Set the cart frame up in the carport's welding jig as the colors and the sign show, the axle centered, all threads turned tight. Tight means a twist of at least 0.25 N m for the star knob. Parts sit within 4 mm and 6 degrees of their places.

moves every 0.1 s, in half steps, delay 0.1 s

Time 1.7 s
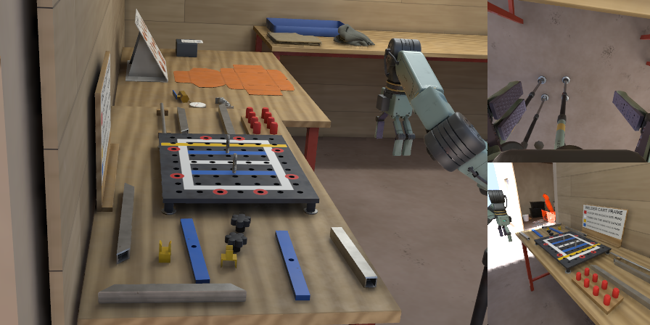C521 R603637654500600500475500597120e613604569

hold
B501498500
B504494500
B509488500
B513482500
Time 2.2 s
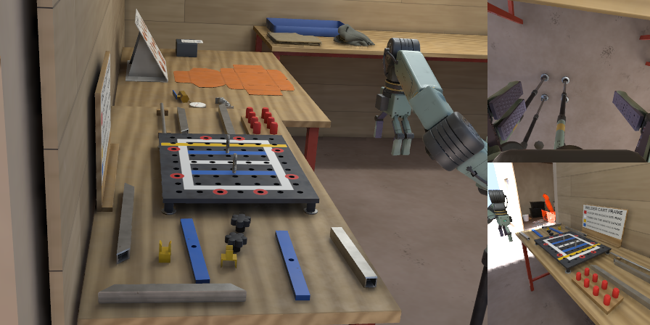C521 R601637656500600500475500597120e611604571

B517476500
B521471500
B524467500
B528463501
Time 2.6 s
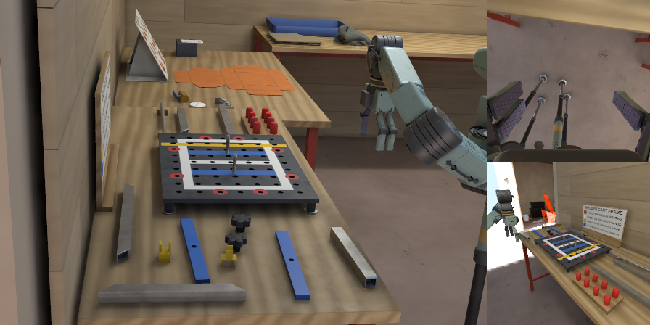C521 R588637666500600500475500597120e601604580

B530459501
B531457500
B531456500
B531457500
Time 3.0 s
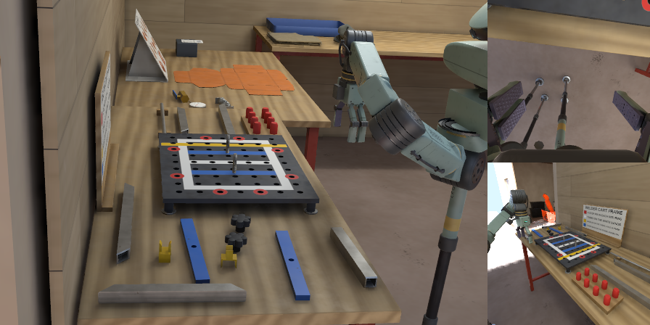C521 R573637679500600500475500597120e584604593

B531457501
B531458500
B529460500
B526464500
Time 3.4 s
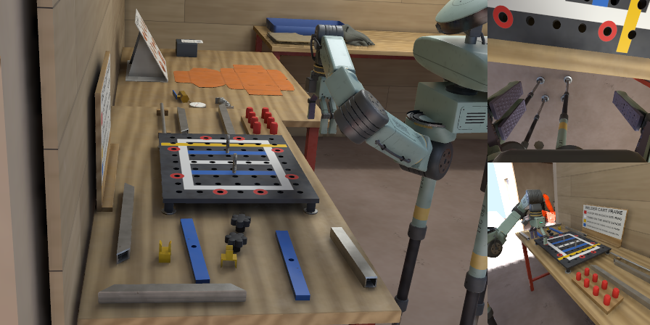C521 R554638694500600500475500597120e567604607

B523468501
B520472500
B516478500
B512483500
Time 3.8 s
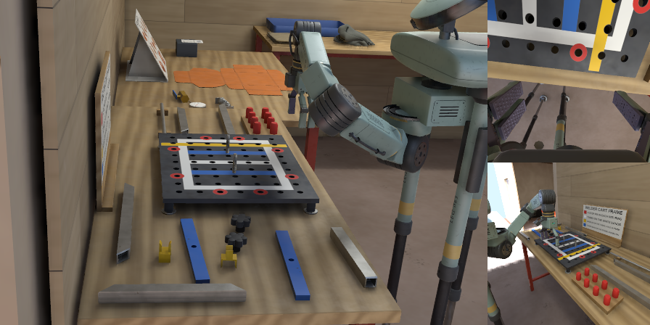C521 R545637702500600500475500597120e556604616

B508489500
hold
hold
hold
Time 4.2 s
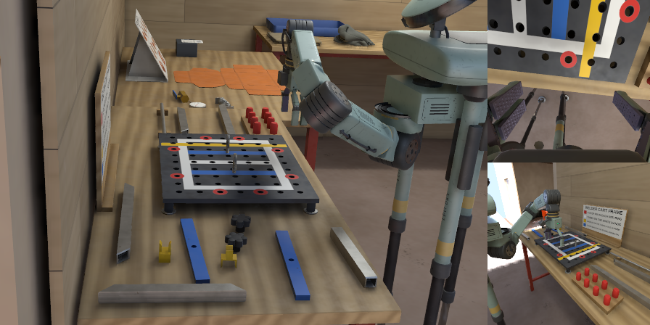C521 R542637704500600500475500597120e553604618

E507503
E527512
E553524
E571531
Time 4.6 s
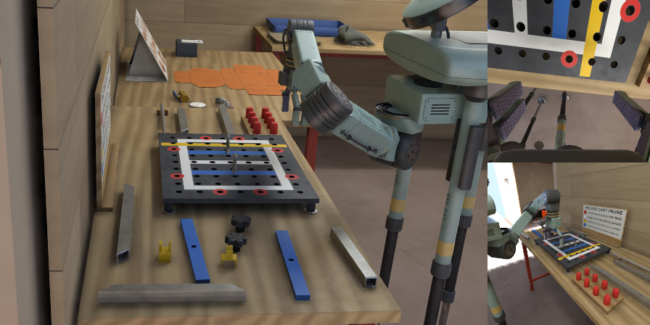C521 R542637704500600500475500597120e554604618

E568530
hold
hold
hold
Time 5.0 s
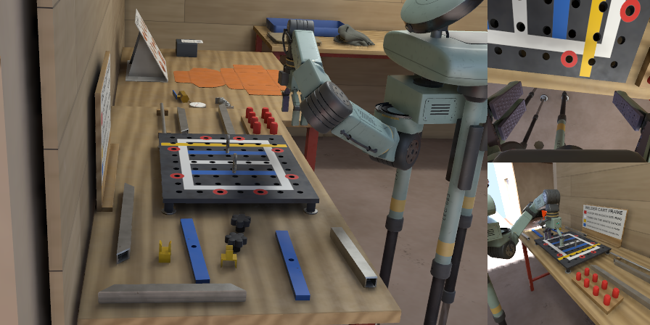C521 R542637704500600500475500597120e553604618

hold
hold
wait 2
R494502515
R486506532500502500500
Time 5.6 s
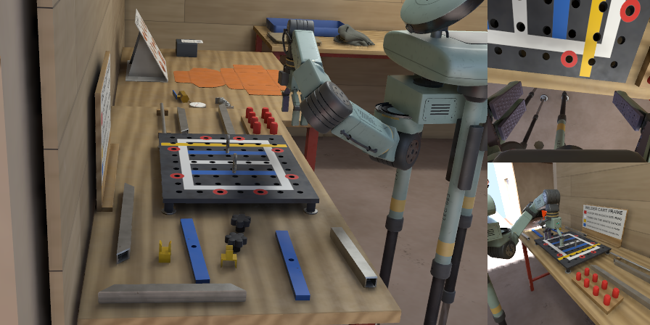C521 R542637704500600500475500597120e553604619

R476510556500504500500
R469512573500506500500
R464514586500506500500
R462516594500506500500e446502585
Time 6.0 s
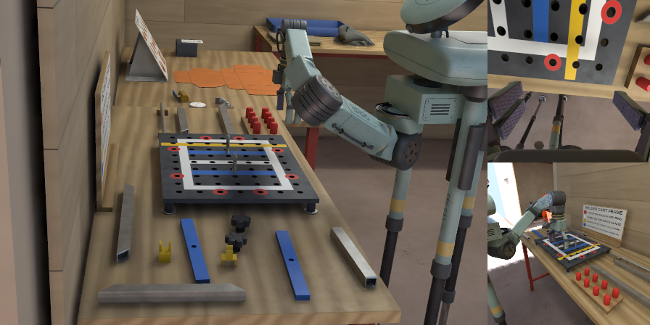C521 R537639716501600500478501598120e545601632

R463518592501506502500e441522588
R460520595501506502500
R460522593502504500500
R463522592502506500500
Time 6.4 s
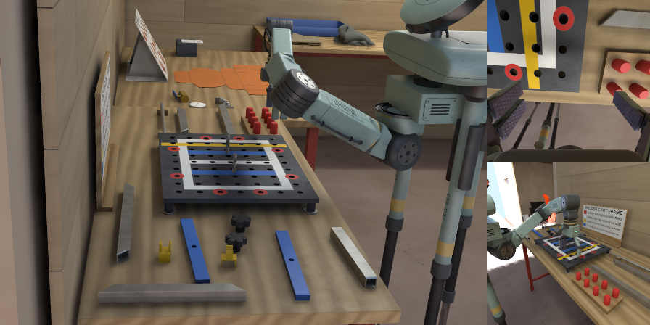C521 R529643735501600499482501598120e534604650

R464524588501506502500
R466524578501504502460
R476522556501502502460
R485520535501502502460
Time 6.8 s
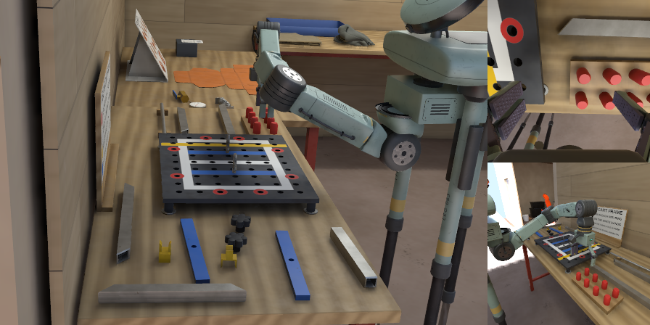C521 R522648752501600499485501599118e530606666

R494512517502502500460
R497504505502500500460
R498500500502500500460
R500500500502500500460
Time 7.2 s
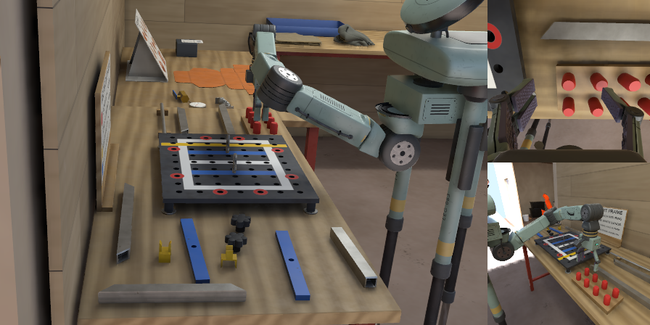C521 R520650755500600500486500599085e529607667

R500500500500500500460
hold
hold
hold
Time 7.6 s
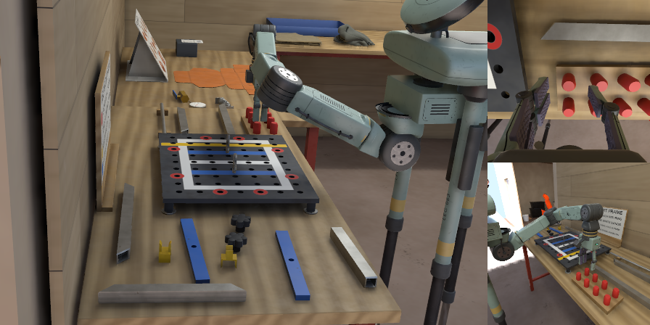C521 R520650755500600500486500599049e529607667

hold
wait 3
R500500502
hold
hold
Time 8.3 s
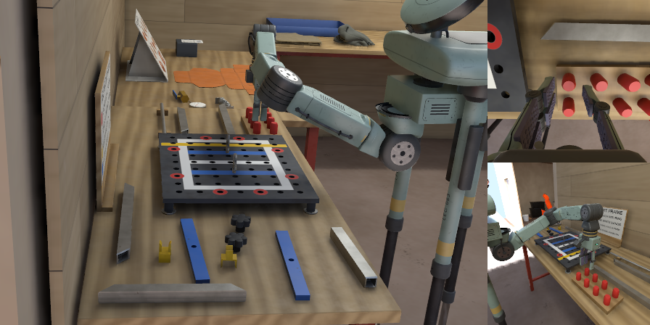C521 R520650756500600500486500599041e529607668

hold
R500512498
R500524498
R500538498
R500544500
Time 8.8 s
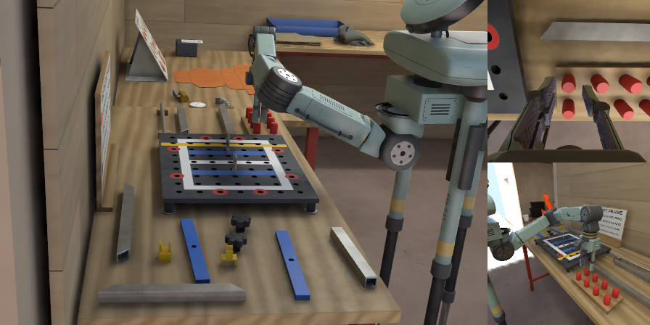C521 R520653755500600500486500599041e528609667

R500540500
R500526500
R500514498
hold
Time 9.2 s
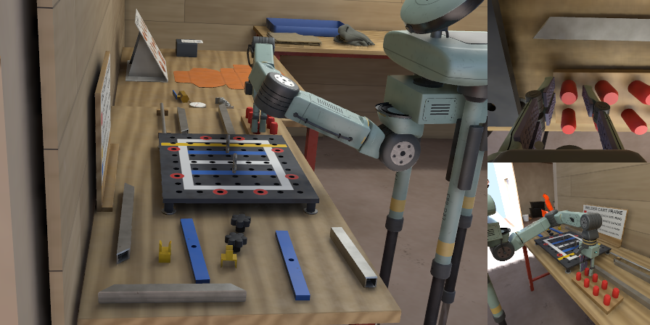C521 R520661755500600500486500599041e527612666

hold
R500500502502500500473
hold
hold
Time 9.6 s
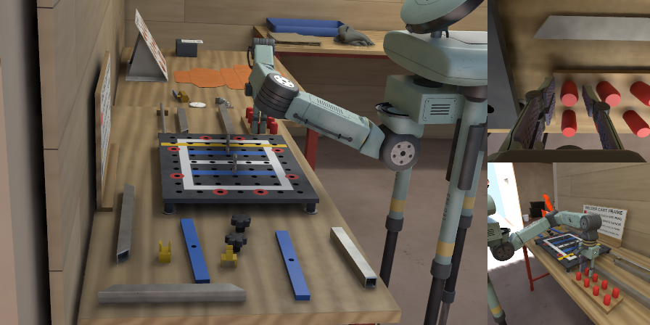C521 R520661755500600501486499599039e527612666

hold
hold
hold
hold
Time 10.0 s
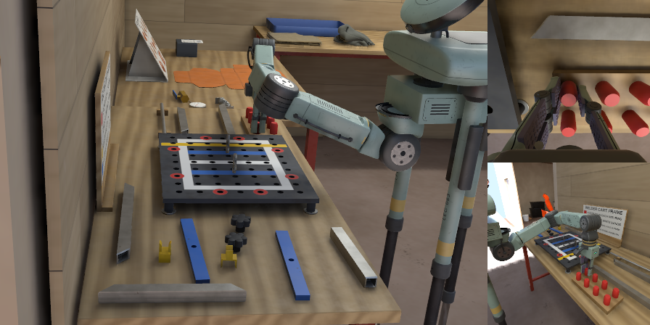C521 R520661755500600501486499599024e527612666

hold
hold
hold
R500482500
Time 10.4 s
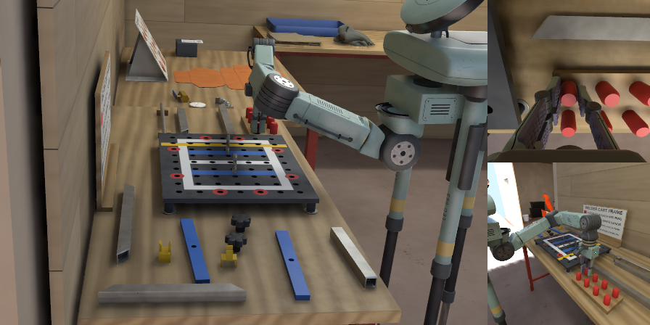C521 R520661755500600501486499599024e527612666

R499466496
R498454483
R494454466
R487456437
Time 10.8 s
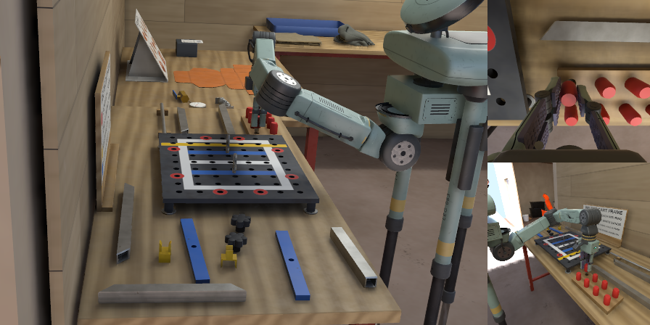C521 R519652750500600501486499599023e529609663

R483458413
R480462398
R479466396498500500500
R479470396
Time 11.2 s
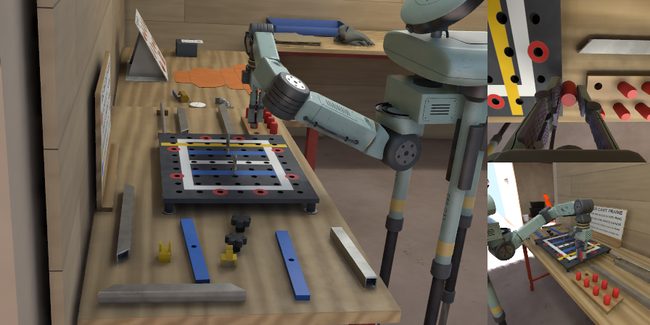C521 R516645732500600501486499599023e534608646

R481472394
R480474392
R479478394
R479480394
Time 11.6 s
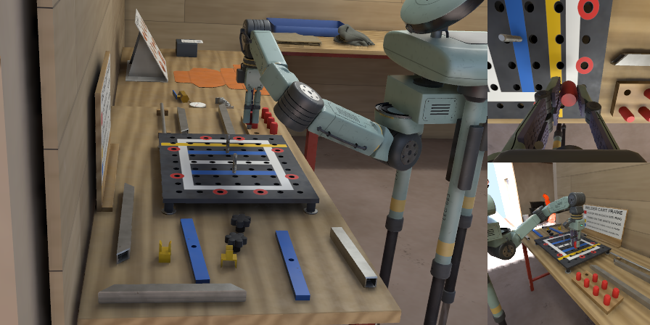C521 R511639708500600501486499599023e541609630

R478480391e548502432
R478482391e562482435
R479484394e560484443
R478486389498500501500e555498446
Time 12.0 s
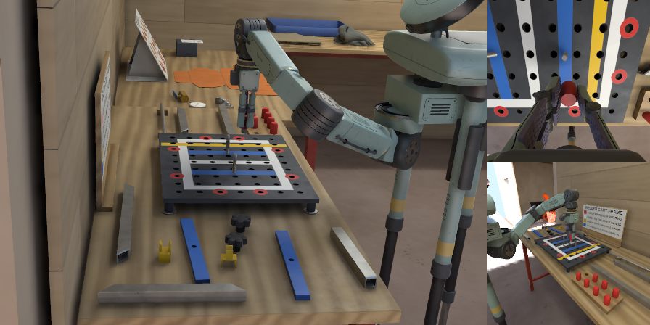C521 R507636685500600501486499599023e552608616

R478488391e559490453
R478490391e558488459
R480492392e547502462
R478498389e548500467
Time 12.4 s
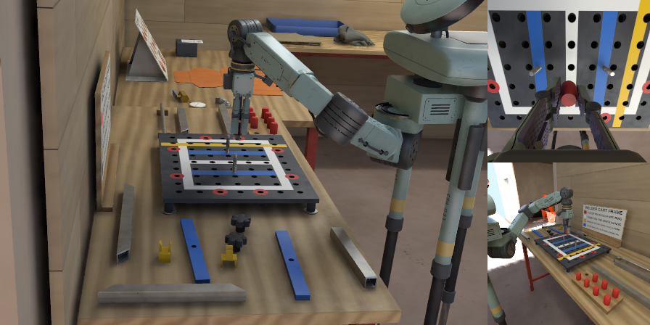C521 R503634665499600500486500599023e564608607

R478502391e550490473
R478504389e543496476
R479508394e531512477
R479518394
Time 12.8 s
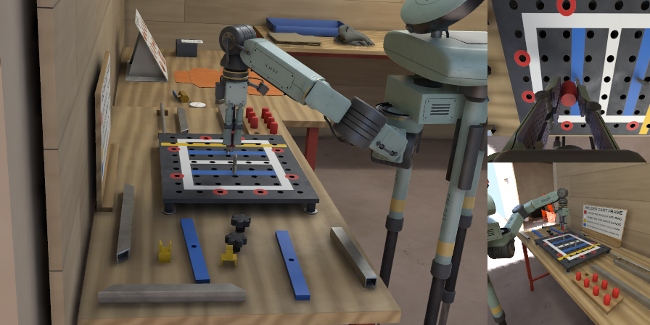C521 R498636639500600500486500599023e572608602

R481528396
R482544409
R484556426e519520482
R489554454e521502489
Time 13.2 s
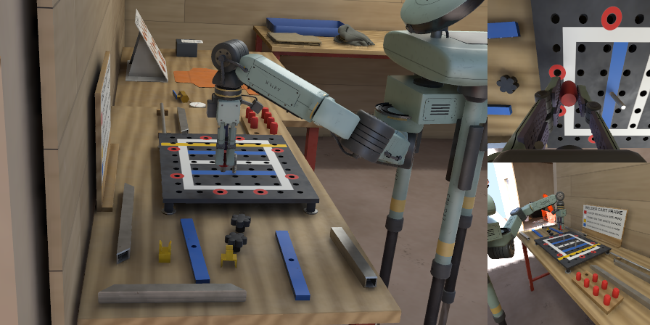C521 R495644623500600500486500599023e576614597

R496538483e516498494
R501522496e507502496
R500510500
R500502500
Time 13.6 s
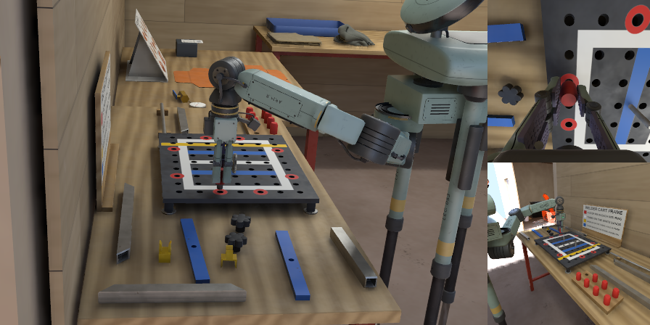C521 R495650620499600500486500599023e578614596

hold
hold
R500504502
R501510502502500499500
R501518502
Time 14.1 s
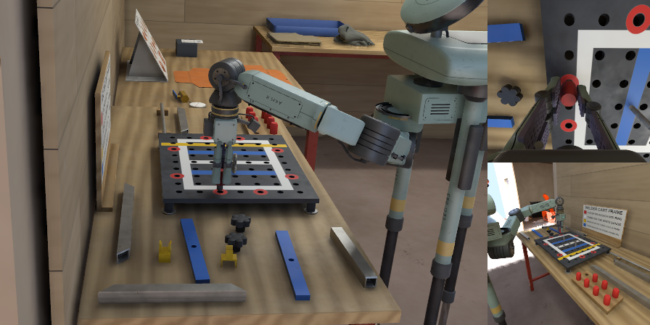C521 R495651621500600501486499599023e578615596

R502524500
R500522500
R500518500
hold
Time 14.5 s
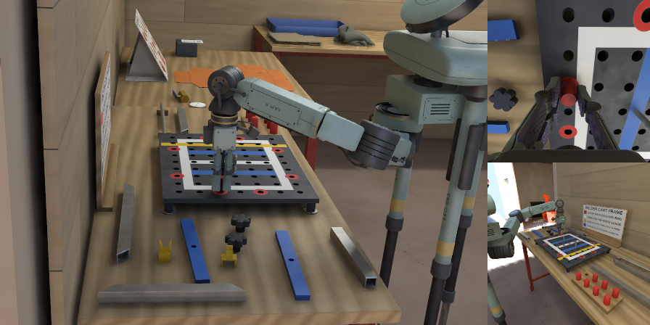C521 R495655621500600501486499599023e579617595

R500502500
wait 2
R500502500500500500513
R500500500
hold
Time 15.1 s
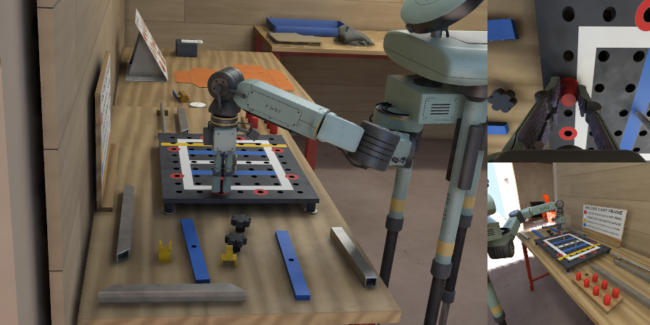C521 R495656621500600501486499599031e579618595

hold
hold
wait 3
R500490500
R500472500
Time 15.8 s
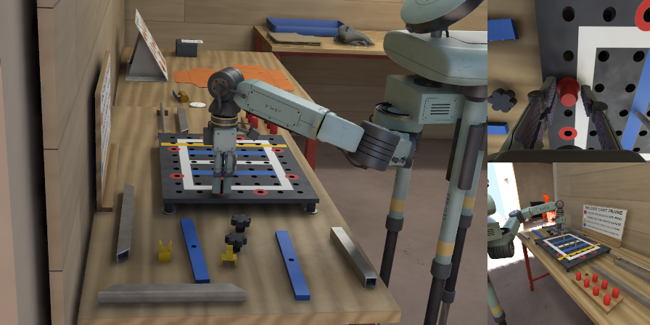C521 R495655621500600501486499599037e579617595

R501458504500502500504
R502450509
R509452531
R517460562
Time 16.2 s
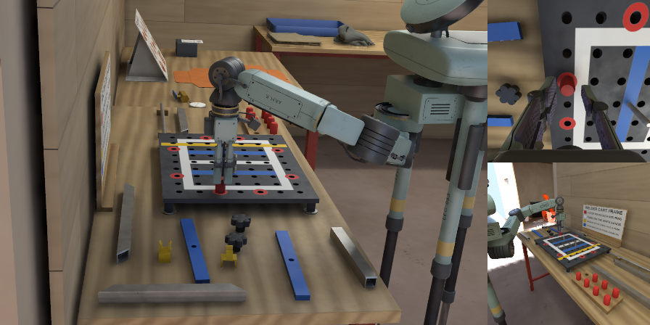C521 R495647622500600501487499599041e578613597

R526472587
R529482600
R531490605
R532492609e484474521
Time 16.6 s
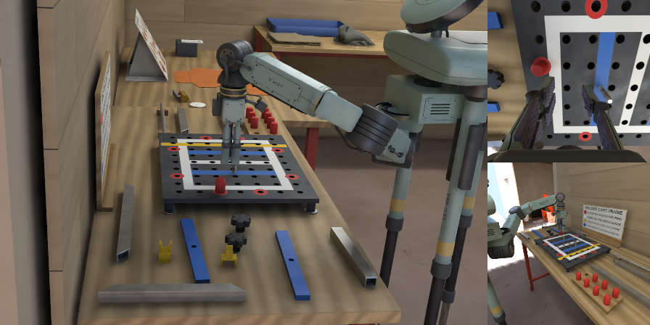C521 R500641640500600500487500599041e576608600

R532496609e482472524
R532498611
R530500609
R530500609
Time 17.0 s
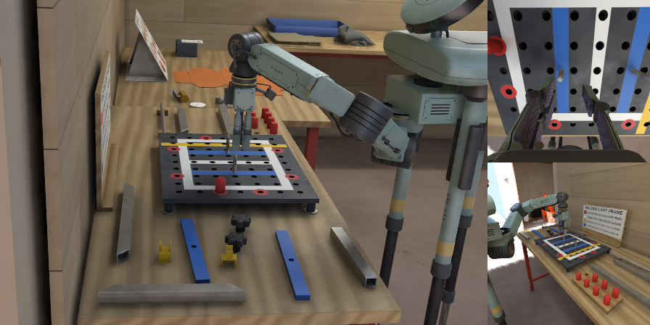C521 R508640665500600500487500599041e571603605

R532502609e448500534
R531504607500498500500e445502538
R531506607e446496544
R532504609e437504552
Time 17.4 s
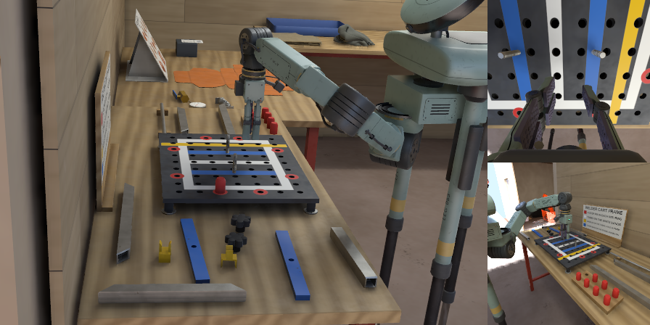C521 R513641685500600499486500599041e561601614

R532506609e438504557
R529508604e437508563
R531508607e435510570
R530510609e439506578
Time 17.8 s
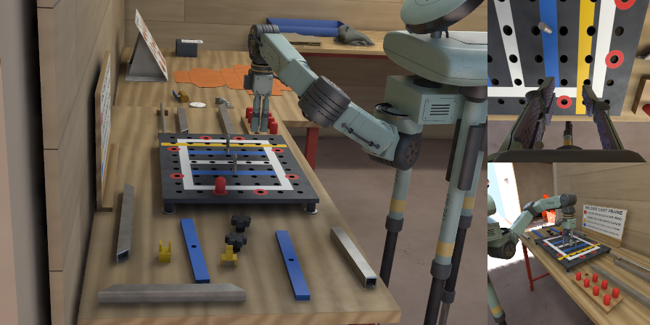C521 R521642711500600499486501599041e547602627

R531512607e440514584
R533510607e447510590
R531514607
R529514606e464504596
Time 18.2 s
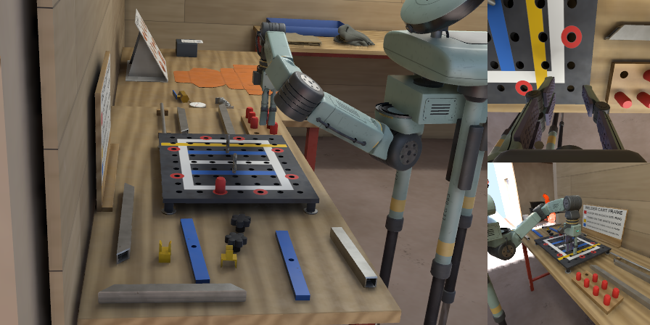C521 R526644730500600499486501599041e536603646

R530516602e461520597
R529520600
R525522582
R516520558
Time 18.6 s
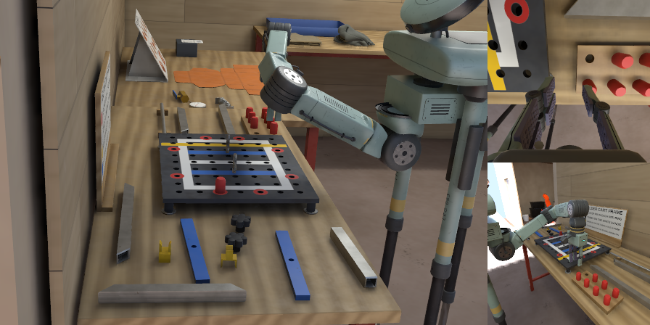C521 R532648751500600499486501599041e530605665

R509516531
hold
R500502502
hold
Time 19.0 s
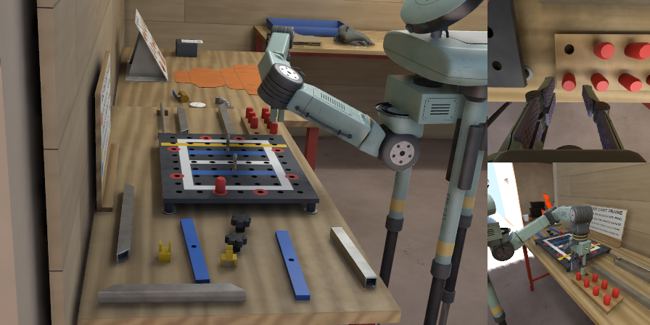C521 R534651757500600500486500599041e530606669

hold
R498520500
R498540500
R498548500
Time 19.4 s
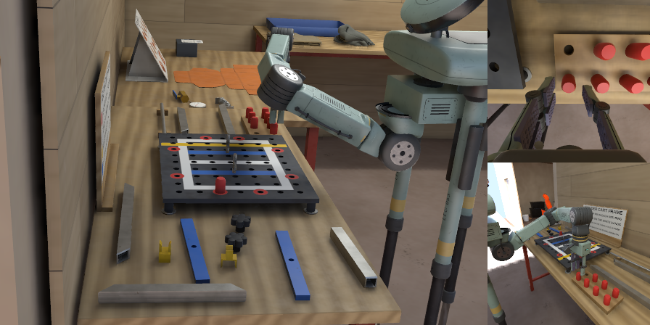C521 R534656757500600500486500599041e529608668

R498542500
R500526500
hold
hold
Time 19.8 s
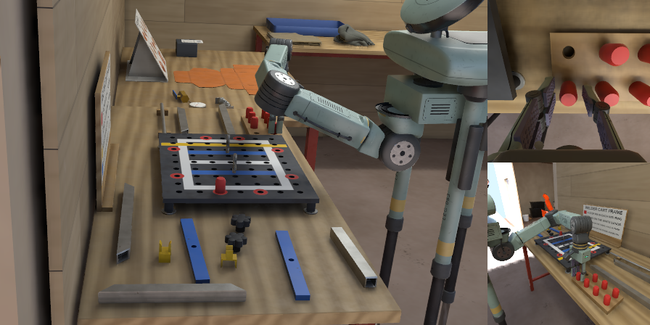C521 R534661757500600500486500599041e528610668

R500500500500502500473
hold
R500502500500500500500
hold
hold
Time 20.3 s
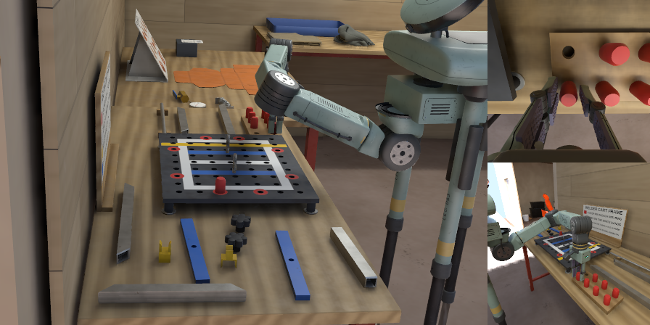C521 R534661757500600500487500599024e528610668

hold
hold
hold
hold
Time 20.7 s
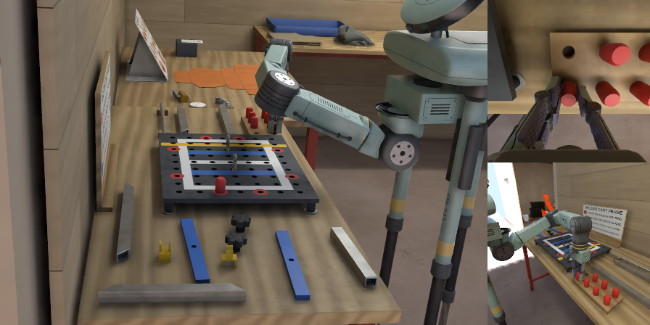C521 R534661757500600500487500599024e528610668

hold
R500482500
R499464496
R499450481
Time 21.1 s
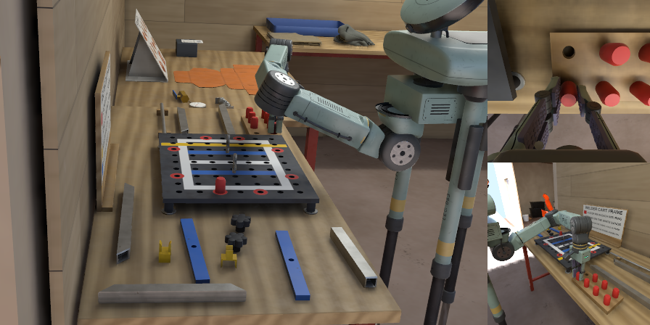C521 R534658757500600500487500599023e528609668

R496448460
R491456430
R488466406
R488474392
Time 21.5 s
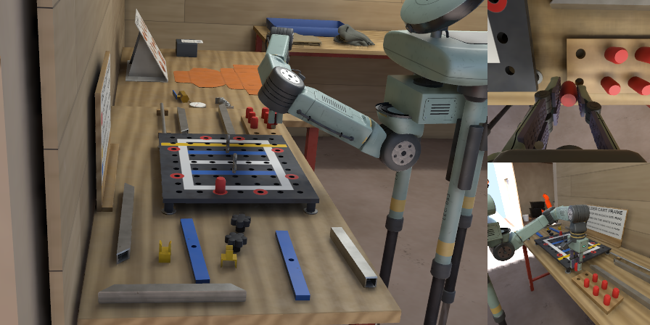C521 R532649747500600500487500599023e531607655

R488480390
R488486390
R487488387
R487490387
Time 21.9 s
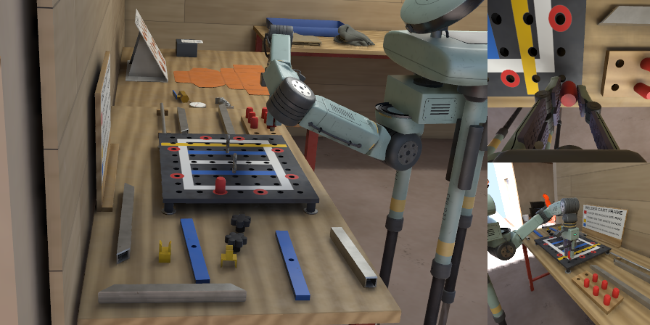C521 R530645721500600501486499599023e538610634

R488492390e556508409
R488494390e570496408
R488494390e582490413
R488496392e584494422
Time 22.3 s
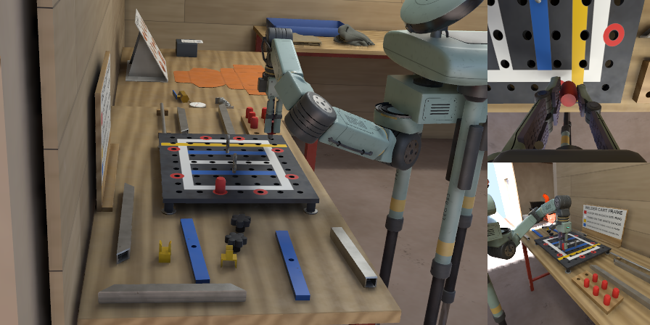C521 R528644701500600501486499599023e552611615

R487496389e580506429
R487496387e586500435
R487500387e587502441
R487502387e590492453
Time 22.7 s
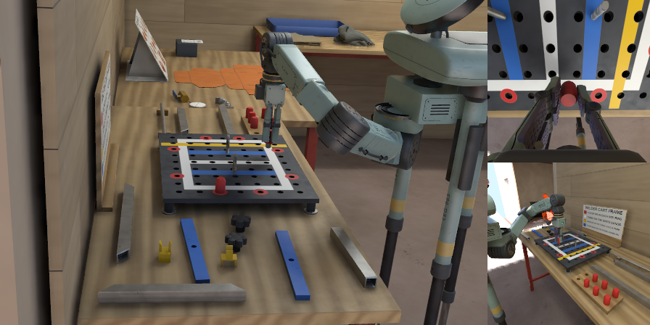C521 R525643678500600501487499599023e570612602

R487502389e584498459
R487502389e584492468
R487504389e573502473
R488506390e569498480
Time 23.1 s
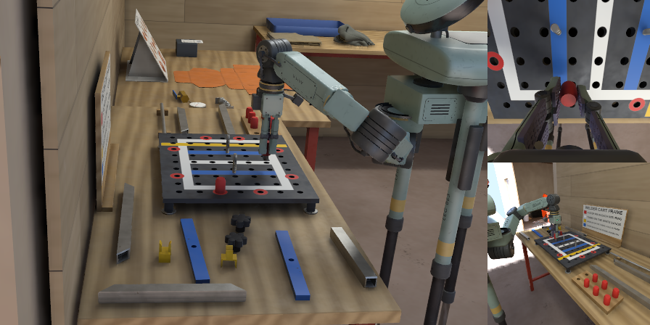C521 R523644655500600501487499599023e587612594

R488510390e564496485
R488512392e551506486
R488516406e533520485
R491518430
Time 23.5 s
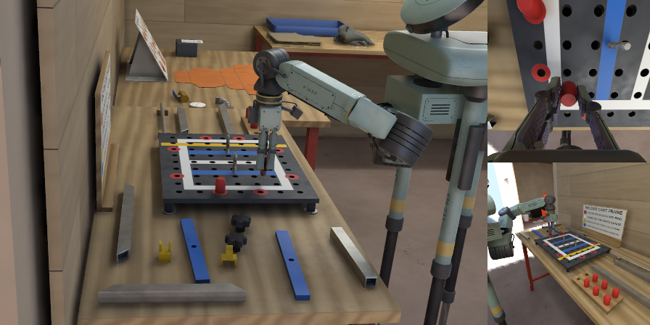C521 R521646632500600501487500599023e597614591

R496518460
R499512481
R498506493500498500500
hold
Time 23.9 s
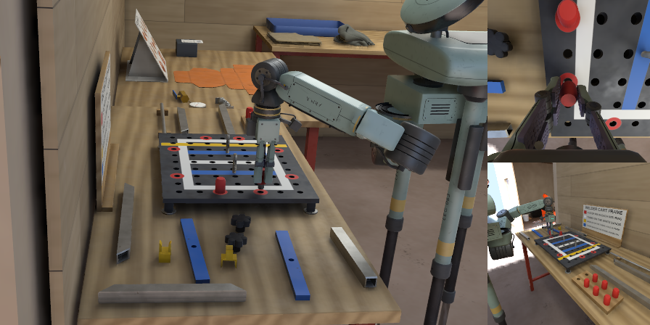C521 R520650624500600500486500599023e599616590

hold
hold
R502502500
R502508500498502501500
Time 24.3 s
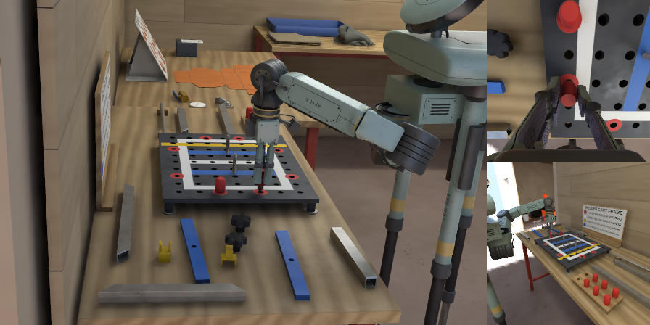C521 R520650624500600500486500599023e599616590

R500518500
R500522502
R500522502
R500518500
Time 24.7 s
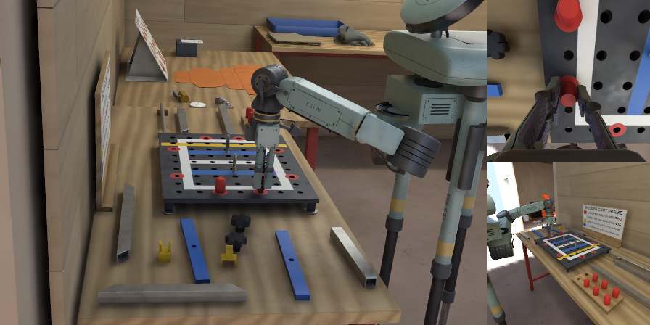C521 R520654624500600499487501599023e599618589

R500510500
hold
hold
R500500500500500498513
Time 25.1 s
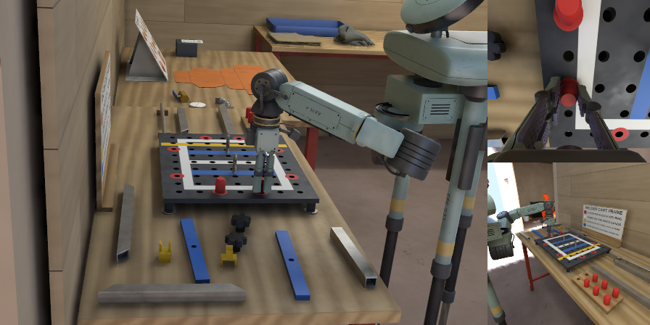C521 R520655624499600499486501599023e599619589

hold
R500500500500500500500
hold
hold
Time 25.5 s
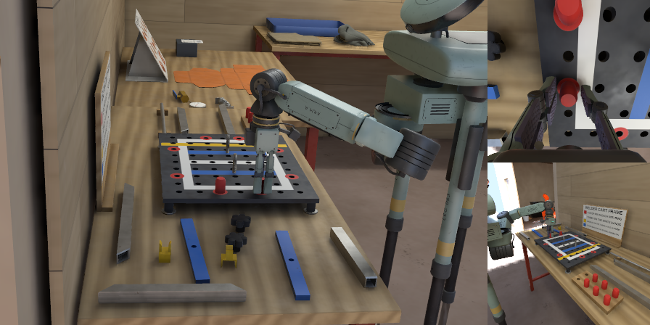C521 R520655624500600499486501599037e599619589

hold
R500496500
R500480500
R500464500500500500504
R500454506
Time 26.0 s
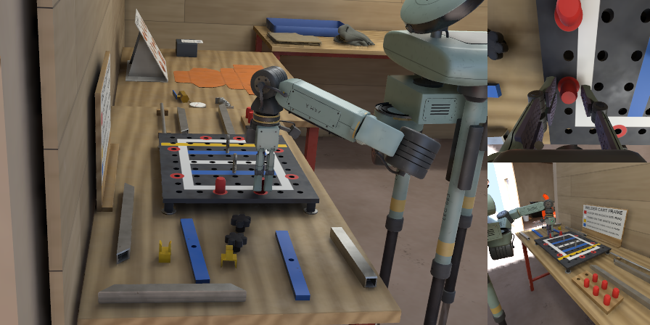C521 R520652624500600499486501599038e599617590

R500454516
R499462545
R499472576e470466519
R499482601e463462524
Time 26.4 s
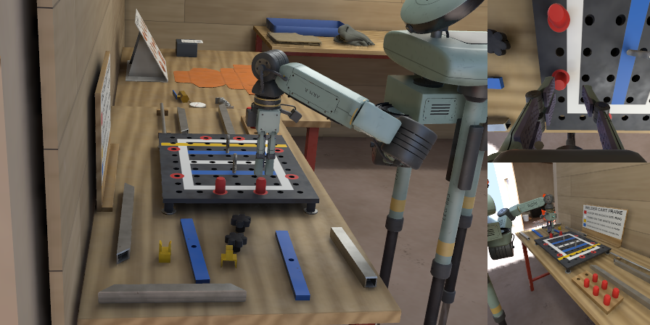C521 R520644633500600499487501599041e595611592

R499486611e456464526
R500492615e449464531
R499496617
R500498614
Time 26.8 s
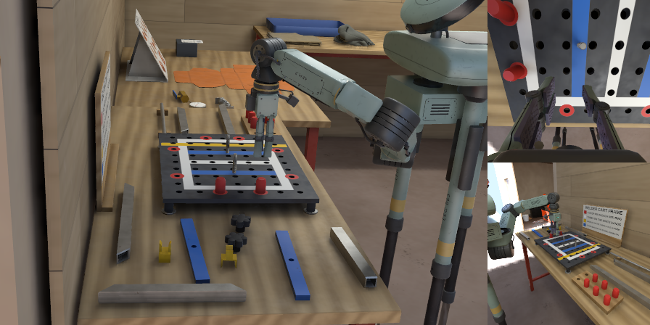C521 R519642656500600499486501599041e585603599

R500498614e423496536
R500500615e417500541
R498502613e414504546
R498502613e416502555
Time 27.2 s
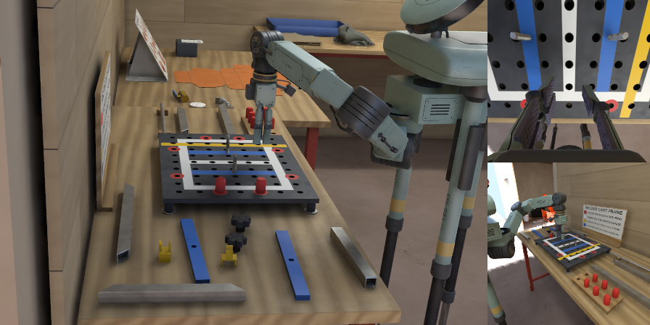C521 R519642680500600499486501599041e568602608

R498504615e418498564
R498504613e416508570
R500504615502500500500e423504576
R500506615e426510582
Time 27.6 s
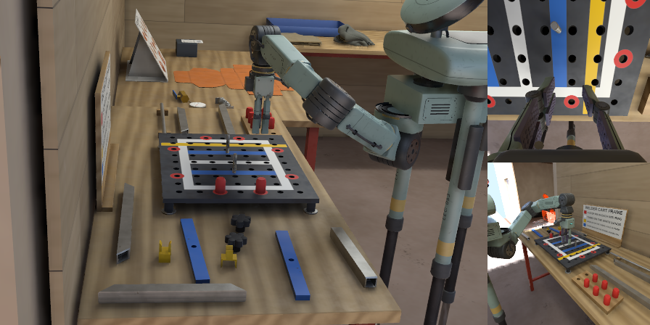C521 R519642704500600499486501599041e551602623

R500506615e428512589
R500508614502500500500
R500508614
R498508613e454508600
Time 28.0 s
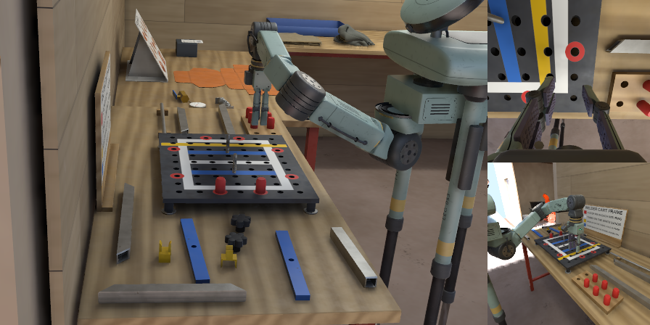C521 R519644728501600499486501599041e538602642

R498510613e453522604
R498514615e463520606
R499514611
R499514611
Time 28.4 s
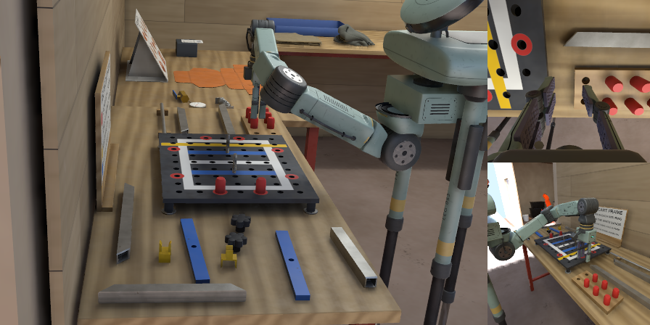C521 R519646752501600499486501599041e530606665

R500518599
R499520576
R498518547
R497512520
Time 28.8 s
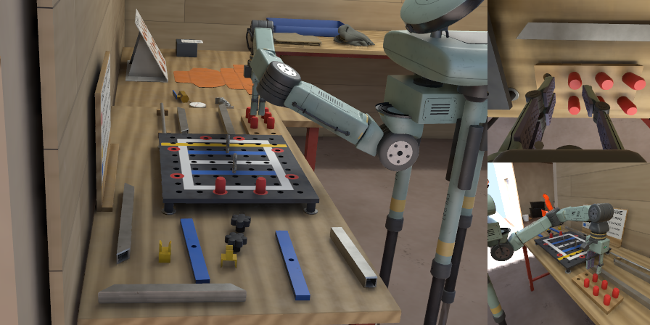C521 R519650768500600499486501599041e529607681

hold
R498502500
hold
hold
R498510500
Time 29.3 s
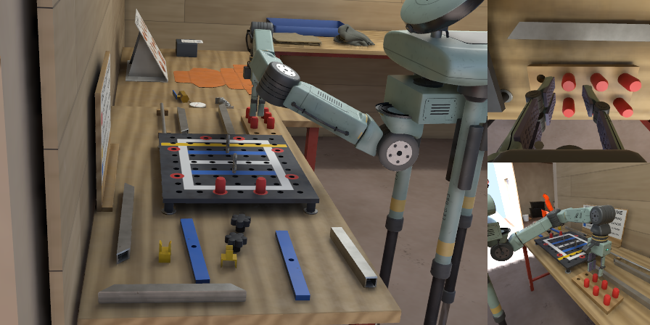C521 R518651769500600500486500599041e529608681

R498522500502498500500
R498536500
R500540500
R500536500
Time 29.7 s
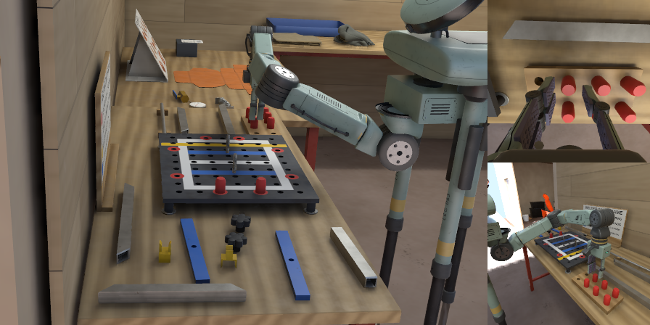C521 R518656769500600501485499599041e527610680

R500526500
R500512500
hold
hold
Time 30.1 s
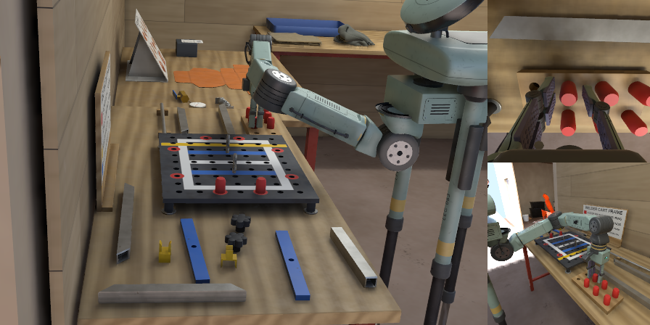C521 R518661769500600501485499599041e527612679

R500500500500500500473
hold
R500502500
hold
hold
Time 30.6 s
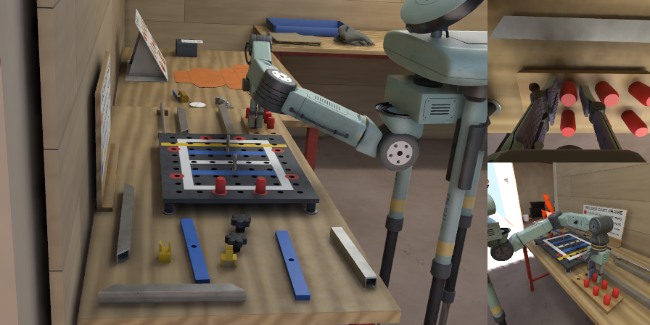C521 R518661769500600501485499599024e527612679

hold
hold
hold
hold
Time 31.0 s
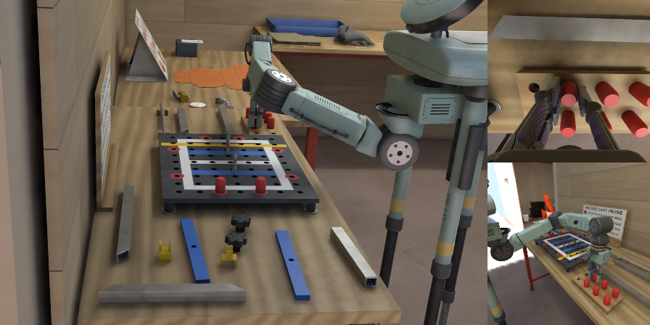C521 R518661769500600501485499599024e527612679

hold
R500482500
R499464496
R494454482
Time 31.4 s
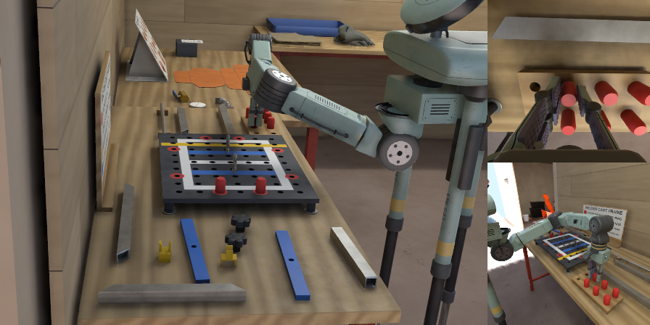C521 R518656768500600501485499599023e527611679

R485454461
R471460433
R463464410
R456470396
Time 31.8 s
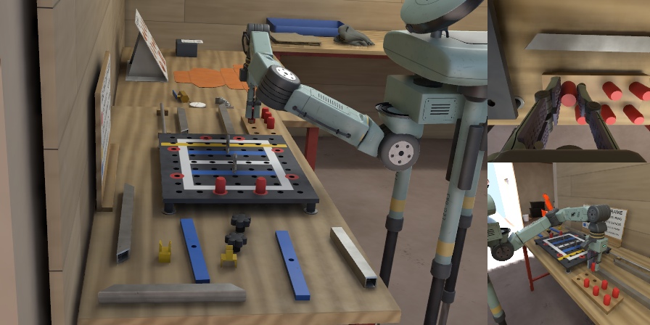C521 R513649756500600501485499599023e529608669

R456474394
R456480394
R456482394
R456482394498500500500
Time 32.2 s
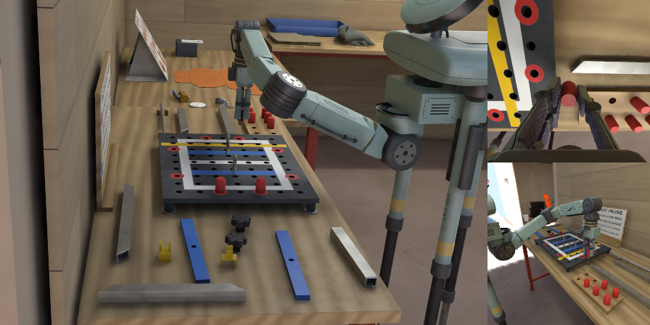C521 R504645734500600501485499599023e532608651

R456484394
R456486396
R455488394498500500500
R457490392
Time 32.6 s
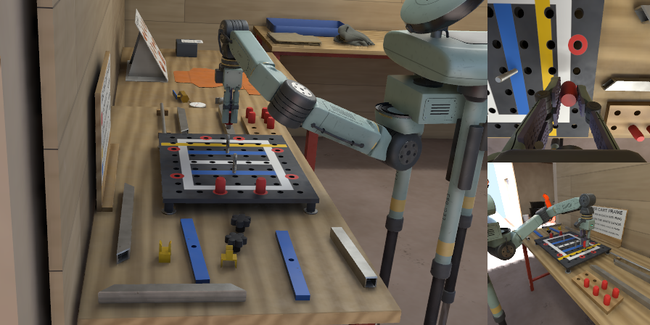C521 R495642712500600501486499599023e537610637

R457492392
R457492392
R456494396
R455496394
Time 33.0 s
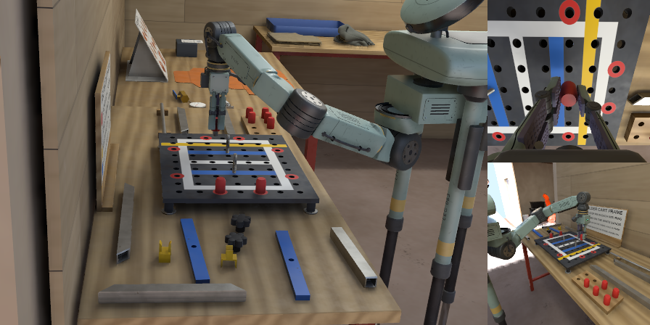C521 R486640690500600501486499599023e542612626

R455498392e531488467
R457500392e534478471
R457502392e527486476
R456508394
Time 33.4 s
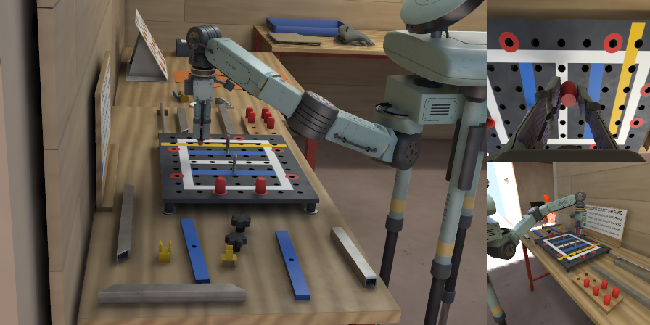C521 R476641664500600501486499599023e548610620

R455514394
R459522399
R462530412
R474534440
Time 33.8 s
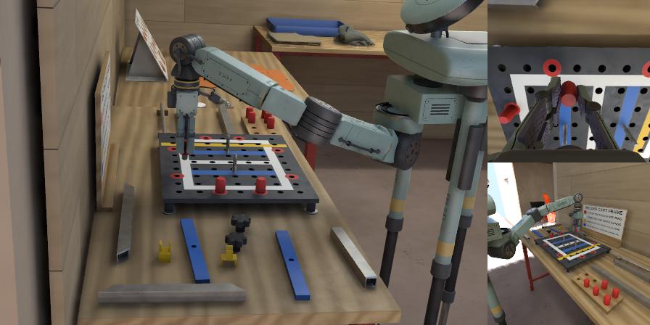C521 R469645646501600501486499599023e549614617

R485532467
R495522488
hold
R500502502500502500500
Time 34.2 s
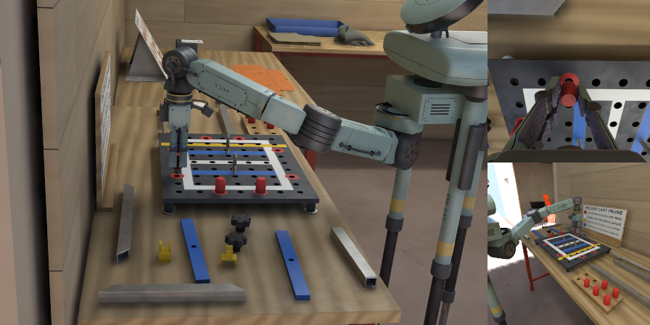C521 R467650642500600500486500599023e549616616

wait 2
R500498500
hold
R500502500
R500508500500498502500
R500516500
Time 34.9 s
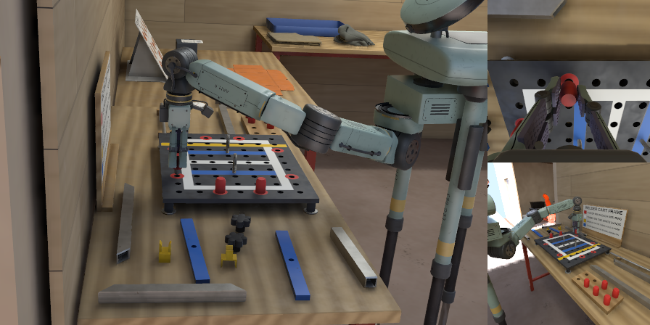C521 R467650642500600500486500599023e549617616

R502522500
R502522500
R500520500
hold
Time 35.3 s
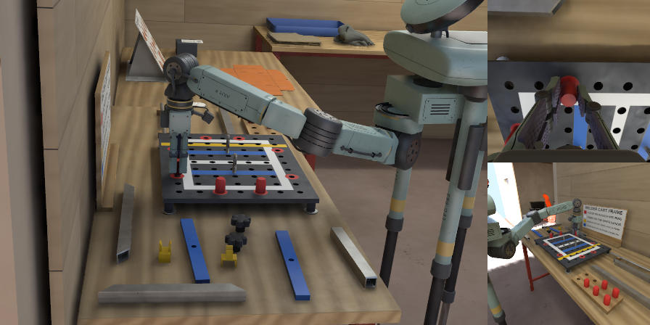C521 R467655642500600500486500599023e549619614

R500502500
hold
hold
R500500500500500500513
hold
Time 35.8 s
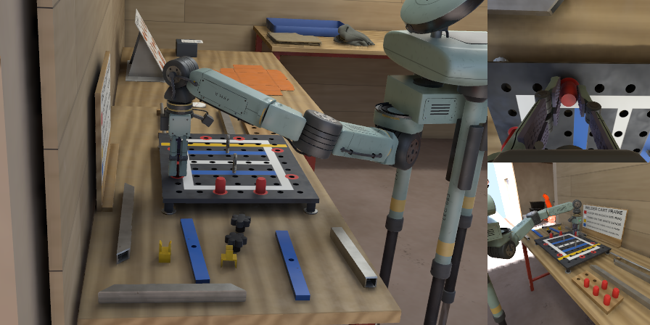C521 R467655642499600500486500599023e549619614

hold
R500498500
hold
hold
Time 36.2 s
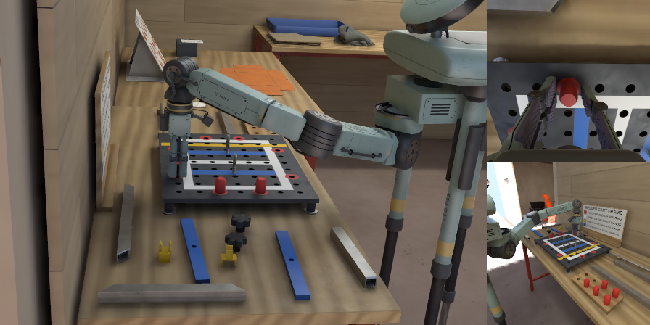C521 R467655642499600500486500599037e549619614

R500496500
R500482500
R500464500500500500504
R502454507
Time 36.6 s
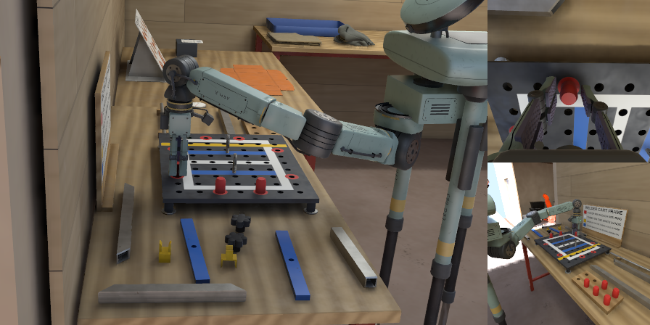C521 R467651642499600500486500599037e549617615

R508454517
R522462543
R536472569
R547480590
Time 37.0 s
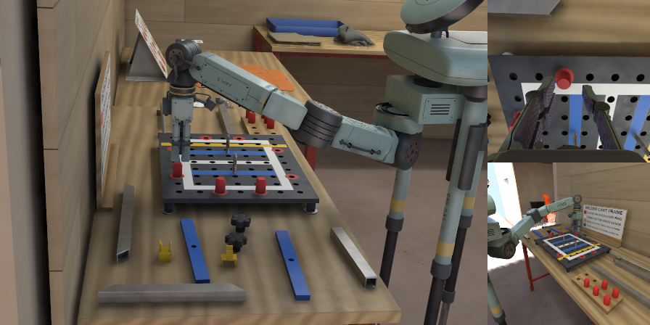C521 R470644648499600500486500599041e550613617

R549484599
R551490601
R553494602
R553496602
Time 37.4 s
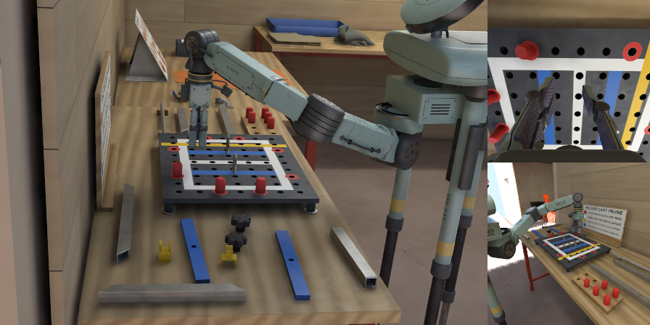C521 R480641668499600500486500599041e549610619

R554496606
R554498606
R552500604
R551500599
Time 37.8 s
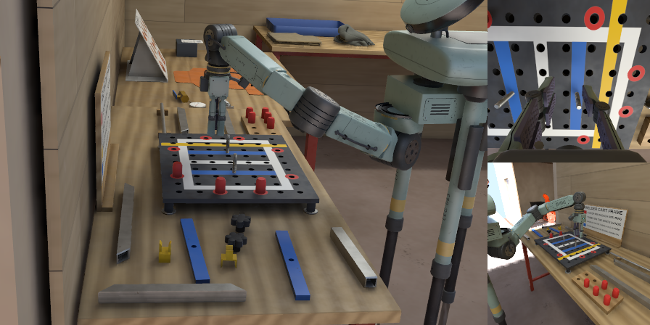C521 R491641689499600499486500599041e546607625

R552500604
R552502604e479480550
R553504602500502498500e478480554
R553504602e477482560
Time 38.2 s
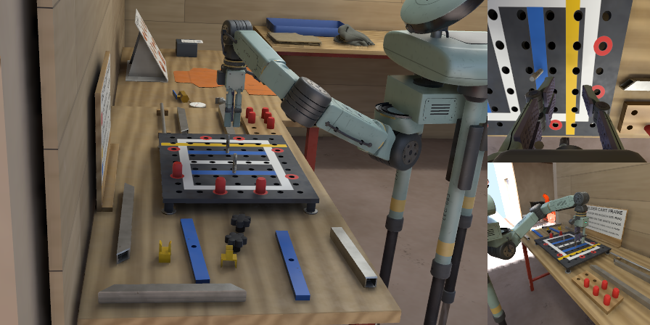C521 R502641711499600499486500599041e541603635

R553506602e474490564
R551508601e464512569
R552508604e465514576
R551508601
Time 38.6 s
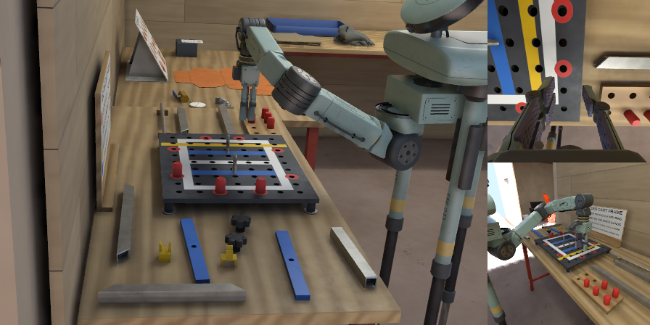C521 R512642732500600499486501599041e535603650

R553510602
R551512601e479510585
R549516599e475526591
R548520595502500499500
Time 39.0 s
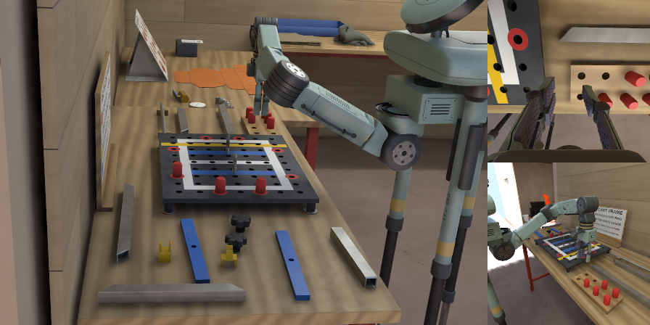C521 R523644753500600499486501599041e530605669

R546522588
R535524566
R521524540
R508516518
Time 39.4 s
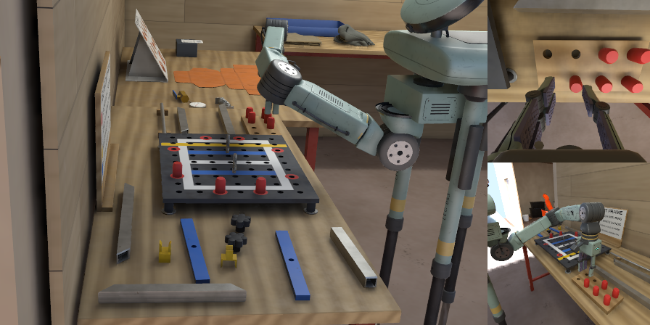C521 R531649769500600500486501599041e529606682

hold
R500500500
hold
R500502500
R500510498
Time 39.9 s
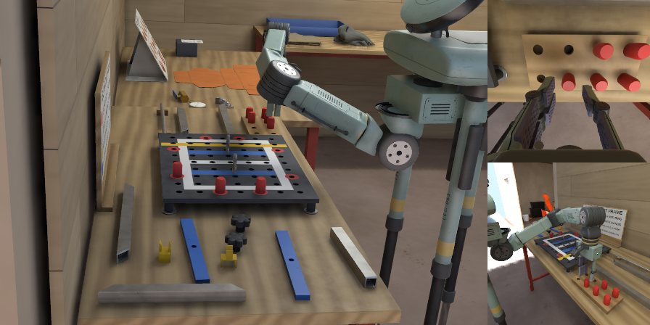C521 R532650771500600500486500599041e529607682

R500522498
R500536500
R500544500
R500538500
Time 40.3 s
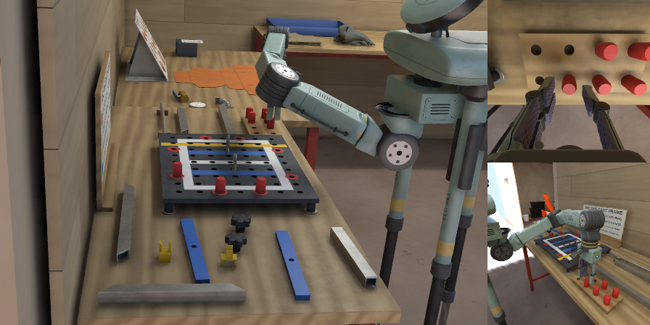C521 R532657771500600500486500599041e528610681

R500526500
R500512500
hold
hold
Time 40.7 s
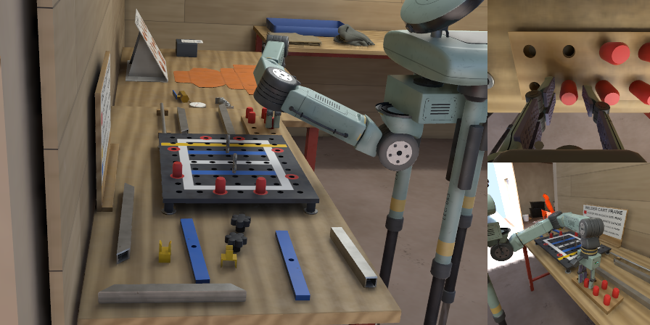C521 R532661771500600500486500599041e527611681

R500500500500500502473
hold
hold
hold
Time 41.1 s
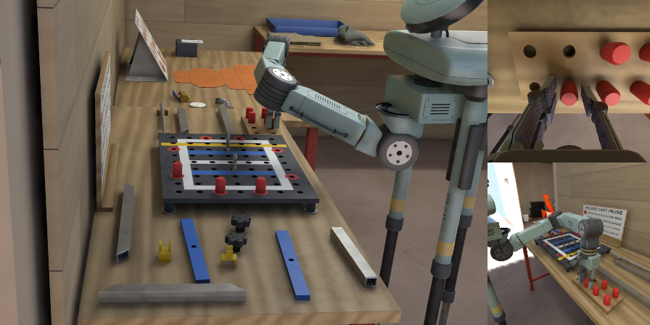C521 R532661771500600500486500599026e527611681

R498502500
hold
hold
hold
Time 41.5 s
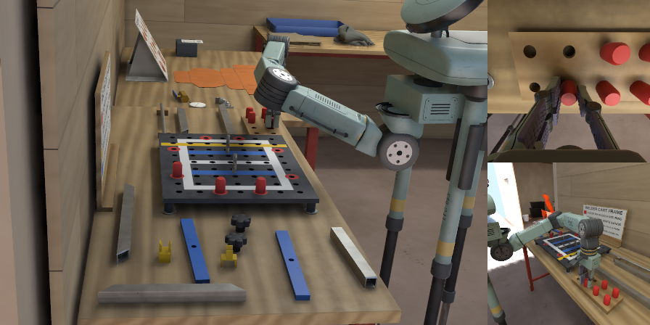C521 R532661771500600500486500599024e527611681

hold
hold
R500484500
R500468498
R501456486
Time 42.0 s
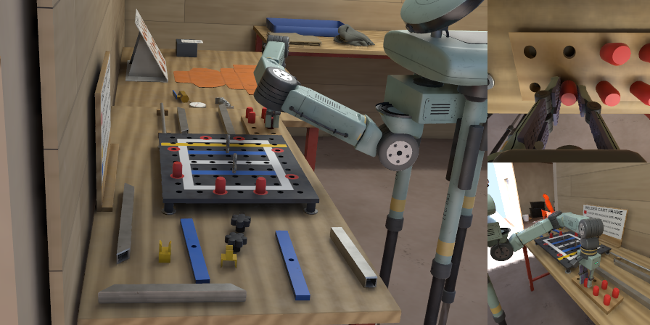C521 R532659771500600500486500599023e528610681

R502458466
R504464435
R508470411
R507476397
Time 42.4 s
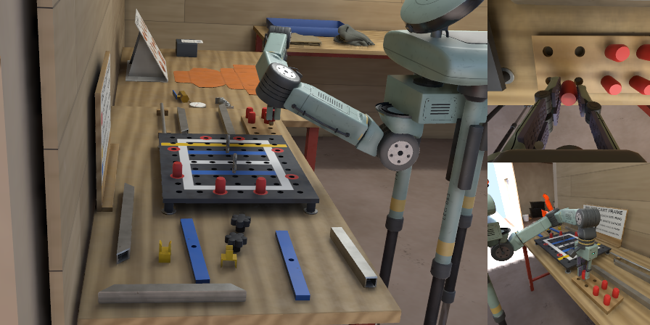C521 R533651761499600500486500599023e529607670

R508480393499500498500
R509486391
R507488390
R507490388
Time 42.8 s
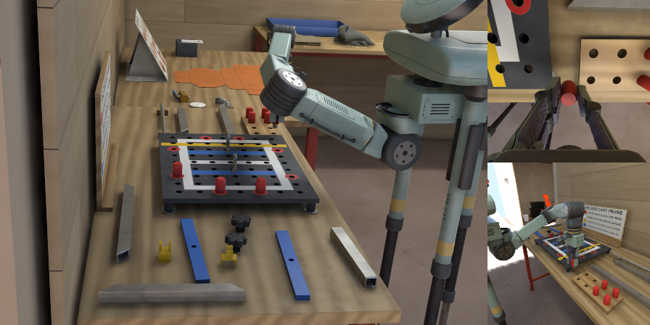C521 R535647737500600501486499599023e533608648

R507492388
R509494389
R507494388e550522401
R507496390e571502398
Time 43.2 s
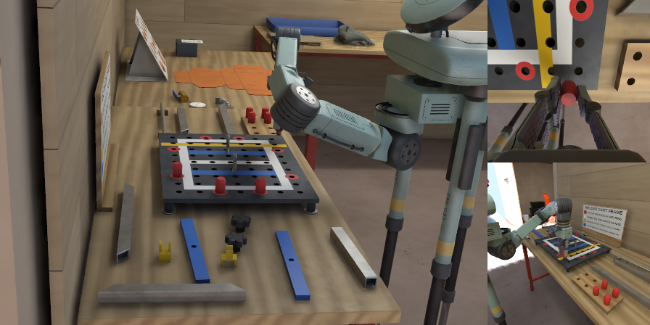C521 R536646714500600501486499599023e541612628

R507496388e583498401
R509496389e594494406
R509498391e594506414
R508500393e602502423
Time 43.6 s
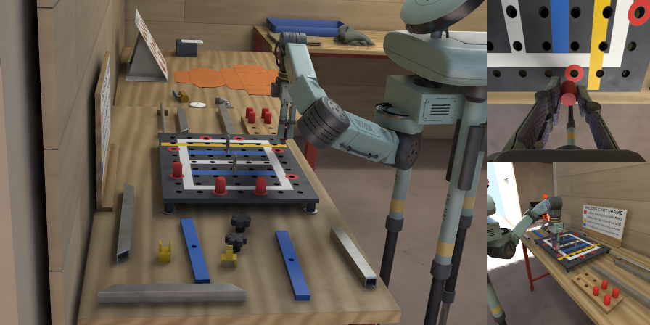C521 R538645694500600500486500599023e560612608

R507502390e613498429
R507504390e618498439
R508504393e619498452
R507508397e618496464
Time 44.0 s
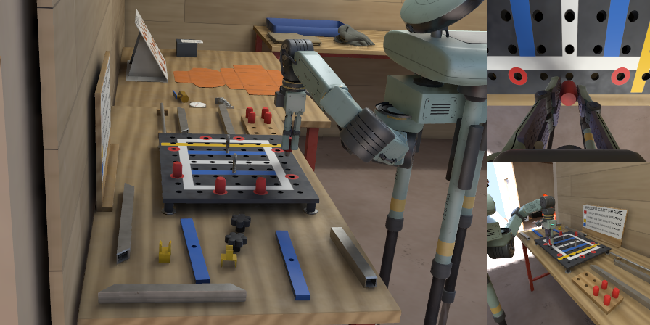C521 R540646671500600500486500599023e584613595

R505510404e606498473
R503514429e570506483
R502514457e543502492
R501510480e528486503
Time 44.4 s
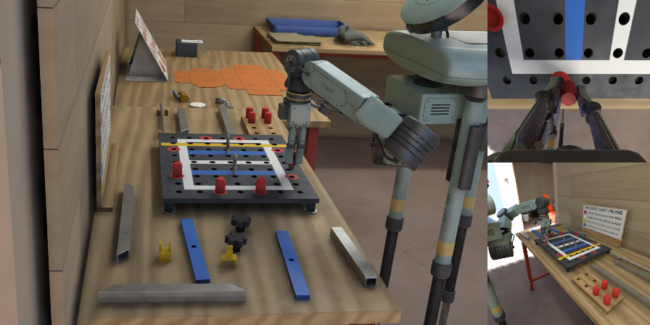C521 R541649654500600501486499599023e601614590

R500504492e521480505
R500500498e511484505
hold
hold
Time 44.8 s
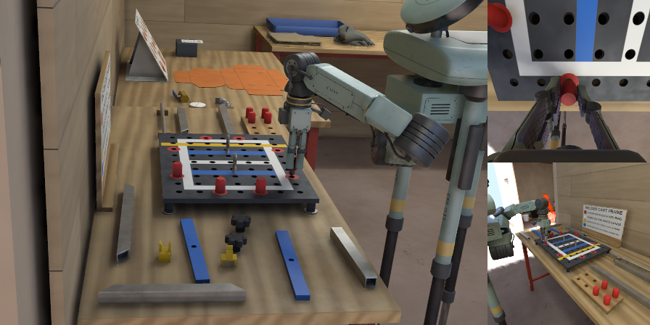C521 R541650652500600500486500599023e604611591

R500504500
R502508500
R502518500
R502522500
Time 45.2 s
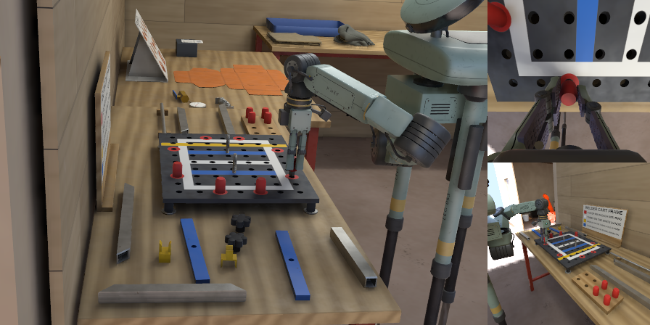C521 R541651652500600500486500599023e604612591

R500522500
R500518500500498500500
hold
hold
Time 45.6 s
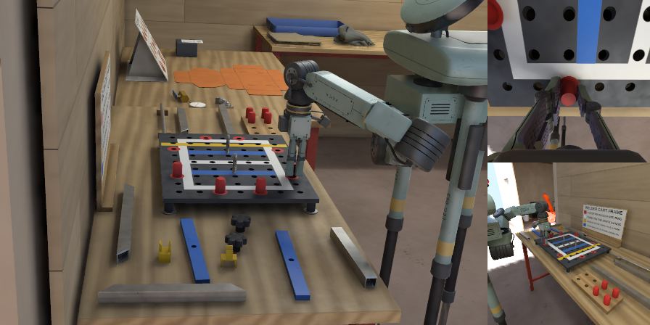C521 R541655652500600500485500599023e604614590

hold
R500502500500500500513
hold
hold
hold
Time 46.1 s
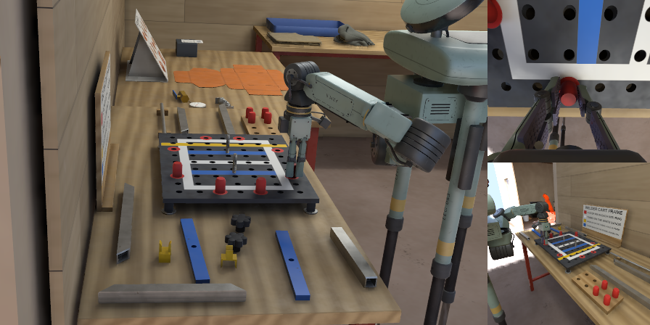C521 R541656652500600500485500599034e604614590

R500498500
hold
hold
hold
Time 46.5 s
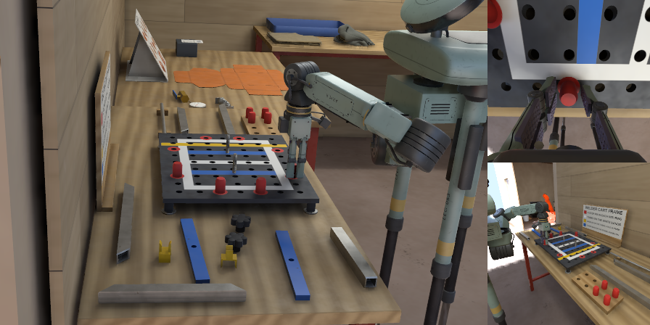C521 R541655652500600500485500599037e604614590

R500490500
R500472500
R499458504500500500504
R498454510
R494458532e479464517
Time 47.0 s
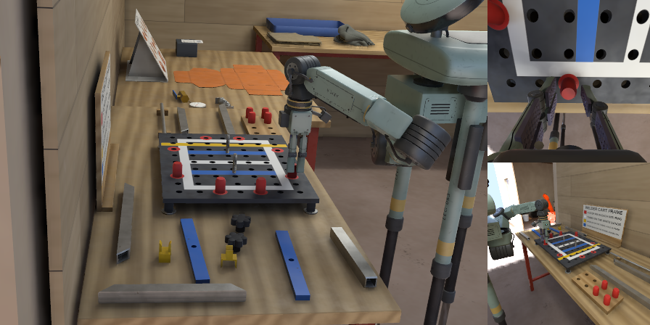C521 R541649653500600500485500599040e603610591

R488466563e458452529
R483476591e433450537
R480486604e406470538
R479492608e385490541
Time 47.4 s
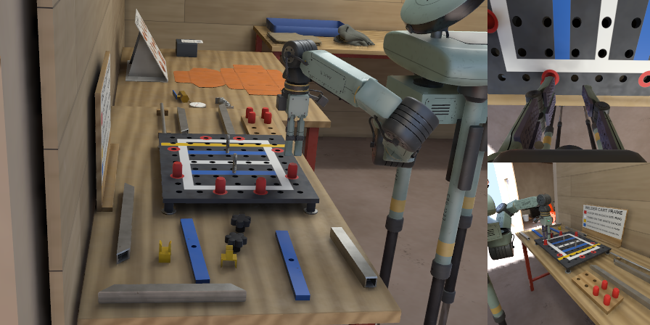C521 R538642670500600499485501599041e590601599

R478496612e378500550
R479496614e378504560
R479498614e380510569
R479500614e389506579
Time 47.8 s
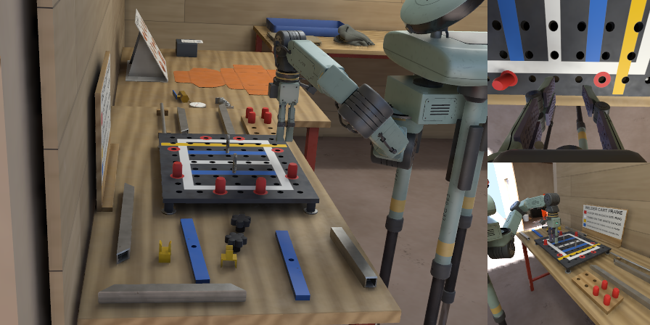C521 R533641693500600499485501599041e564601611

R479504610502502500500e402508585
R479504610e414508590
R478504612e424502596
R478504612e427512601
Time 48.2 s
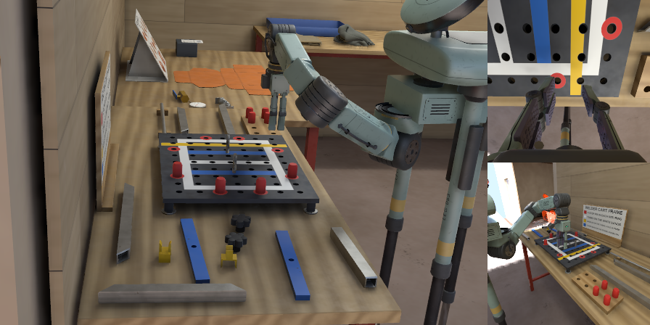C521 R530642713501600500486501599041e545602630

R479506614e436512606
R478508614
R479508610
R479508610
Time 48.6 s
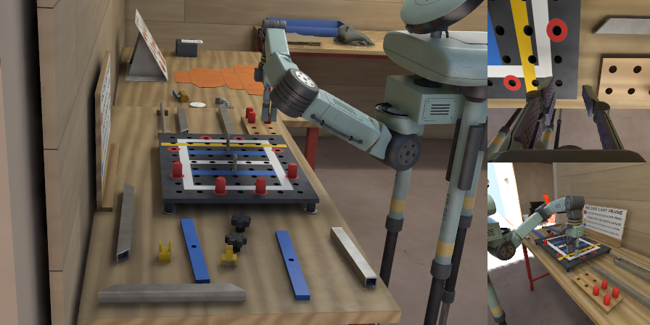C521 R525643737501600499486501599041e534603653

R476510612
R477512610
R477514610
R479516608
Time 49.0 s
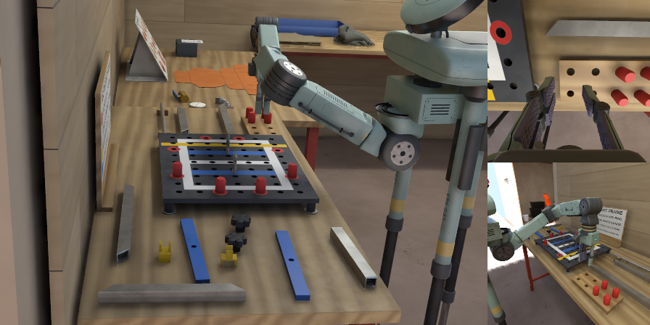C521 R520645763501600500486501599041e530603676

R478518604
R480522586
R485524560
R490518532
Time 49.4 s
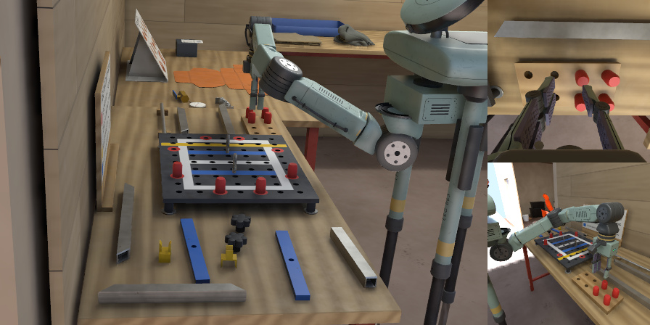C521 R517649780501600500486501599041e531607694

R493508511501500502500
hold
hold
hold
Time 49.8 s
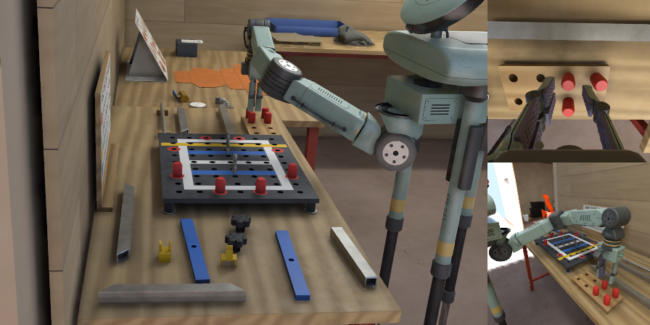C521 R517651783500600500486500599041e531608695

hold
R498510500
R498522500
R498538500
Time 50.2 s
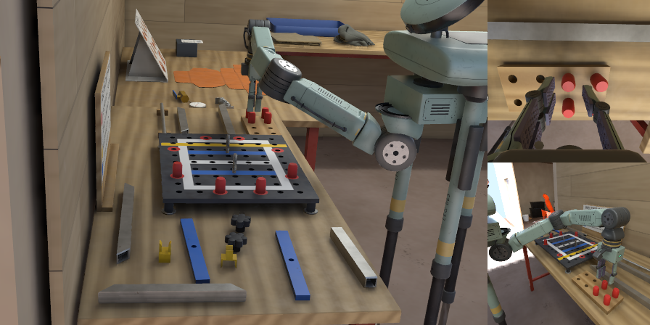C521 R516654783500600500486500599041e531608695

R499542498
R500538498
R500526500
R500514500
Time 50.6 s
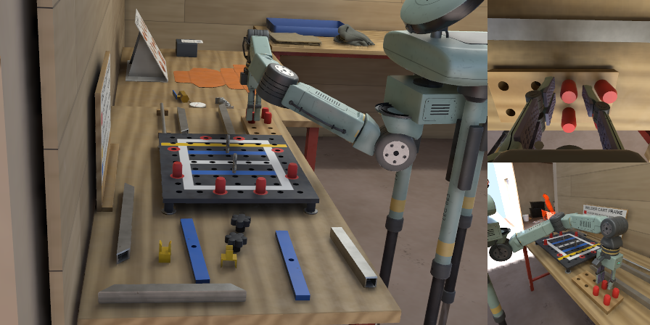C521 R516660782500600500486500599041e529612694

hold
hold
R500498500500500500473
R500500500
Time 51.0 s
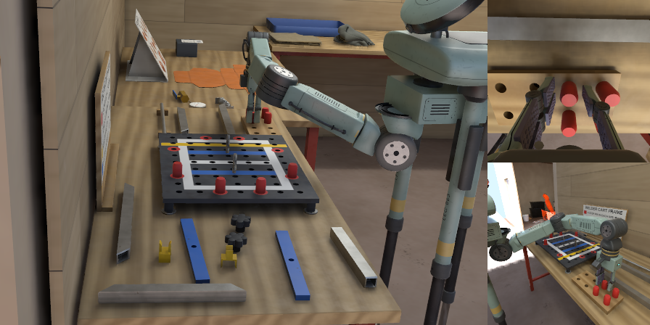C521 R516661782500600500486500599040e529612694

hold
hold
hold
hold
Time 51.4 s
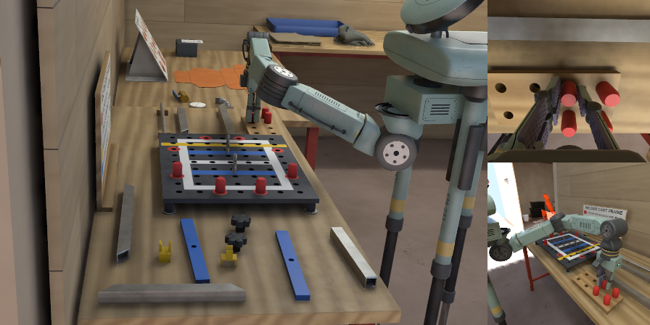C521 R516661782500600500486500599024e529612694

hold
hold
hold
hold
R500484500
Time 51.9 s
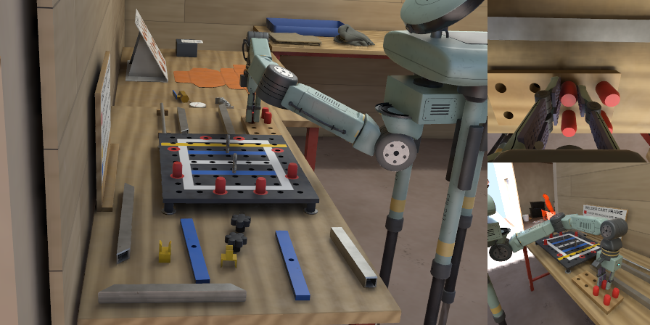C521 R516661782500600500486500599023e529612694

R499466498
R493456488
R483458471
R464464446
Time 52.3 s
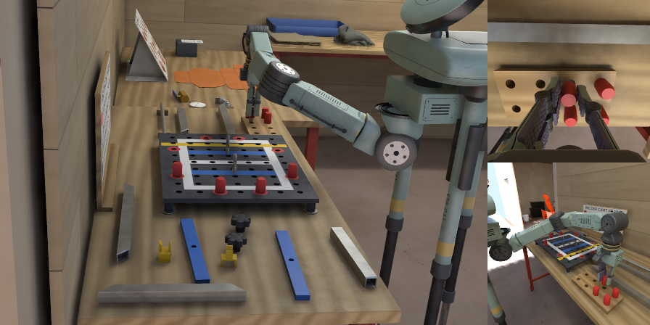C521 R514652779500600500486500599023e530609692

R451468424
R444478412
R444482410
R443486407
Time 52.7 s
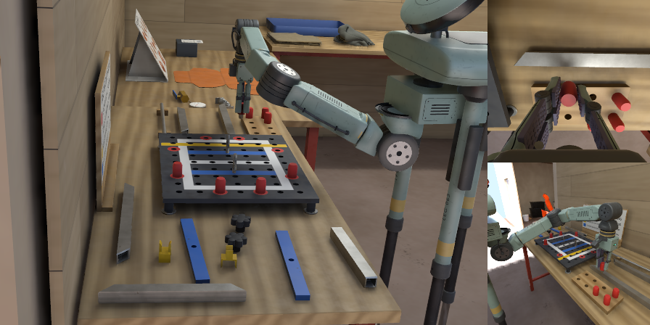C521 R504648763500600501486499599023e529607678

R443488407
R443490407
R441492407
R441494407
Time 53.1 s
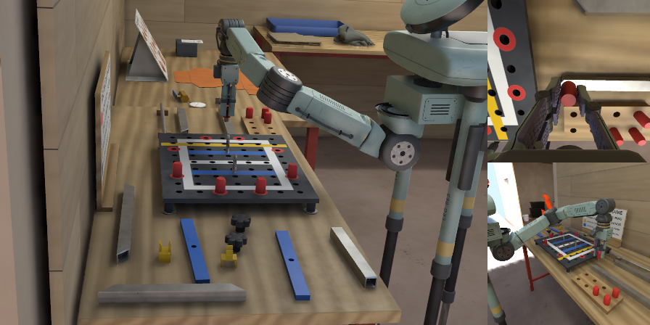C521 R492646744500600501486499599023e529608664

R441496407e510498445
R441496407
R442496409
R442500409
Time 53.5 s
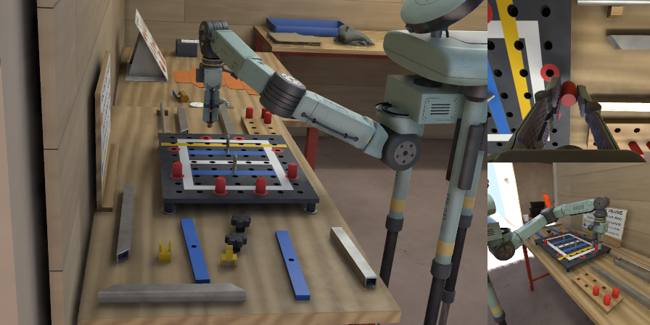C521 R479646722500600500486500599023e531608653

R441500407
R441502407
R444504410
R446510412
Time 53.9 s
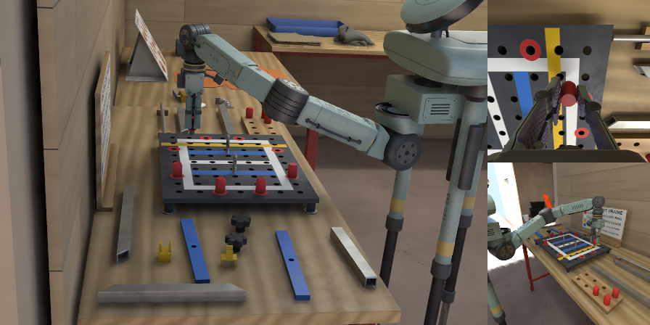C521 R467646703500600500486500599023e532610647

R449512417
R465514444
R480514466500498502500
R489510485
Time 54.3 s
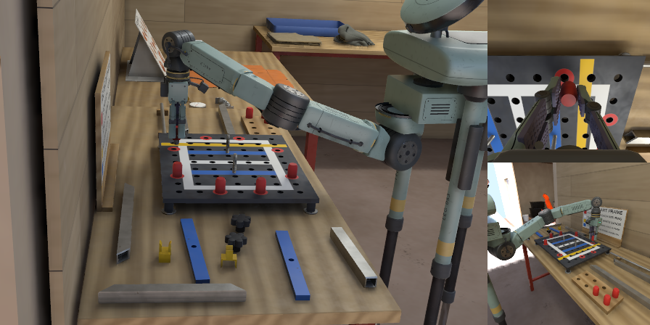C521 R460649692500600500486500599023e532613643

R495506495
hold
R500500500
hold
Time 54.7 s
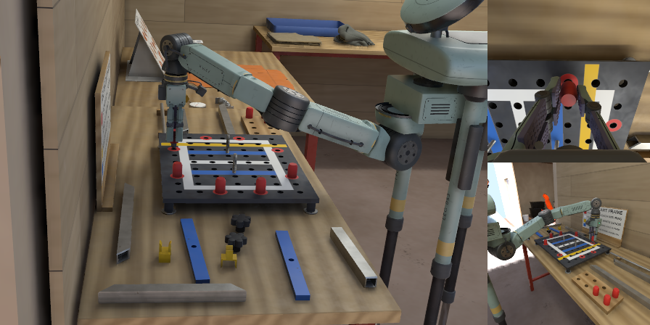C521 R460650691500600500486500599023e532613643

hold
R502500500
R502504500498502500500
R500514500
R500522500
R500524500
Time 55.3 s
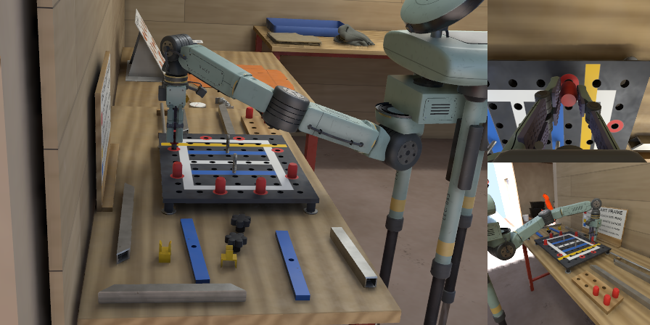C521 R460652691500600500486500599023e532614643

R500518500
hold
R500502500
hold
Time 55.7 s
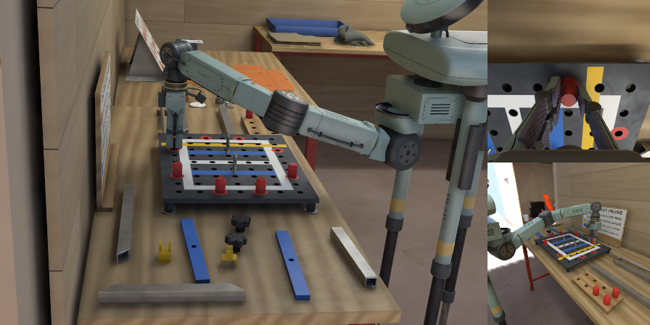C521 R460655691500600500486500599023e532616642

hold
R500500500500500500513
hold
hold
hold
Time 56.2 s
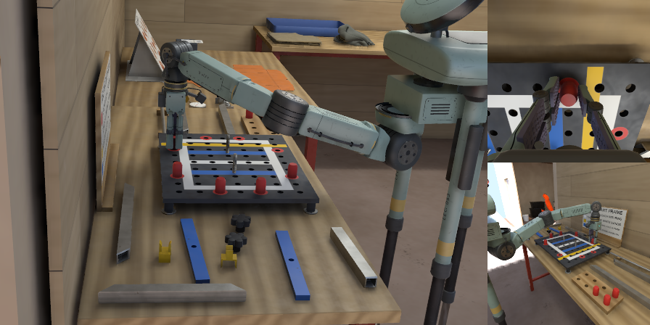C521 R460655691500600500486500599037e532616642

hold
hold
R500498500
hold
R500490500
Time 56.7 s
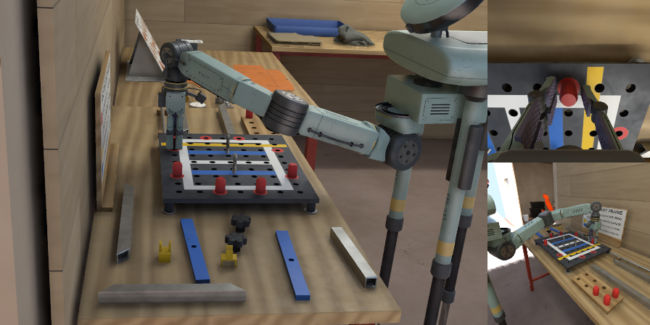C521 R460655691500600500486500599037e532615642

R500474500
R501458502502500500504
R506452508
R519456523
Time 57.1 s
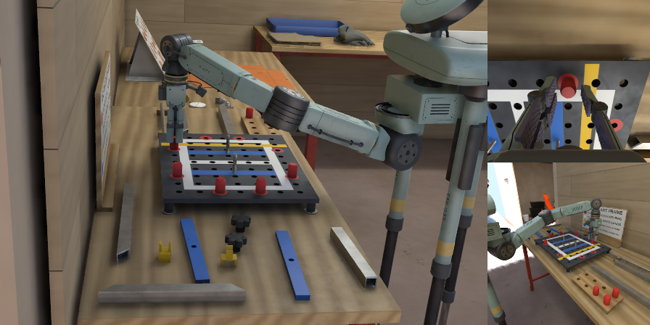C521 R460648692500600500486500599040e533612644

R537466549
R552476571
R562484584
R565490586
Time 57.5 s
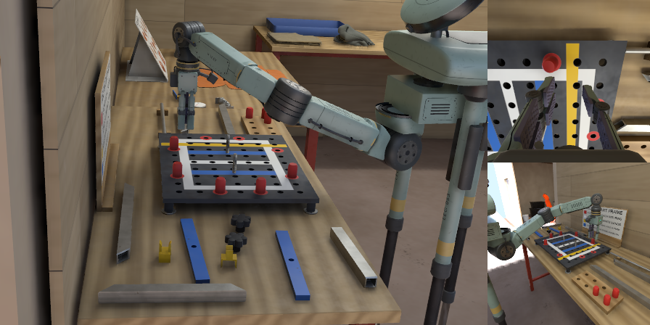C521 R470642705499600500486500599041e533609646

R566494589
R568496589500500498500
R570498592
R566500589
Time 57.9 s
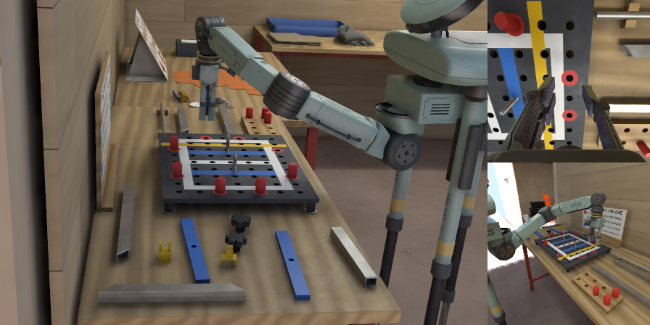C521 R486641726500600500486500599041e532606652

R565502586
R568504591
R568504589
R568506591
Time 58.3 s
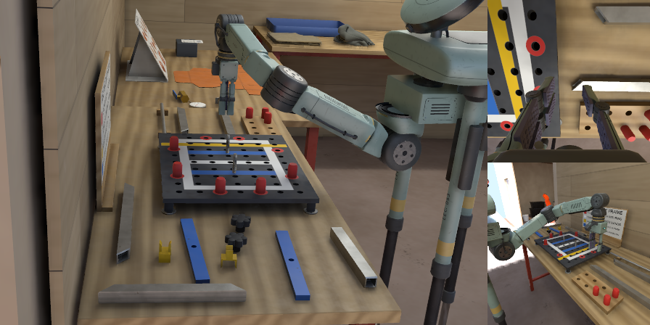C521 R499642744500600500486500599041e531604662

R566508589e500488558
R568508589
R568508589
R566510589
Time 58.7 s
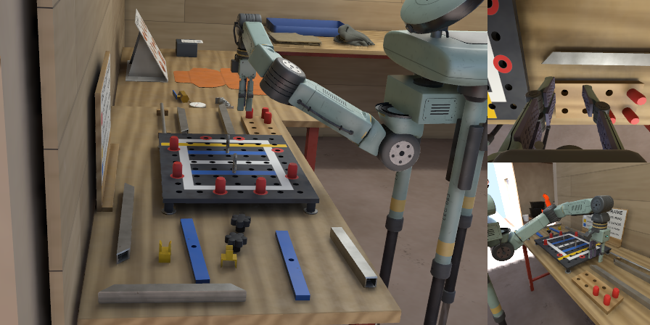C521 R512643761500600500486500599041e531602675

R566514589e498514574
R565516586e496528575
R562520582e500524572
R553522569
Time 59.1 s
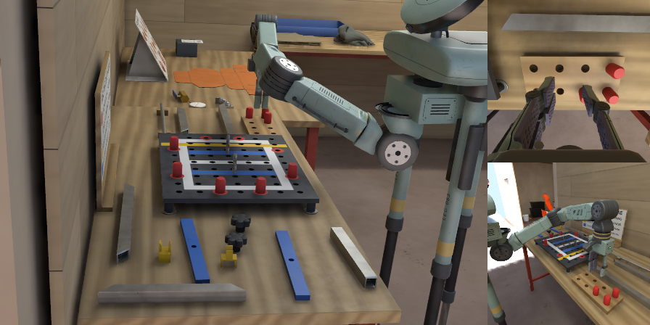C521 R526647781500600500486500599041e531606691

R535522548502498500500
R518518525
hold
R501502502
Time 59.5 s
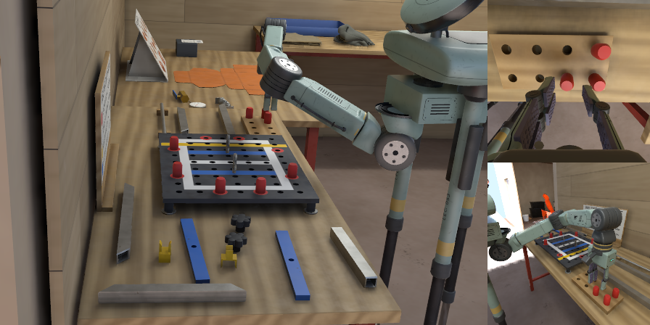C521 R530650785500600500485500599041e532607697

hold
hold
R499510496500502500500
R500522492
R500536494
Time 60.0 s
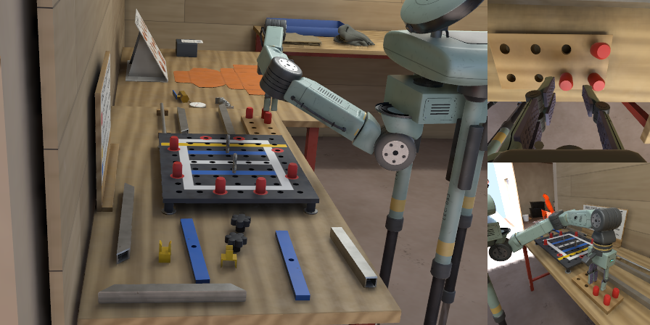C521 R530652785500600501486499599041e531608696

R500544498
R500540500
R500528498
R500514500
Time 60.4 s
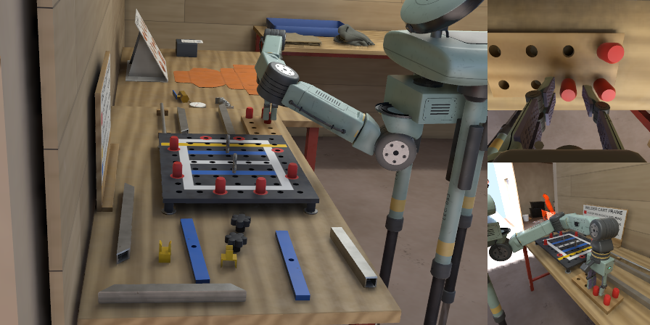C521 R530660785500600500486500599041e529612695

R500504500
hold
R500498500498500500473
R500500500
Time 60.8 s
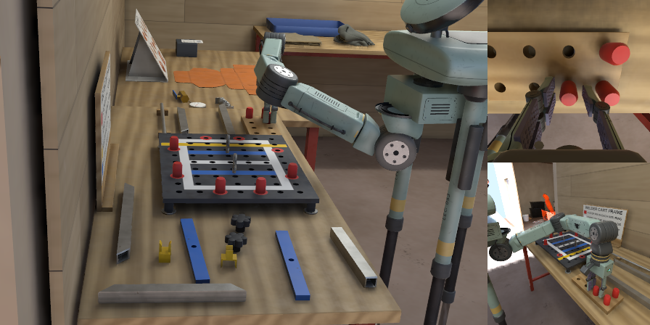C521 R530661784500600500486500599041e529612695

R500502500500500500500
hold
hold
hold
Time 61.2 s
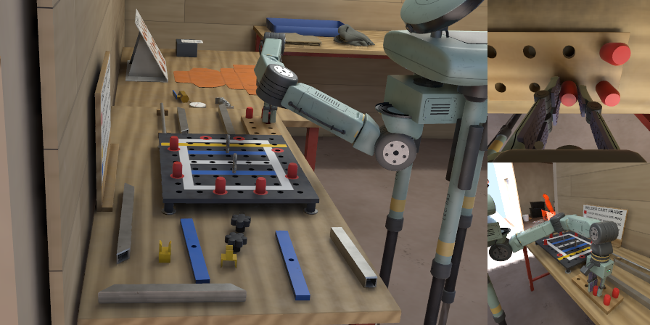C521 R530661784500600500486500599024e529612695

hold
hold
hold
hold
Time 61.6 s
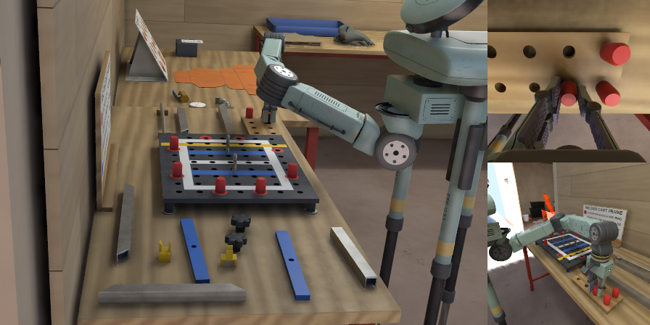C521 R530661784500600500486500599023e529612695

R500482500
R500466498
R501456486
R502454468
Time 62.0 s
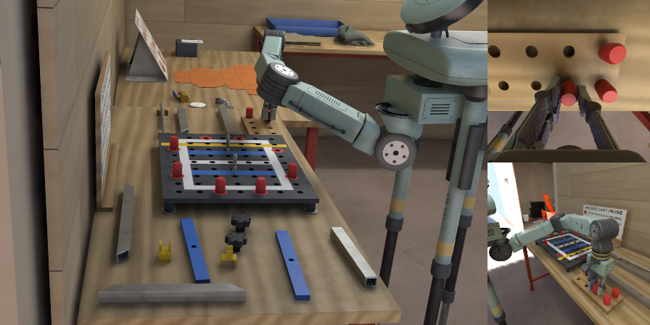C521 R530657784500600500486500599023e530609694

R502460436
R503466412
R503476398
R504482394
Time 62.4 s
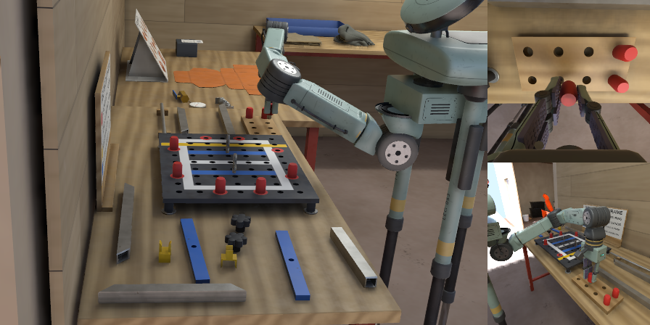C521 R531649770500600501486499599023e529606678

R505488392
R505490390
R504492392
R504494392
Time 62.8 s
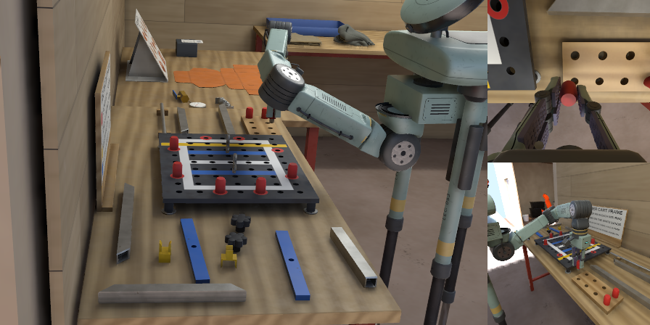C521 R532646748499600501486499599023e531606657

R504498394
R504500392
R504502392
R504504392
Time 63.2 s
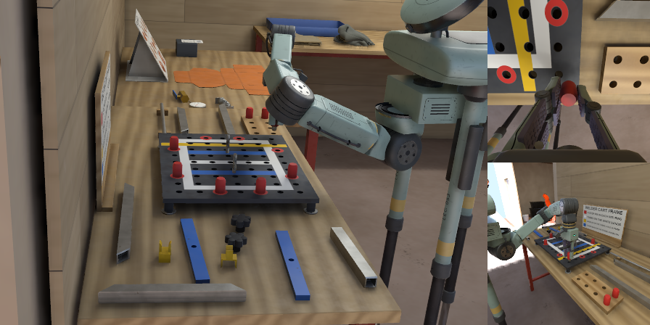C521 R533646726500600501486499599023e537610636

R504508396e548522407
R505512406e563500413
R503514431e553496435
R502514457e533502461
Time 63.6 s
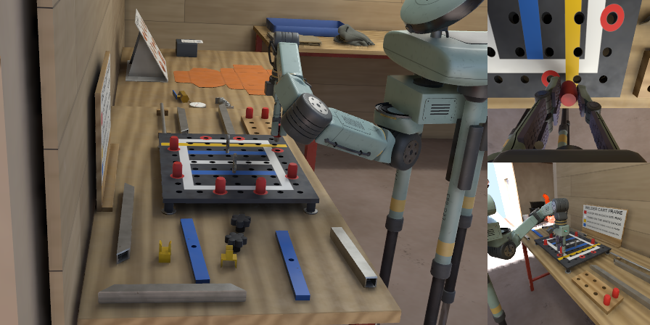C521 R534648706500600500486500599023e548612619

R501510482
R500506492
hold
hold
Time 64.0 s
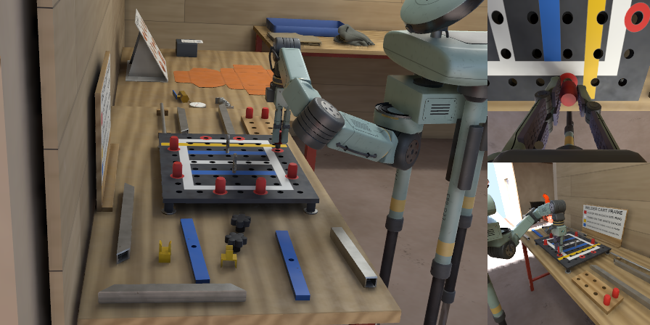C521 R534650702500600500486500599023e550613616

hold
R500502500
R500508500
R500516500
R500522500
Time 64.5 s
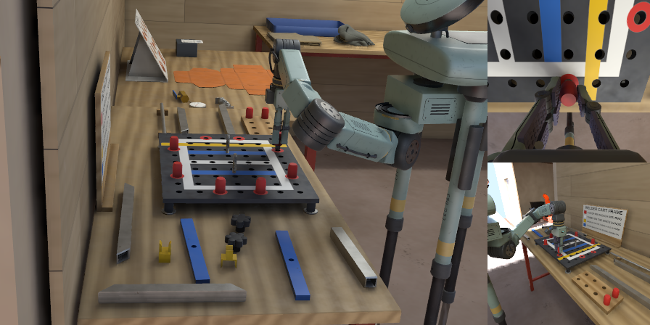C521 R534652702500600500486500599023e550614616

R500522500
R500518500
hold
R500502500
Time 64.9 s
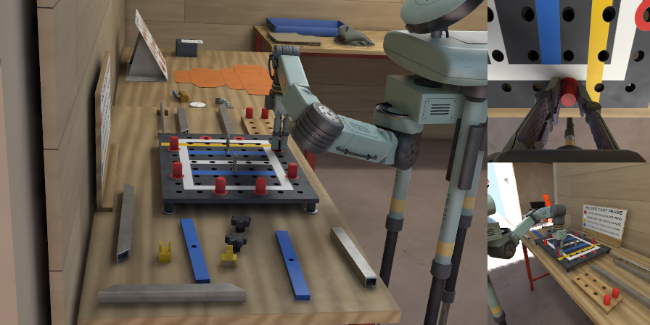C521 R534655702500600500486500599023e549616615

hold
hold
R500500500500498500513
hold
hold
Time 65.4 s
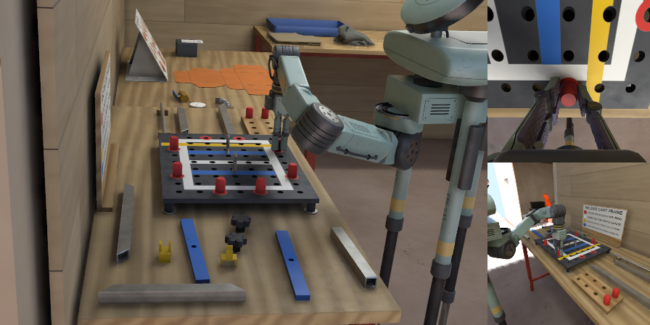C521 R534655702500600500486500599032e549616615

hold
hold
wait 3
R500490500
R500472500
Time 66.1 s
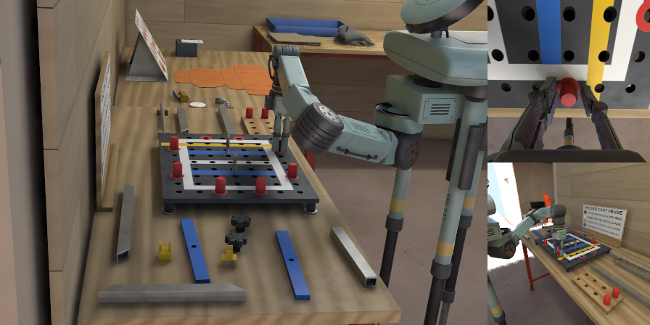C521 R534655702500600500485500599037e549616615

R501456504500500500504
R500450510
R494454532
R486466564
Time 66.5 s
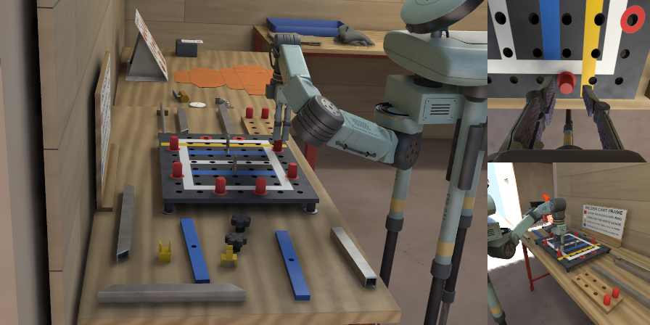C521 R534645705500600500485500599041e548611619

R481478592
R480486606
R479492610
R478496614
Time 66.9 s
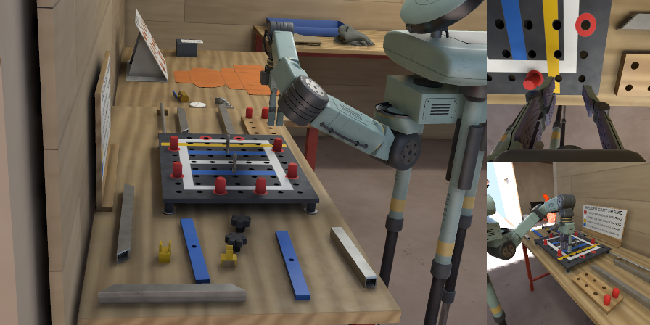C521 R529642725501600500486500599041e539604639

R476500613
R476502613501500502500e462510612
R478506614e465518613
R478510612e477514610
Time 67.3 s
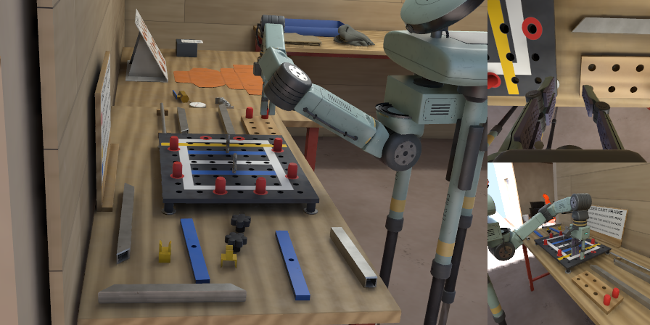C521 R524642748500600499486501599041e532604662

R478510614
R476512612
R476514612
R475516615
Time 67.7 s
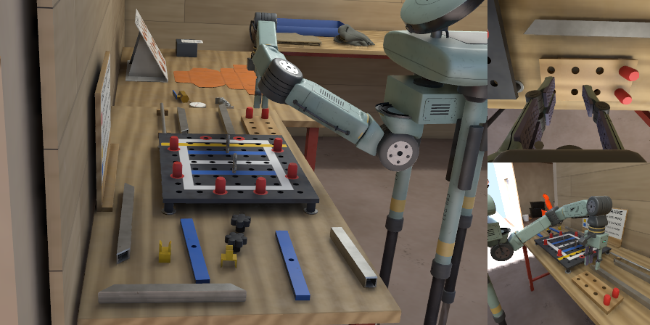C521 R520644772501600499486501599041e530605686

R479518610
R480522604
R482526586
R485528558
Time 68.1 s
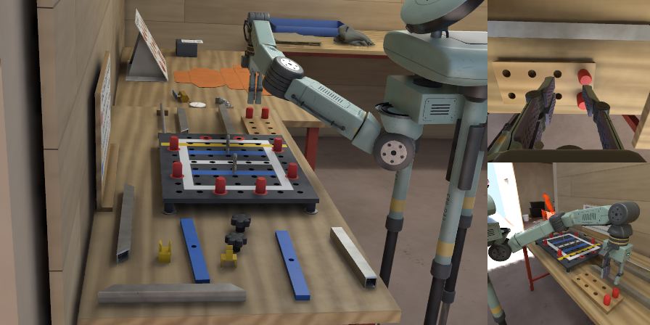C521 R516648793501600499486501599041e534609708

R490522532
R495512513
hold
hold
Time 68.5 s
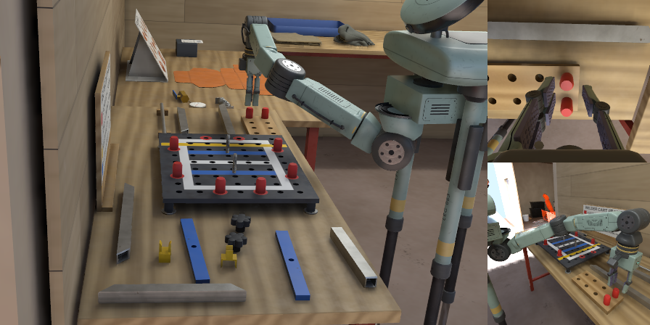C521 R515650797500600500486500599041e536611712

hold
R499510496
R498522491
R498536493
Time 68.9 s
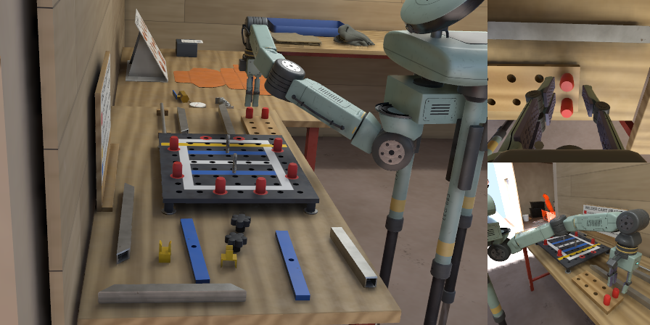C521 R514653796500600500485500599041e535612711

R499542498
R502538500
R500528500
R500514500
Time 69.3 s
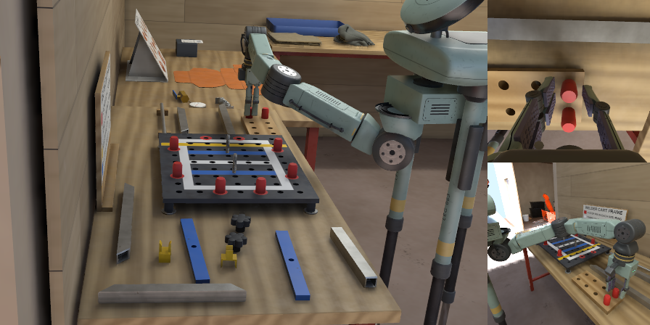C521 R514660796500600500485500599041e533615709

hold
R500500500500502500500
R500500500500502500473
hold
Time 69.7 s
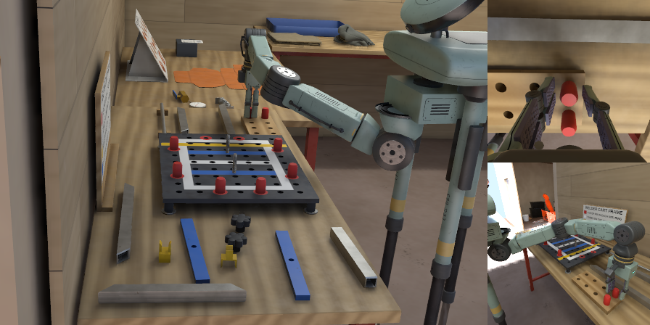C521 R514661796500600500486500599039e532616709

R500502500
hold
hold
hold
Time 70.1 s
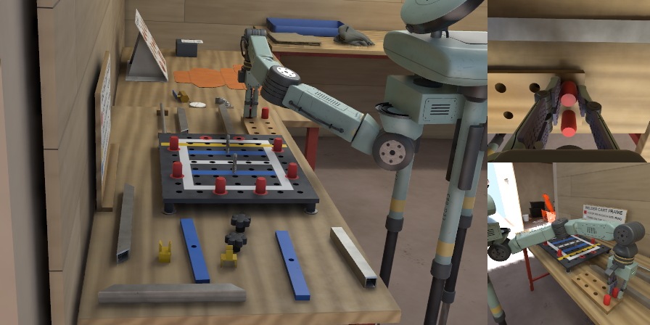C521 R514661796500600500486500599024e532616709

hold
hold
hold
hold
R500484500
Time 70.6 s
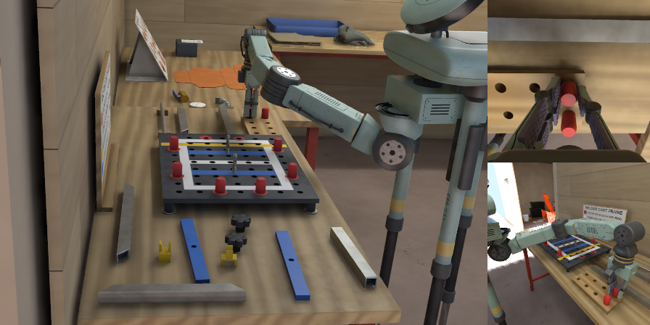C521 R514661796500600500486500599023e532616709

R499466498
R495454486
R487452468
R474460440
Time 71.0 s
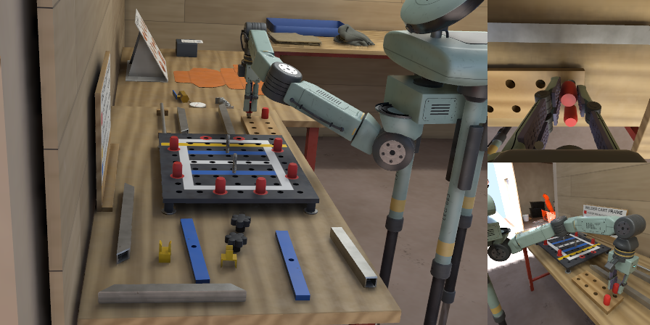C521 R513653793500600500486500599023e533612707

R463466418
R457476407
R458482405
R458488403
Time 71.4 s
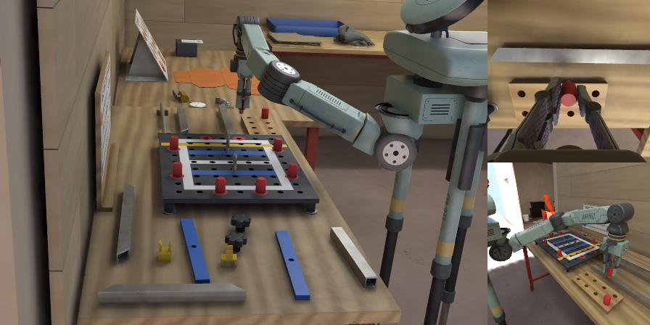C521 R505648775499600501486499599023e529609690

R456490402
R456492402
R456494402
R456496402
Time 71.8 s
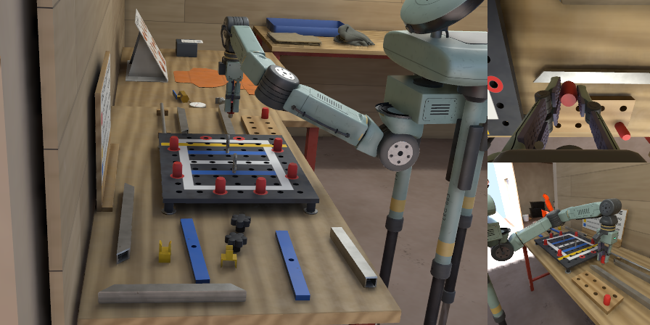C521 R495646752500600500486499599023e528609673

R455498400
R456502402499498498500
R458504403
R459508407
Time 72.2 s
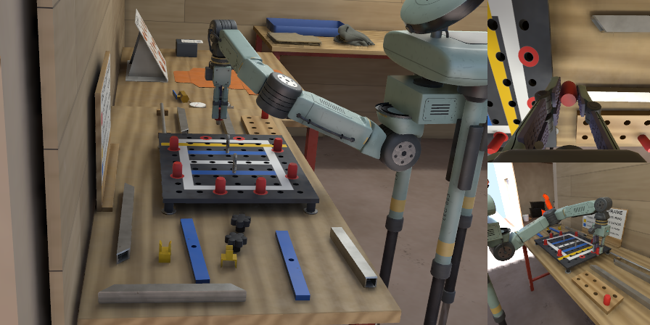C521 R486647731501600500486500599023e529610658

R462510414
R473514442
R484514465
R494510484
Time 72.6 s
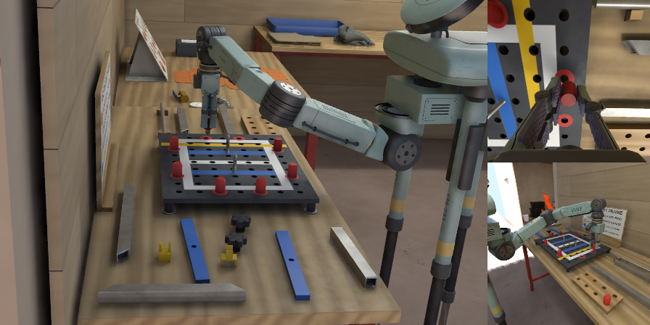C521 R481649720501600500486500599023e531613649

R496504491
hold
hold
hold
R501502502500500502500
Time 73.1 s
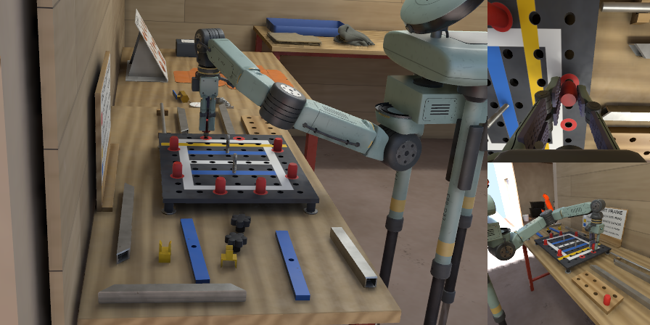C521 R481650719501600500486500599023e531613648

R501508502500502502500
R502516500
R500522500
R500522500
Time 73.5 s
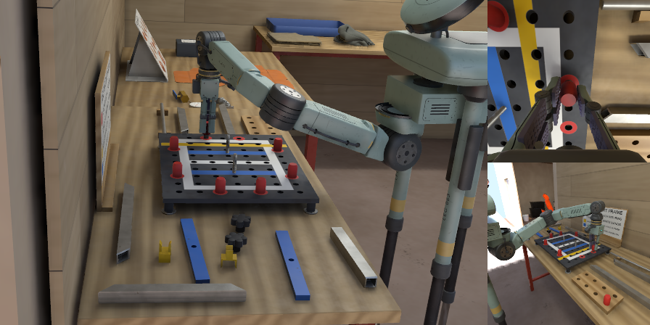C521 R481653720500600500486500599023e530614647

R500518500
R500510500
hold
hold
R500502500500500500513
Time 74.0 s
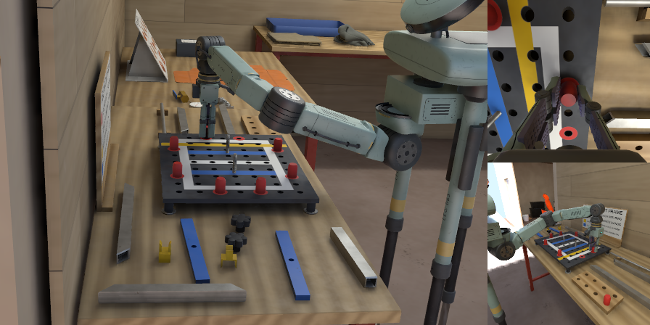C521 R481655720500600500486500599023e530616647

hold
R500500500
hold
hold
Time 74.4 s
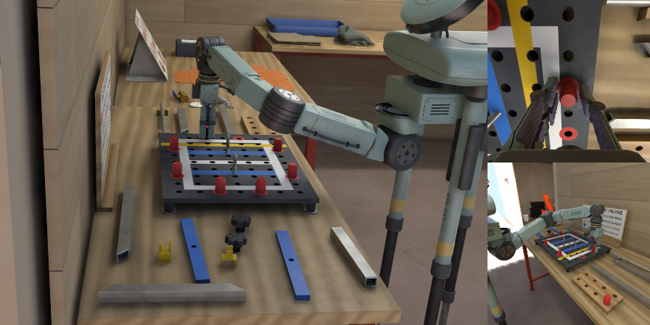C521 R481655720500600500486500599037e530616647

hold
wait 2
R500490500
R500474500
R501458502500500500504
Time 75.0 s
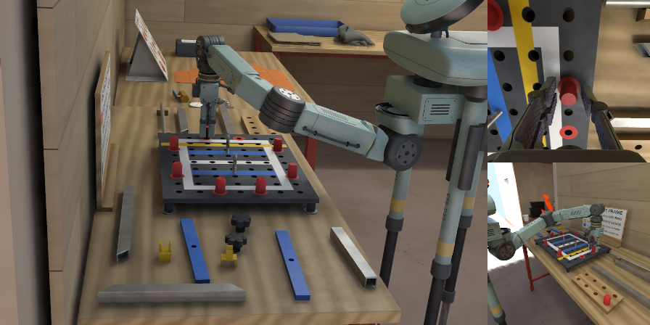C521 R481653720500600500486500599037e530614647

R504450507
R515454524
R531464551
R545476577
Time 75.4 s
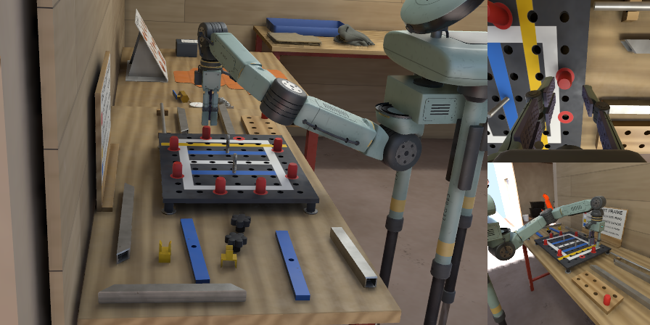C521 R484644725500600500486500599041e531610652

R554484590
R555492592
R557496593e498484559
R558500597
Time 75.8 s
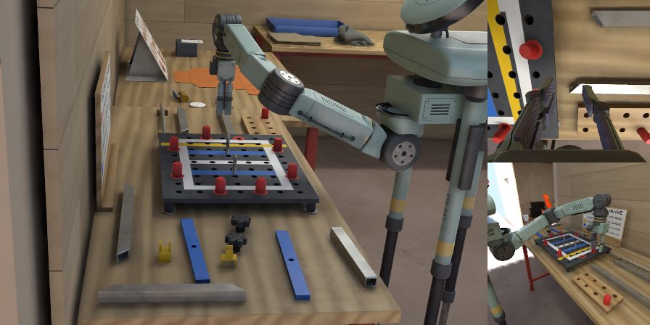C521 R495642744500600499486501599041e530607665

R557502595
R555506594
R557506595
R557508595
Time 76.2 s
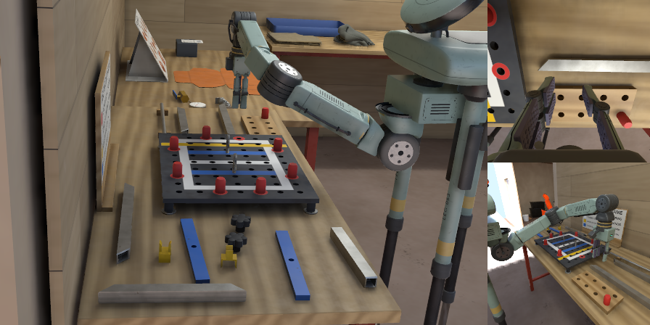C521 R508643766500600499486501599041e530605680

R555510592502498500500
R557512593
R555514592
R555518592
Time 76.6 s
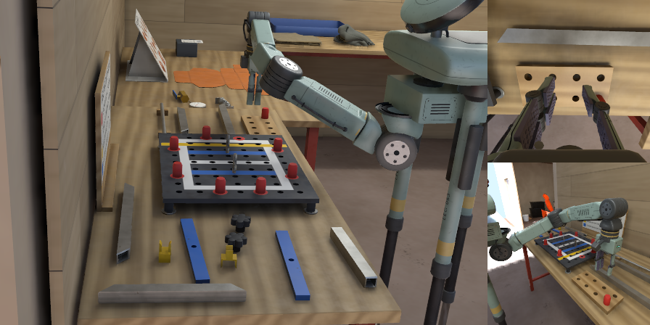C521 R519645783500600500486500599041e532606697

R550522587
R542522570
R529522549
R516518527
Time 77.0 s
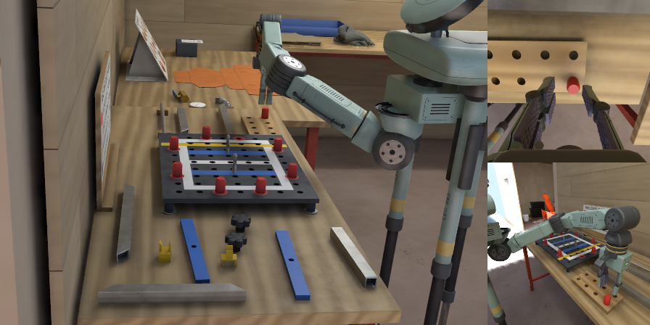C521 R527649798500600499486501599041e536608710

R506510510
hold
hold
hold
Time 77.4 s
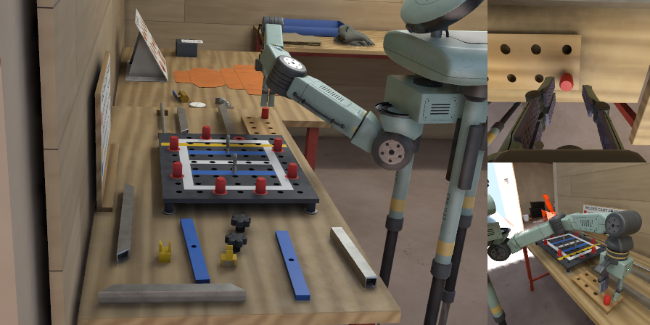C521 R528651799500600500486500599041e536609711

R499510496
R500520494500502498500
R498536493
R499542498
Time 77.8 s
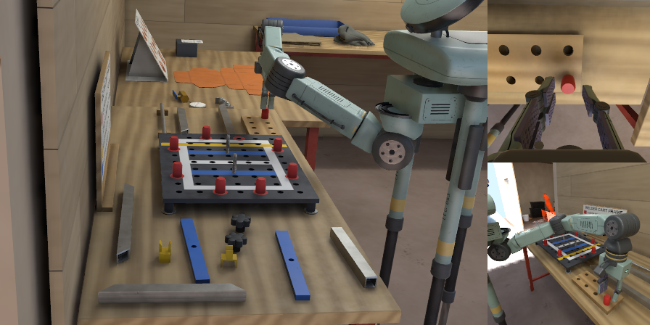C521 R528654798500600500486500599041e534611710

R500540500
R500526500
R502512500
R500506500
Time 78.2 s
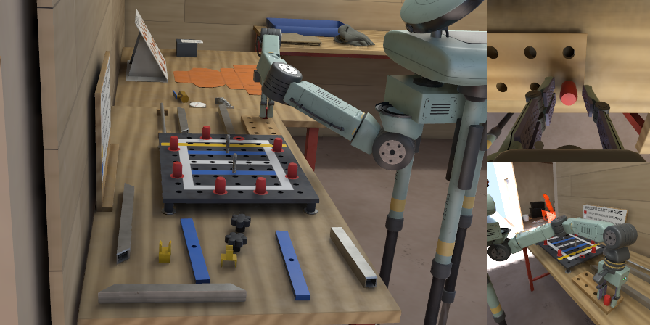C521 R528660798500600500486500599041e533613709

hold
R500500500500500500473
hold
R500500500
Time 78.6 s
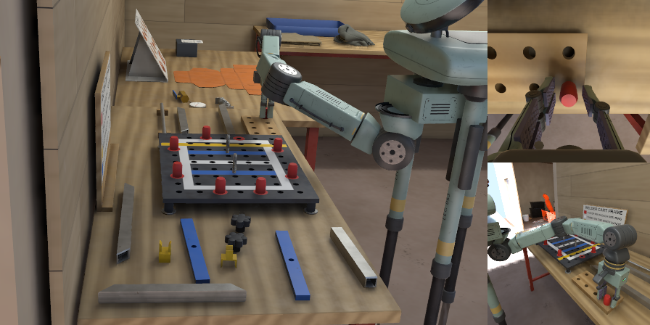C521 R528661798500600500486500599036e533614709

hold
hold
hold
hold
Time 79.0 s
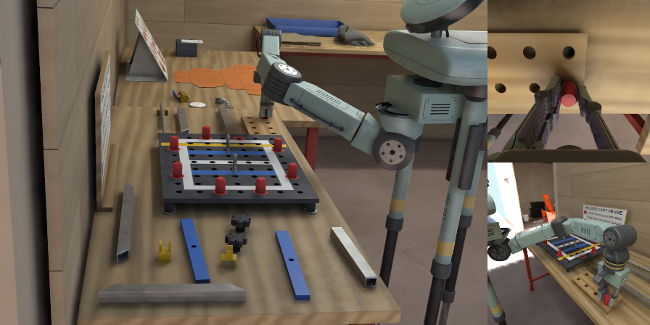C521 R528661798500600500486500599024e533614709

hold
hold
hold
R500482500
R499464498
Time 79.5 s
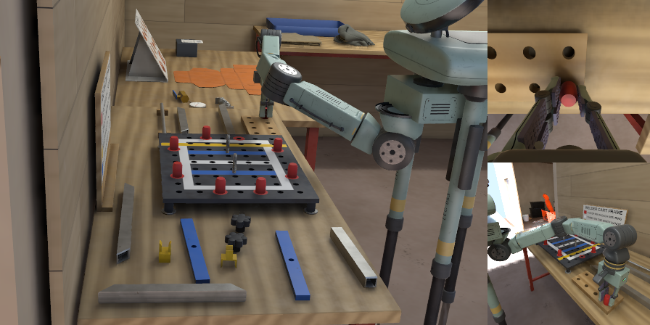C521 R528661798500600500486500599023e533613709

R496452483
R489454460
R479460429
R471468404
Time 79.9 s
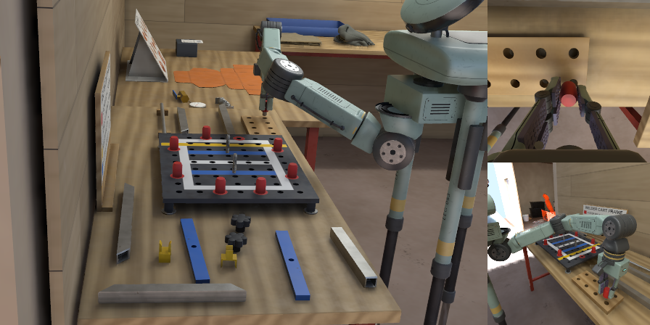C521 R526652793500600500487500599023e532609702

R469478395500500500500
R468484391
R466488390
R468490391498500500500e498494401
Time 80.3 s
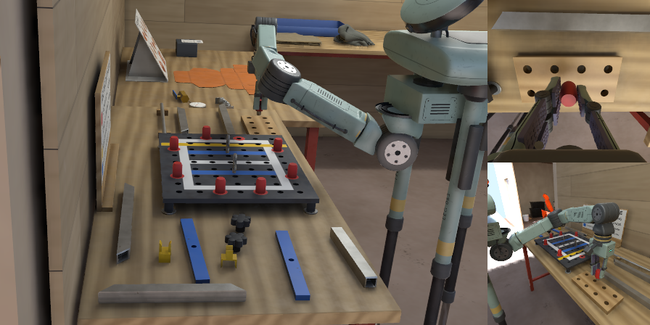C521 R520647771499600501486499599023e529607680

R468494391e504494402
R468496391
R466500390
R467502393
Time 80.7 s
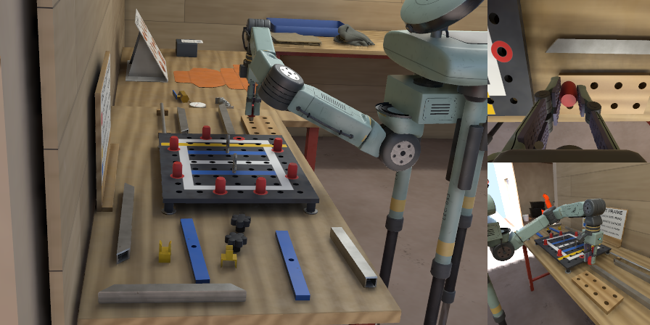C521 R513646748499600501486499599023e530607659

R467506393
R471510402
R480514431
R488516458
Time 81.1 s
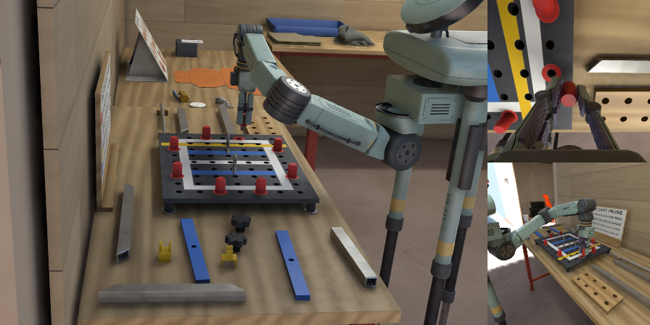C521 R507648727500600501486499599023e534610642

R495510480
R496504491
hold
hold
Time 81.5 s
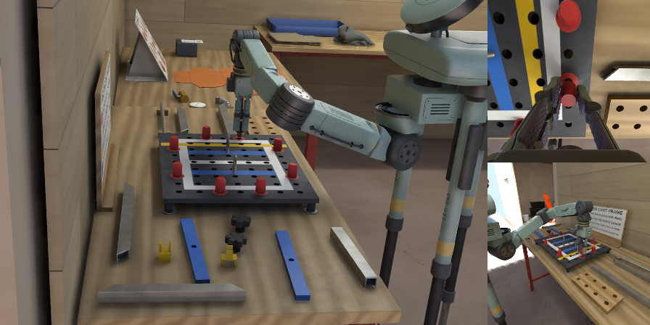C521 R506650723500600500486500599023e535611640

hold
R500504500500498500500
R500510500
R500518500
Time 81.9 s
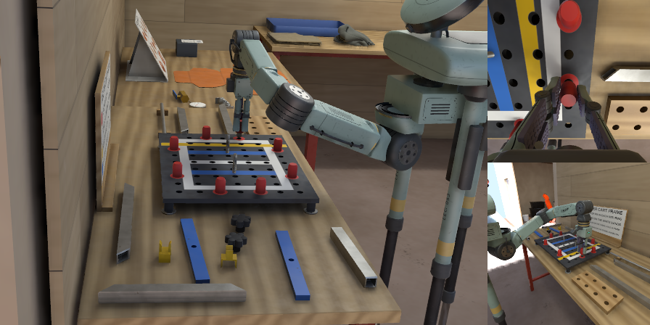C521 R506651723500600500486500599023e534612640

R500522500
R500522500
R500516500
R500508500
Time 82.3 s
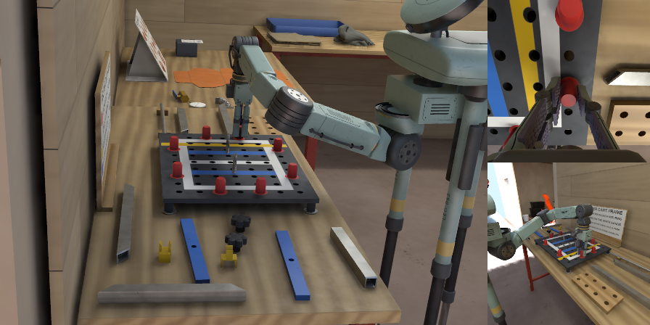C521 R506655723500600500486500599023e534614639

hold
R500502500
hold
R500502500500500500513
hold
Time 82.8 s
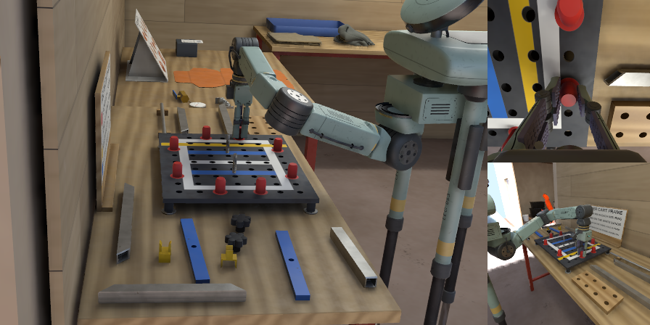C521 R506655723500600500486500599027e534614639

hold
hold
hold
hold
R500496500
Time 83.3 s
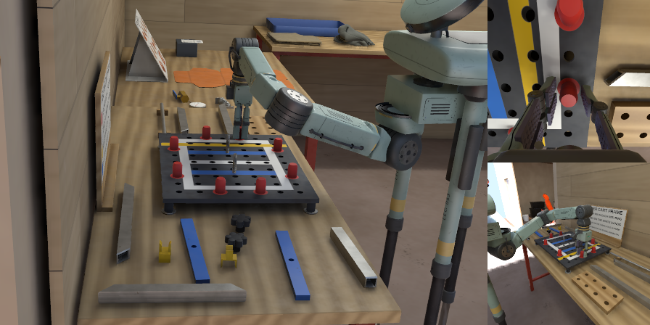C521 R506655723500600500486500599037e534614639

R500482500
R500466502500500500504
R499454506500496500500
R498448516500490500500
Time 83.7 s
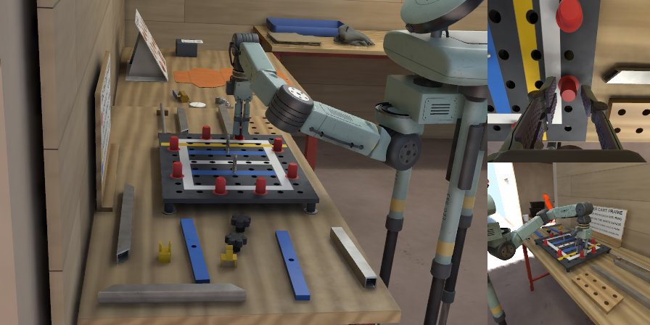C521 R505648724500600500484500599041e534611641

R494458542500472500500
R489470569500452500500
R486486589500438500500
R484494597500432500500
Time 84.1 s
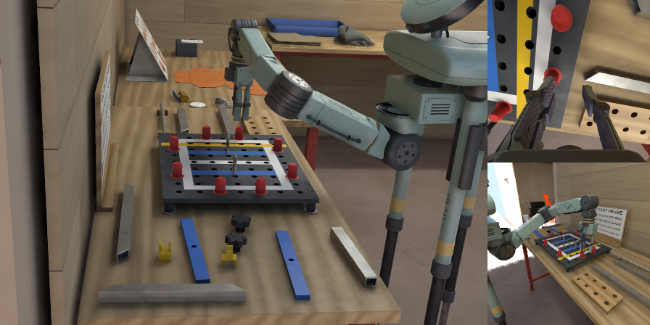C521 R503643736500600500456500590041e533604653

R483500599500430500500
R485506601500428500500e485506599
R485510599502430500500e486518597
R483516599502430500500e496512598
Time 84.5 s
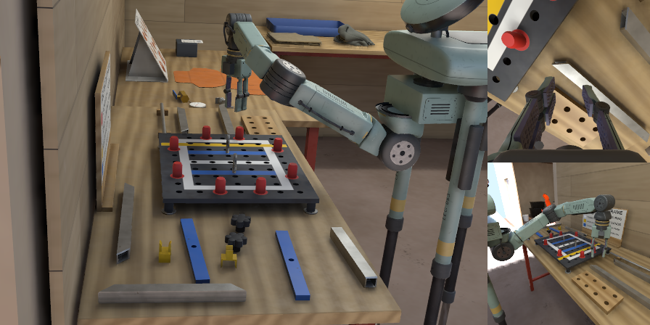C521 R500644759501600500415501552041e530604674

R483518601501428502500e505506602
R485520601500428502500
R484526595500434502500
R485530585501440502500
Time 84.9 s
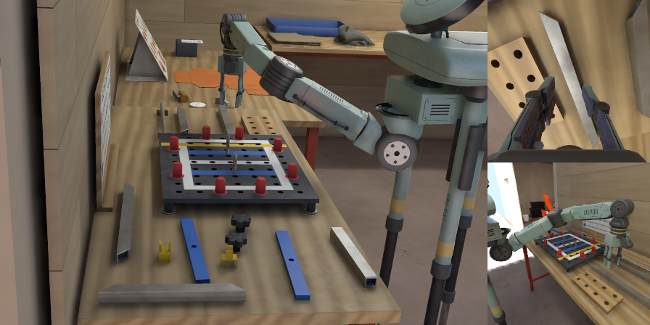C521 R497647777501600499401501511041e532606697

R488530563501456502500
R492526539501472502500
R496518517
R499508506502496500500
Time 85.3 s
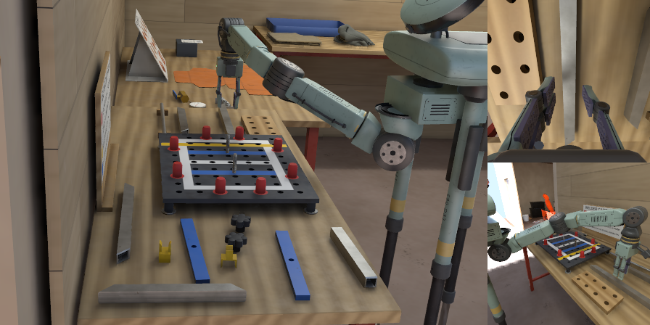C521 R495652786500600500401500488041e534610707

hold
hold
R500514498
R501532496
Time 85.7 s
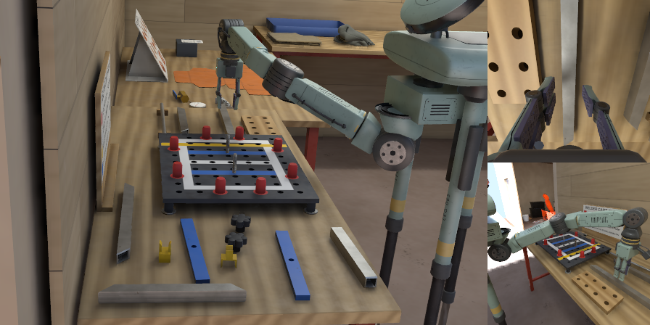C521 R495653786500600501401500487041e533610706

R499552496
R500560498
R500554498
R500538500
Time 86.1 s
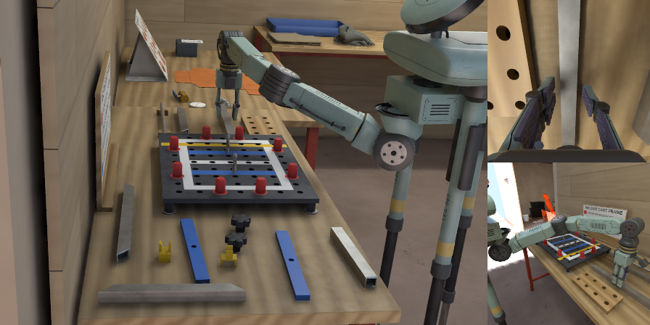C521 R495665786500600501401500488041e531614703

R500518500
hold
hold
R500500500498500500473
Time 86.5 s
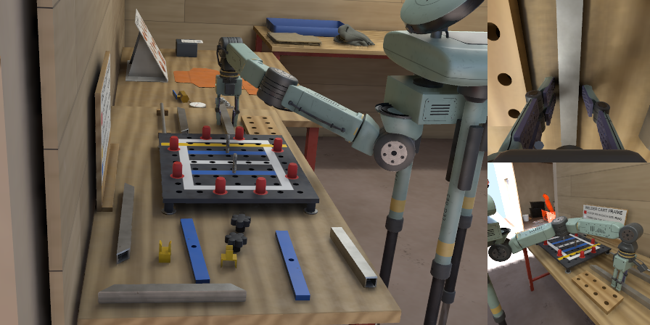C521 R495667786500600501401500487041e530616702

hold
hold
hold
hold
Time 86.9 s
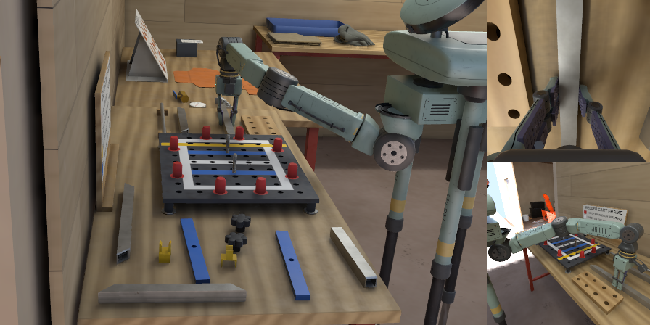C521 R495667786500600500401500487025e530616703

R500500500
hold
hold
hold
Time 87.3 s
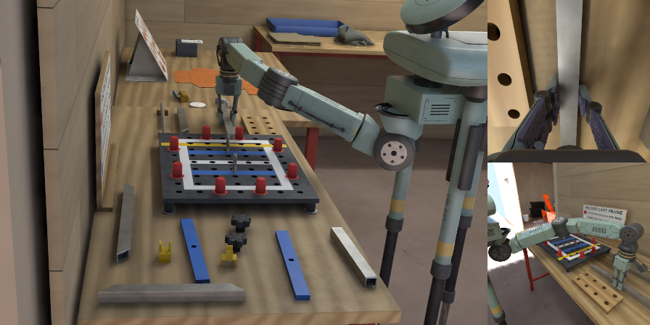C521 R495667786500600500401500487025e530616703

hold
R500482500
R500460500
R500428498
R504408491501500502500
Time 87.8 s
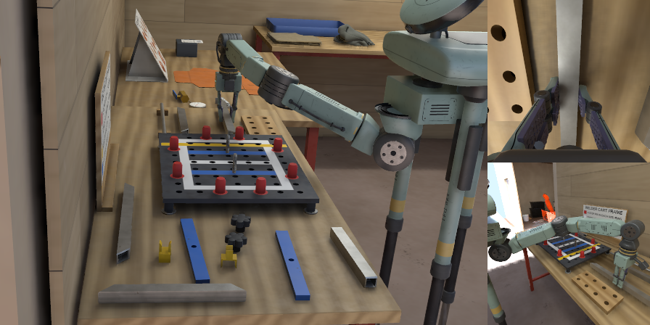C521 R495660785501600500401501488025e532613704

R511406464
R520420435
R528440412
R533456403e488478394
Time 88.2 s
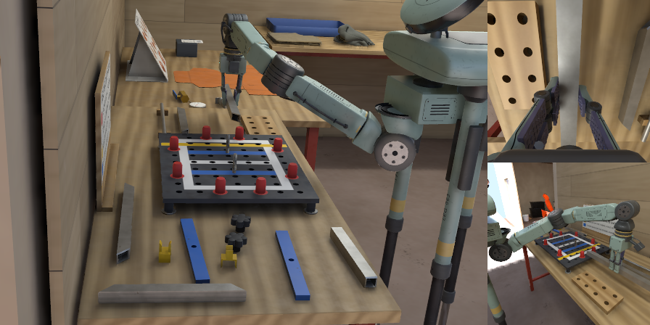C521 R499644774499600501401499487025e532603692

R535468395e489490388
R534476391e498490386
R536482389e510486387
R536486389e515490390
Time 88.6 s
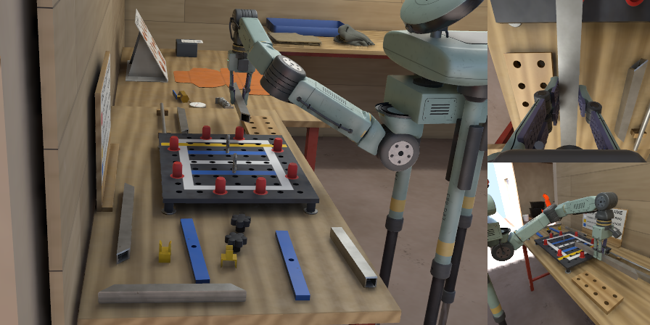C521 R506639753499600501401499487025e532601669

R536490389e508516395
R535492393499498498500e509526399
R535496393e521520400
R536498391e532512399
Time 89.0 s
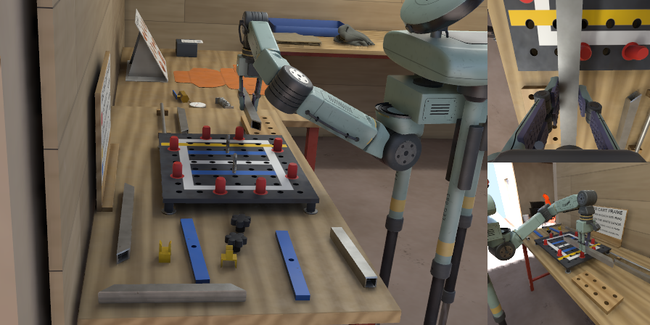C521 R514638728499600500401499487025e535604646

R536500391e542508399
R536502391e554502398
R535504393e559510404
R536506391
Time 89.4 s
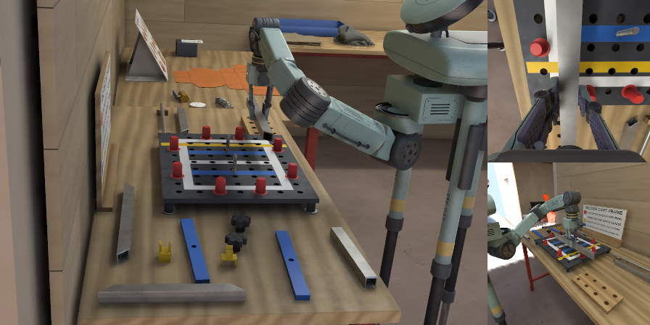C521 R521639706499600500401499487025e546606626

R536510391
R535512393e576520412
R534514397e589510417
R532518405e586514429
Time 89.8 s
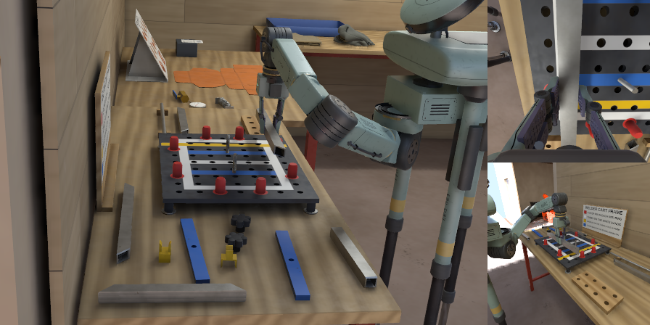C521 R528642687499600500401499487025e561610608

R524520430e568512449
R512516460e542506471
R507508481
R502502490500498500500
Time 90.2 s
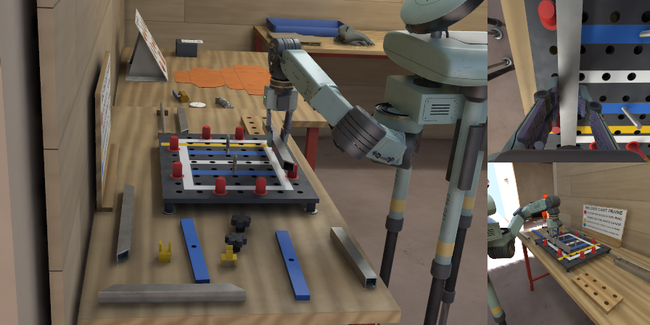C521 R531646676500600500401500487025e571613600

hold
R500498500
hold
hold
R500500498
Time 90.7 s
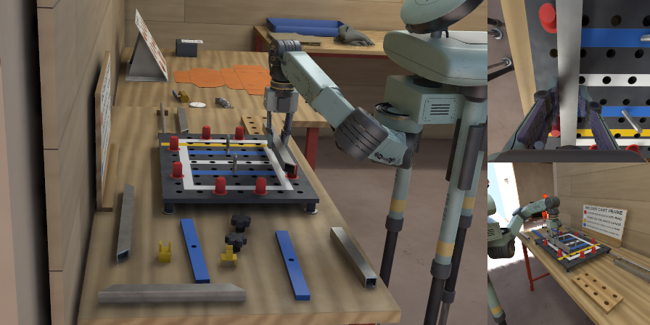C521 R531646676500600500401500486025e572613600

R500504498
R500512498500500498500
R502518500
R502520500
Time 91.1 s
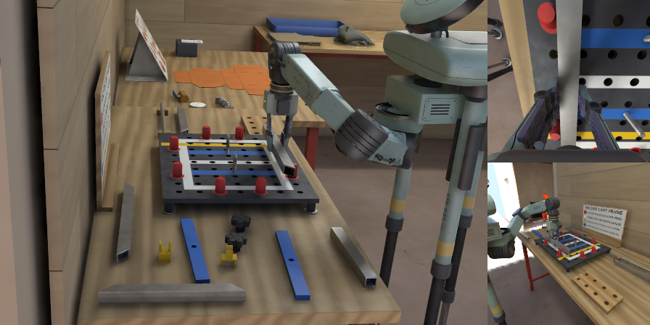C521 R531649676501600500401501486025e572615599

R500520500
R500520498
R500520500
R500516500
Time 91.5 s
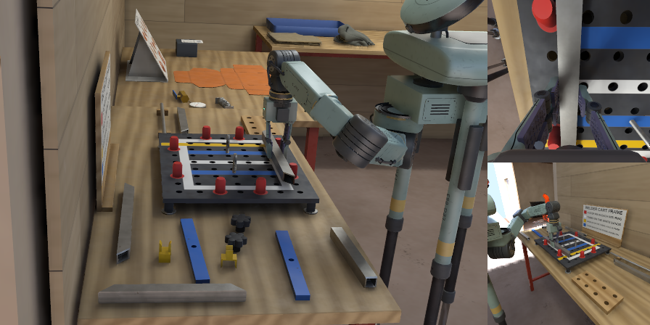C521 R531654676501600500401501486025e572617598

R500512500
hold
hold
hold
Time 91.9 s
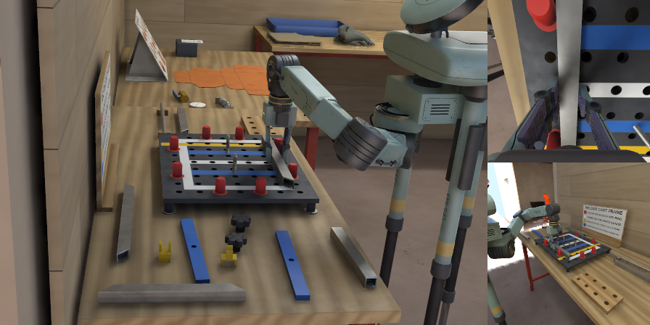C521 R531656676500600500401500486025e572618598

R500500500500500500512
hold
hold
hold
hold
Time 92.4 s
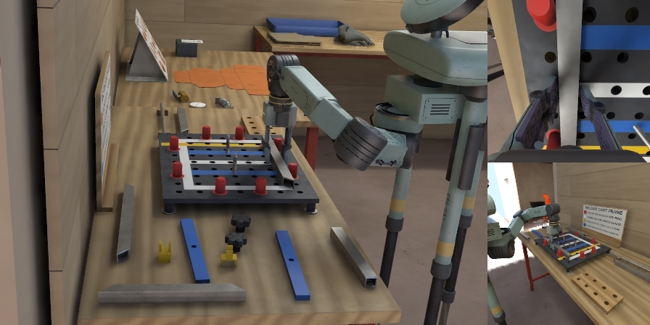C521 R531656676500600500401500486037e572618598

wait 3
R500490500
R502472500
R494456499500500500504
R481448493500500502500
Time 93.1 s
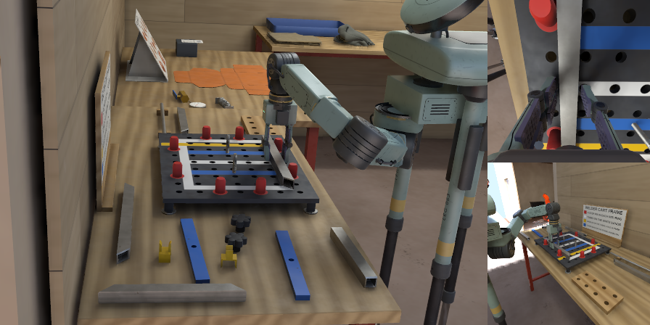C521 R531651676500600500401500486038e572616599

R457448483
R427456469499502504500e499470514
R405470460499502506500e500464516
R400480456498500508500e490476516
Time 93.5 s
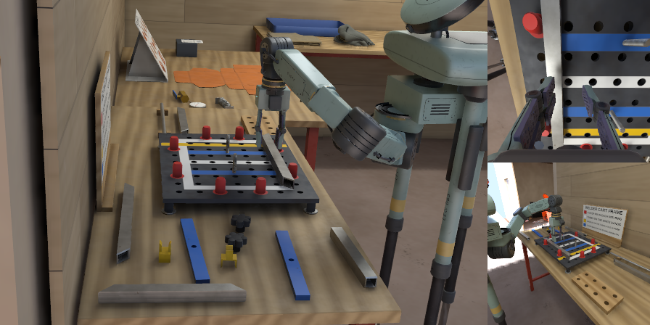C521 R520643671499600500401499487041e571610602

R395486457498500508500
R395492457498500508500
R393496457498500508500
R393500457498502508500
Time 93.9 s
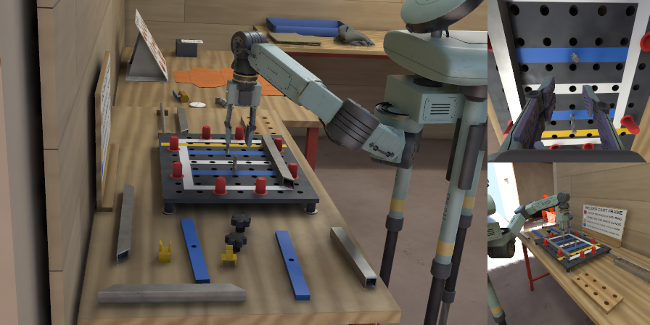C521 R496640661494600499401494487041e564610606

R395504457498502510500
R395508457498500510500
R399510458498500508500
R403514459498500508500
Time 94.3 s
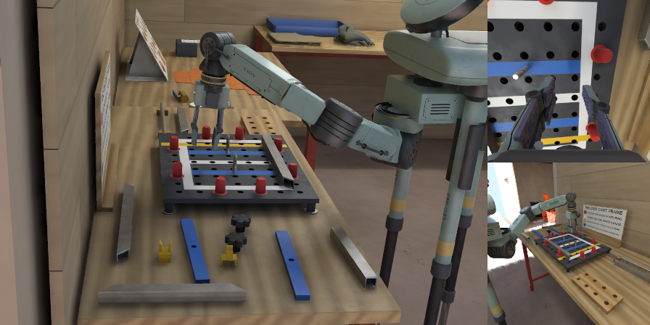C521 R478641653490600498401490487041e556611612

R418518465498500508500
R444520478
R468518488
R487510495499502504500
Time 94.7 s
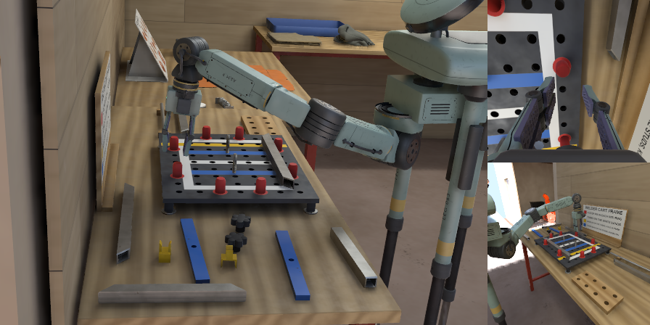C521 R463644647488599498402487488041e550613616

hold
R500500502500500502500
hold
hold
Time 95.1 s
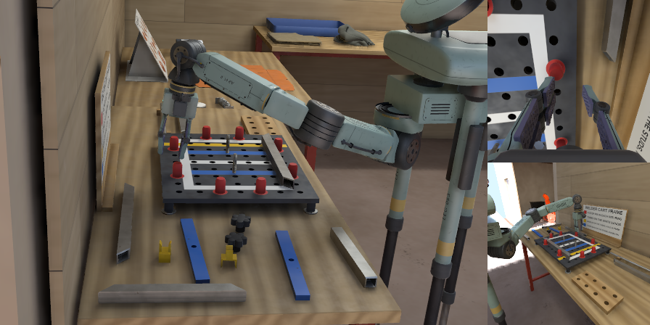C521 R462645647486599498402486488041e550614616

hold
B501500500
B503503500
B506509500
B510517500
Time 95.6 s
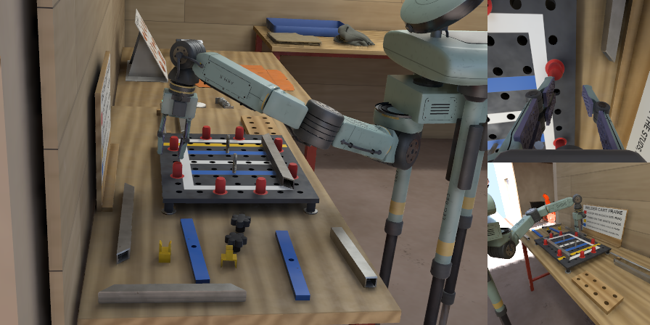C521 R461645645486599498402486488041e549614614

B514524500
B517530500
B520535500
R500500498 B522538500
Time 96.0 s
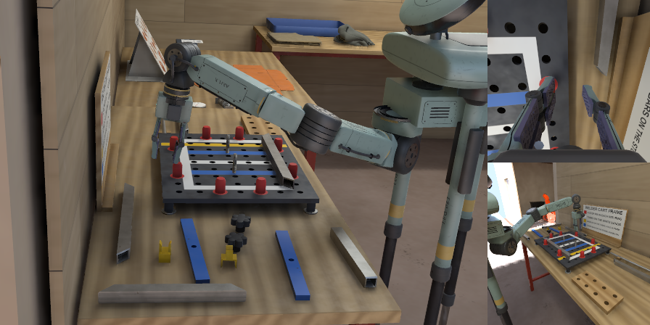C521 R458645634486599498402486488041e546614601

B525541500
B525542500
B524542500
B524541500
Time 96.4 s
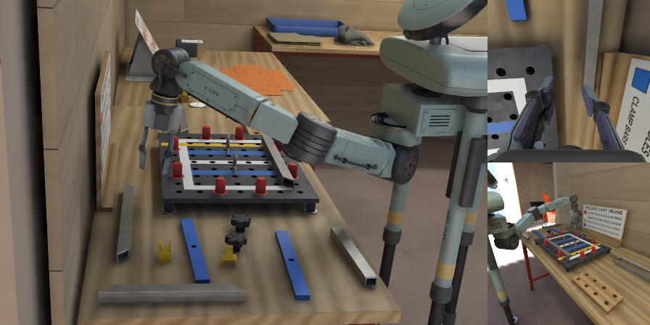C521 R453645615486599498402486488041e540614582

B523538500
B520534500
B516529500
B513523500
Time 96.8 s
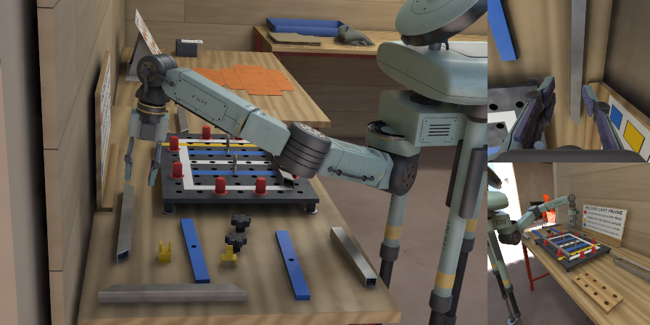C521 R448645596486599498402486488041e536614566

B510516500
B506509500
hold
hold
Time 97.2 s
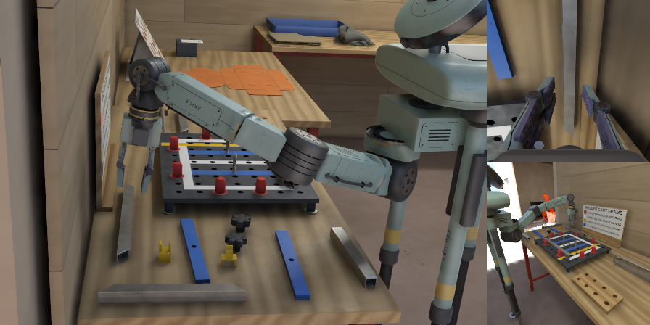C521 R446645591486599498402486488041e534614560

hold
hold
hold
R492514498
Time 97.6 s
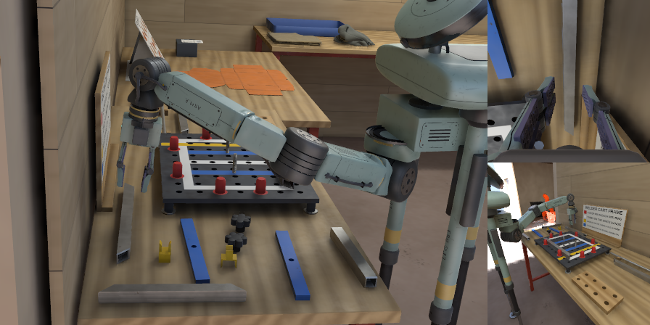C521 R446645592486599498402486488041e534614561

R485528494
R483536494
R488532497
R494518499
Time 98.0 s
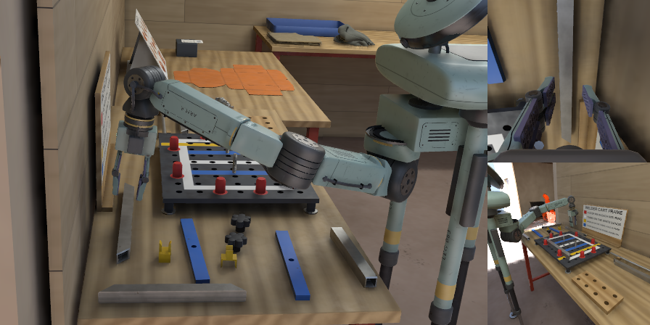C521 R444651590486599498402486488041e533617561

R498508500
hold
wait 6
R502514500
R502530500
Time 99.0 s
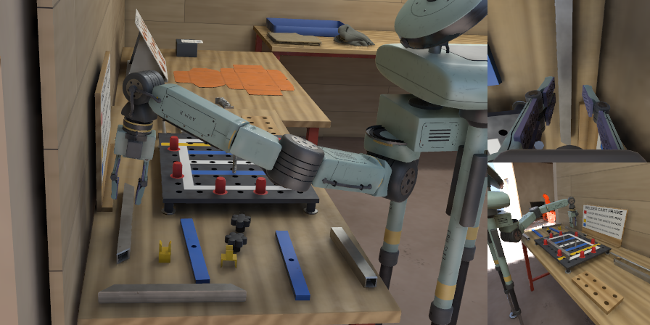C521 R443652590486599498402486488041e533618560

R500548500
R500554502502500500500
R500550500
R500536500
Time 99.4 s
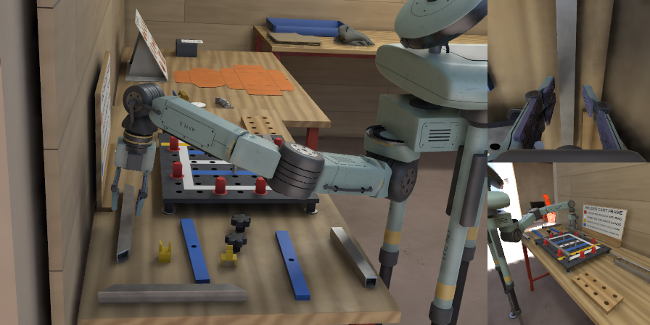C521 R444662591486599498402486488041e533623558

R500518500
hold
hold
R500500500500500500473
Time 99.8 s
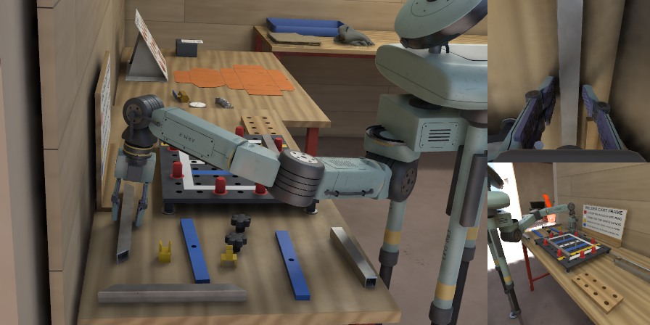C521 R444666591486599498402486488041e534624557

hold
hold
hold
hold
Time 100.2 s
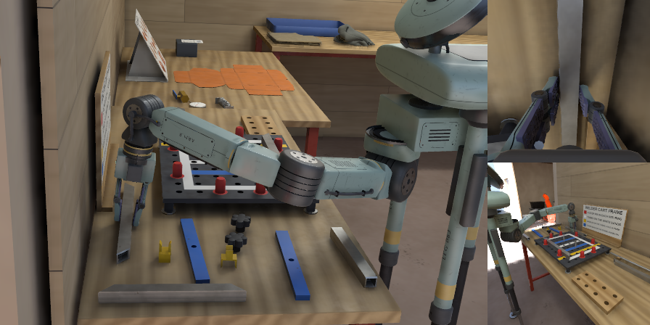C521 R444666591486599498402486488027e533624557

hold
hold
hold
hold
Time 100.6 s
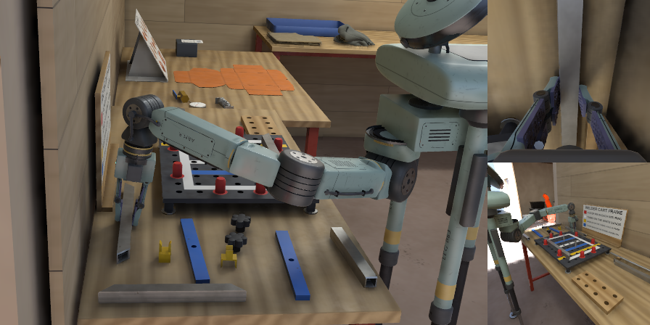C521 R444666591486599499402486488026e533624557

R500502500
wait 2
R501482502
R503462511
R510438533500500498500
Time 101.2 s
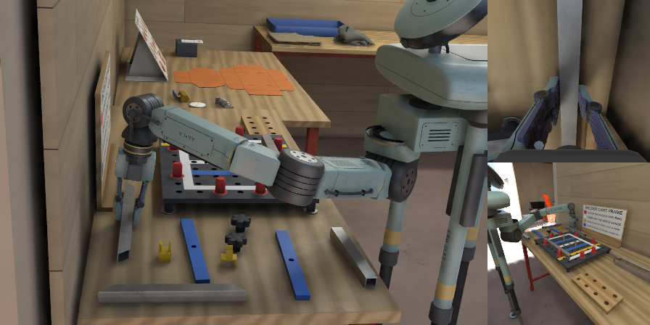C521 R444663591486599499402486488025e533622558

R520428559
R529428582499498496500
R533440597
R536452604501500494500
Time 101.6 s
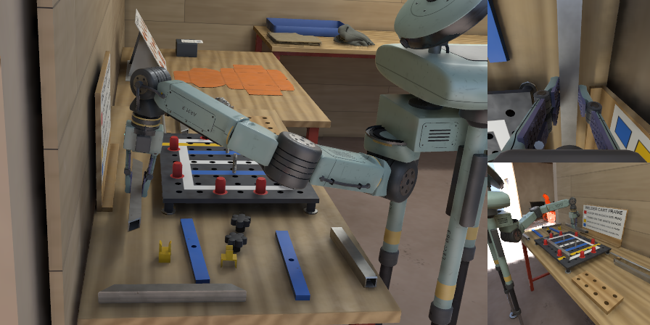C521 R450649609489599498401489487025e531615564

R538464602501500494500
R537470606501500494500
R537476608501500494500
R537480608501500494500
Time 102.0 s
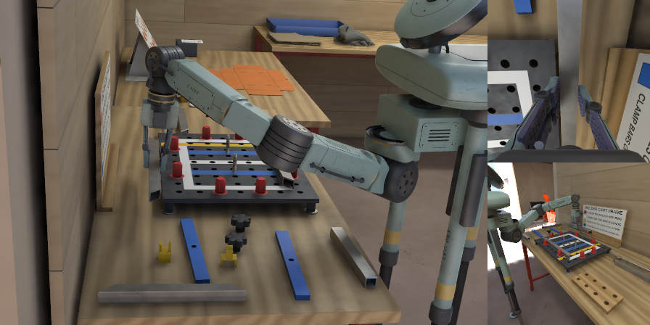C521 R456644629493600499401493486025e526610573

R537484606501500494500
R539488607
R537492606501500496500
R538496604501500494500
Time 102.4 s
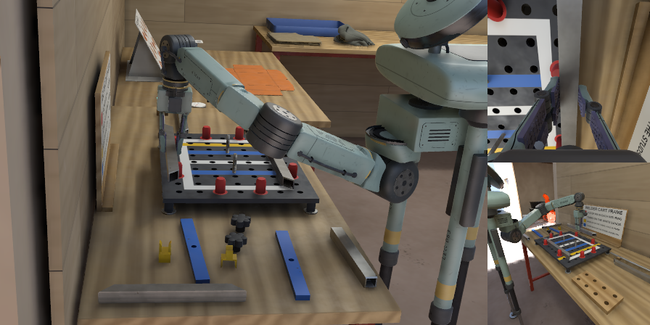C521 R464642651497600499401497486025e521607584

R533502597501500494500
R524510568
R514514543502500499500
R506510516
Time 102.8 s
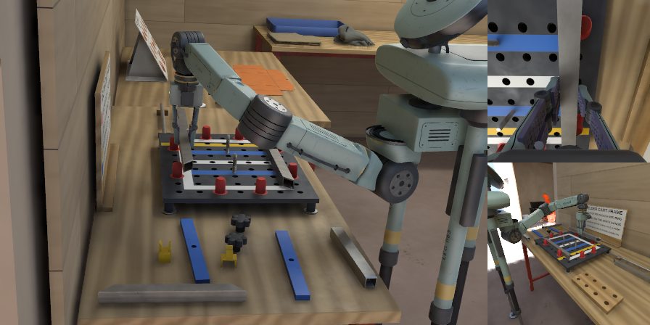C521 R469644666499600500401499485025e517607593

R502504507
hold
hold
hold
R502498500500502502500
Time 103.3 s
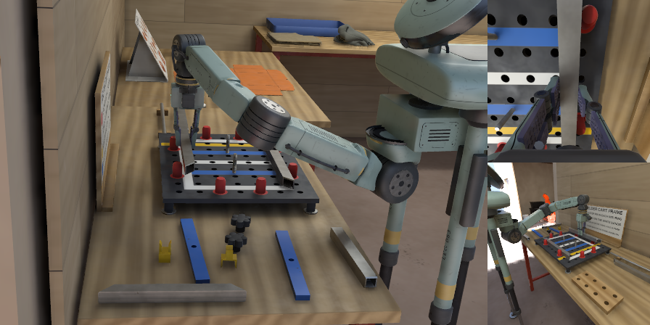C521 R469645667500600500401500485025e517608594

R504500501499502504500
R502508499
R502516499500500502500
R500520498
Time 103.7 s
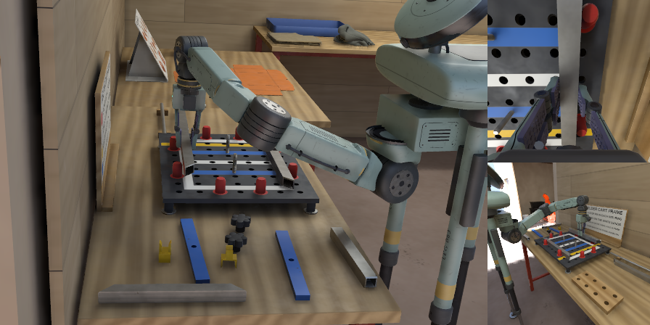C521 R470649667498600500401498486025e517609592

R500520500
R500518500
R500520500
R502516500
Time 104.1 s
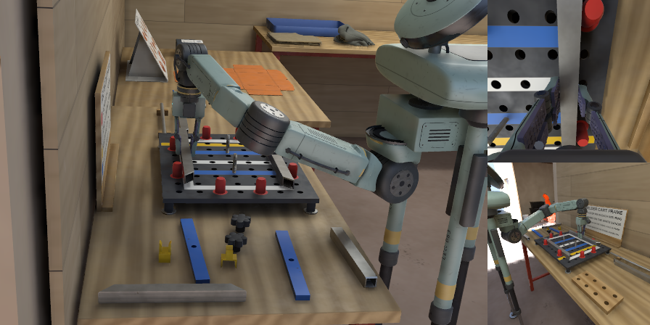C521 R470653667498600500401498486025e516611591

R502512500
hold
hold
hold
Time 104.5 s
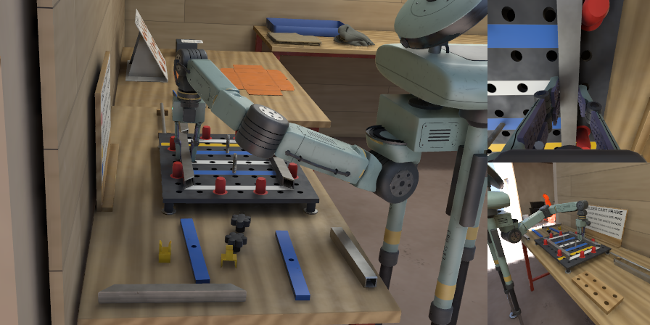C521 R470655667498600500401498486025e516612591

R500500500500500500512
hold
R500498500
hold
hold
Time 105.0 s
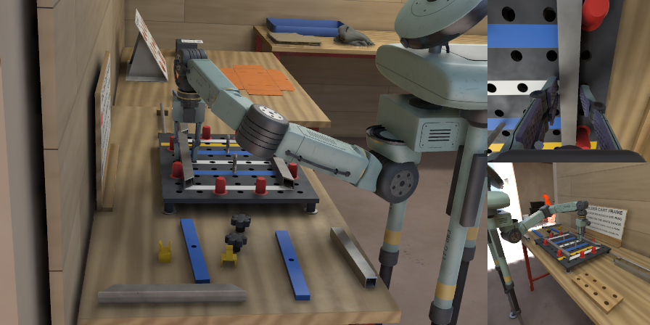C521 R470655667498600500401498486037e516612591

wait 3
R500490500
R500474500
R499460512500500500504
R500458533
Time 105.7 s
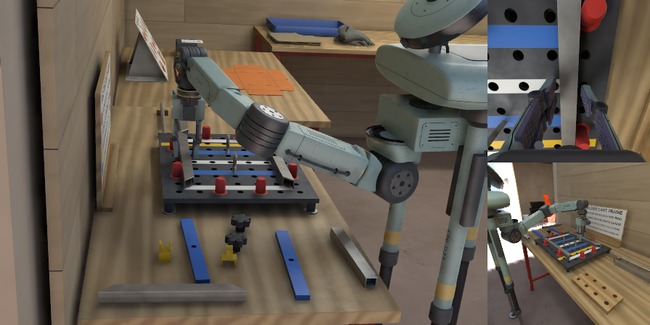C521 R470651667498600500401498486037e516610593

R497462563
R496470592
R495480610499500498500
R494488616
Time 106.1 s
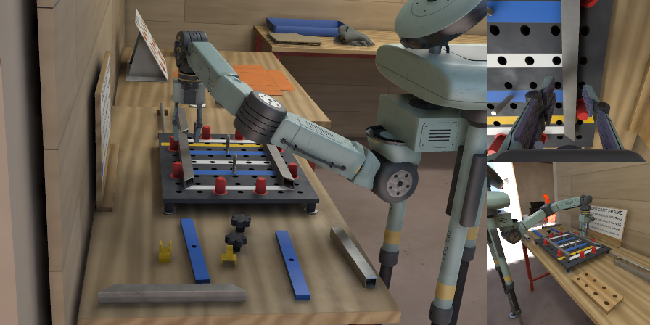C521 R469644682498600500401498486041e514607610

R494494614
R495500610502500500500
R495506596
R496514567
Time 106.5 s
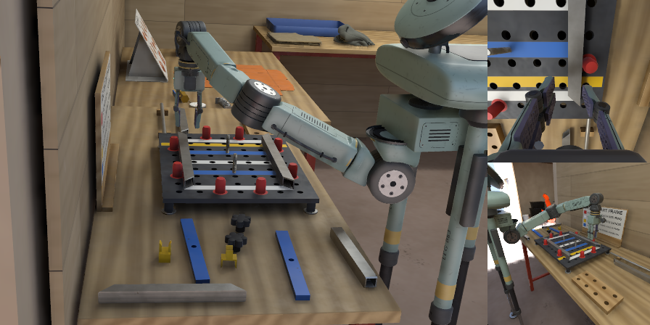C521 R468643707500600500401500486041e514608634

R497514538
R499508514500500500500
hold
hold
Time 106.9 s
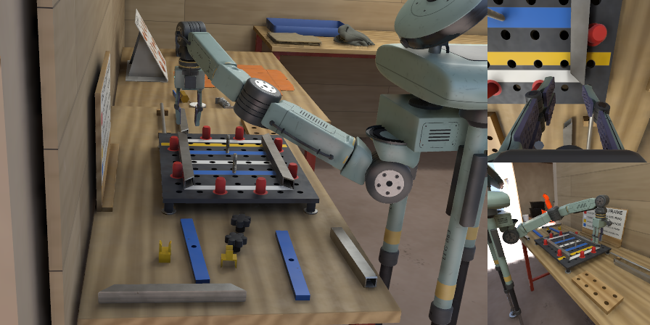C521 R467645713500600499401500486041e514609640

hold
B500498500
B499495500
B498489500
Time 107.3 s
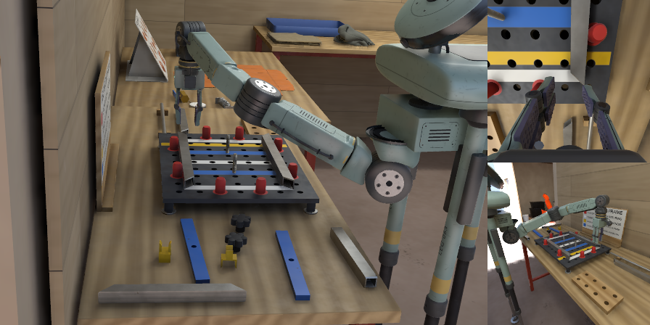C521 R467645713500600500401500486041e514609641

B498483500
B497477500
B497472500
B496468500
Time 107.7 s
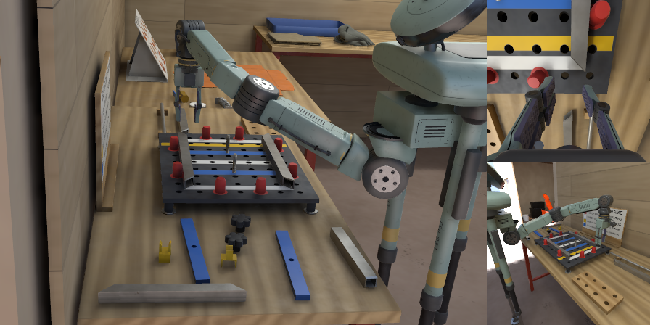C521 R466645722500600500401500486041e513609649

B495463500
B495461500
R500500500 B495458500
B495457500
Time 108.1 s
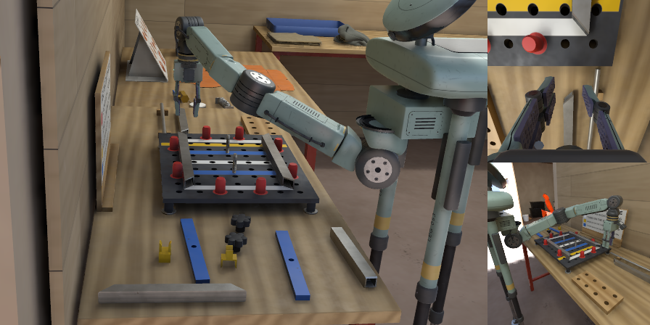C521 R464645738500600500401500486041e511609666

B494456500
B494456500
B494457500
B495458500
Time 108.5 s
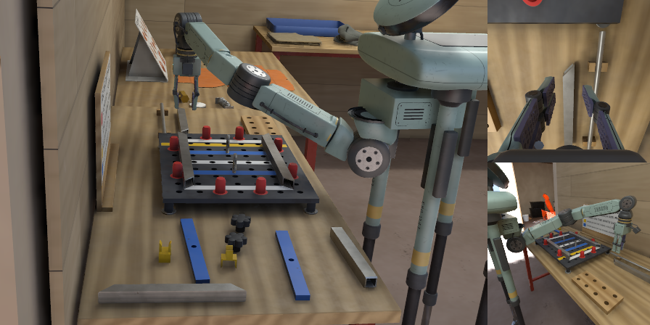C521 R462645758500600500401500486041e509609684

B495461500
B495464500
B496469499
B497474499
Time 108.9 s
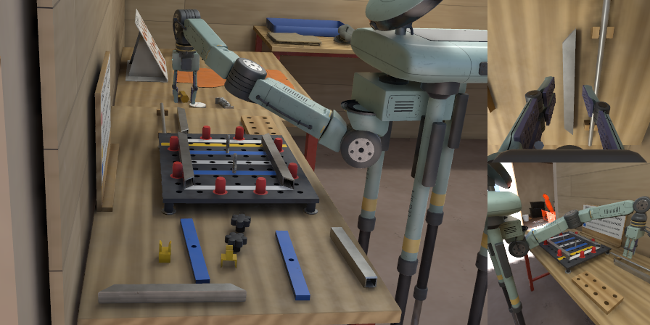C521 R460645772500600499401500486041e507609699

B497478500
B498483501
B499489500
hold
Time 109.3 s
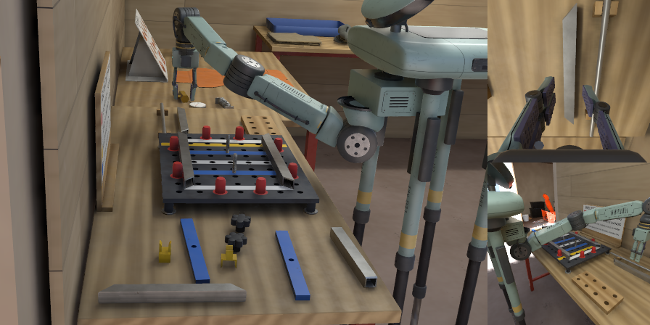C521 R459645779500600499401500486041e506609706

hold
hold
R500516500
R500534500
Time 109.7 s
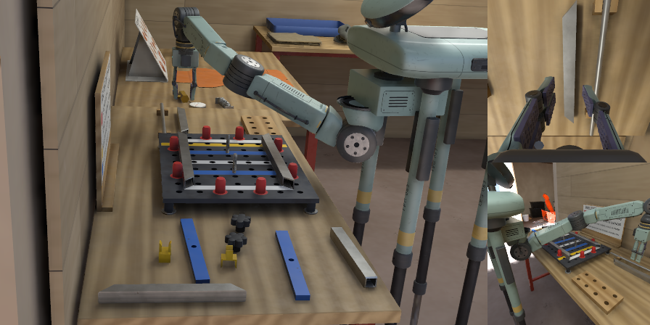C521 R459647779500600500401500487041e505610706

R499552498
R499562496
R499568498
R498568500502498500500
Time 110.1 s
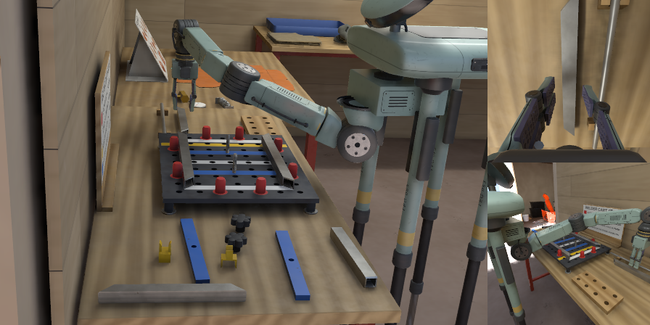C521 R459658779500600499401500487041e503615702

R500554500
R502538500
R500518500
hold
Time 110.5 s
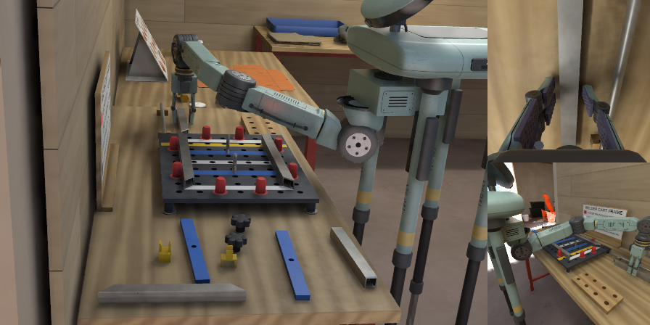C521 R459666779500600500401500486041e501619700

hold
R500500500500502500473
hold
R500502500
hold
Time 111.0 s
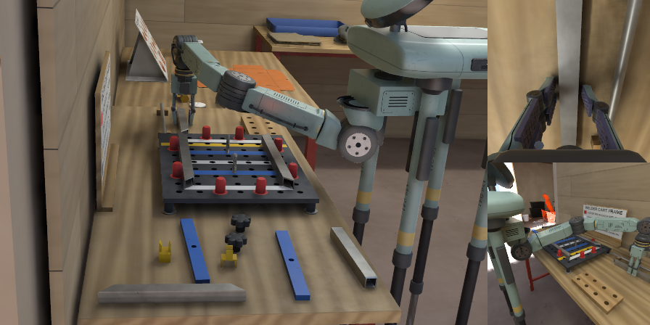C521 R459667779500600500401500486028e501619700

hold
hold
hold
hold
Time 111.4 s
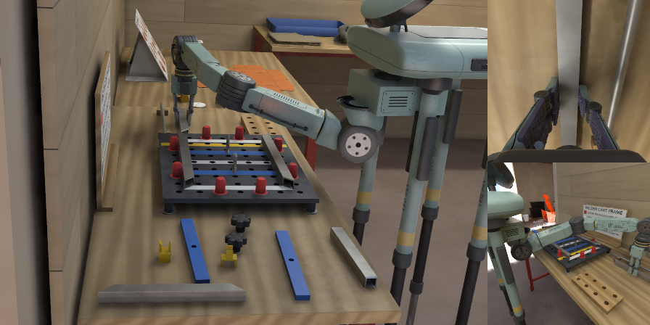C521 R459667779500600500401500486025e501619700

hold
hold
R503482495500504500500
R510462484500510500500
R522444460500528500500
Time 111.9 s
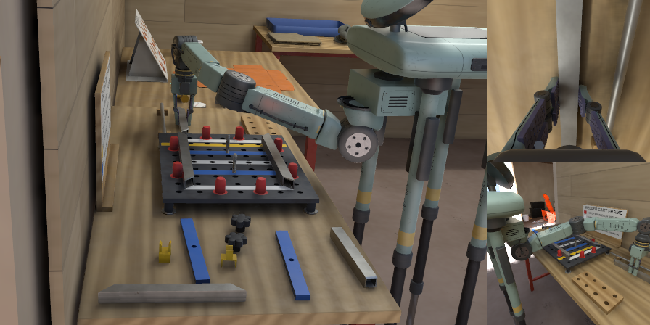C521 R459665778500600500401500488025e501617698

R534438436500544500500
R543442420498554500500
R546450415498558500500
R548460413499560498500
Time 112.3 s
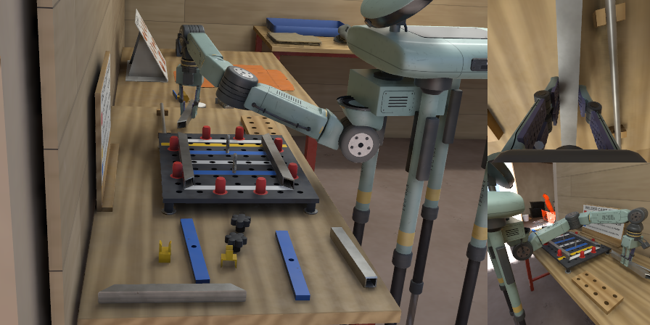C521 R466654765499600500402499520025e502612682

R547466413499560498500
R546470417500558498500
R548472413500560498500
R548474415499560498500
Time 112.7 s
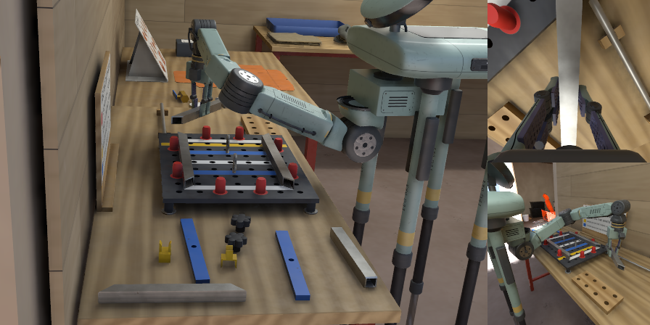C521 R476648747499600501419499559025e506611663

R546478415498560500500
R546480415498560500500e537494418
R546484415499560498500e543492418
R545490418499558498500e549488419
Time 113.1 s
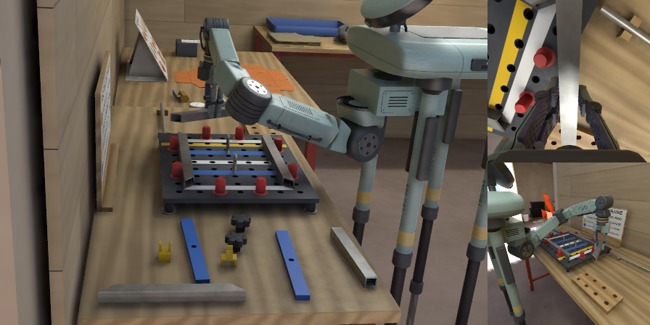C521 R487643728499600500456500590025e513611646

R542500424500552498500e545500427
R533508442500540498500e532510444
R519514466499524498500e516516467
R508512485498512500500e510504486
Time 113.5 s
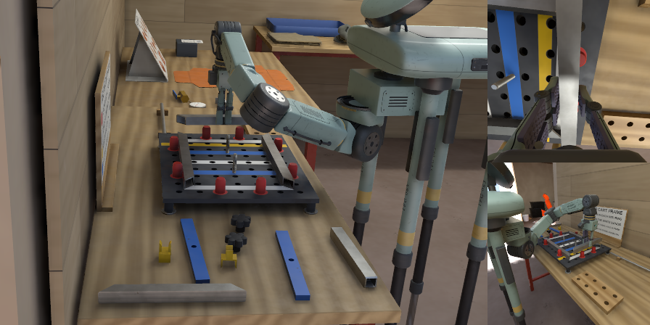C521 R494645716500600500483500599025e520613634

R504506493e511494490
R502498499500502500500e507490496
Re502494499
R500498500
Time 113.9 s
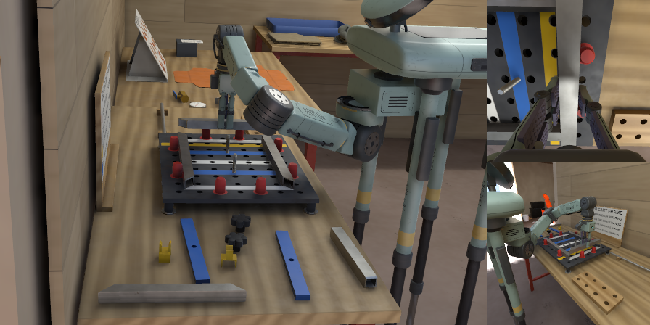C521 R494646715500600500486500599025e521612633

hold
R500498500
R500502500
R500506500502500499500
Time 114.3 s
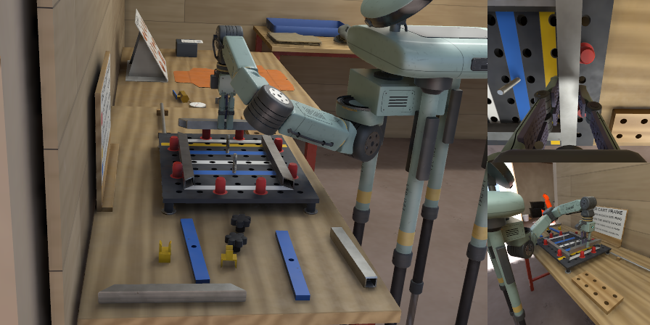C521 R494646715500600500486500599025e521612633

R500514500
R500518500
R500522498
R500522498
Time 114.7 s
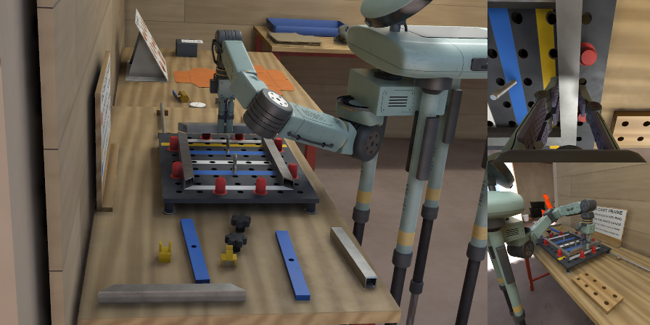C521 R494650715501600501486499599025e521615632

R500522500
R500520500
R500516500
R500512500
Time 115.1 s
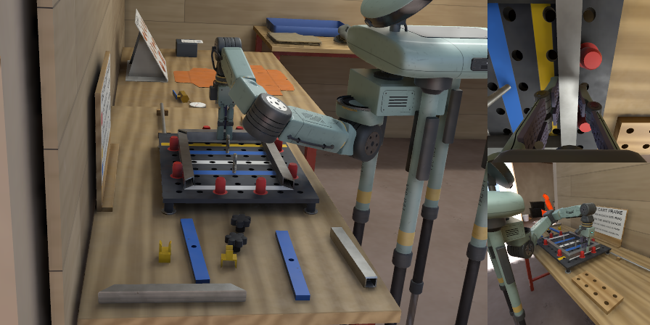C521 R494655715501600501486499599025e521617631

R500506500
hold
R500500500
hold
R500502500500500500512
hold
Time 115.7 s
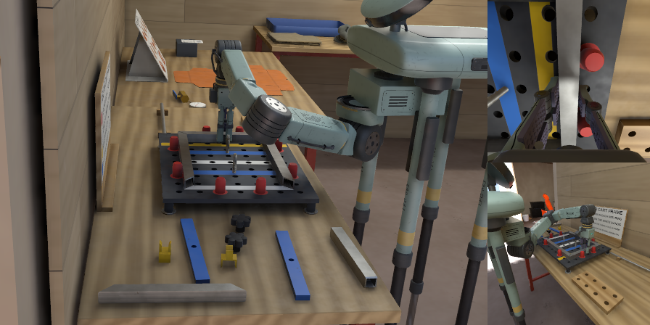C521 R494656715500600501486500599027e520617631

hold
hold
R500498500
hold
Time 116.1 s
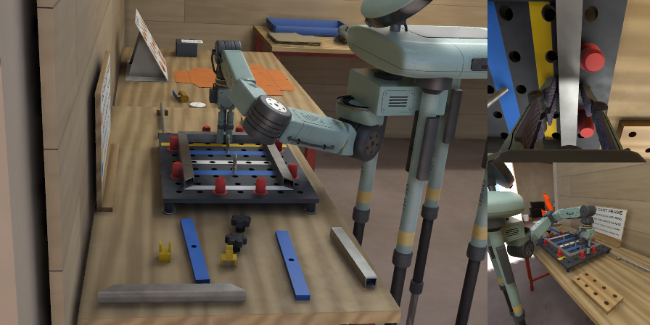C521 R494656715501600501486499599037e520617631

R500496500
R500482500
R500462498500498500504
R496444483500490500500
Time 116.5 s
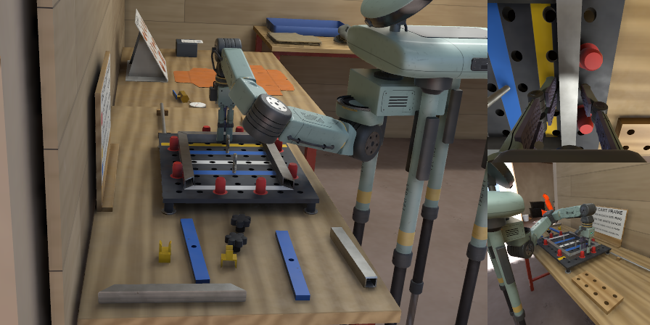C521 R494653715501600501486499599038e521616631

R490438465500476500500
R482446434500456500500
R476460407500438500500
R472474390498426500500
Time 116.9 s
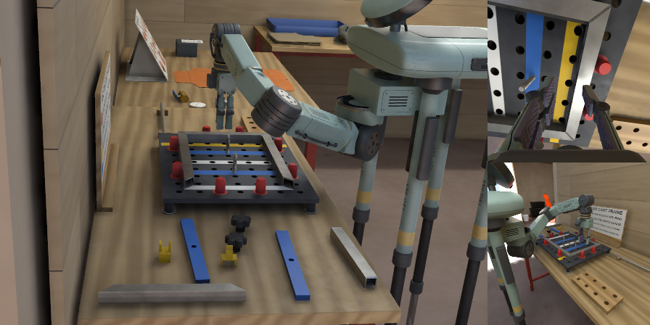C521 R490641699500600501452499588041e529610625

R472484390498424500500
R470492389498424500500e568484457
R470498389500426500500e565486463
R472500390500426500500
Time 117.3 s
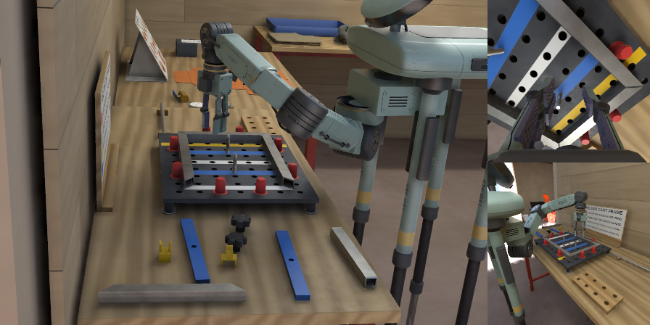C521 R485639679500600501417500556041e543607616

R472502388498424500500
R470506387498424500500
R470506389498426500500
R470508389498426501500
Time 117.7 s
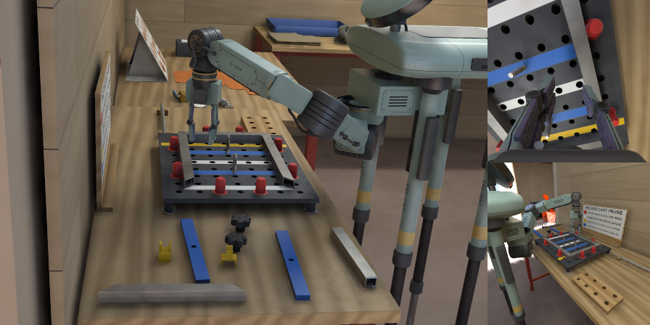C521 R479640656501600501400501505041e553606611

R470510389498424501500
R470512389498424501500
R471512392498428500500
R471514392498426500500
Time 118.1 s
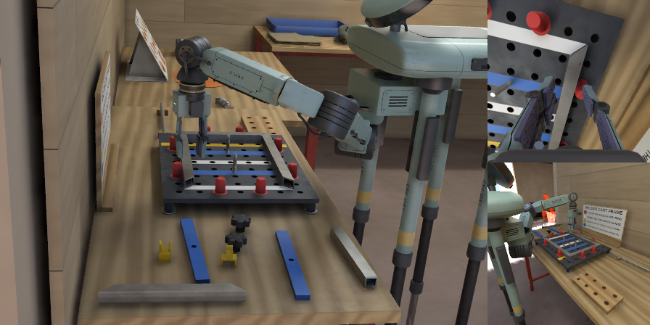C521 R473643633501600501412501453041e557606610

R470516389500424502500
R471518392498426501500
R471520392498426501500
R469522393498426501500
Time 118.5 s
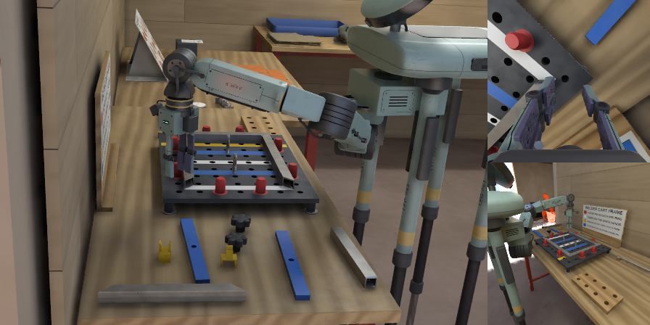C521 R467647607500600501456501410041e555607610

R469524393498428501500
R470526398498432500500
R472528404498434500500
R479528429498450501500
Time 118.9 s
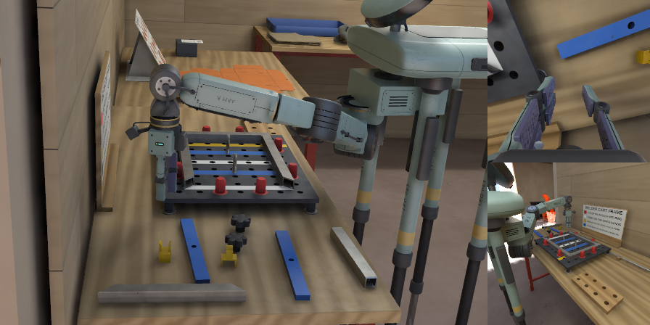C521 R462651588501600501498501400041e546611613

R486524457498470501500
R492514482498486501500
R495506495
hold
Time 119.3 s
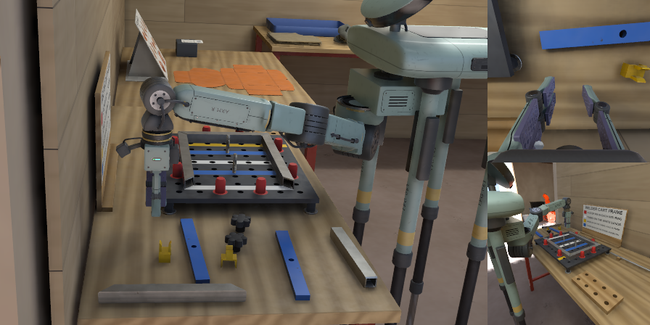C521 R460655582500600500513500401041e543613614

hold
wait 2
R500500502
R497500503
hold
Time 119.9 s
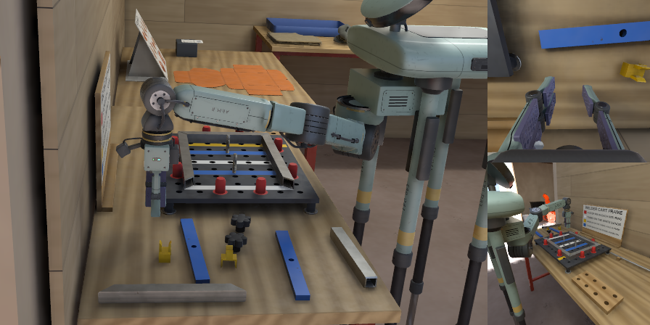C521 R460655582500600500512500401041e543613614

hold
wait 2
B500502500
B500507500
B500514500
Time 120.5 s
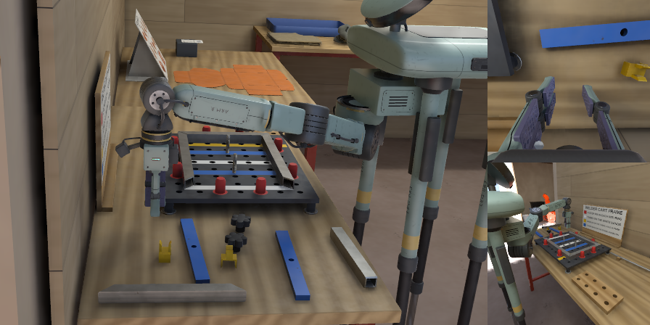C521 R460655582500600500512500401041e543613613

B500520500
B500525500
B500529500
B500533500
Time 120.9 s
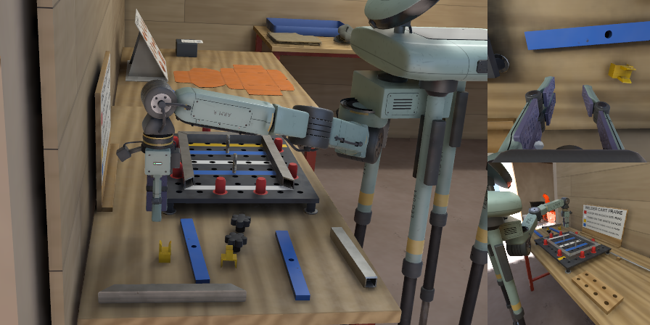C521 R463655572500600500512500401041e545613603

B500538500
R500500498 B500541500
B500543500
B500543500
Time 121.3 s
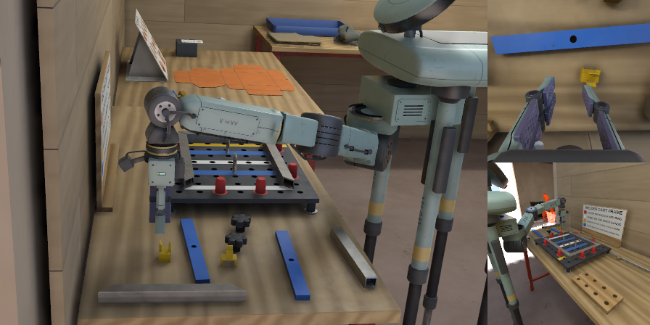C521 R467655556500600500512500401041e550613587

B501544500
B501543500
B500543500
B500542500
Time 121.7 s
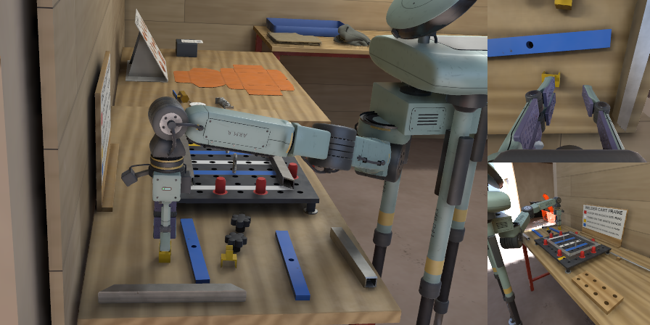C521 R470655541500600500512500401041e554613570

B500539500
B500535500
R500500502 B500531500
B500527500
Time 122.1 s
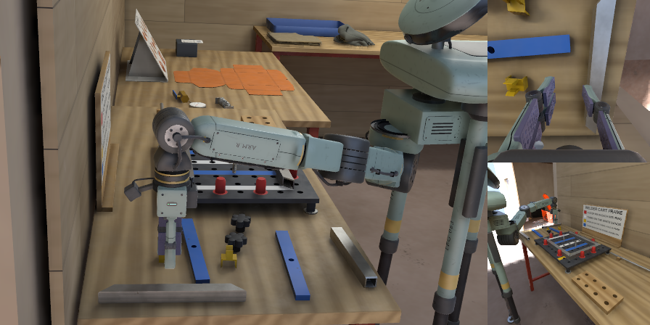C521 R475655526500600500512500401041e558613555

B500522500
B500517500
B500511500
B500505500
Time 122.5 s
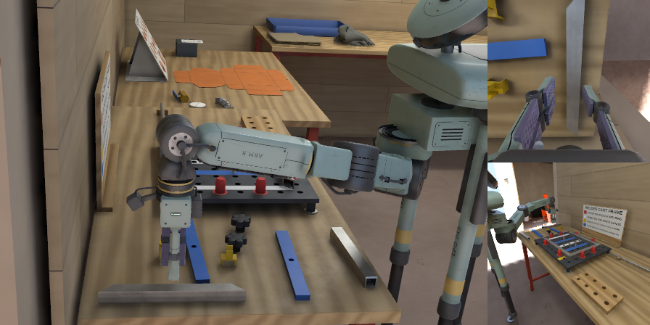C521 R477655517500600500512500401041e560613548

hold
hold
R500512500
R500528500
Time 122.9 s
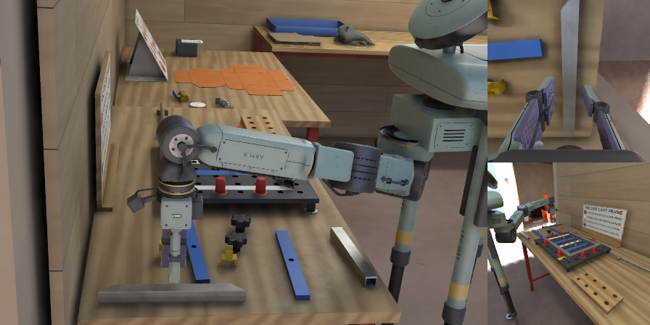C521 R477655517500600500512500401041e560613548

R500544500
R500552500
R500544500
R500532500
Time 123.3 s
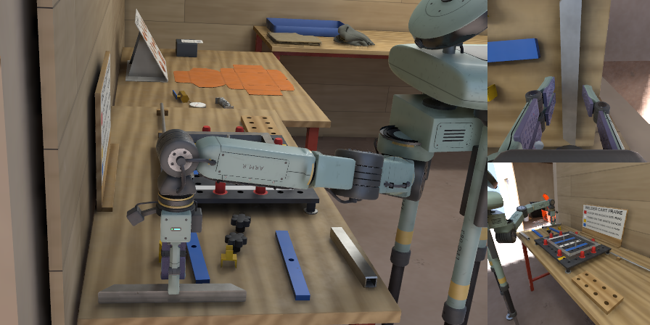C521 R477664517500600500512500401041e562617545

R500516500
R500506500
hold
R500500500500500500473
hold
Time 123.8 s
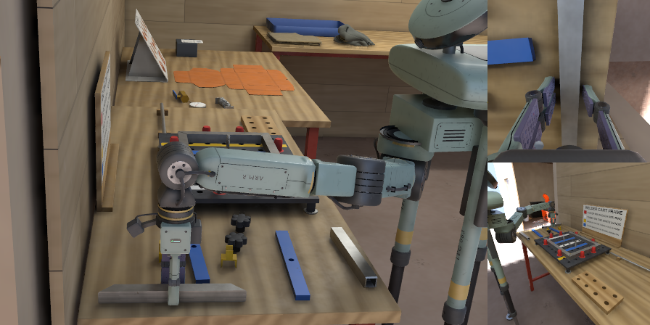C521 R477667517500600500512500401041e562618544

hold
hold
hold
hold
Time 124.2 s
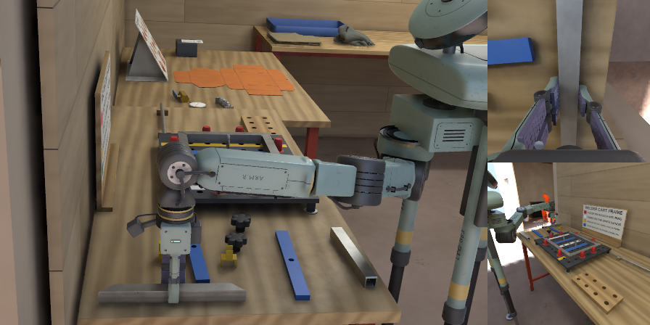C521 R477667517500600500512500401025e562618544

hold
hold
hold
hold
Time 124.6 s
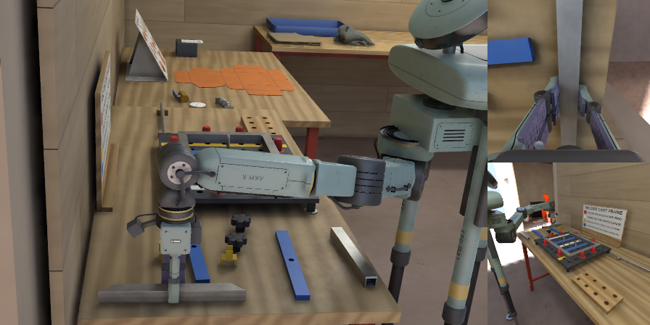C521 R477667517500600500512500401025e562618544

R500484506
R504468517
R512450544
R521444571
R525450591
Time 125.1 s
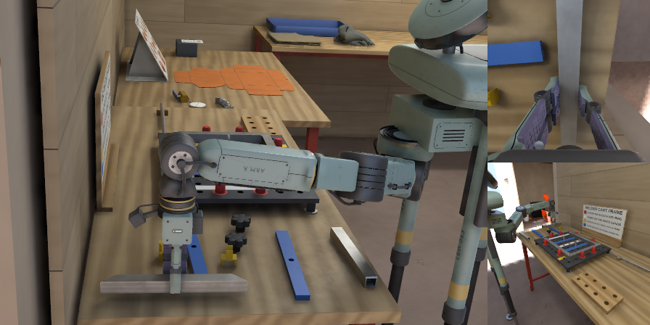C521 R479659525500600499512499401025e566613544

R527460597
R528468602
R530470604
R531472609502498499500e521486499
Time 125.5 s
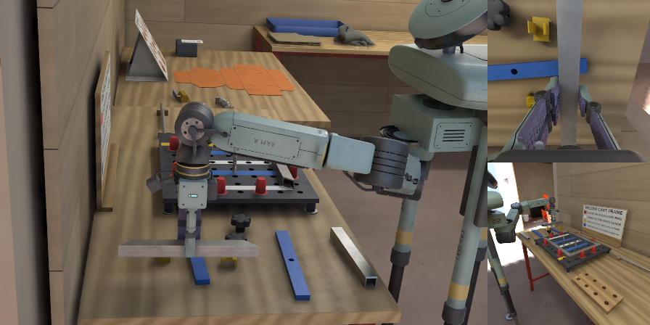C521 R484653543500600499512499401025e574606544

R529476606e509500496
R528478604
R527478606
R529480608e495494505
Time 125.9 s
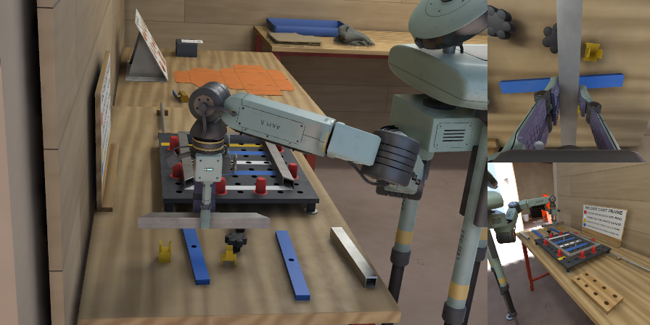C521 R490648568500600500513499401025e576604544

R531484609e487508501
R529486608e482502506
R529486608e482486516
R528486610502500500500e471494516
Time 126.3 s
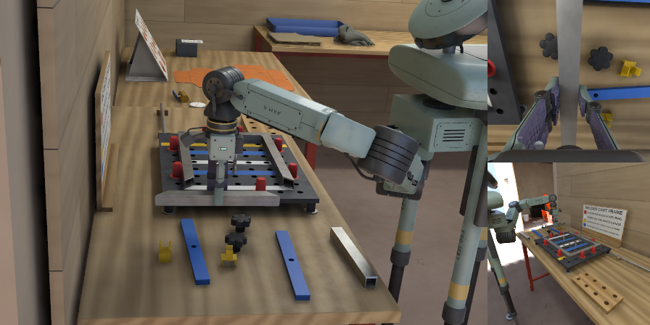C521 R496645590500600499513499401025e573603546

R529488608e464506514
R529490608e460500519
R529494608e451502525
R528496604e446508528
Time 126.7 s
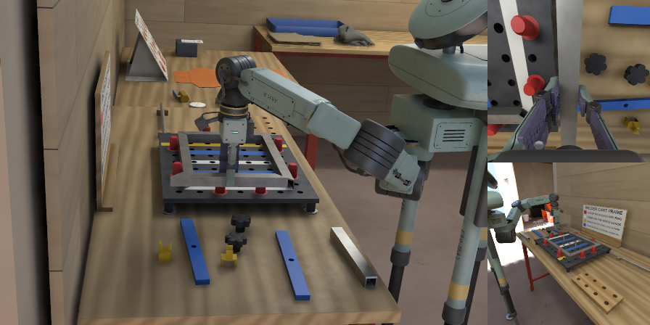C521 R502644610500600500513500401025e565603550

R524502593e452502529
R520506569
R512508542
R505508520
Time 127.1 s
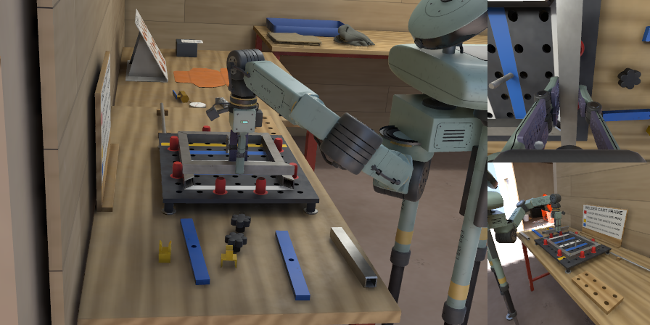C521 R506645627500600500513500401025e557603555

R502502509
R500498502
R500496500500498500500
hold
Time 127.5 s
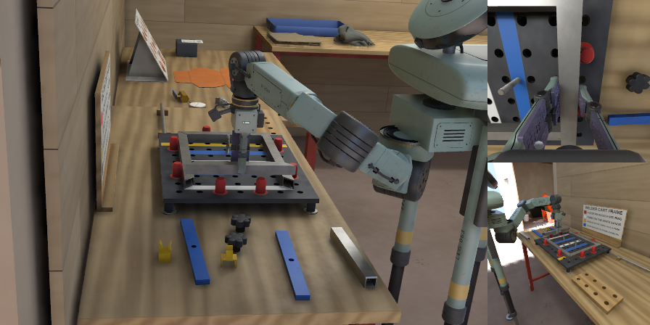C521 R507646629500600500513500401025e557603555

R500498500
hold
hold
R500498498
R503498497
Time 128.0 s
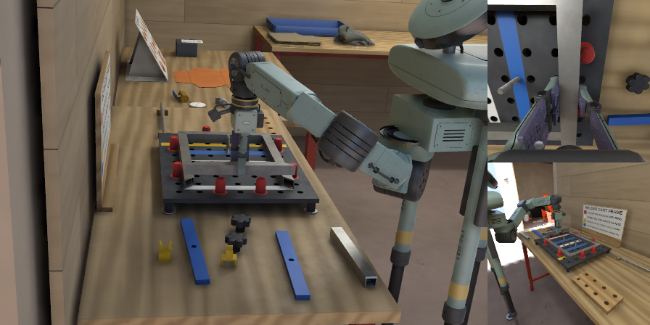C521 R506646628500600500514500401025e557602555

hold
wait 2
R500500502
R498504501498500500500
R498512501
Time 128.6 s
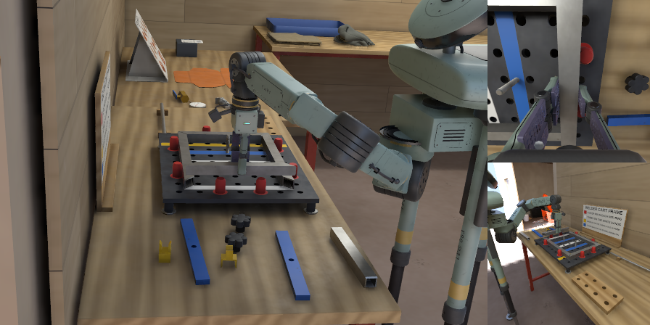C521 R507647628500600500514500401025e557603555

R500518502
R502522500
R502522499
R500522498
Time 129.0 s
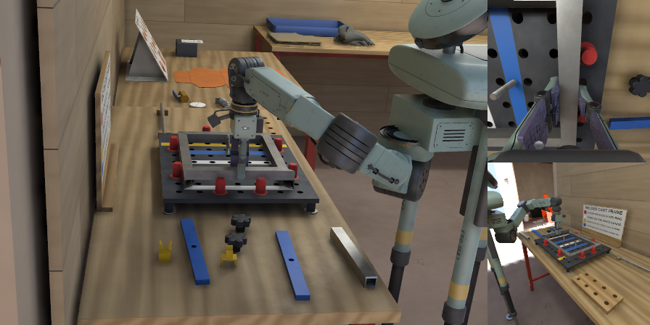C521 R507651629500600499514499401025e556604554

R500522500
R500518500
R500512500
R500506500
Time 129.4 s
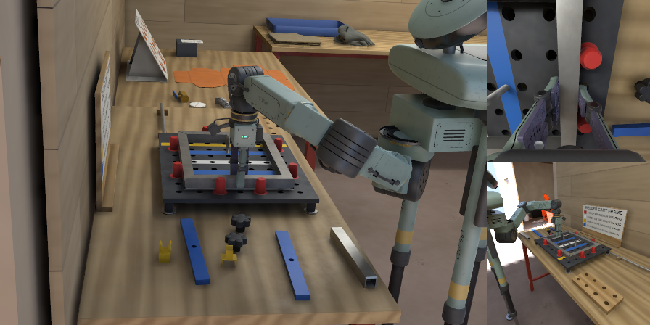C521 R507656628500600499514499401025e556606554

hold
hold
R500502500500500500512
R500500500
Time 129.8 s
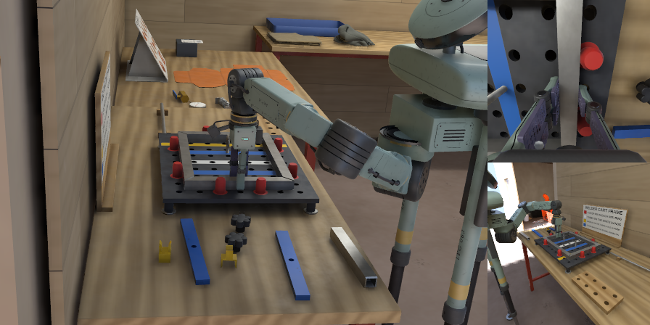C521 R506656628500600499514499401026e556606554

hold
hold
hold
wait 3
R500490500
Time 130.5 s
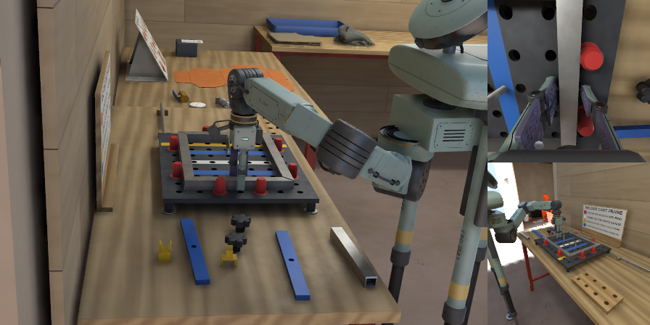C521 R506656628500600499514499401037e556606554

R500472500
R505456495500504500504
R516452484500512500500
R534460463500526500500
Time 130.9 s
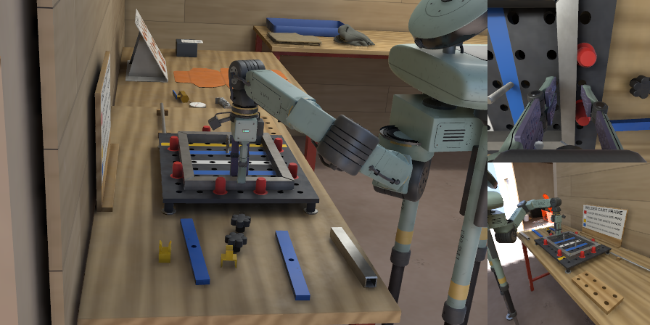C521 R508649627500600500510500401041e558604554

R556472440500540500500
R573484423500550498500e563552439
R579494415500556498500e581548440
R580502413500558498500e611524445
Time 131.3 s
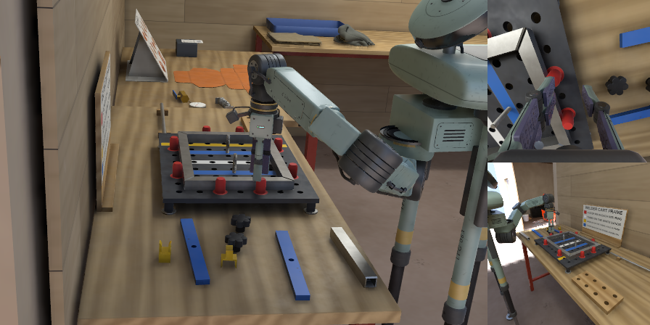C521 R521644613500600500478500403041e571611543

R581506413498558500500e634502457
R581508415498558500500e644500470
R579512415499558498500e645506481
R579514415500556498500e648512492
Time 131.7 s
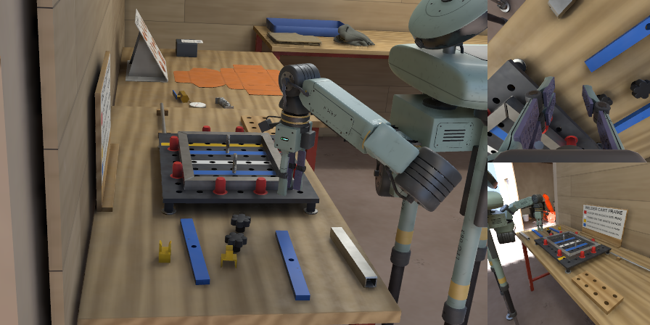C521 R538646595499600500440499420041e600613536

R581516415500556498500e648520502
R581518415499558498500e645522514
R579520417499558498500e636524526
R576524418499556498500e633524535
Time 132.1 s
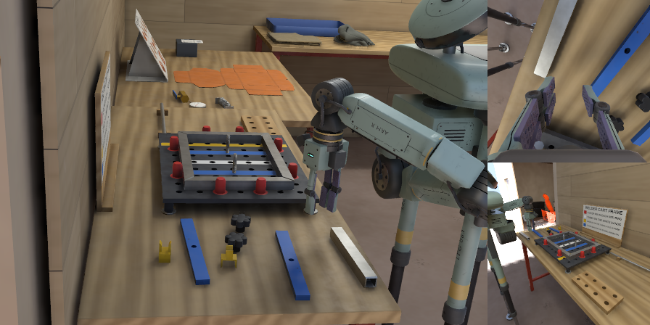C521 R554650578500600500413500450041e630618538

R574528419500552498500e627520546
R560530434500542500500e601512548
R540530456498530500500e568502540
R522522477498518500500e539498526
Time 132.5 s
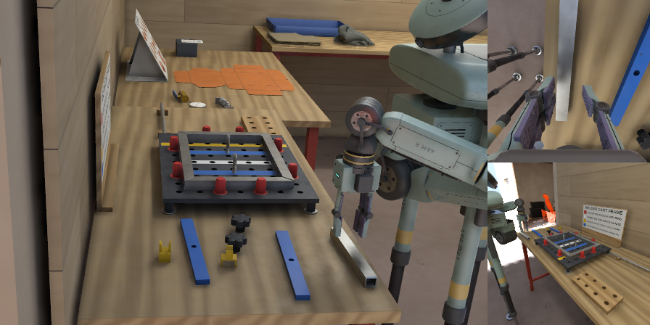C521 R568656564500600500402500480041e652622547

R509510490e516496512
Re503496503
hold
hold
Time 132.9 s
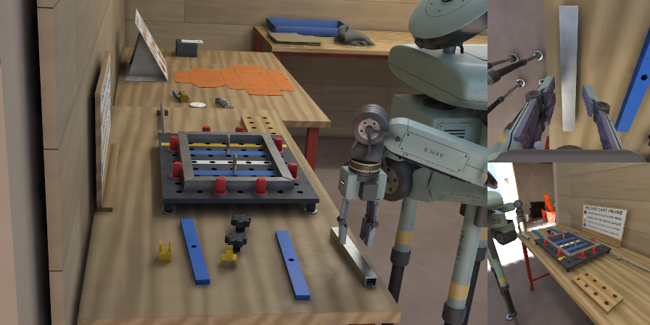C521 R568657563500600500402500481041e654621549

R500522500e508490510
R500540498e516484518
R502548499500498498500e513490514
R500542498
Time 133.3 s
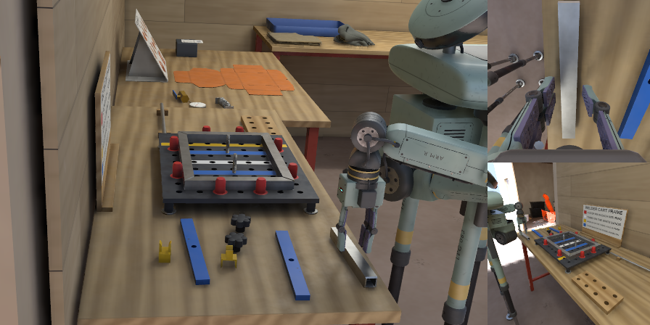C521 R568665563501600501402501481041e656619551

R500526500
hold
hold
R500500500498500501473
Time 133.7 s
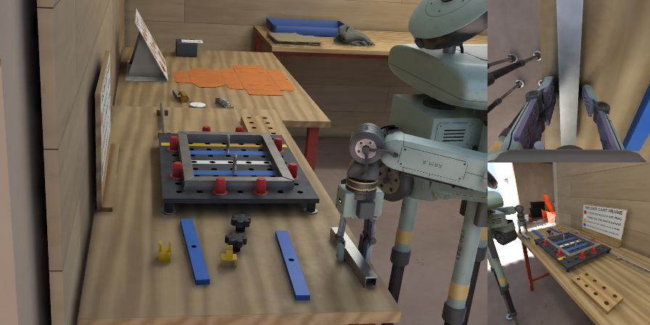C521 R568667563501600500402501481041e656620551

hold
R500502500500500500500
hold
hold
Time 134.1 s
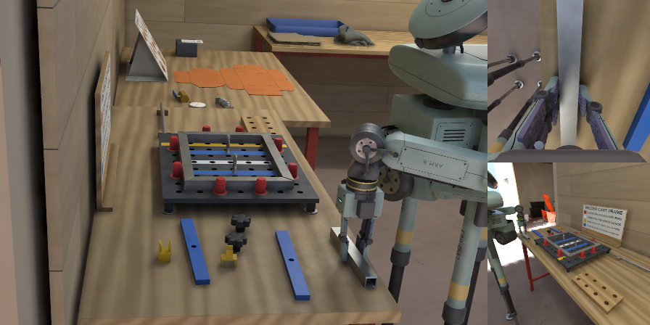C521 R568667563500600500402500481025e656620551

hold
R500500500
hold
hold
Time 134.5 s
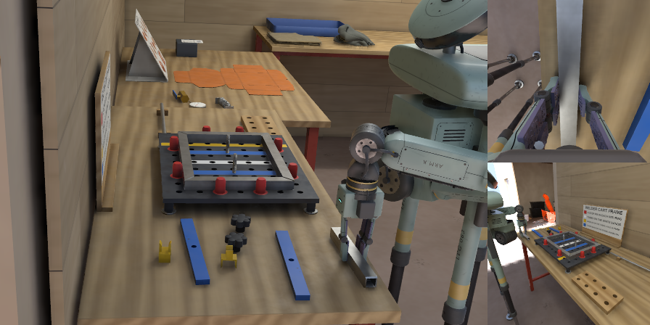C521 R568667563500600500402500481025e656621551

hold
Re497510495
Re491528485
Re487544478
Re483546477
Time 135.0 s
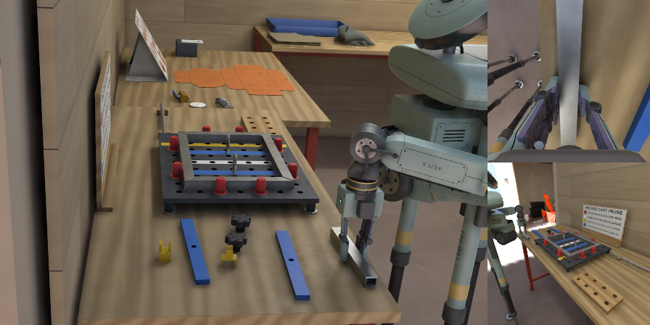C521 R568667563500600500402500480025e655625548

R497486503e488506491
R492466508500496500500e496456507
R476446529500488500500e479420509
R456436551500478500500
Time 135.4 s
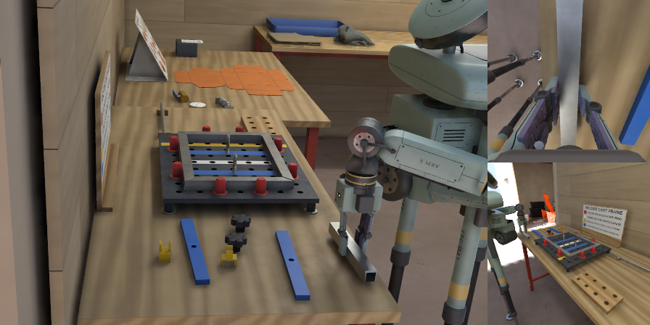C521 R566661566500600500403500477025e652620548

R439438569500470500500e421418486
R433446580500464500500e398444470
R431456586502464500500e382468462
R429462587501462502500e367480465
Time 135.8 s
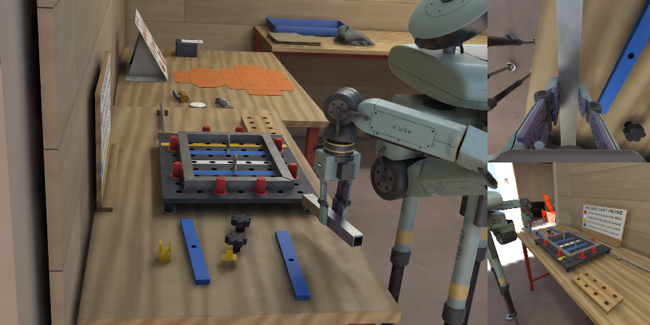C521 R551649583501600500412501452025e633607543

R430466590500462502500e360482473
R432468590500462500500e355484485
R431472594502462500500e354484499
R433476595502462500500e366476516
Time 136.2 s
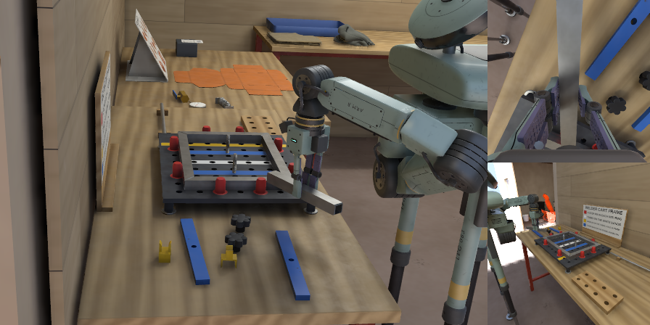C521 R539644600501600500427500432025e603603540

R437476596501460502500e369478529
R438478600500460502500e363488536
R438482598500462502500e362502542
R440486598501462502500e366508551
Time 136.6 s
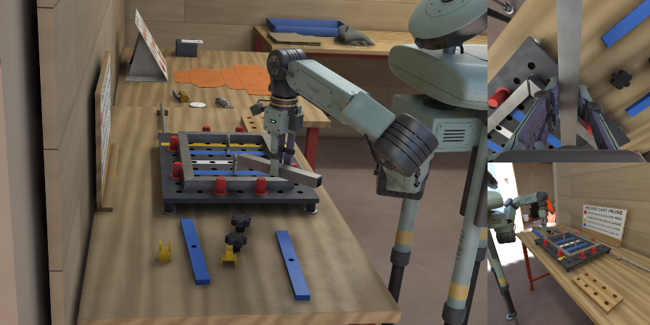C521 R524639622501600499451500413025e575599547

R443488603502460500500e375506562
R445490606502460500500e387502573
R447494604500460502500e400502578
R449496607501460502500e406504586
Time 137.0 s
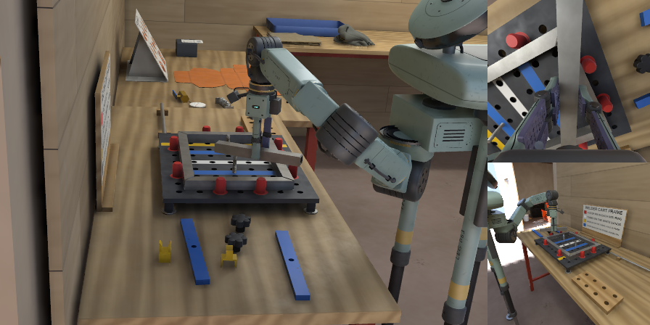C521 R514638641501600500475500403025e551600562

R451504605501462502500e412514587
R453510604502462500500e424512588
R456524600500462500500e441502586
R459536591500466502500e445518579
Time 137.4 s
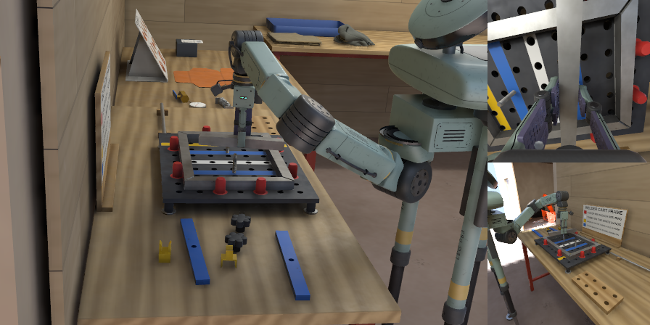C521 R504641663501600500502500400025e535601581

R472540563501476502500e456532551
R484538533502488500500e474530522
R494524509
R500510502
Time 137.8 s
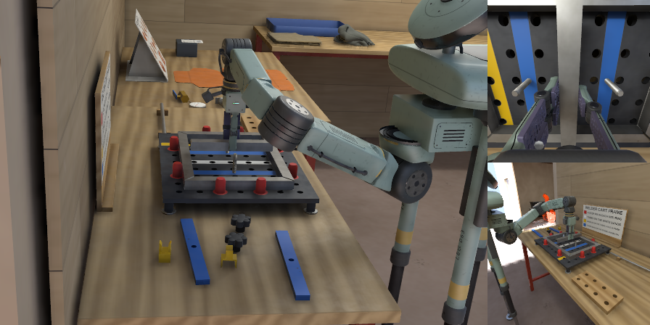C521 R500648672501600500513500401025e528606588

R500502500
hold
hold
hold
R500502500500498502500
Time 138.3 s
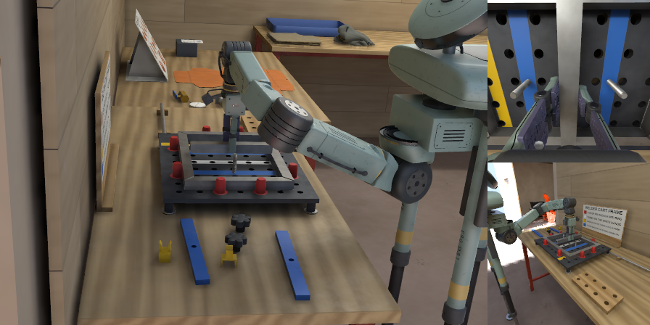C521 R500649672501600500513500401025e528606588

R500506500
R500514500
R502520500
R502522499
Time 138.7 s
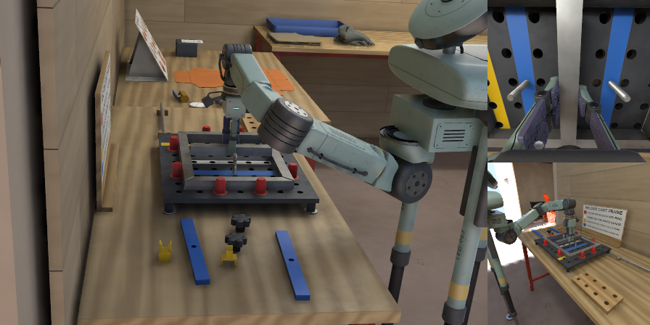C521 R500652672499600500514500401025e528607587

R500524498
R498520500
R500514500
R500506500
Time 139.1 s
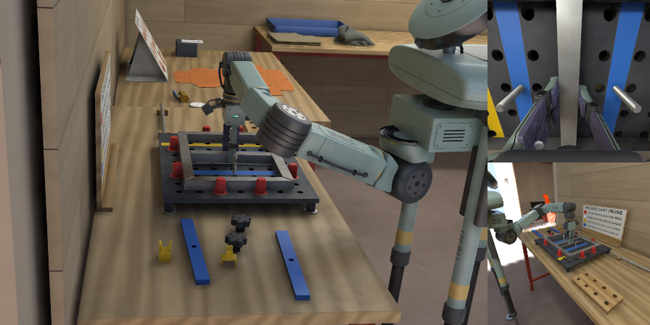C521 R500656672500600500514500401025e527609586

hold
hold
hold
R500502500500500502512
R500500500
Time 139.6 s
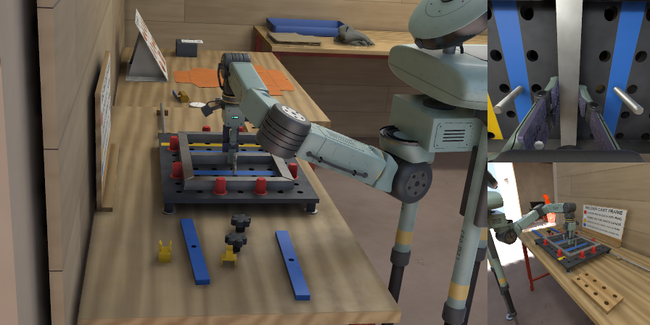C521 R500656672501600500514500401025e527609587

hold
hold
R500500500
hold
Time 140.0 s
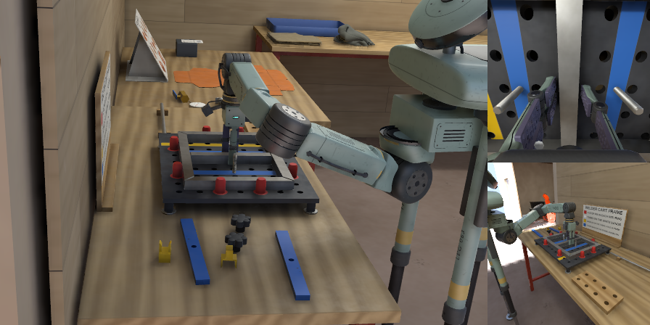C521 R500656672500600500514500401037e527609586

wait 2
R500488500
R500472500
R501452496500500500503
R500440490
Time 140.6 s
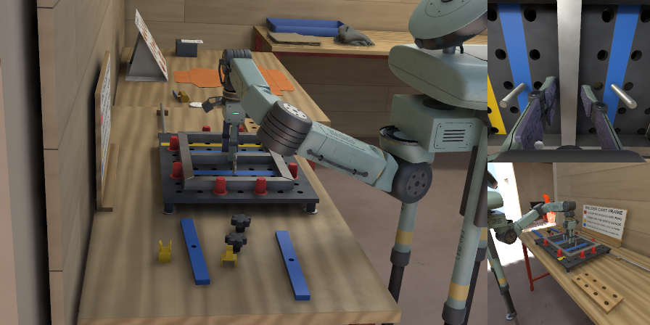C521 R501649671500600500514500401040e528607587

R500438467
R500452434
R499468405500502500500e534506430
R500482391
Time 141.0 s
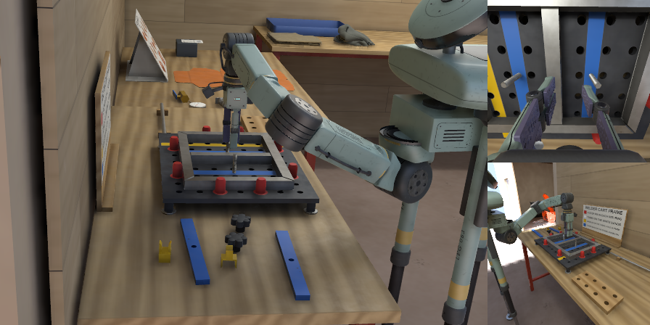C521 R501641659500600500514500401040e534604579

R502492385498504500500
R502498385
R499502386500502500500
R500504383500502500500
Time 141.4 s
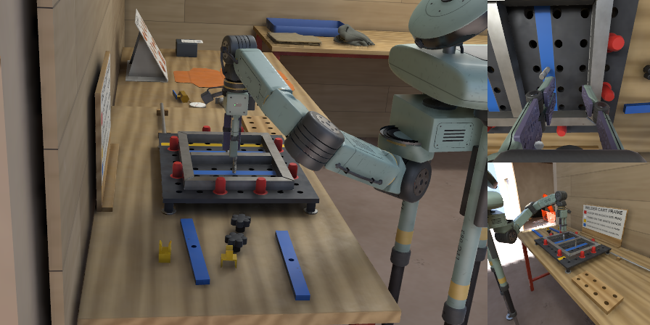C521 R501640636499600500512500401040e545608562

R500506385498504500500e570506435
R501508387e572502442
R501510387498502500500e577496449
R499512386500502500500e578498453
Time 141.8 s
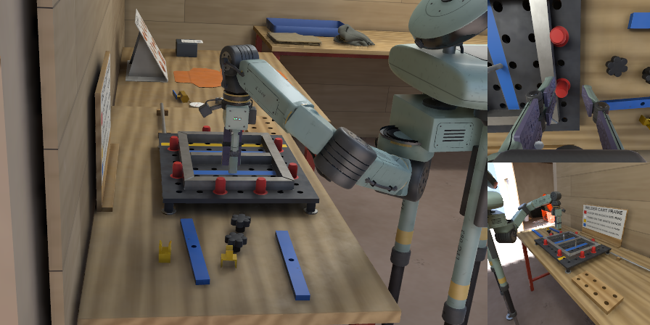C521 R501641612499600500510500400040e560610549

R499514386500504500500
R502516385e569508464
R501518387498502500500e569498472
R501518387498502500500e560504476
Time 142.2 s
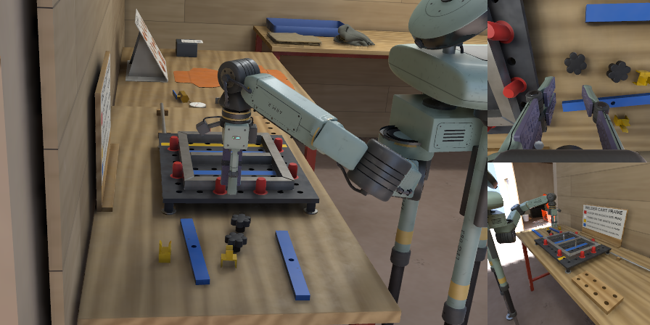C521 R502645588500600500508500400040e575611541

R501518389
R499522386498504500500e548512481
R501526389e549500487
R501528397498502501500e540506489
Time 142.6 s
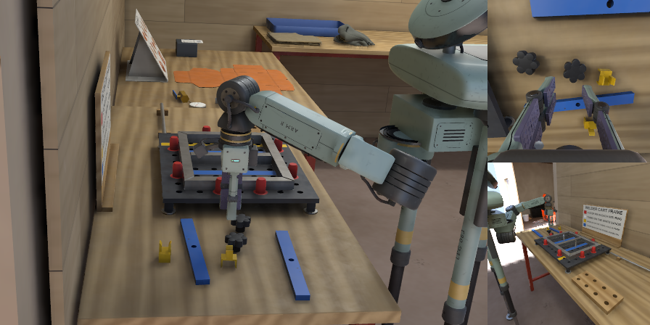C521 R502650562500600500505500400040e585613537

R500528416500502502500e528516488
R500526440e517520490
R500520467
hold
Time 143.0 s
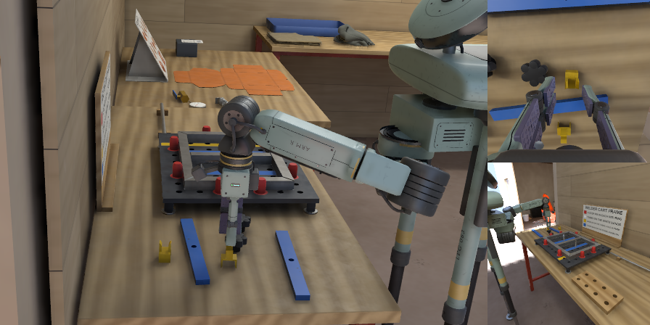C521 R502654551499600501504501400040e589617535

R499502498
hold
hold
R500516502
R500532502499500498500
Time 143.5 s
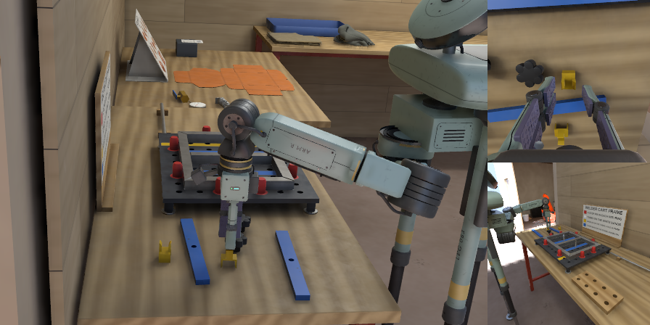C521 R502655551499600500504500400040e589617535

R502542500
R502536500
R500520500
hold
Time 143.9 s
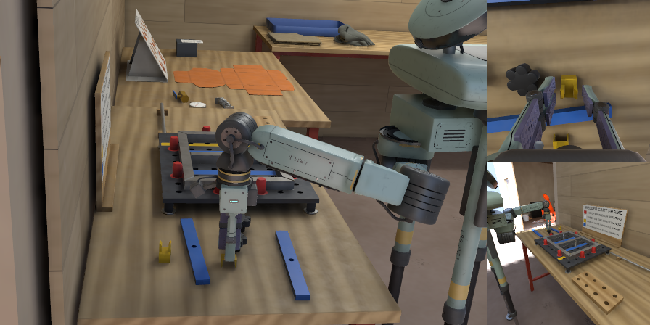C521 R502663551500600499504499400040e589620534

R500500500
R500500500500502500473
hold
R500500500500500500500
hold
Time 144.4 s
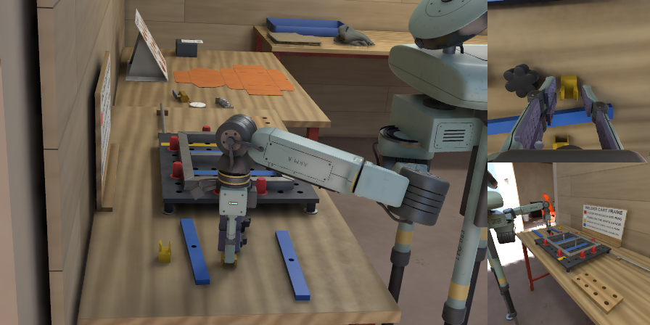C521 R502663551500600499504499400031e589620534

hold
hold
hold
hold
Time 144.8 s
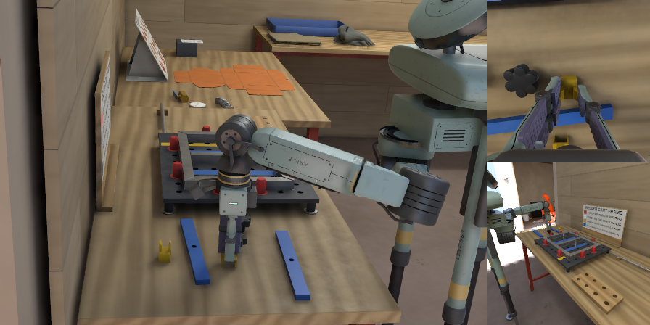C521 R502663551500600499504499400023e589620534

R500500500
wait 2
R500482500
R500462506
R505446530
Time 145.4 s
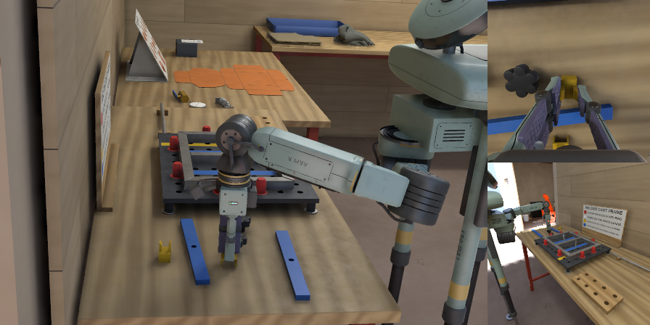C521 R502659551500600499504499400023e589618535

R510442560
R514448584500498500500
R515456598
R517466607
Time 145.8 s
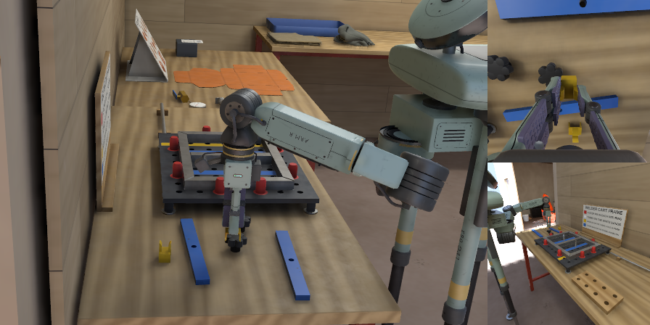C521 R504649564500600499505499400023e587611538

R516472609502498499500
R518476612
R518480612502498500500
R517482614500498500500
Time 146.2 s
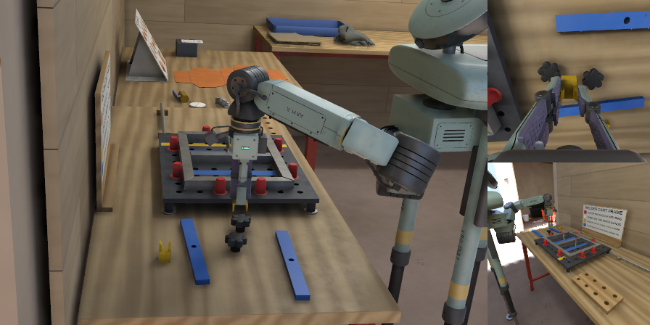C521 R508644587500600500506500400023e582604542

R516484609e458472529
R517486612502498499500e440494526
R519488614502496500500e433500529
R517490614e421508534
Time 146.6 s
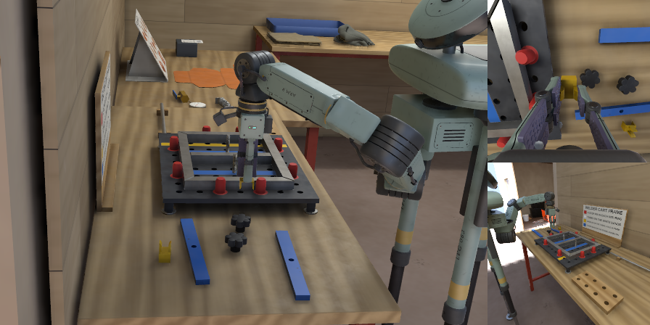C521 R511641610500600499507499400023e570601548

R516490611e427494544
R517492614502498499500e423496551
R518492610e426496556
R516494611502498500500e422502563
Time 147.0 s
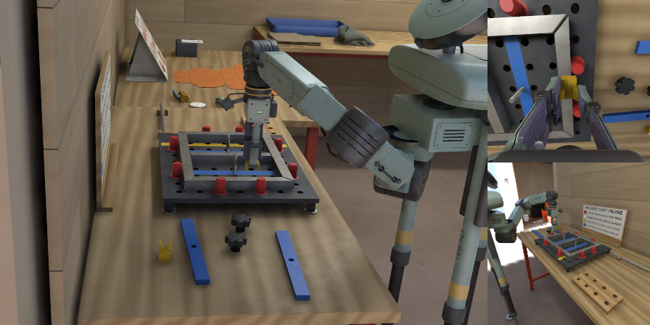C521 R515639634500600499509499400023e554600559

R516494611e424500572
R518496610502498500500e425506578
R518498612e429506585
R517500614502498500500e440498592
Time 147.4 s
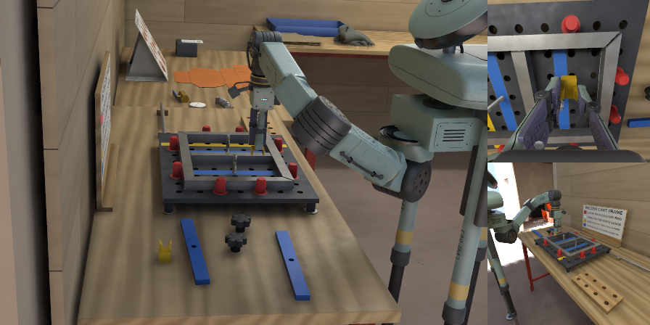C521 R518638657500600500511500401023e539600575

R518500612500498500500e443504597
R518502610e451504599
R516504609502498500500e463500600
R517506614e463510606
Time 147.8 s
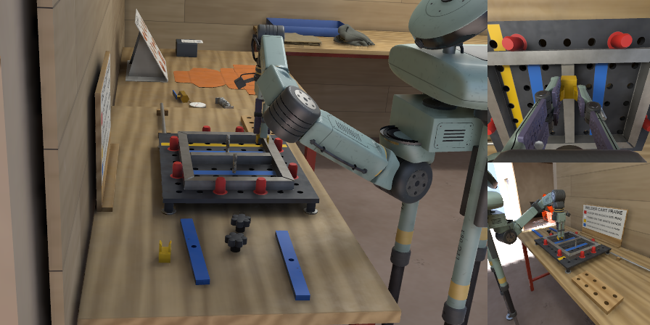C521 R522638680500600499512499401023e528600596

R518510612502498500500e467516607
R515518605502498500500e480508598
R515522598502498500500e492502591
R511522571
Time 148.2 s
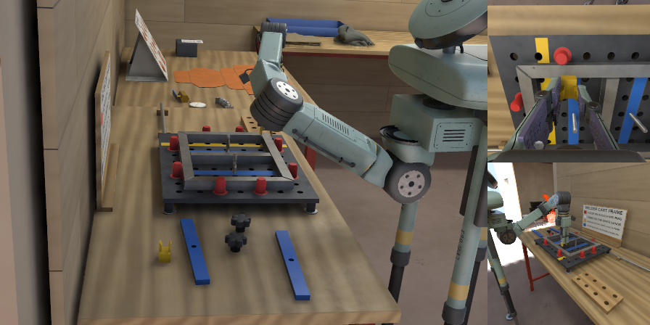C521 R526641705501600499513499401023e524602618

R504522540
R500514516
R501508504
hold
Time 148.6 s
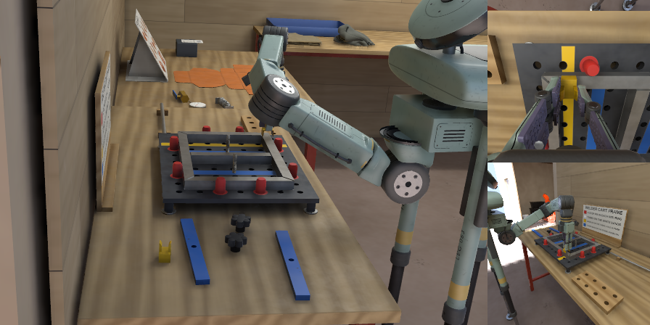C521 R526644711500600500514500401023e523603622

R500500500
hold
hold
R500504500500498500500
R498508500
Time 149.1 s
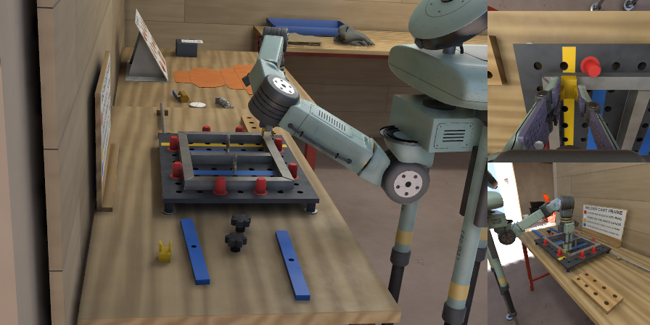C521 R526645711500600500514500401023e523603622

R498516500
R500524500
R500526500
R500520500
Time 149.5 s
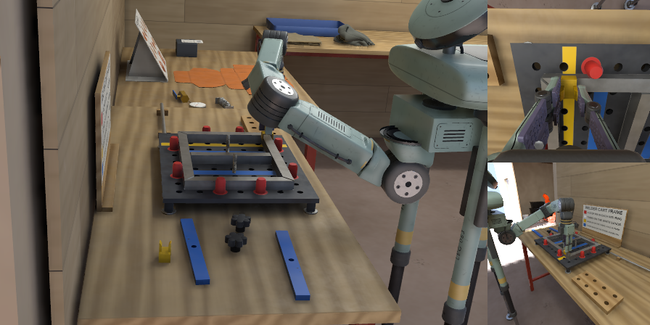C521 R526649711500600500514500401023e522605622

R500510500
hold
hold
R500502500500500500513
R500500500
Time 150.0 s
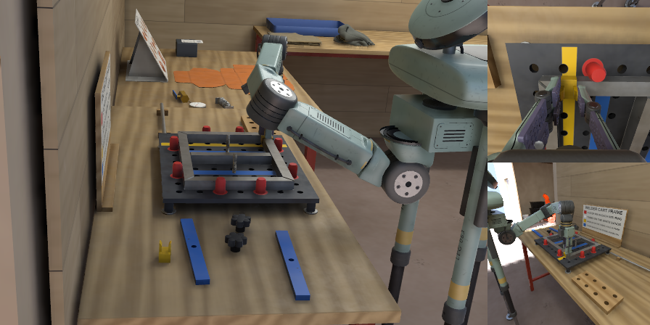C521 R526650711500600500514500401023e522605622

hold
hold
hold
hold
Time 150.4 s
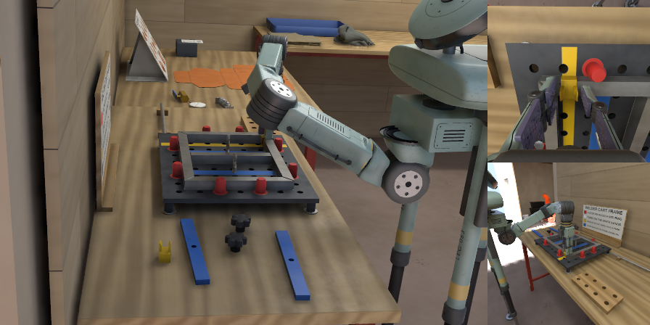C521 R526650711500600500514500401036e522605622

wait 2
R500490500
R500474500
R498462493500498500504
R494462482498496500500
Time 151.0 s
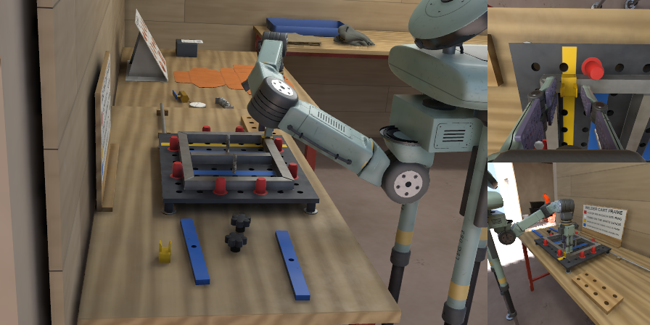C521 R526645710500600500515500401040e523603622

R485470459498490500500
R474478432500482500500
R466484407500474500500e508498411
R464490398500472500500e509506405
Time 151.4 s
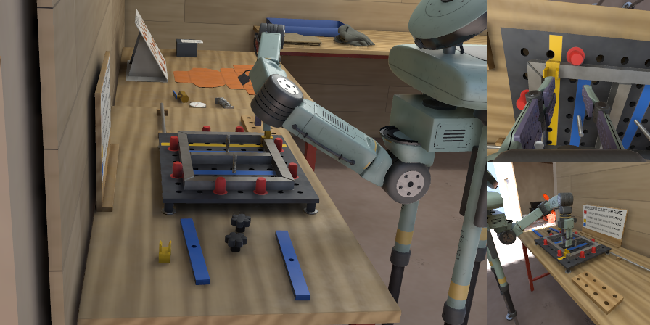C521 R520640695500600500529500404040e525601610

R461494393500470500500e516506401
R461498393498472500500
R460500395499472498500
R459502393499472498500
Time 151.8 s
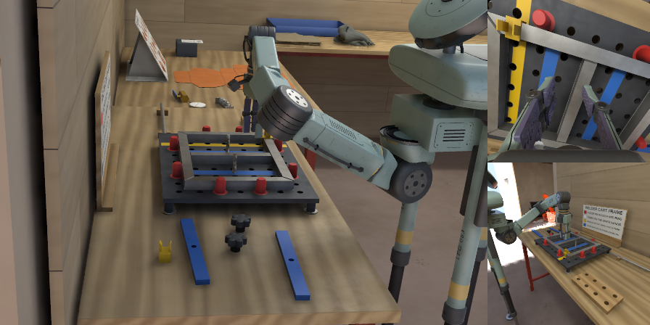C521 R514640676500600500546500411040e529602590

R459502393498470500500
R462502396498472500500
R461502393500472500500e539516425
R461504393500472500500e538520431
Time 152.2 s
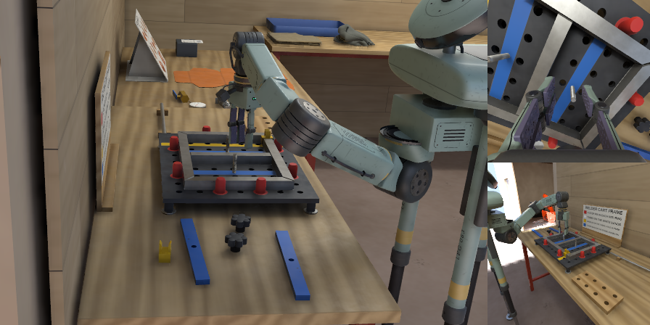C521 R506640654501600501563500422040e537605573

R461506393498470501500e541518436
R461506393498470501500
R460506395498472500500
R461508393498472500500
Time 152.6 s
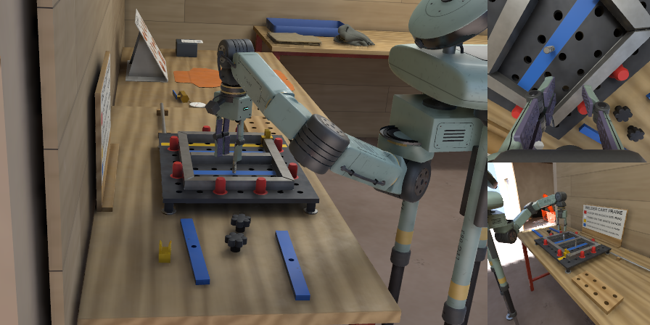C521 R497641631501600501578500437040e546608560

R462508396498472500500
R461508393500472500500
R460510395500472500500
R460510395498472501500e525516473
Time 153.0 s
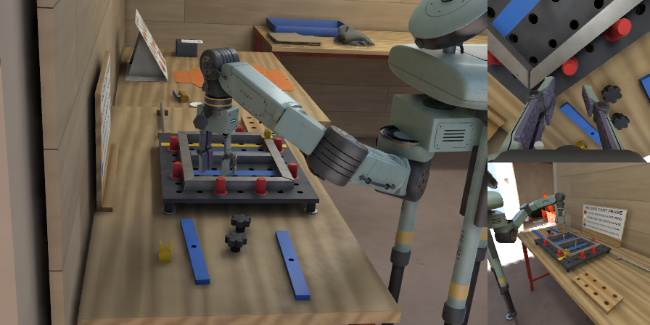C521 R489643609501600501589500454040e554611553

R462512396498472501500
R460512395500472502500
R461514393500470500500
R462514398498472500500
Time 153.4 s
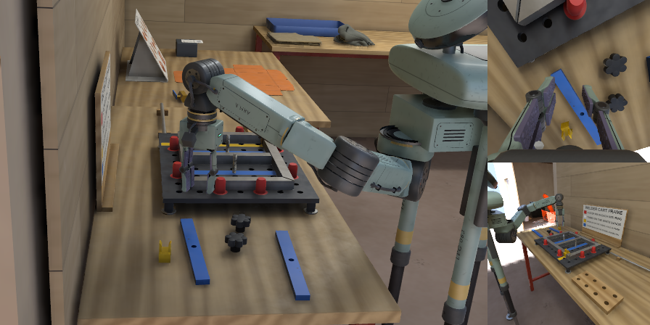C521 R481646585501600501597499476040e558614549

R462516398498472501500
R460518395498472501500
R461520400500472502500
R462524404500474502500
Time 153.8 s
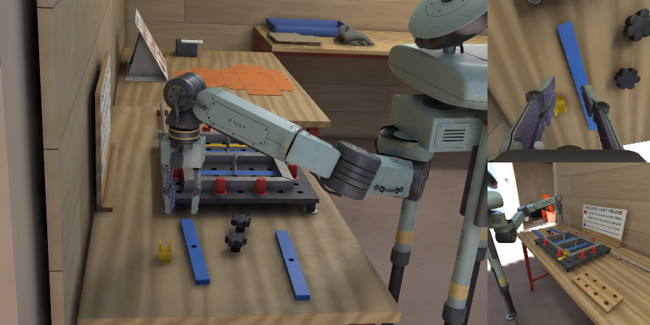C521 R474649566501600501600499493040e558615548

R468526422498478501500
R478526447498486501500
R488520472498492501500
R494510490
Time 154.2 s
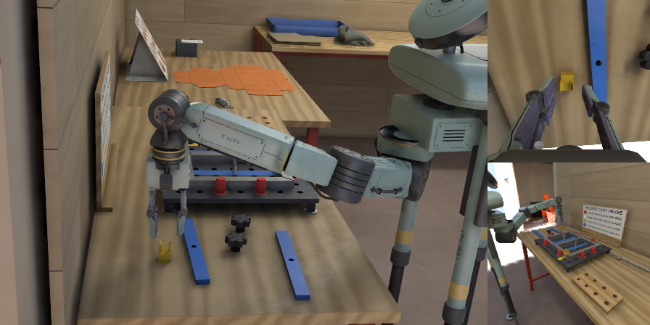C521 R469654553500600501600500505040e556618548

hold
hold
hold
hold
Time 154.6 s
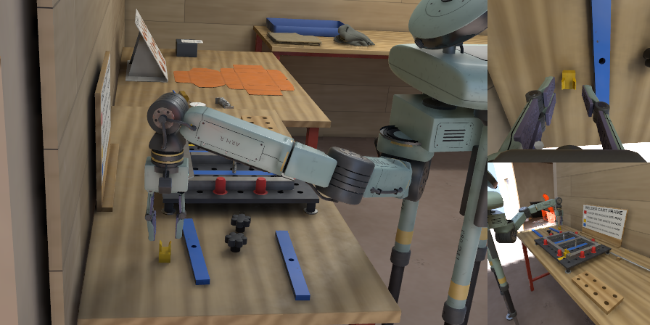C521 R469655553500600500600500505040e556618548

R500516502
R500534502500502500500
R500542500
R500534500
R500520500
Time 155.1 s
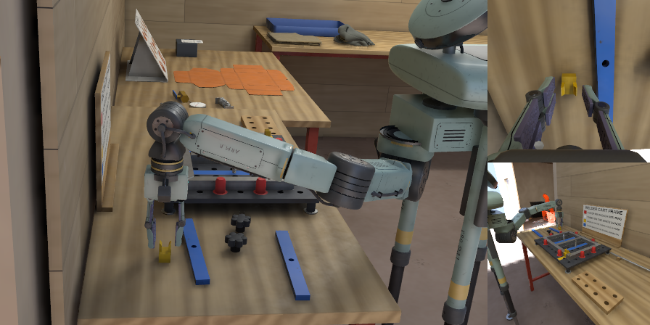C521 R469661553500600500600500505040e557621547

hold
hold
R502500500502500500473
hold
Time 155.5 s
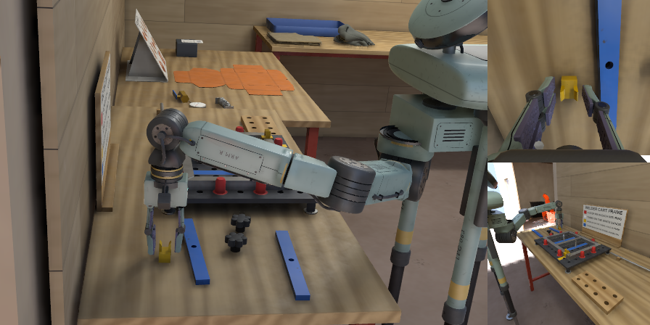C521 R469663553500600500600500505040e557622546

hold
hold
hold
hold
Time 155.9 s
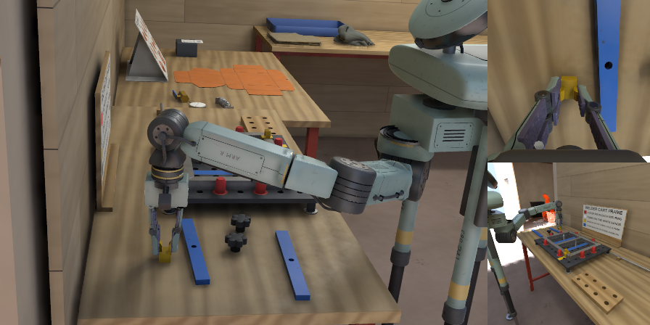C521 R469663553500600501600500505024e557622546

hold
hold
hold
hold
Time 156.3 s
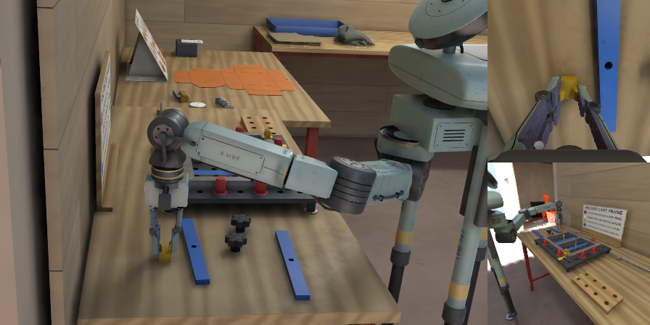C521 R469663553500600501600500505023e557622546

R499484506498502500500
R498466516498504500500
R499452545500512500500
R499450572500520500500
R497456594500528500500e476484523
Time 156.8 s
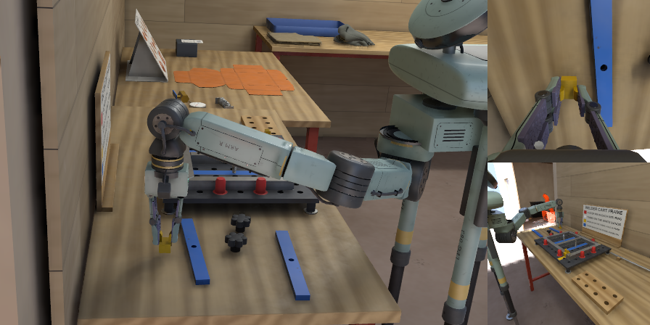C521 R469656559500600500600500499023e555617549

R497462602500530498500
R499470605500530498500
R498472609500530500500
R498476607502530500500
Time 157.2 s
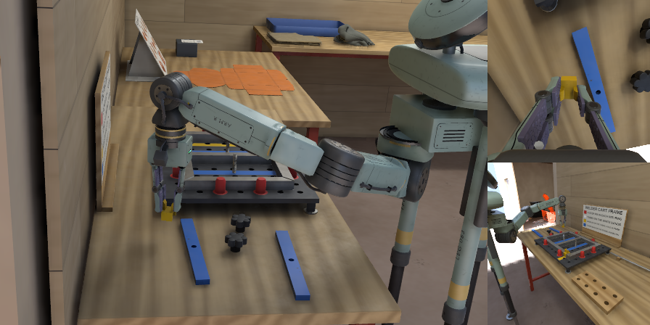C521 R468648581501600499597499477023e549614555

R498478609502530500500
R498480609500530500500
R497482611500532500500
R497484611500532498500
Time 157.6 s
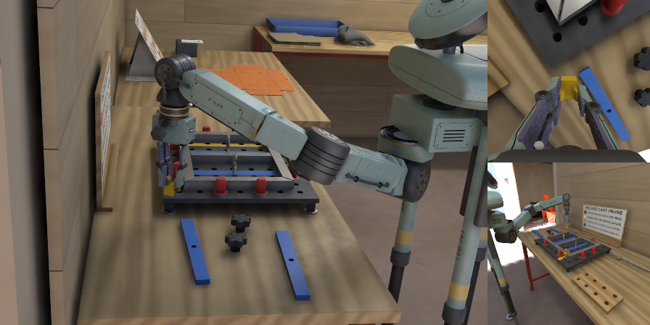C521 R468643606500600499589500454023e541611564

R498486609502532499500
R497486611502532500500
R498488609500530502500e460498560
R498488609500530500500
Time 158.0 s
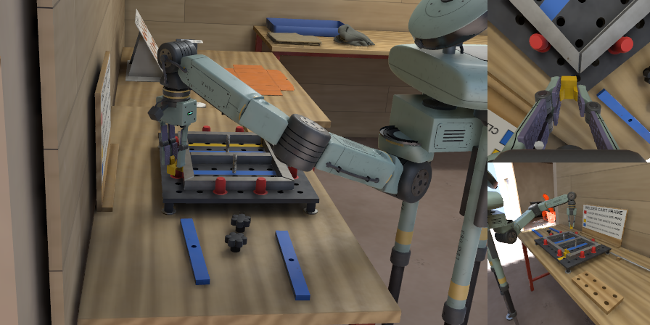C521 R467641626501600500578499437023e533610576

R497490613500532500500
R497492613500532500500
R498494609501532502500
R497494611502532500500
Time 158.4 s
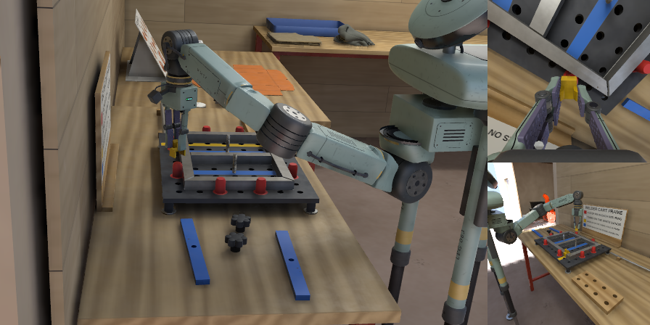C521 R466639649501600499562499421023e525609592

R497496611500532500500
R499498613500532500500
R497500611501530502500
R497504611501530502500
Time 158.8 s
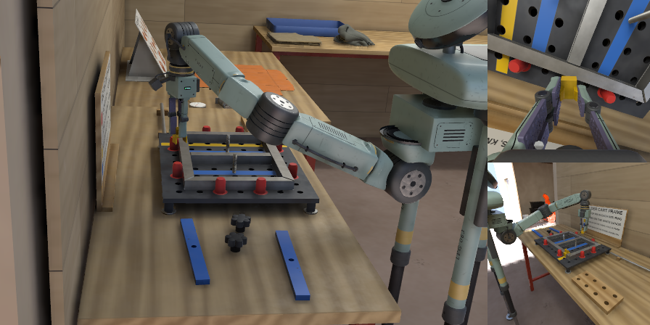C521 R466638672501600499542499409023e521608612

R497508611500532500500
R499514605500530500500
R498520592502526500500
R498524565501518502500
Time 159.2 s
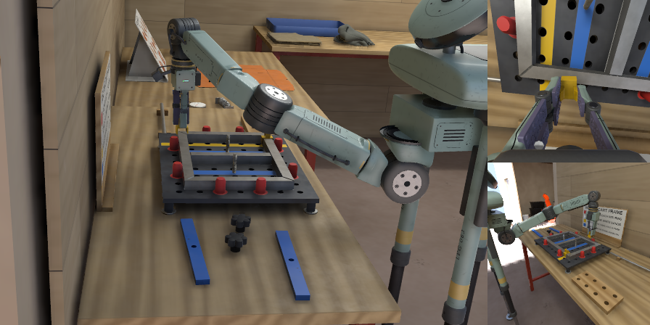C521 R465640695501600499521499402023e521610634

R498524534500510502500
R498516516502506500500
R499508506
hold
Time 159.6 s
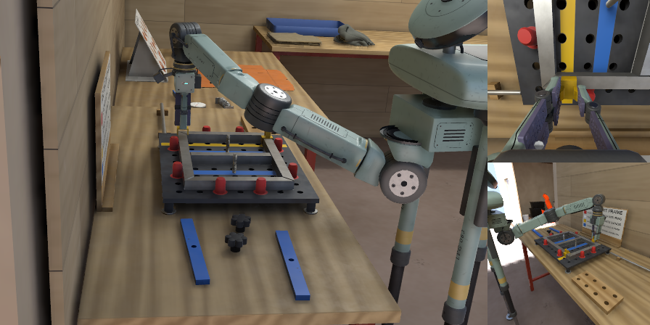C521 R465644702501600500514500401023e521612638

hold
hold
R502502500
R502506500500498500500
R500516500
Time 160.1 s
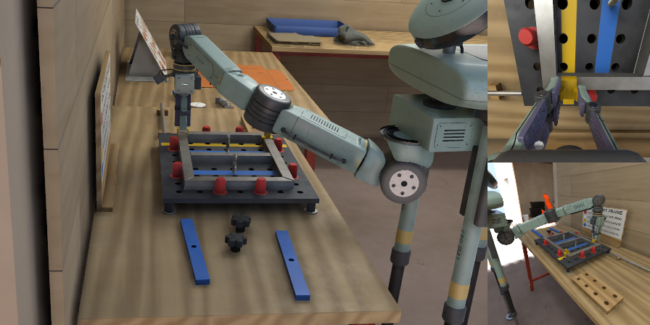C521 R465645702501600500515500401023e520612637

R500524498
R500526500
R500518500502500499500
R500510500
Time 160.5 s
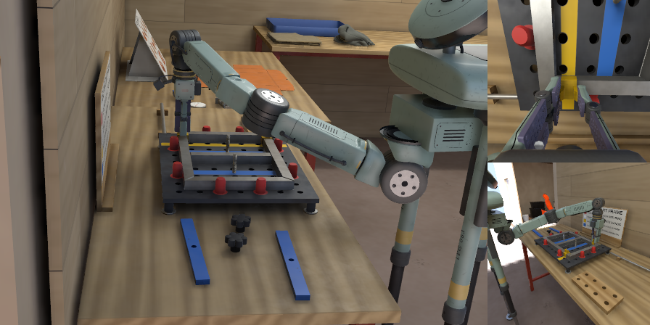C521 R465650702501600500515500401023e519615635

hold
hold
hold
R500500500500500500513
hold
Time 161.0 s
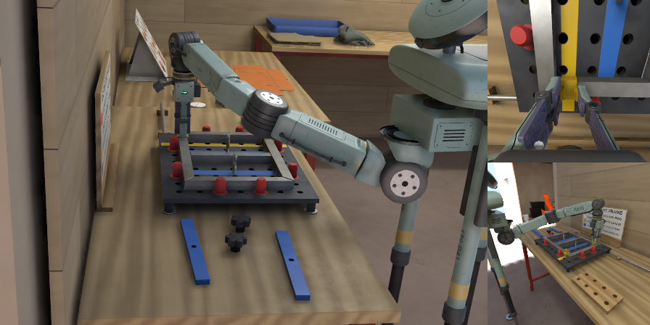C521 R465650702501600501515501401023e519615634

hold
hold
hold
hold
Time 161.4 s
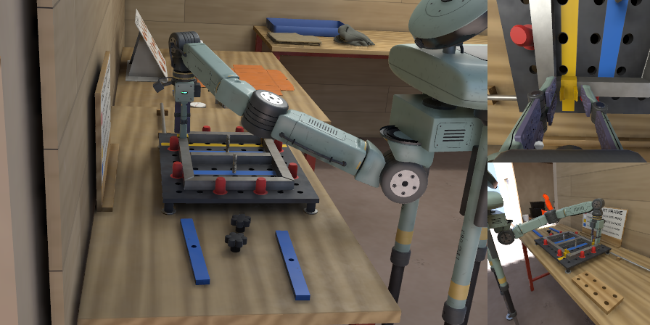C521 R465650702501600501515501401036e519615634

R500498500
hold
R500488500
R500472500
R500462500500494500493
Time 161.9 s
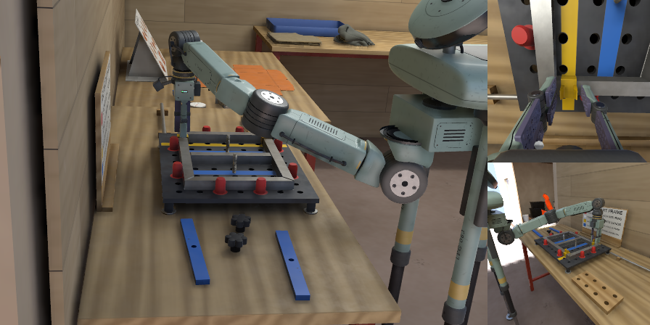C521 R465646702501600501515501401036e520614635

R500462502498482501500
R498472501498464501500
R494480499498444500500
R492486498500430500500
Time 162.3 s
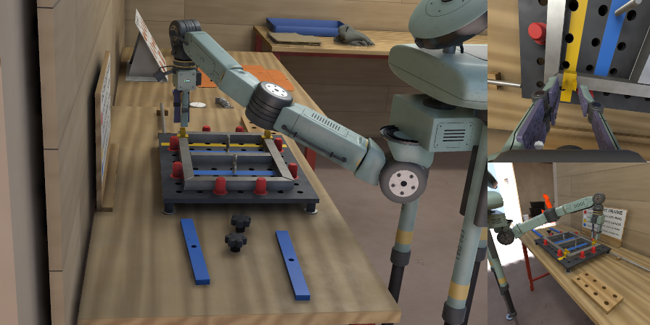C521 R464641702501600500538500407029e522610640

R494492499500424500500
R494496499498424500500
R492496498498424500500
R492498500500422502500
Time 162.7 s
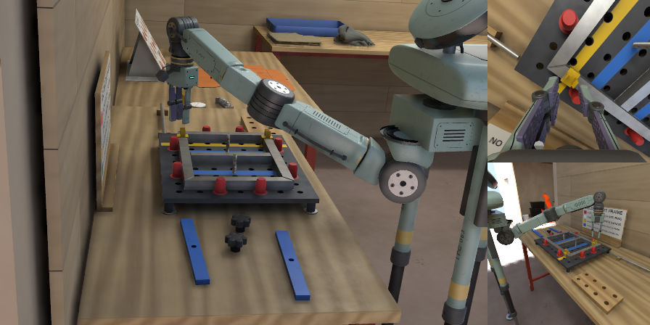C521 R463640702501600500581499441029e523609642

R492500498500424502500
R494502499500424502500
R494504500500426500500
R494508500500438500500
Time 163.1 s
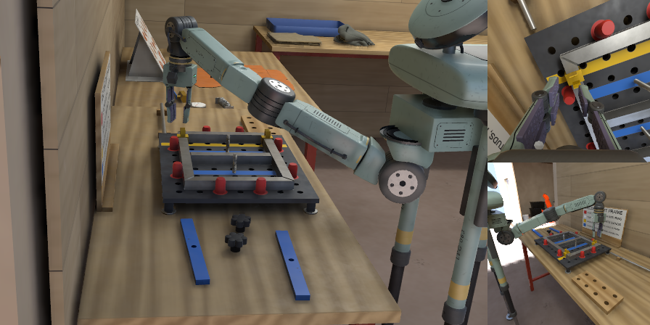C521 R462640701500600500600500490029e523609643

R496512499500454500500
R498510500500472500500
hold
hold
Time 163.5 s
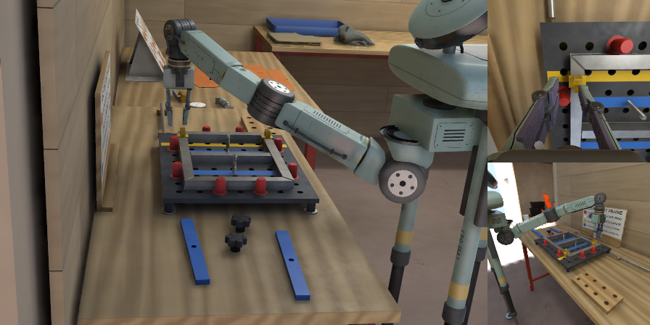C521 R461642701500600500599500514029e523610642

hold
hold
B500496500
B500490500
B500484500
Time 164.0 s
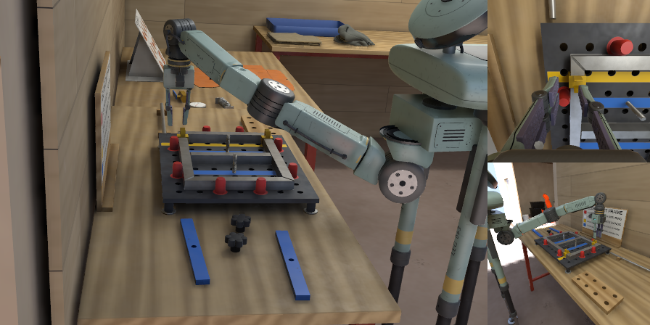C521 R460642704500600500599500514029e522610644

B500479500
B499474500
B499470500
B499466501
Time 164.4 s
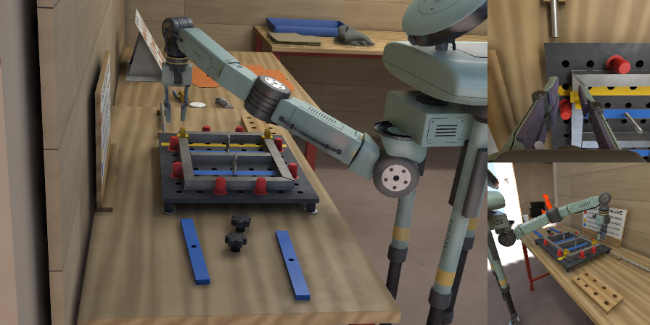C521 R458642713500600500599500514029e520610654

B500463501
B500460500
B500458500
B499456500
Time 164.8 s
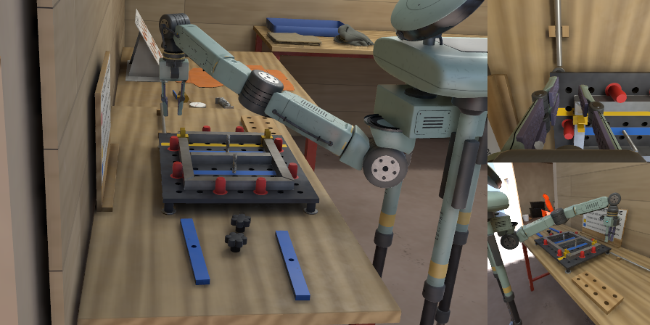C521 R454642728500600500599500514029e516610669

B499455501
B499455500
B500456500
B500456500
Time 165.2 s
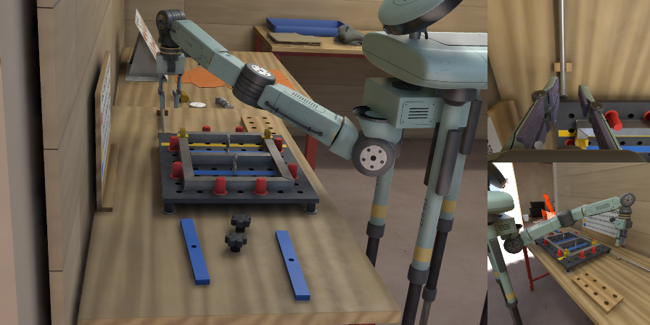C521 R450642746500600500599500514029e512610687

B500458501
B499461501
B499464500
B499467500
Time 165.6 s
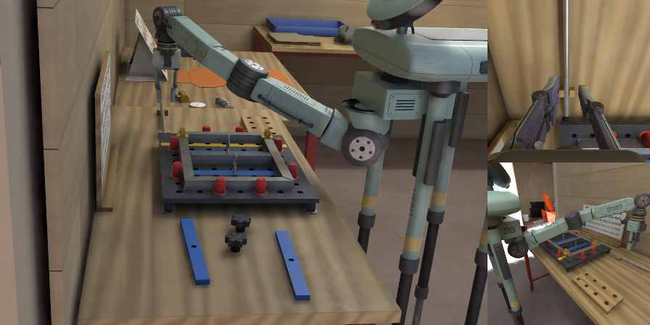C521 R446642762500600500599500514029e508610703

B500471500
B500476500
B500481500
B500486500
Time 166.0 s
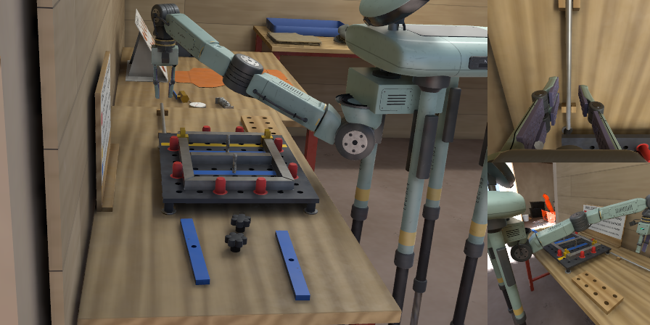C521 R443642772500600500599500514029e505610713

B500491500
hold
hold
hold
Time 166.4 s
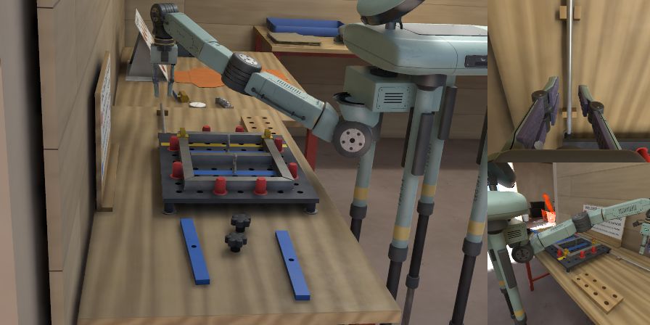C521 R442642774500600500599500514029e504610716

hold
hold
R500516500
R502536500
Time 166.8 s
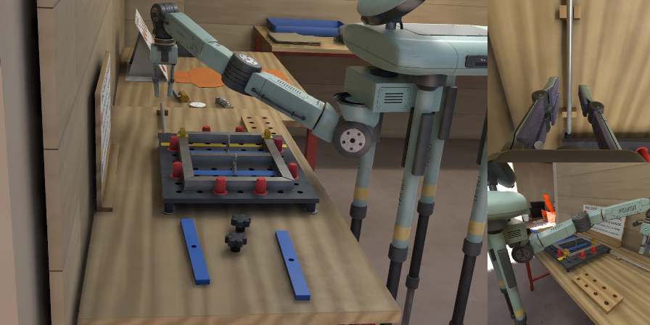C521 R442643774500600500599500514029e504610715

R502556500
R501566502
R501572502
R500570500
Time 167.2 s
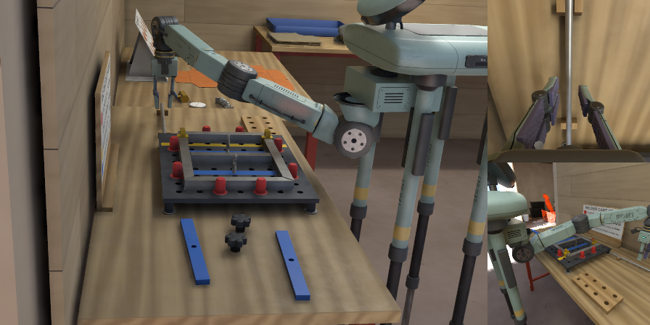C521 R443656775500600500599500514029e501615709

R500556500
R500540500
R502520500
R500508500
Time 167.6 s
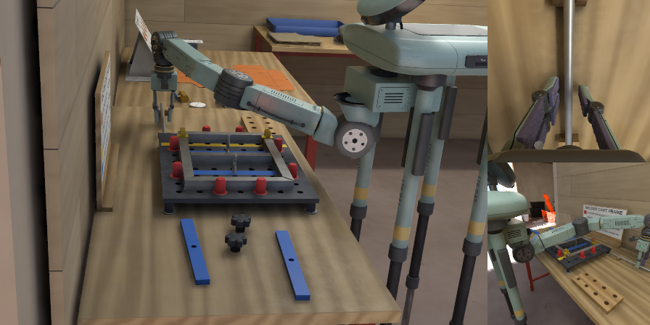C521 R443665775500600500599500514029e499619706

hold
R500500500500500500471
hold
hold
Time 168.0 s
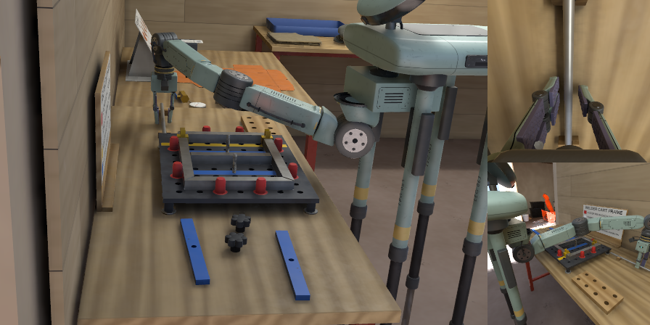C521 R443665775500600500599500514020e499620706

hold
hold
hold
hold
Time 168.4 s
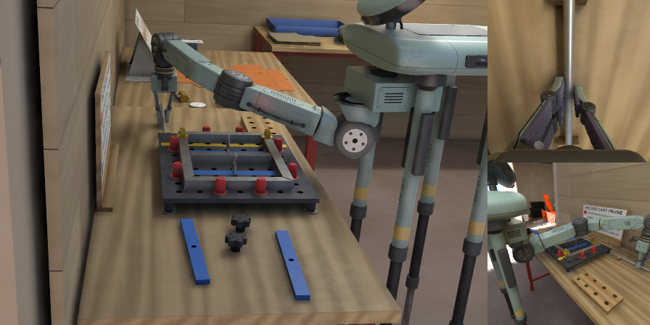C521 R443665775500600500599500514012e499620706

hold
hold
hold
R500480500
R500458498
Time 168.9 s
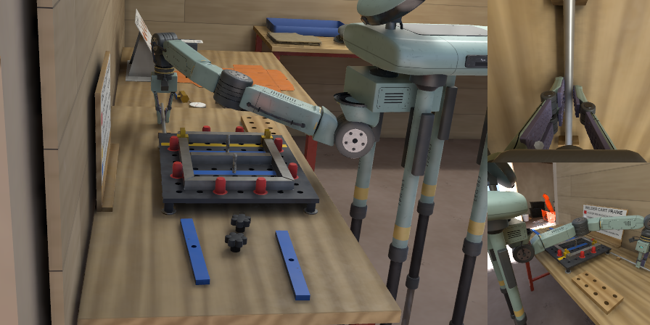C521 R443664775501600500599499514012e499619706

R505440495500504502500
R514436485500510502500
R531440460500526500500
R548452434500542498500
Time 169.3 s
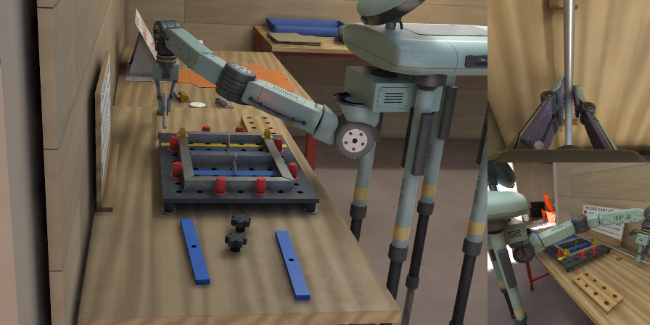C521 R446652771500600500600500505012e501613702

R562462417500554498500
R568468410500558500500
R571472407500560500500
R571476407499560498500e522502390
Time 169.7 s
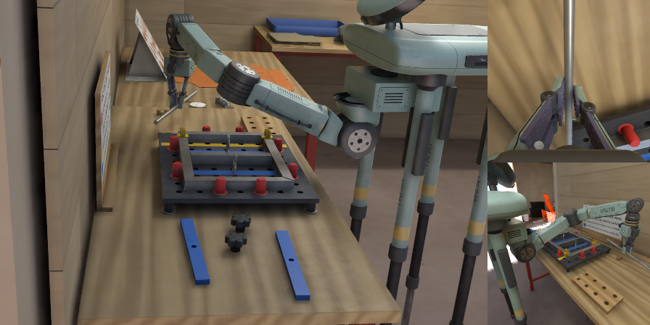C521 R459646753498600500594502465012e504609677

R571482409499560498500
R571484409499560498500
R571486407499560498500
R571488407499558498500e551496406
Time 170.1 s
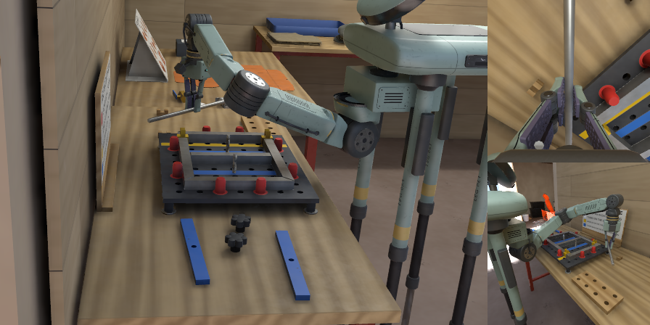C521 R476642732499600500567501425012e510611657

R569492408499558498500e554500408
R571492409500560498500e565498407
R568498410500558498500e565506413
R565504415499554498500e570502421
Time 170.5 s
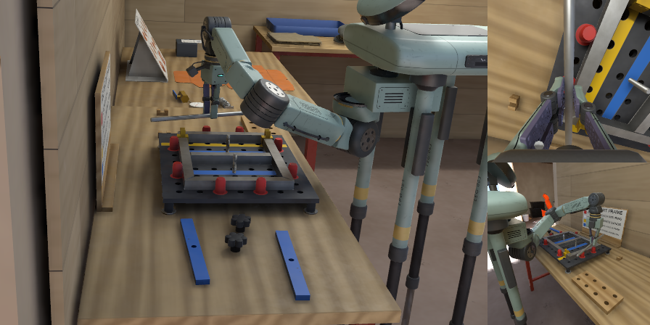C521 R488641716499600501535501406012e523611638

R549510438499540498500e560498441
R531512460500526498500e540500463
R513508483500512498500
R506504491500506500500
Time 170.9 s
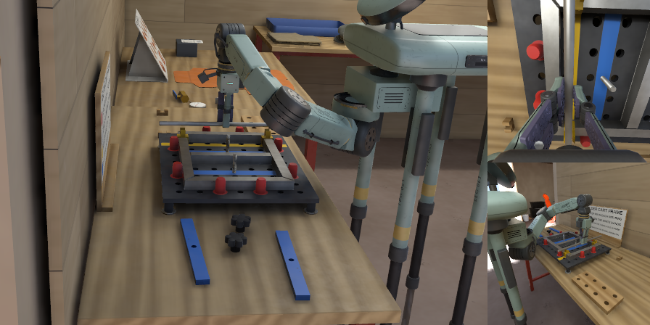C521 R495644707500600501514500401012e532612629

hold
hold
hold
R498502500
R498506500498500500500
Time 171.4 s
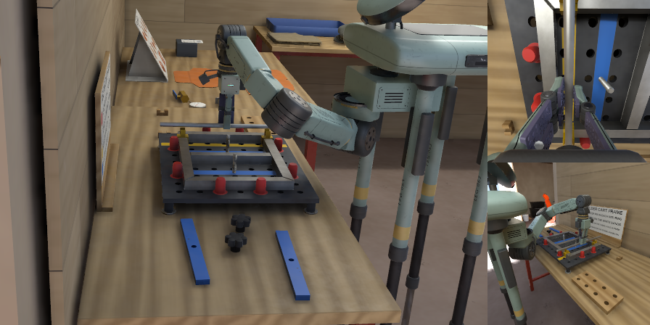C521 R496644706500600500514500401012e532612628

R500512500
R502514500
R502516500
R500516500
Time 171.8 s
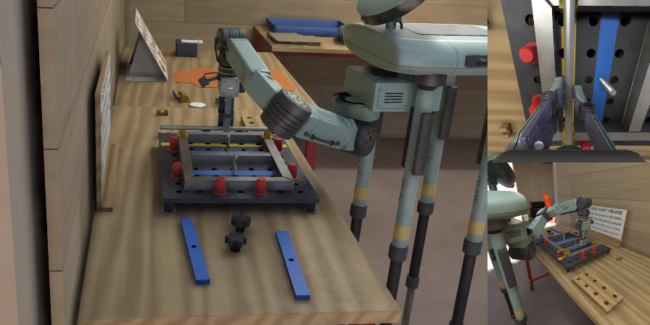C521 R496647706500600499514499401012e532613628

R498514500
R500510500
R500506500
hold
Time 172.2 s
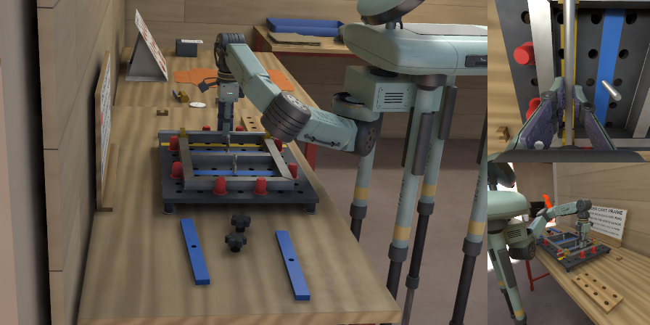C521 R496650706500600499514500401012e531614628

R500498500
hold
R500500500500500500513
hold
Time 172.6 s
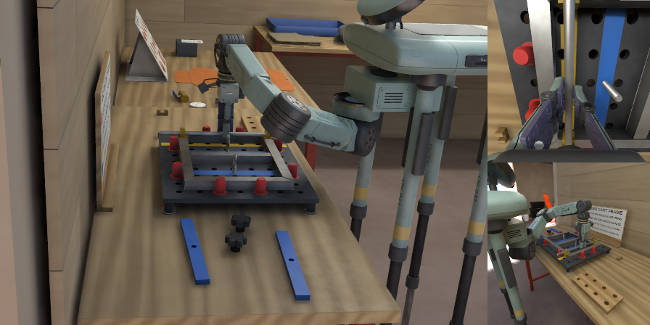C521 R495650706500600500514500401013e531614628

hold
hold
hold
R502498500
R500496500
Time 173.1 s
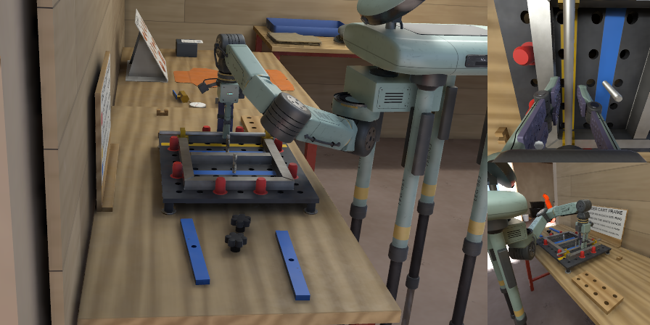C521 R495650706500600500514500401025e531614628

R500482500
R499468496500500500519
R500458477500506500500e518482494
R495460453500514500500e540476481
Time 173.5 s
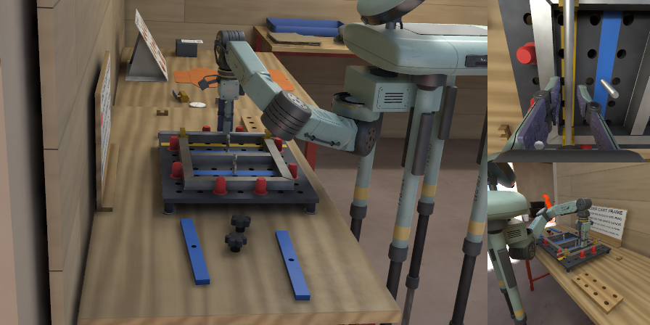C521 R495646706500600500514500401027e533612628

R492470424500524500500e554490466
R492478403500530500500e569494458
R491486390500532500500e579494456
R489492388500532500500e580492462
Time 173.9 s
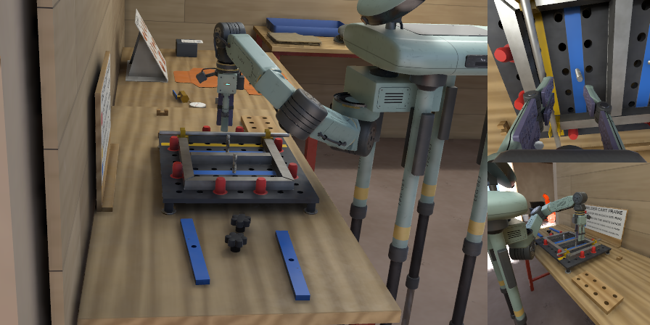C521 R494640686500600500493500400044e547610620

R489498390500534500500e574494469
R489500388498534500500e565502473
R491502388498534500500e559500480
R490504392500534500500e552506482
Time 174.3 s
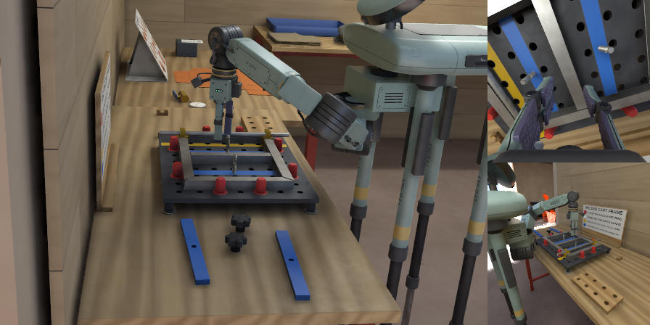C521 R492639663500600500469500405044e561610614

R490506392500534500500e549498488
R489506390498534500500e542500490
R489508388498534501500e538492495
R489510388498534501500e529504493
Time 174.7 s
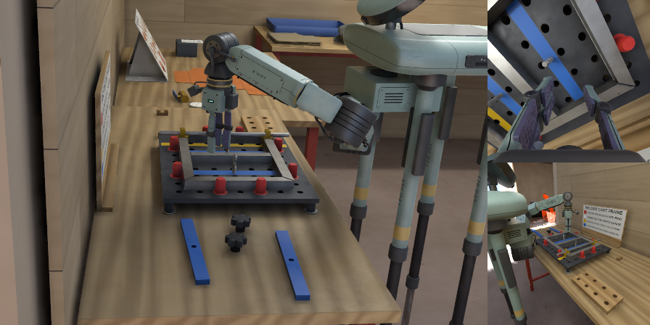C521 R490640643501600501450501413044e570610612

R491510388498534500500e518512492
R490512392500534500500e513500497
R489514390500534500500e511500499
R488514392498534501500
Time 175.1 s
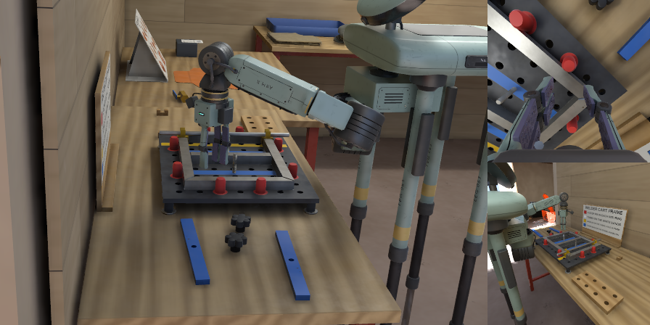C521 R488643617501600501429501430044e573611611

R488518392498536501500
R488520392498534501500
R488520392498534501500
R488522392498534500500
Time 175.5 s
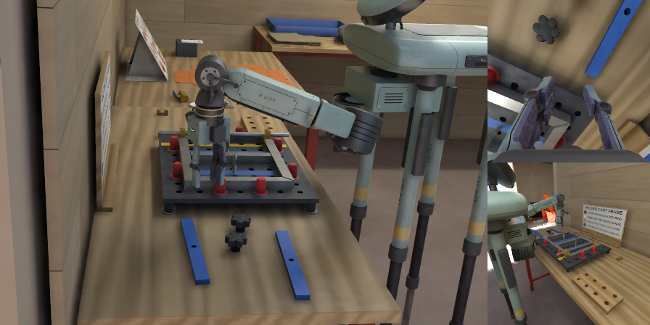C521 R487646597500600501416501446044e570615610

R488526394498534500500
R488530394498532501500
R486536401498530501500
R488540410498528501500
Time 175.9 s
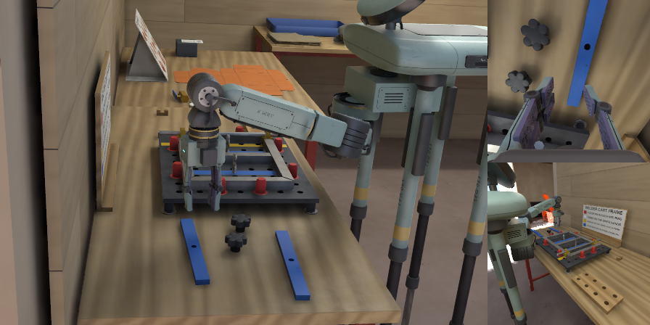C521 R485652575500600501405501467044e561619610

R490536440498520501500
R492532465498512501500
R493520486
R495508497498502500500
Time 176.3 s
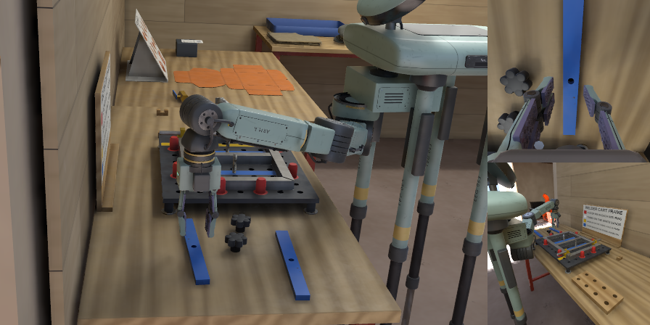C521 R484659563500600501402500480044e556622611

R498500501
hold
R500502500
R500516500
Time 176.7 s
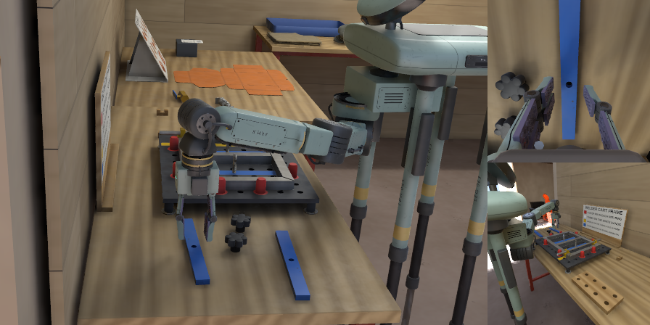C521 R483659563500600500402500480044e556622611

R498530501
R498538501
R500534502
R500520500500500502500
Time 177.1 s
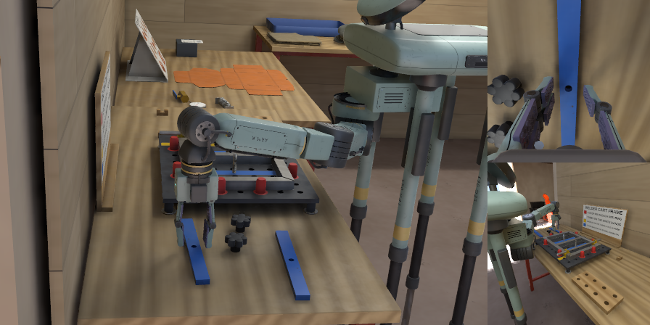C521 R483665563501600500402500480044e558625610

hold
hold
R500500500500500500473
hold
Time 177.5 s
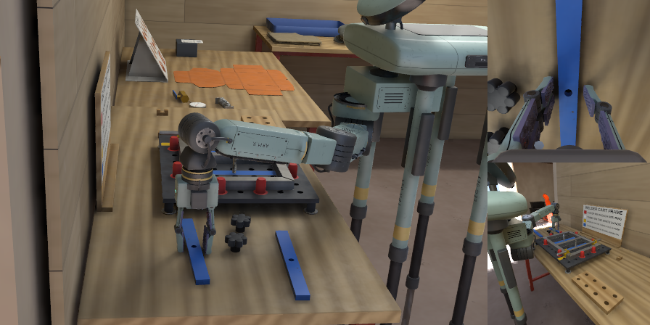C521 R483667563500600500402500480044e559626610

hold
hold
hold
hold
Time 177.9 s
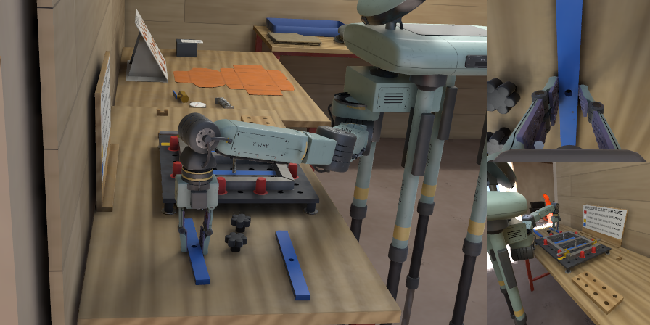C521 R483667563500600500402500480028e559626610

hold
hold
hold
hold
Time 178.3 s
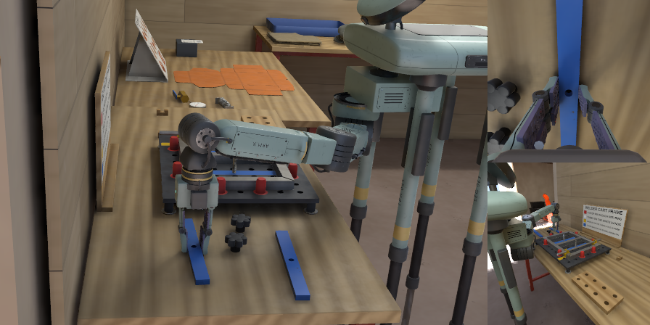C521 R483667563500600500402500480028e559626610

R501482504
R503462511500496500500
R508436535500484500500
R513420561500470500500
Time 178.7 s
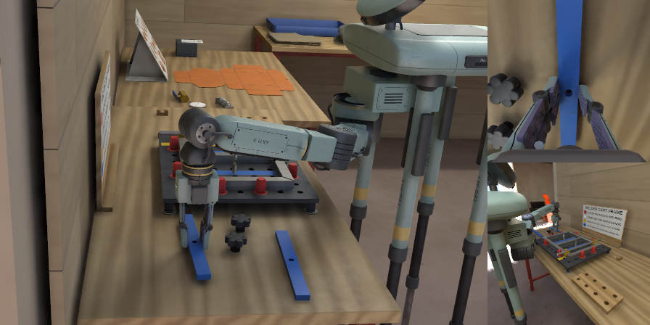C521 R484661566500600500403500475028e560623610

R518424583502460500500
R522436594502454500500e556460500
R526452601502452500500e559454503
R526458608502450500500e554452507
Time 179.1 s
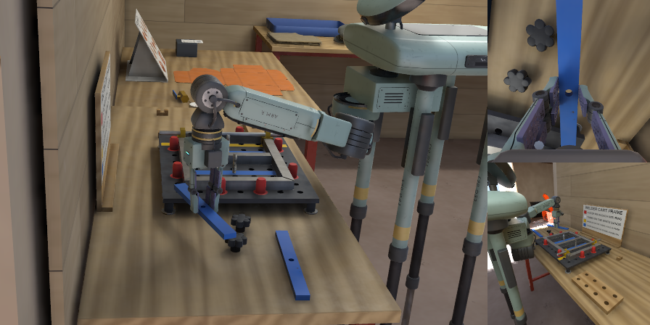C521 R489648588499600499419499442028e571614610

R526464610502450499500e547460510
R524468609502450499500
R523472611502448500500e531474508
R527474614502446500500e529478507
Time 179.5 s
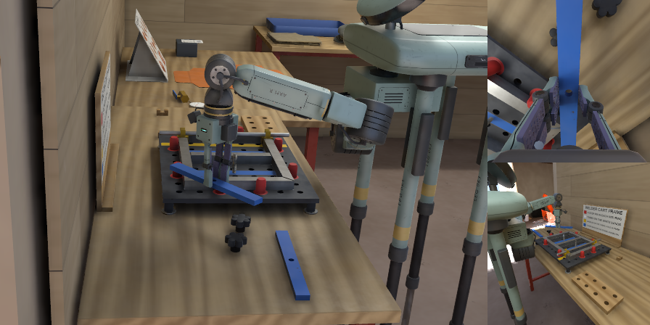C521 R493643607500600499441499419028e580607611

R525476612502448499500e522476510
R525480612502448499500e515480508
R525486612502446500500e504498501
R525488612502446500500e500496502
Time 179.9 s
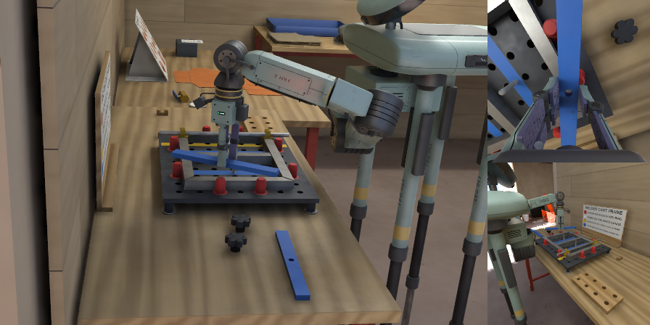C521 R498640630500600500477500403028e583604613

R524494607502450499500e489500501
R522498600500454498500e488490505
R516506574500466500500
R510508550502478500500
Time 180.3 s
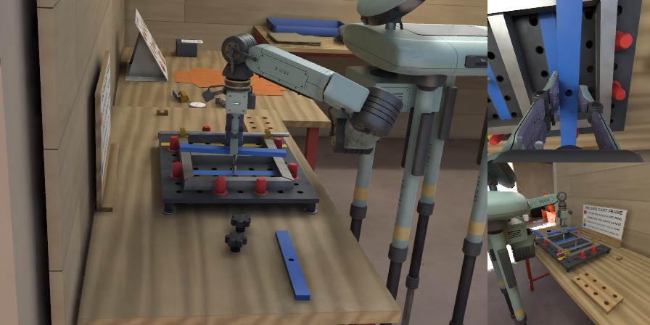C521 R503641651500600499511499401028e582602614

R504506524502490500500e497506497
R500500508502496500500e492516492
hold
R500496500
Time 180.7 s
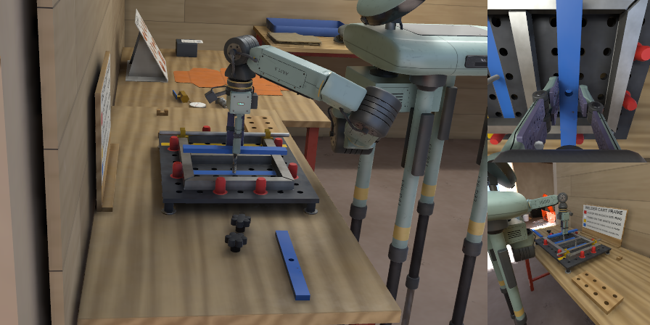C521 R503642653500600500514500401028e581604613

hold
hold
R502498500500498500500
R503502503
R501512502
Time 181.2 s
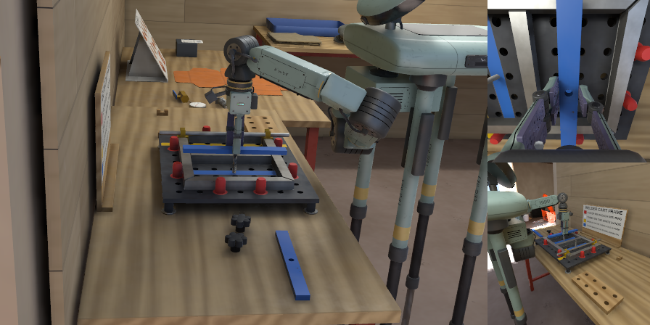C521 R503642653500600500514500401028e581604613

R502520500
R500524500500500498500
R500524500
R500518500
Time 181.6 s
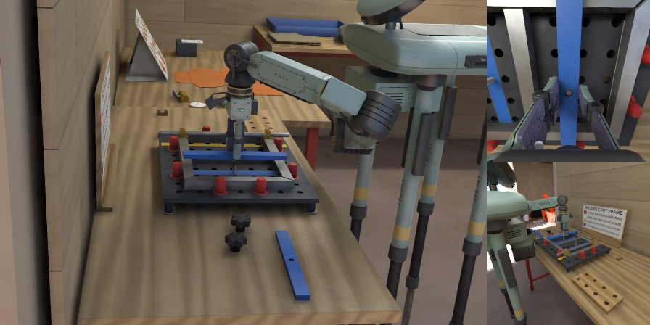C521 R503648653501600500514500401028e581606612

R502512500
R502504500
hold
hold
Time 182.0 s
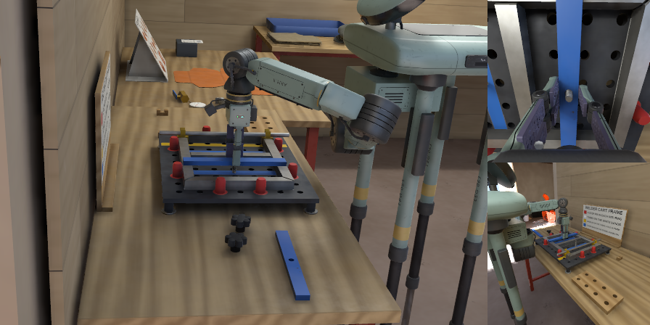C521 R503650653501600500514500401028e581607612

R500500500500500500512
hold
hold
hold
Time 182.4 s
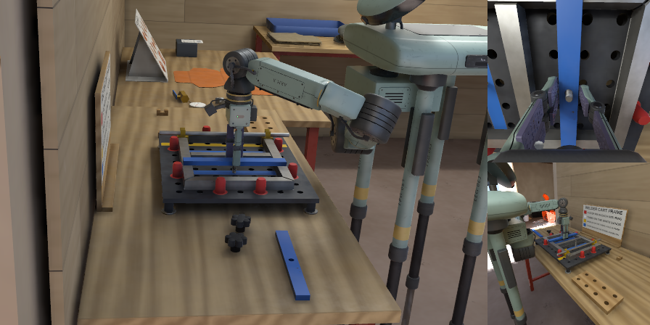C521 R503650653501600500514500401038e581607612

hold
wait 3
R500490500500500500504
R500472500
R502460492500496500500
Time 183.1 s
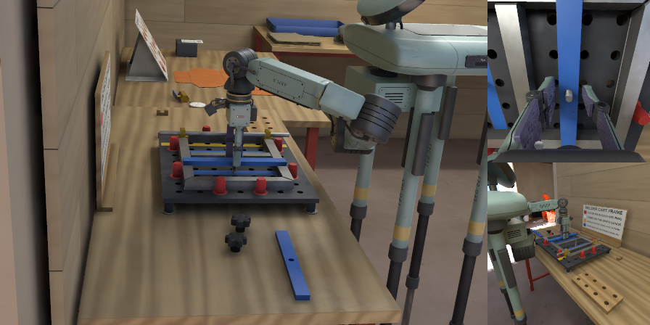C521 R503648653501600500514500401044e581606612

R508460477500490500500
R513468456498482500500
R521478433498470500500e538508495
R525490418500464500500e546520491
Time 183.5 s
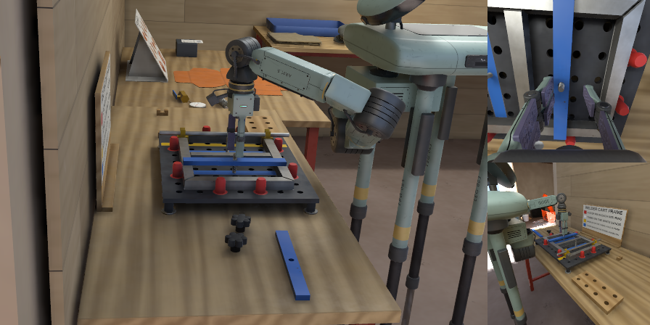C521 R506641645501600500527499404044e586604613

R529500408500460500500e549518494
R529504408500460500500
R526506412498460500500
R527510408498460500500
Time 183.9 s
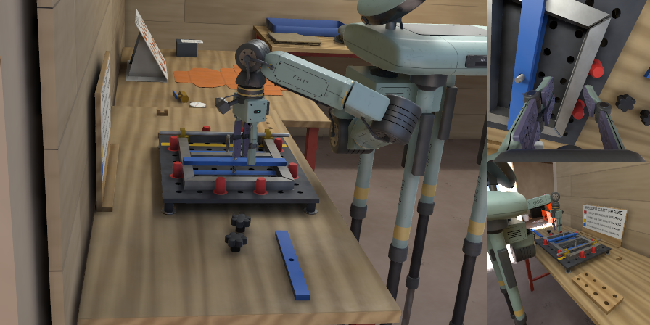C521 R512641626500600500553500415044e597607612

R527512410498460500500
R528514412500460500500
R529514410500460500500
R527514410498462500500
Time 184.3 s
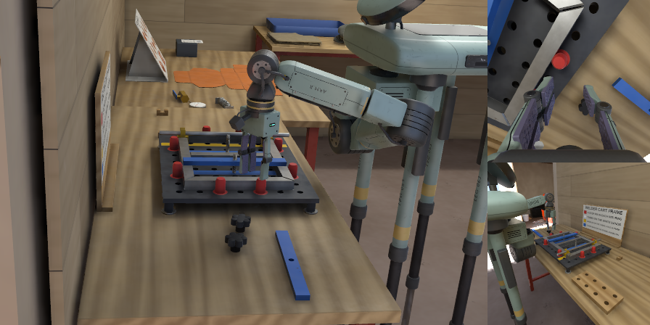C521 R517644610501600501573500432044e604609613

R526514412498462500500
R526516412498460500500
R528520412498460500500
R528520412498462500500
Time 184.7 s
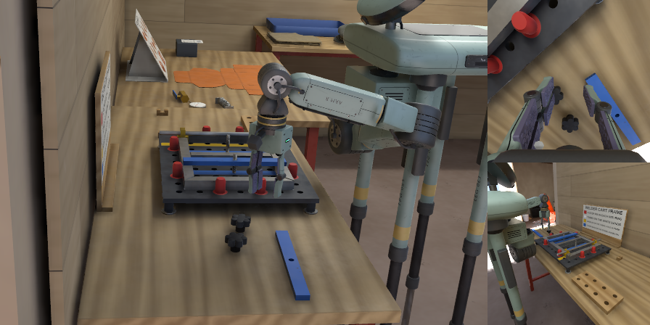C521 R523647591501600501589500455044e607610613

R529520410498462500500
R527522408498460501500
R526526412498460501500
R526528414498462500500
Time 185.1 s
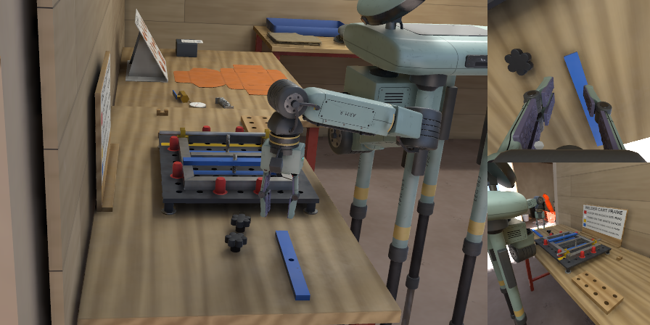C521 R530652570500600500599500485044e607612612

R525530416498462500500
R520530429498468500500
R514528452498478500500
R507520473498488500500
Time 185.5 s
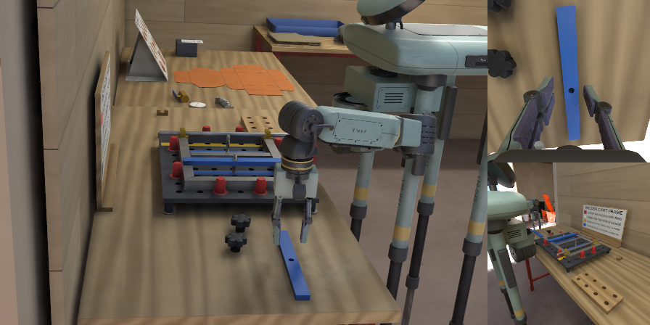C521 R534658557501600501600499507044e604615610

R502510490
hold
hold
hold
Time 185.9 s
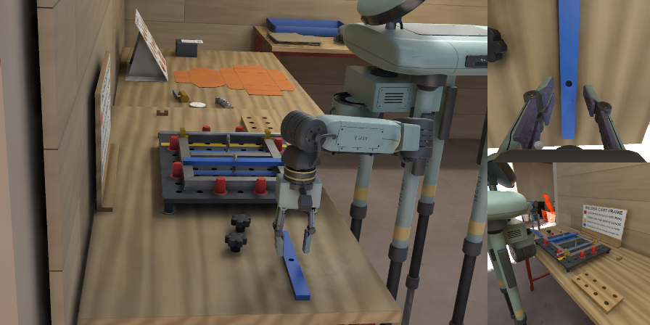C521 R535660554501600500599499510044e604616610

hold
R500514500500500502500
R500530500501500502500
R500538500
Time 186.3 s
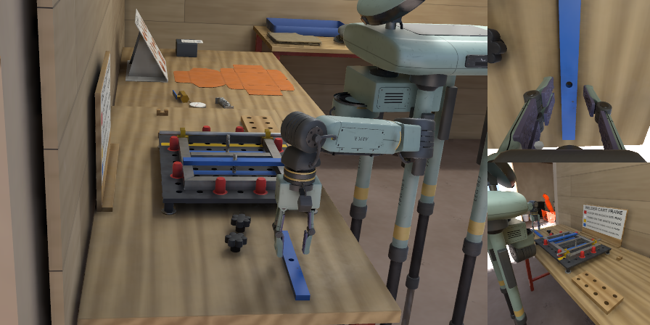C521 R535663554500600500599500510044e605618610

R500532500
R500520500
hold
hold
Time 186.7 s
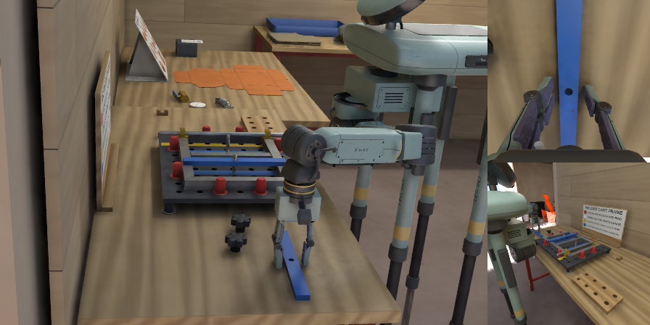C521 R535667554500600501599500510044e605620609

R500500502500502500473
hold
R500500500
hold
hold
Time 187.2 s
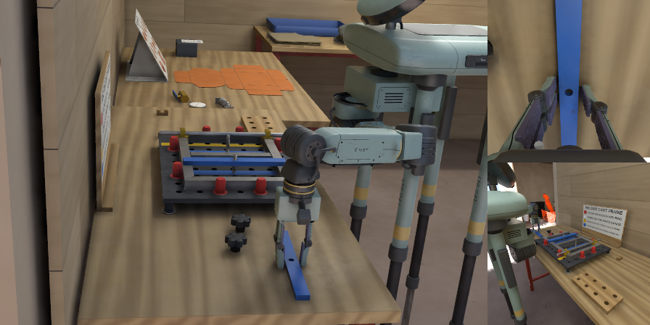C521 R535667554500600501600500509028e605620609

hold
hold
hold
hold
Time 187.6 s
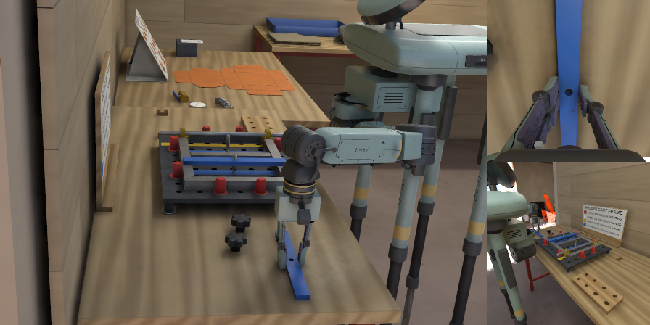C521 R535667555500600501600500510028e605620609

hold
R499482504
R497462514500504500500
R488440538500512502500
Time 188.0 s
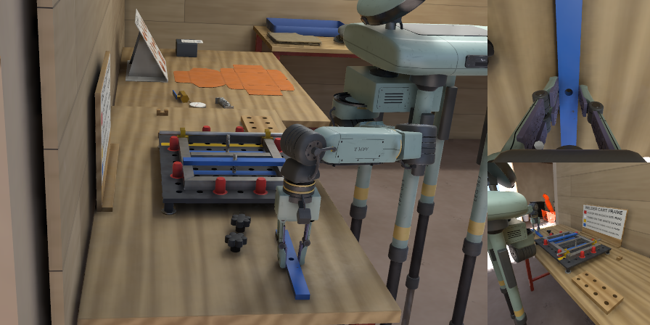C521 R534663556500600501600500508028e605618610

R483430566500522500500
R477436589500528500500
R475446599500532500500
R473456605500534500500e512484509
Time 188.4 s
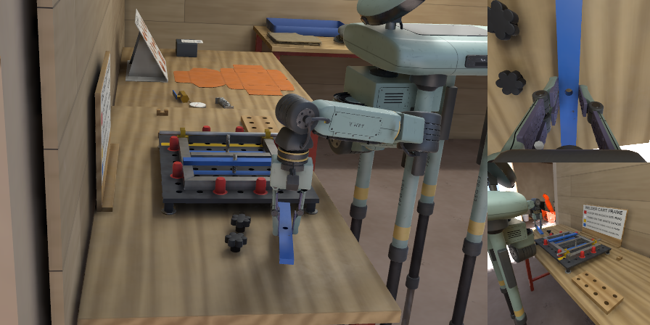C521 R530652572500600500600500490028e608612613

R471462608500534500500e505490505
R471470608502534500500e502486507
R472472611502534500500e497484505
R473474607502534500500e489486503
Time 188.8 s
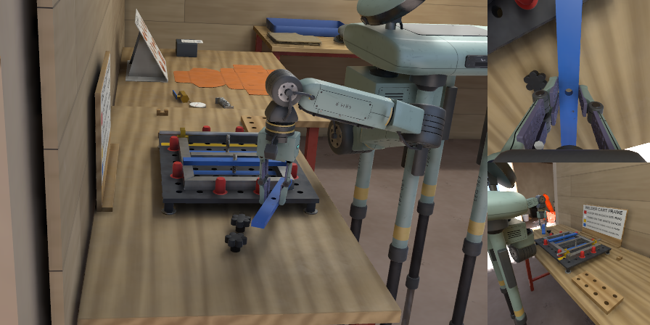C521 R524646594499600500594500466028e609609614

R470476610500536500500
R470478612500536498500
R470480610502536499500e465498491
R470482610502536500500e458504487
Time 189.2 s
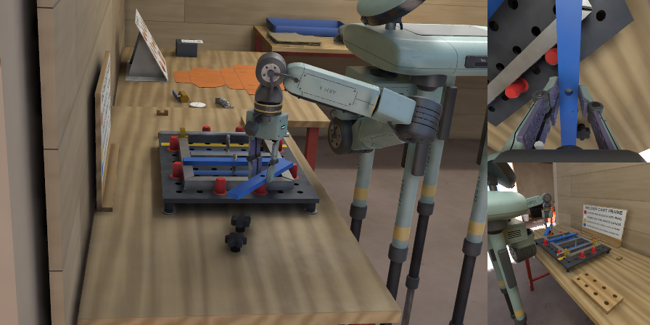C521 R518643617500600500582500443028e605607614

R470484610502534500500
R470484612500534500500
R471486608500536500500e437496494
R470488612502536500500e427500494
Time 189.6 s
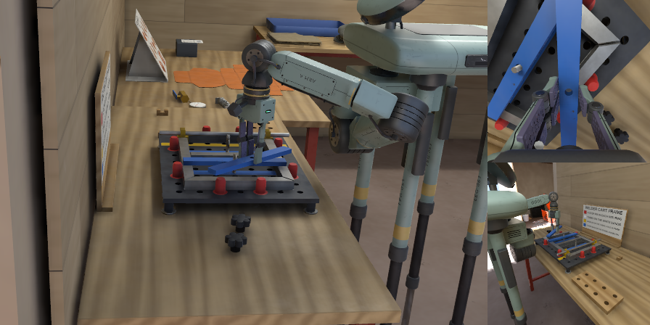C521 R512640639500600499565499424028e594605612

R470490610502534500500
R470490610502536500500
R471490608500536500500
R470494610502536500500
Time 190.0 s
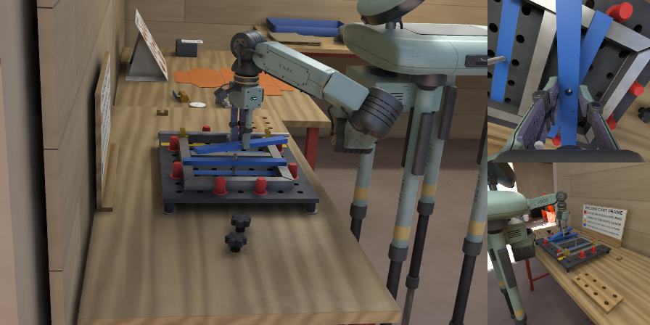C521 R505639662500600500544500410028e578602614

R470496612500534500500
R473500605500532500500e411490527
R474502595502530500500e401518522
R480508569502524500500e420526515
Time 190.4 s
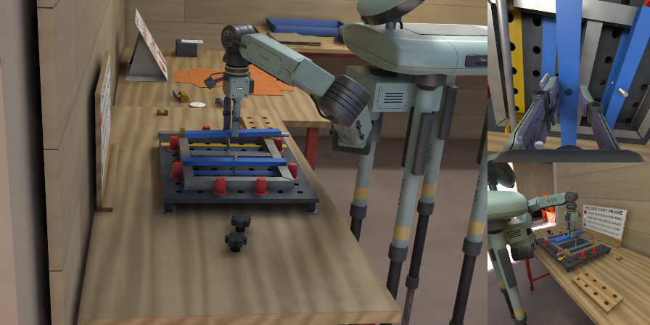C521 R500640684500600499522499402028e558601619

R486510546502516500500
R495506521
R498500508
R500496502500500500500
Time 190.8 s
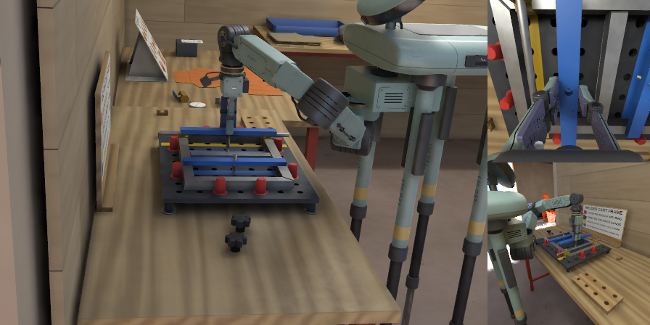C521 R498642690500600500515500401028e552603621

hold
hold
hold
R500500498
R500504498500502498500
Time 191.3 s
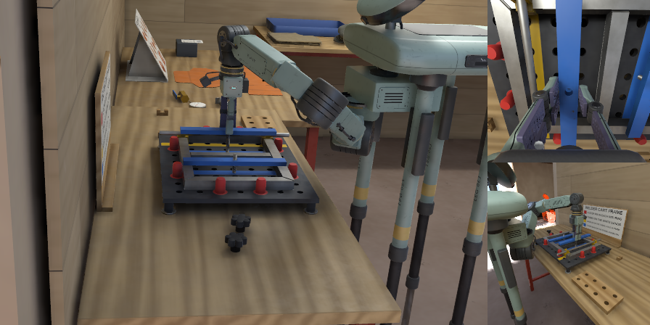C521 R498642690500600500514500401028e551603621

R500512500
R500518500
R502524500
R502524499
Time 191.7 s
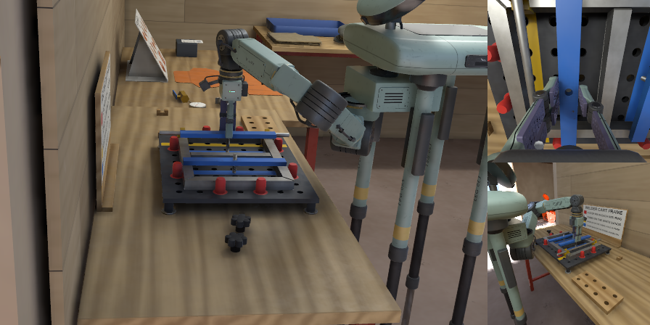C521 R497646690501600500513500401028e551605620

R500520500
R500512500
R500504500
hold
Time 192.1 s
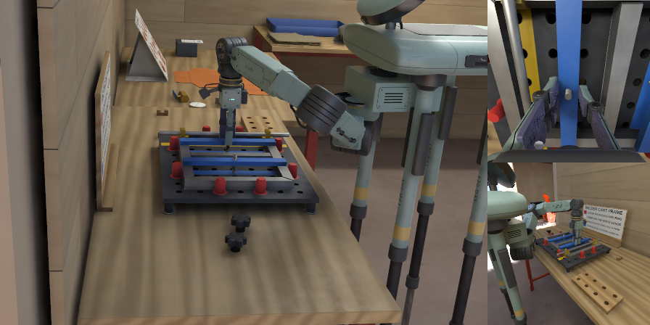C521 R498650690501600500514500401028e551606619

hold
R500500500500500500512
hold
hold
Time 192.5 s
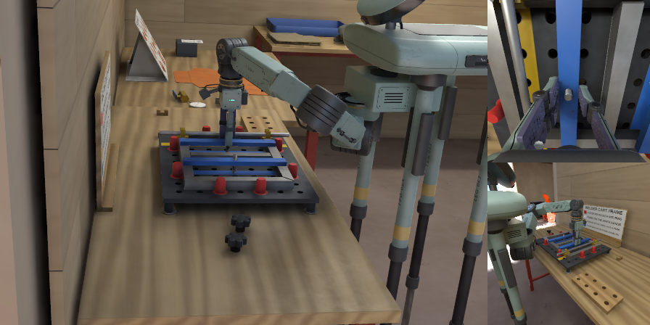C521 R498650690501600500513500401035e551606619

hold
hold
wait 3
R500490500500500500524
R500474500
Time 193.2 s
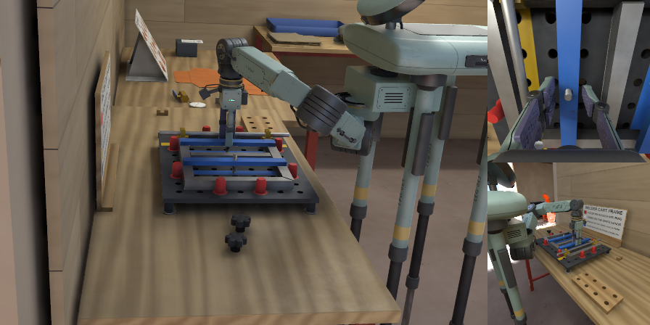C521 R498650690501600500513500401041e551606619

R501460494500498500500
R503458480500492500500
R505464456500482500500
R507472425500472500500
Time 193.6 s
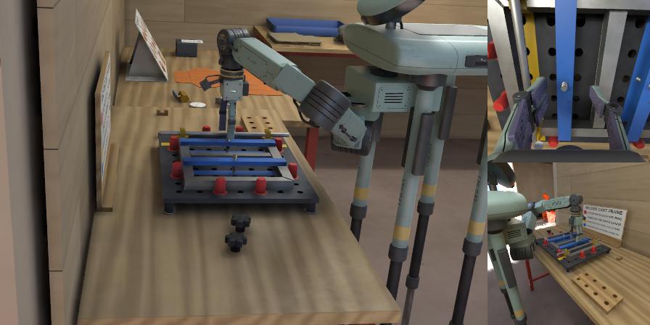C521 R498641684500600500522500402064e555603619

R510482405500466500500
R510488397500462500500
R510494397500462500500
R511498398498462500500e563516481
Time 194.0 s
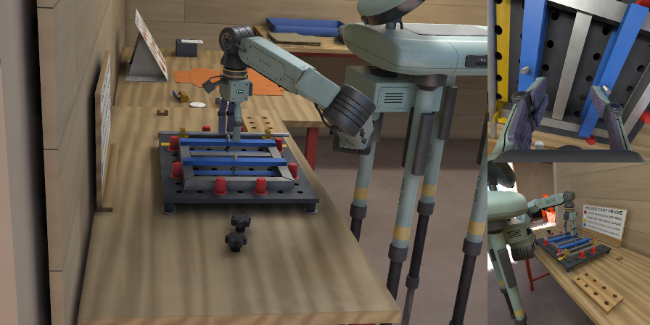C521 R500639666500600501544501410064e570605614

R512502396498462500500
R510504395498462500500
R510506397500462500500
R510508397498460500500
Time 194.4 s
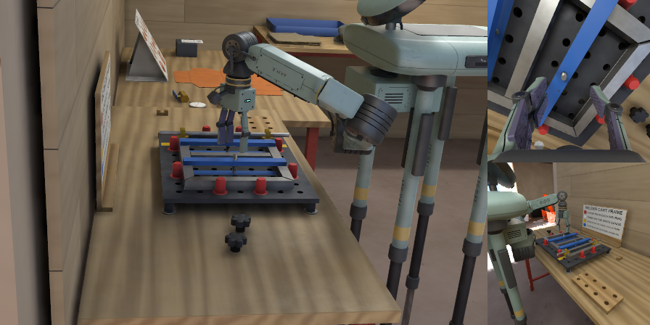C521 R503640641500600501569501428064e582608611

R510510397498462500500
R510512397498462500500
R510516397498462500500
R510518397498462501500
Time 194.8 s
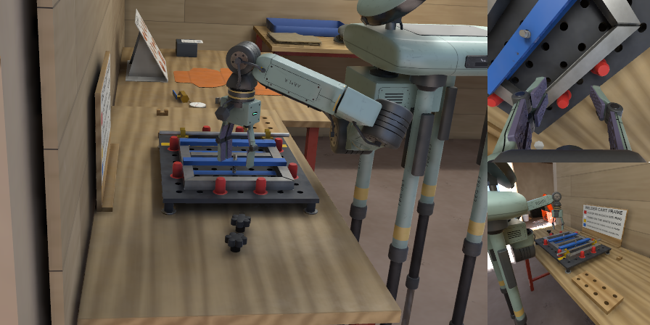C521 R505642623500600501585500447064e589610610

R510522395498462501500
R511528398500462500500
R508536403500462500500
R507544407498464501500
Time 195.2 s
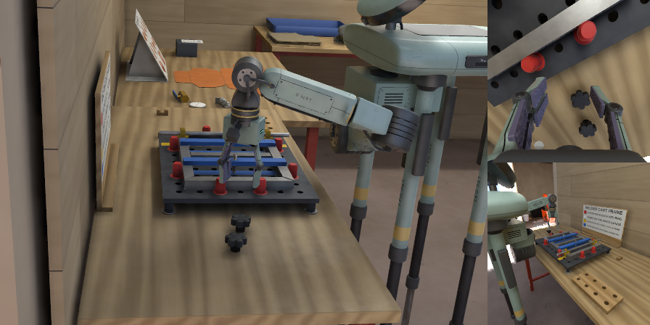C521 R507648602500600501596500472064e593612610

R506546427498474501500
R505542458498486500500
R500530484498494500500
R499516496
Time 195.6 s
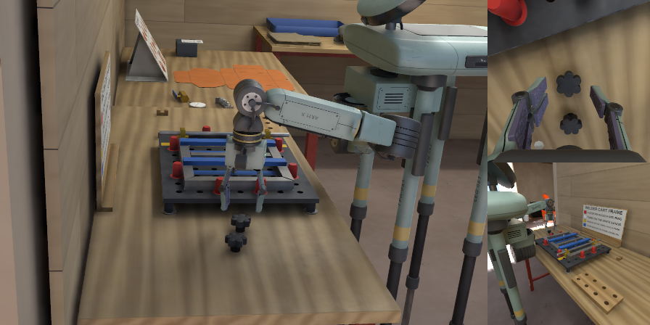C521 R508656591500600500599500485064e594616608

hold
hold
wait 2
R500514502
R500528502
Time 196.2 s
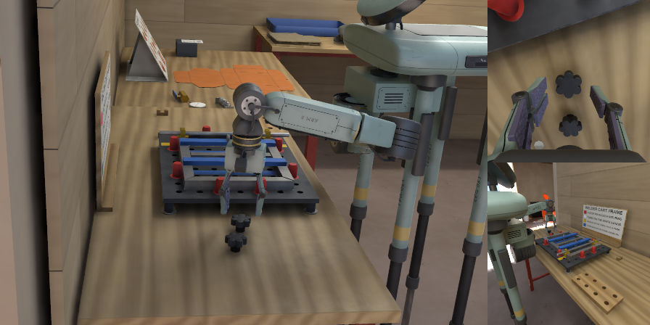C521 R508657591500600500599500485064e595617608

R500536500e504524493
R500530500
R500518500
hold
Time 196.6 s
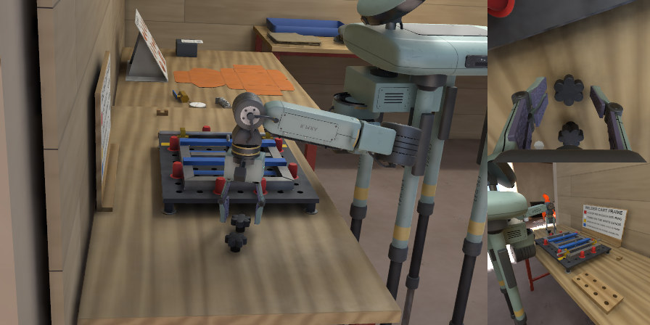C521 R508664591500600500599500485064e595620607

hold
R500500500500498500469
hold
R500500500500500500500
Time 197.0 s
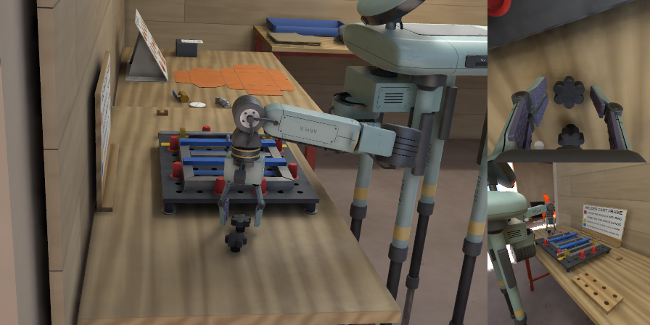C521 R508664591500600500599500486061e595620607

hold
hold
hold
hold
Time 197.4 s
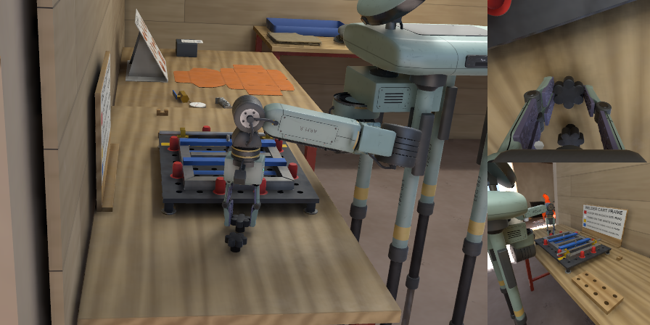C521 R508664591500600500599500485043e595620607

hold
hold
hold
R500482502
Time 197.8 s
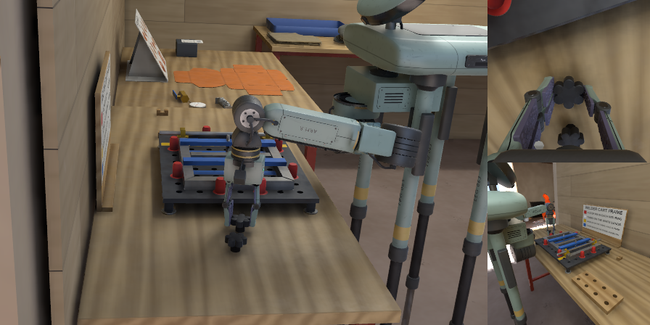C521 R508664591500600500599500485042e595620607

R500462506500498500500
R497440526500492500500
R496430547500486500500
R495430569500480500500
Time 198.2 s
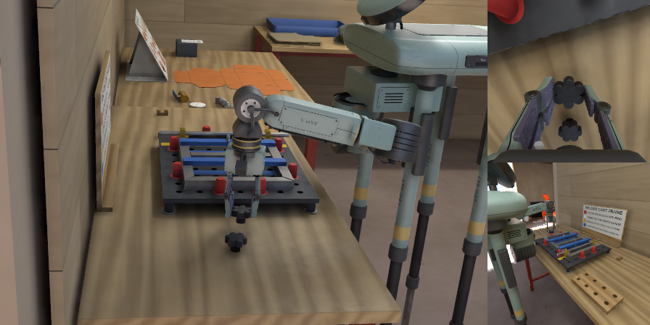C521 R508653596500600500600500490042e594614609

R495436585500474500500
R492450595502470500500e492462515
R491458601502468499500e483478508
R492468603502466499500e477492502
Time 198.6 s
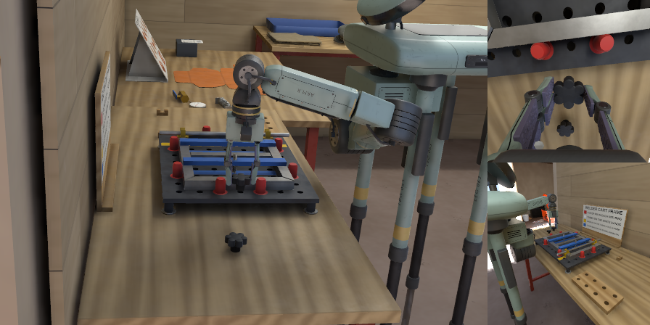C521 R506643612499600499600501508042e593606612

R491472607502466499500e472490503
R491478609502466500500e470490503
R491484607500466500500e464490503
R492494603500468500500e462490505
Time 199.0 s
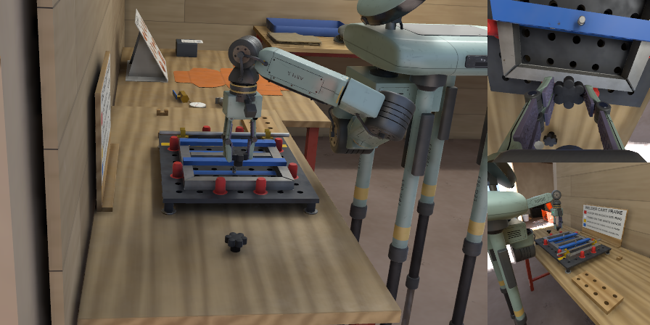C521 R505637634500600500595500532042e587604613

R493500593502470499500e464490505
R494506571502478500500e474492506
R497510545502486500500
R499510520
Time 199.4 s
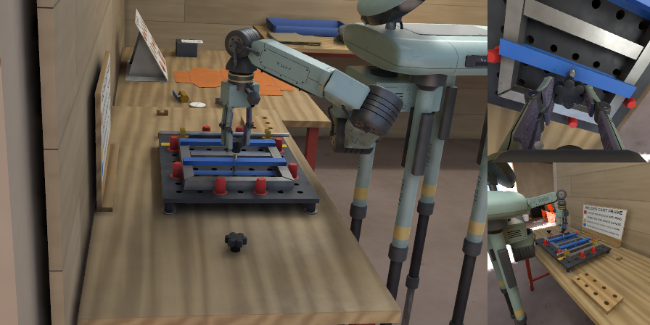C521 R503637651500600499587500549042e581602614

R498504508
hold
R500500500500498500500
hold
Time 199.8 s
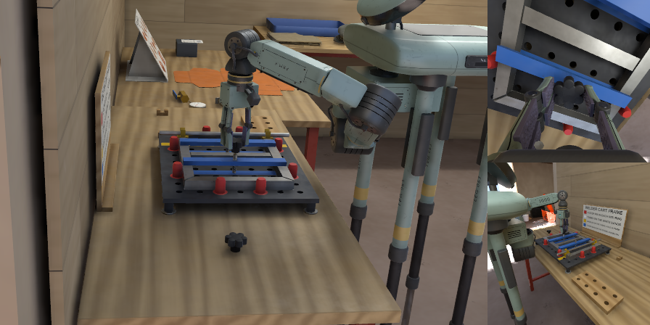C521 R503638653500600500587500550042e581602614

R500500500500500500500
hold
R500504500
R500508500
R500512500
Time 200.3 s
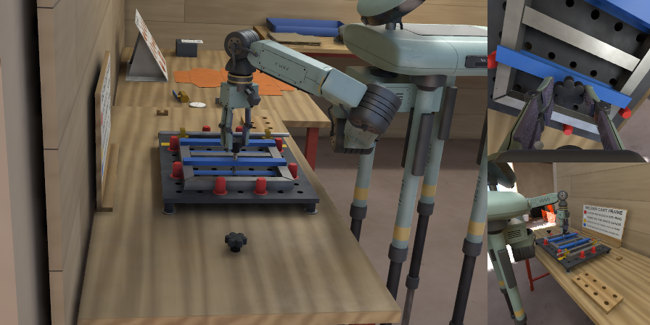C521 R503639653500600500586500551042e581602614

R500512500
R500512500
R498510500
R498510500
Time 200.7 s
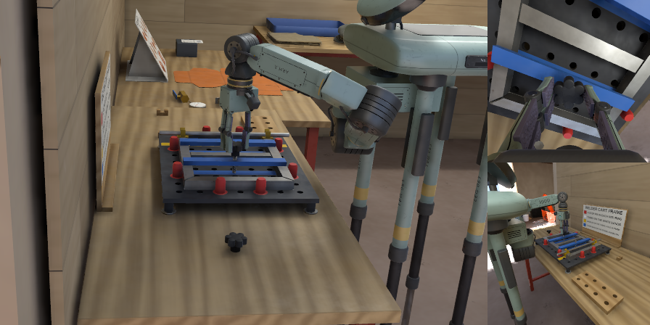C521 R503642653500600500586500551042e581603614

R500510500
hold
R500500500500500500500
hold
hold
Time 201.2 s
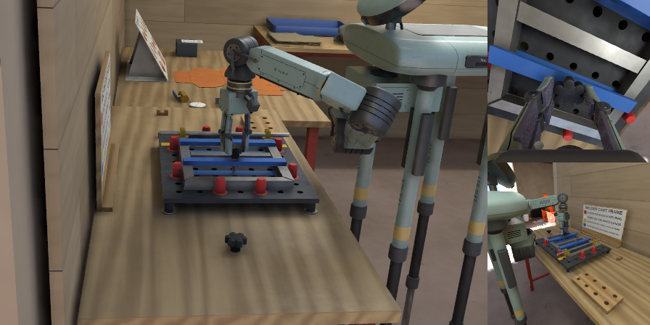C521 R503642653500600500586500550042e581603613

hold
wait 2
R500500500500546500500
R500500500500594500500
R500500500502616500500e478544482
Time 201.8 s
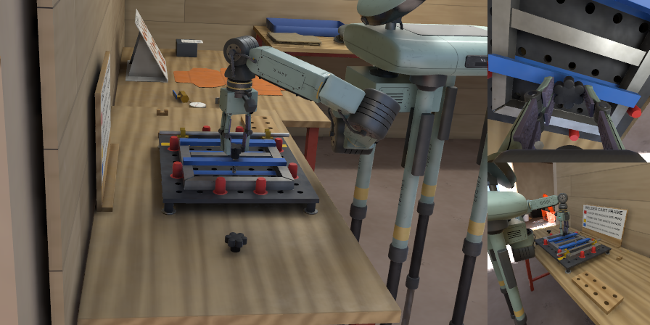C521 R503642653500600500598500520042e579608612

R500500500502614500500e488524491
R498500500500616500500e497508497
R498500500502616500500e502498500
R498500500502616500500e498504500
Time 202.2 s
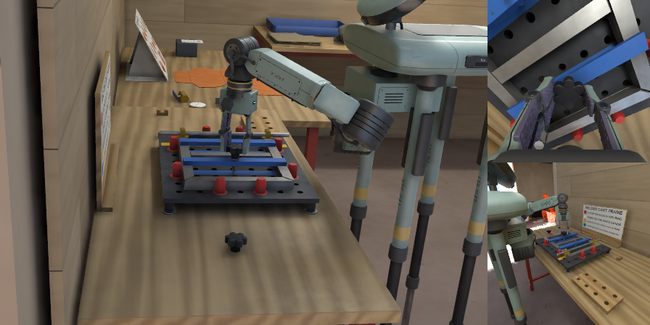C521 R503642653500600500582500443042e577610611

R498500500500618500500e497506497
R498500500500616500500e500500500
R498500500502618500500e504494501
R498500500502616500500e498504500
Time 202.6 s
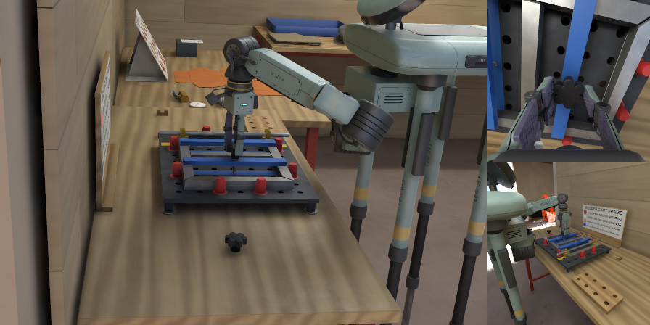C521 R503642653500600500501500400042e577610610

R498500500500616500500e496504499
R498500500502616500500e500500500
R498500500502618500500e500498500
R498500500500616500500e500500500
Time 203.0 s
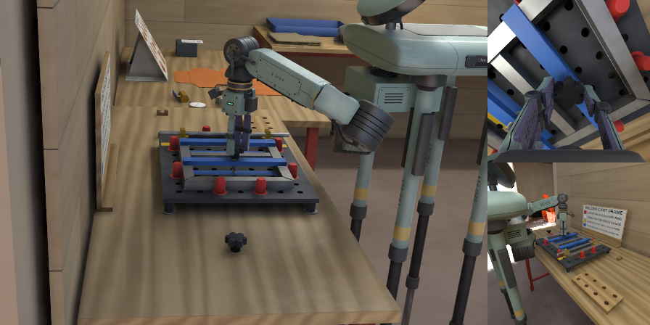C521 R503643653500600500435500424042e577611610

R498500501502618500500e501496502
R498500501502616500500e498504500
R498500501500616500500e497506497
R500500500500616500500e500500500
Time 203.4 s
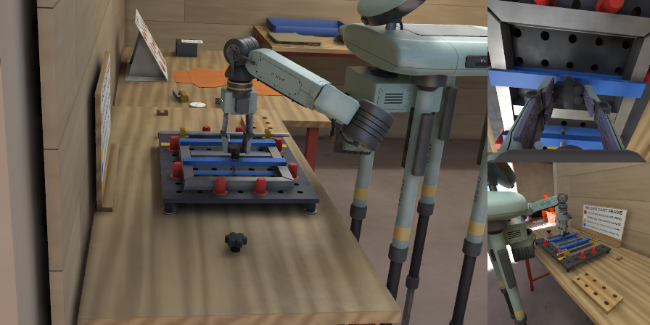C521 R503643653500600500400500498042e577611610

R500500500502614500500e506494501
R500500500500616500500e501496502
R500500502500618500500e498500500
R500500502500616500500e496504499
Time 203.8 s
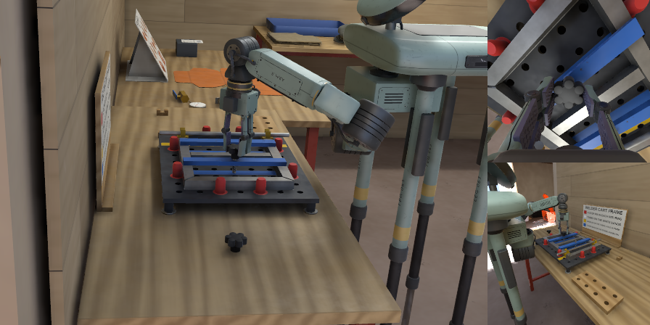C521 R503643653500600500438500578042e577611610

R500500500500618500500e496504499
R500500500500618500500e498502500
R500500500500610500500
R500500500500570500500e487520495
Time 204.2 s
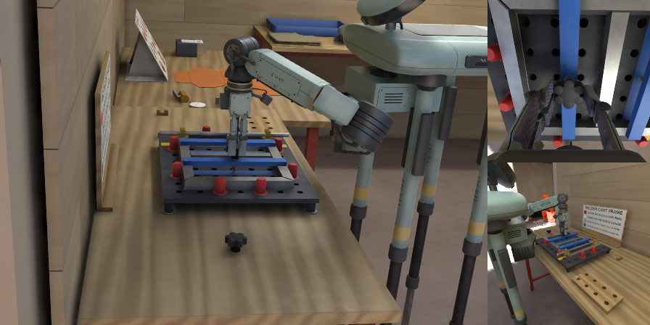C521 R503643653500600500505500600042e576613610

R500500500500528500500
hold
hold
R500500500500498500514
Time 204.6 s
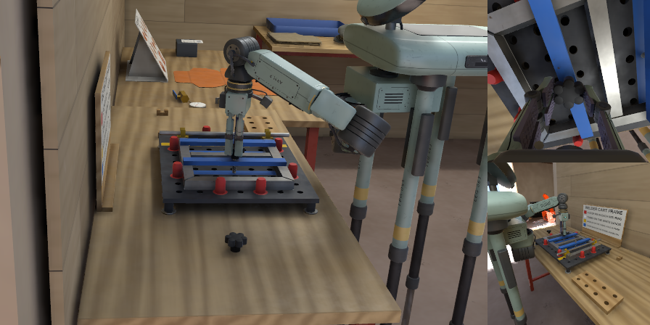C521 R503643653500600500517500599042e575614609

R500500500500488498500
R500500500500448498500
R500500500500406500500e531450516
R502500500500382500500
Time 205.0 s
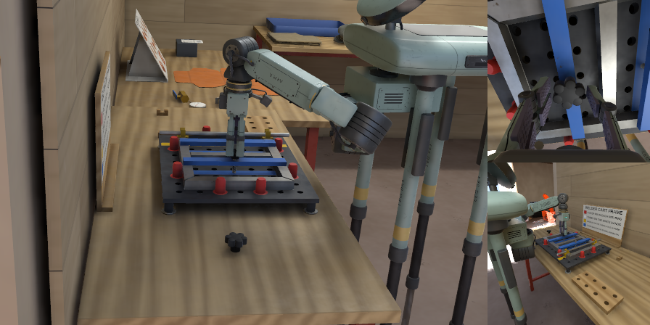C521 R503643653500600500473500596057e578609611

R502500500500378500500e525460517
R500500500500376500500e512480509
R498500500500376500500e504496501
R500498500500376500500e502498500
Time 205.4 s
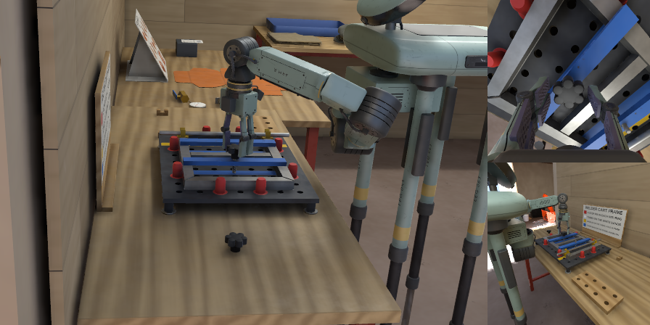C521 R503643653500600501413500550057e581603613

R500500500500380500500e500504498
R500500500500378500500e499506498
R500500500500380500500e500500500
R500500500500380500500e500498502
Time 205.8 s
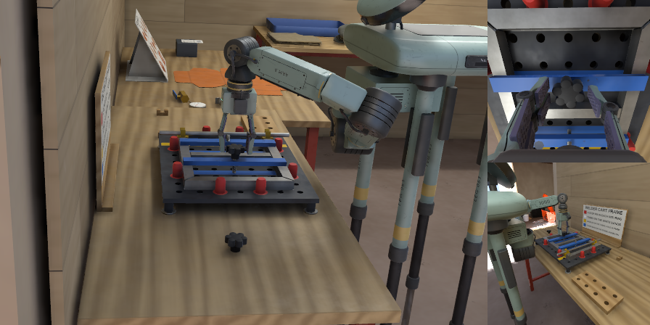C521 R503643653500600501406500467057e581604613

R500500500500378500500e500500500
R500500500500380500500e498504500
R500500500500378500500e497506497
R500500500500378498500e500496502
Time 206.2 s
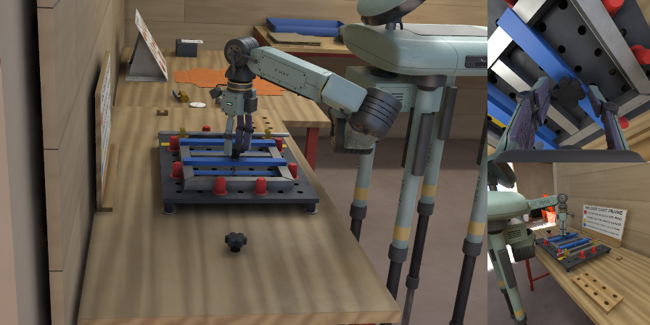C521 R503643653500600500465500406057e581604613

R500500500500378498500e500496502
R500500498500378500500e498504500
R500500500498378500500e499504498
R500500500500378500500e501494502
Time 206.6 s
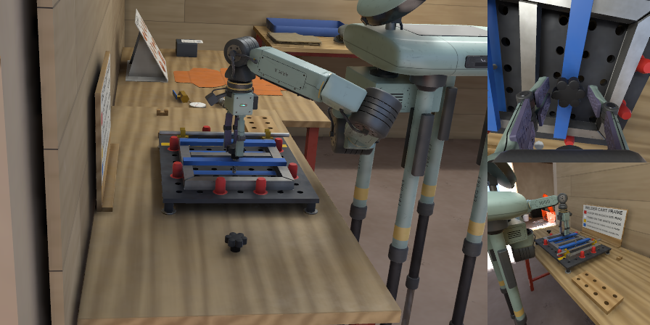C521 R503643653500600500548500412057e581604613

R500500500500378500500e501494502
R500500500500380500500e498502500
R500500500500380500500e496504499
R500500500500378500500e496504499
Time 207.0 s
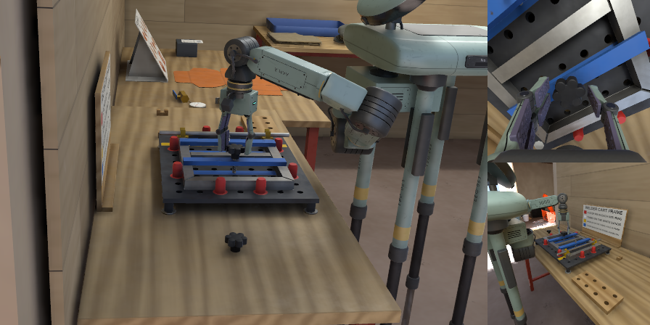C521 R503643653500600500600500491057e581604613

R502500500500384500478e500500500
R500500500500424498500
R500500500500476498500
R500500500500542500500
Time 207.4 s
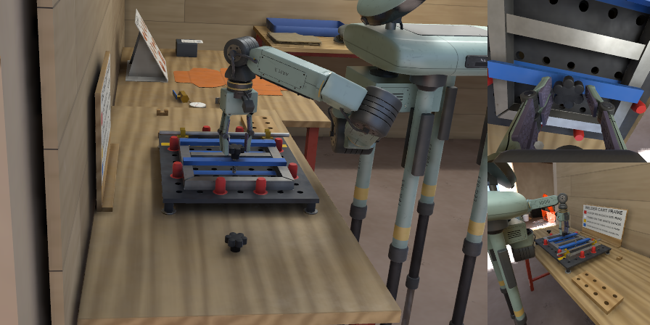C521 R503643653501600500594499534043e581603614

R500500500500594500500
R500500500500618500500e478544482
R500500500502624500500e488528489
R500500500502624500500e495514495
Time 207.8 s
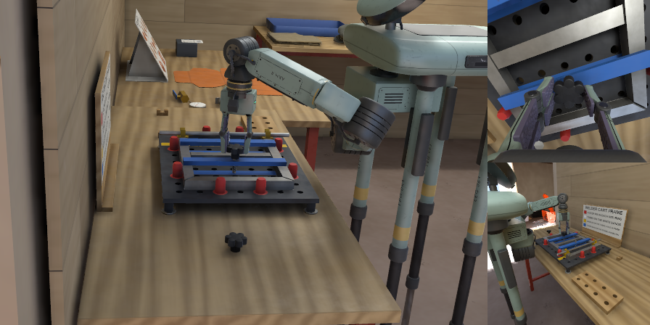C521 R503643653501600500592499460043e577610611

R500500500502622500500e500504498
R500500500502622500500e506496501
R500500500502624500500e504500499
R500500500502626500500e499506498
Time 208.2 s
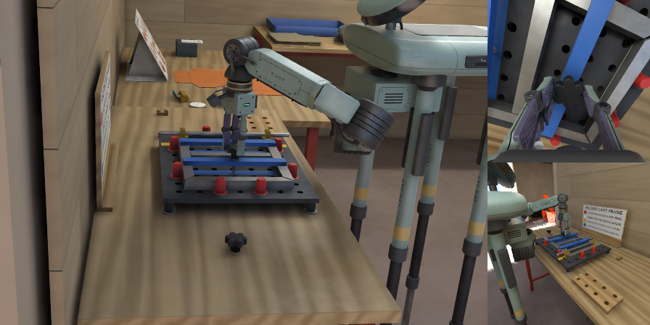C521 R503643653500600500527500404043e577610611

R500500500502624500500e499506498
R500500500502624500500e504498501
R500500500502626500500e502502499
R500500500502624500500e497508497
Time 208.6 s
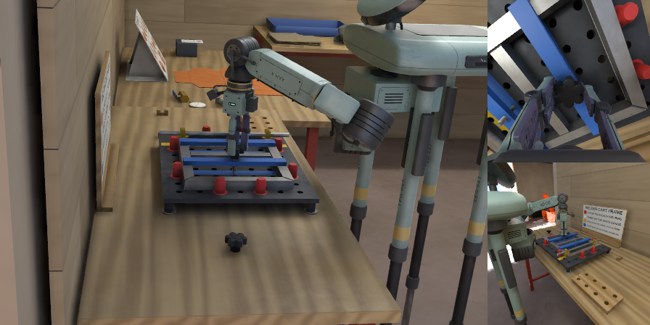C521 R503643653500600500443500418043e577610610

R500500500502626499500e499504498
R500500500502626499500e504496501
R500500500502624499500e500500500
R500500500500626498500e494506499
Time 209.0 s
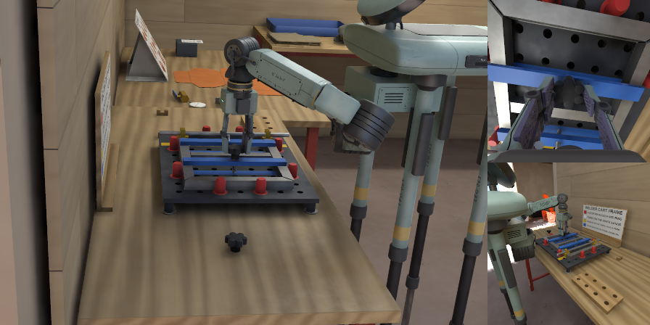C521 R503643653500600500400500504043e577611610

R500500500500626498500e496504499
R500500500500624498500e501494502
R500500500500624500500e500498500
R500500500500624500500e496504499
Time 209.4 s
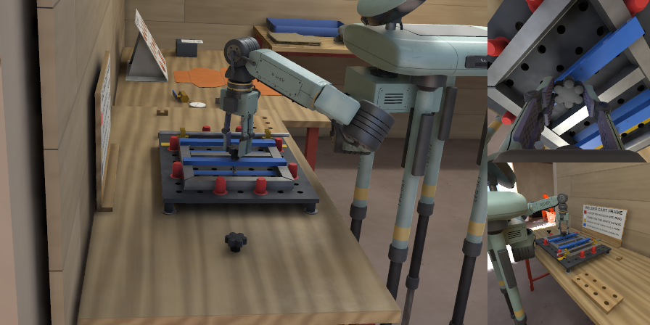C521 R503643653500600500432500573043e577611610

R500500500500624500500e496500501
R500500500500622500500e491514496
R500500500500618500500e490510498
R500500500500578500500e500500500
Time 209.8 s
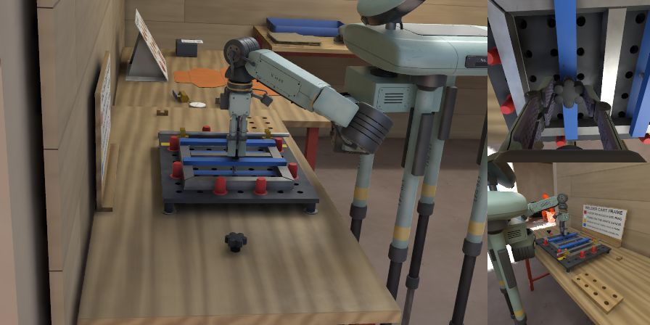C521 R503643653500600500520500598043e576613610

hold
hold
hold
R500500500500498500514
R500500500500488500500
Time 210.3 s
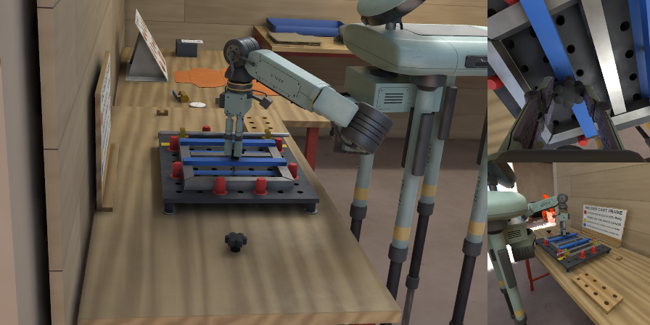C521 R503643653500600500525500597043e576612610

R500500500498450500500
R500500500498406500500e526448519
R500500500500382500500e528450519
R500500500500378500500e519466515
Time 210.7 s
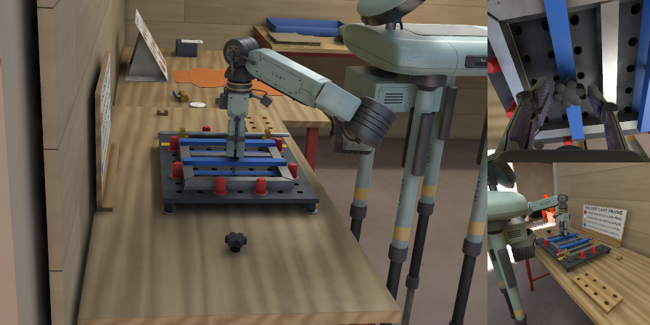C521 R503643653501600500481501598057e580604613

R500500500500378500500e507492504
R500500500500376500500e499506498
R500500500500376500500e499506498
R500500500500380500500e500500500
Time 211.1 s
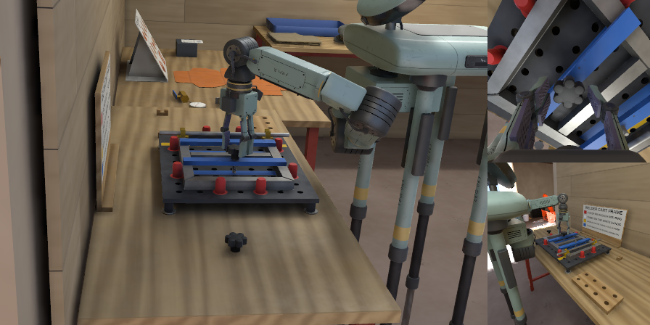C521 R503643653501600500412500548057e581604613

R500500500500378500500e502498500
R500500500500378500500e500502498
R500500500500378500500e497508497
R500500500500378500500e500500500
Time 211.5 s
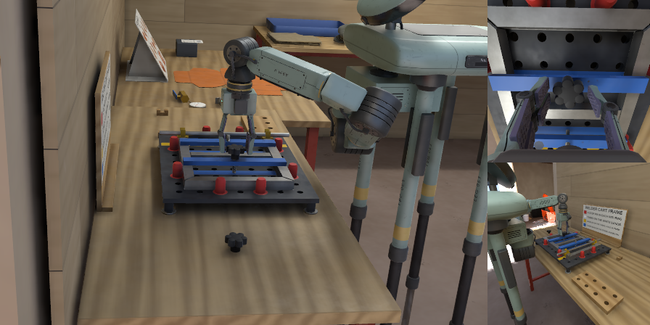C521 R503643653500600501407501464057e581604613

R500500500500378500500e503494503
R500500500500378500500e501496502
R500500500500378500500e497508497
R500500500500380500500e500500500
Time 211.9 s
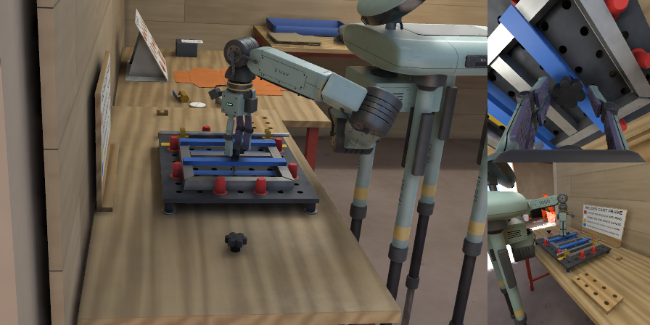C521 R503643653500600501468501405057e581604613

R500500500500380500500e500496502
R500500500498380500500e500496502
R500500500500378500500e496504499
R500500500500378500500e497506497
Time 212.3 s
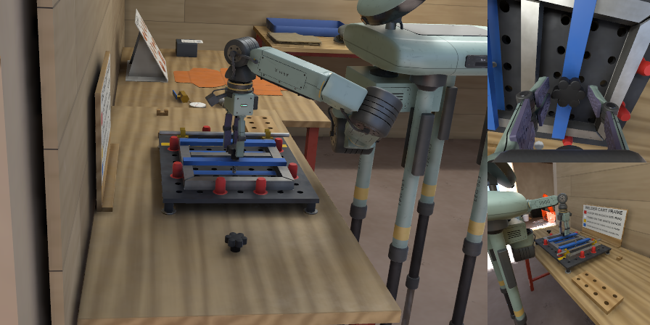C521 R503643653500600500560500420057e581603613

R500500500500378500500e500498500
R500500500500378498500e501496502
R500500500500378500500e498502500
R500500500500388500478e500500500
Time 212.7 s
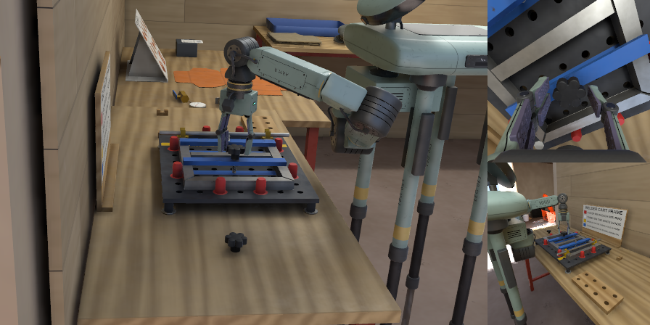C521 R503643653500600500599500484057e581604613

R500500500500426500500e502498500
R502500500500476500500
R500500500500540500500
R500500500500592500500
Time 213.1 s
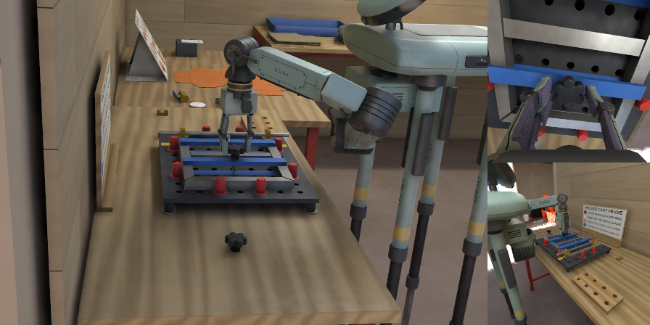C521 R503643653500600500597500524043e580605613

R500500500500616500500e477540484
R500500500500622500500e486526490
R500500500500624500500e491514496
R500500500500622500500e498502500
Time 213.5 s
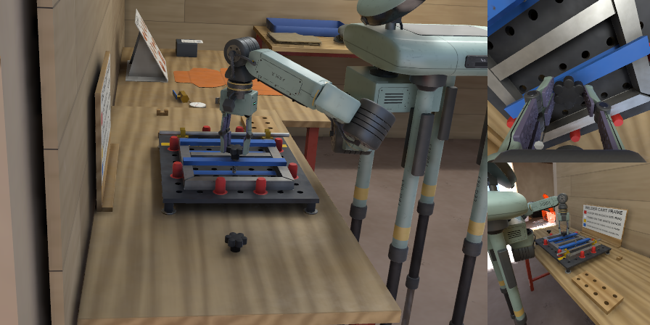C521 R503643653500600500583500445043e577611610

R500500500500620500500e500500500
R500500500500624500490e502498500
R500500500500626500500e500500500
R500500500500624500500e501494502
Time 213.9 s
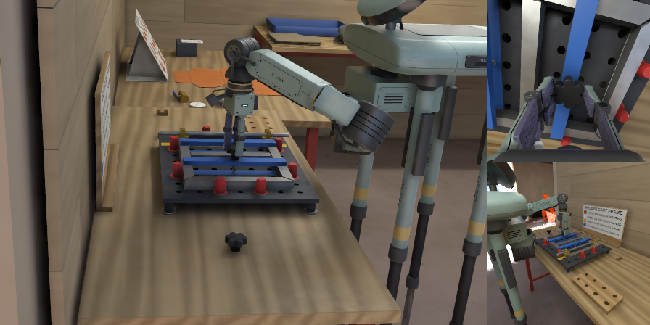C521 R503643653500600500511500401043e577611610

R500500500500620500500e502498500
R500500500500622500500e496506499
R500500500500622500500e496504499
R500500500500624500500e501494502
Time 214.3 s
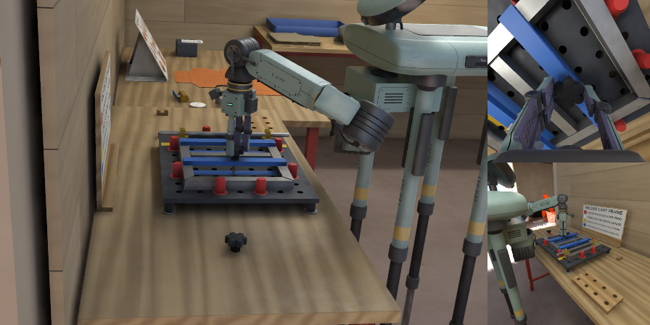C521 R503643653500600500432500427042e577612610

R500500500500624500500e501494502
R500500500500622500500e496504499
R500500500500622500500e498502500
R500500500500624500500e500498500
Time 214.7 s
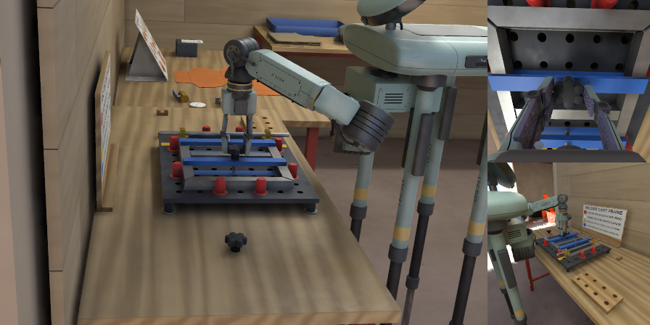C521 R503643653500600500400500506042e577611610

R500500500500622500500e501494502
R500500500500622500500e498502500
R500500500500622500500e500500500
R500500500500624500500e500500500
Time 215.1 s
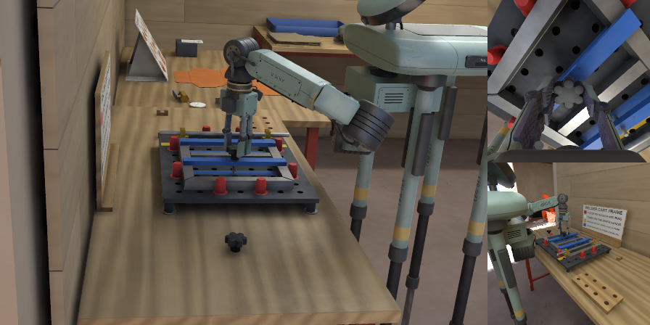C521 R503643653500600500441500581042e577611610

R500500500500622500500e495510497
R500500500500614500500
R500500500500574500500e484528492
R500500500500530500500
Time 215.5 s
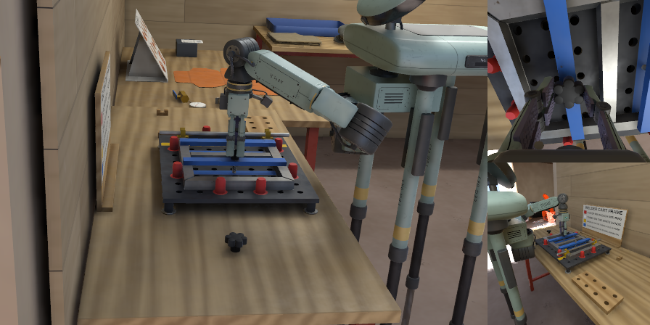C521 R503643653500600500518500598042e574615609

hold
hold
R500500500500496500514
R500500500500488500500
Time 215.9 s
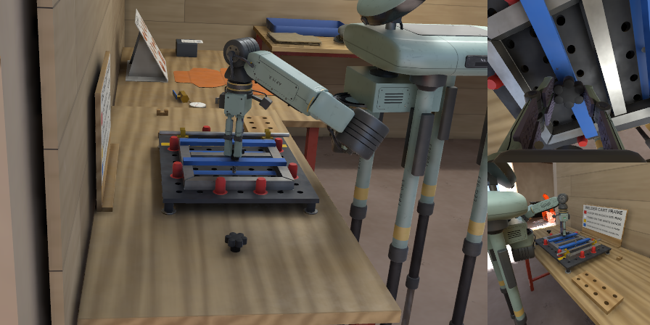C521 R503643653500600500523500597044e574615609

R500500500500448500500
R500500500500406500500e531452514
R502500500500382500500
R502500500500378500500
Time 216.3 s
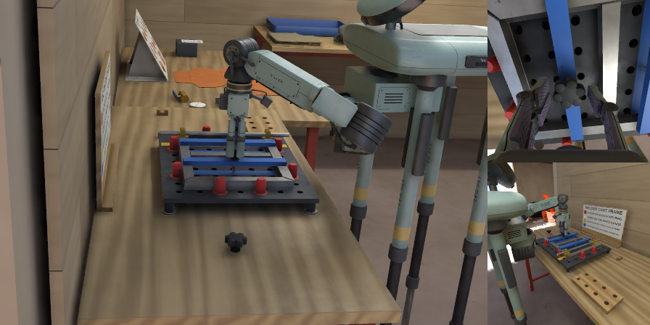C521 R503643653500600500479500598057e579607612

R500500500500378500500e517470513
R498500500500380500500e504496501
R498500500500380500500e499506498
R500500500500380500500e499508496
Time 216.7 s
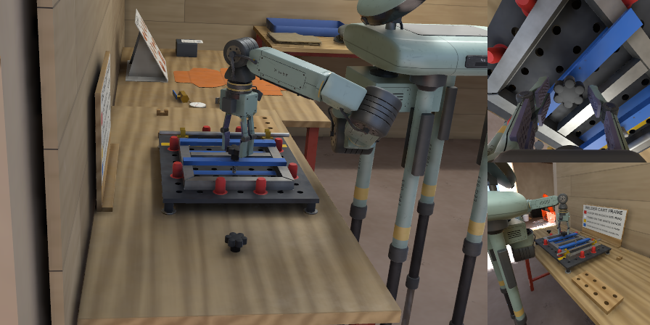C521 R503643653501600500412501547057e581603613

R502498500500378502500e504500499
R500500500500380500500e504496501
R500500500500376500500e502498500
R500500500500380500500e496504499
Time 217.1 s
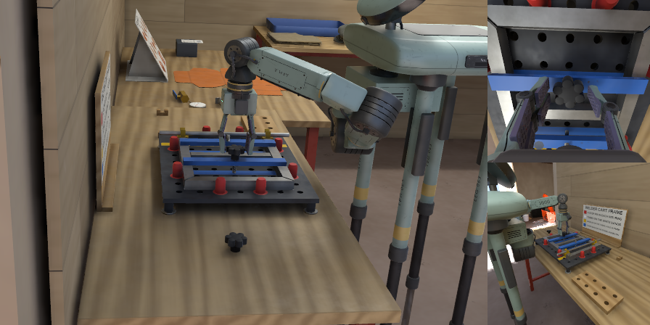C521 R503643653500600500412500452057e581603613

R500500500500380500500e502498500
R500500500500378500500e501496502
R500500500500380500500e498502500
R500500500500378500500e497506497
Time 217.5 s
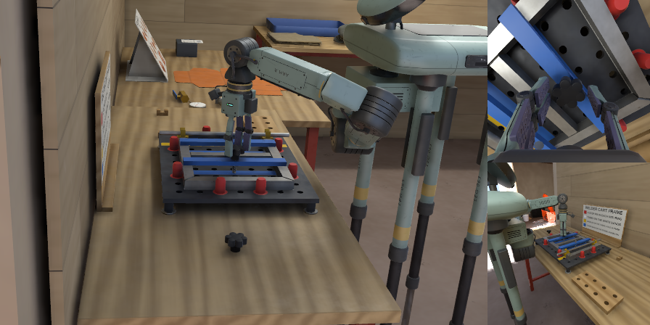C521 R503643653500600500469500405057e581603613

R500500500500378500500e496504499
R500500500500378500500e501496502
R500500500500378500500e500498502
R500500500500380500500e497506497
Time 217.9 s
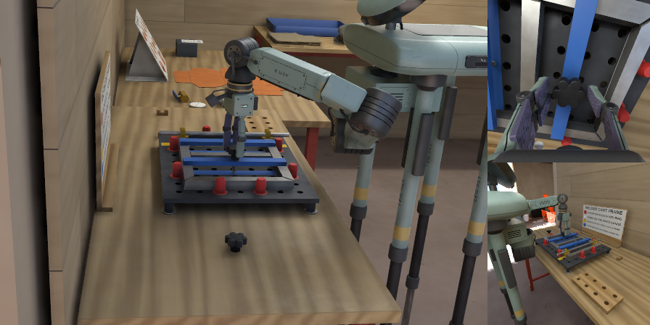C521 R503643653500600500552500415057e582603613

R500500500500376500500e496504499
R500500500500378498500e503492503
R500500500500380498500e501494502
R500500500500386500478e495508497
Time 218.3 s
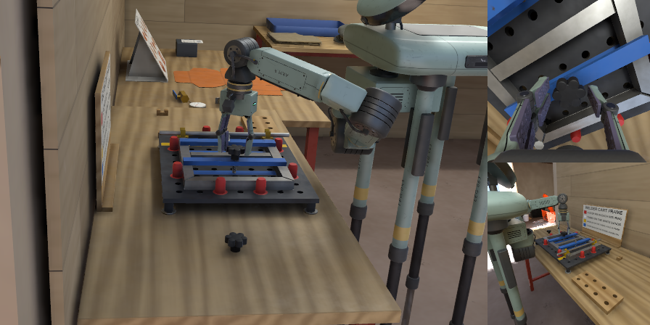C521 R503643653500600500599500485057e581603613

R500500500500424500500e493514494
R500500500500476500500
R500500500500542500500
R500500500500592500500
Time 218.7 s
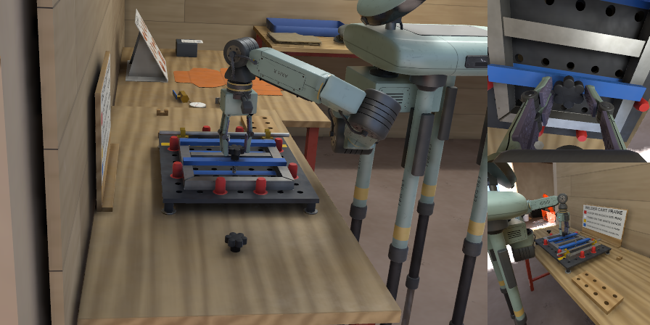C521 R503643653500600500598500518043e580606612

R500502500500620500500e479538486
R500502500500624500500e491516494
R500502500500624500500e500500500
R500502500500624500500e498502500
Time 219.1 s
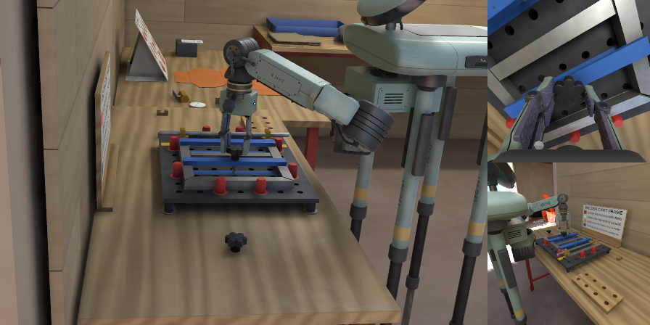C521 R503643653500600500584500445042e577611610

R500502500500622500500e502500500
R500502500500624500500e502498500
R500502500500622500500e499504498
R500502500502624500500e500504498
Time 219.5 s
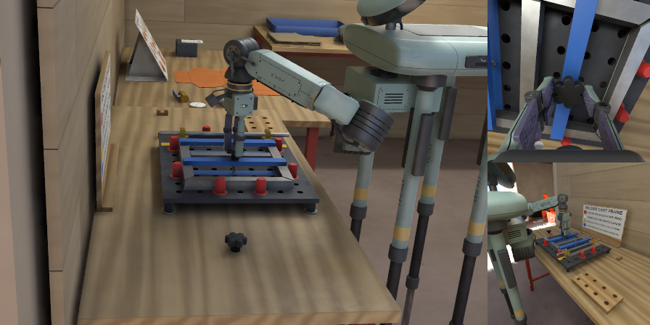C521 R503643653500600500501500400042e577611610

R500502500502624500500e504498501
R500502500500622500500e504496501
R500502500500622500500e500504498
R500502500500624500500e499506498
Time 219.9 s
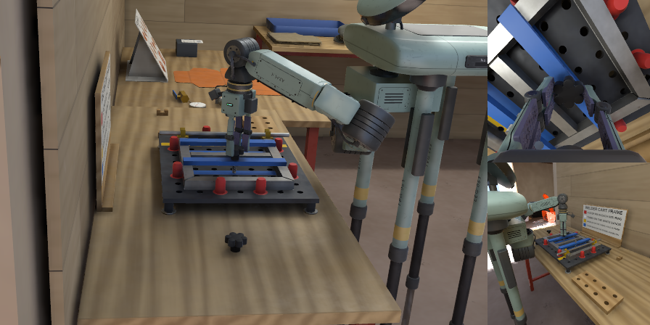C521 R503643653500600500431500428042e577611610

R500502500500622500500e500502500
R500502500500622500500e503494503
R500502500500624500500e500500500
R500502500500624500500e498502500
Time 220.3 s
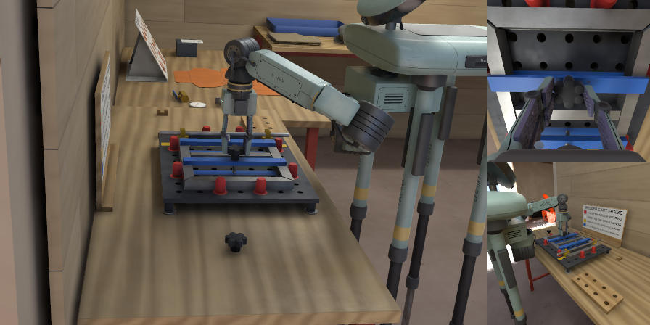C521 R503643653500600500402500518042e577611610

R500502500500622500500e500500500
R500502500500622500500e498502500
R500502500500624500500e498502500
R500502500500624500500e500498502
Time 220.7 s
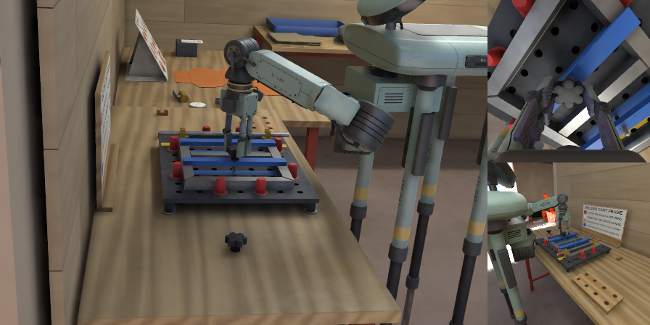C521 R503643653500600500442500581042e577611610

R500500500500622500500e489518495
R500500500500618500500e491514496
R500500500500576500500e498500500
hold
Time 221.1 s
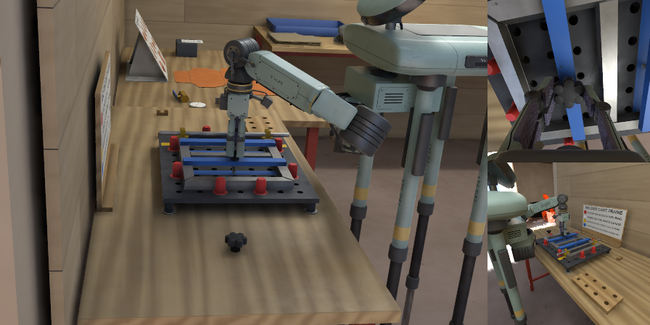C521 R503643653500600500521500598042e576613609

hold
hold
R500500500500498500514
R500500500500488500500
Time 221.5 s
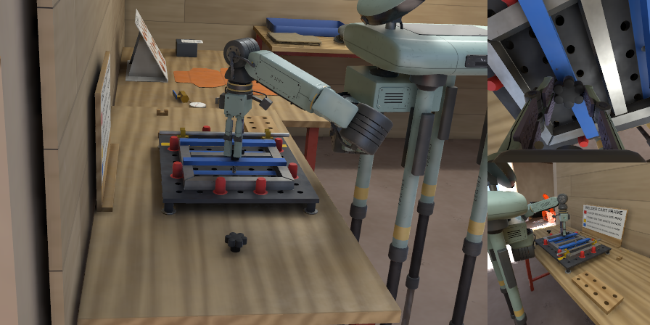C521 R503643653500600500525500597043e576613610

R500500500500448500500
R500500500500406500500e528448519
R502500500498382500500e528448521
R502500500500380500500e517468515
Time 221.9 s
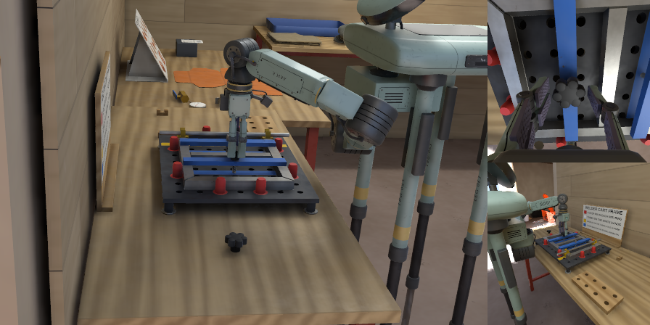C521 R503643653500600500469500595057e581605613

R500500500500380500500e505492503
R500500498500380500500e500500500
R500500500500378500500e498504500
R500500500500378500500e502498500
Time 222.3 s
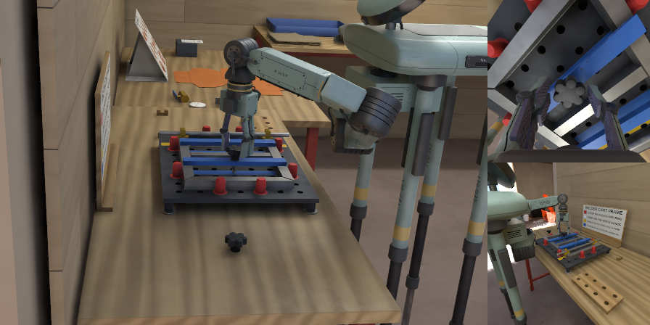C521 R503644653500600500404500529057e581604613

R500500500500378500500e500498500
R500500500500376500500e499504498
R500500500500376500500e499506498
R500500500500380500500e503494503
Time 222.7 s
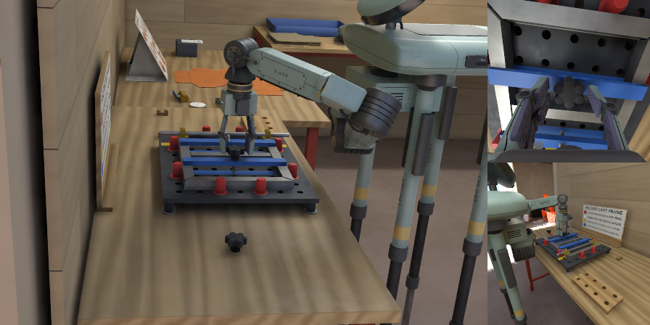C521 R503644653500600500411501454057e581604613

R500500500500380500500e503494503
R500500500500380500500e499504498
R498500500500378500500e499504498
R500500500500376500500e500502500
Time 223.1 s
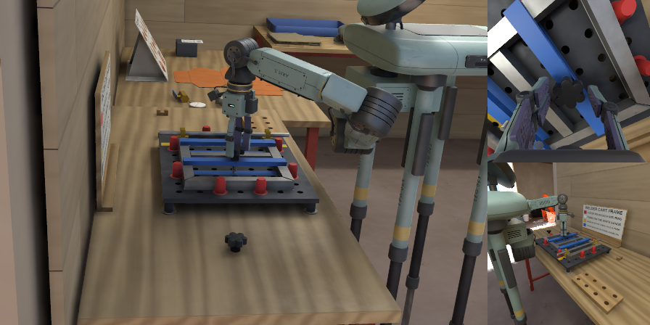C521 R503644653500600501477501403057e581604613

R500500500500378500500e501498502
R500500500500380500500e500500500
R500500500498378500500e497506497
R500500500498378500500e498500500
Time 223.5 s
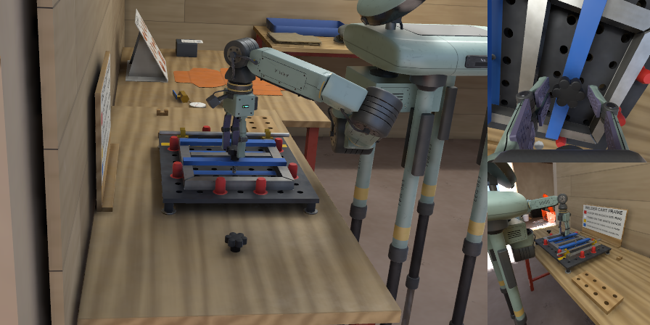C521 R503644653500600500560500420057e581604613

R500500500500380500500e500500500
R500500500500380500500e500500500
R500502500500376500500e499504498
R500500500500386500478e503492503
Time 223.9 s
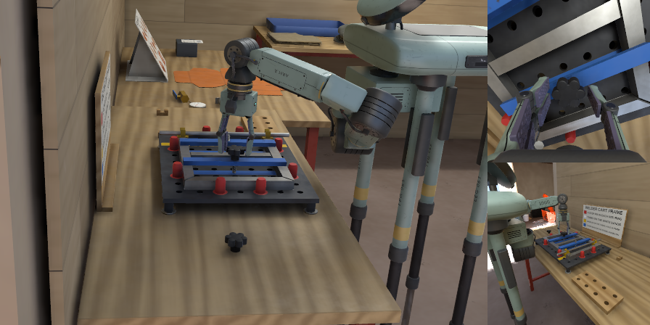C521 R503644653500600500600500495057e581604613

R500500500500426500500e503494503
R502500500500468500500
Re497508497
hold
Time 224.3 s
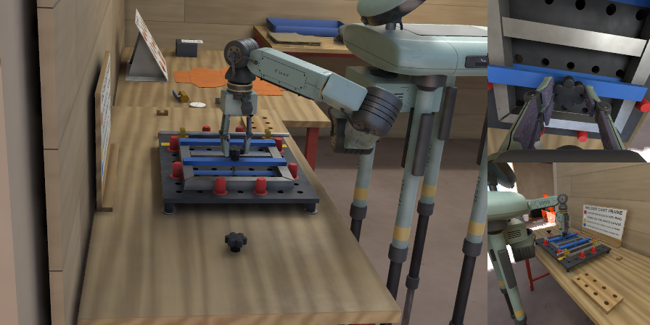C521 R503644653500600500596500528043e582603613

R500500500500500500500
hold
R500500500500506500500
R500500500500544500500
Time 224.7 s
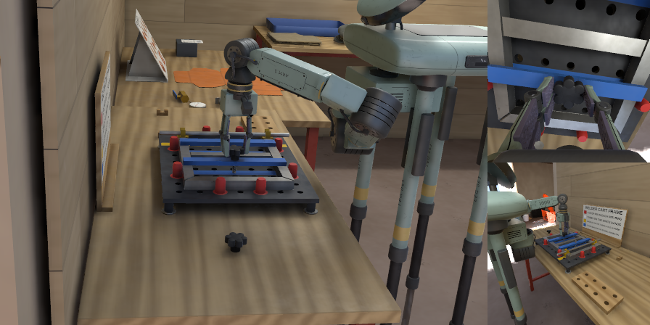C521 R503644653500600500596500527043e581604613

R500500500500586500500
R500500500500608500500e477540484
R500500500500612498500e482528489
R500500500500612498500e495508497
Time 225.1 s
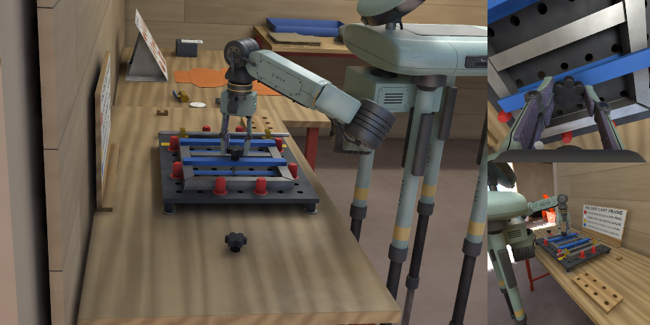C521 R503644653500600500592500460043e577611610

R500500500500614498500e500496502
R500500500500614498500e498502500
R502500500500614498500e498502500
R502500500500612498500e501494502
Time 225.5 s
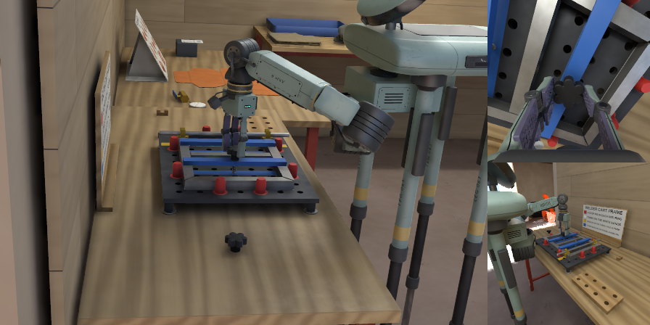C521 R503644653500600500535500406043e577612610

R502500500500614498500e498500500
R500500500500612500500e496500501
R500500500500614500500e500496502
R500500500498610500500e501494502
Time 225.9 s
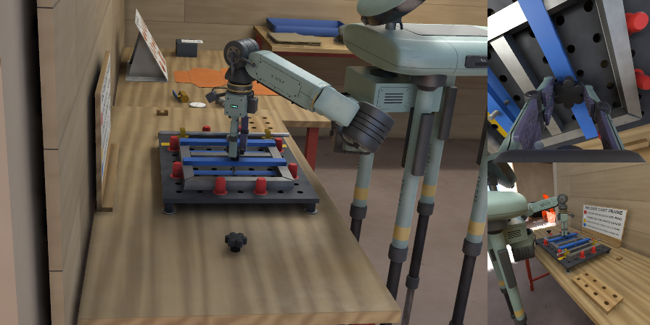C521 R503644653500600500448500415043e577611610

R500500500498610500500e498498501
R500500500500614500500e500498500
R500500500500614500500e500498500
R500500500498614500500e500498500
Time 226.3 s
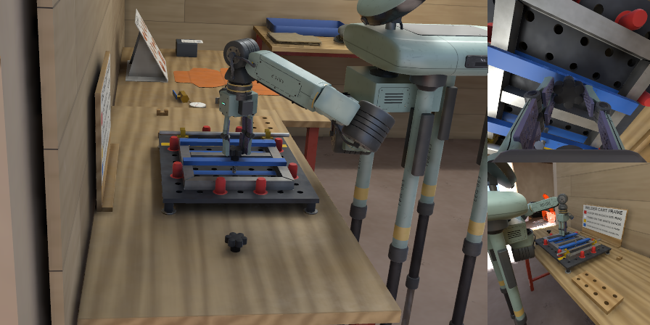C521 R503644653500600500405500469043e577611610

R500500500500606500500e500500500
R500500500500584500500e501496502
R500500500500560500500
R500500500500546500500
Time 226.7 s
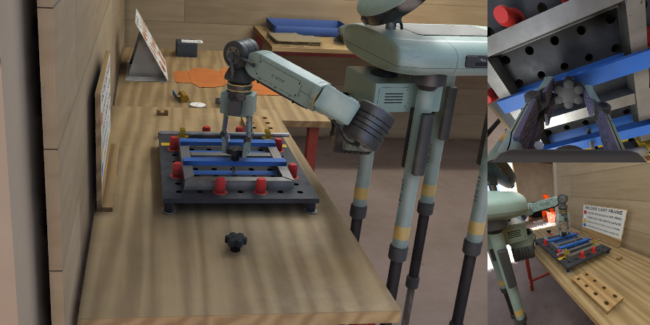C521 R503644653500600500406500533043e577611610

R500500500500544500500e500500500
R500500500500544500500e507486504
R500500500500542500500
R500500500500542500500e498502500
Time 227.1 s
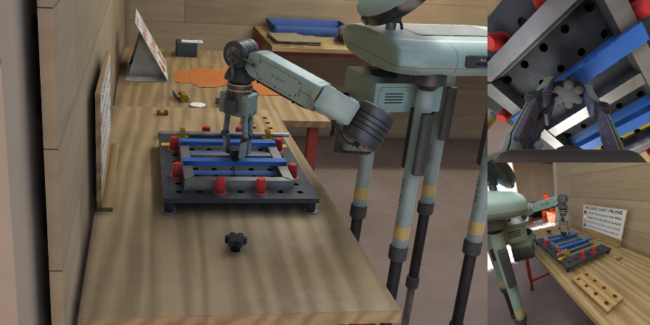C521 R503644653500600500420500560043e577611610

R500500500500540500500e507488504
R500500500500526500500
hold
hold
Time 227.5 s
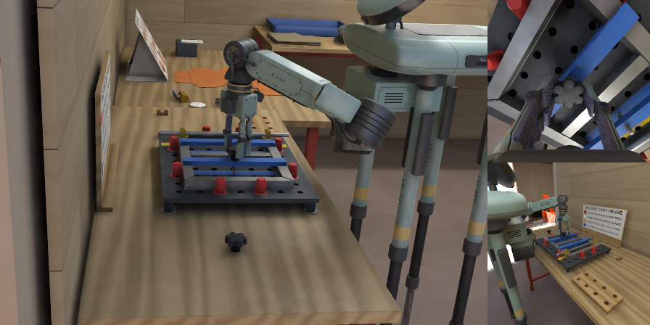C521 R503644653500600500429500571043e578610611

R500498500500502500517
hold
hold
R500500500500502500500
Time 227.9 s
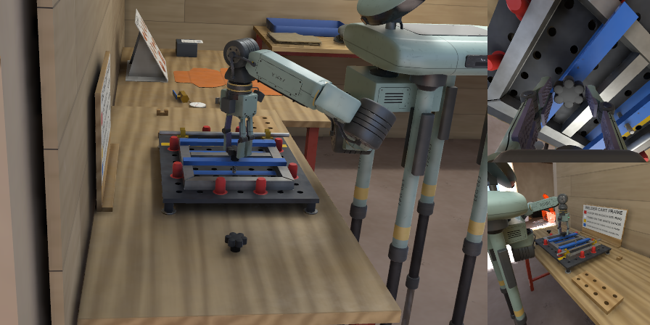C521 R503644653500600500430500571058e578610611

hold
hold
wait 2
R500496500
R500482500
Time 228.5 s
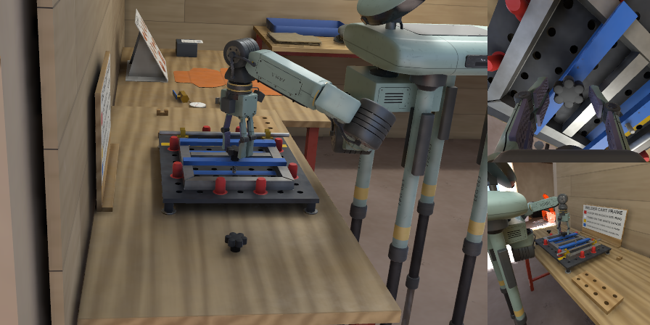C521 R503643653500600500430500572060e578610611

R500468498500498500504
R501464482500492500500e510480509
R502470459500484500500
R502482435500474500500
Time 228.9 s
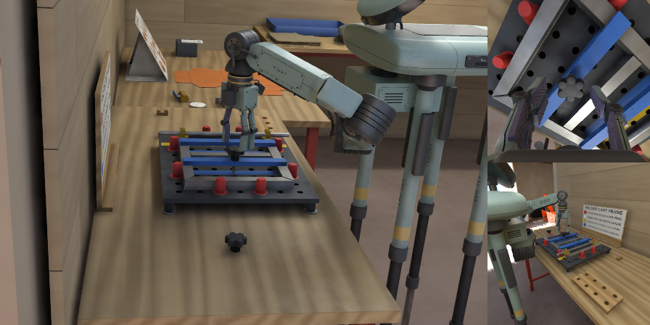C521 R503637649500600500426500568064e580607612

R502494418500466500500
R503504408498462500500
R503510406498462500500
R502514403500460500500e529502499
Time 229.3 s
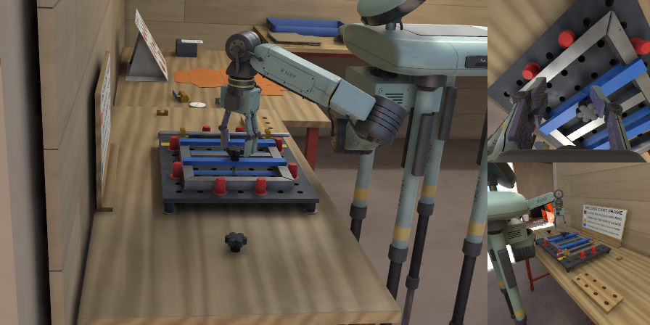C521 R504637631500600500411500546064e586608611

R501516407500460502500
R503516408498460501500
R503520406498460500500
R503522406498462500500
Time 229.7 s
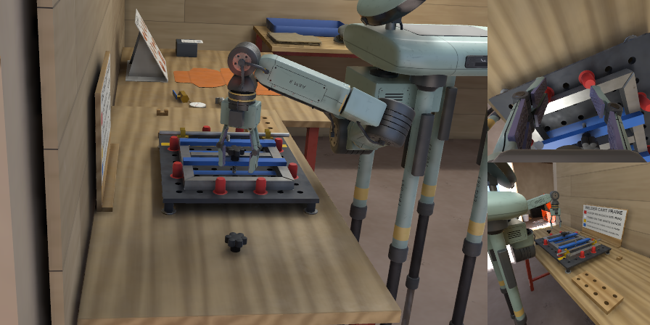C521 R505641609500600500401500516064e590609611

R501522405498462500500
R501522407498462501500
R501526405498460501500
R503530408498462500500
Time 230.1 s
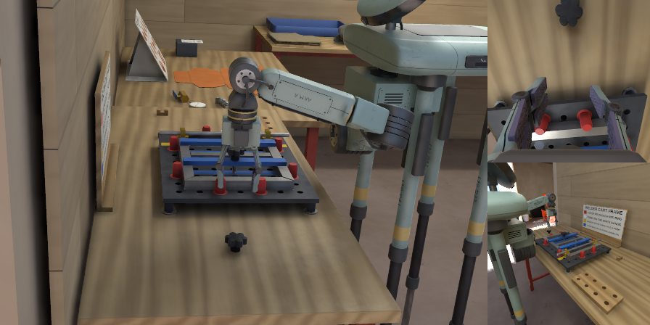C521 R505645592500600500400500491064e589611610

R503532406500460500500
R500534409500462500500
R501536416498466501500
R500534436498474501500
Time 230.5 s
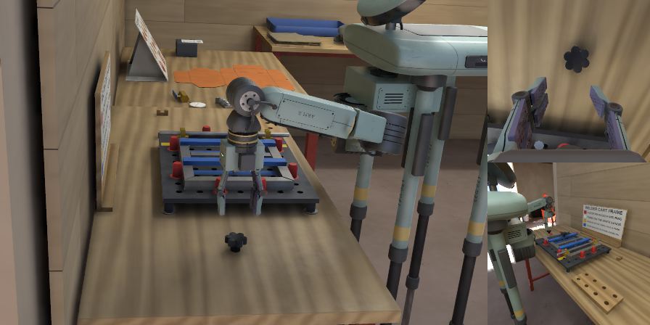C521 R506652573500600501406501465064e585615608

R500530461498482500500
R498516483
hold
hold
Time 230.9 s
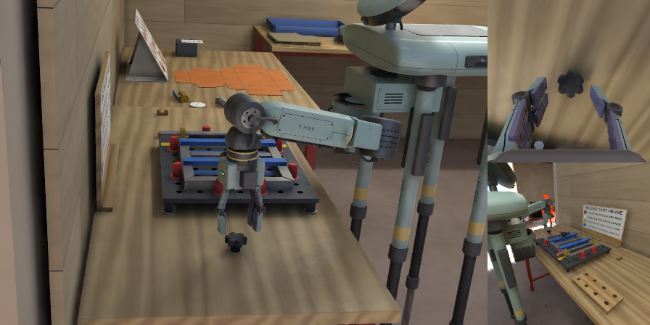C521 R506656568501600500409501458064e584617608

hold
R500500500
hold
R498508500500500502500
R497522497500498502500
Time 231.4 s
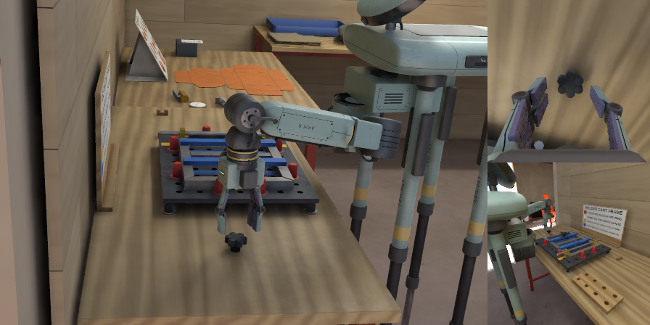C521 R506657568500600500409500458064e584617608

R497534497500496502500
R499536498
R500528500
hold
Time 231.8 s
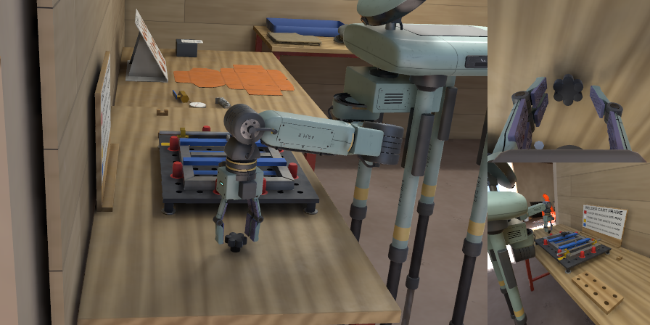C521 R505663568499600500410499456064e585620607

hold
hold
R500500500500500500469
hold
R500502500
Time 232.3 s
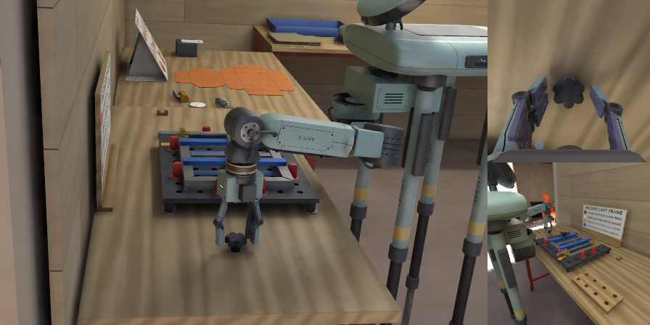C521 R505664568499600500410499456056e586620607

hold
hold
hold
hold
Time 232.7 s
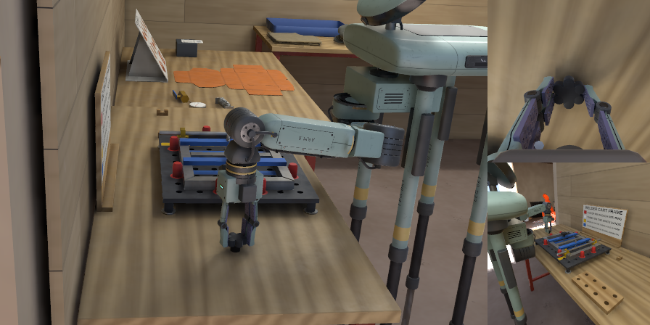C521 R505664568499600500410499456043e586620607

hold
hold
hold
R499482504500498500500
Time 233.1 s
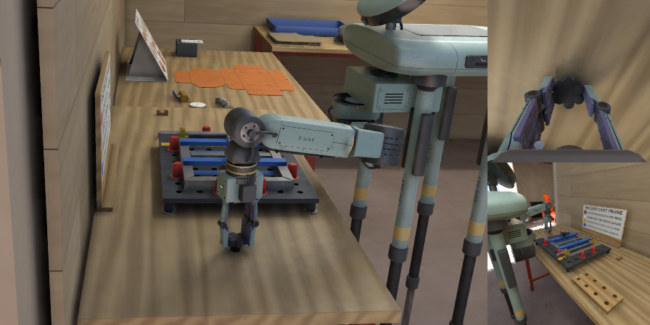C521 R505664568499600500410499456042e586620607

R499462512500492500500
R499442535500478500500
R497432561500460500500
R495436583502446500500
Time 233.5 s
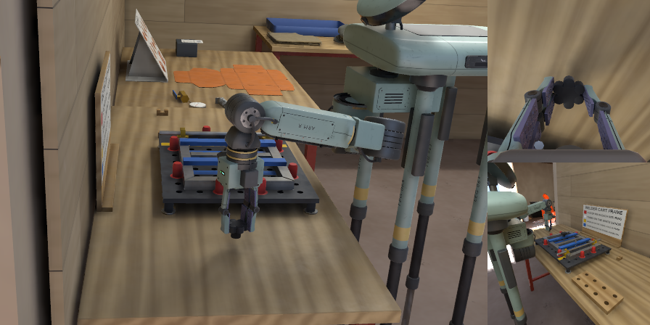C521 R505652576499600499421499439042e587614609

R494444596502438499500
R494454604502434499500e513462516
R494460606502432500500e508480508
R493464608502430500500e503492503
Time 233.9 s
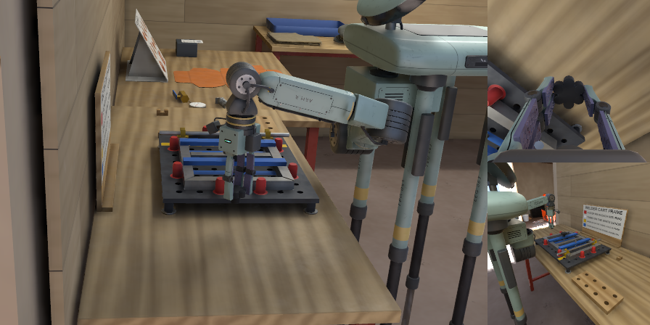C521 R504643597499600499457499410042e590607612

R493466610504428501500e495494503
R494470612502428499500e491490504
R495472610502428499500e483494502
R492474612502426500500e479492503
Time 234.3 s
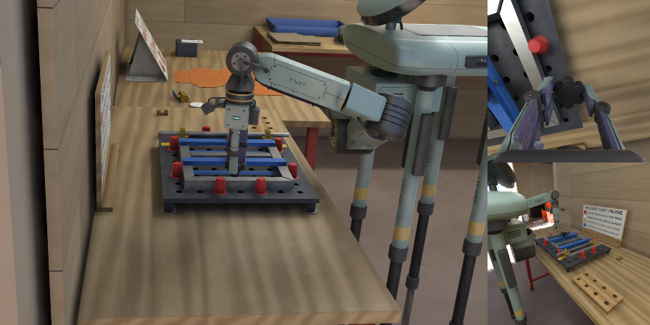C521 R502637617500600499501499400042e588605612

R492478613502426500500e472494503
R492482612502428500500e467490506
R492484612502428500500e461490507
R494484614502426500500e454488509
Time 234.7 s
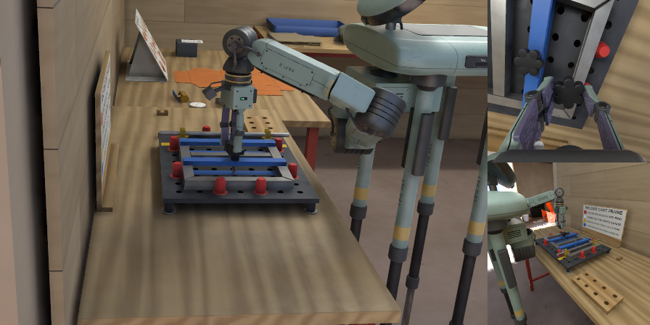C521 R501633641499600499551500414042e582603614

R494486612502428499500e457476516
R492492612502428499500e455472522
R492496612502426500500e452470525
R492500612502426500500e445482521
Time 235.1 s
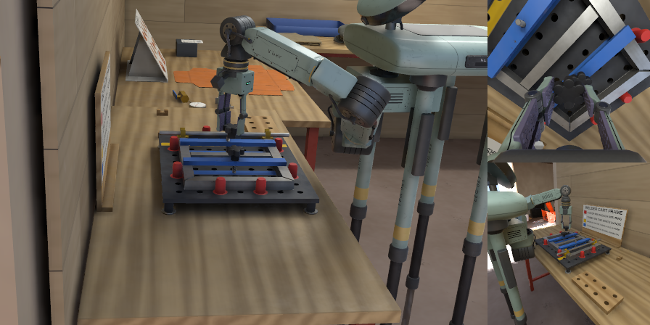C521 R499631664500600499587500451042e572597618

R493504610502428500500e431494520
R494516606502430500500e421510517
R494528596502436500500e422518515
R496532565502456500500e450516510
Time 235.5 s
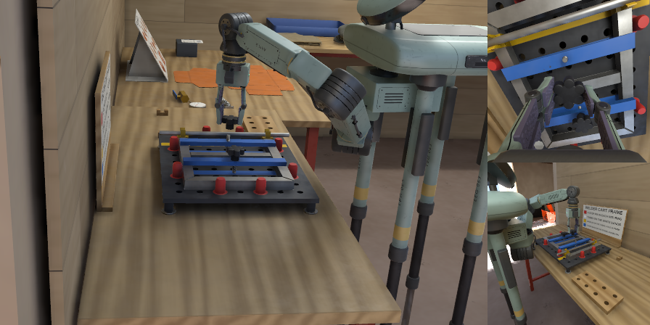C521 R498634686500600499600500498042e557597622

R497530534502476500500
R499520512
hold
R500502500
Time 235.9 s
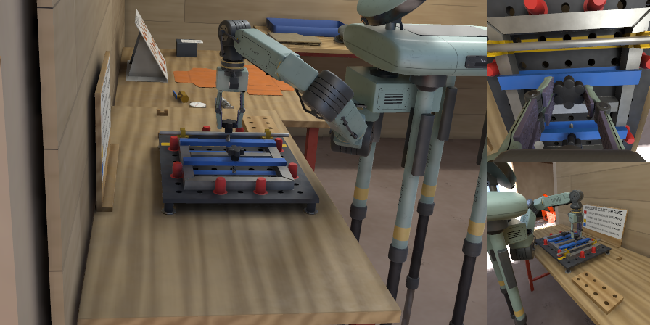C521 R498638690500600500600500509042e554598623

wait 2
R500502500500498500500
R500508500500498498500
R500512500
R500512500
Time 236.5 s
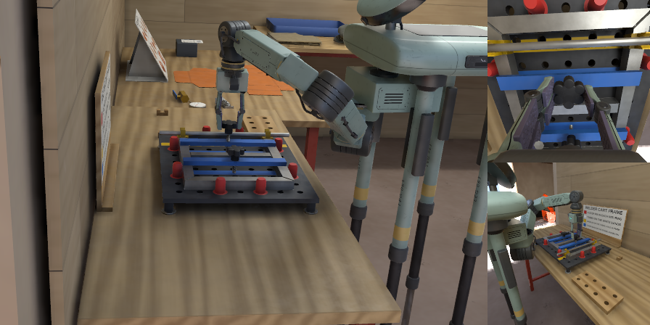C521 R498639690500600500600499509042e554599622

R500510500
R500510500
R500512500
R500512500
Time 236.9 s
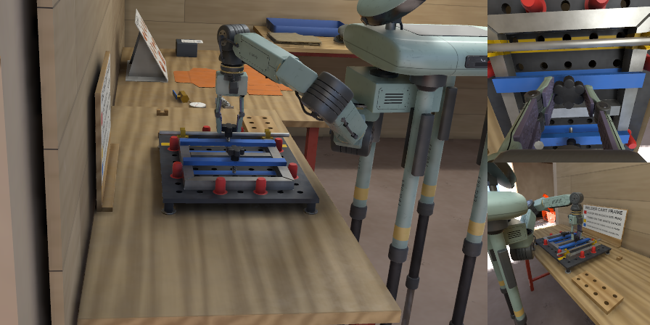C521 R498642690501600500600499509042e554599622

R500508500
R500500500
hold
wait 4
R500500502500546500500
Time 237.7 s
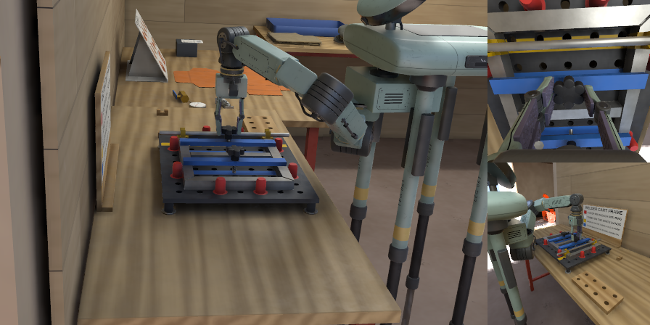C521 R498643690501600500600499509042e554600622

R500500502500592500500
R500500500502614500500e456566487
R500500500502618500500e467550492
R500500500502616500500e483528496
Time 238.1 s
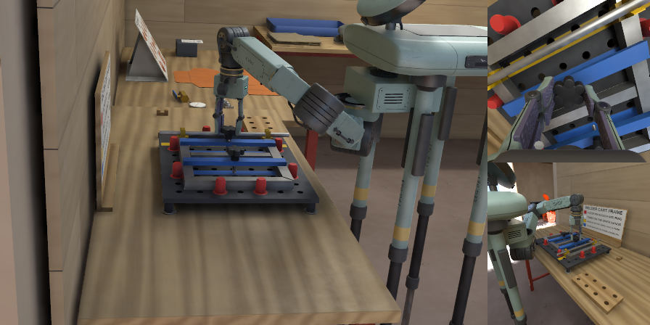C521 R498643690501600500587499451042e547610620

R500500500502618500500e494510499
R500500500502618500500e500504498
R500500500504616501500e504498499
R500500500504616501500e502502499
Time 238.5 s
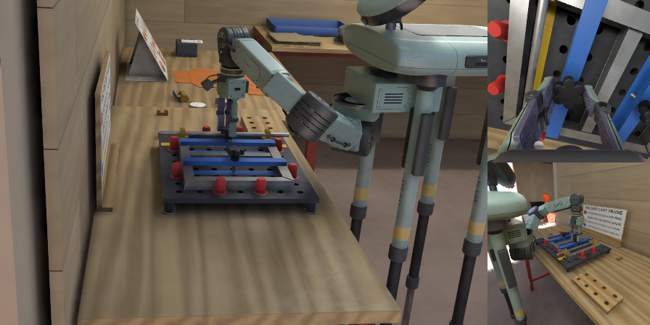C521 R498643690500600500522499402042e546610620

R500500500504616501500e500506498
R500500500502618499500e500504498
R500500500502614499500e502500499
R500500500502614499500e500504498
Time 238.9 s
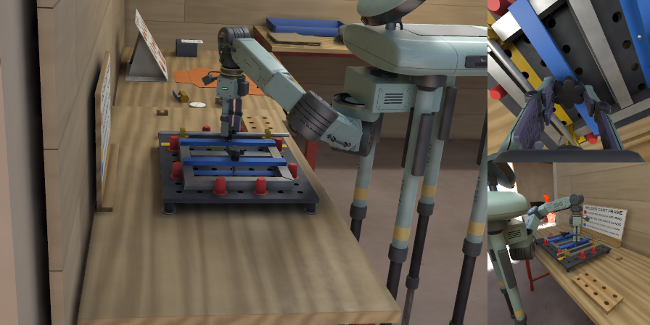C521 R498643690500600500435500424042e546610620

R500500498502616499500e499506498
R500500498502616499500e500504498
R500500498502616499500e502498500
R500500500502616499500e500500500
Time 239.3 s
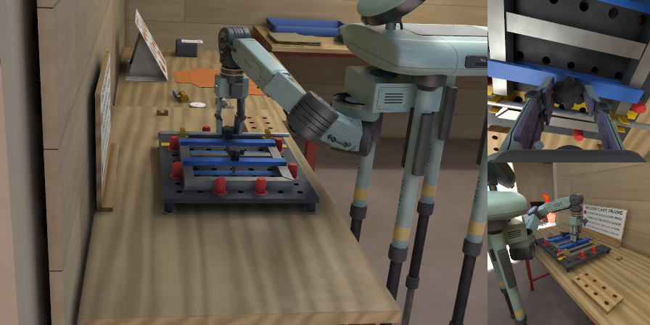C521 R498643690500600500401500487042e547610620

R500500500502614499500e496504501
R500500500500614498500e494508500
R500500500500618500500e494508500
R498500500500616500500e496506499
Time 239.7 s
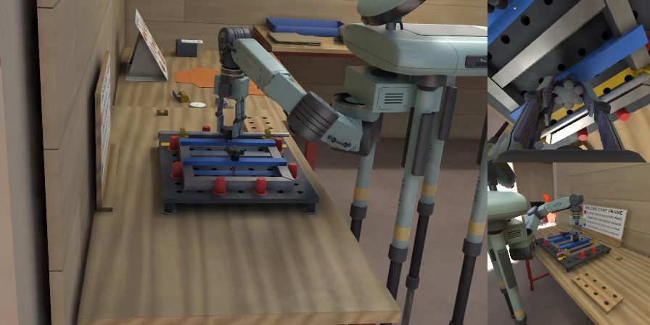C521 R498643690500600500423500564042e546612619

R498500500500616500500e500498502
R498500500500614500500e501494502
R498500500500618500500e500498500
R498500500502618500500e496504501
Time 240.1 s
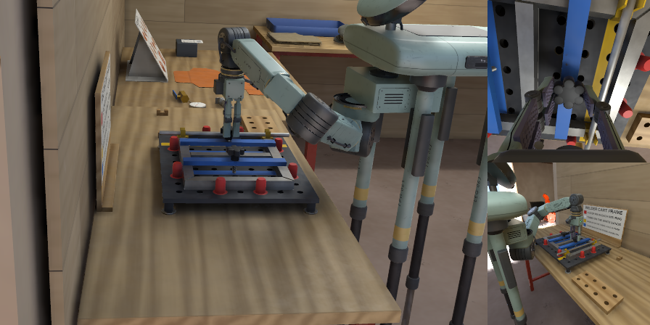C521 R498643690500600500505500600042e546611619

R498500500502610500500
R498500500500570500500e484522500
R500500500500526500500
hold
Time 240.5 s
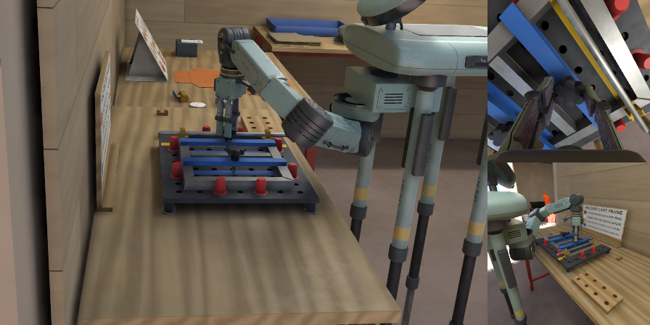C521 R498643690501600500554499584042e544615619

hold
R500500502500498500515
R498500501500488502500
R500500502500450502500
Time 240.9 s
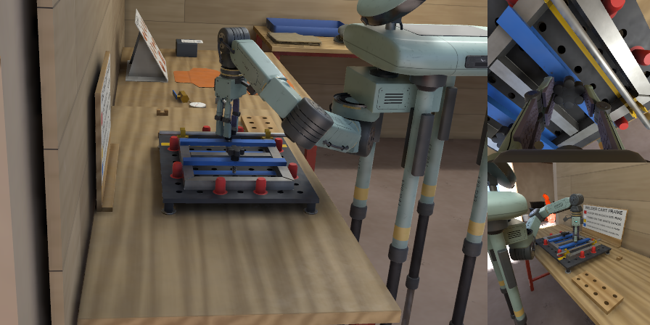C521 R498643690500600500553500585045e544614620

R500500500500406500500
R500498498500384500500e548432508
R500498498500380500500e539448508
R500500500500378500500e517478504
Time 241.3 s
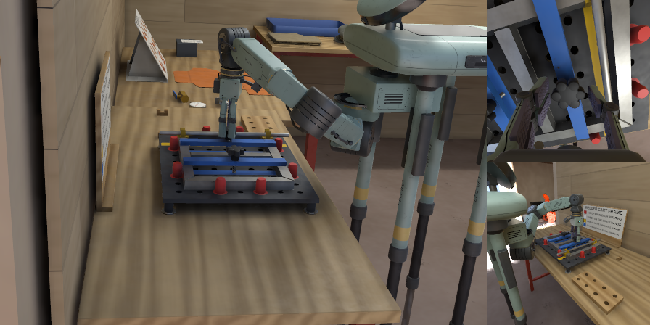C521 R498643690500600500491500600057e551603621

R500502500502376500500e508492502
R500500500502380500500e504496499
R502498500500378500500e500502498
R500500500500378500500e494508499
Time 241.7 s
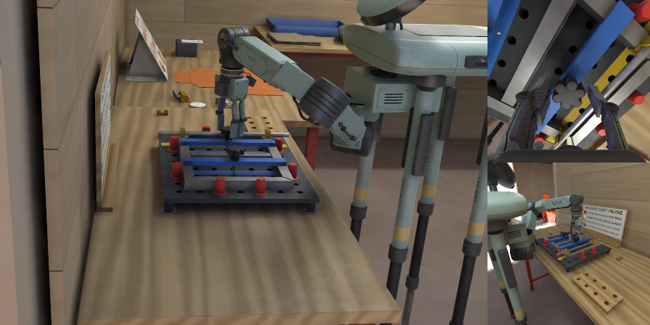C521 R498643690500600500412500548057e552602621

R498500500500376500500e500500500
R500500500500380500500e504494501
R500500500500378500500e502498500
R500500500500380500500e497506497
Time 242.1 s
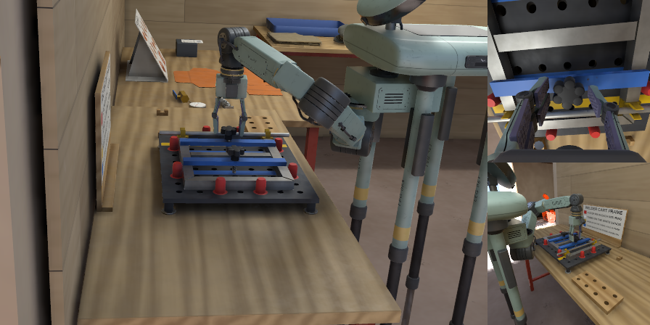C521 R498643690500600500403500474057e552602621

R500500500500378500500e499504498
R500500500500378500500e500500500
R500500500500378500500e500500500
R500500500500378500500e502498500
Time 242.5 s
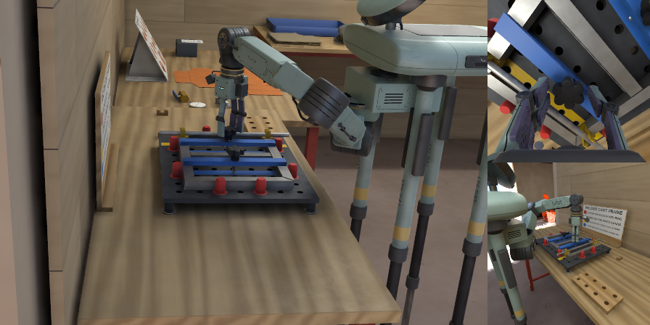C521 R498643690500600500467500405057e552602621

R500500500500378500500e502498500
R500500500500378500500e498502500
R500500500500378500500e497506497
R500500500500378500500e502496500
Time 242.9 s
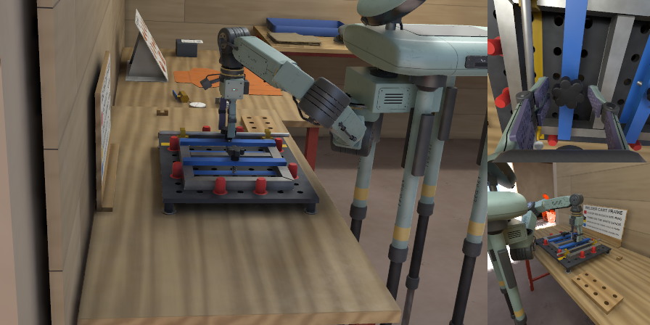C521 R498643690500600500543500409057e552603621

R500500500500380500500e504494501
R500500500500380500500e500500500
R500500500500386500478e511486505
R500500500500426500500
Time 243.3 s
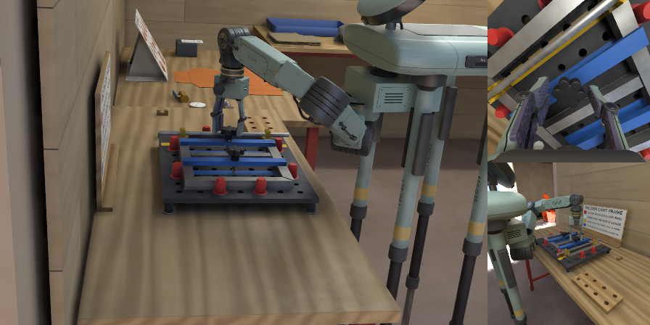C521 R498643690500600500596500473057e553601621

R500498500500474500500
R500500500500538500500
R500500500500588500500
R500502500500612500500e454566486
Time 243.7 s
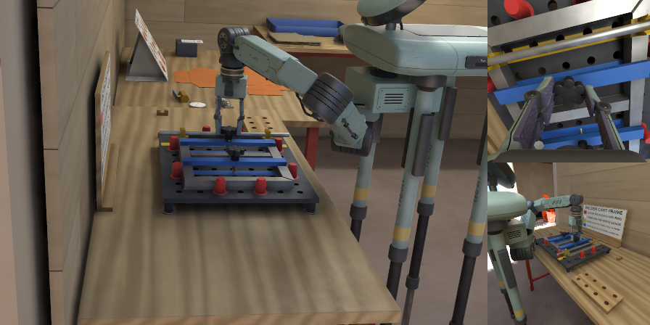C521 R498643690500600500597500477043e551603621

R500502500500616500500
R500502500500618500500e474536496
R500502500500616500490e496506499
R500502500500616500500e504494501
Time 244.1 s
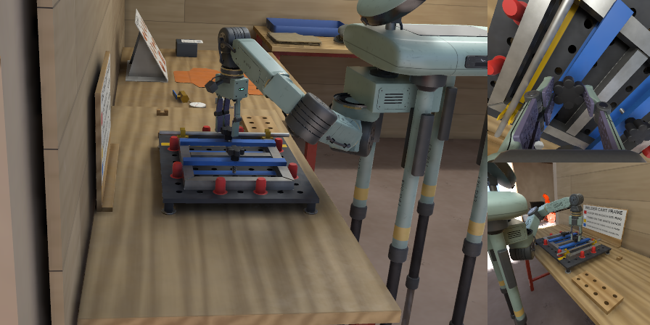C521 R498643690500600500549500413043e546611620

R500502500500618500500e500502500
R500502500500616500500e500502500
R500502500500616500500e502498500
R500502500500616500500e504496499
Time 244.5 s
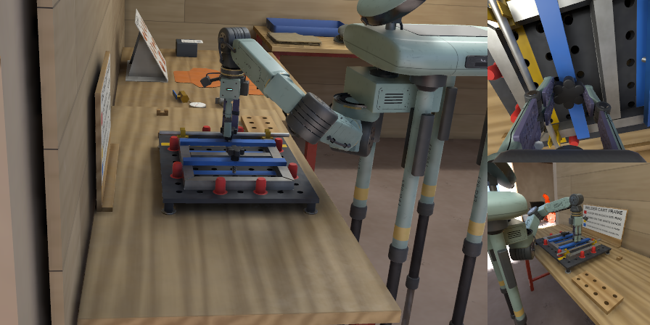C521 R498643690500600500469500405042e546611620

R500502500500616500500e500500500
R500502500500616500500e498502500
R500502500500618500500e502498500
R500502500500614500500e504494501
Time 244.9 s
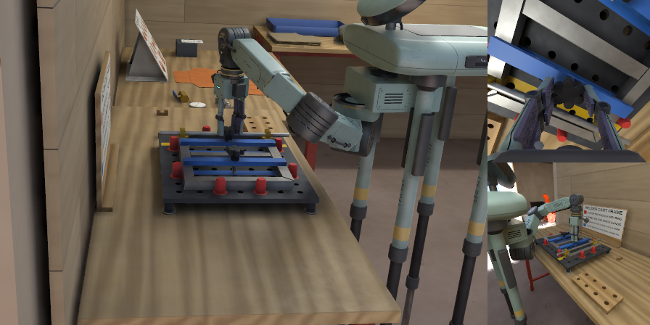C521 R498643690500600500409500459042e546611620

R500502500500618500500e500500500
R500502500500618500500e498504500
R500502500500618500500e496506499
R500502500500616500500e496506499
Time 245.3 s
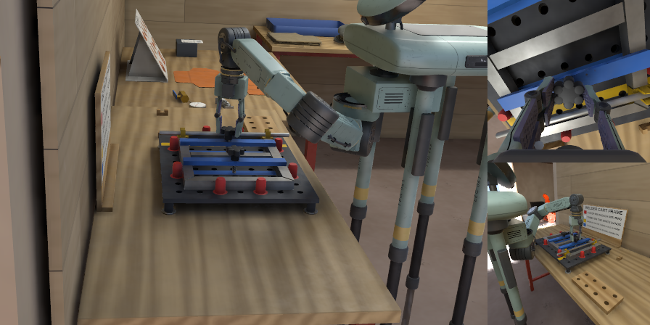C521 R498643690500600500408500539042e546611620

R500502500500618500500e496506499
R500502500500616500500e502498500
R500502500500614500500e504494501
R500502500500618500500e500500500
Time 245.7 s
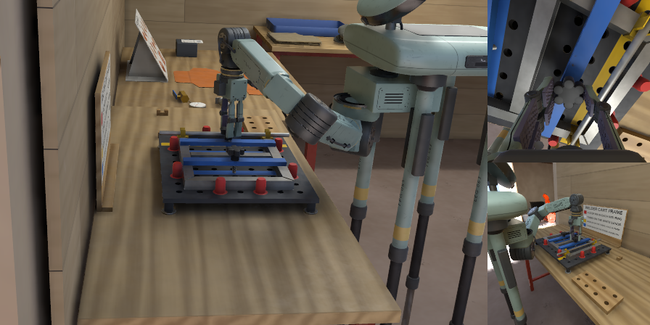C521 R498643690500600500467500594042e546611620

R500502500500614500500e498504500
R500502500500618500500e490516499
R500502500500610500500e492514498
R500502500500570500500
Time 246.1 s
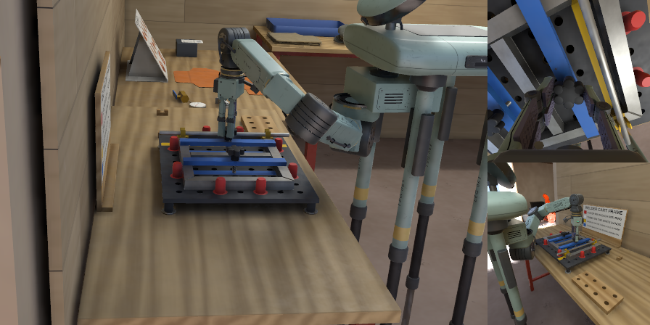C521 R498643690500600500547500588042e545613620

R500502500500528500500
hold
hold
R500500500500498500514
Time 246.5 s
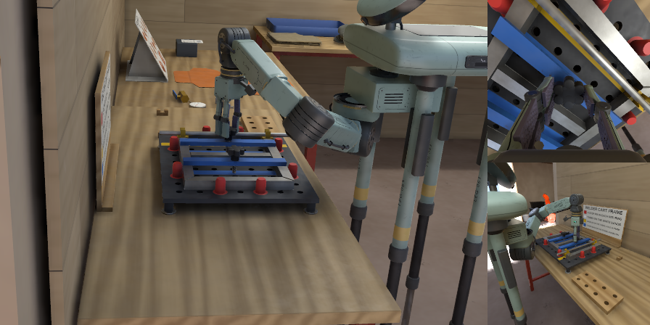C521 R498643690500600500565500576042e544614619

R500500500500488500500
R500500500500448500500e525468500
R500500500500406500500
R500500500500382502500
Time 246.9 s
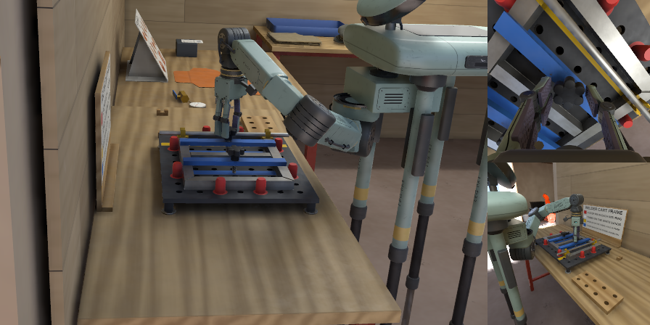C521 R498643690500600500545500589057e548608620

R500500500502376500500e532458506
R500500500502376500500e514484502
R500500500500380500500e498504500
R500500500500380500500e501498502
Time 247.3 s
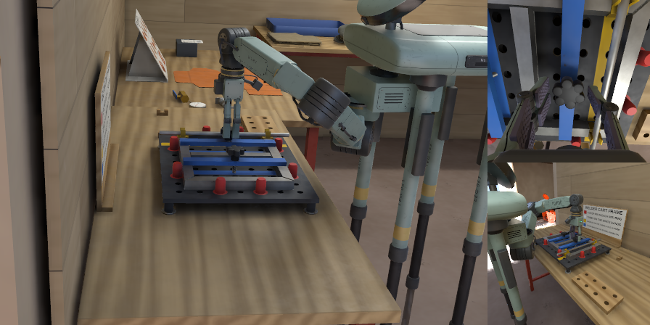C521 R498643690500600500460500592057e552603621

R500500500500380500500e504496501
R500500500500380500500e500500498
R500500500500378500500e495508497
R500500500500378500500e498502500
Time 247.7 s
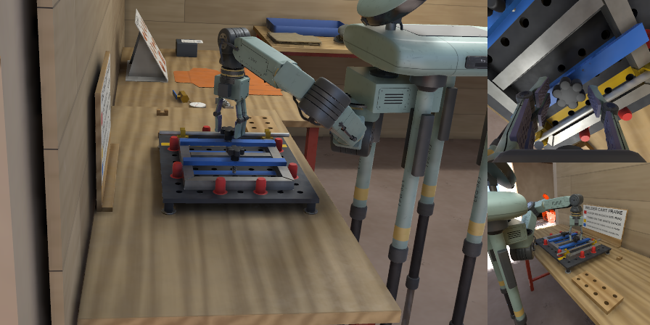C521 R498643690500600500404500529057e552603621

R500500500500378500500e502498500
R500500500500378500500e502498500
R500500500500378500500e500502498
R500500500500378500500e499502498
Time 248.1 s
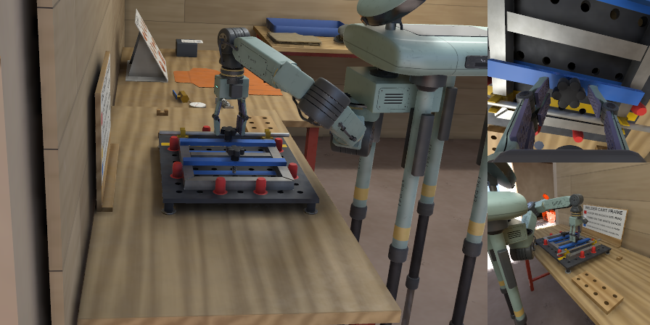C521 R498643690500600500416500446057e552602621

R500500500500378500500e498502500
R500500500500378500500e504494501
R500500500500378500500e506494501
R500500500500378502500e500500500
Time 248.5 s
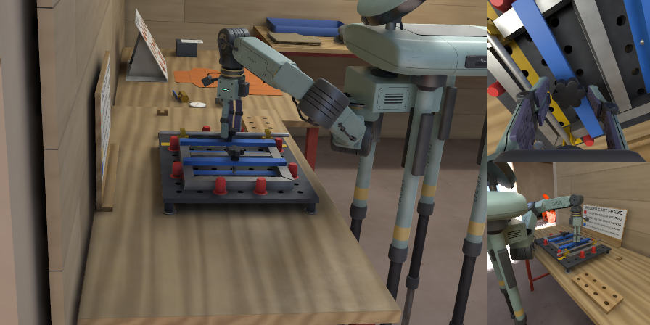C521 R498643690500600500487500401057e553602621

R500500500500378500500e494508499
R500500500500380500500e498502500
R500500500500380500500e502498500
R500500500500380500500e502498500
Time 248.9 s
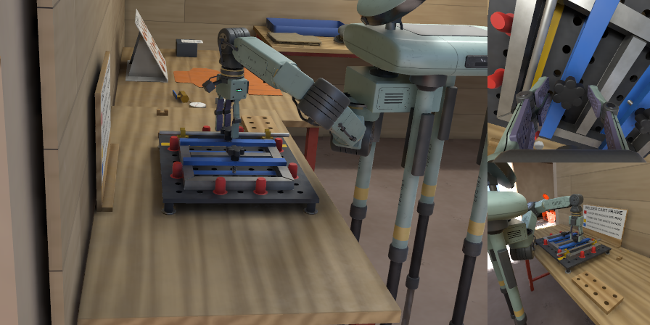C521 R498643690500600500567500426057e552602621

R500500500500386500478e496506499
R500500500500424500500
R500500502500474500500
R500500500500540500500e481528493
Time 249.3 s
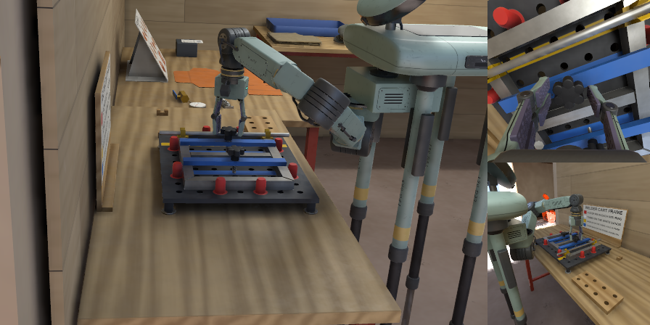C521 R498643690500600500599500483049e552602621

R500500500500592500500
R500500500500618500500e463554493
R500500500500622500500e480528497
R500500500500624500500e492512498
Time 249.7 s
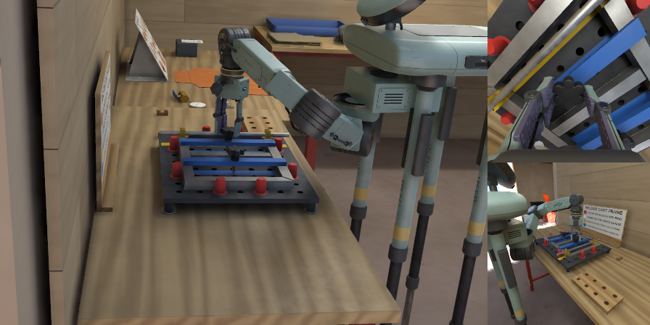C521 R498643690500600500569500428042e546611620

R500500500500624500490e500500500
R500500500500622500500e504494501
R500500500500620500500e500500500
R500500500500622500500e498502500
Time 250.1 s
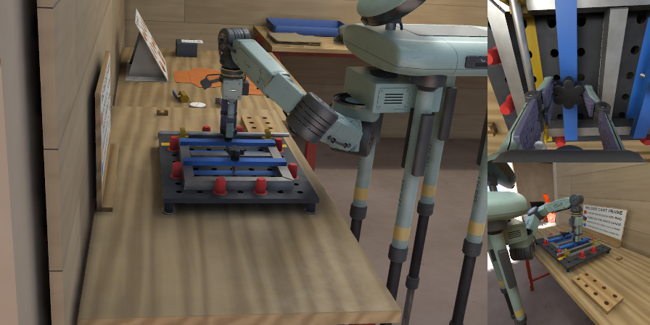C521 R498643690500600500488500401042e546611619

R500500500500622500500e500500500
R500500500500624500500e502496500
R500500500500622500500e504494501
R500500500500624500500e498502500
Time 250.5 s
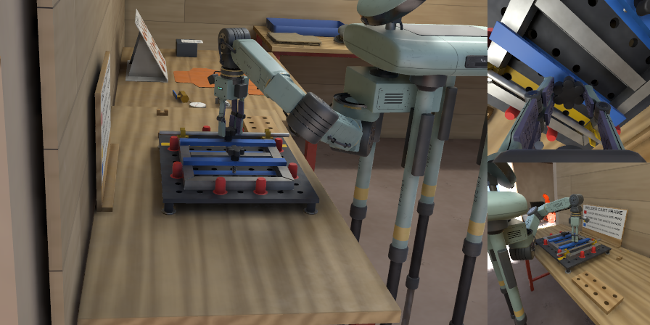C521 R498643690500600500411500455042e547611619

R500500500500622500500e498504500
R500500500500622500500e502498500
R500500500500624500500e502498500
R500500500500622500500e496506499
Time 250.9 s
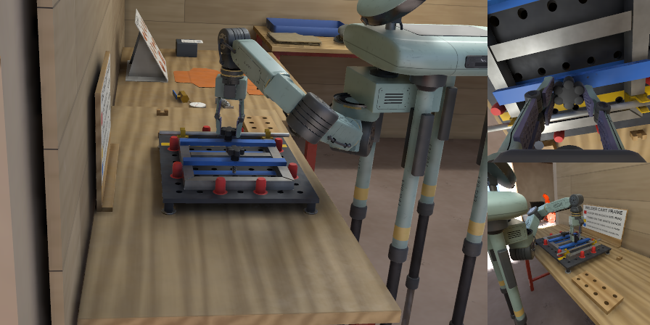C521 R498643690500600500404500529042e546611619

R500500500500624500500e496506499
R500500500500624502500e502498500
R500500500500622502500e502496500
R500500500500622500500e502496500
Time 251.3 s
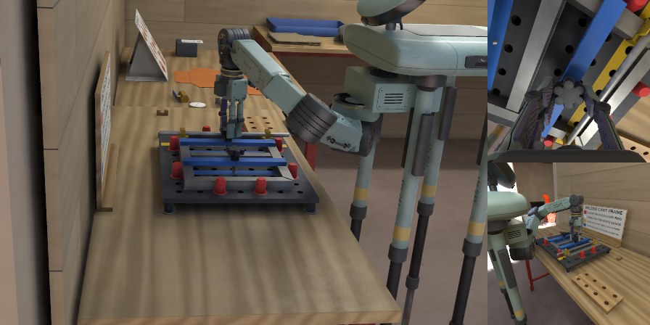C521 R498644690500600500472500596042e546611619

R500500500500622500500e496506499
R500500500500620502500e496508499
R500500500500614500500e488518499
R500500500500574500500
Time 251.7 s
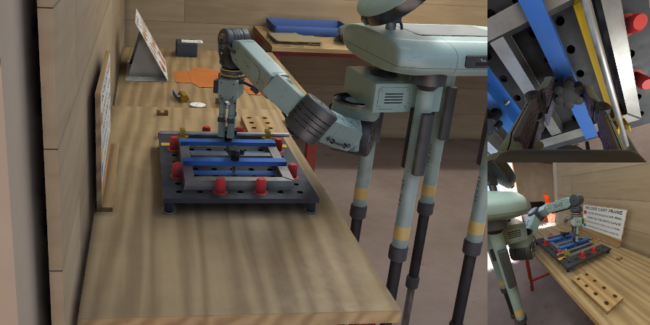C521 R498644690500600500553500585042e545613619

R500500500500530500500
hold
hold
R500500500500498500515
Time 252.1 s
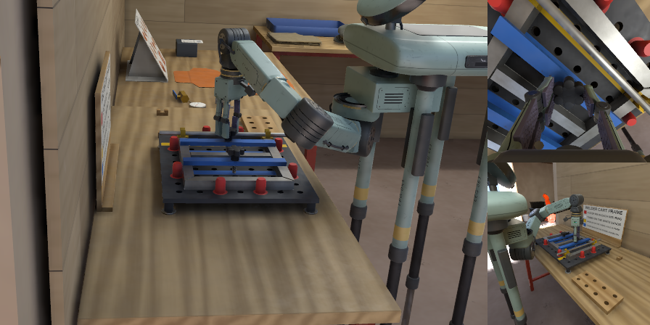C521 R498644690500600500564500577042e544615619

R500500500500488500500
R500500500500448500500e523470500
R502498500500406500500
R502498500500382502500e550432506
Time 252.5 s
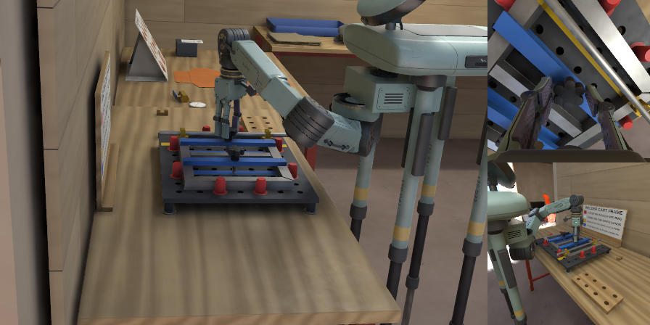C521 R498644690500600500535500594057e547609620

R500500500500378502500e537450507
R500500498502380500500e520478503
R500500500502378500500e504500499
R500500500502378500500e502498500
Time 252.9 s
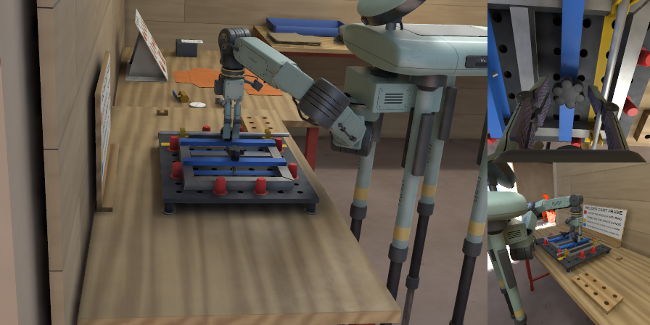C521 R498644690500600500461500592057e552603621

R500500502500376500500e500500500
R500500500500378500500e496504499
R500500500500380500500e494508499
R500500500502378500500e502496500
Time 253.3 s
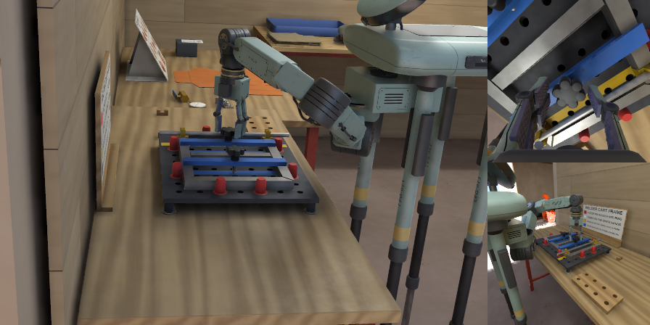C521 R498644690500600500402500519057e552603621

R500500500502376500500e504494501
R500500500500378500500e500500500
R500502500500378500500e494508499
R500500500500378500500e498502500
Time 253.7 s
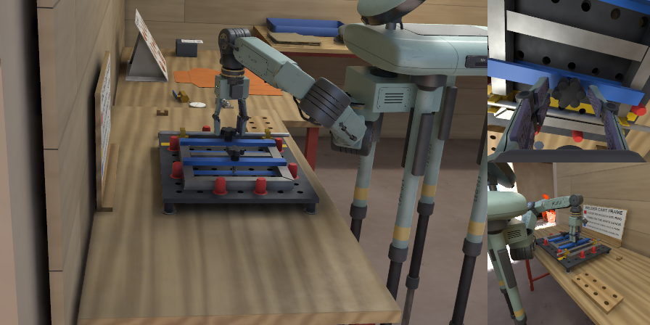C521 R498644690500600500416500446057e552603621

R500500500500378500500e502498500
R500500500500380500500e502498500
R500500500502378500500e500502498
R500498500502376500500e500502498
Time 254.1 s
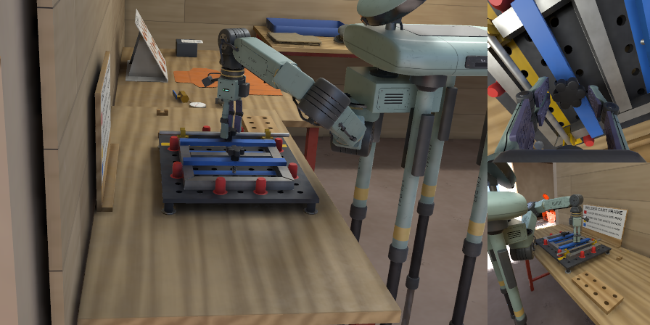C521 R498644690500600500487500401057e552602621

R500500500500376500500e498504500
R500500500500378500500e503494503
R500500500500378500500e504494501
R500500500500376500500e500498500
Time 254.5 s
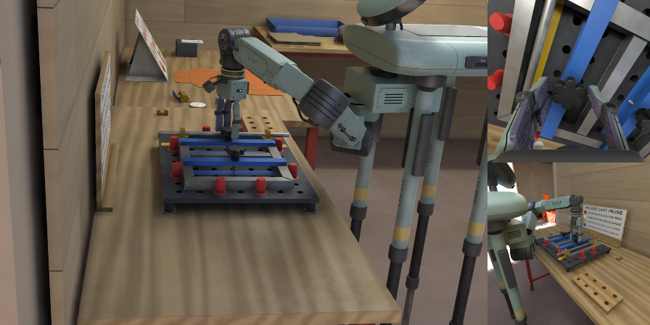C521 R498644690499600500568500427057e553602621

R500500500500388500478e493512496
R500500500500424500500e493514494
R500500500502476500500
R500500500500542500500
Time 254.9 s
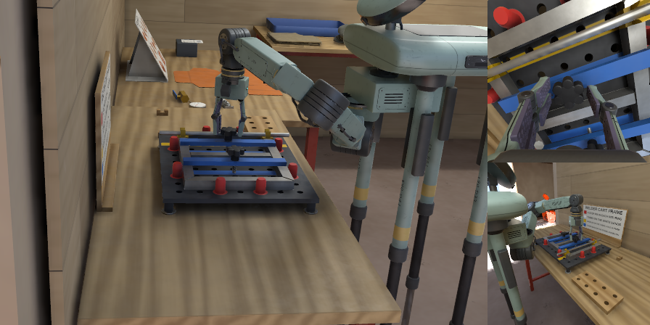C521 R498644690499600500599501483043e552604620

R500500500498594500500
R500500500500618500500e470542495
R500502500500622498500e486518499
R500502500498620500490e494508500
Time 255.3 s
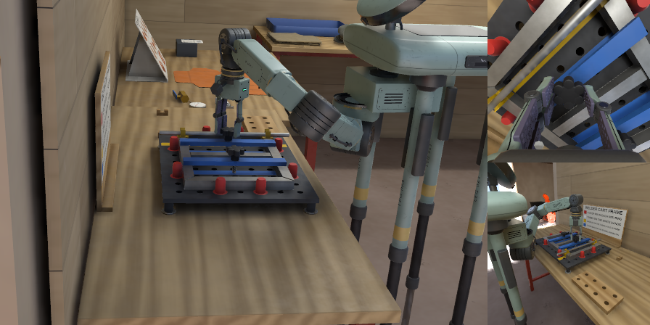C521 R498644690499600501560501420043e547611619

R500502500498622500500e496504501
R500502500498626500500e500496502
R500502500498622500500e502494500
R500502500498622500500e501494502
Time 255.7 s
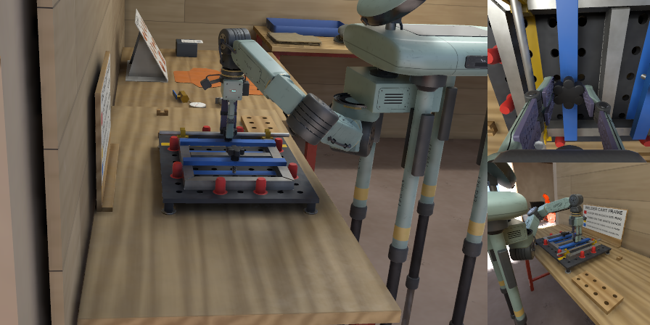C521 R498644690500600501489501401042e547611619

R500502500498624501500e496504501
R500502500498624501500e498500501
R500502500498622501500e504492501
R500500500498622501500e504492501
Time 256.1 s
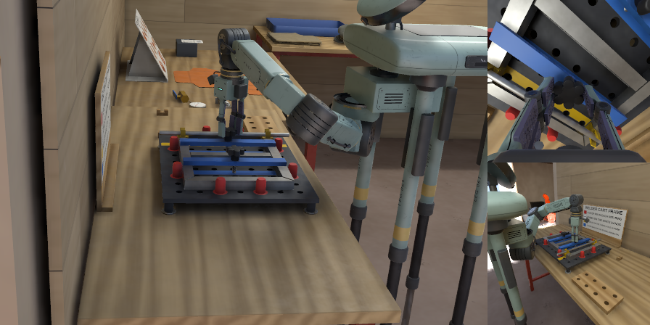C521 R498644690500600501416501445042e546611619

R500500500500622502500e502498500
R500500500500624502500e498504500
R500500500500624502500e502500499
R500500500500624502500e501504496
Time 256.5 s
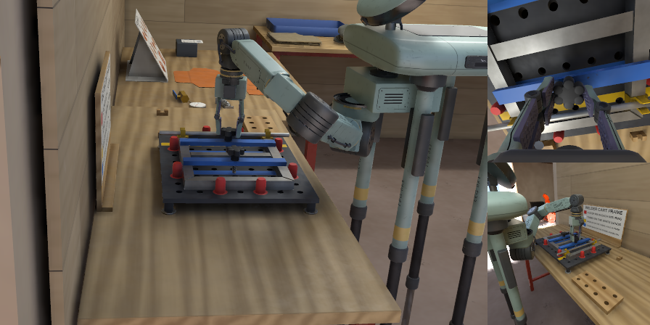C521 R498644690501600500408501539042e546611620

R500500500500624502500e500502498
R500500500501624502500e500504498
R500500500501622502500e505500497
R500500500501624502500e507498498
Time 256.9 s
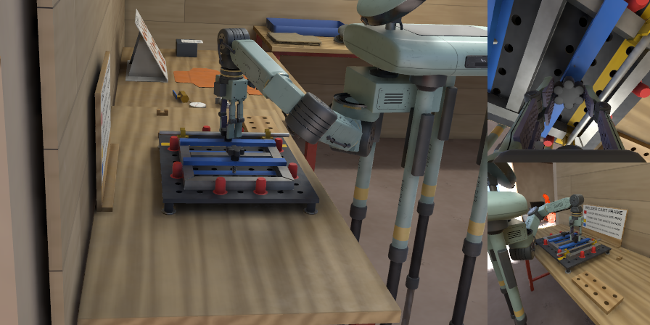C521 R498644690500600499462501592042e546611620

R500500500502622500500e503504497
R500500500502624500500e497510497
R500500500502618500500
R500500500502576500500
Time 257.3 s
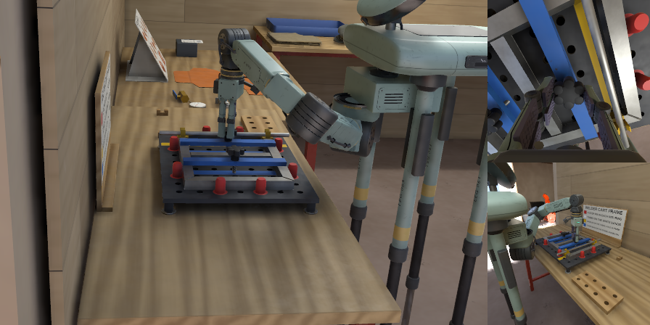C521 R498644690500600500554501584042e544614619

R500500500502530500500e494514499
hold
hold
R500500500502498499514
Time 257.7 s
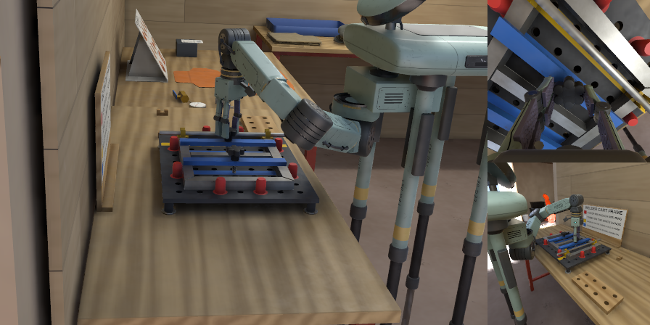C521 R498644690500600500565501576042e543615619

R502500500502488499500
R502500500502448500500
R500500500500406500500
R500500498500382500500e548434506
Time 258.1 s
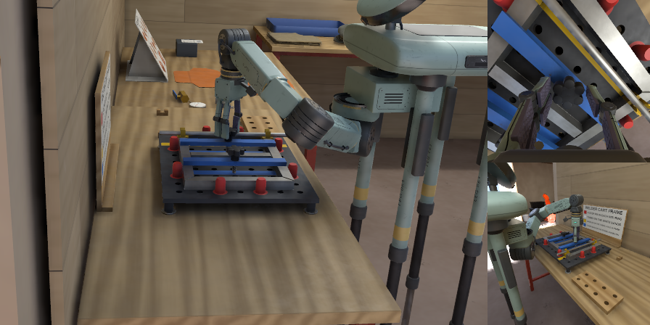C521 R498644690500600500545500589057e547611619

R500500500502378500500
R500498500502378500500e528466505
R500500500502378500500e504498501
R500500500500378500500e495510497
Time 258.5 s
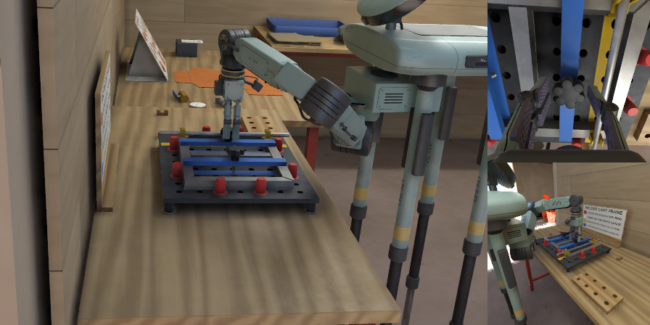C521 R498644690499600501461499592057e553603621

R500500500500380500500e498502500
R500500500500378500500e500500500
R500500500500378500500e498502500
R500500500502378500500e502498500
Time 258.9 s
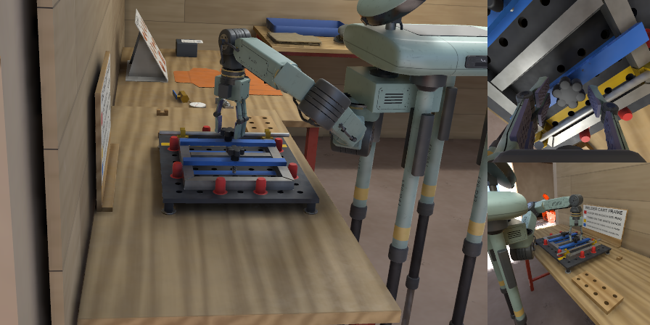C521 R498644690499600500402499519057e552603621

R500500500502378500500e502498500
R500500500500378500500e498502500
R500500500500380498500e500496502
R500500500500378500500e501494502
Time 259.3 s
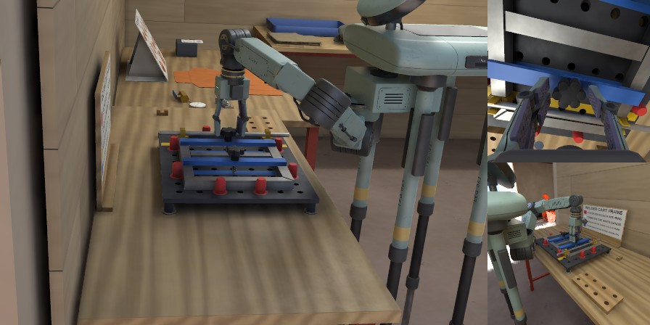C521 R498644690499600500416499446057e552603621

R500500500500378500500e500500500
R500500500500378500500e496506499
R500500500502376500500e498502500
R500500500500378500500e500500500
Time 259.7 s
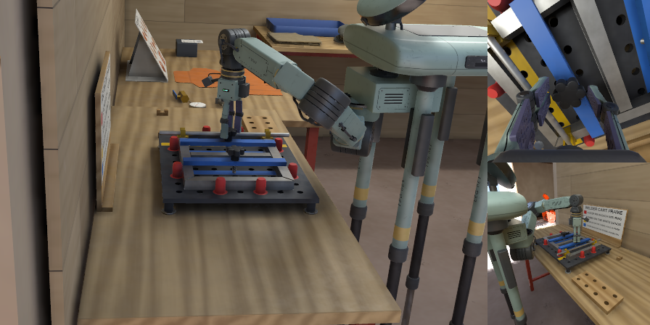C521 R498644690500600500487500401057e552603621

R500500500500378500500e498500500
R500500500500378500500e500500500
R500500500500378500500e500498500
R500500500500378500500e498504500
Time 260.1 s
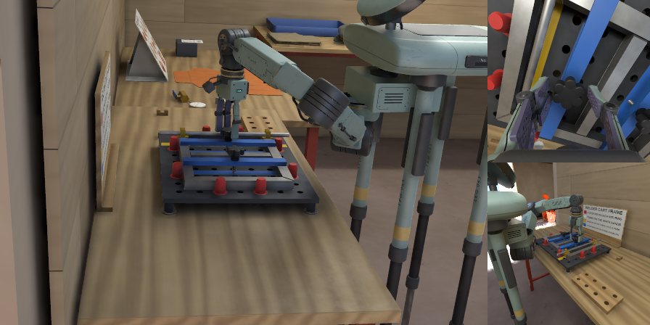C521 R498644690500600500575500434057e552602621

R500500500500388500479e506492501
R500500500500424500500
R500500500500466500500
R500500500
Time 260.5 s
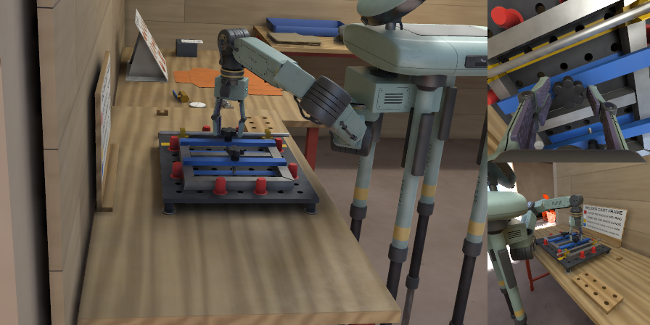C521 R498644690500600500598500483047e554600621

hold
hold
hold
R500500498500500500490
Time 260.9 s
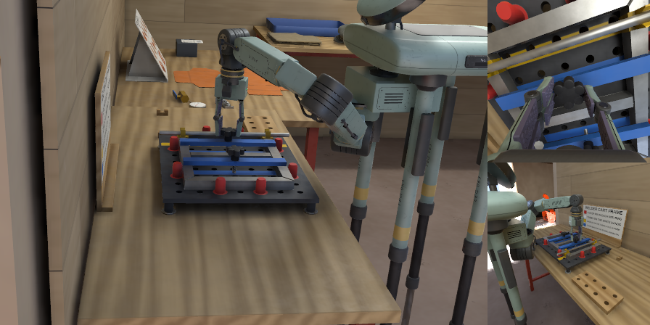C521 R498644690500600500599500484043e554600622

hold
hold
R500500500500544500500
R500500500500588498500
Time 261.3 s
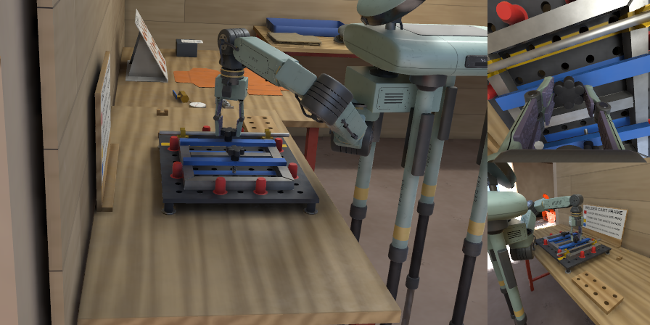C521 R498644690500600500598500482042e553602621

R500500500500612498500e453566488
R500500498500614500500e467550494
R500500498500612500500e484524498
R500500498498612500500e496504501
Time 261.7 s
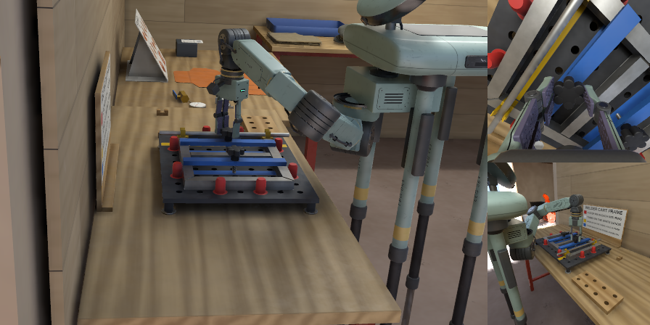C521 R498644690500600500557500418042e546611619

R500500500498612500500e498500501
R500500500498612500500e496502501
R500500500498612500500e498500500
R500500500498612500500e504492501
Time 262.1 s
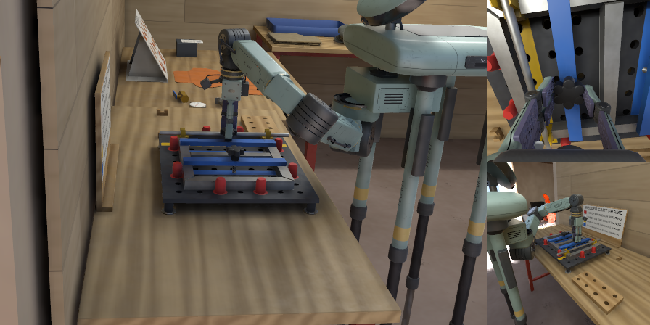C521 R498644690500600500481500402042e546612619

R500500500498612500500e508486502
R500500500498612500500e498502500
R500500500498612501500e496504499
R500500500498614501500e500498500
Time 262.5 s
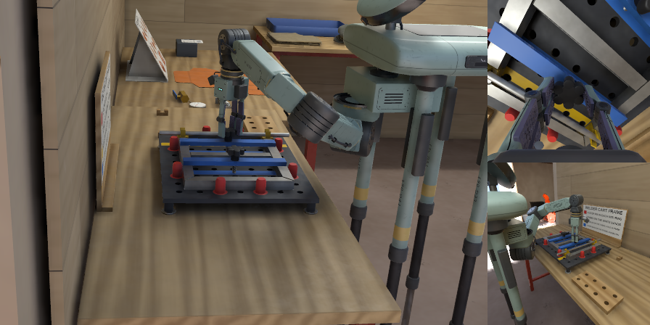C521 R498644690500600500411500454042e546612619

R500500500498612501500e502496500
R500500500498614501500e502498500
R500500500500612502500e506494500
R500500500500608502500e500502498
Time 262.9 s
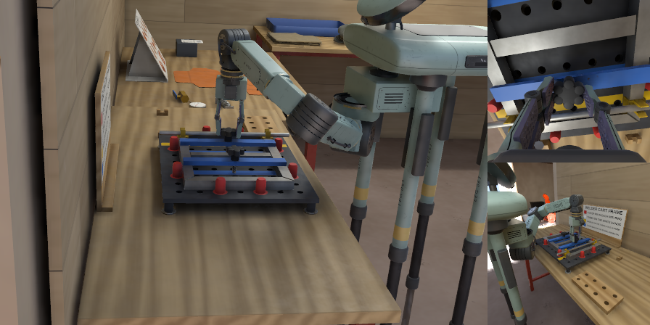C521 R498644690500600500402500522042e546611619

R500500500500586502500e504496499
R500500500500562502500e504498499
R502500500500546502500
R502500500500542502500e502500499
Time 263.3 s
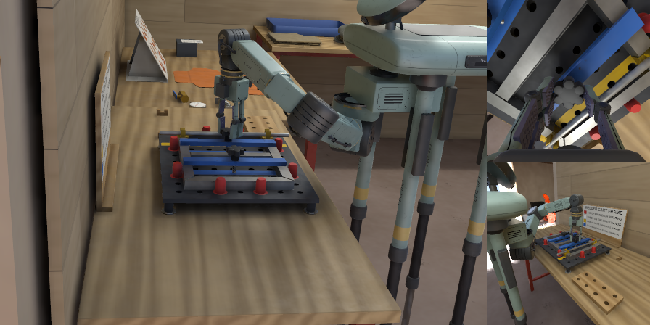C521 R498644690500600500431500573042e546612619

R502500500500544502500e511490499
R500500500500544502500
R500500500500544502500
R500500500500540500500e499504498
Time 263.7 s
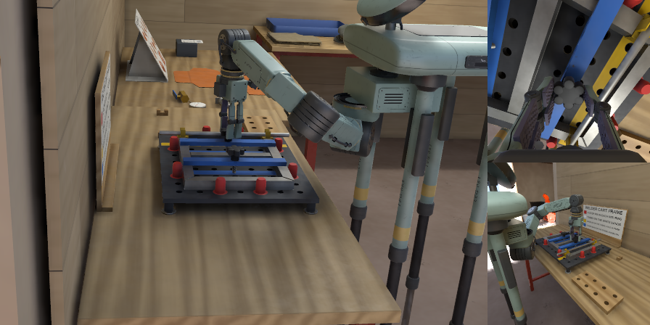C521 R498644690500600500456500590042e546612619

R502500500500526500500
hold
hold
R500500500500502500518
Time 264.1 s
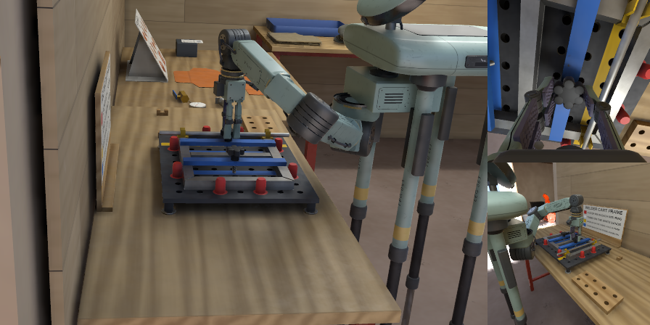C521 R498644690499600500466500594042e546611619

hold
hold
hold
hold
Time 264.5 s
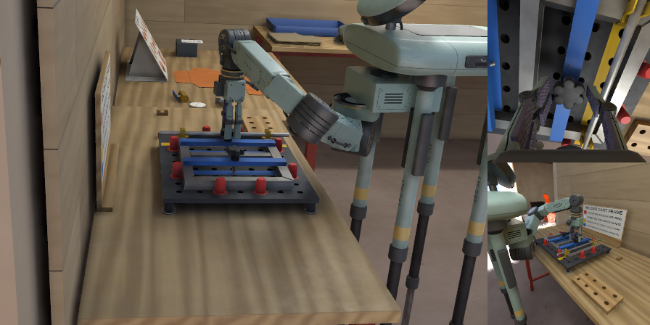C521 R498644690499600500467500594060e546611619

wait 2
R500498500
R502496500
R502480500
R502462499
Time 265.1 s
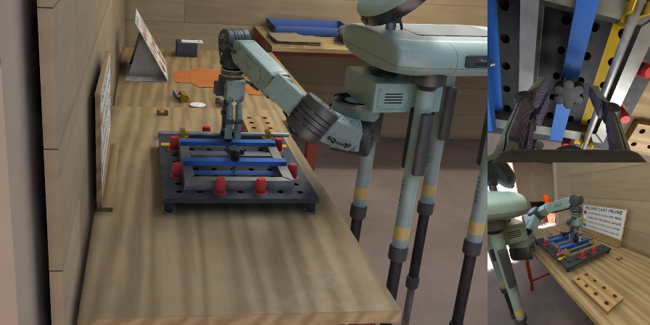C521 R498643690500600500467500594061e546611620

R512434501
R526414504
R536402505e518450517
R538408504e520452518
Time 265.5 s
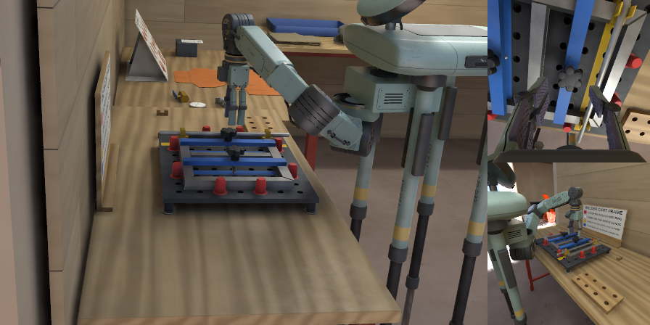C521 R502629691499600500467500594060e548603622

R534430504500500498500e517464515
R526456504e512478509
R512480501
hold
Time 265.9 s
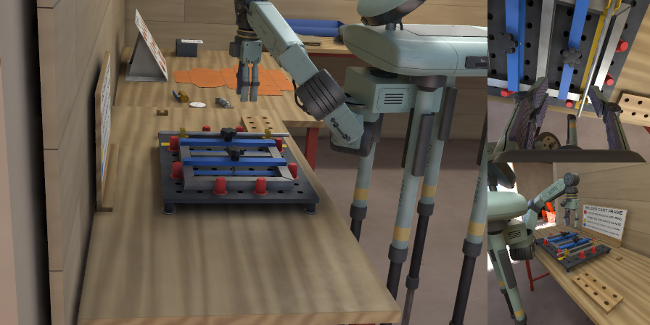C521 R508616692500600500467500594060e551598625

R500500500
hold
hold
hold
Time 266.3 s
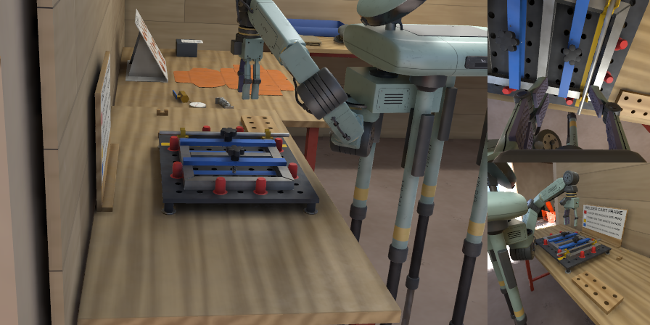C521 R508615692500600500467500594060e551597625

hold
hold
hold
hold
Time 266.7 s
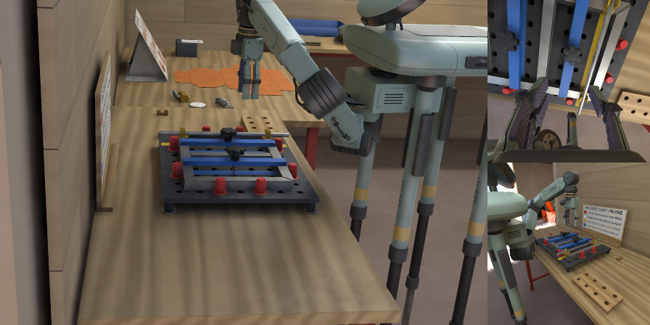C521 R508615692500600500467500594060e551597625

hold
hold
hold
hold
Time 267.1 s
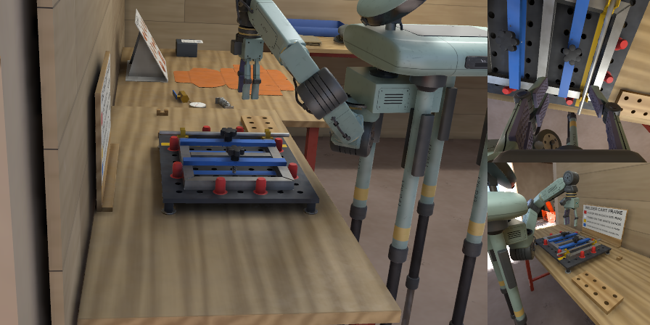C521 R508615692500600500467500594060e551597625

done
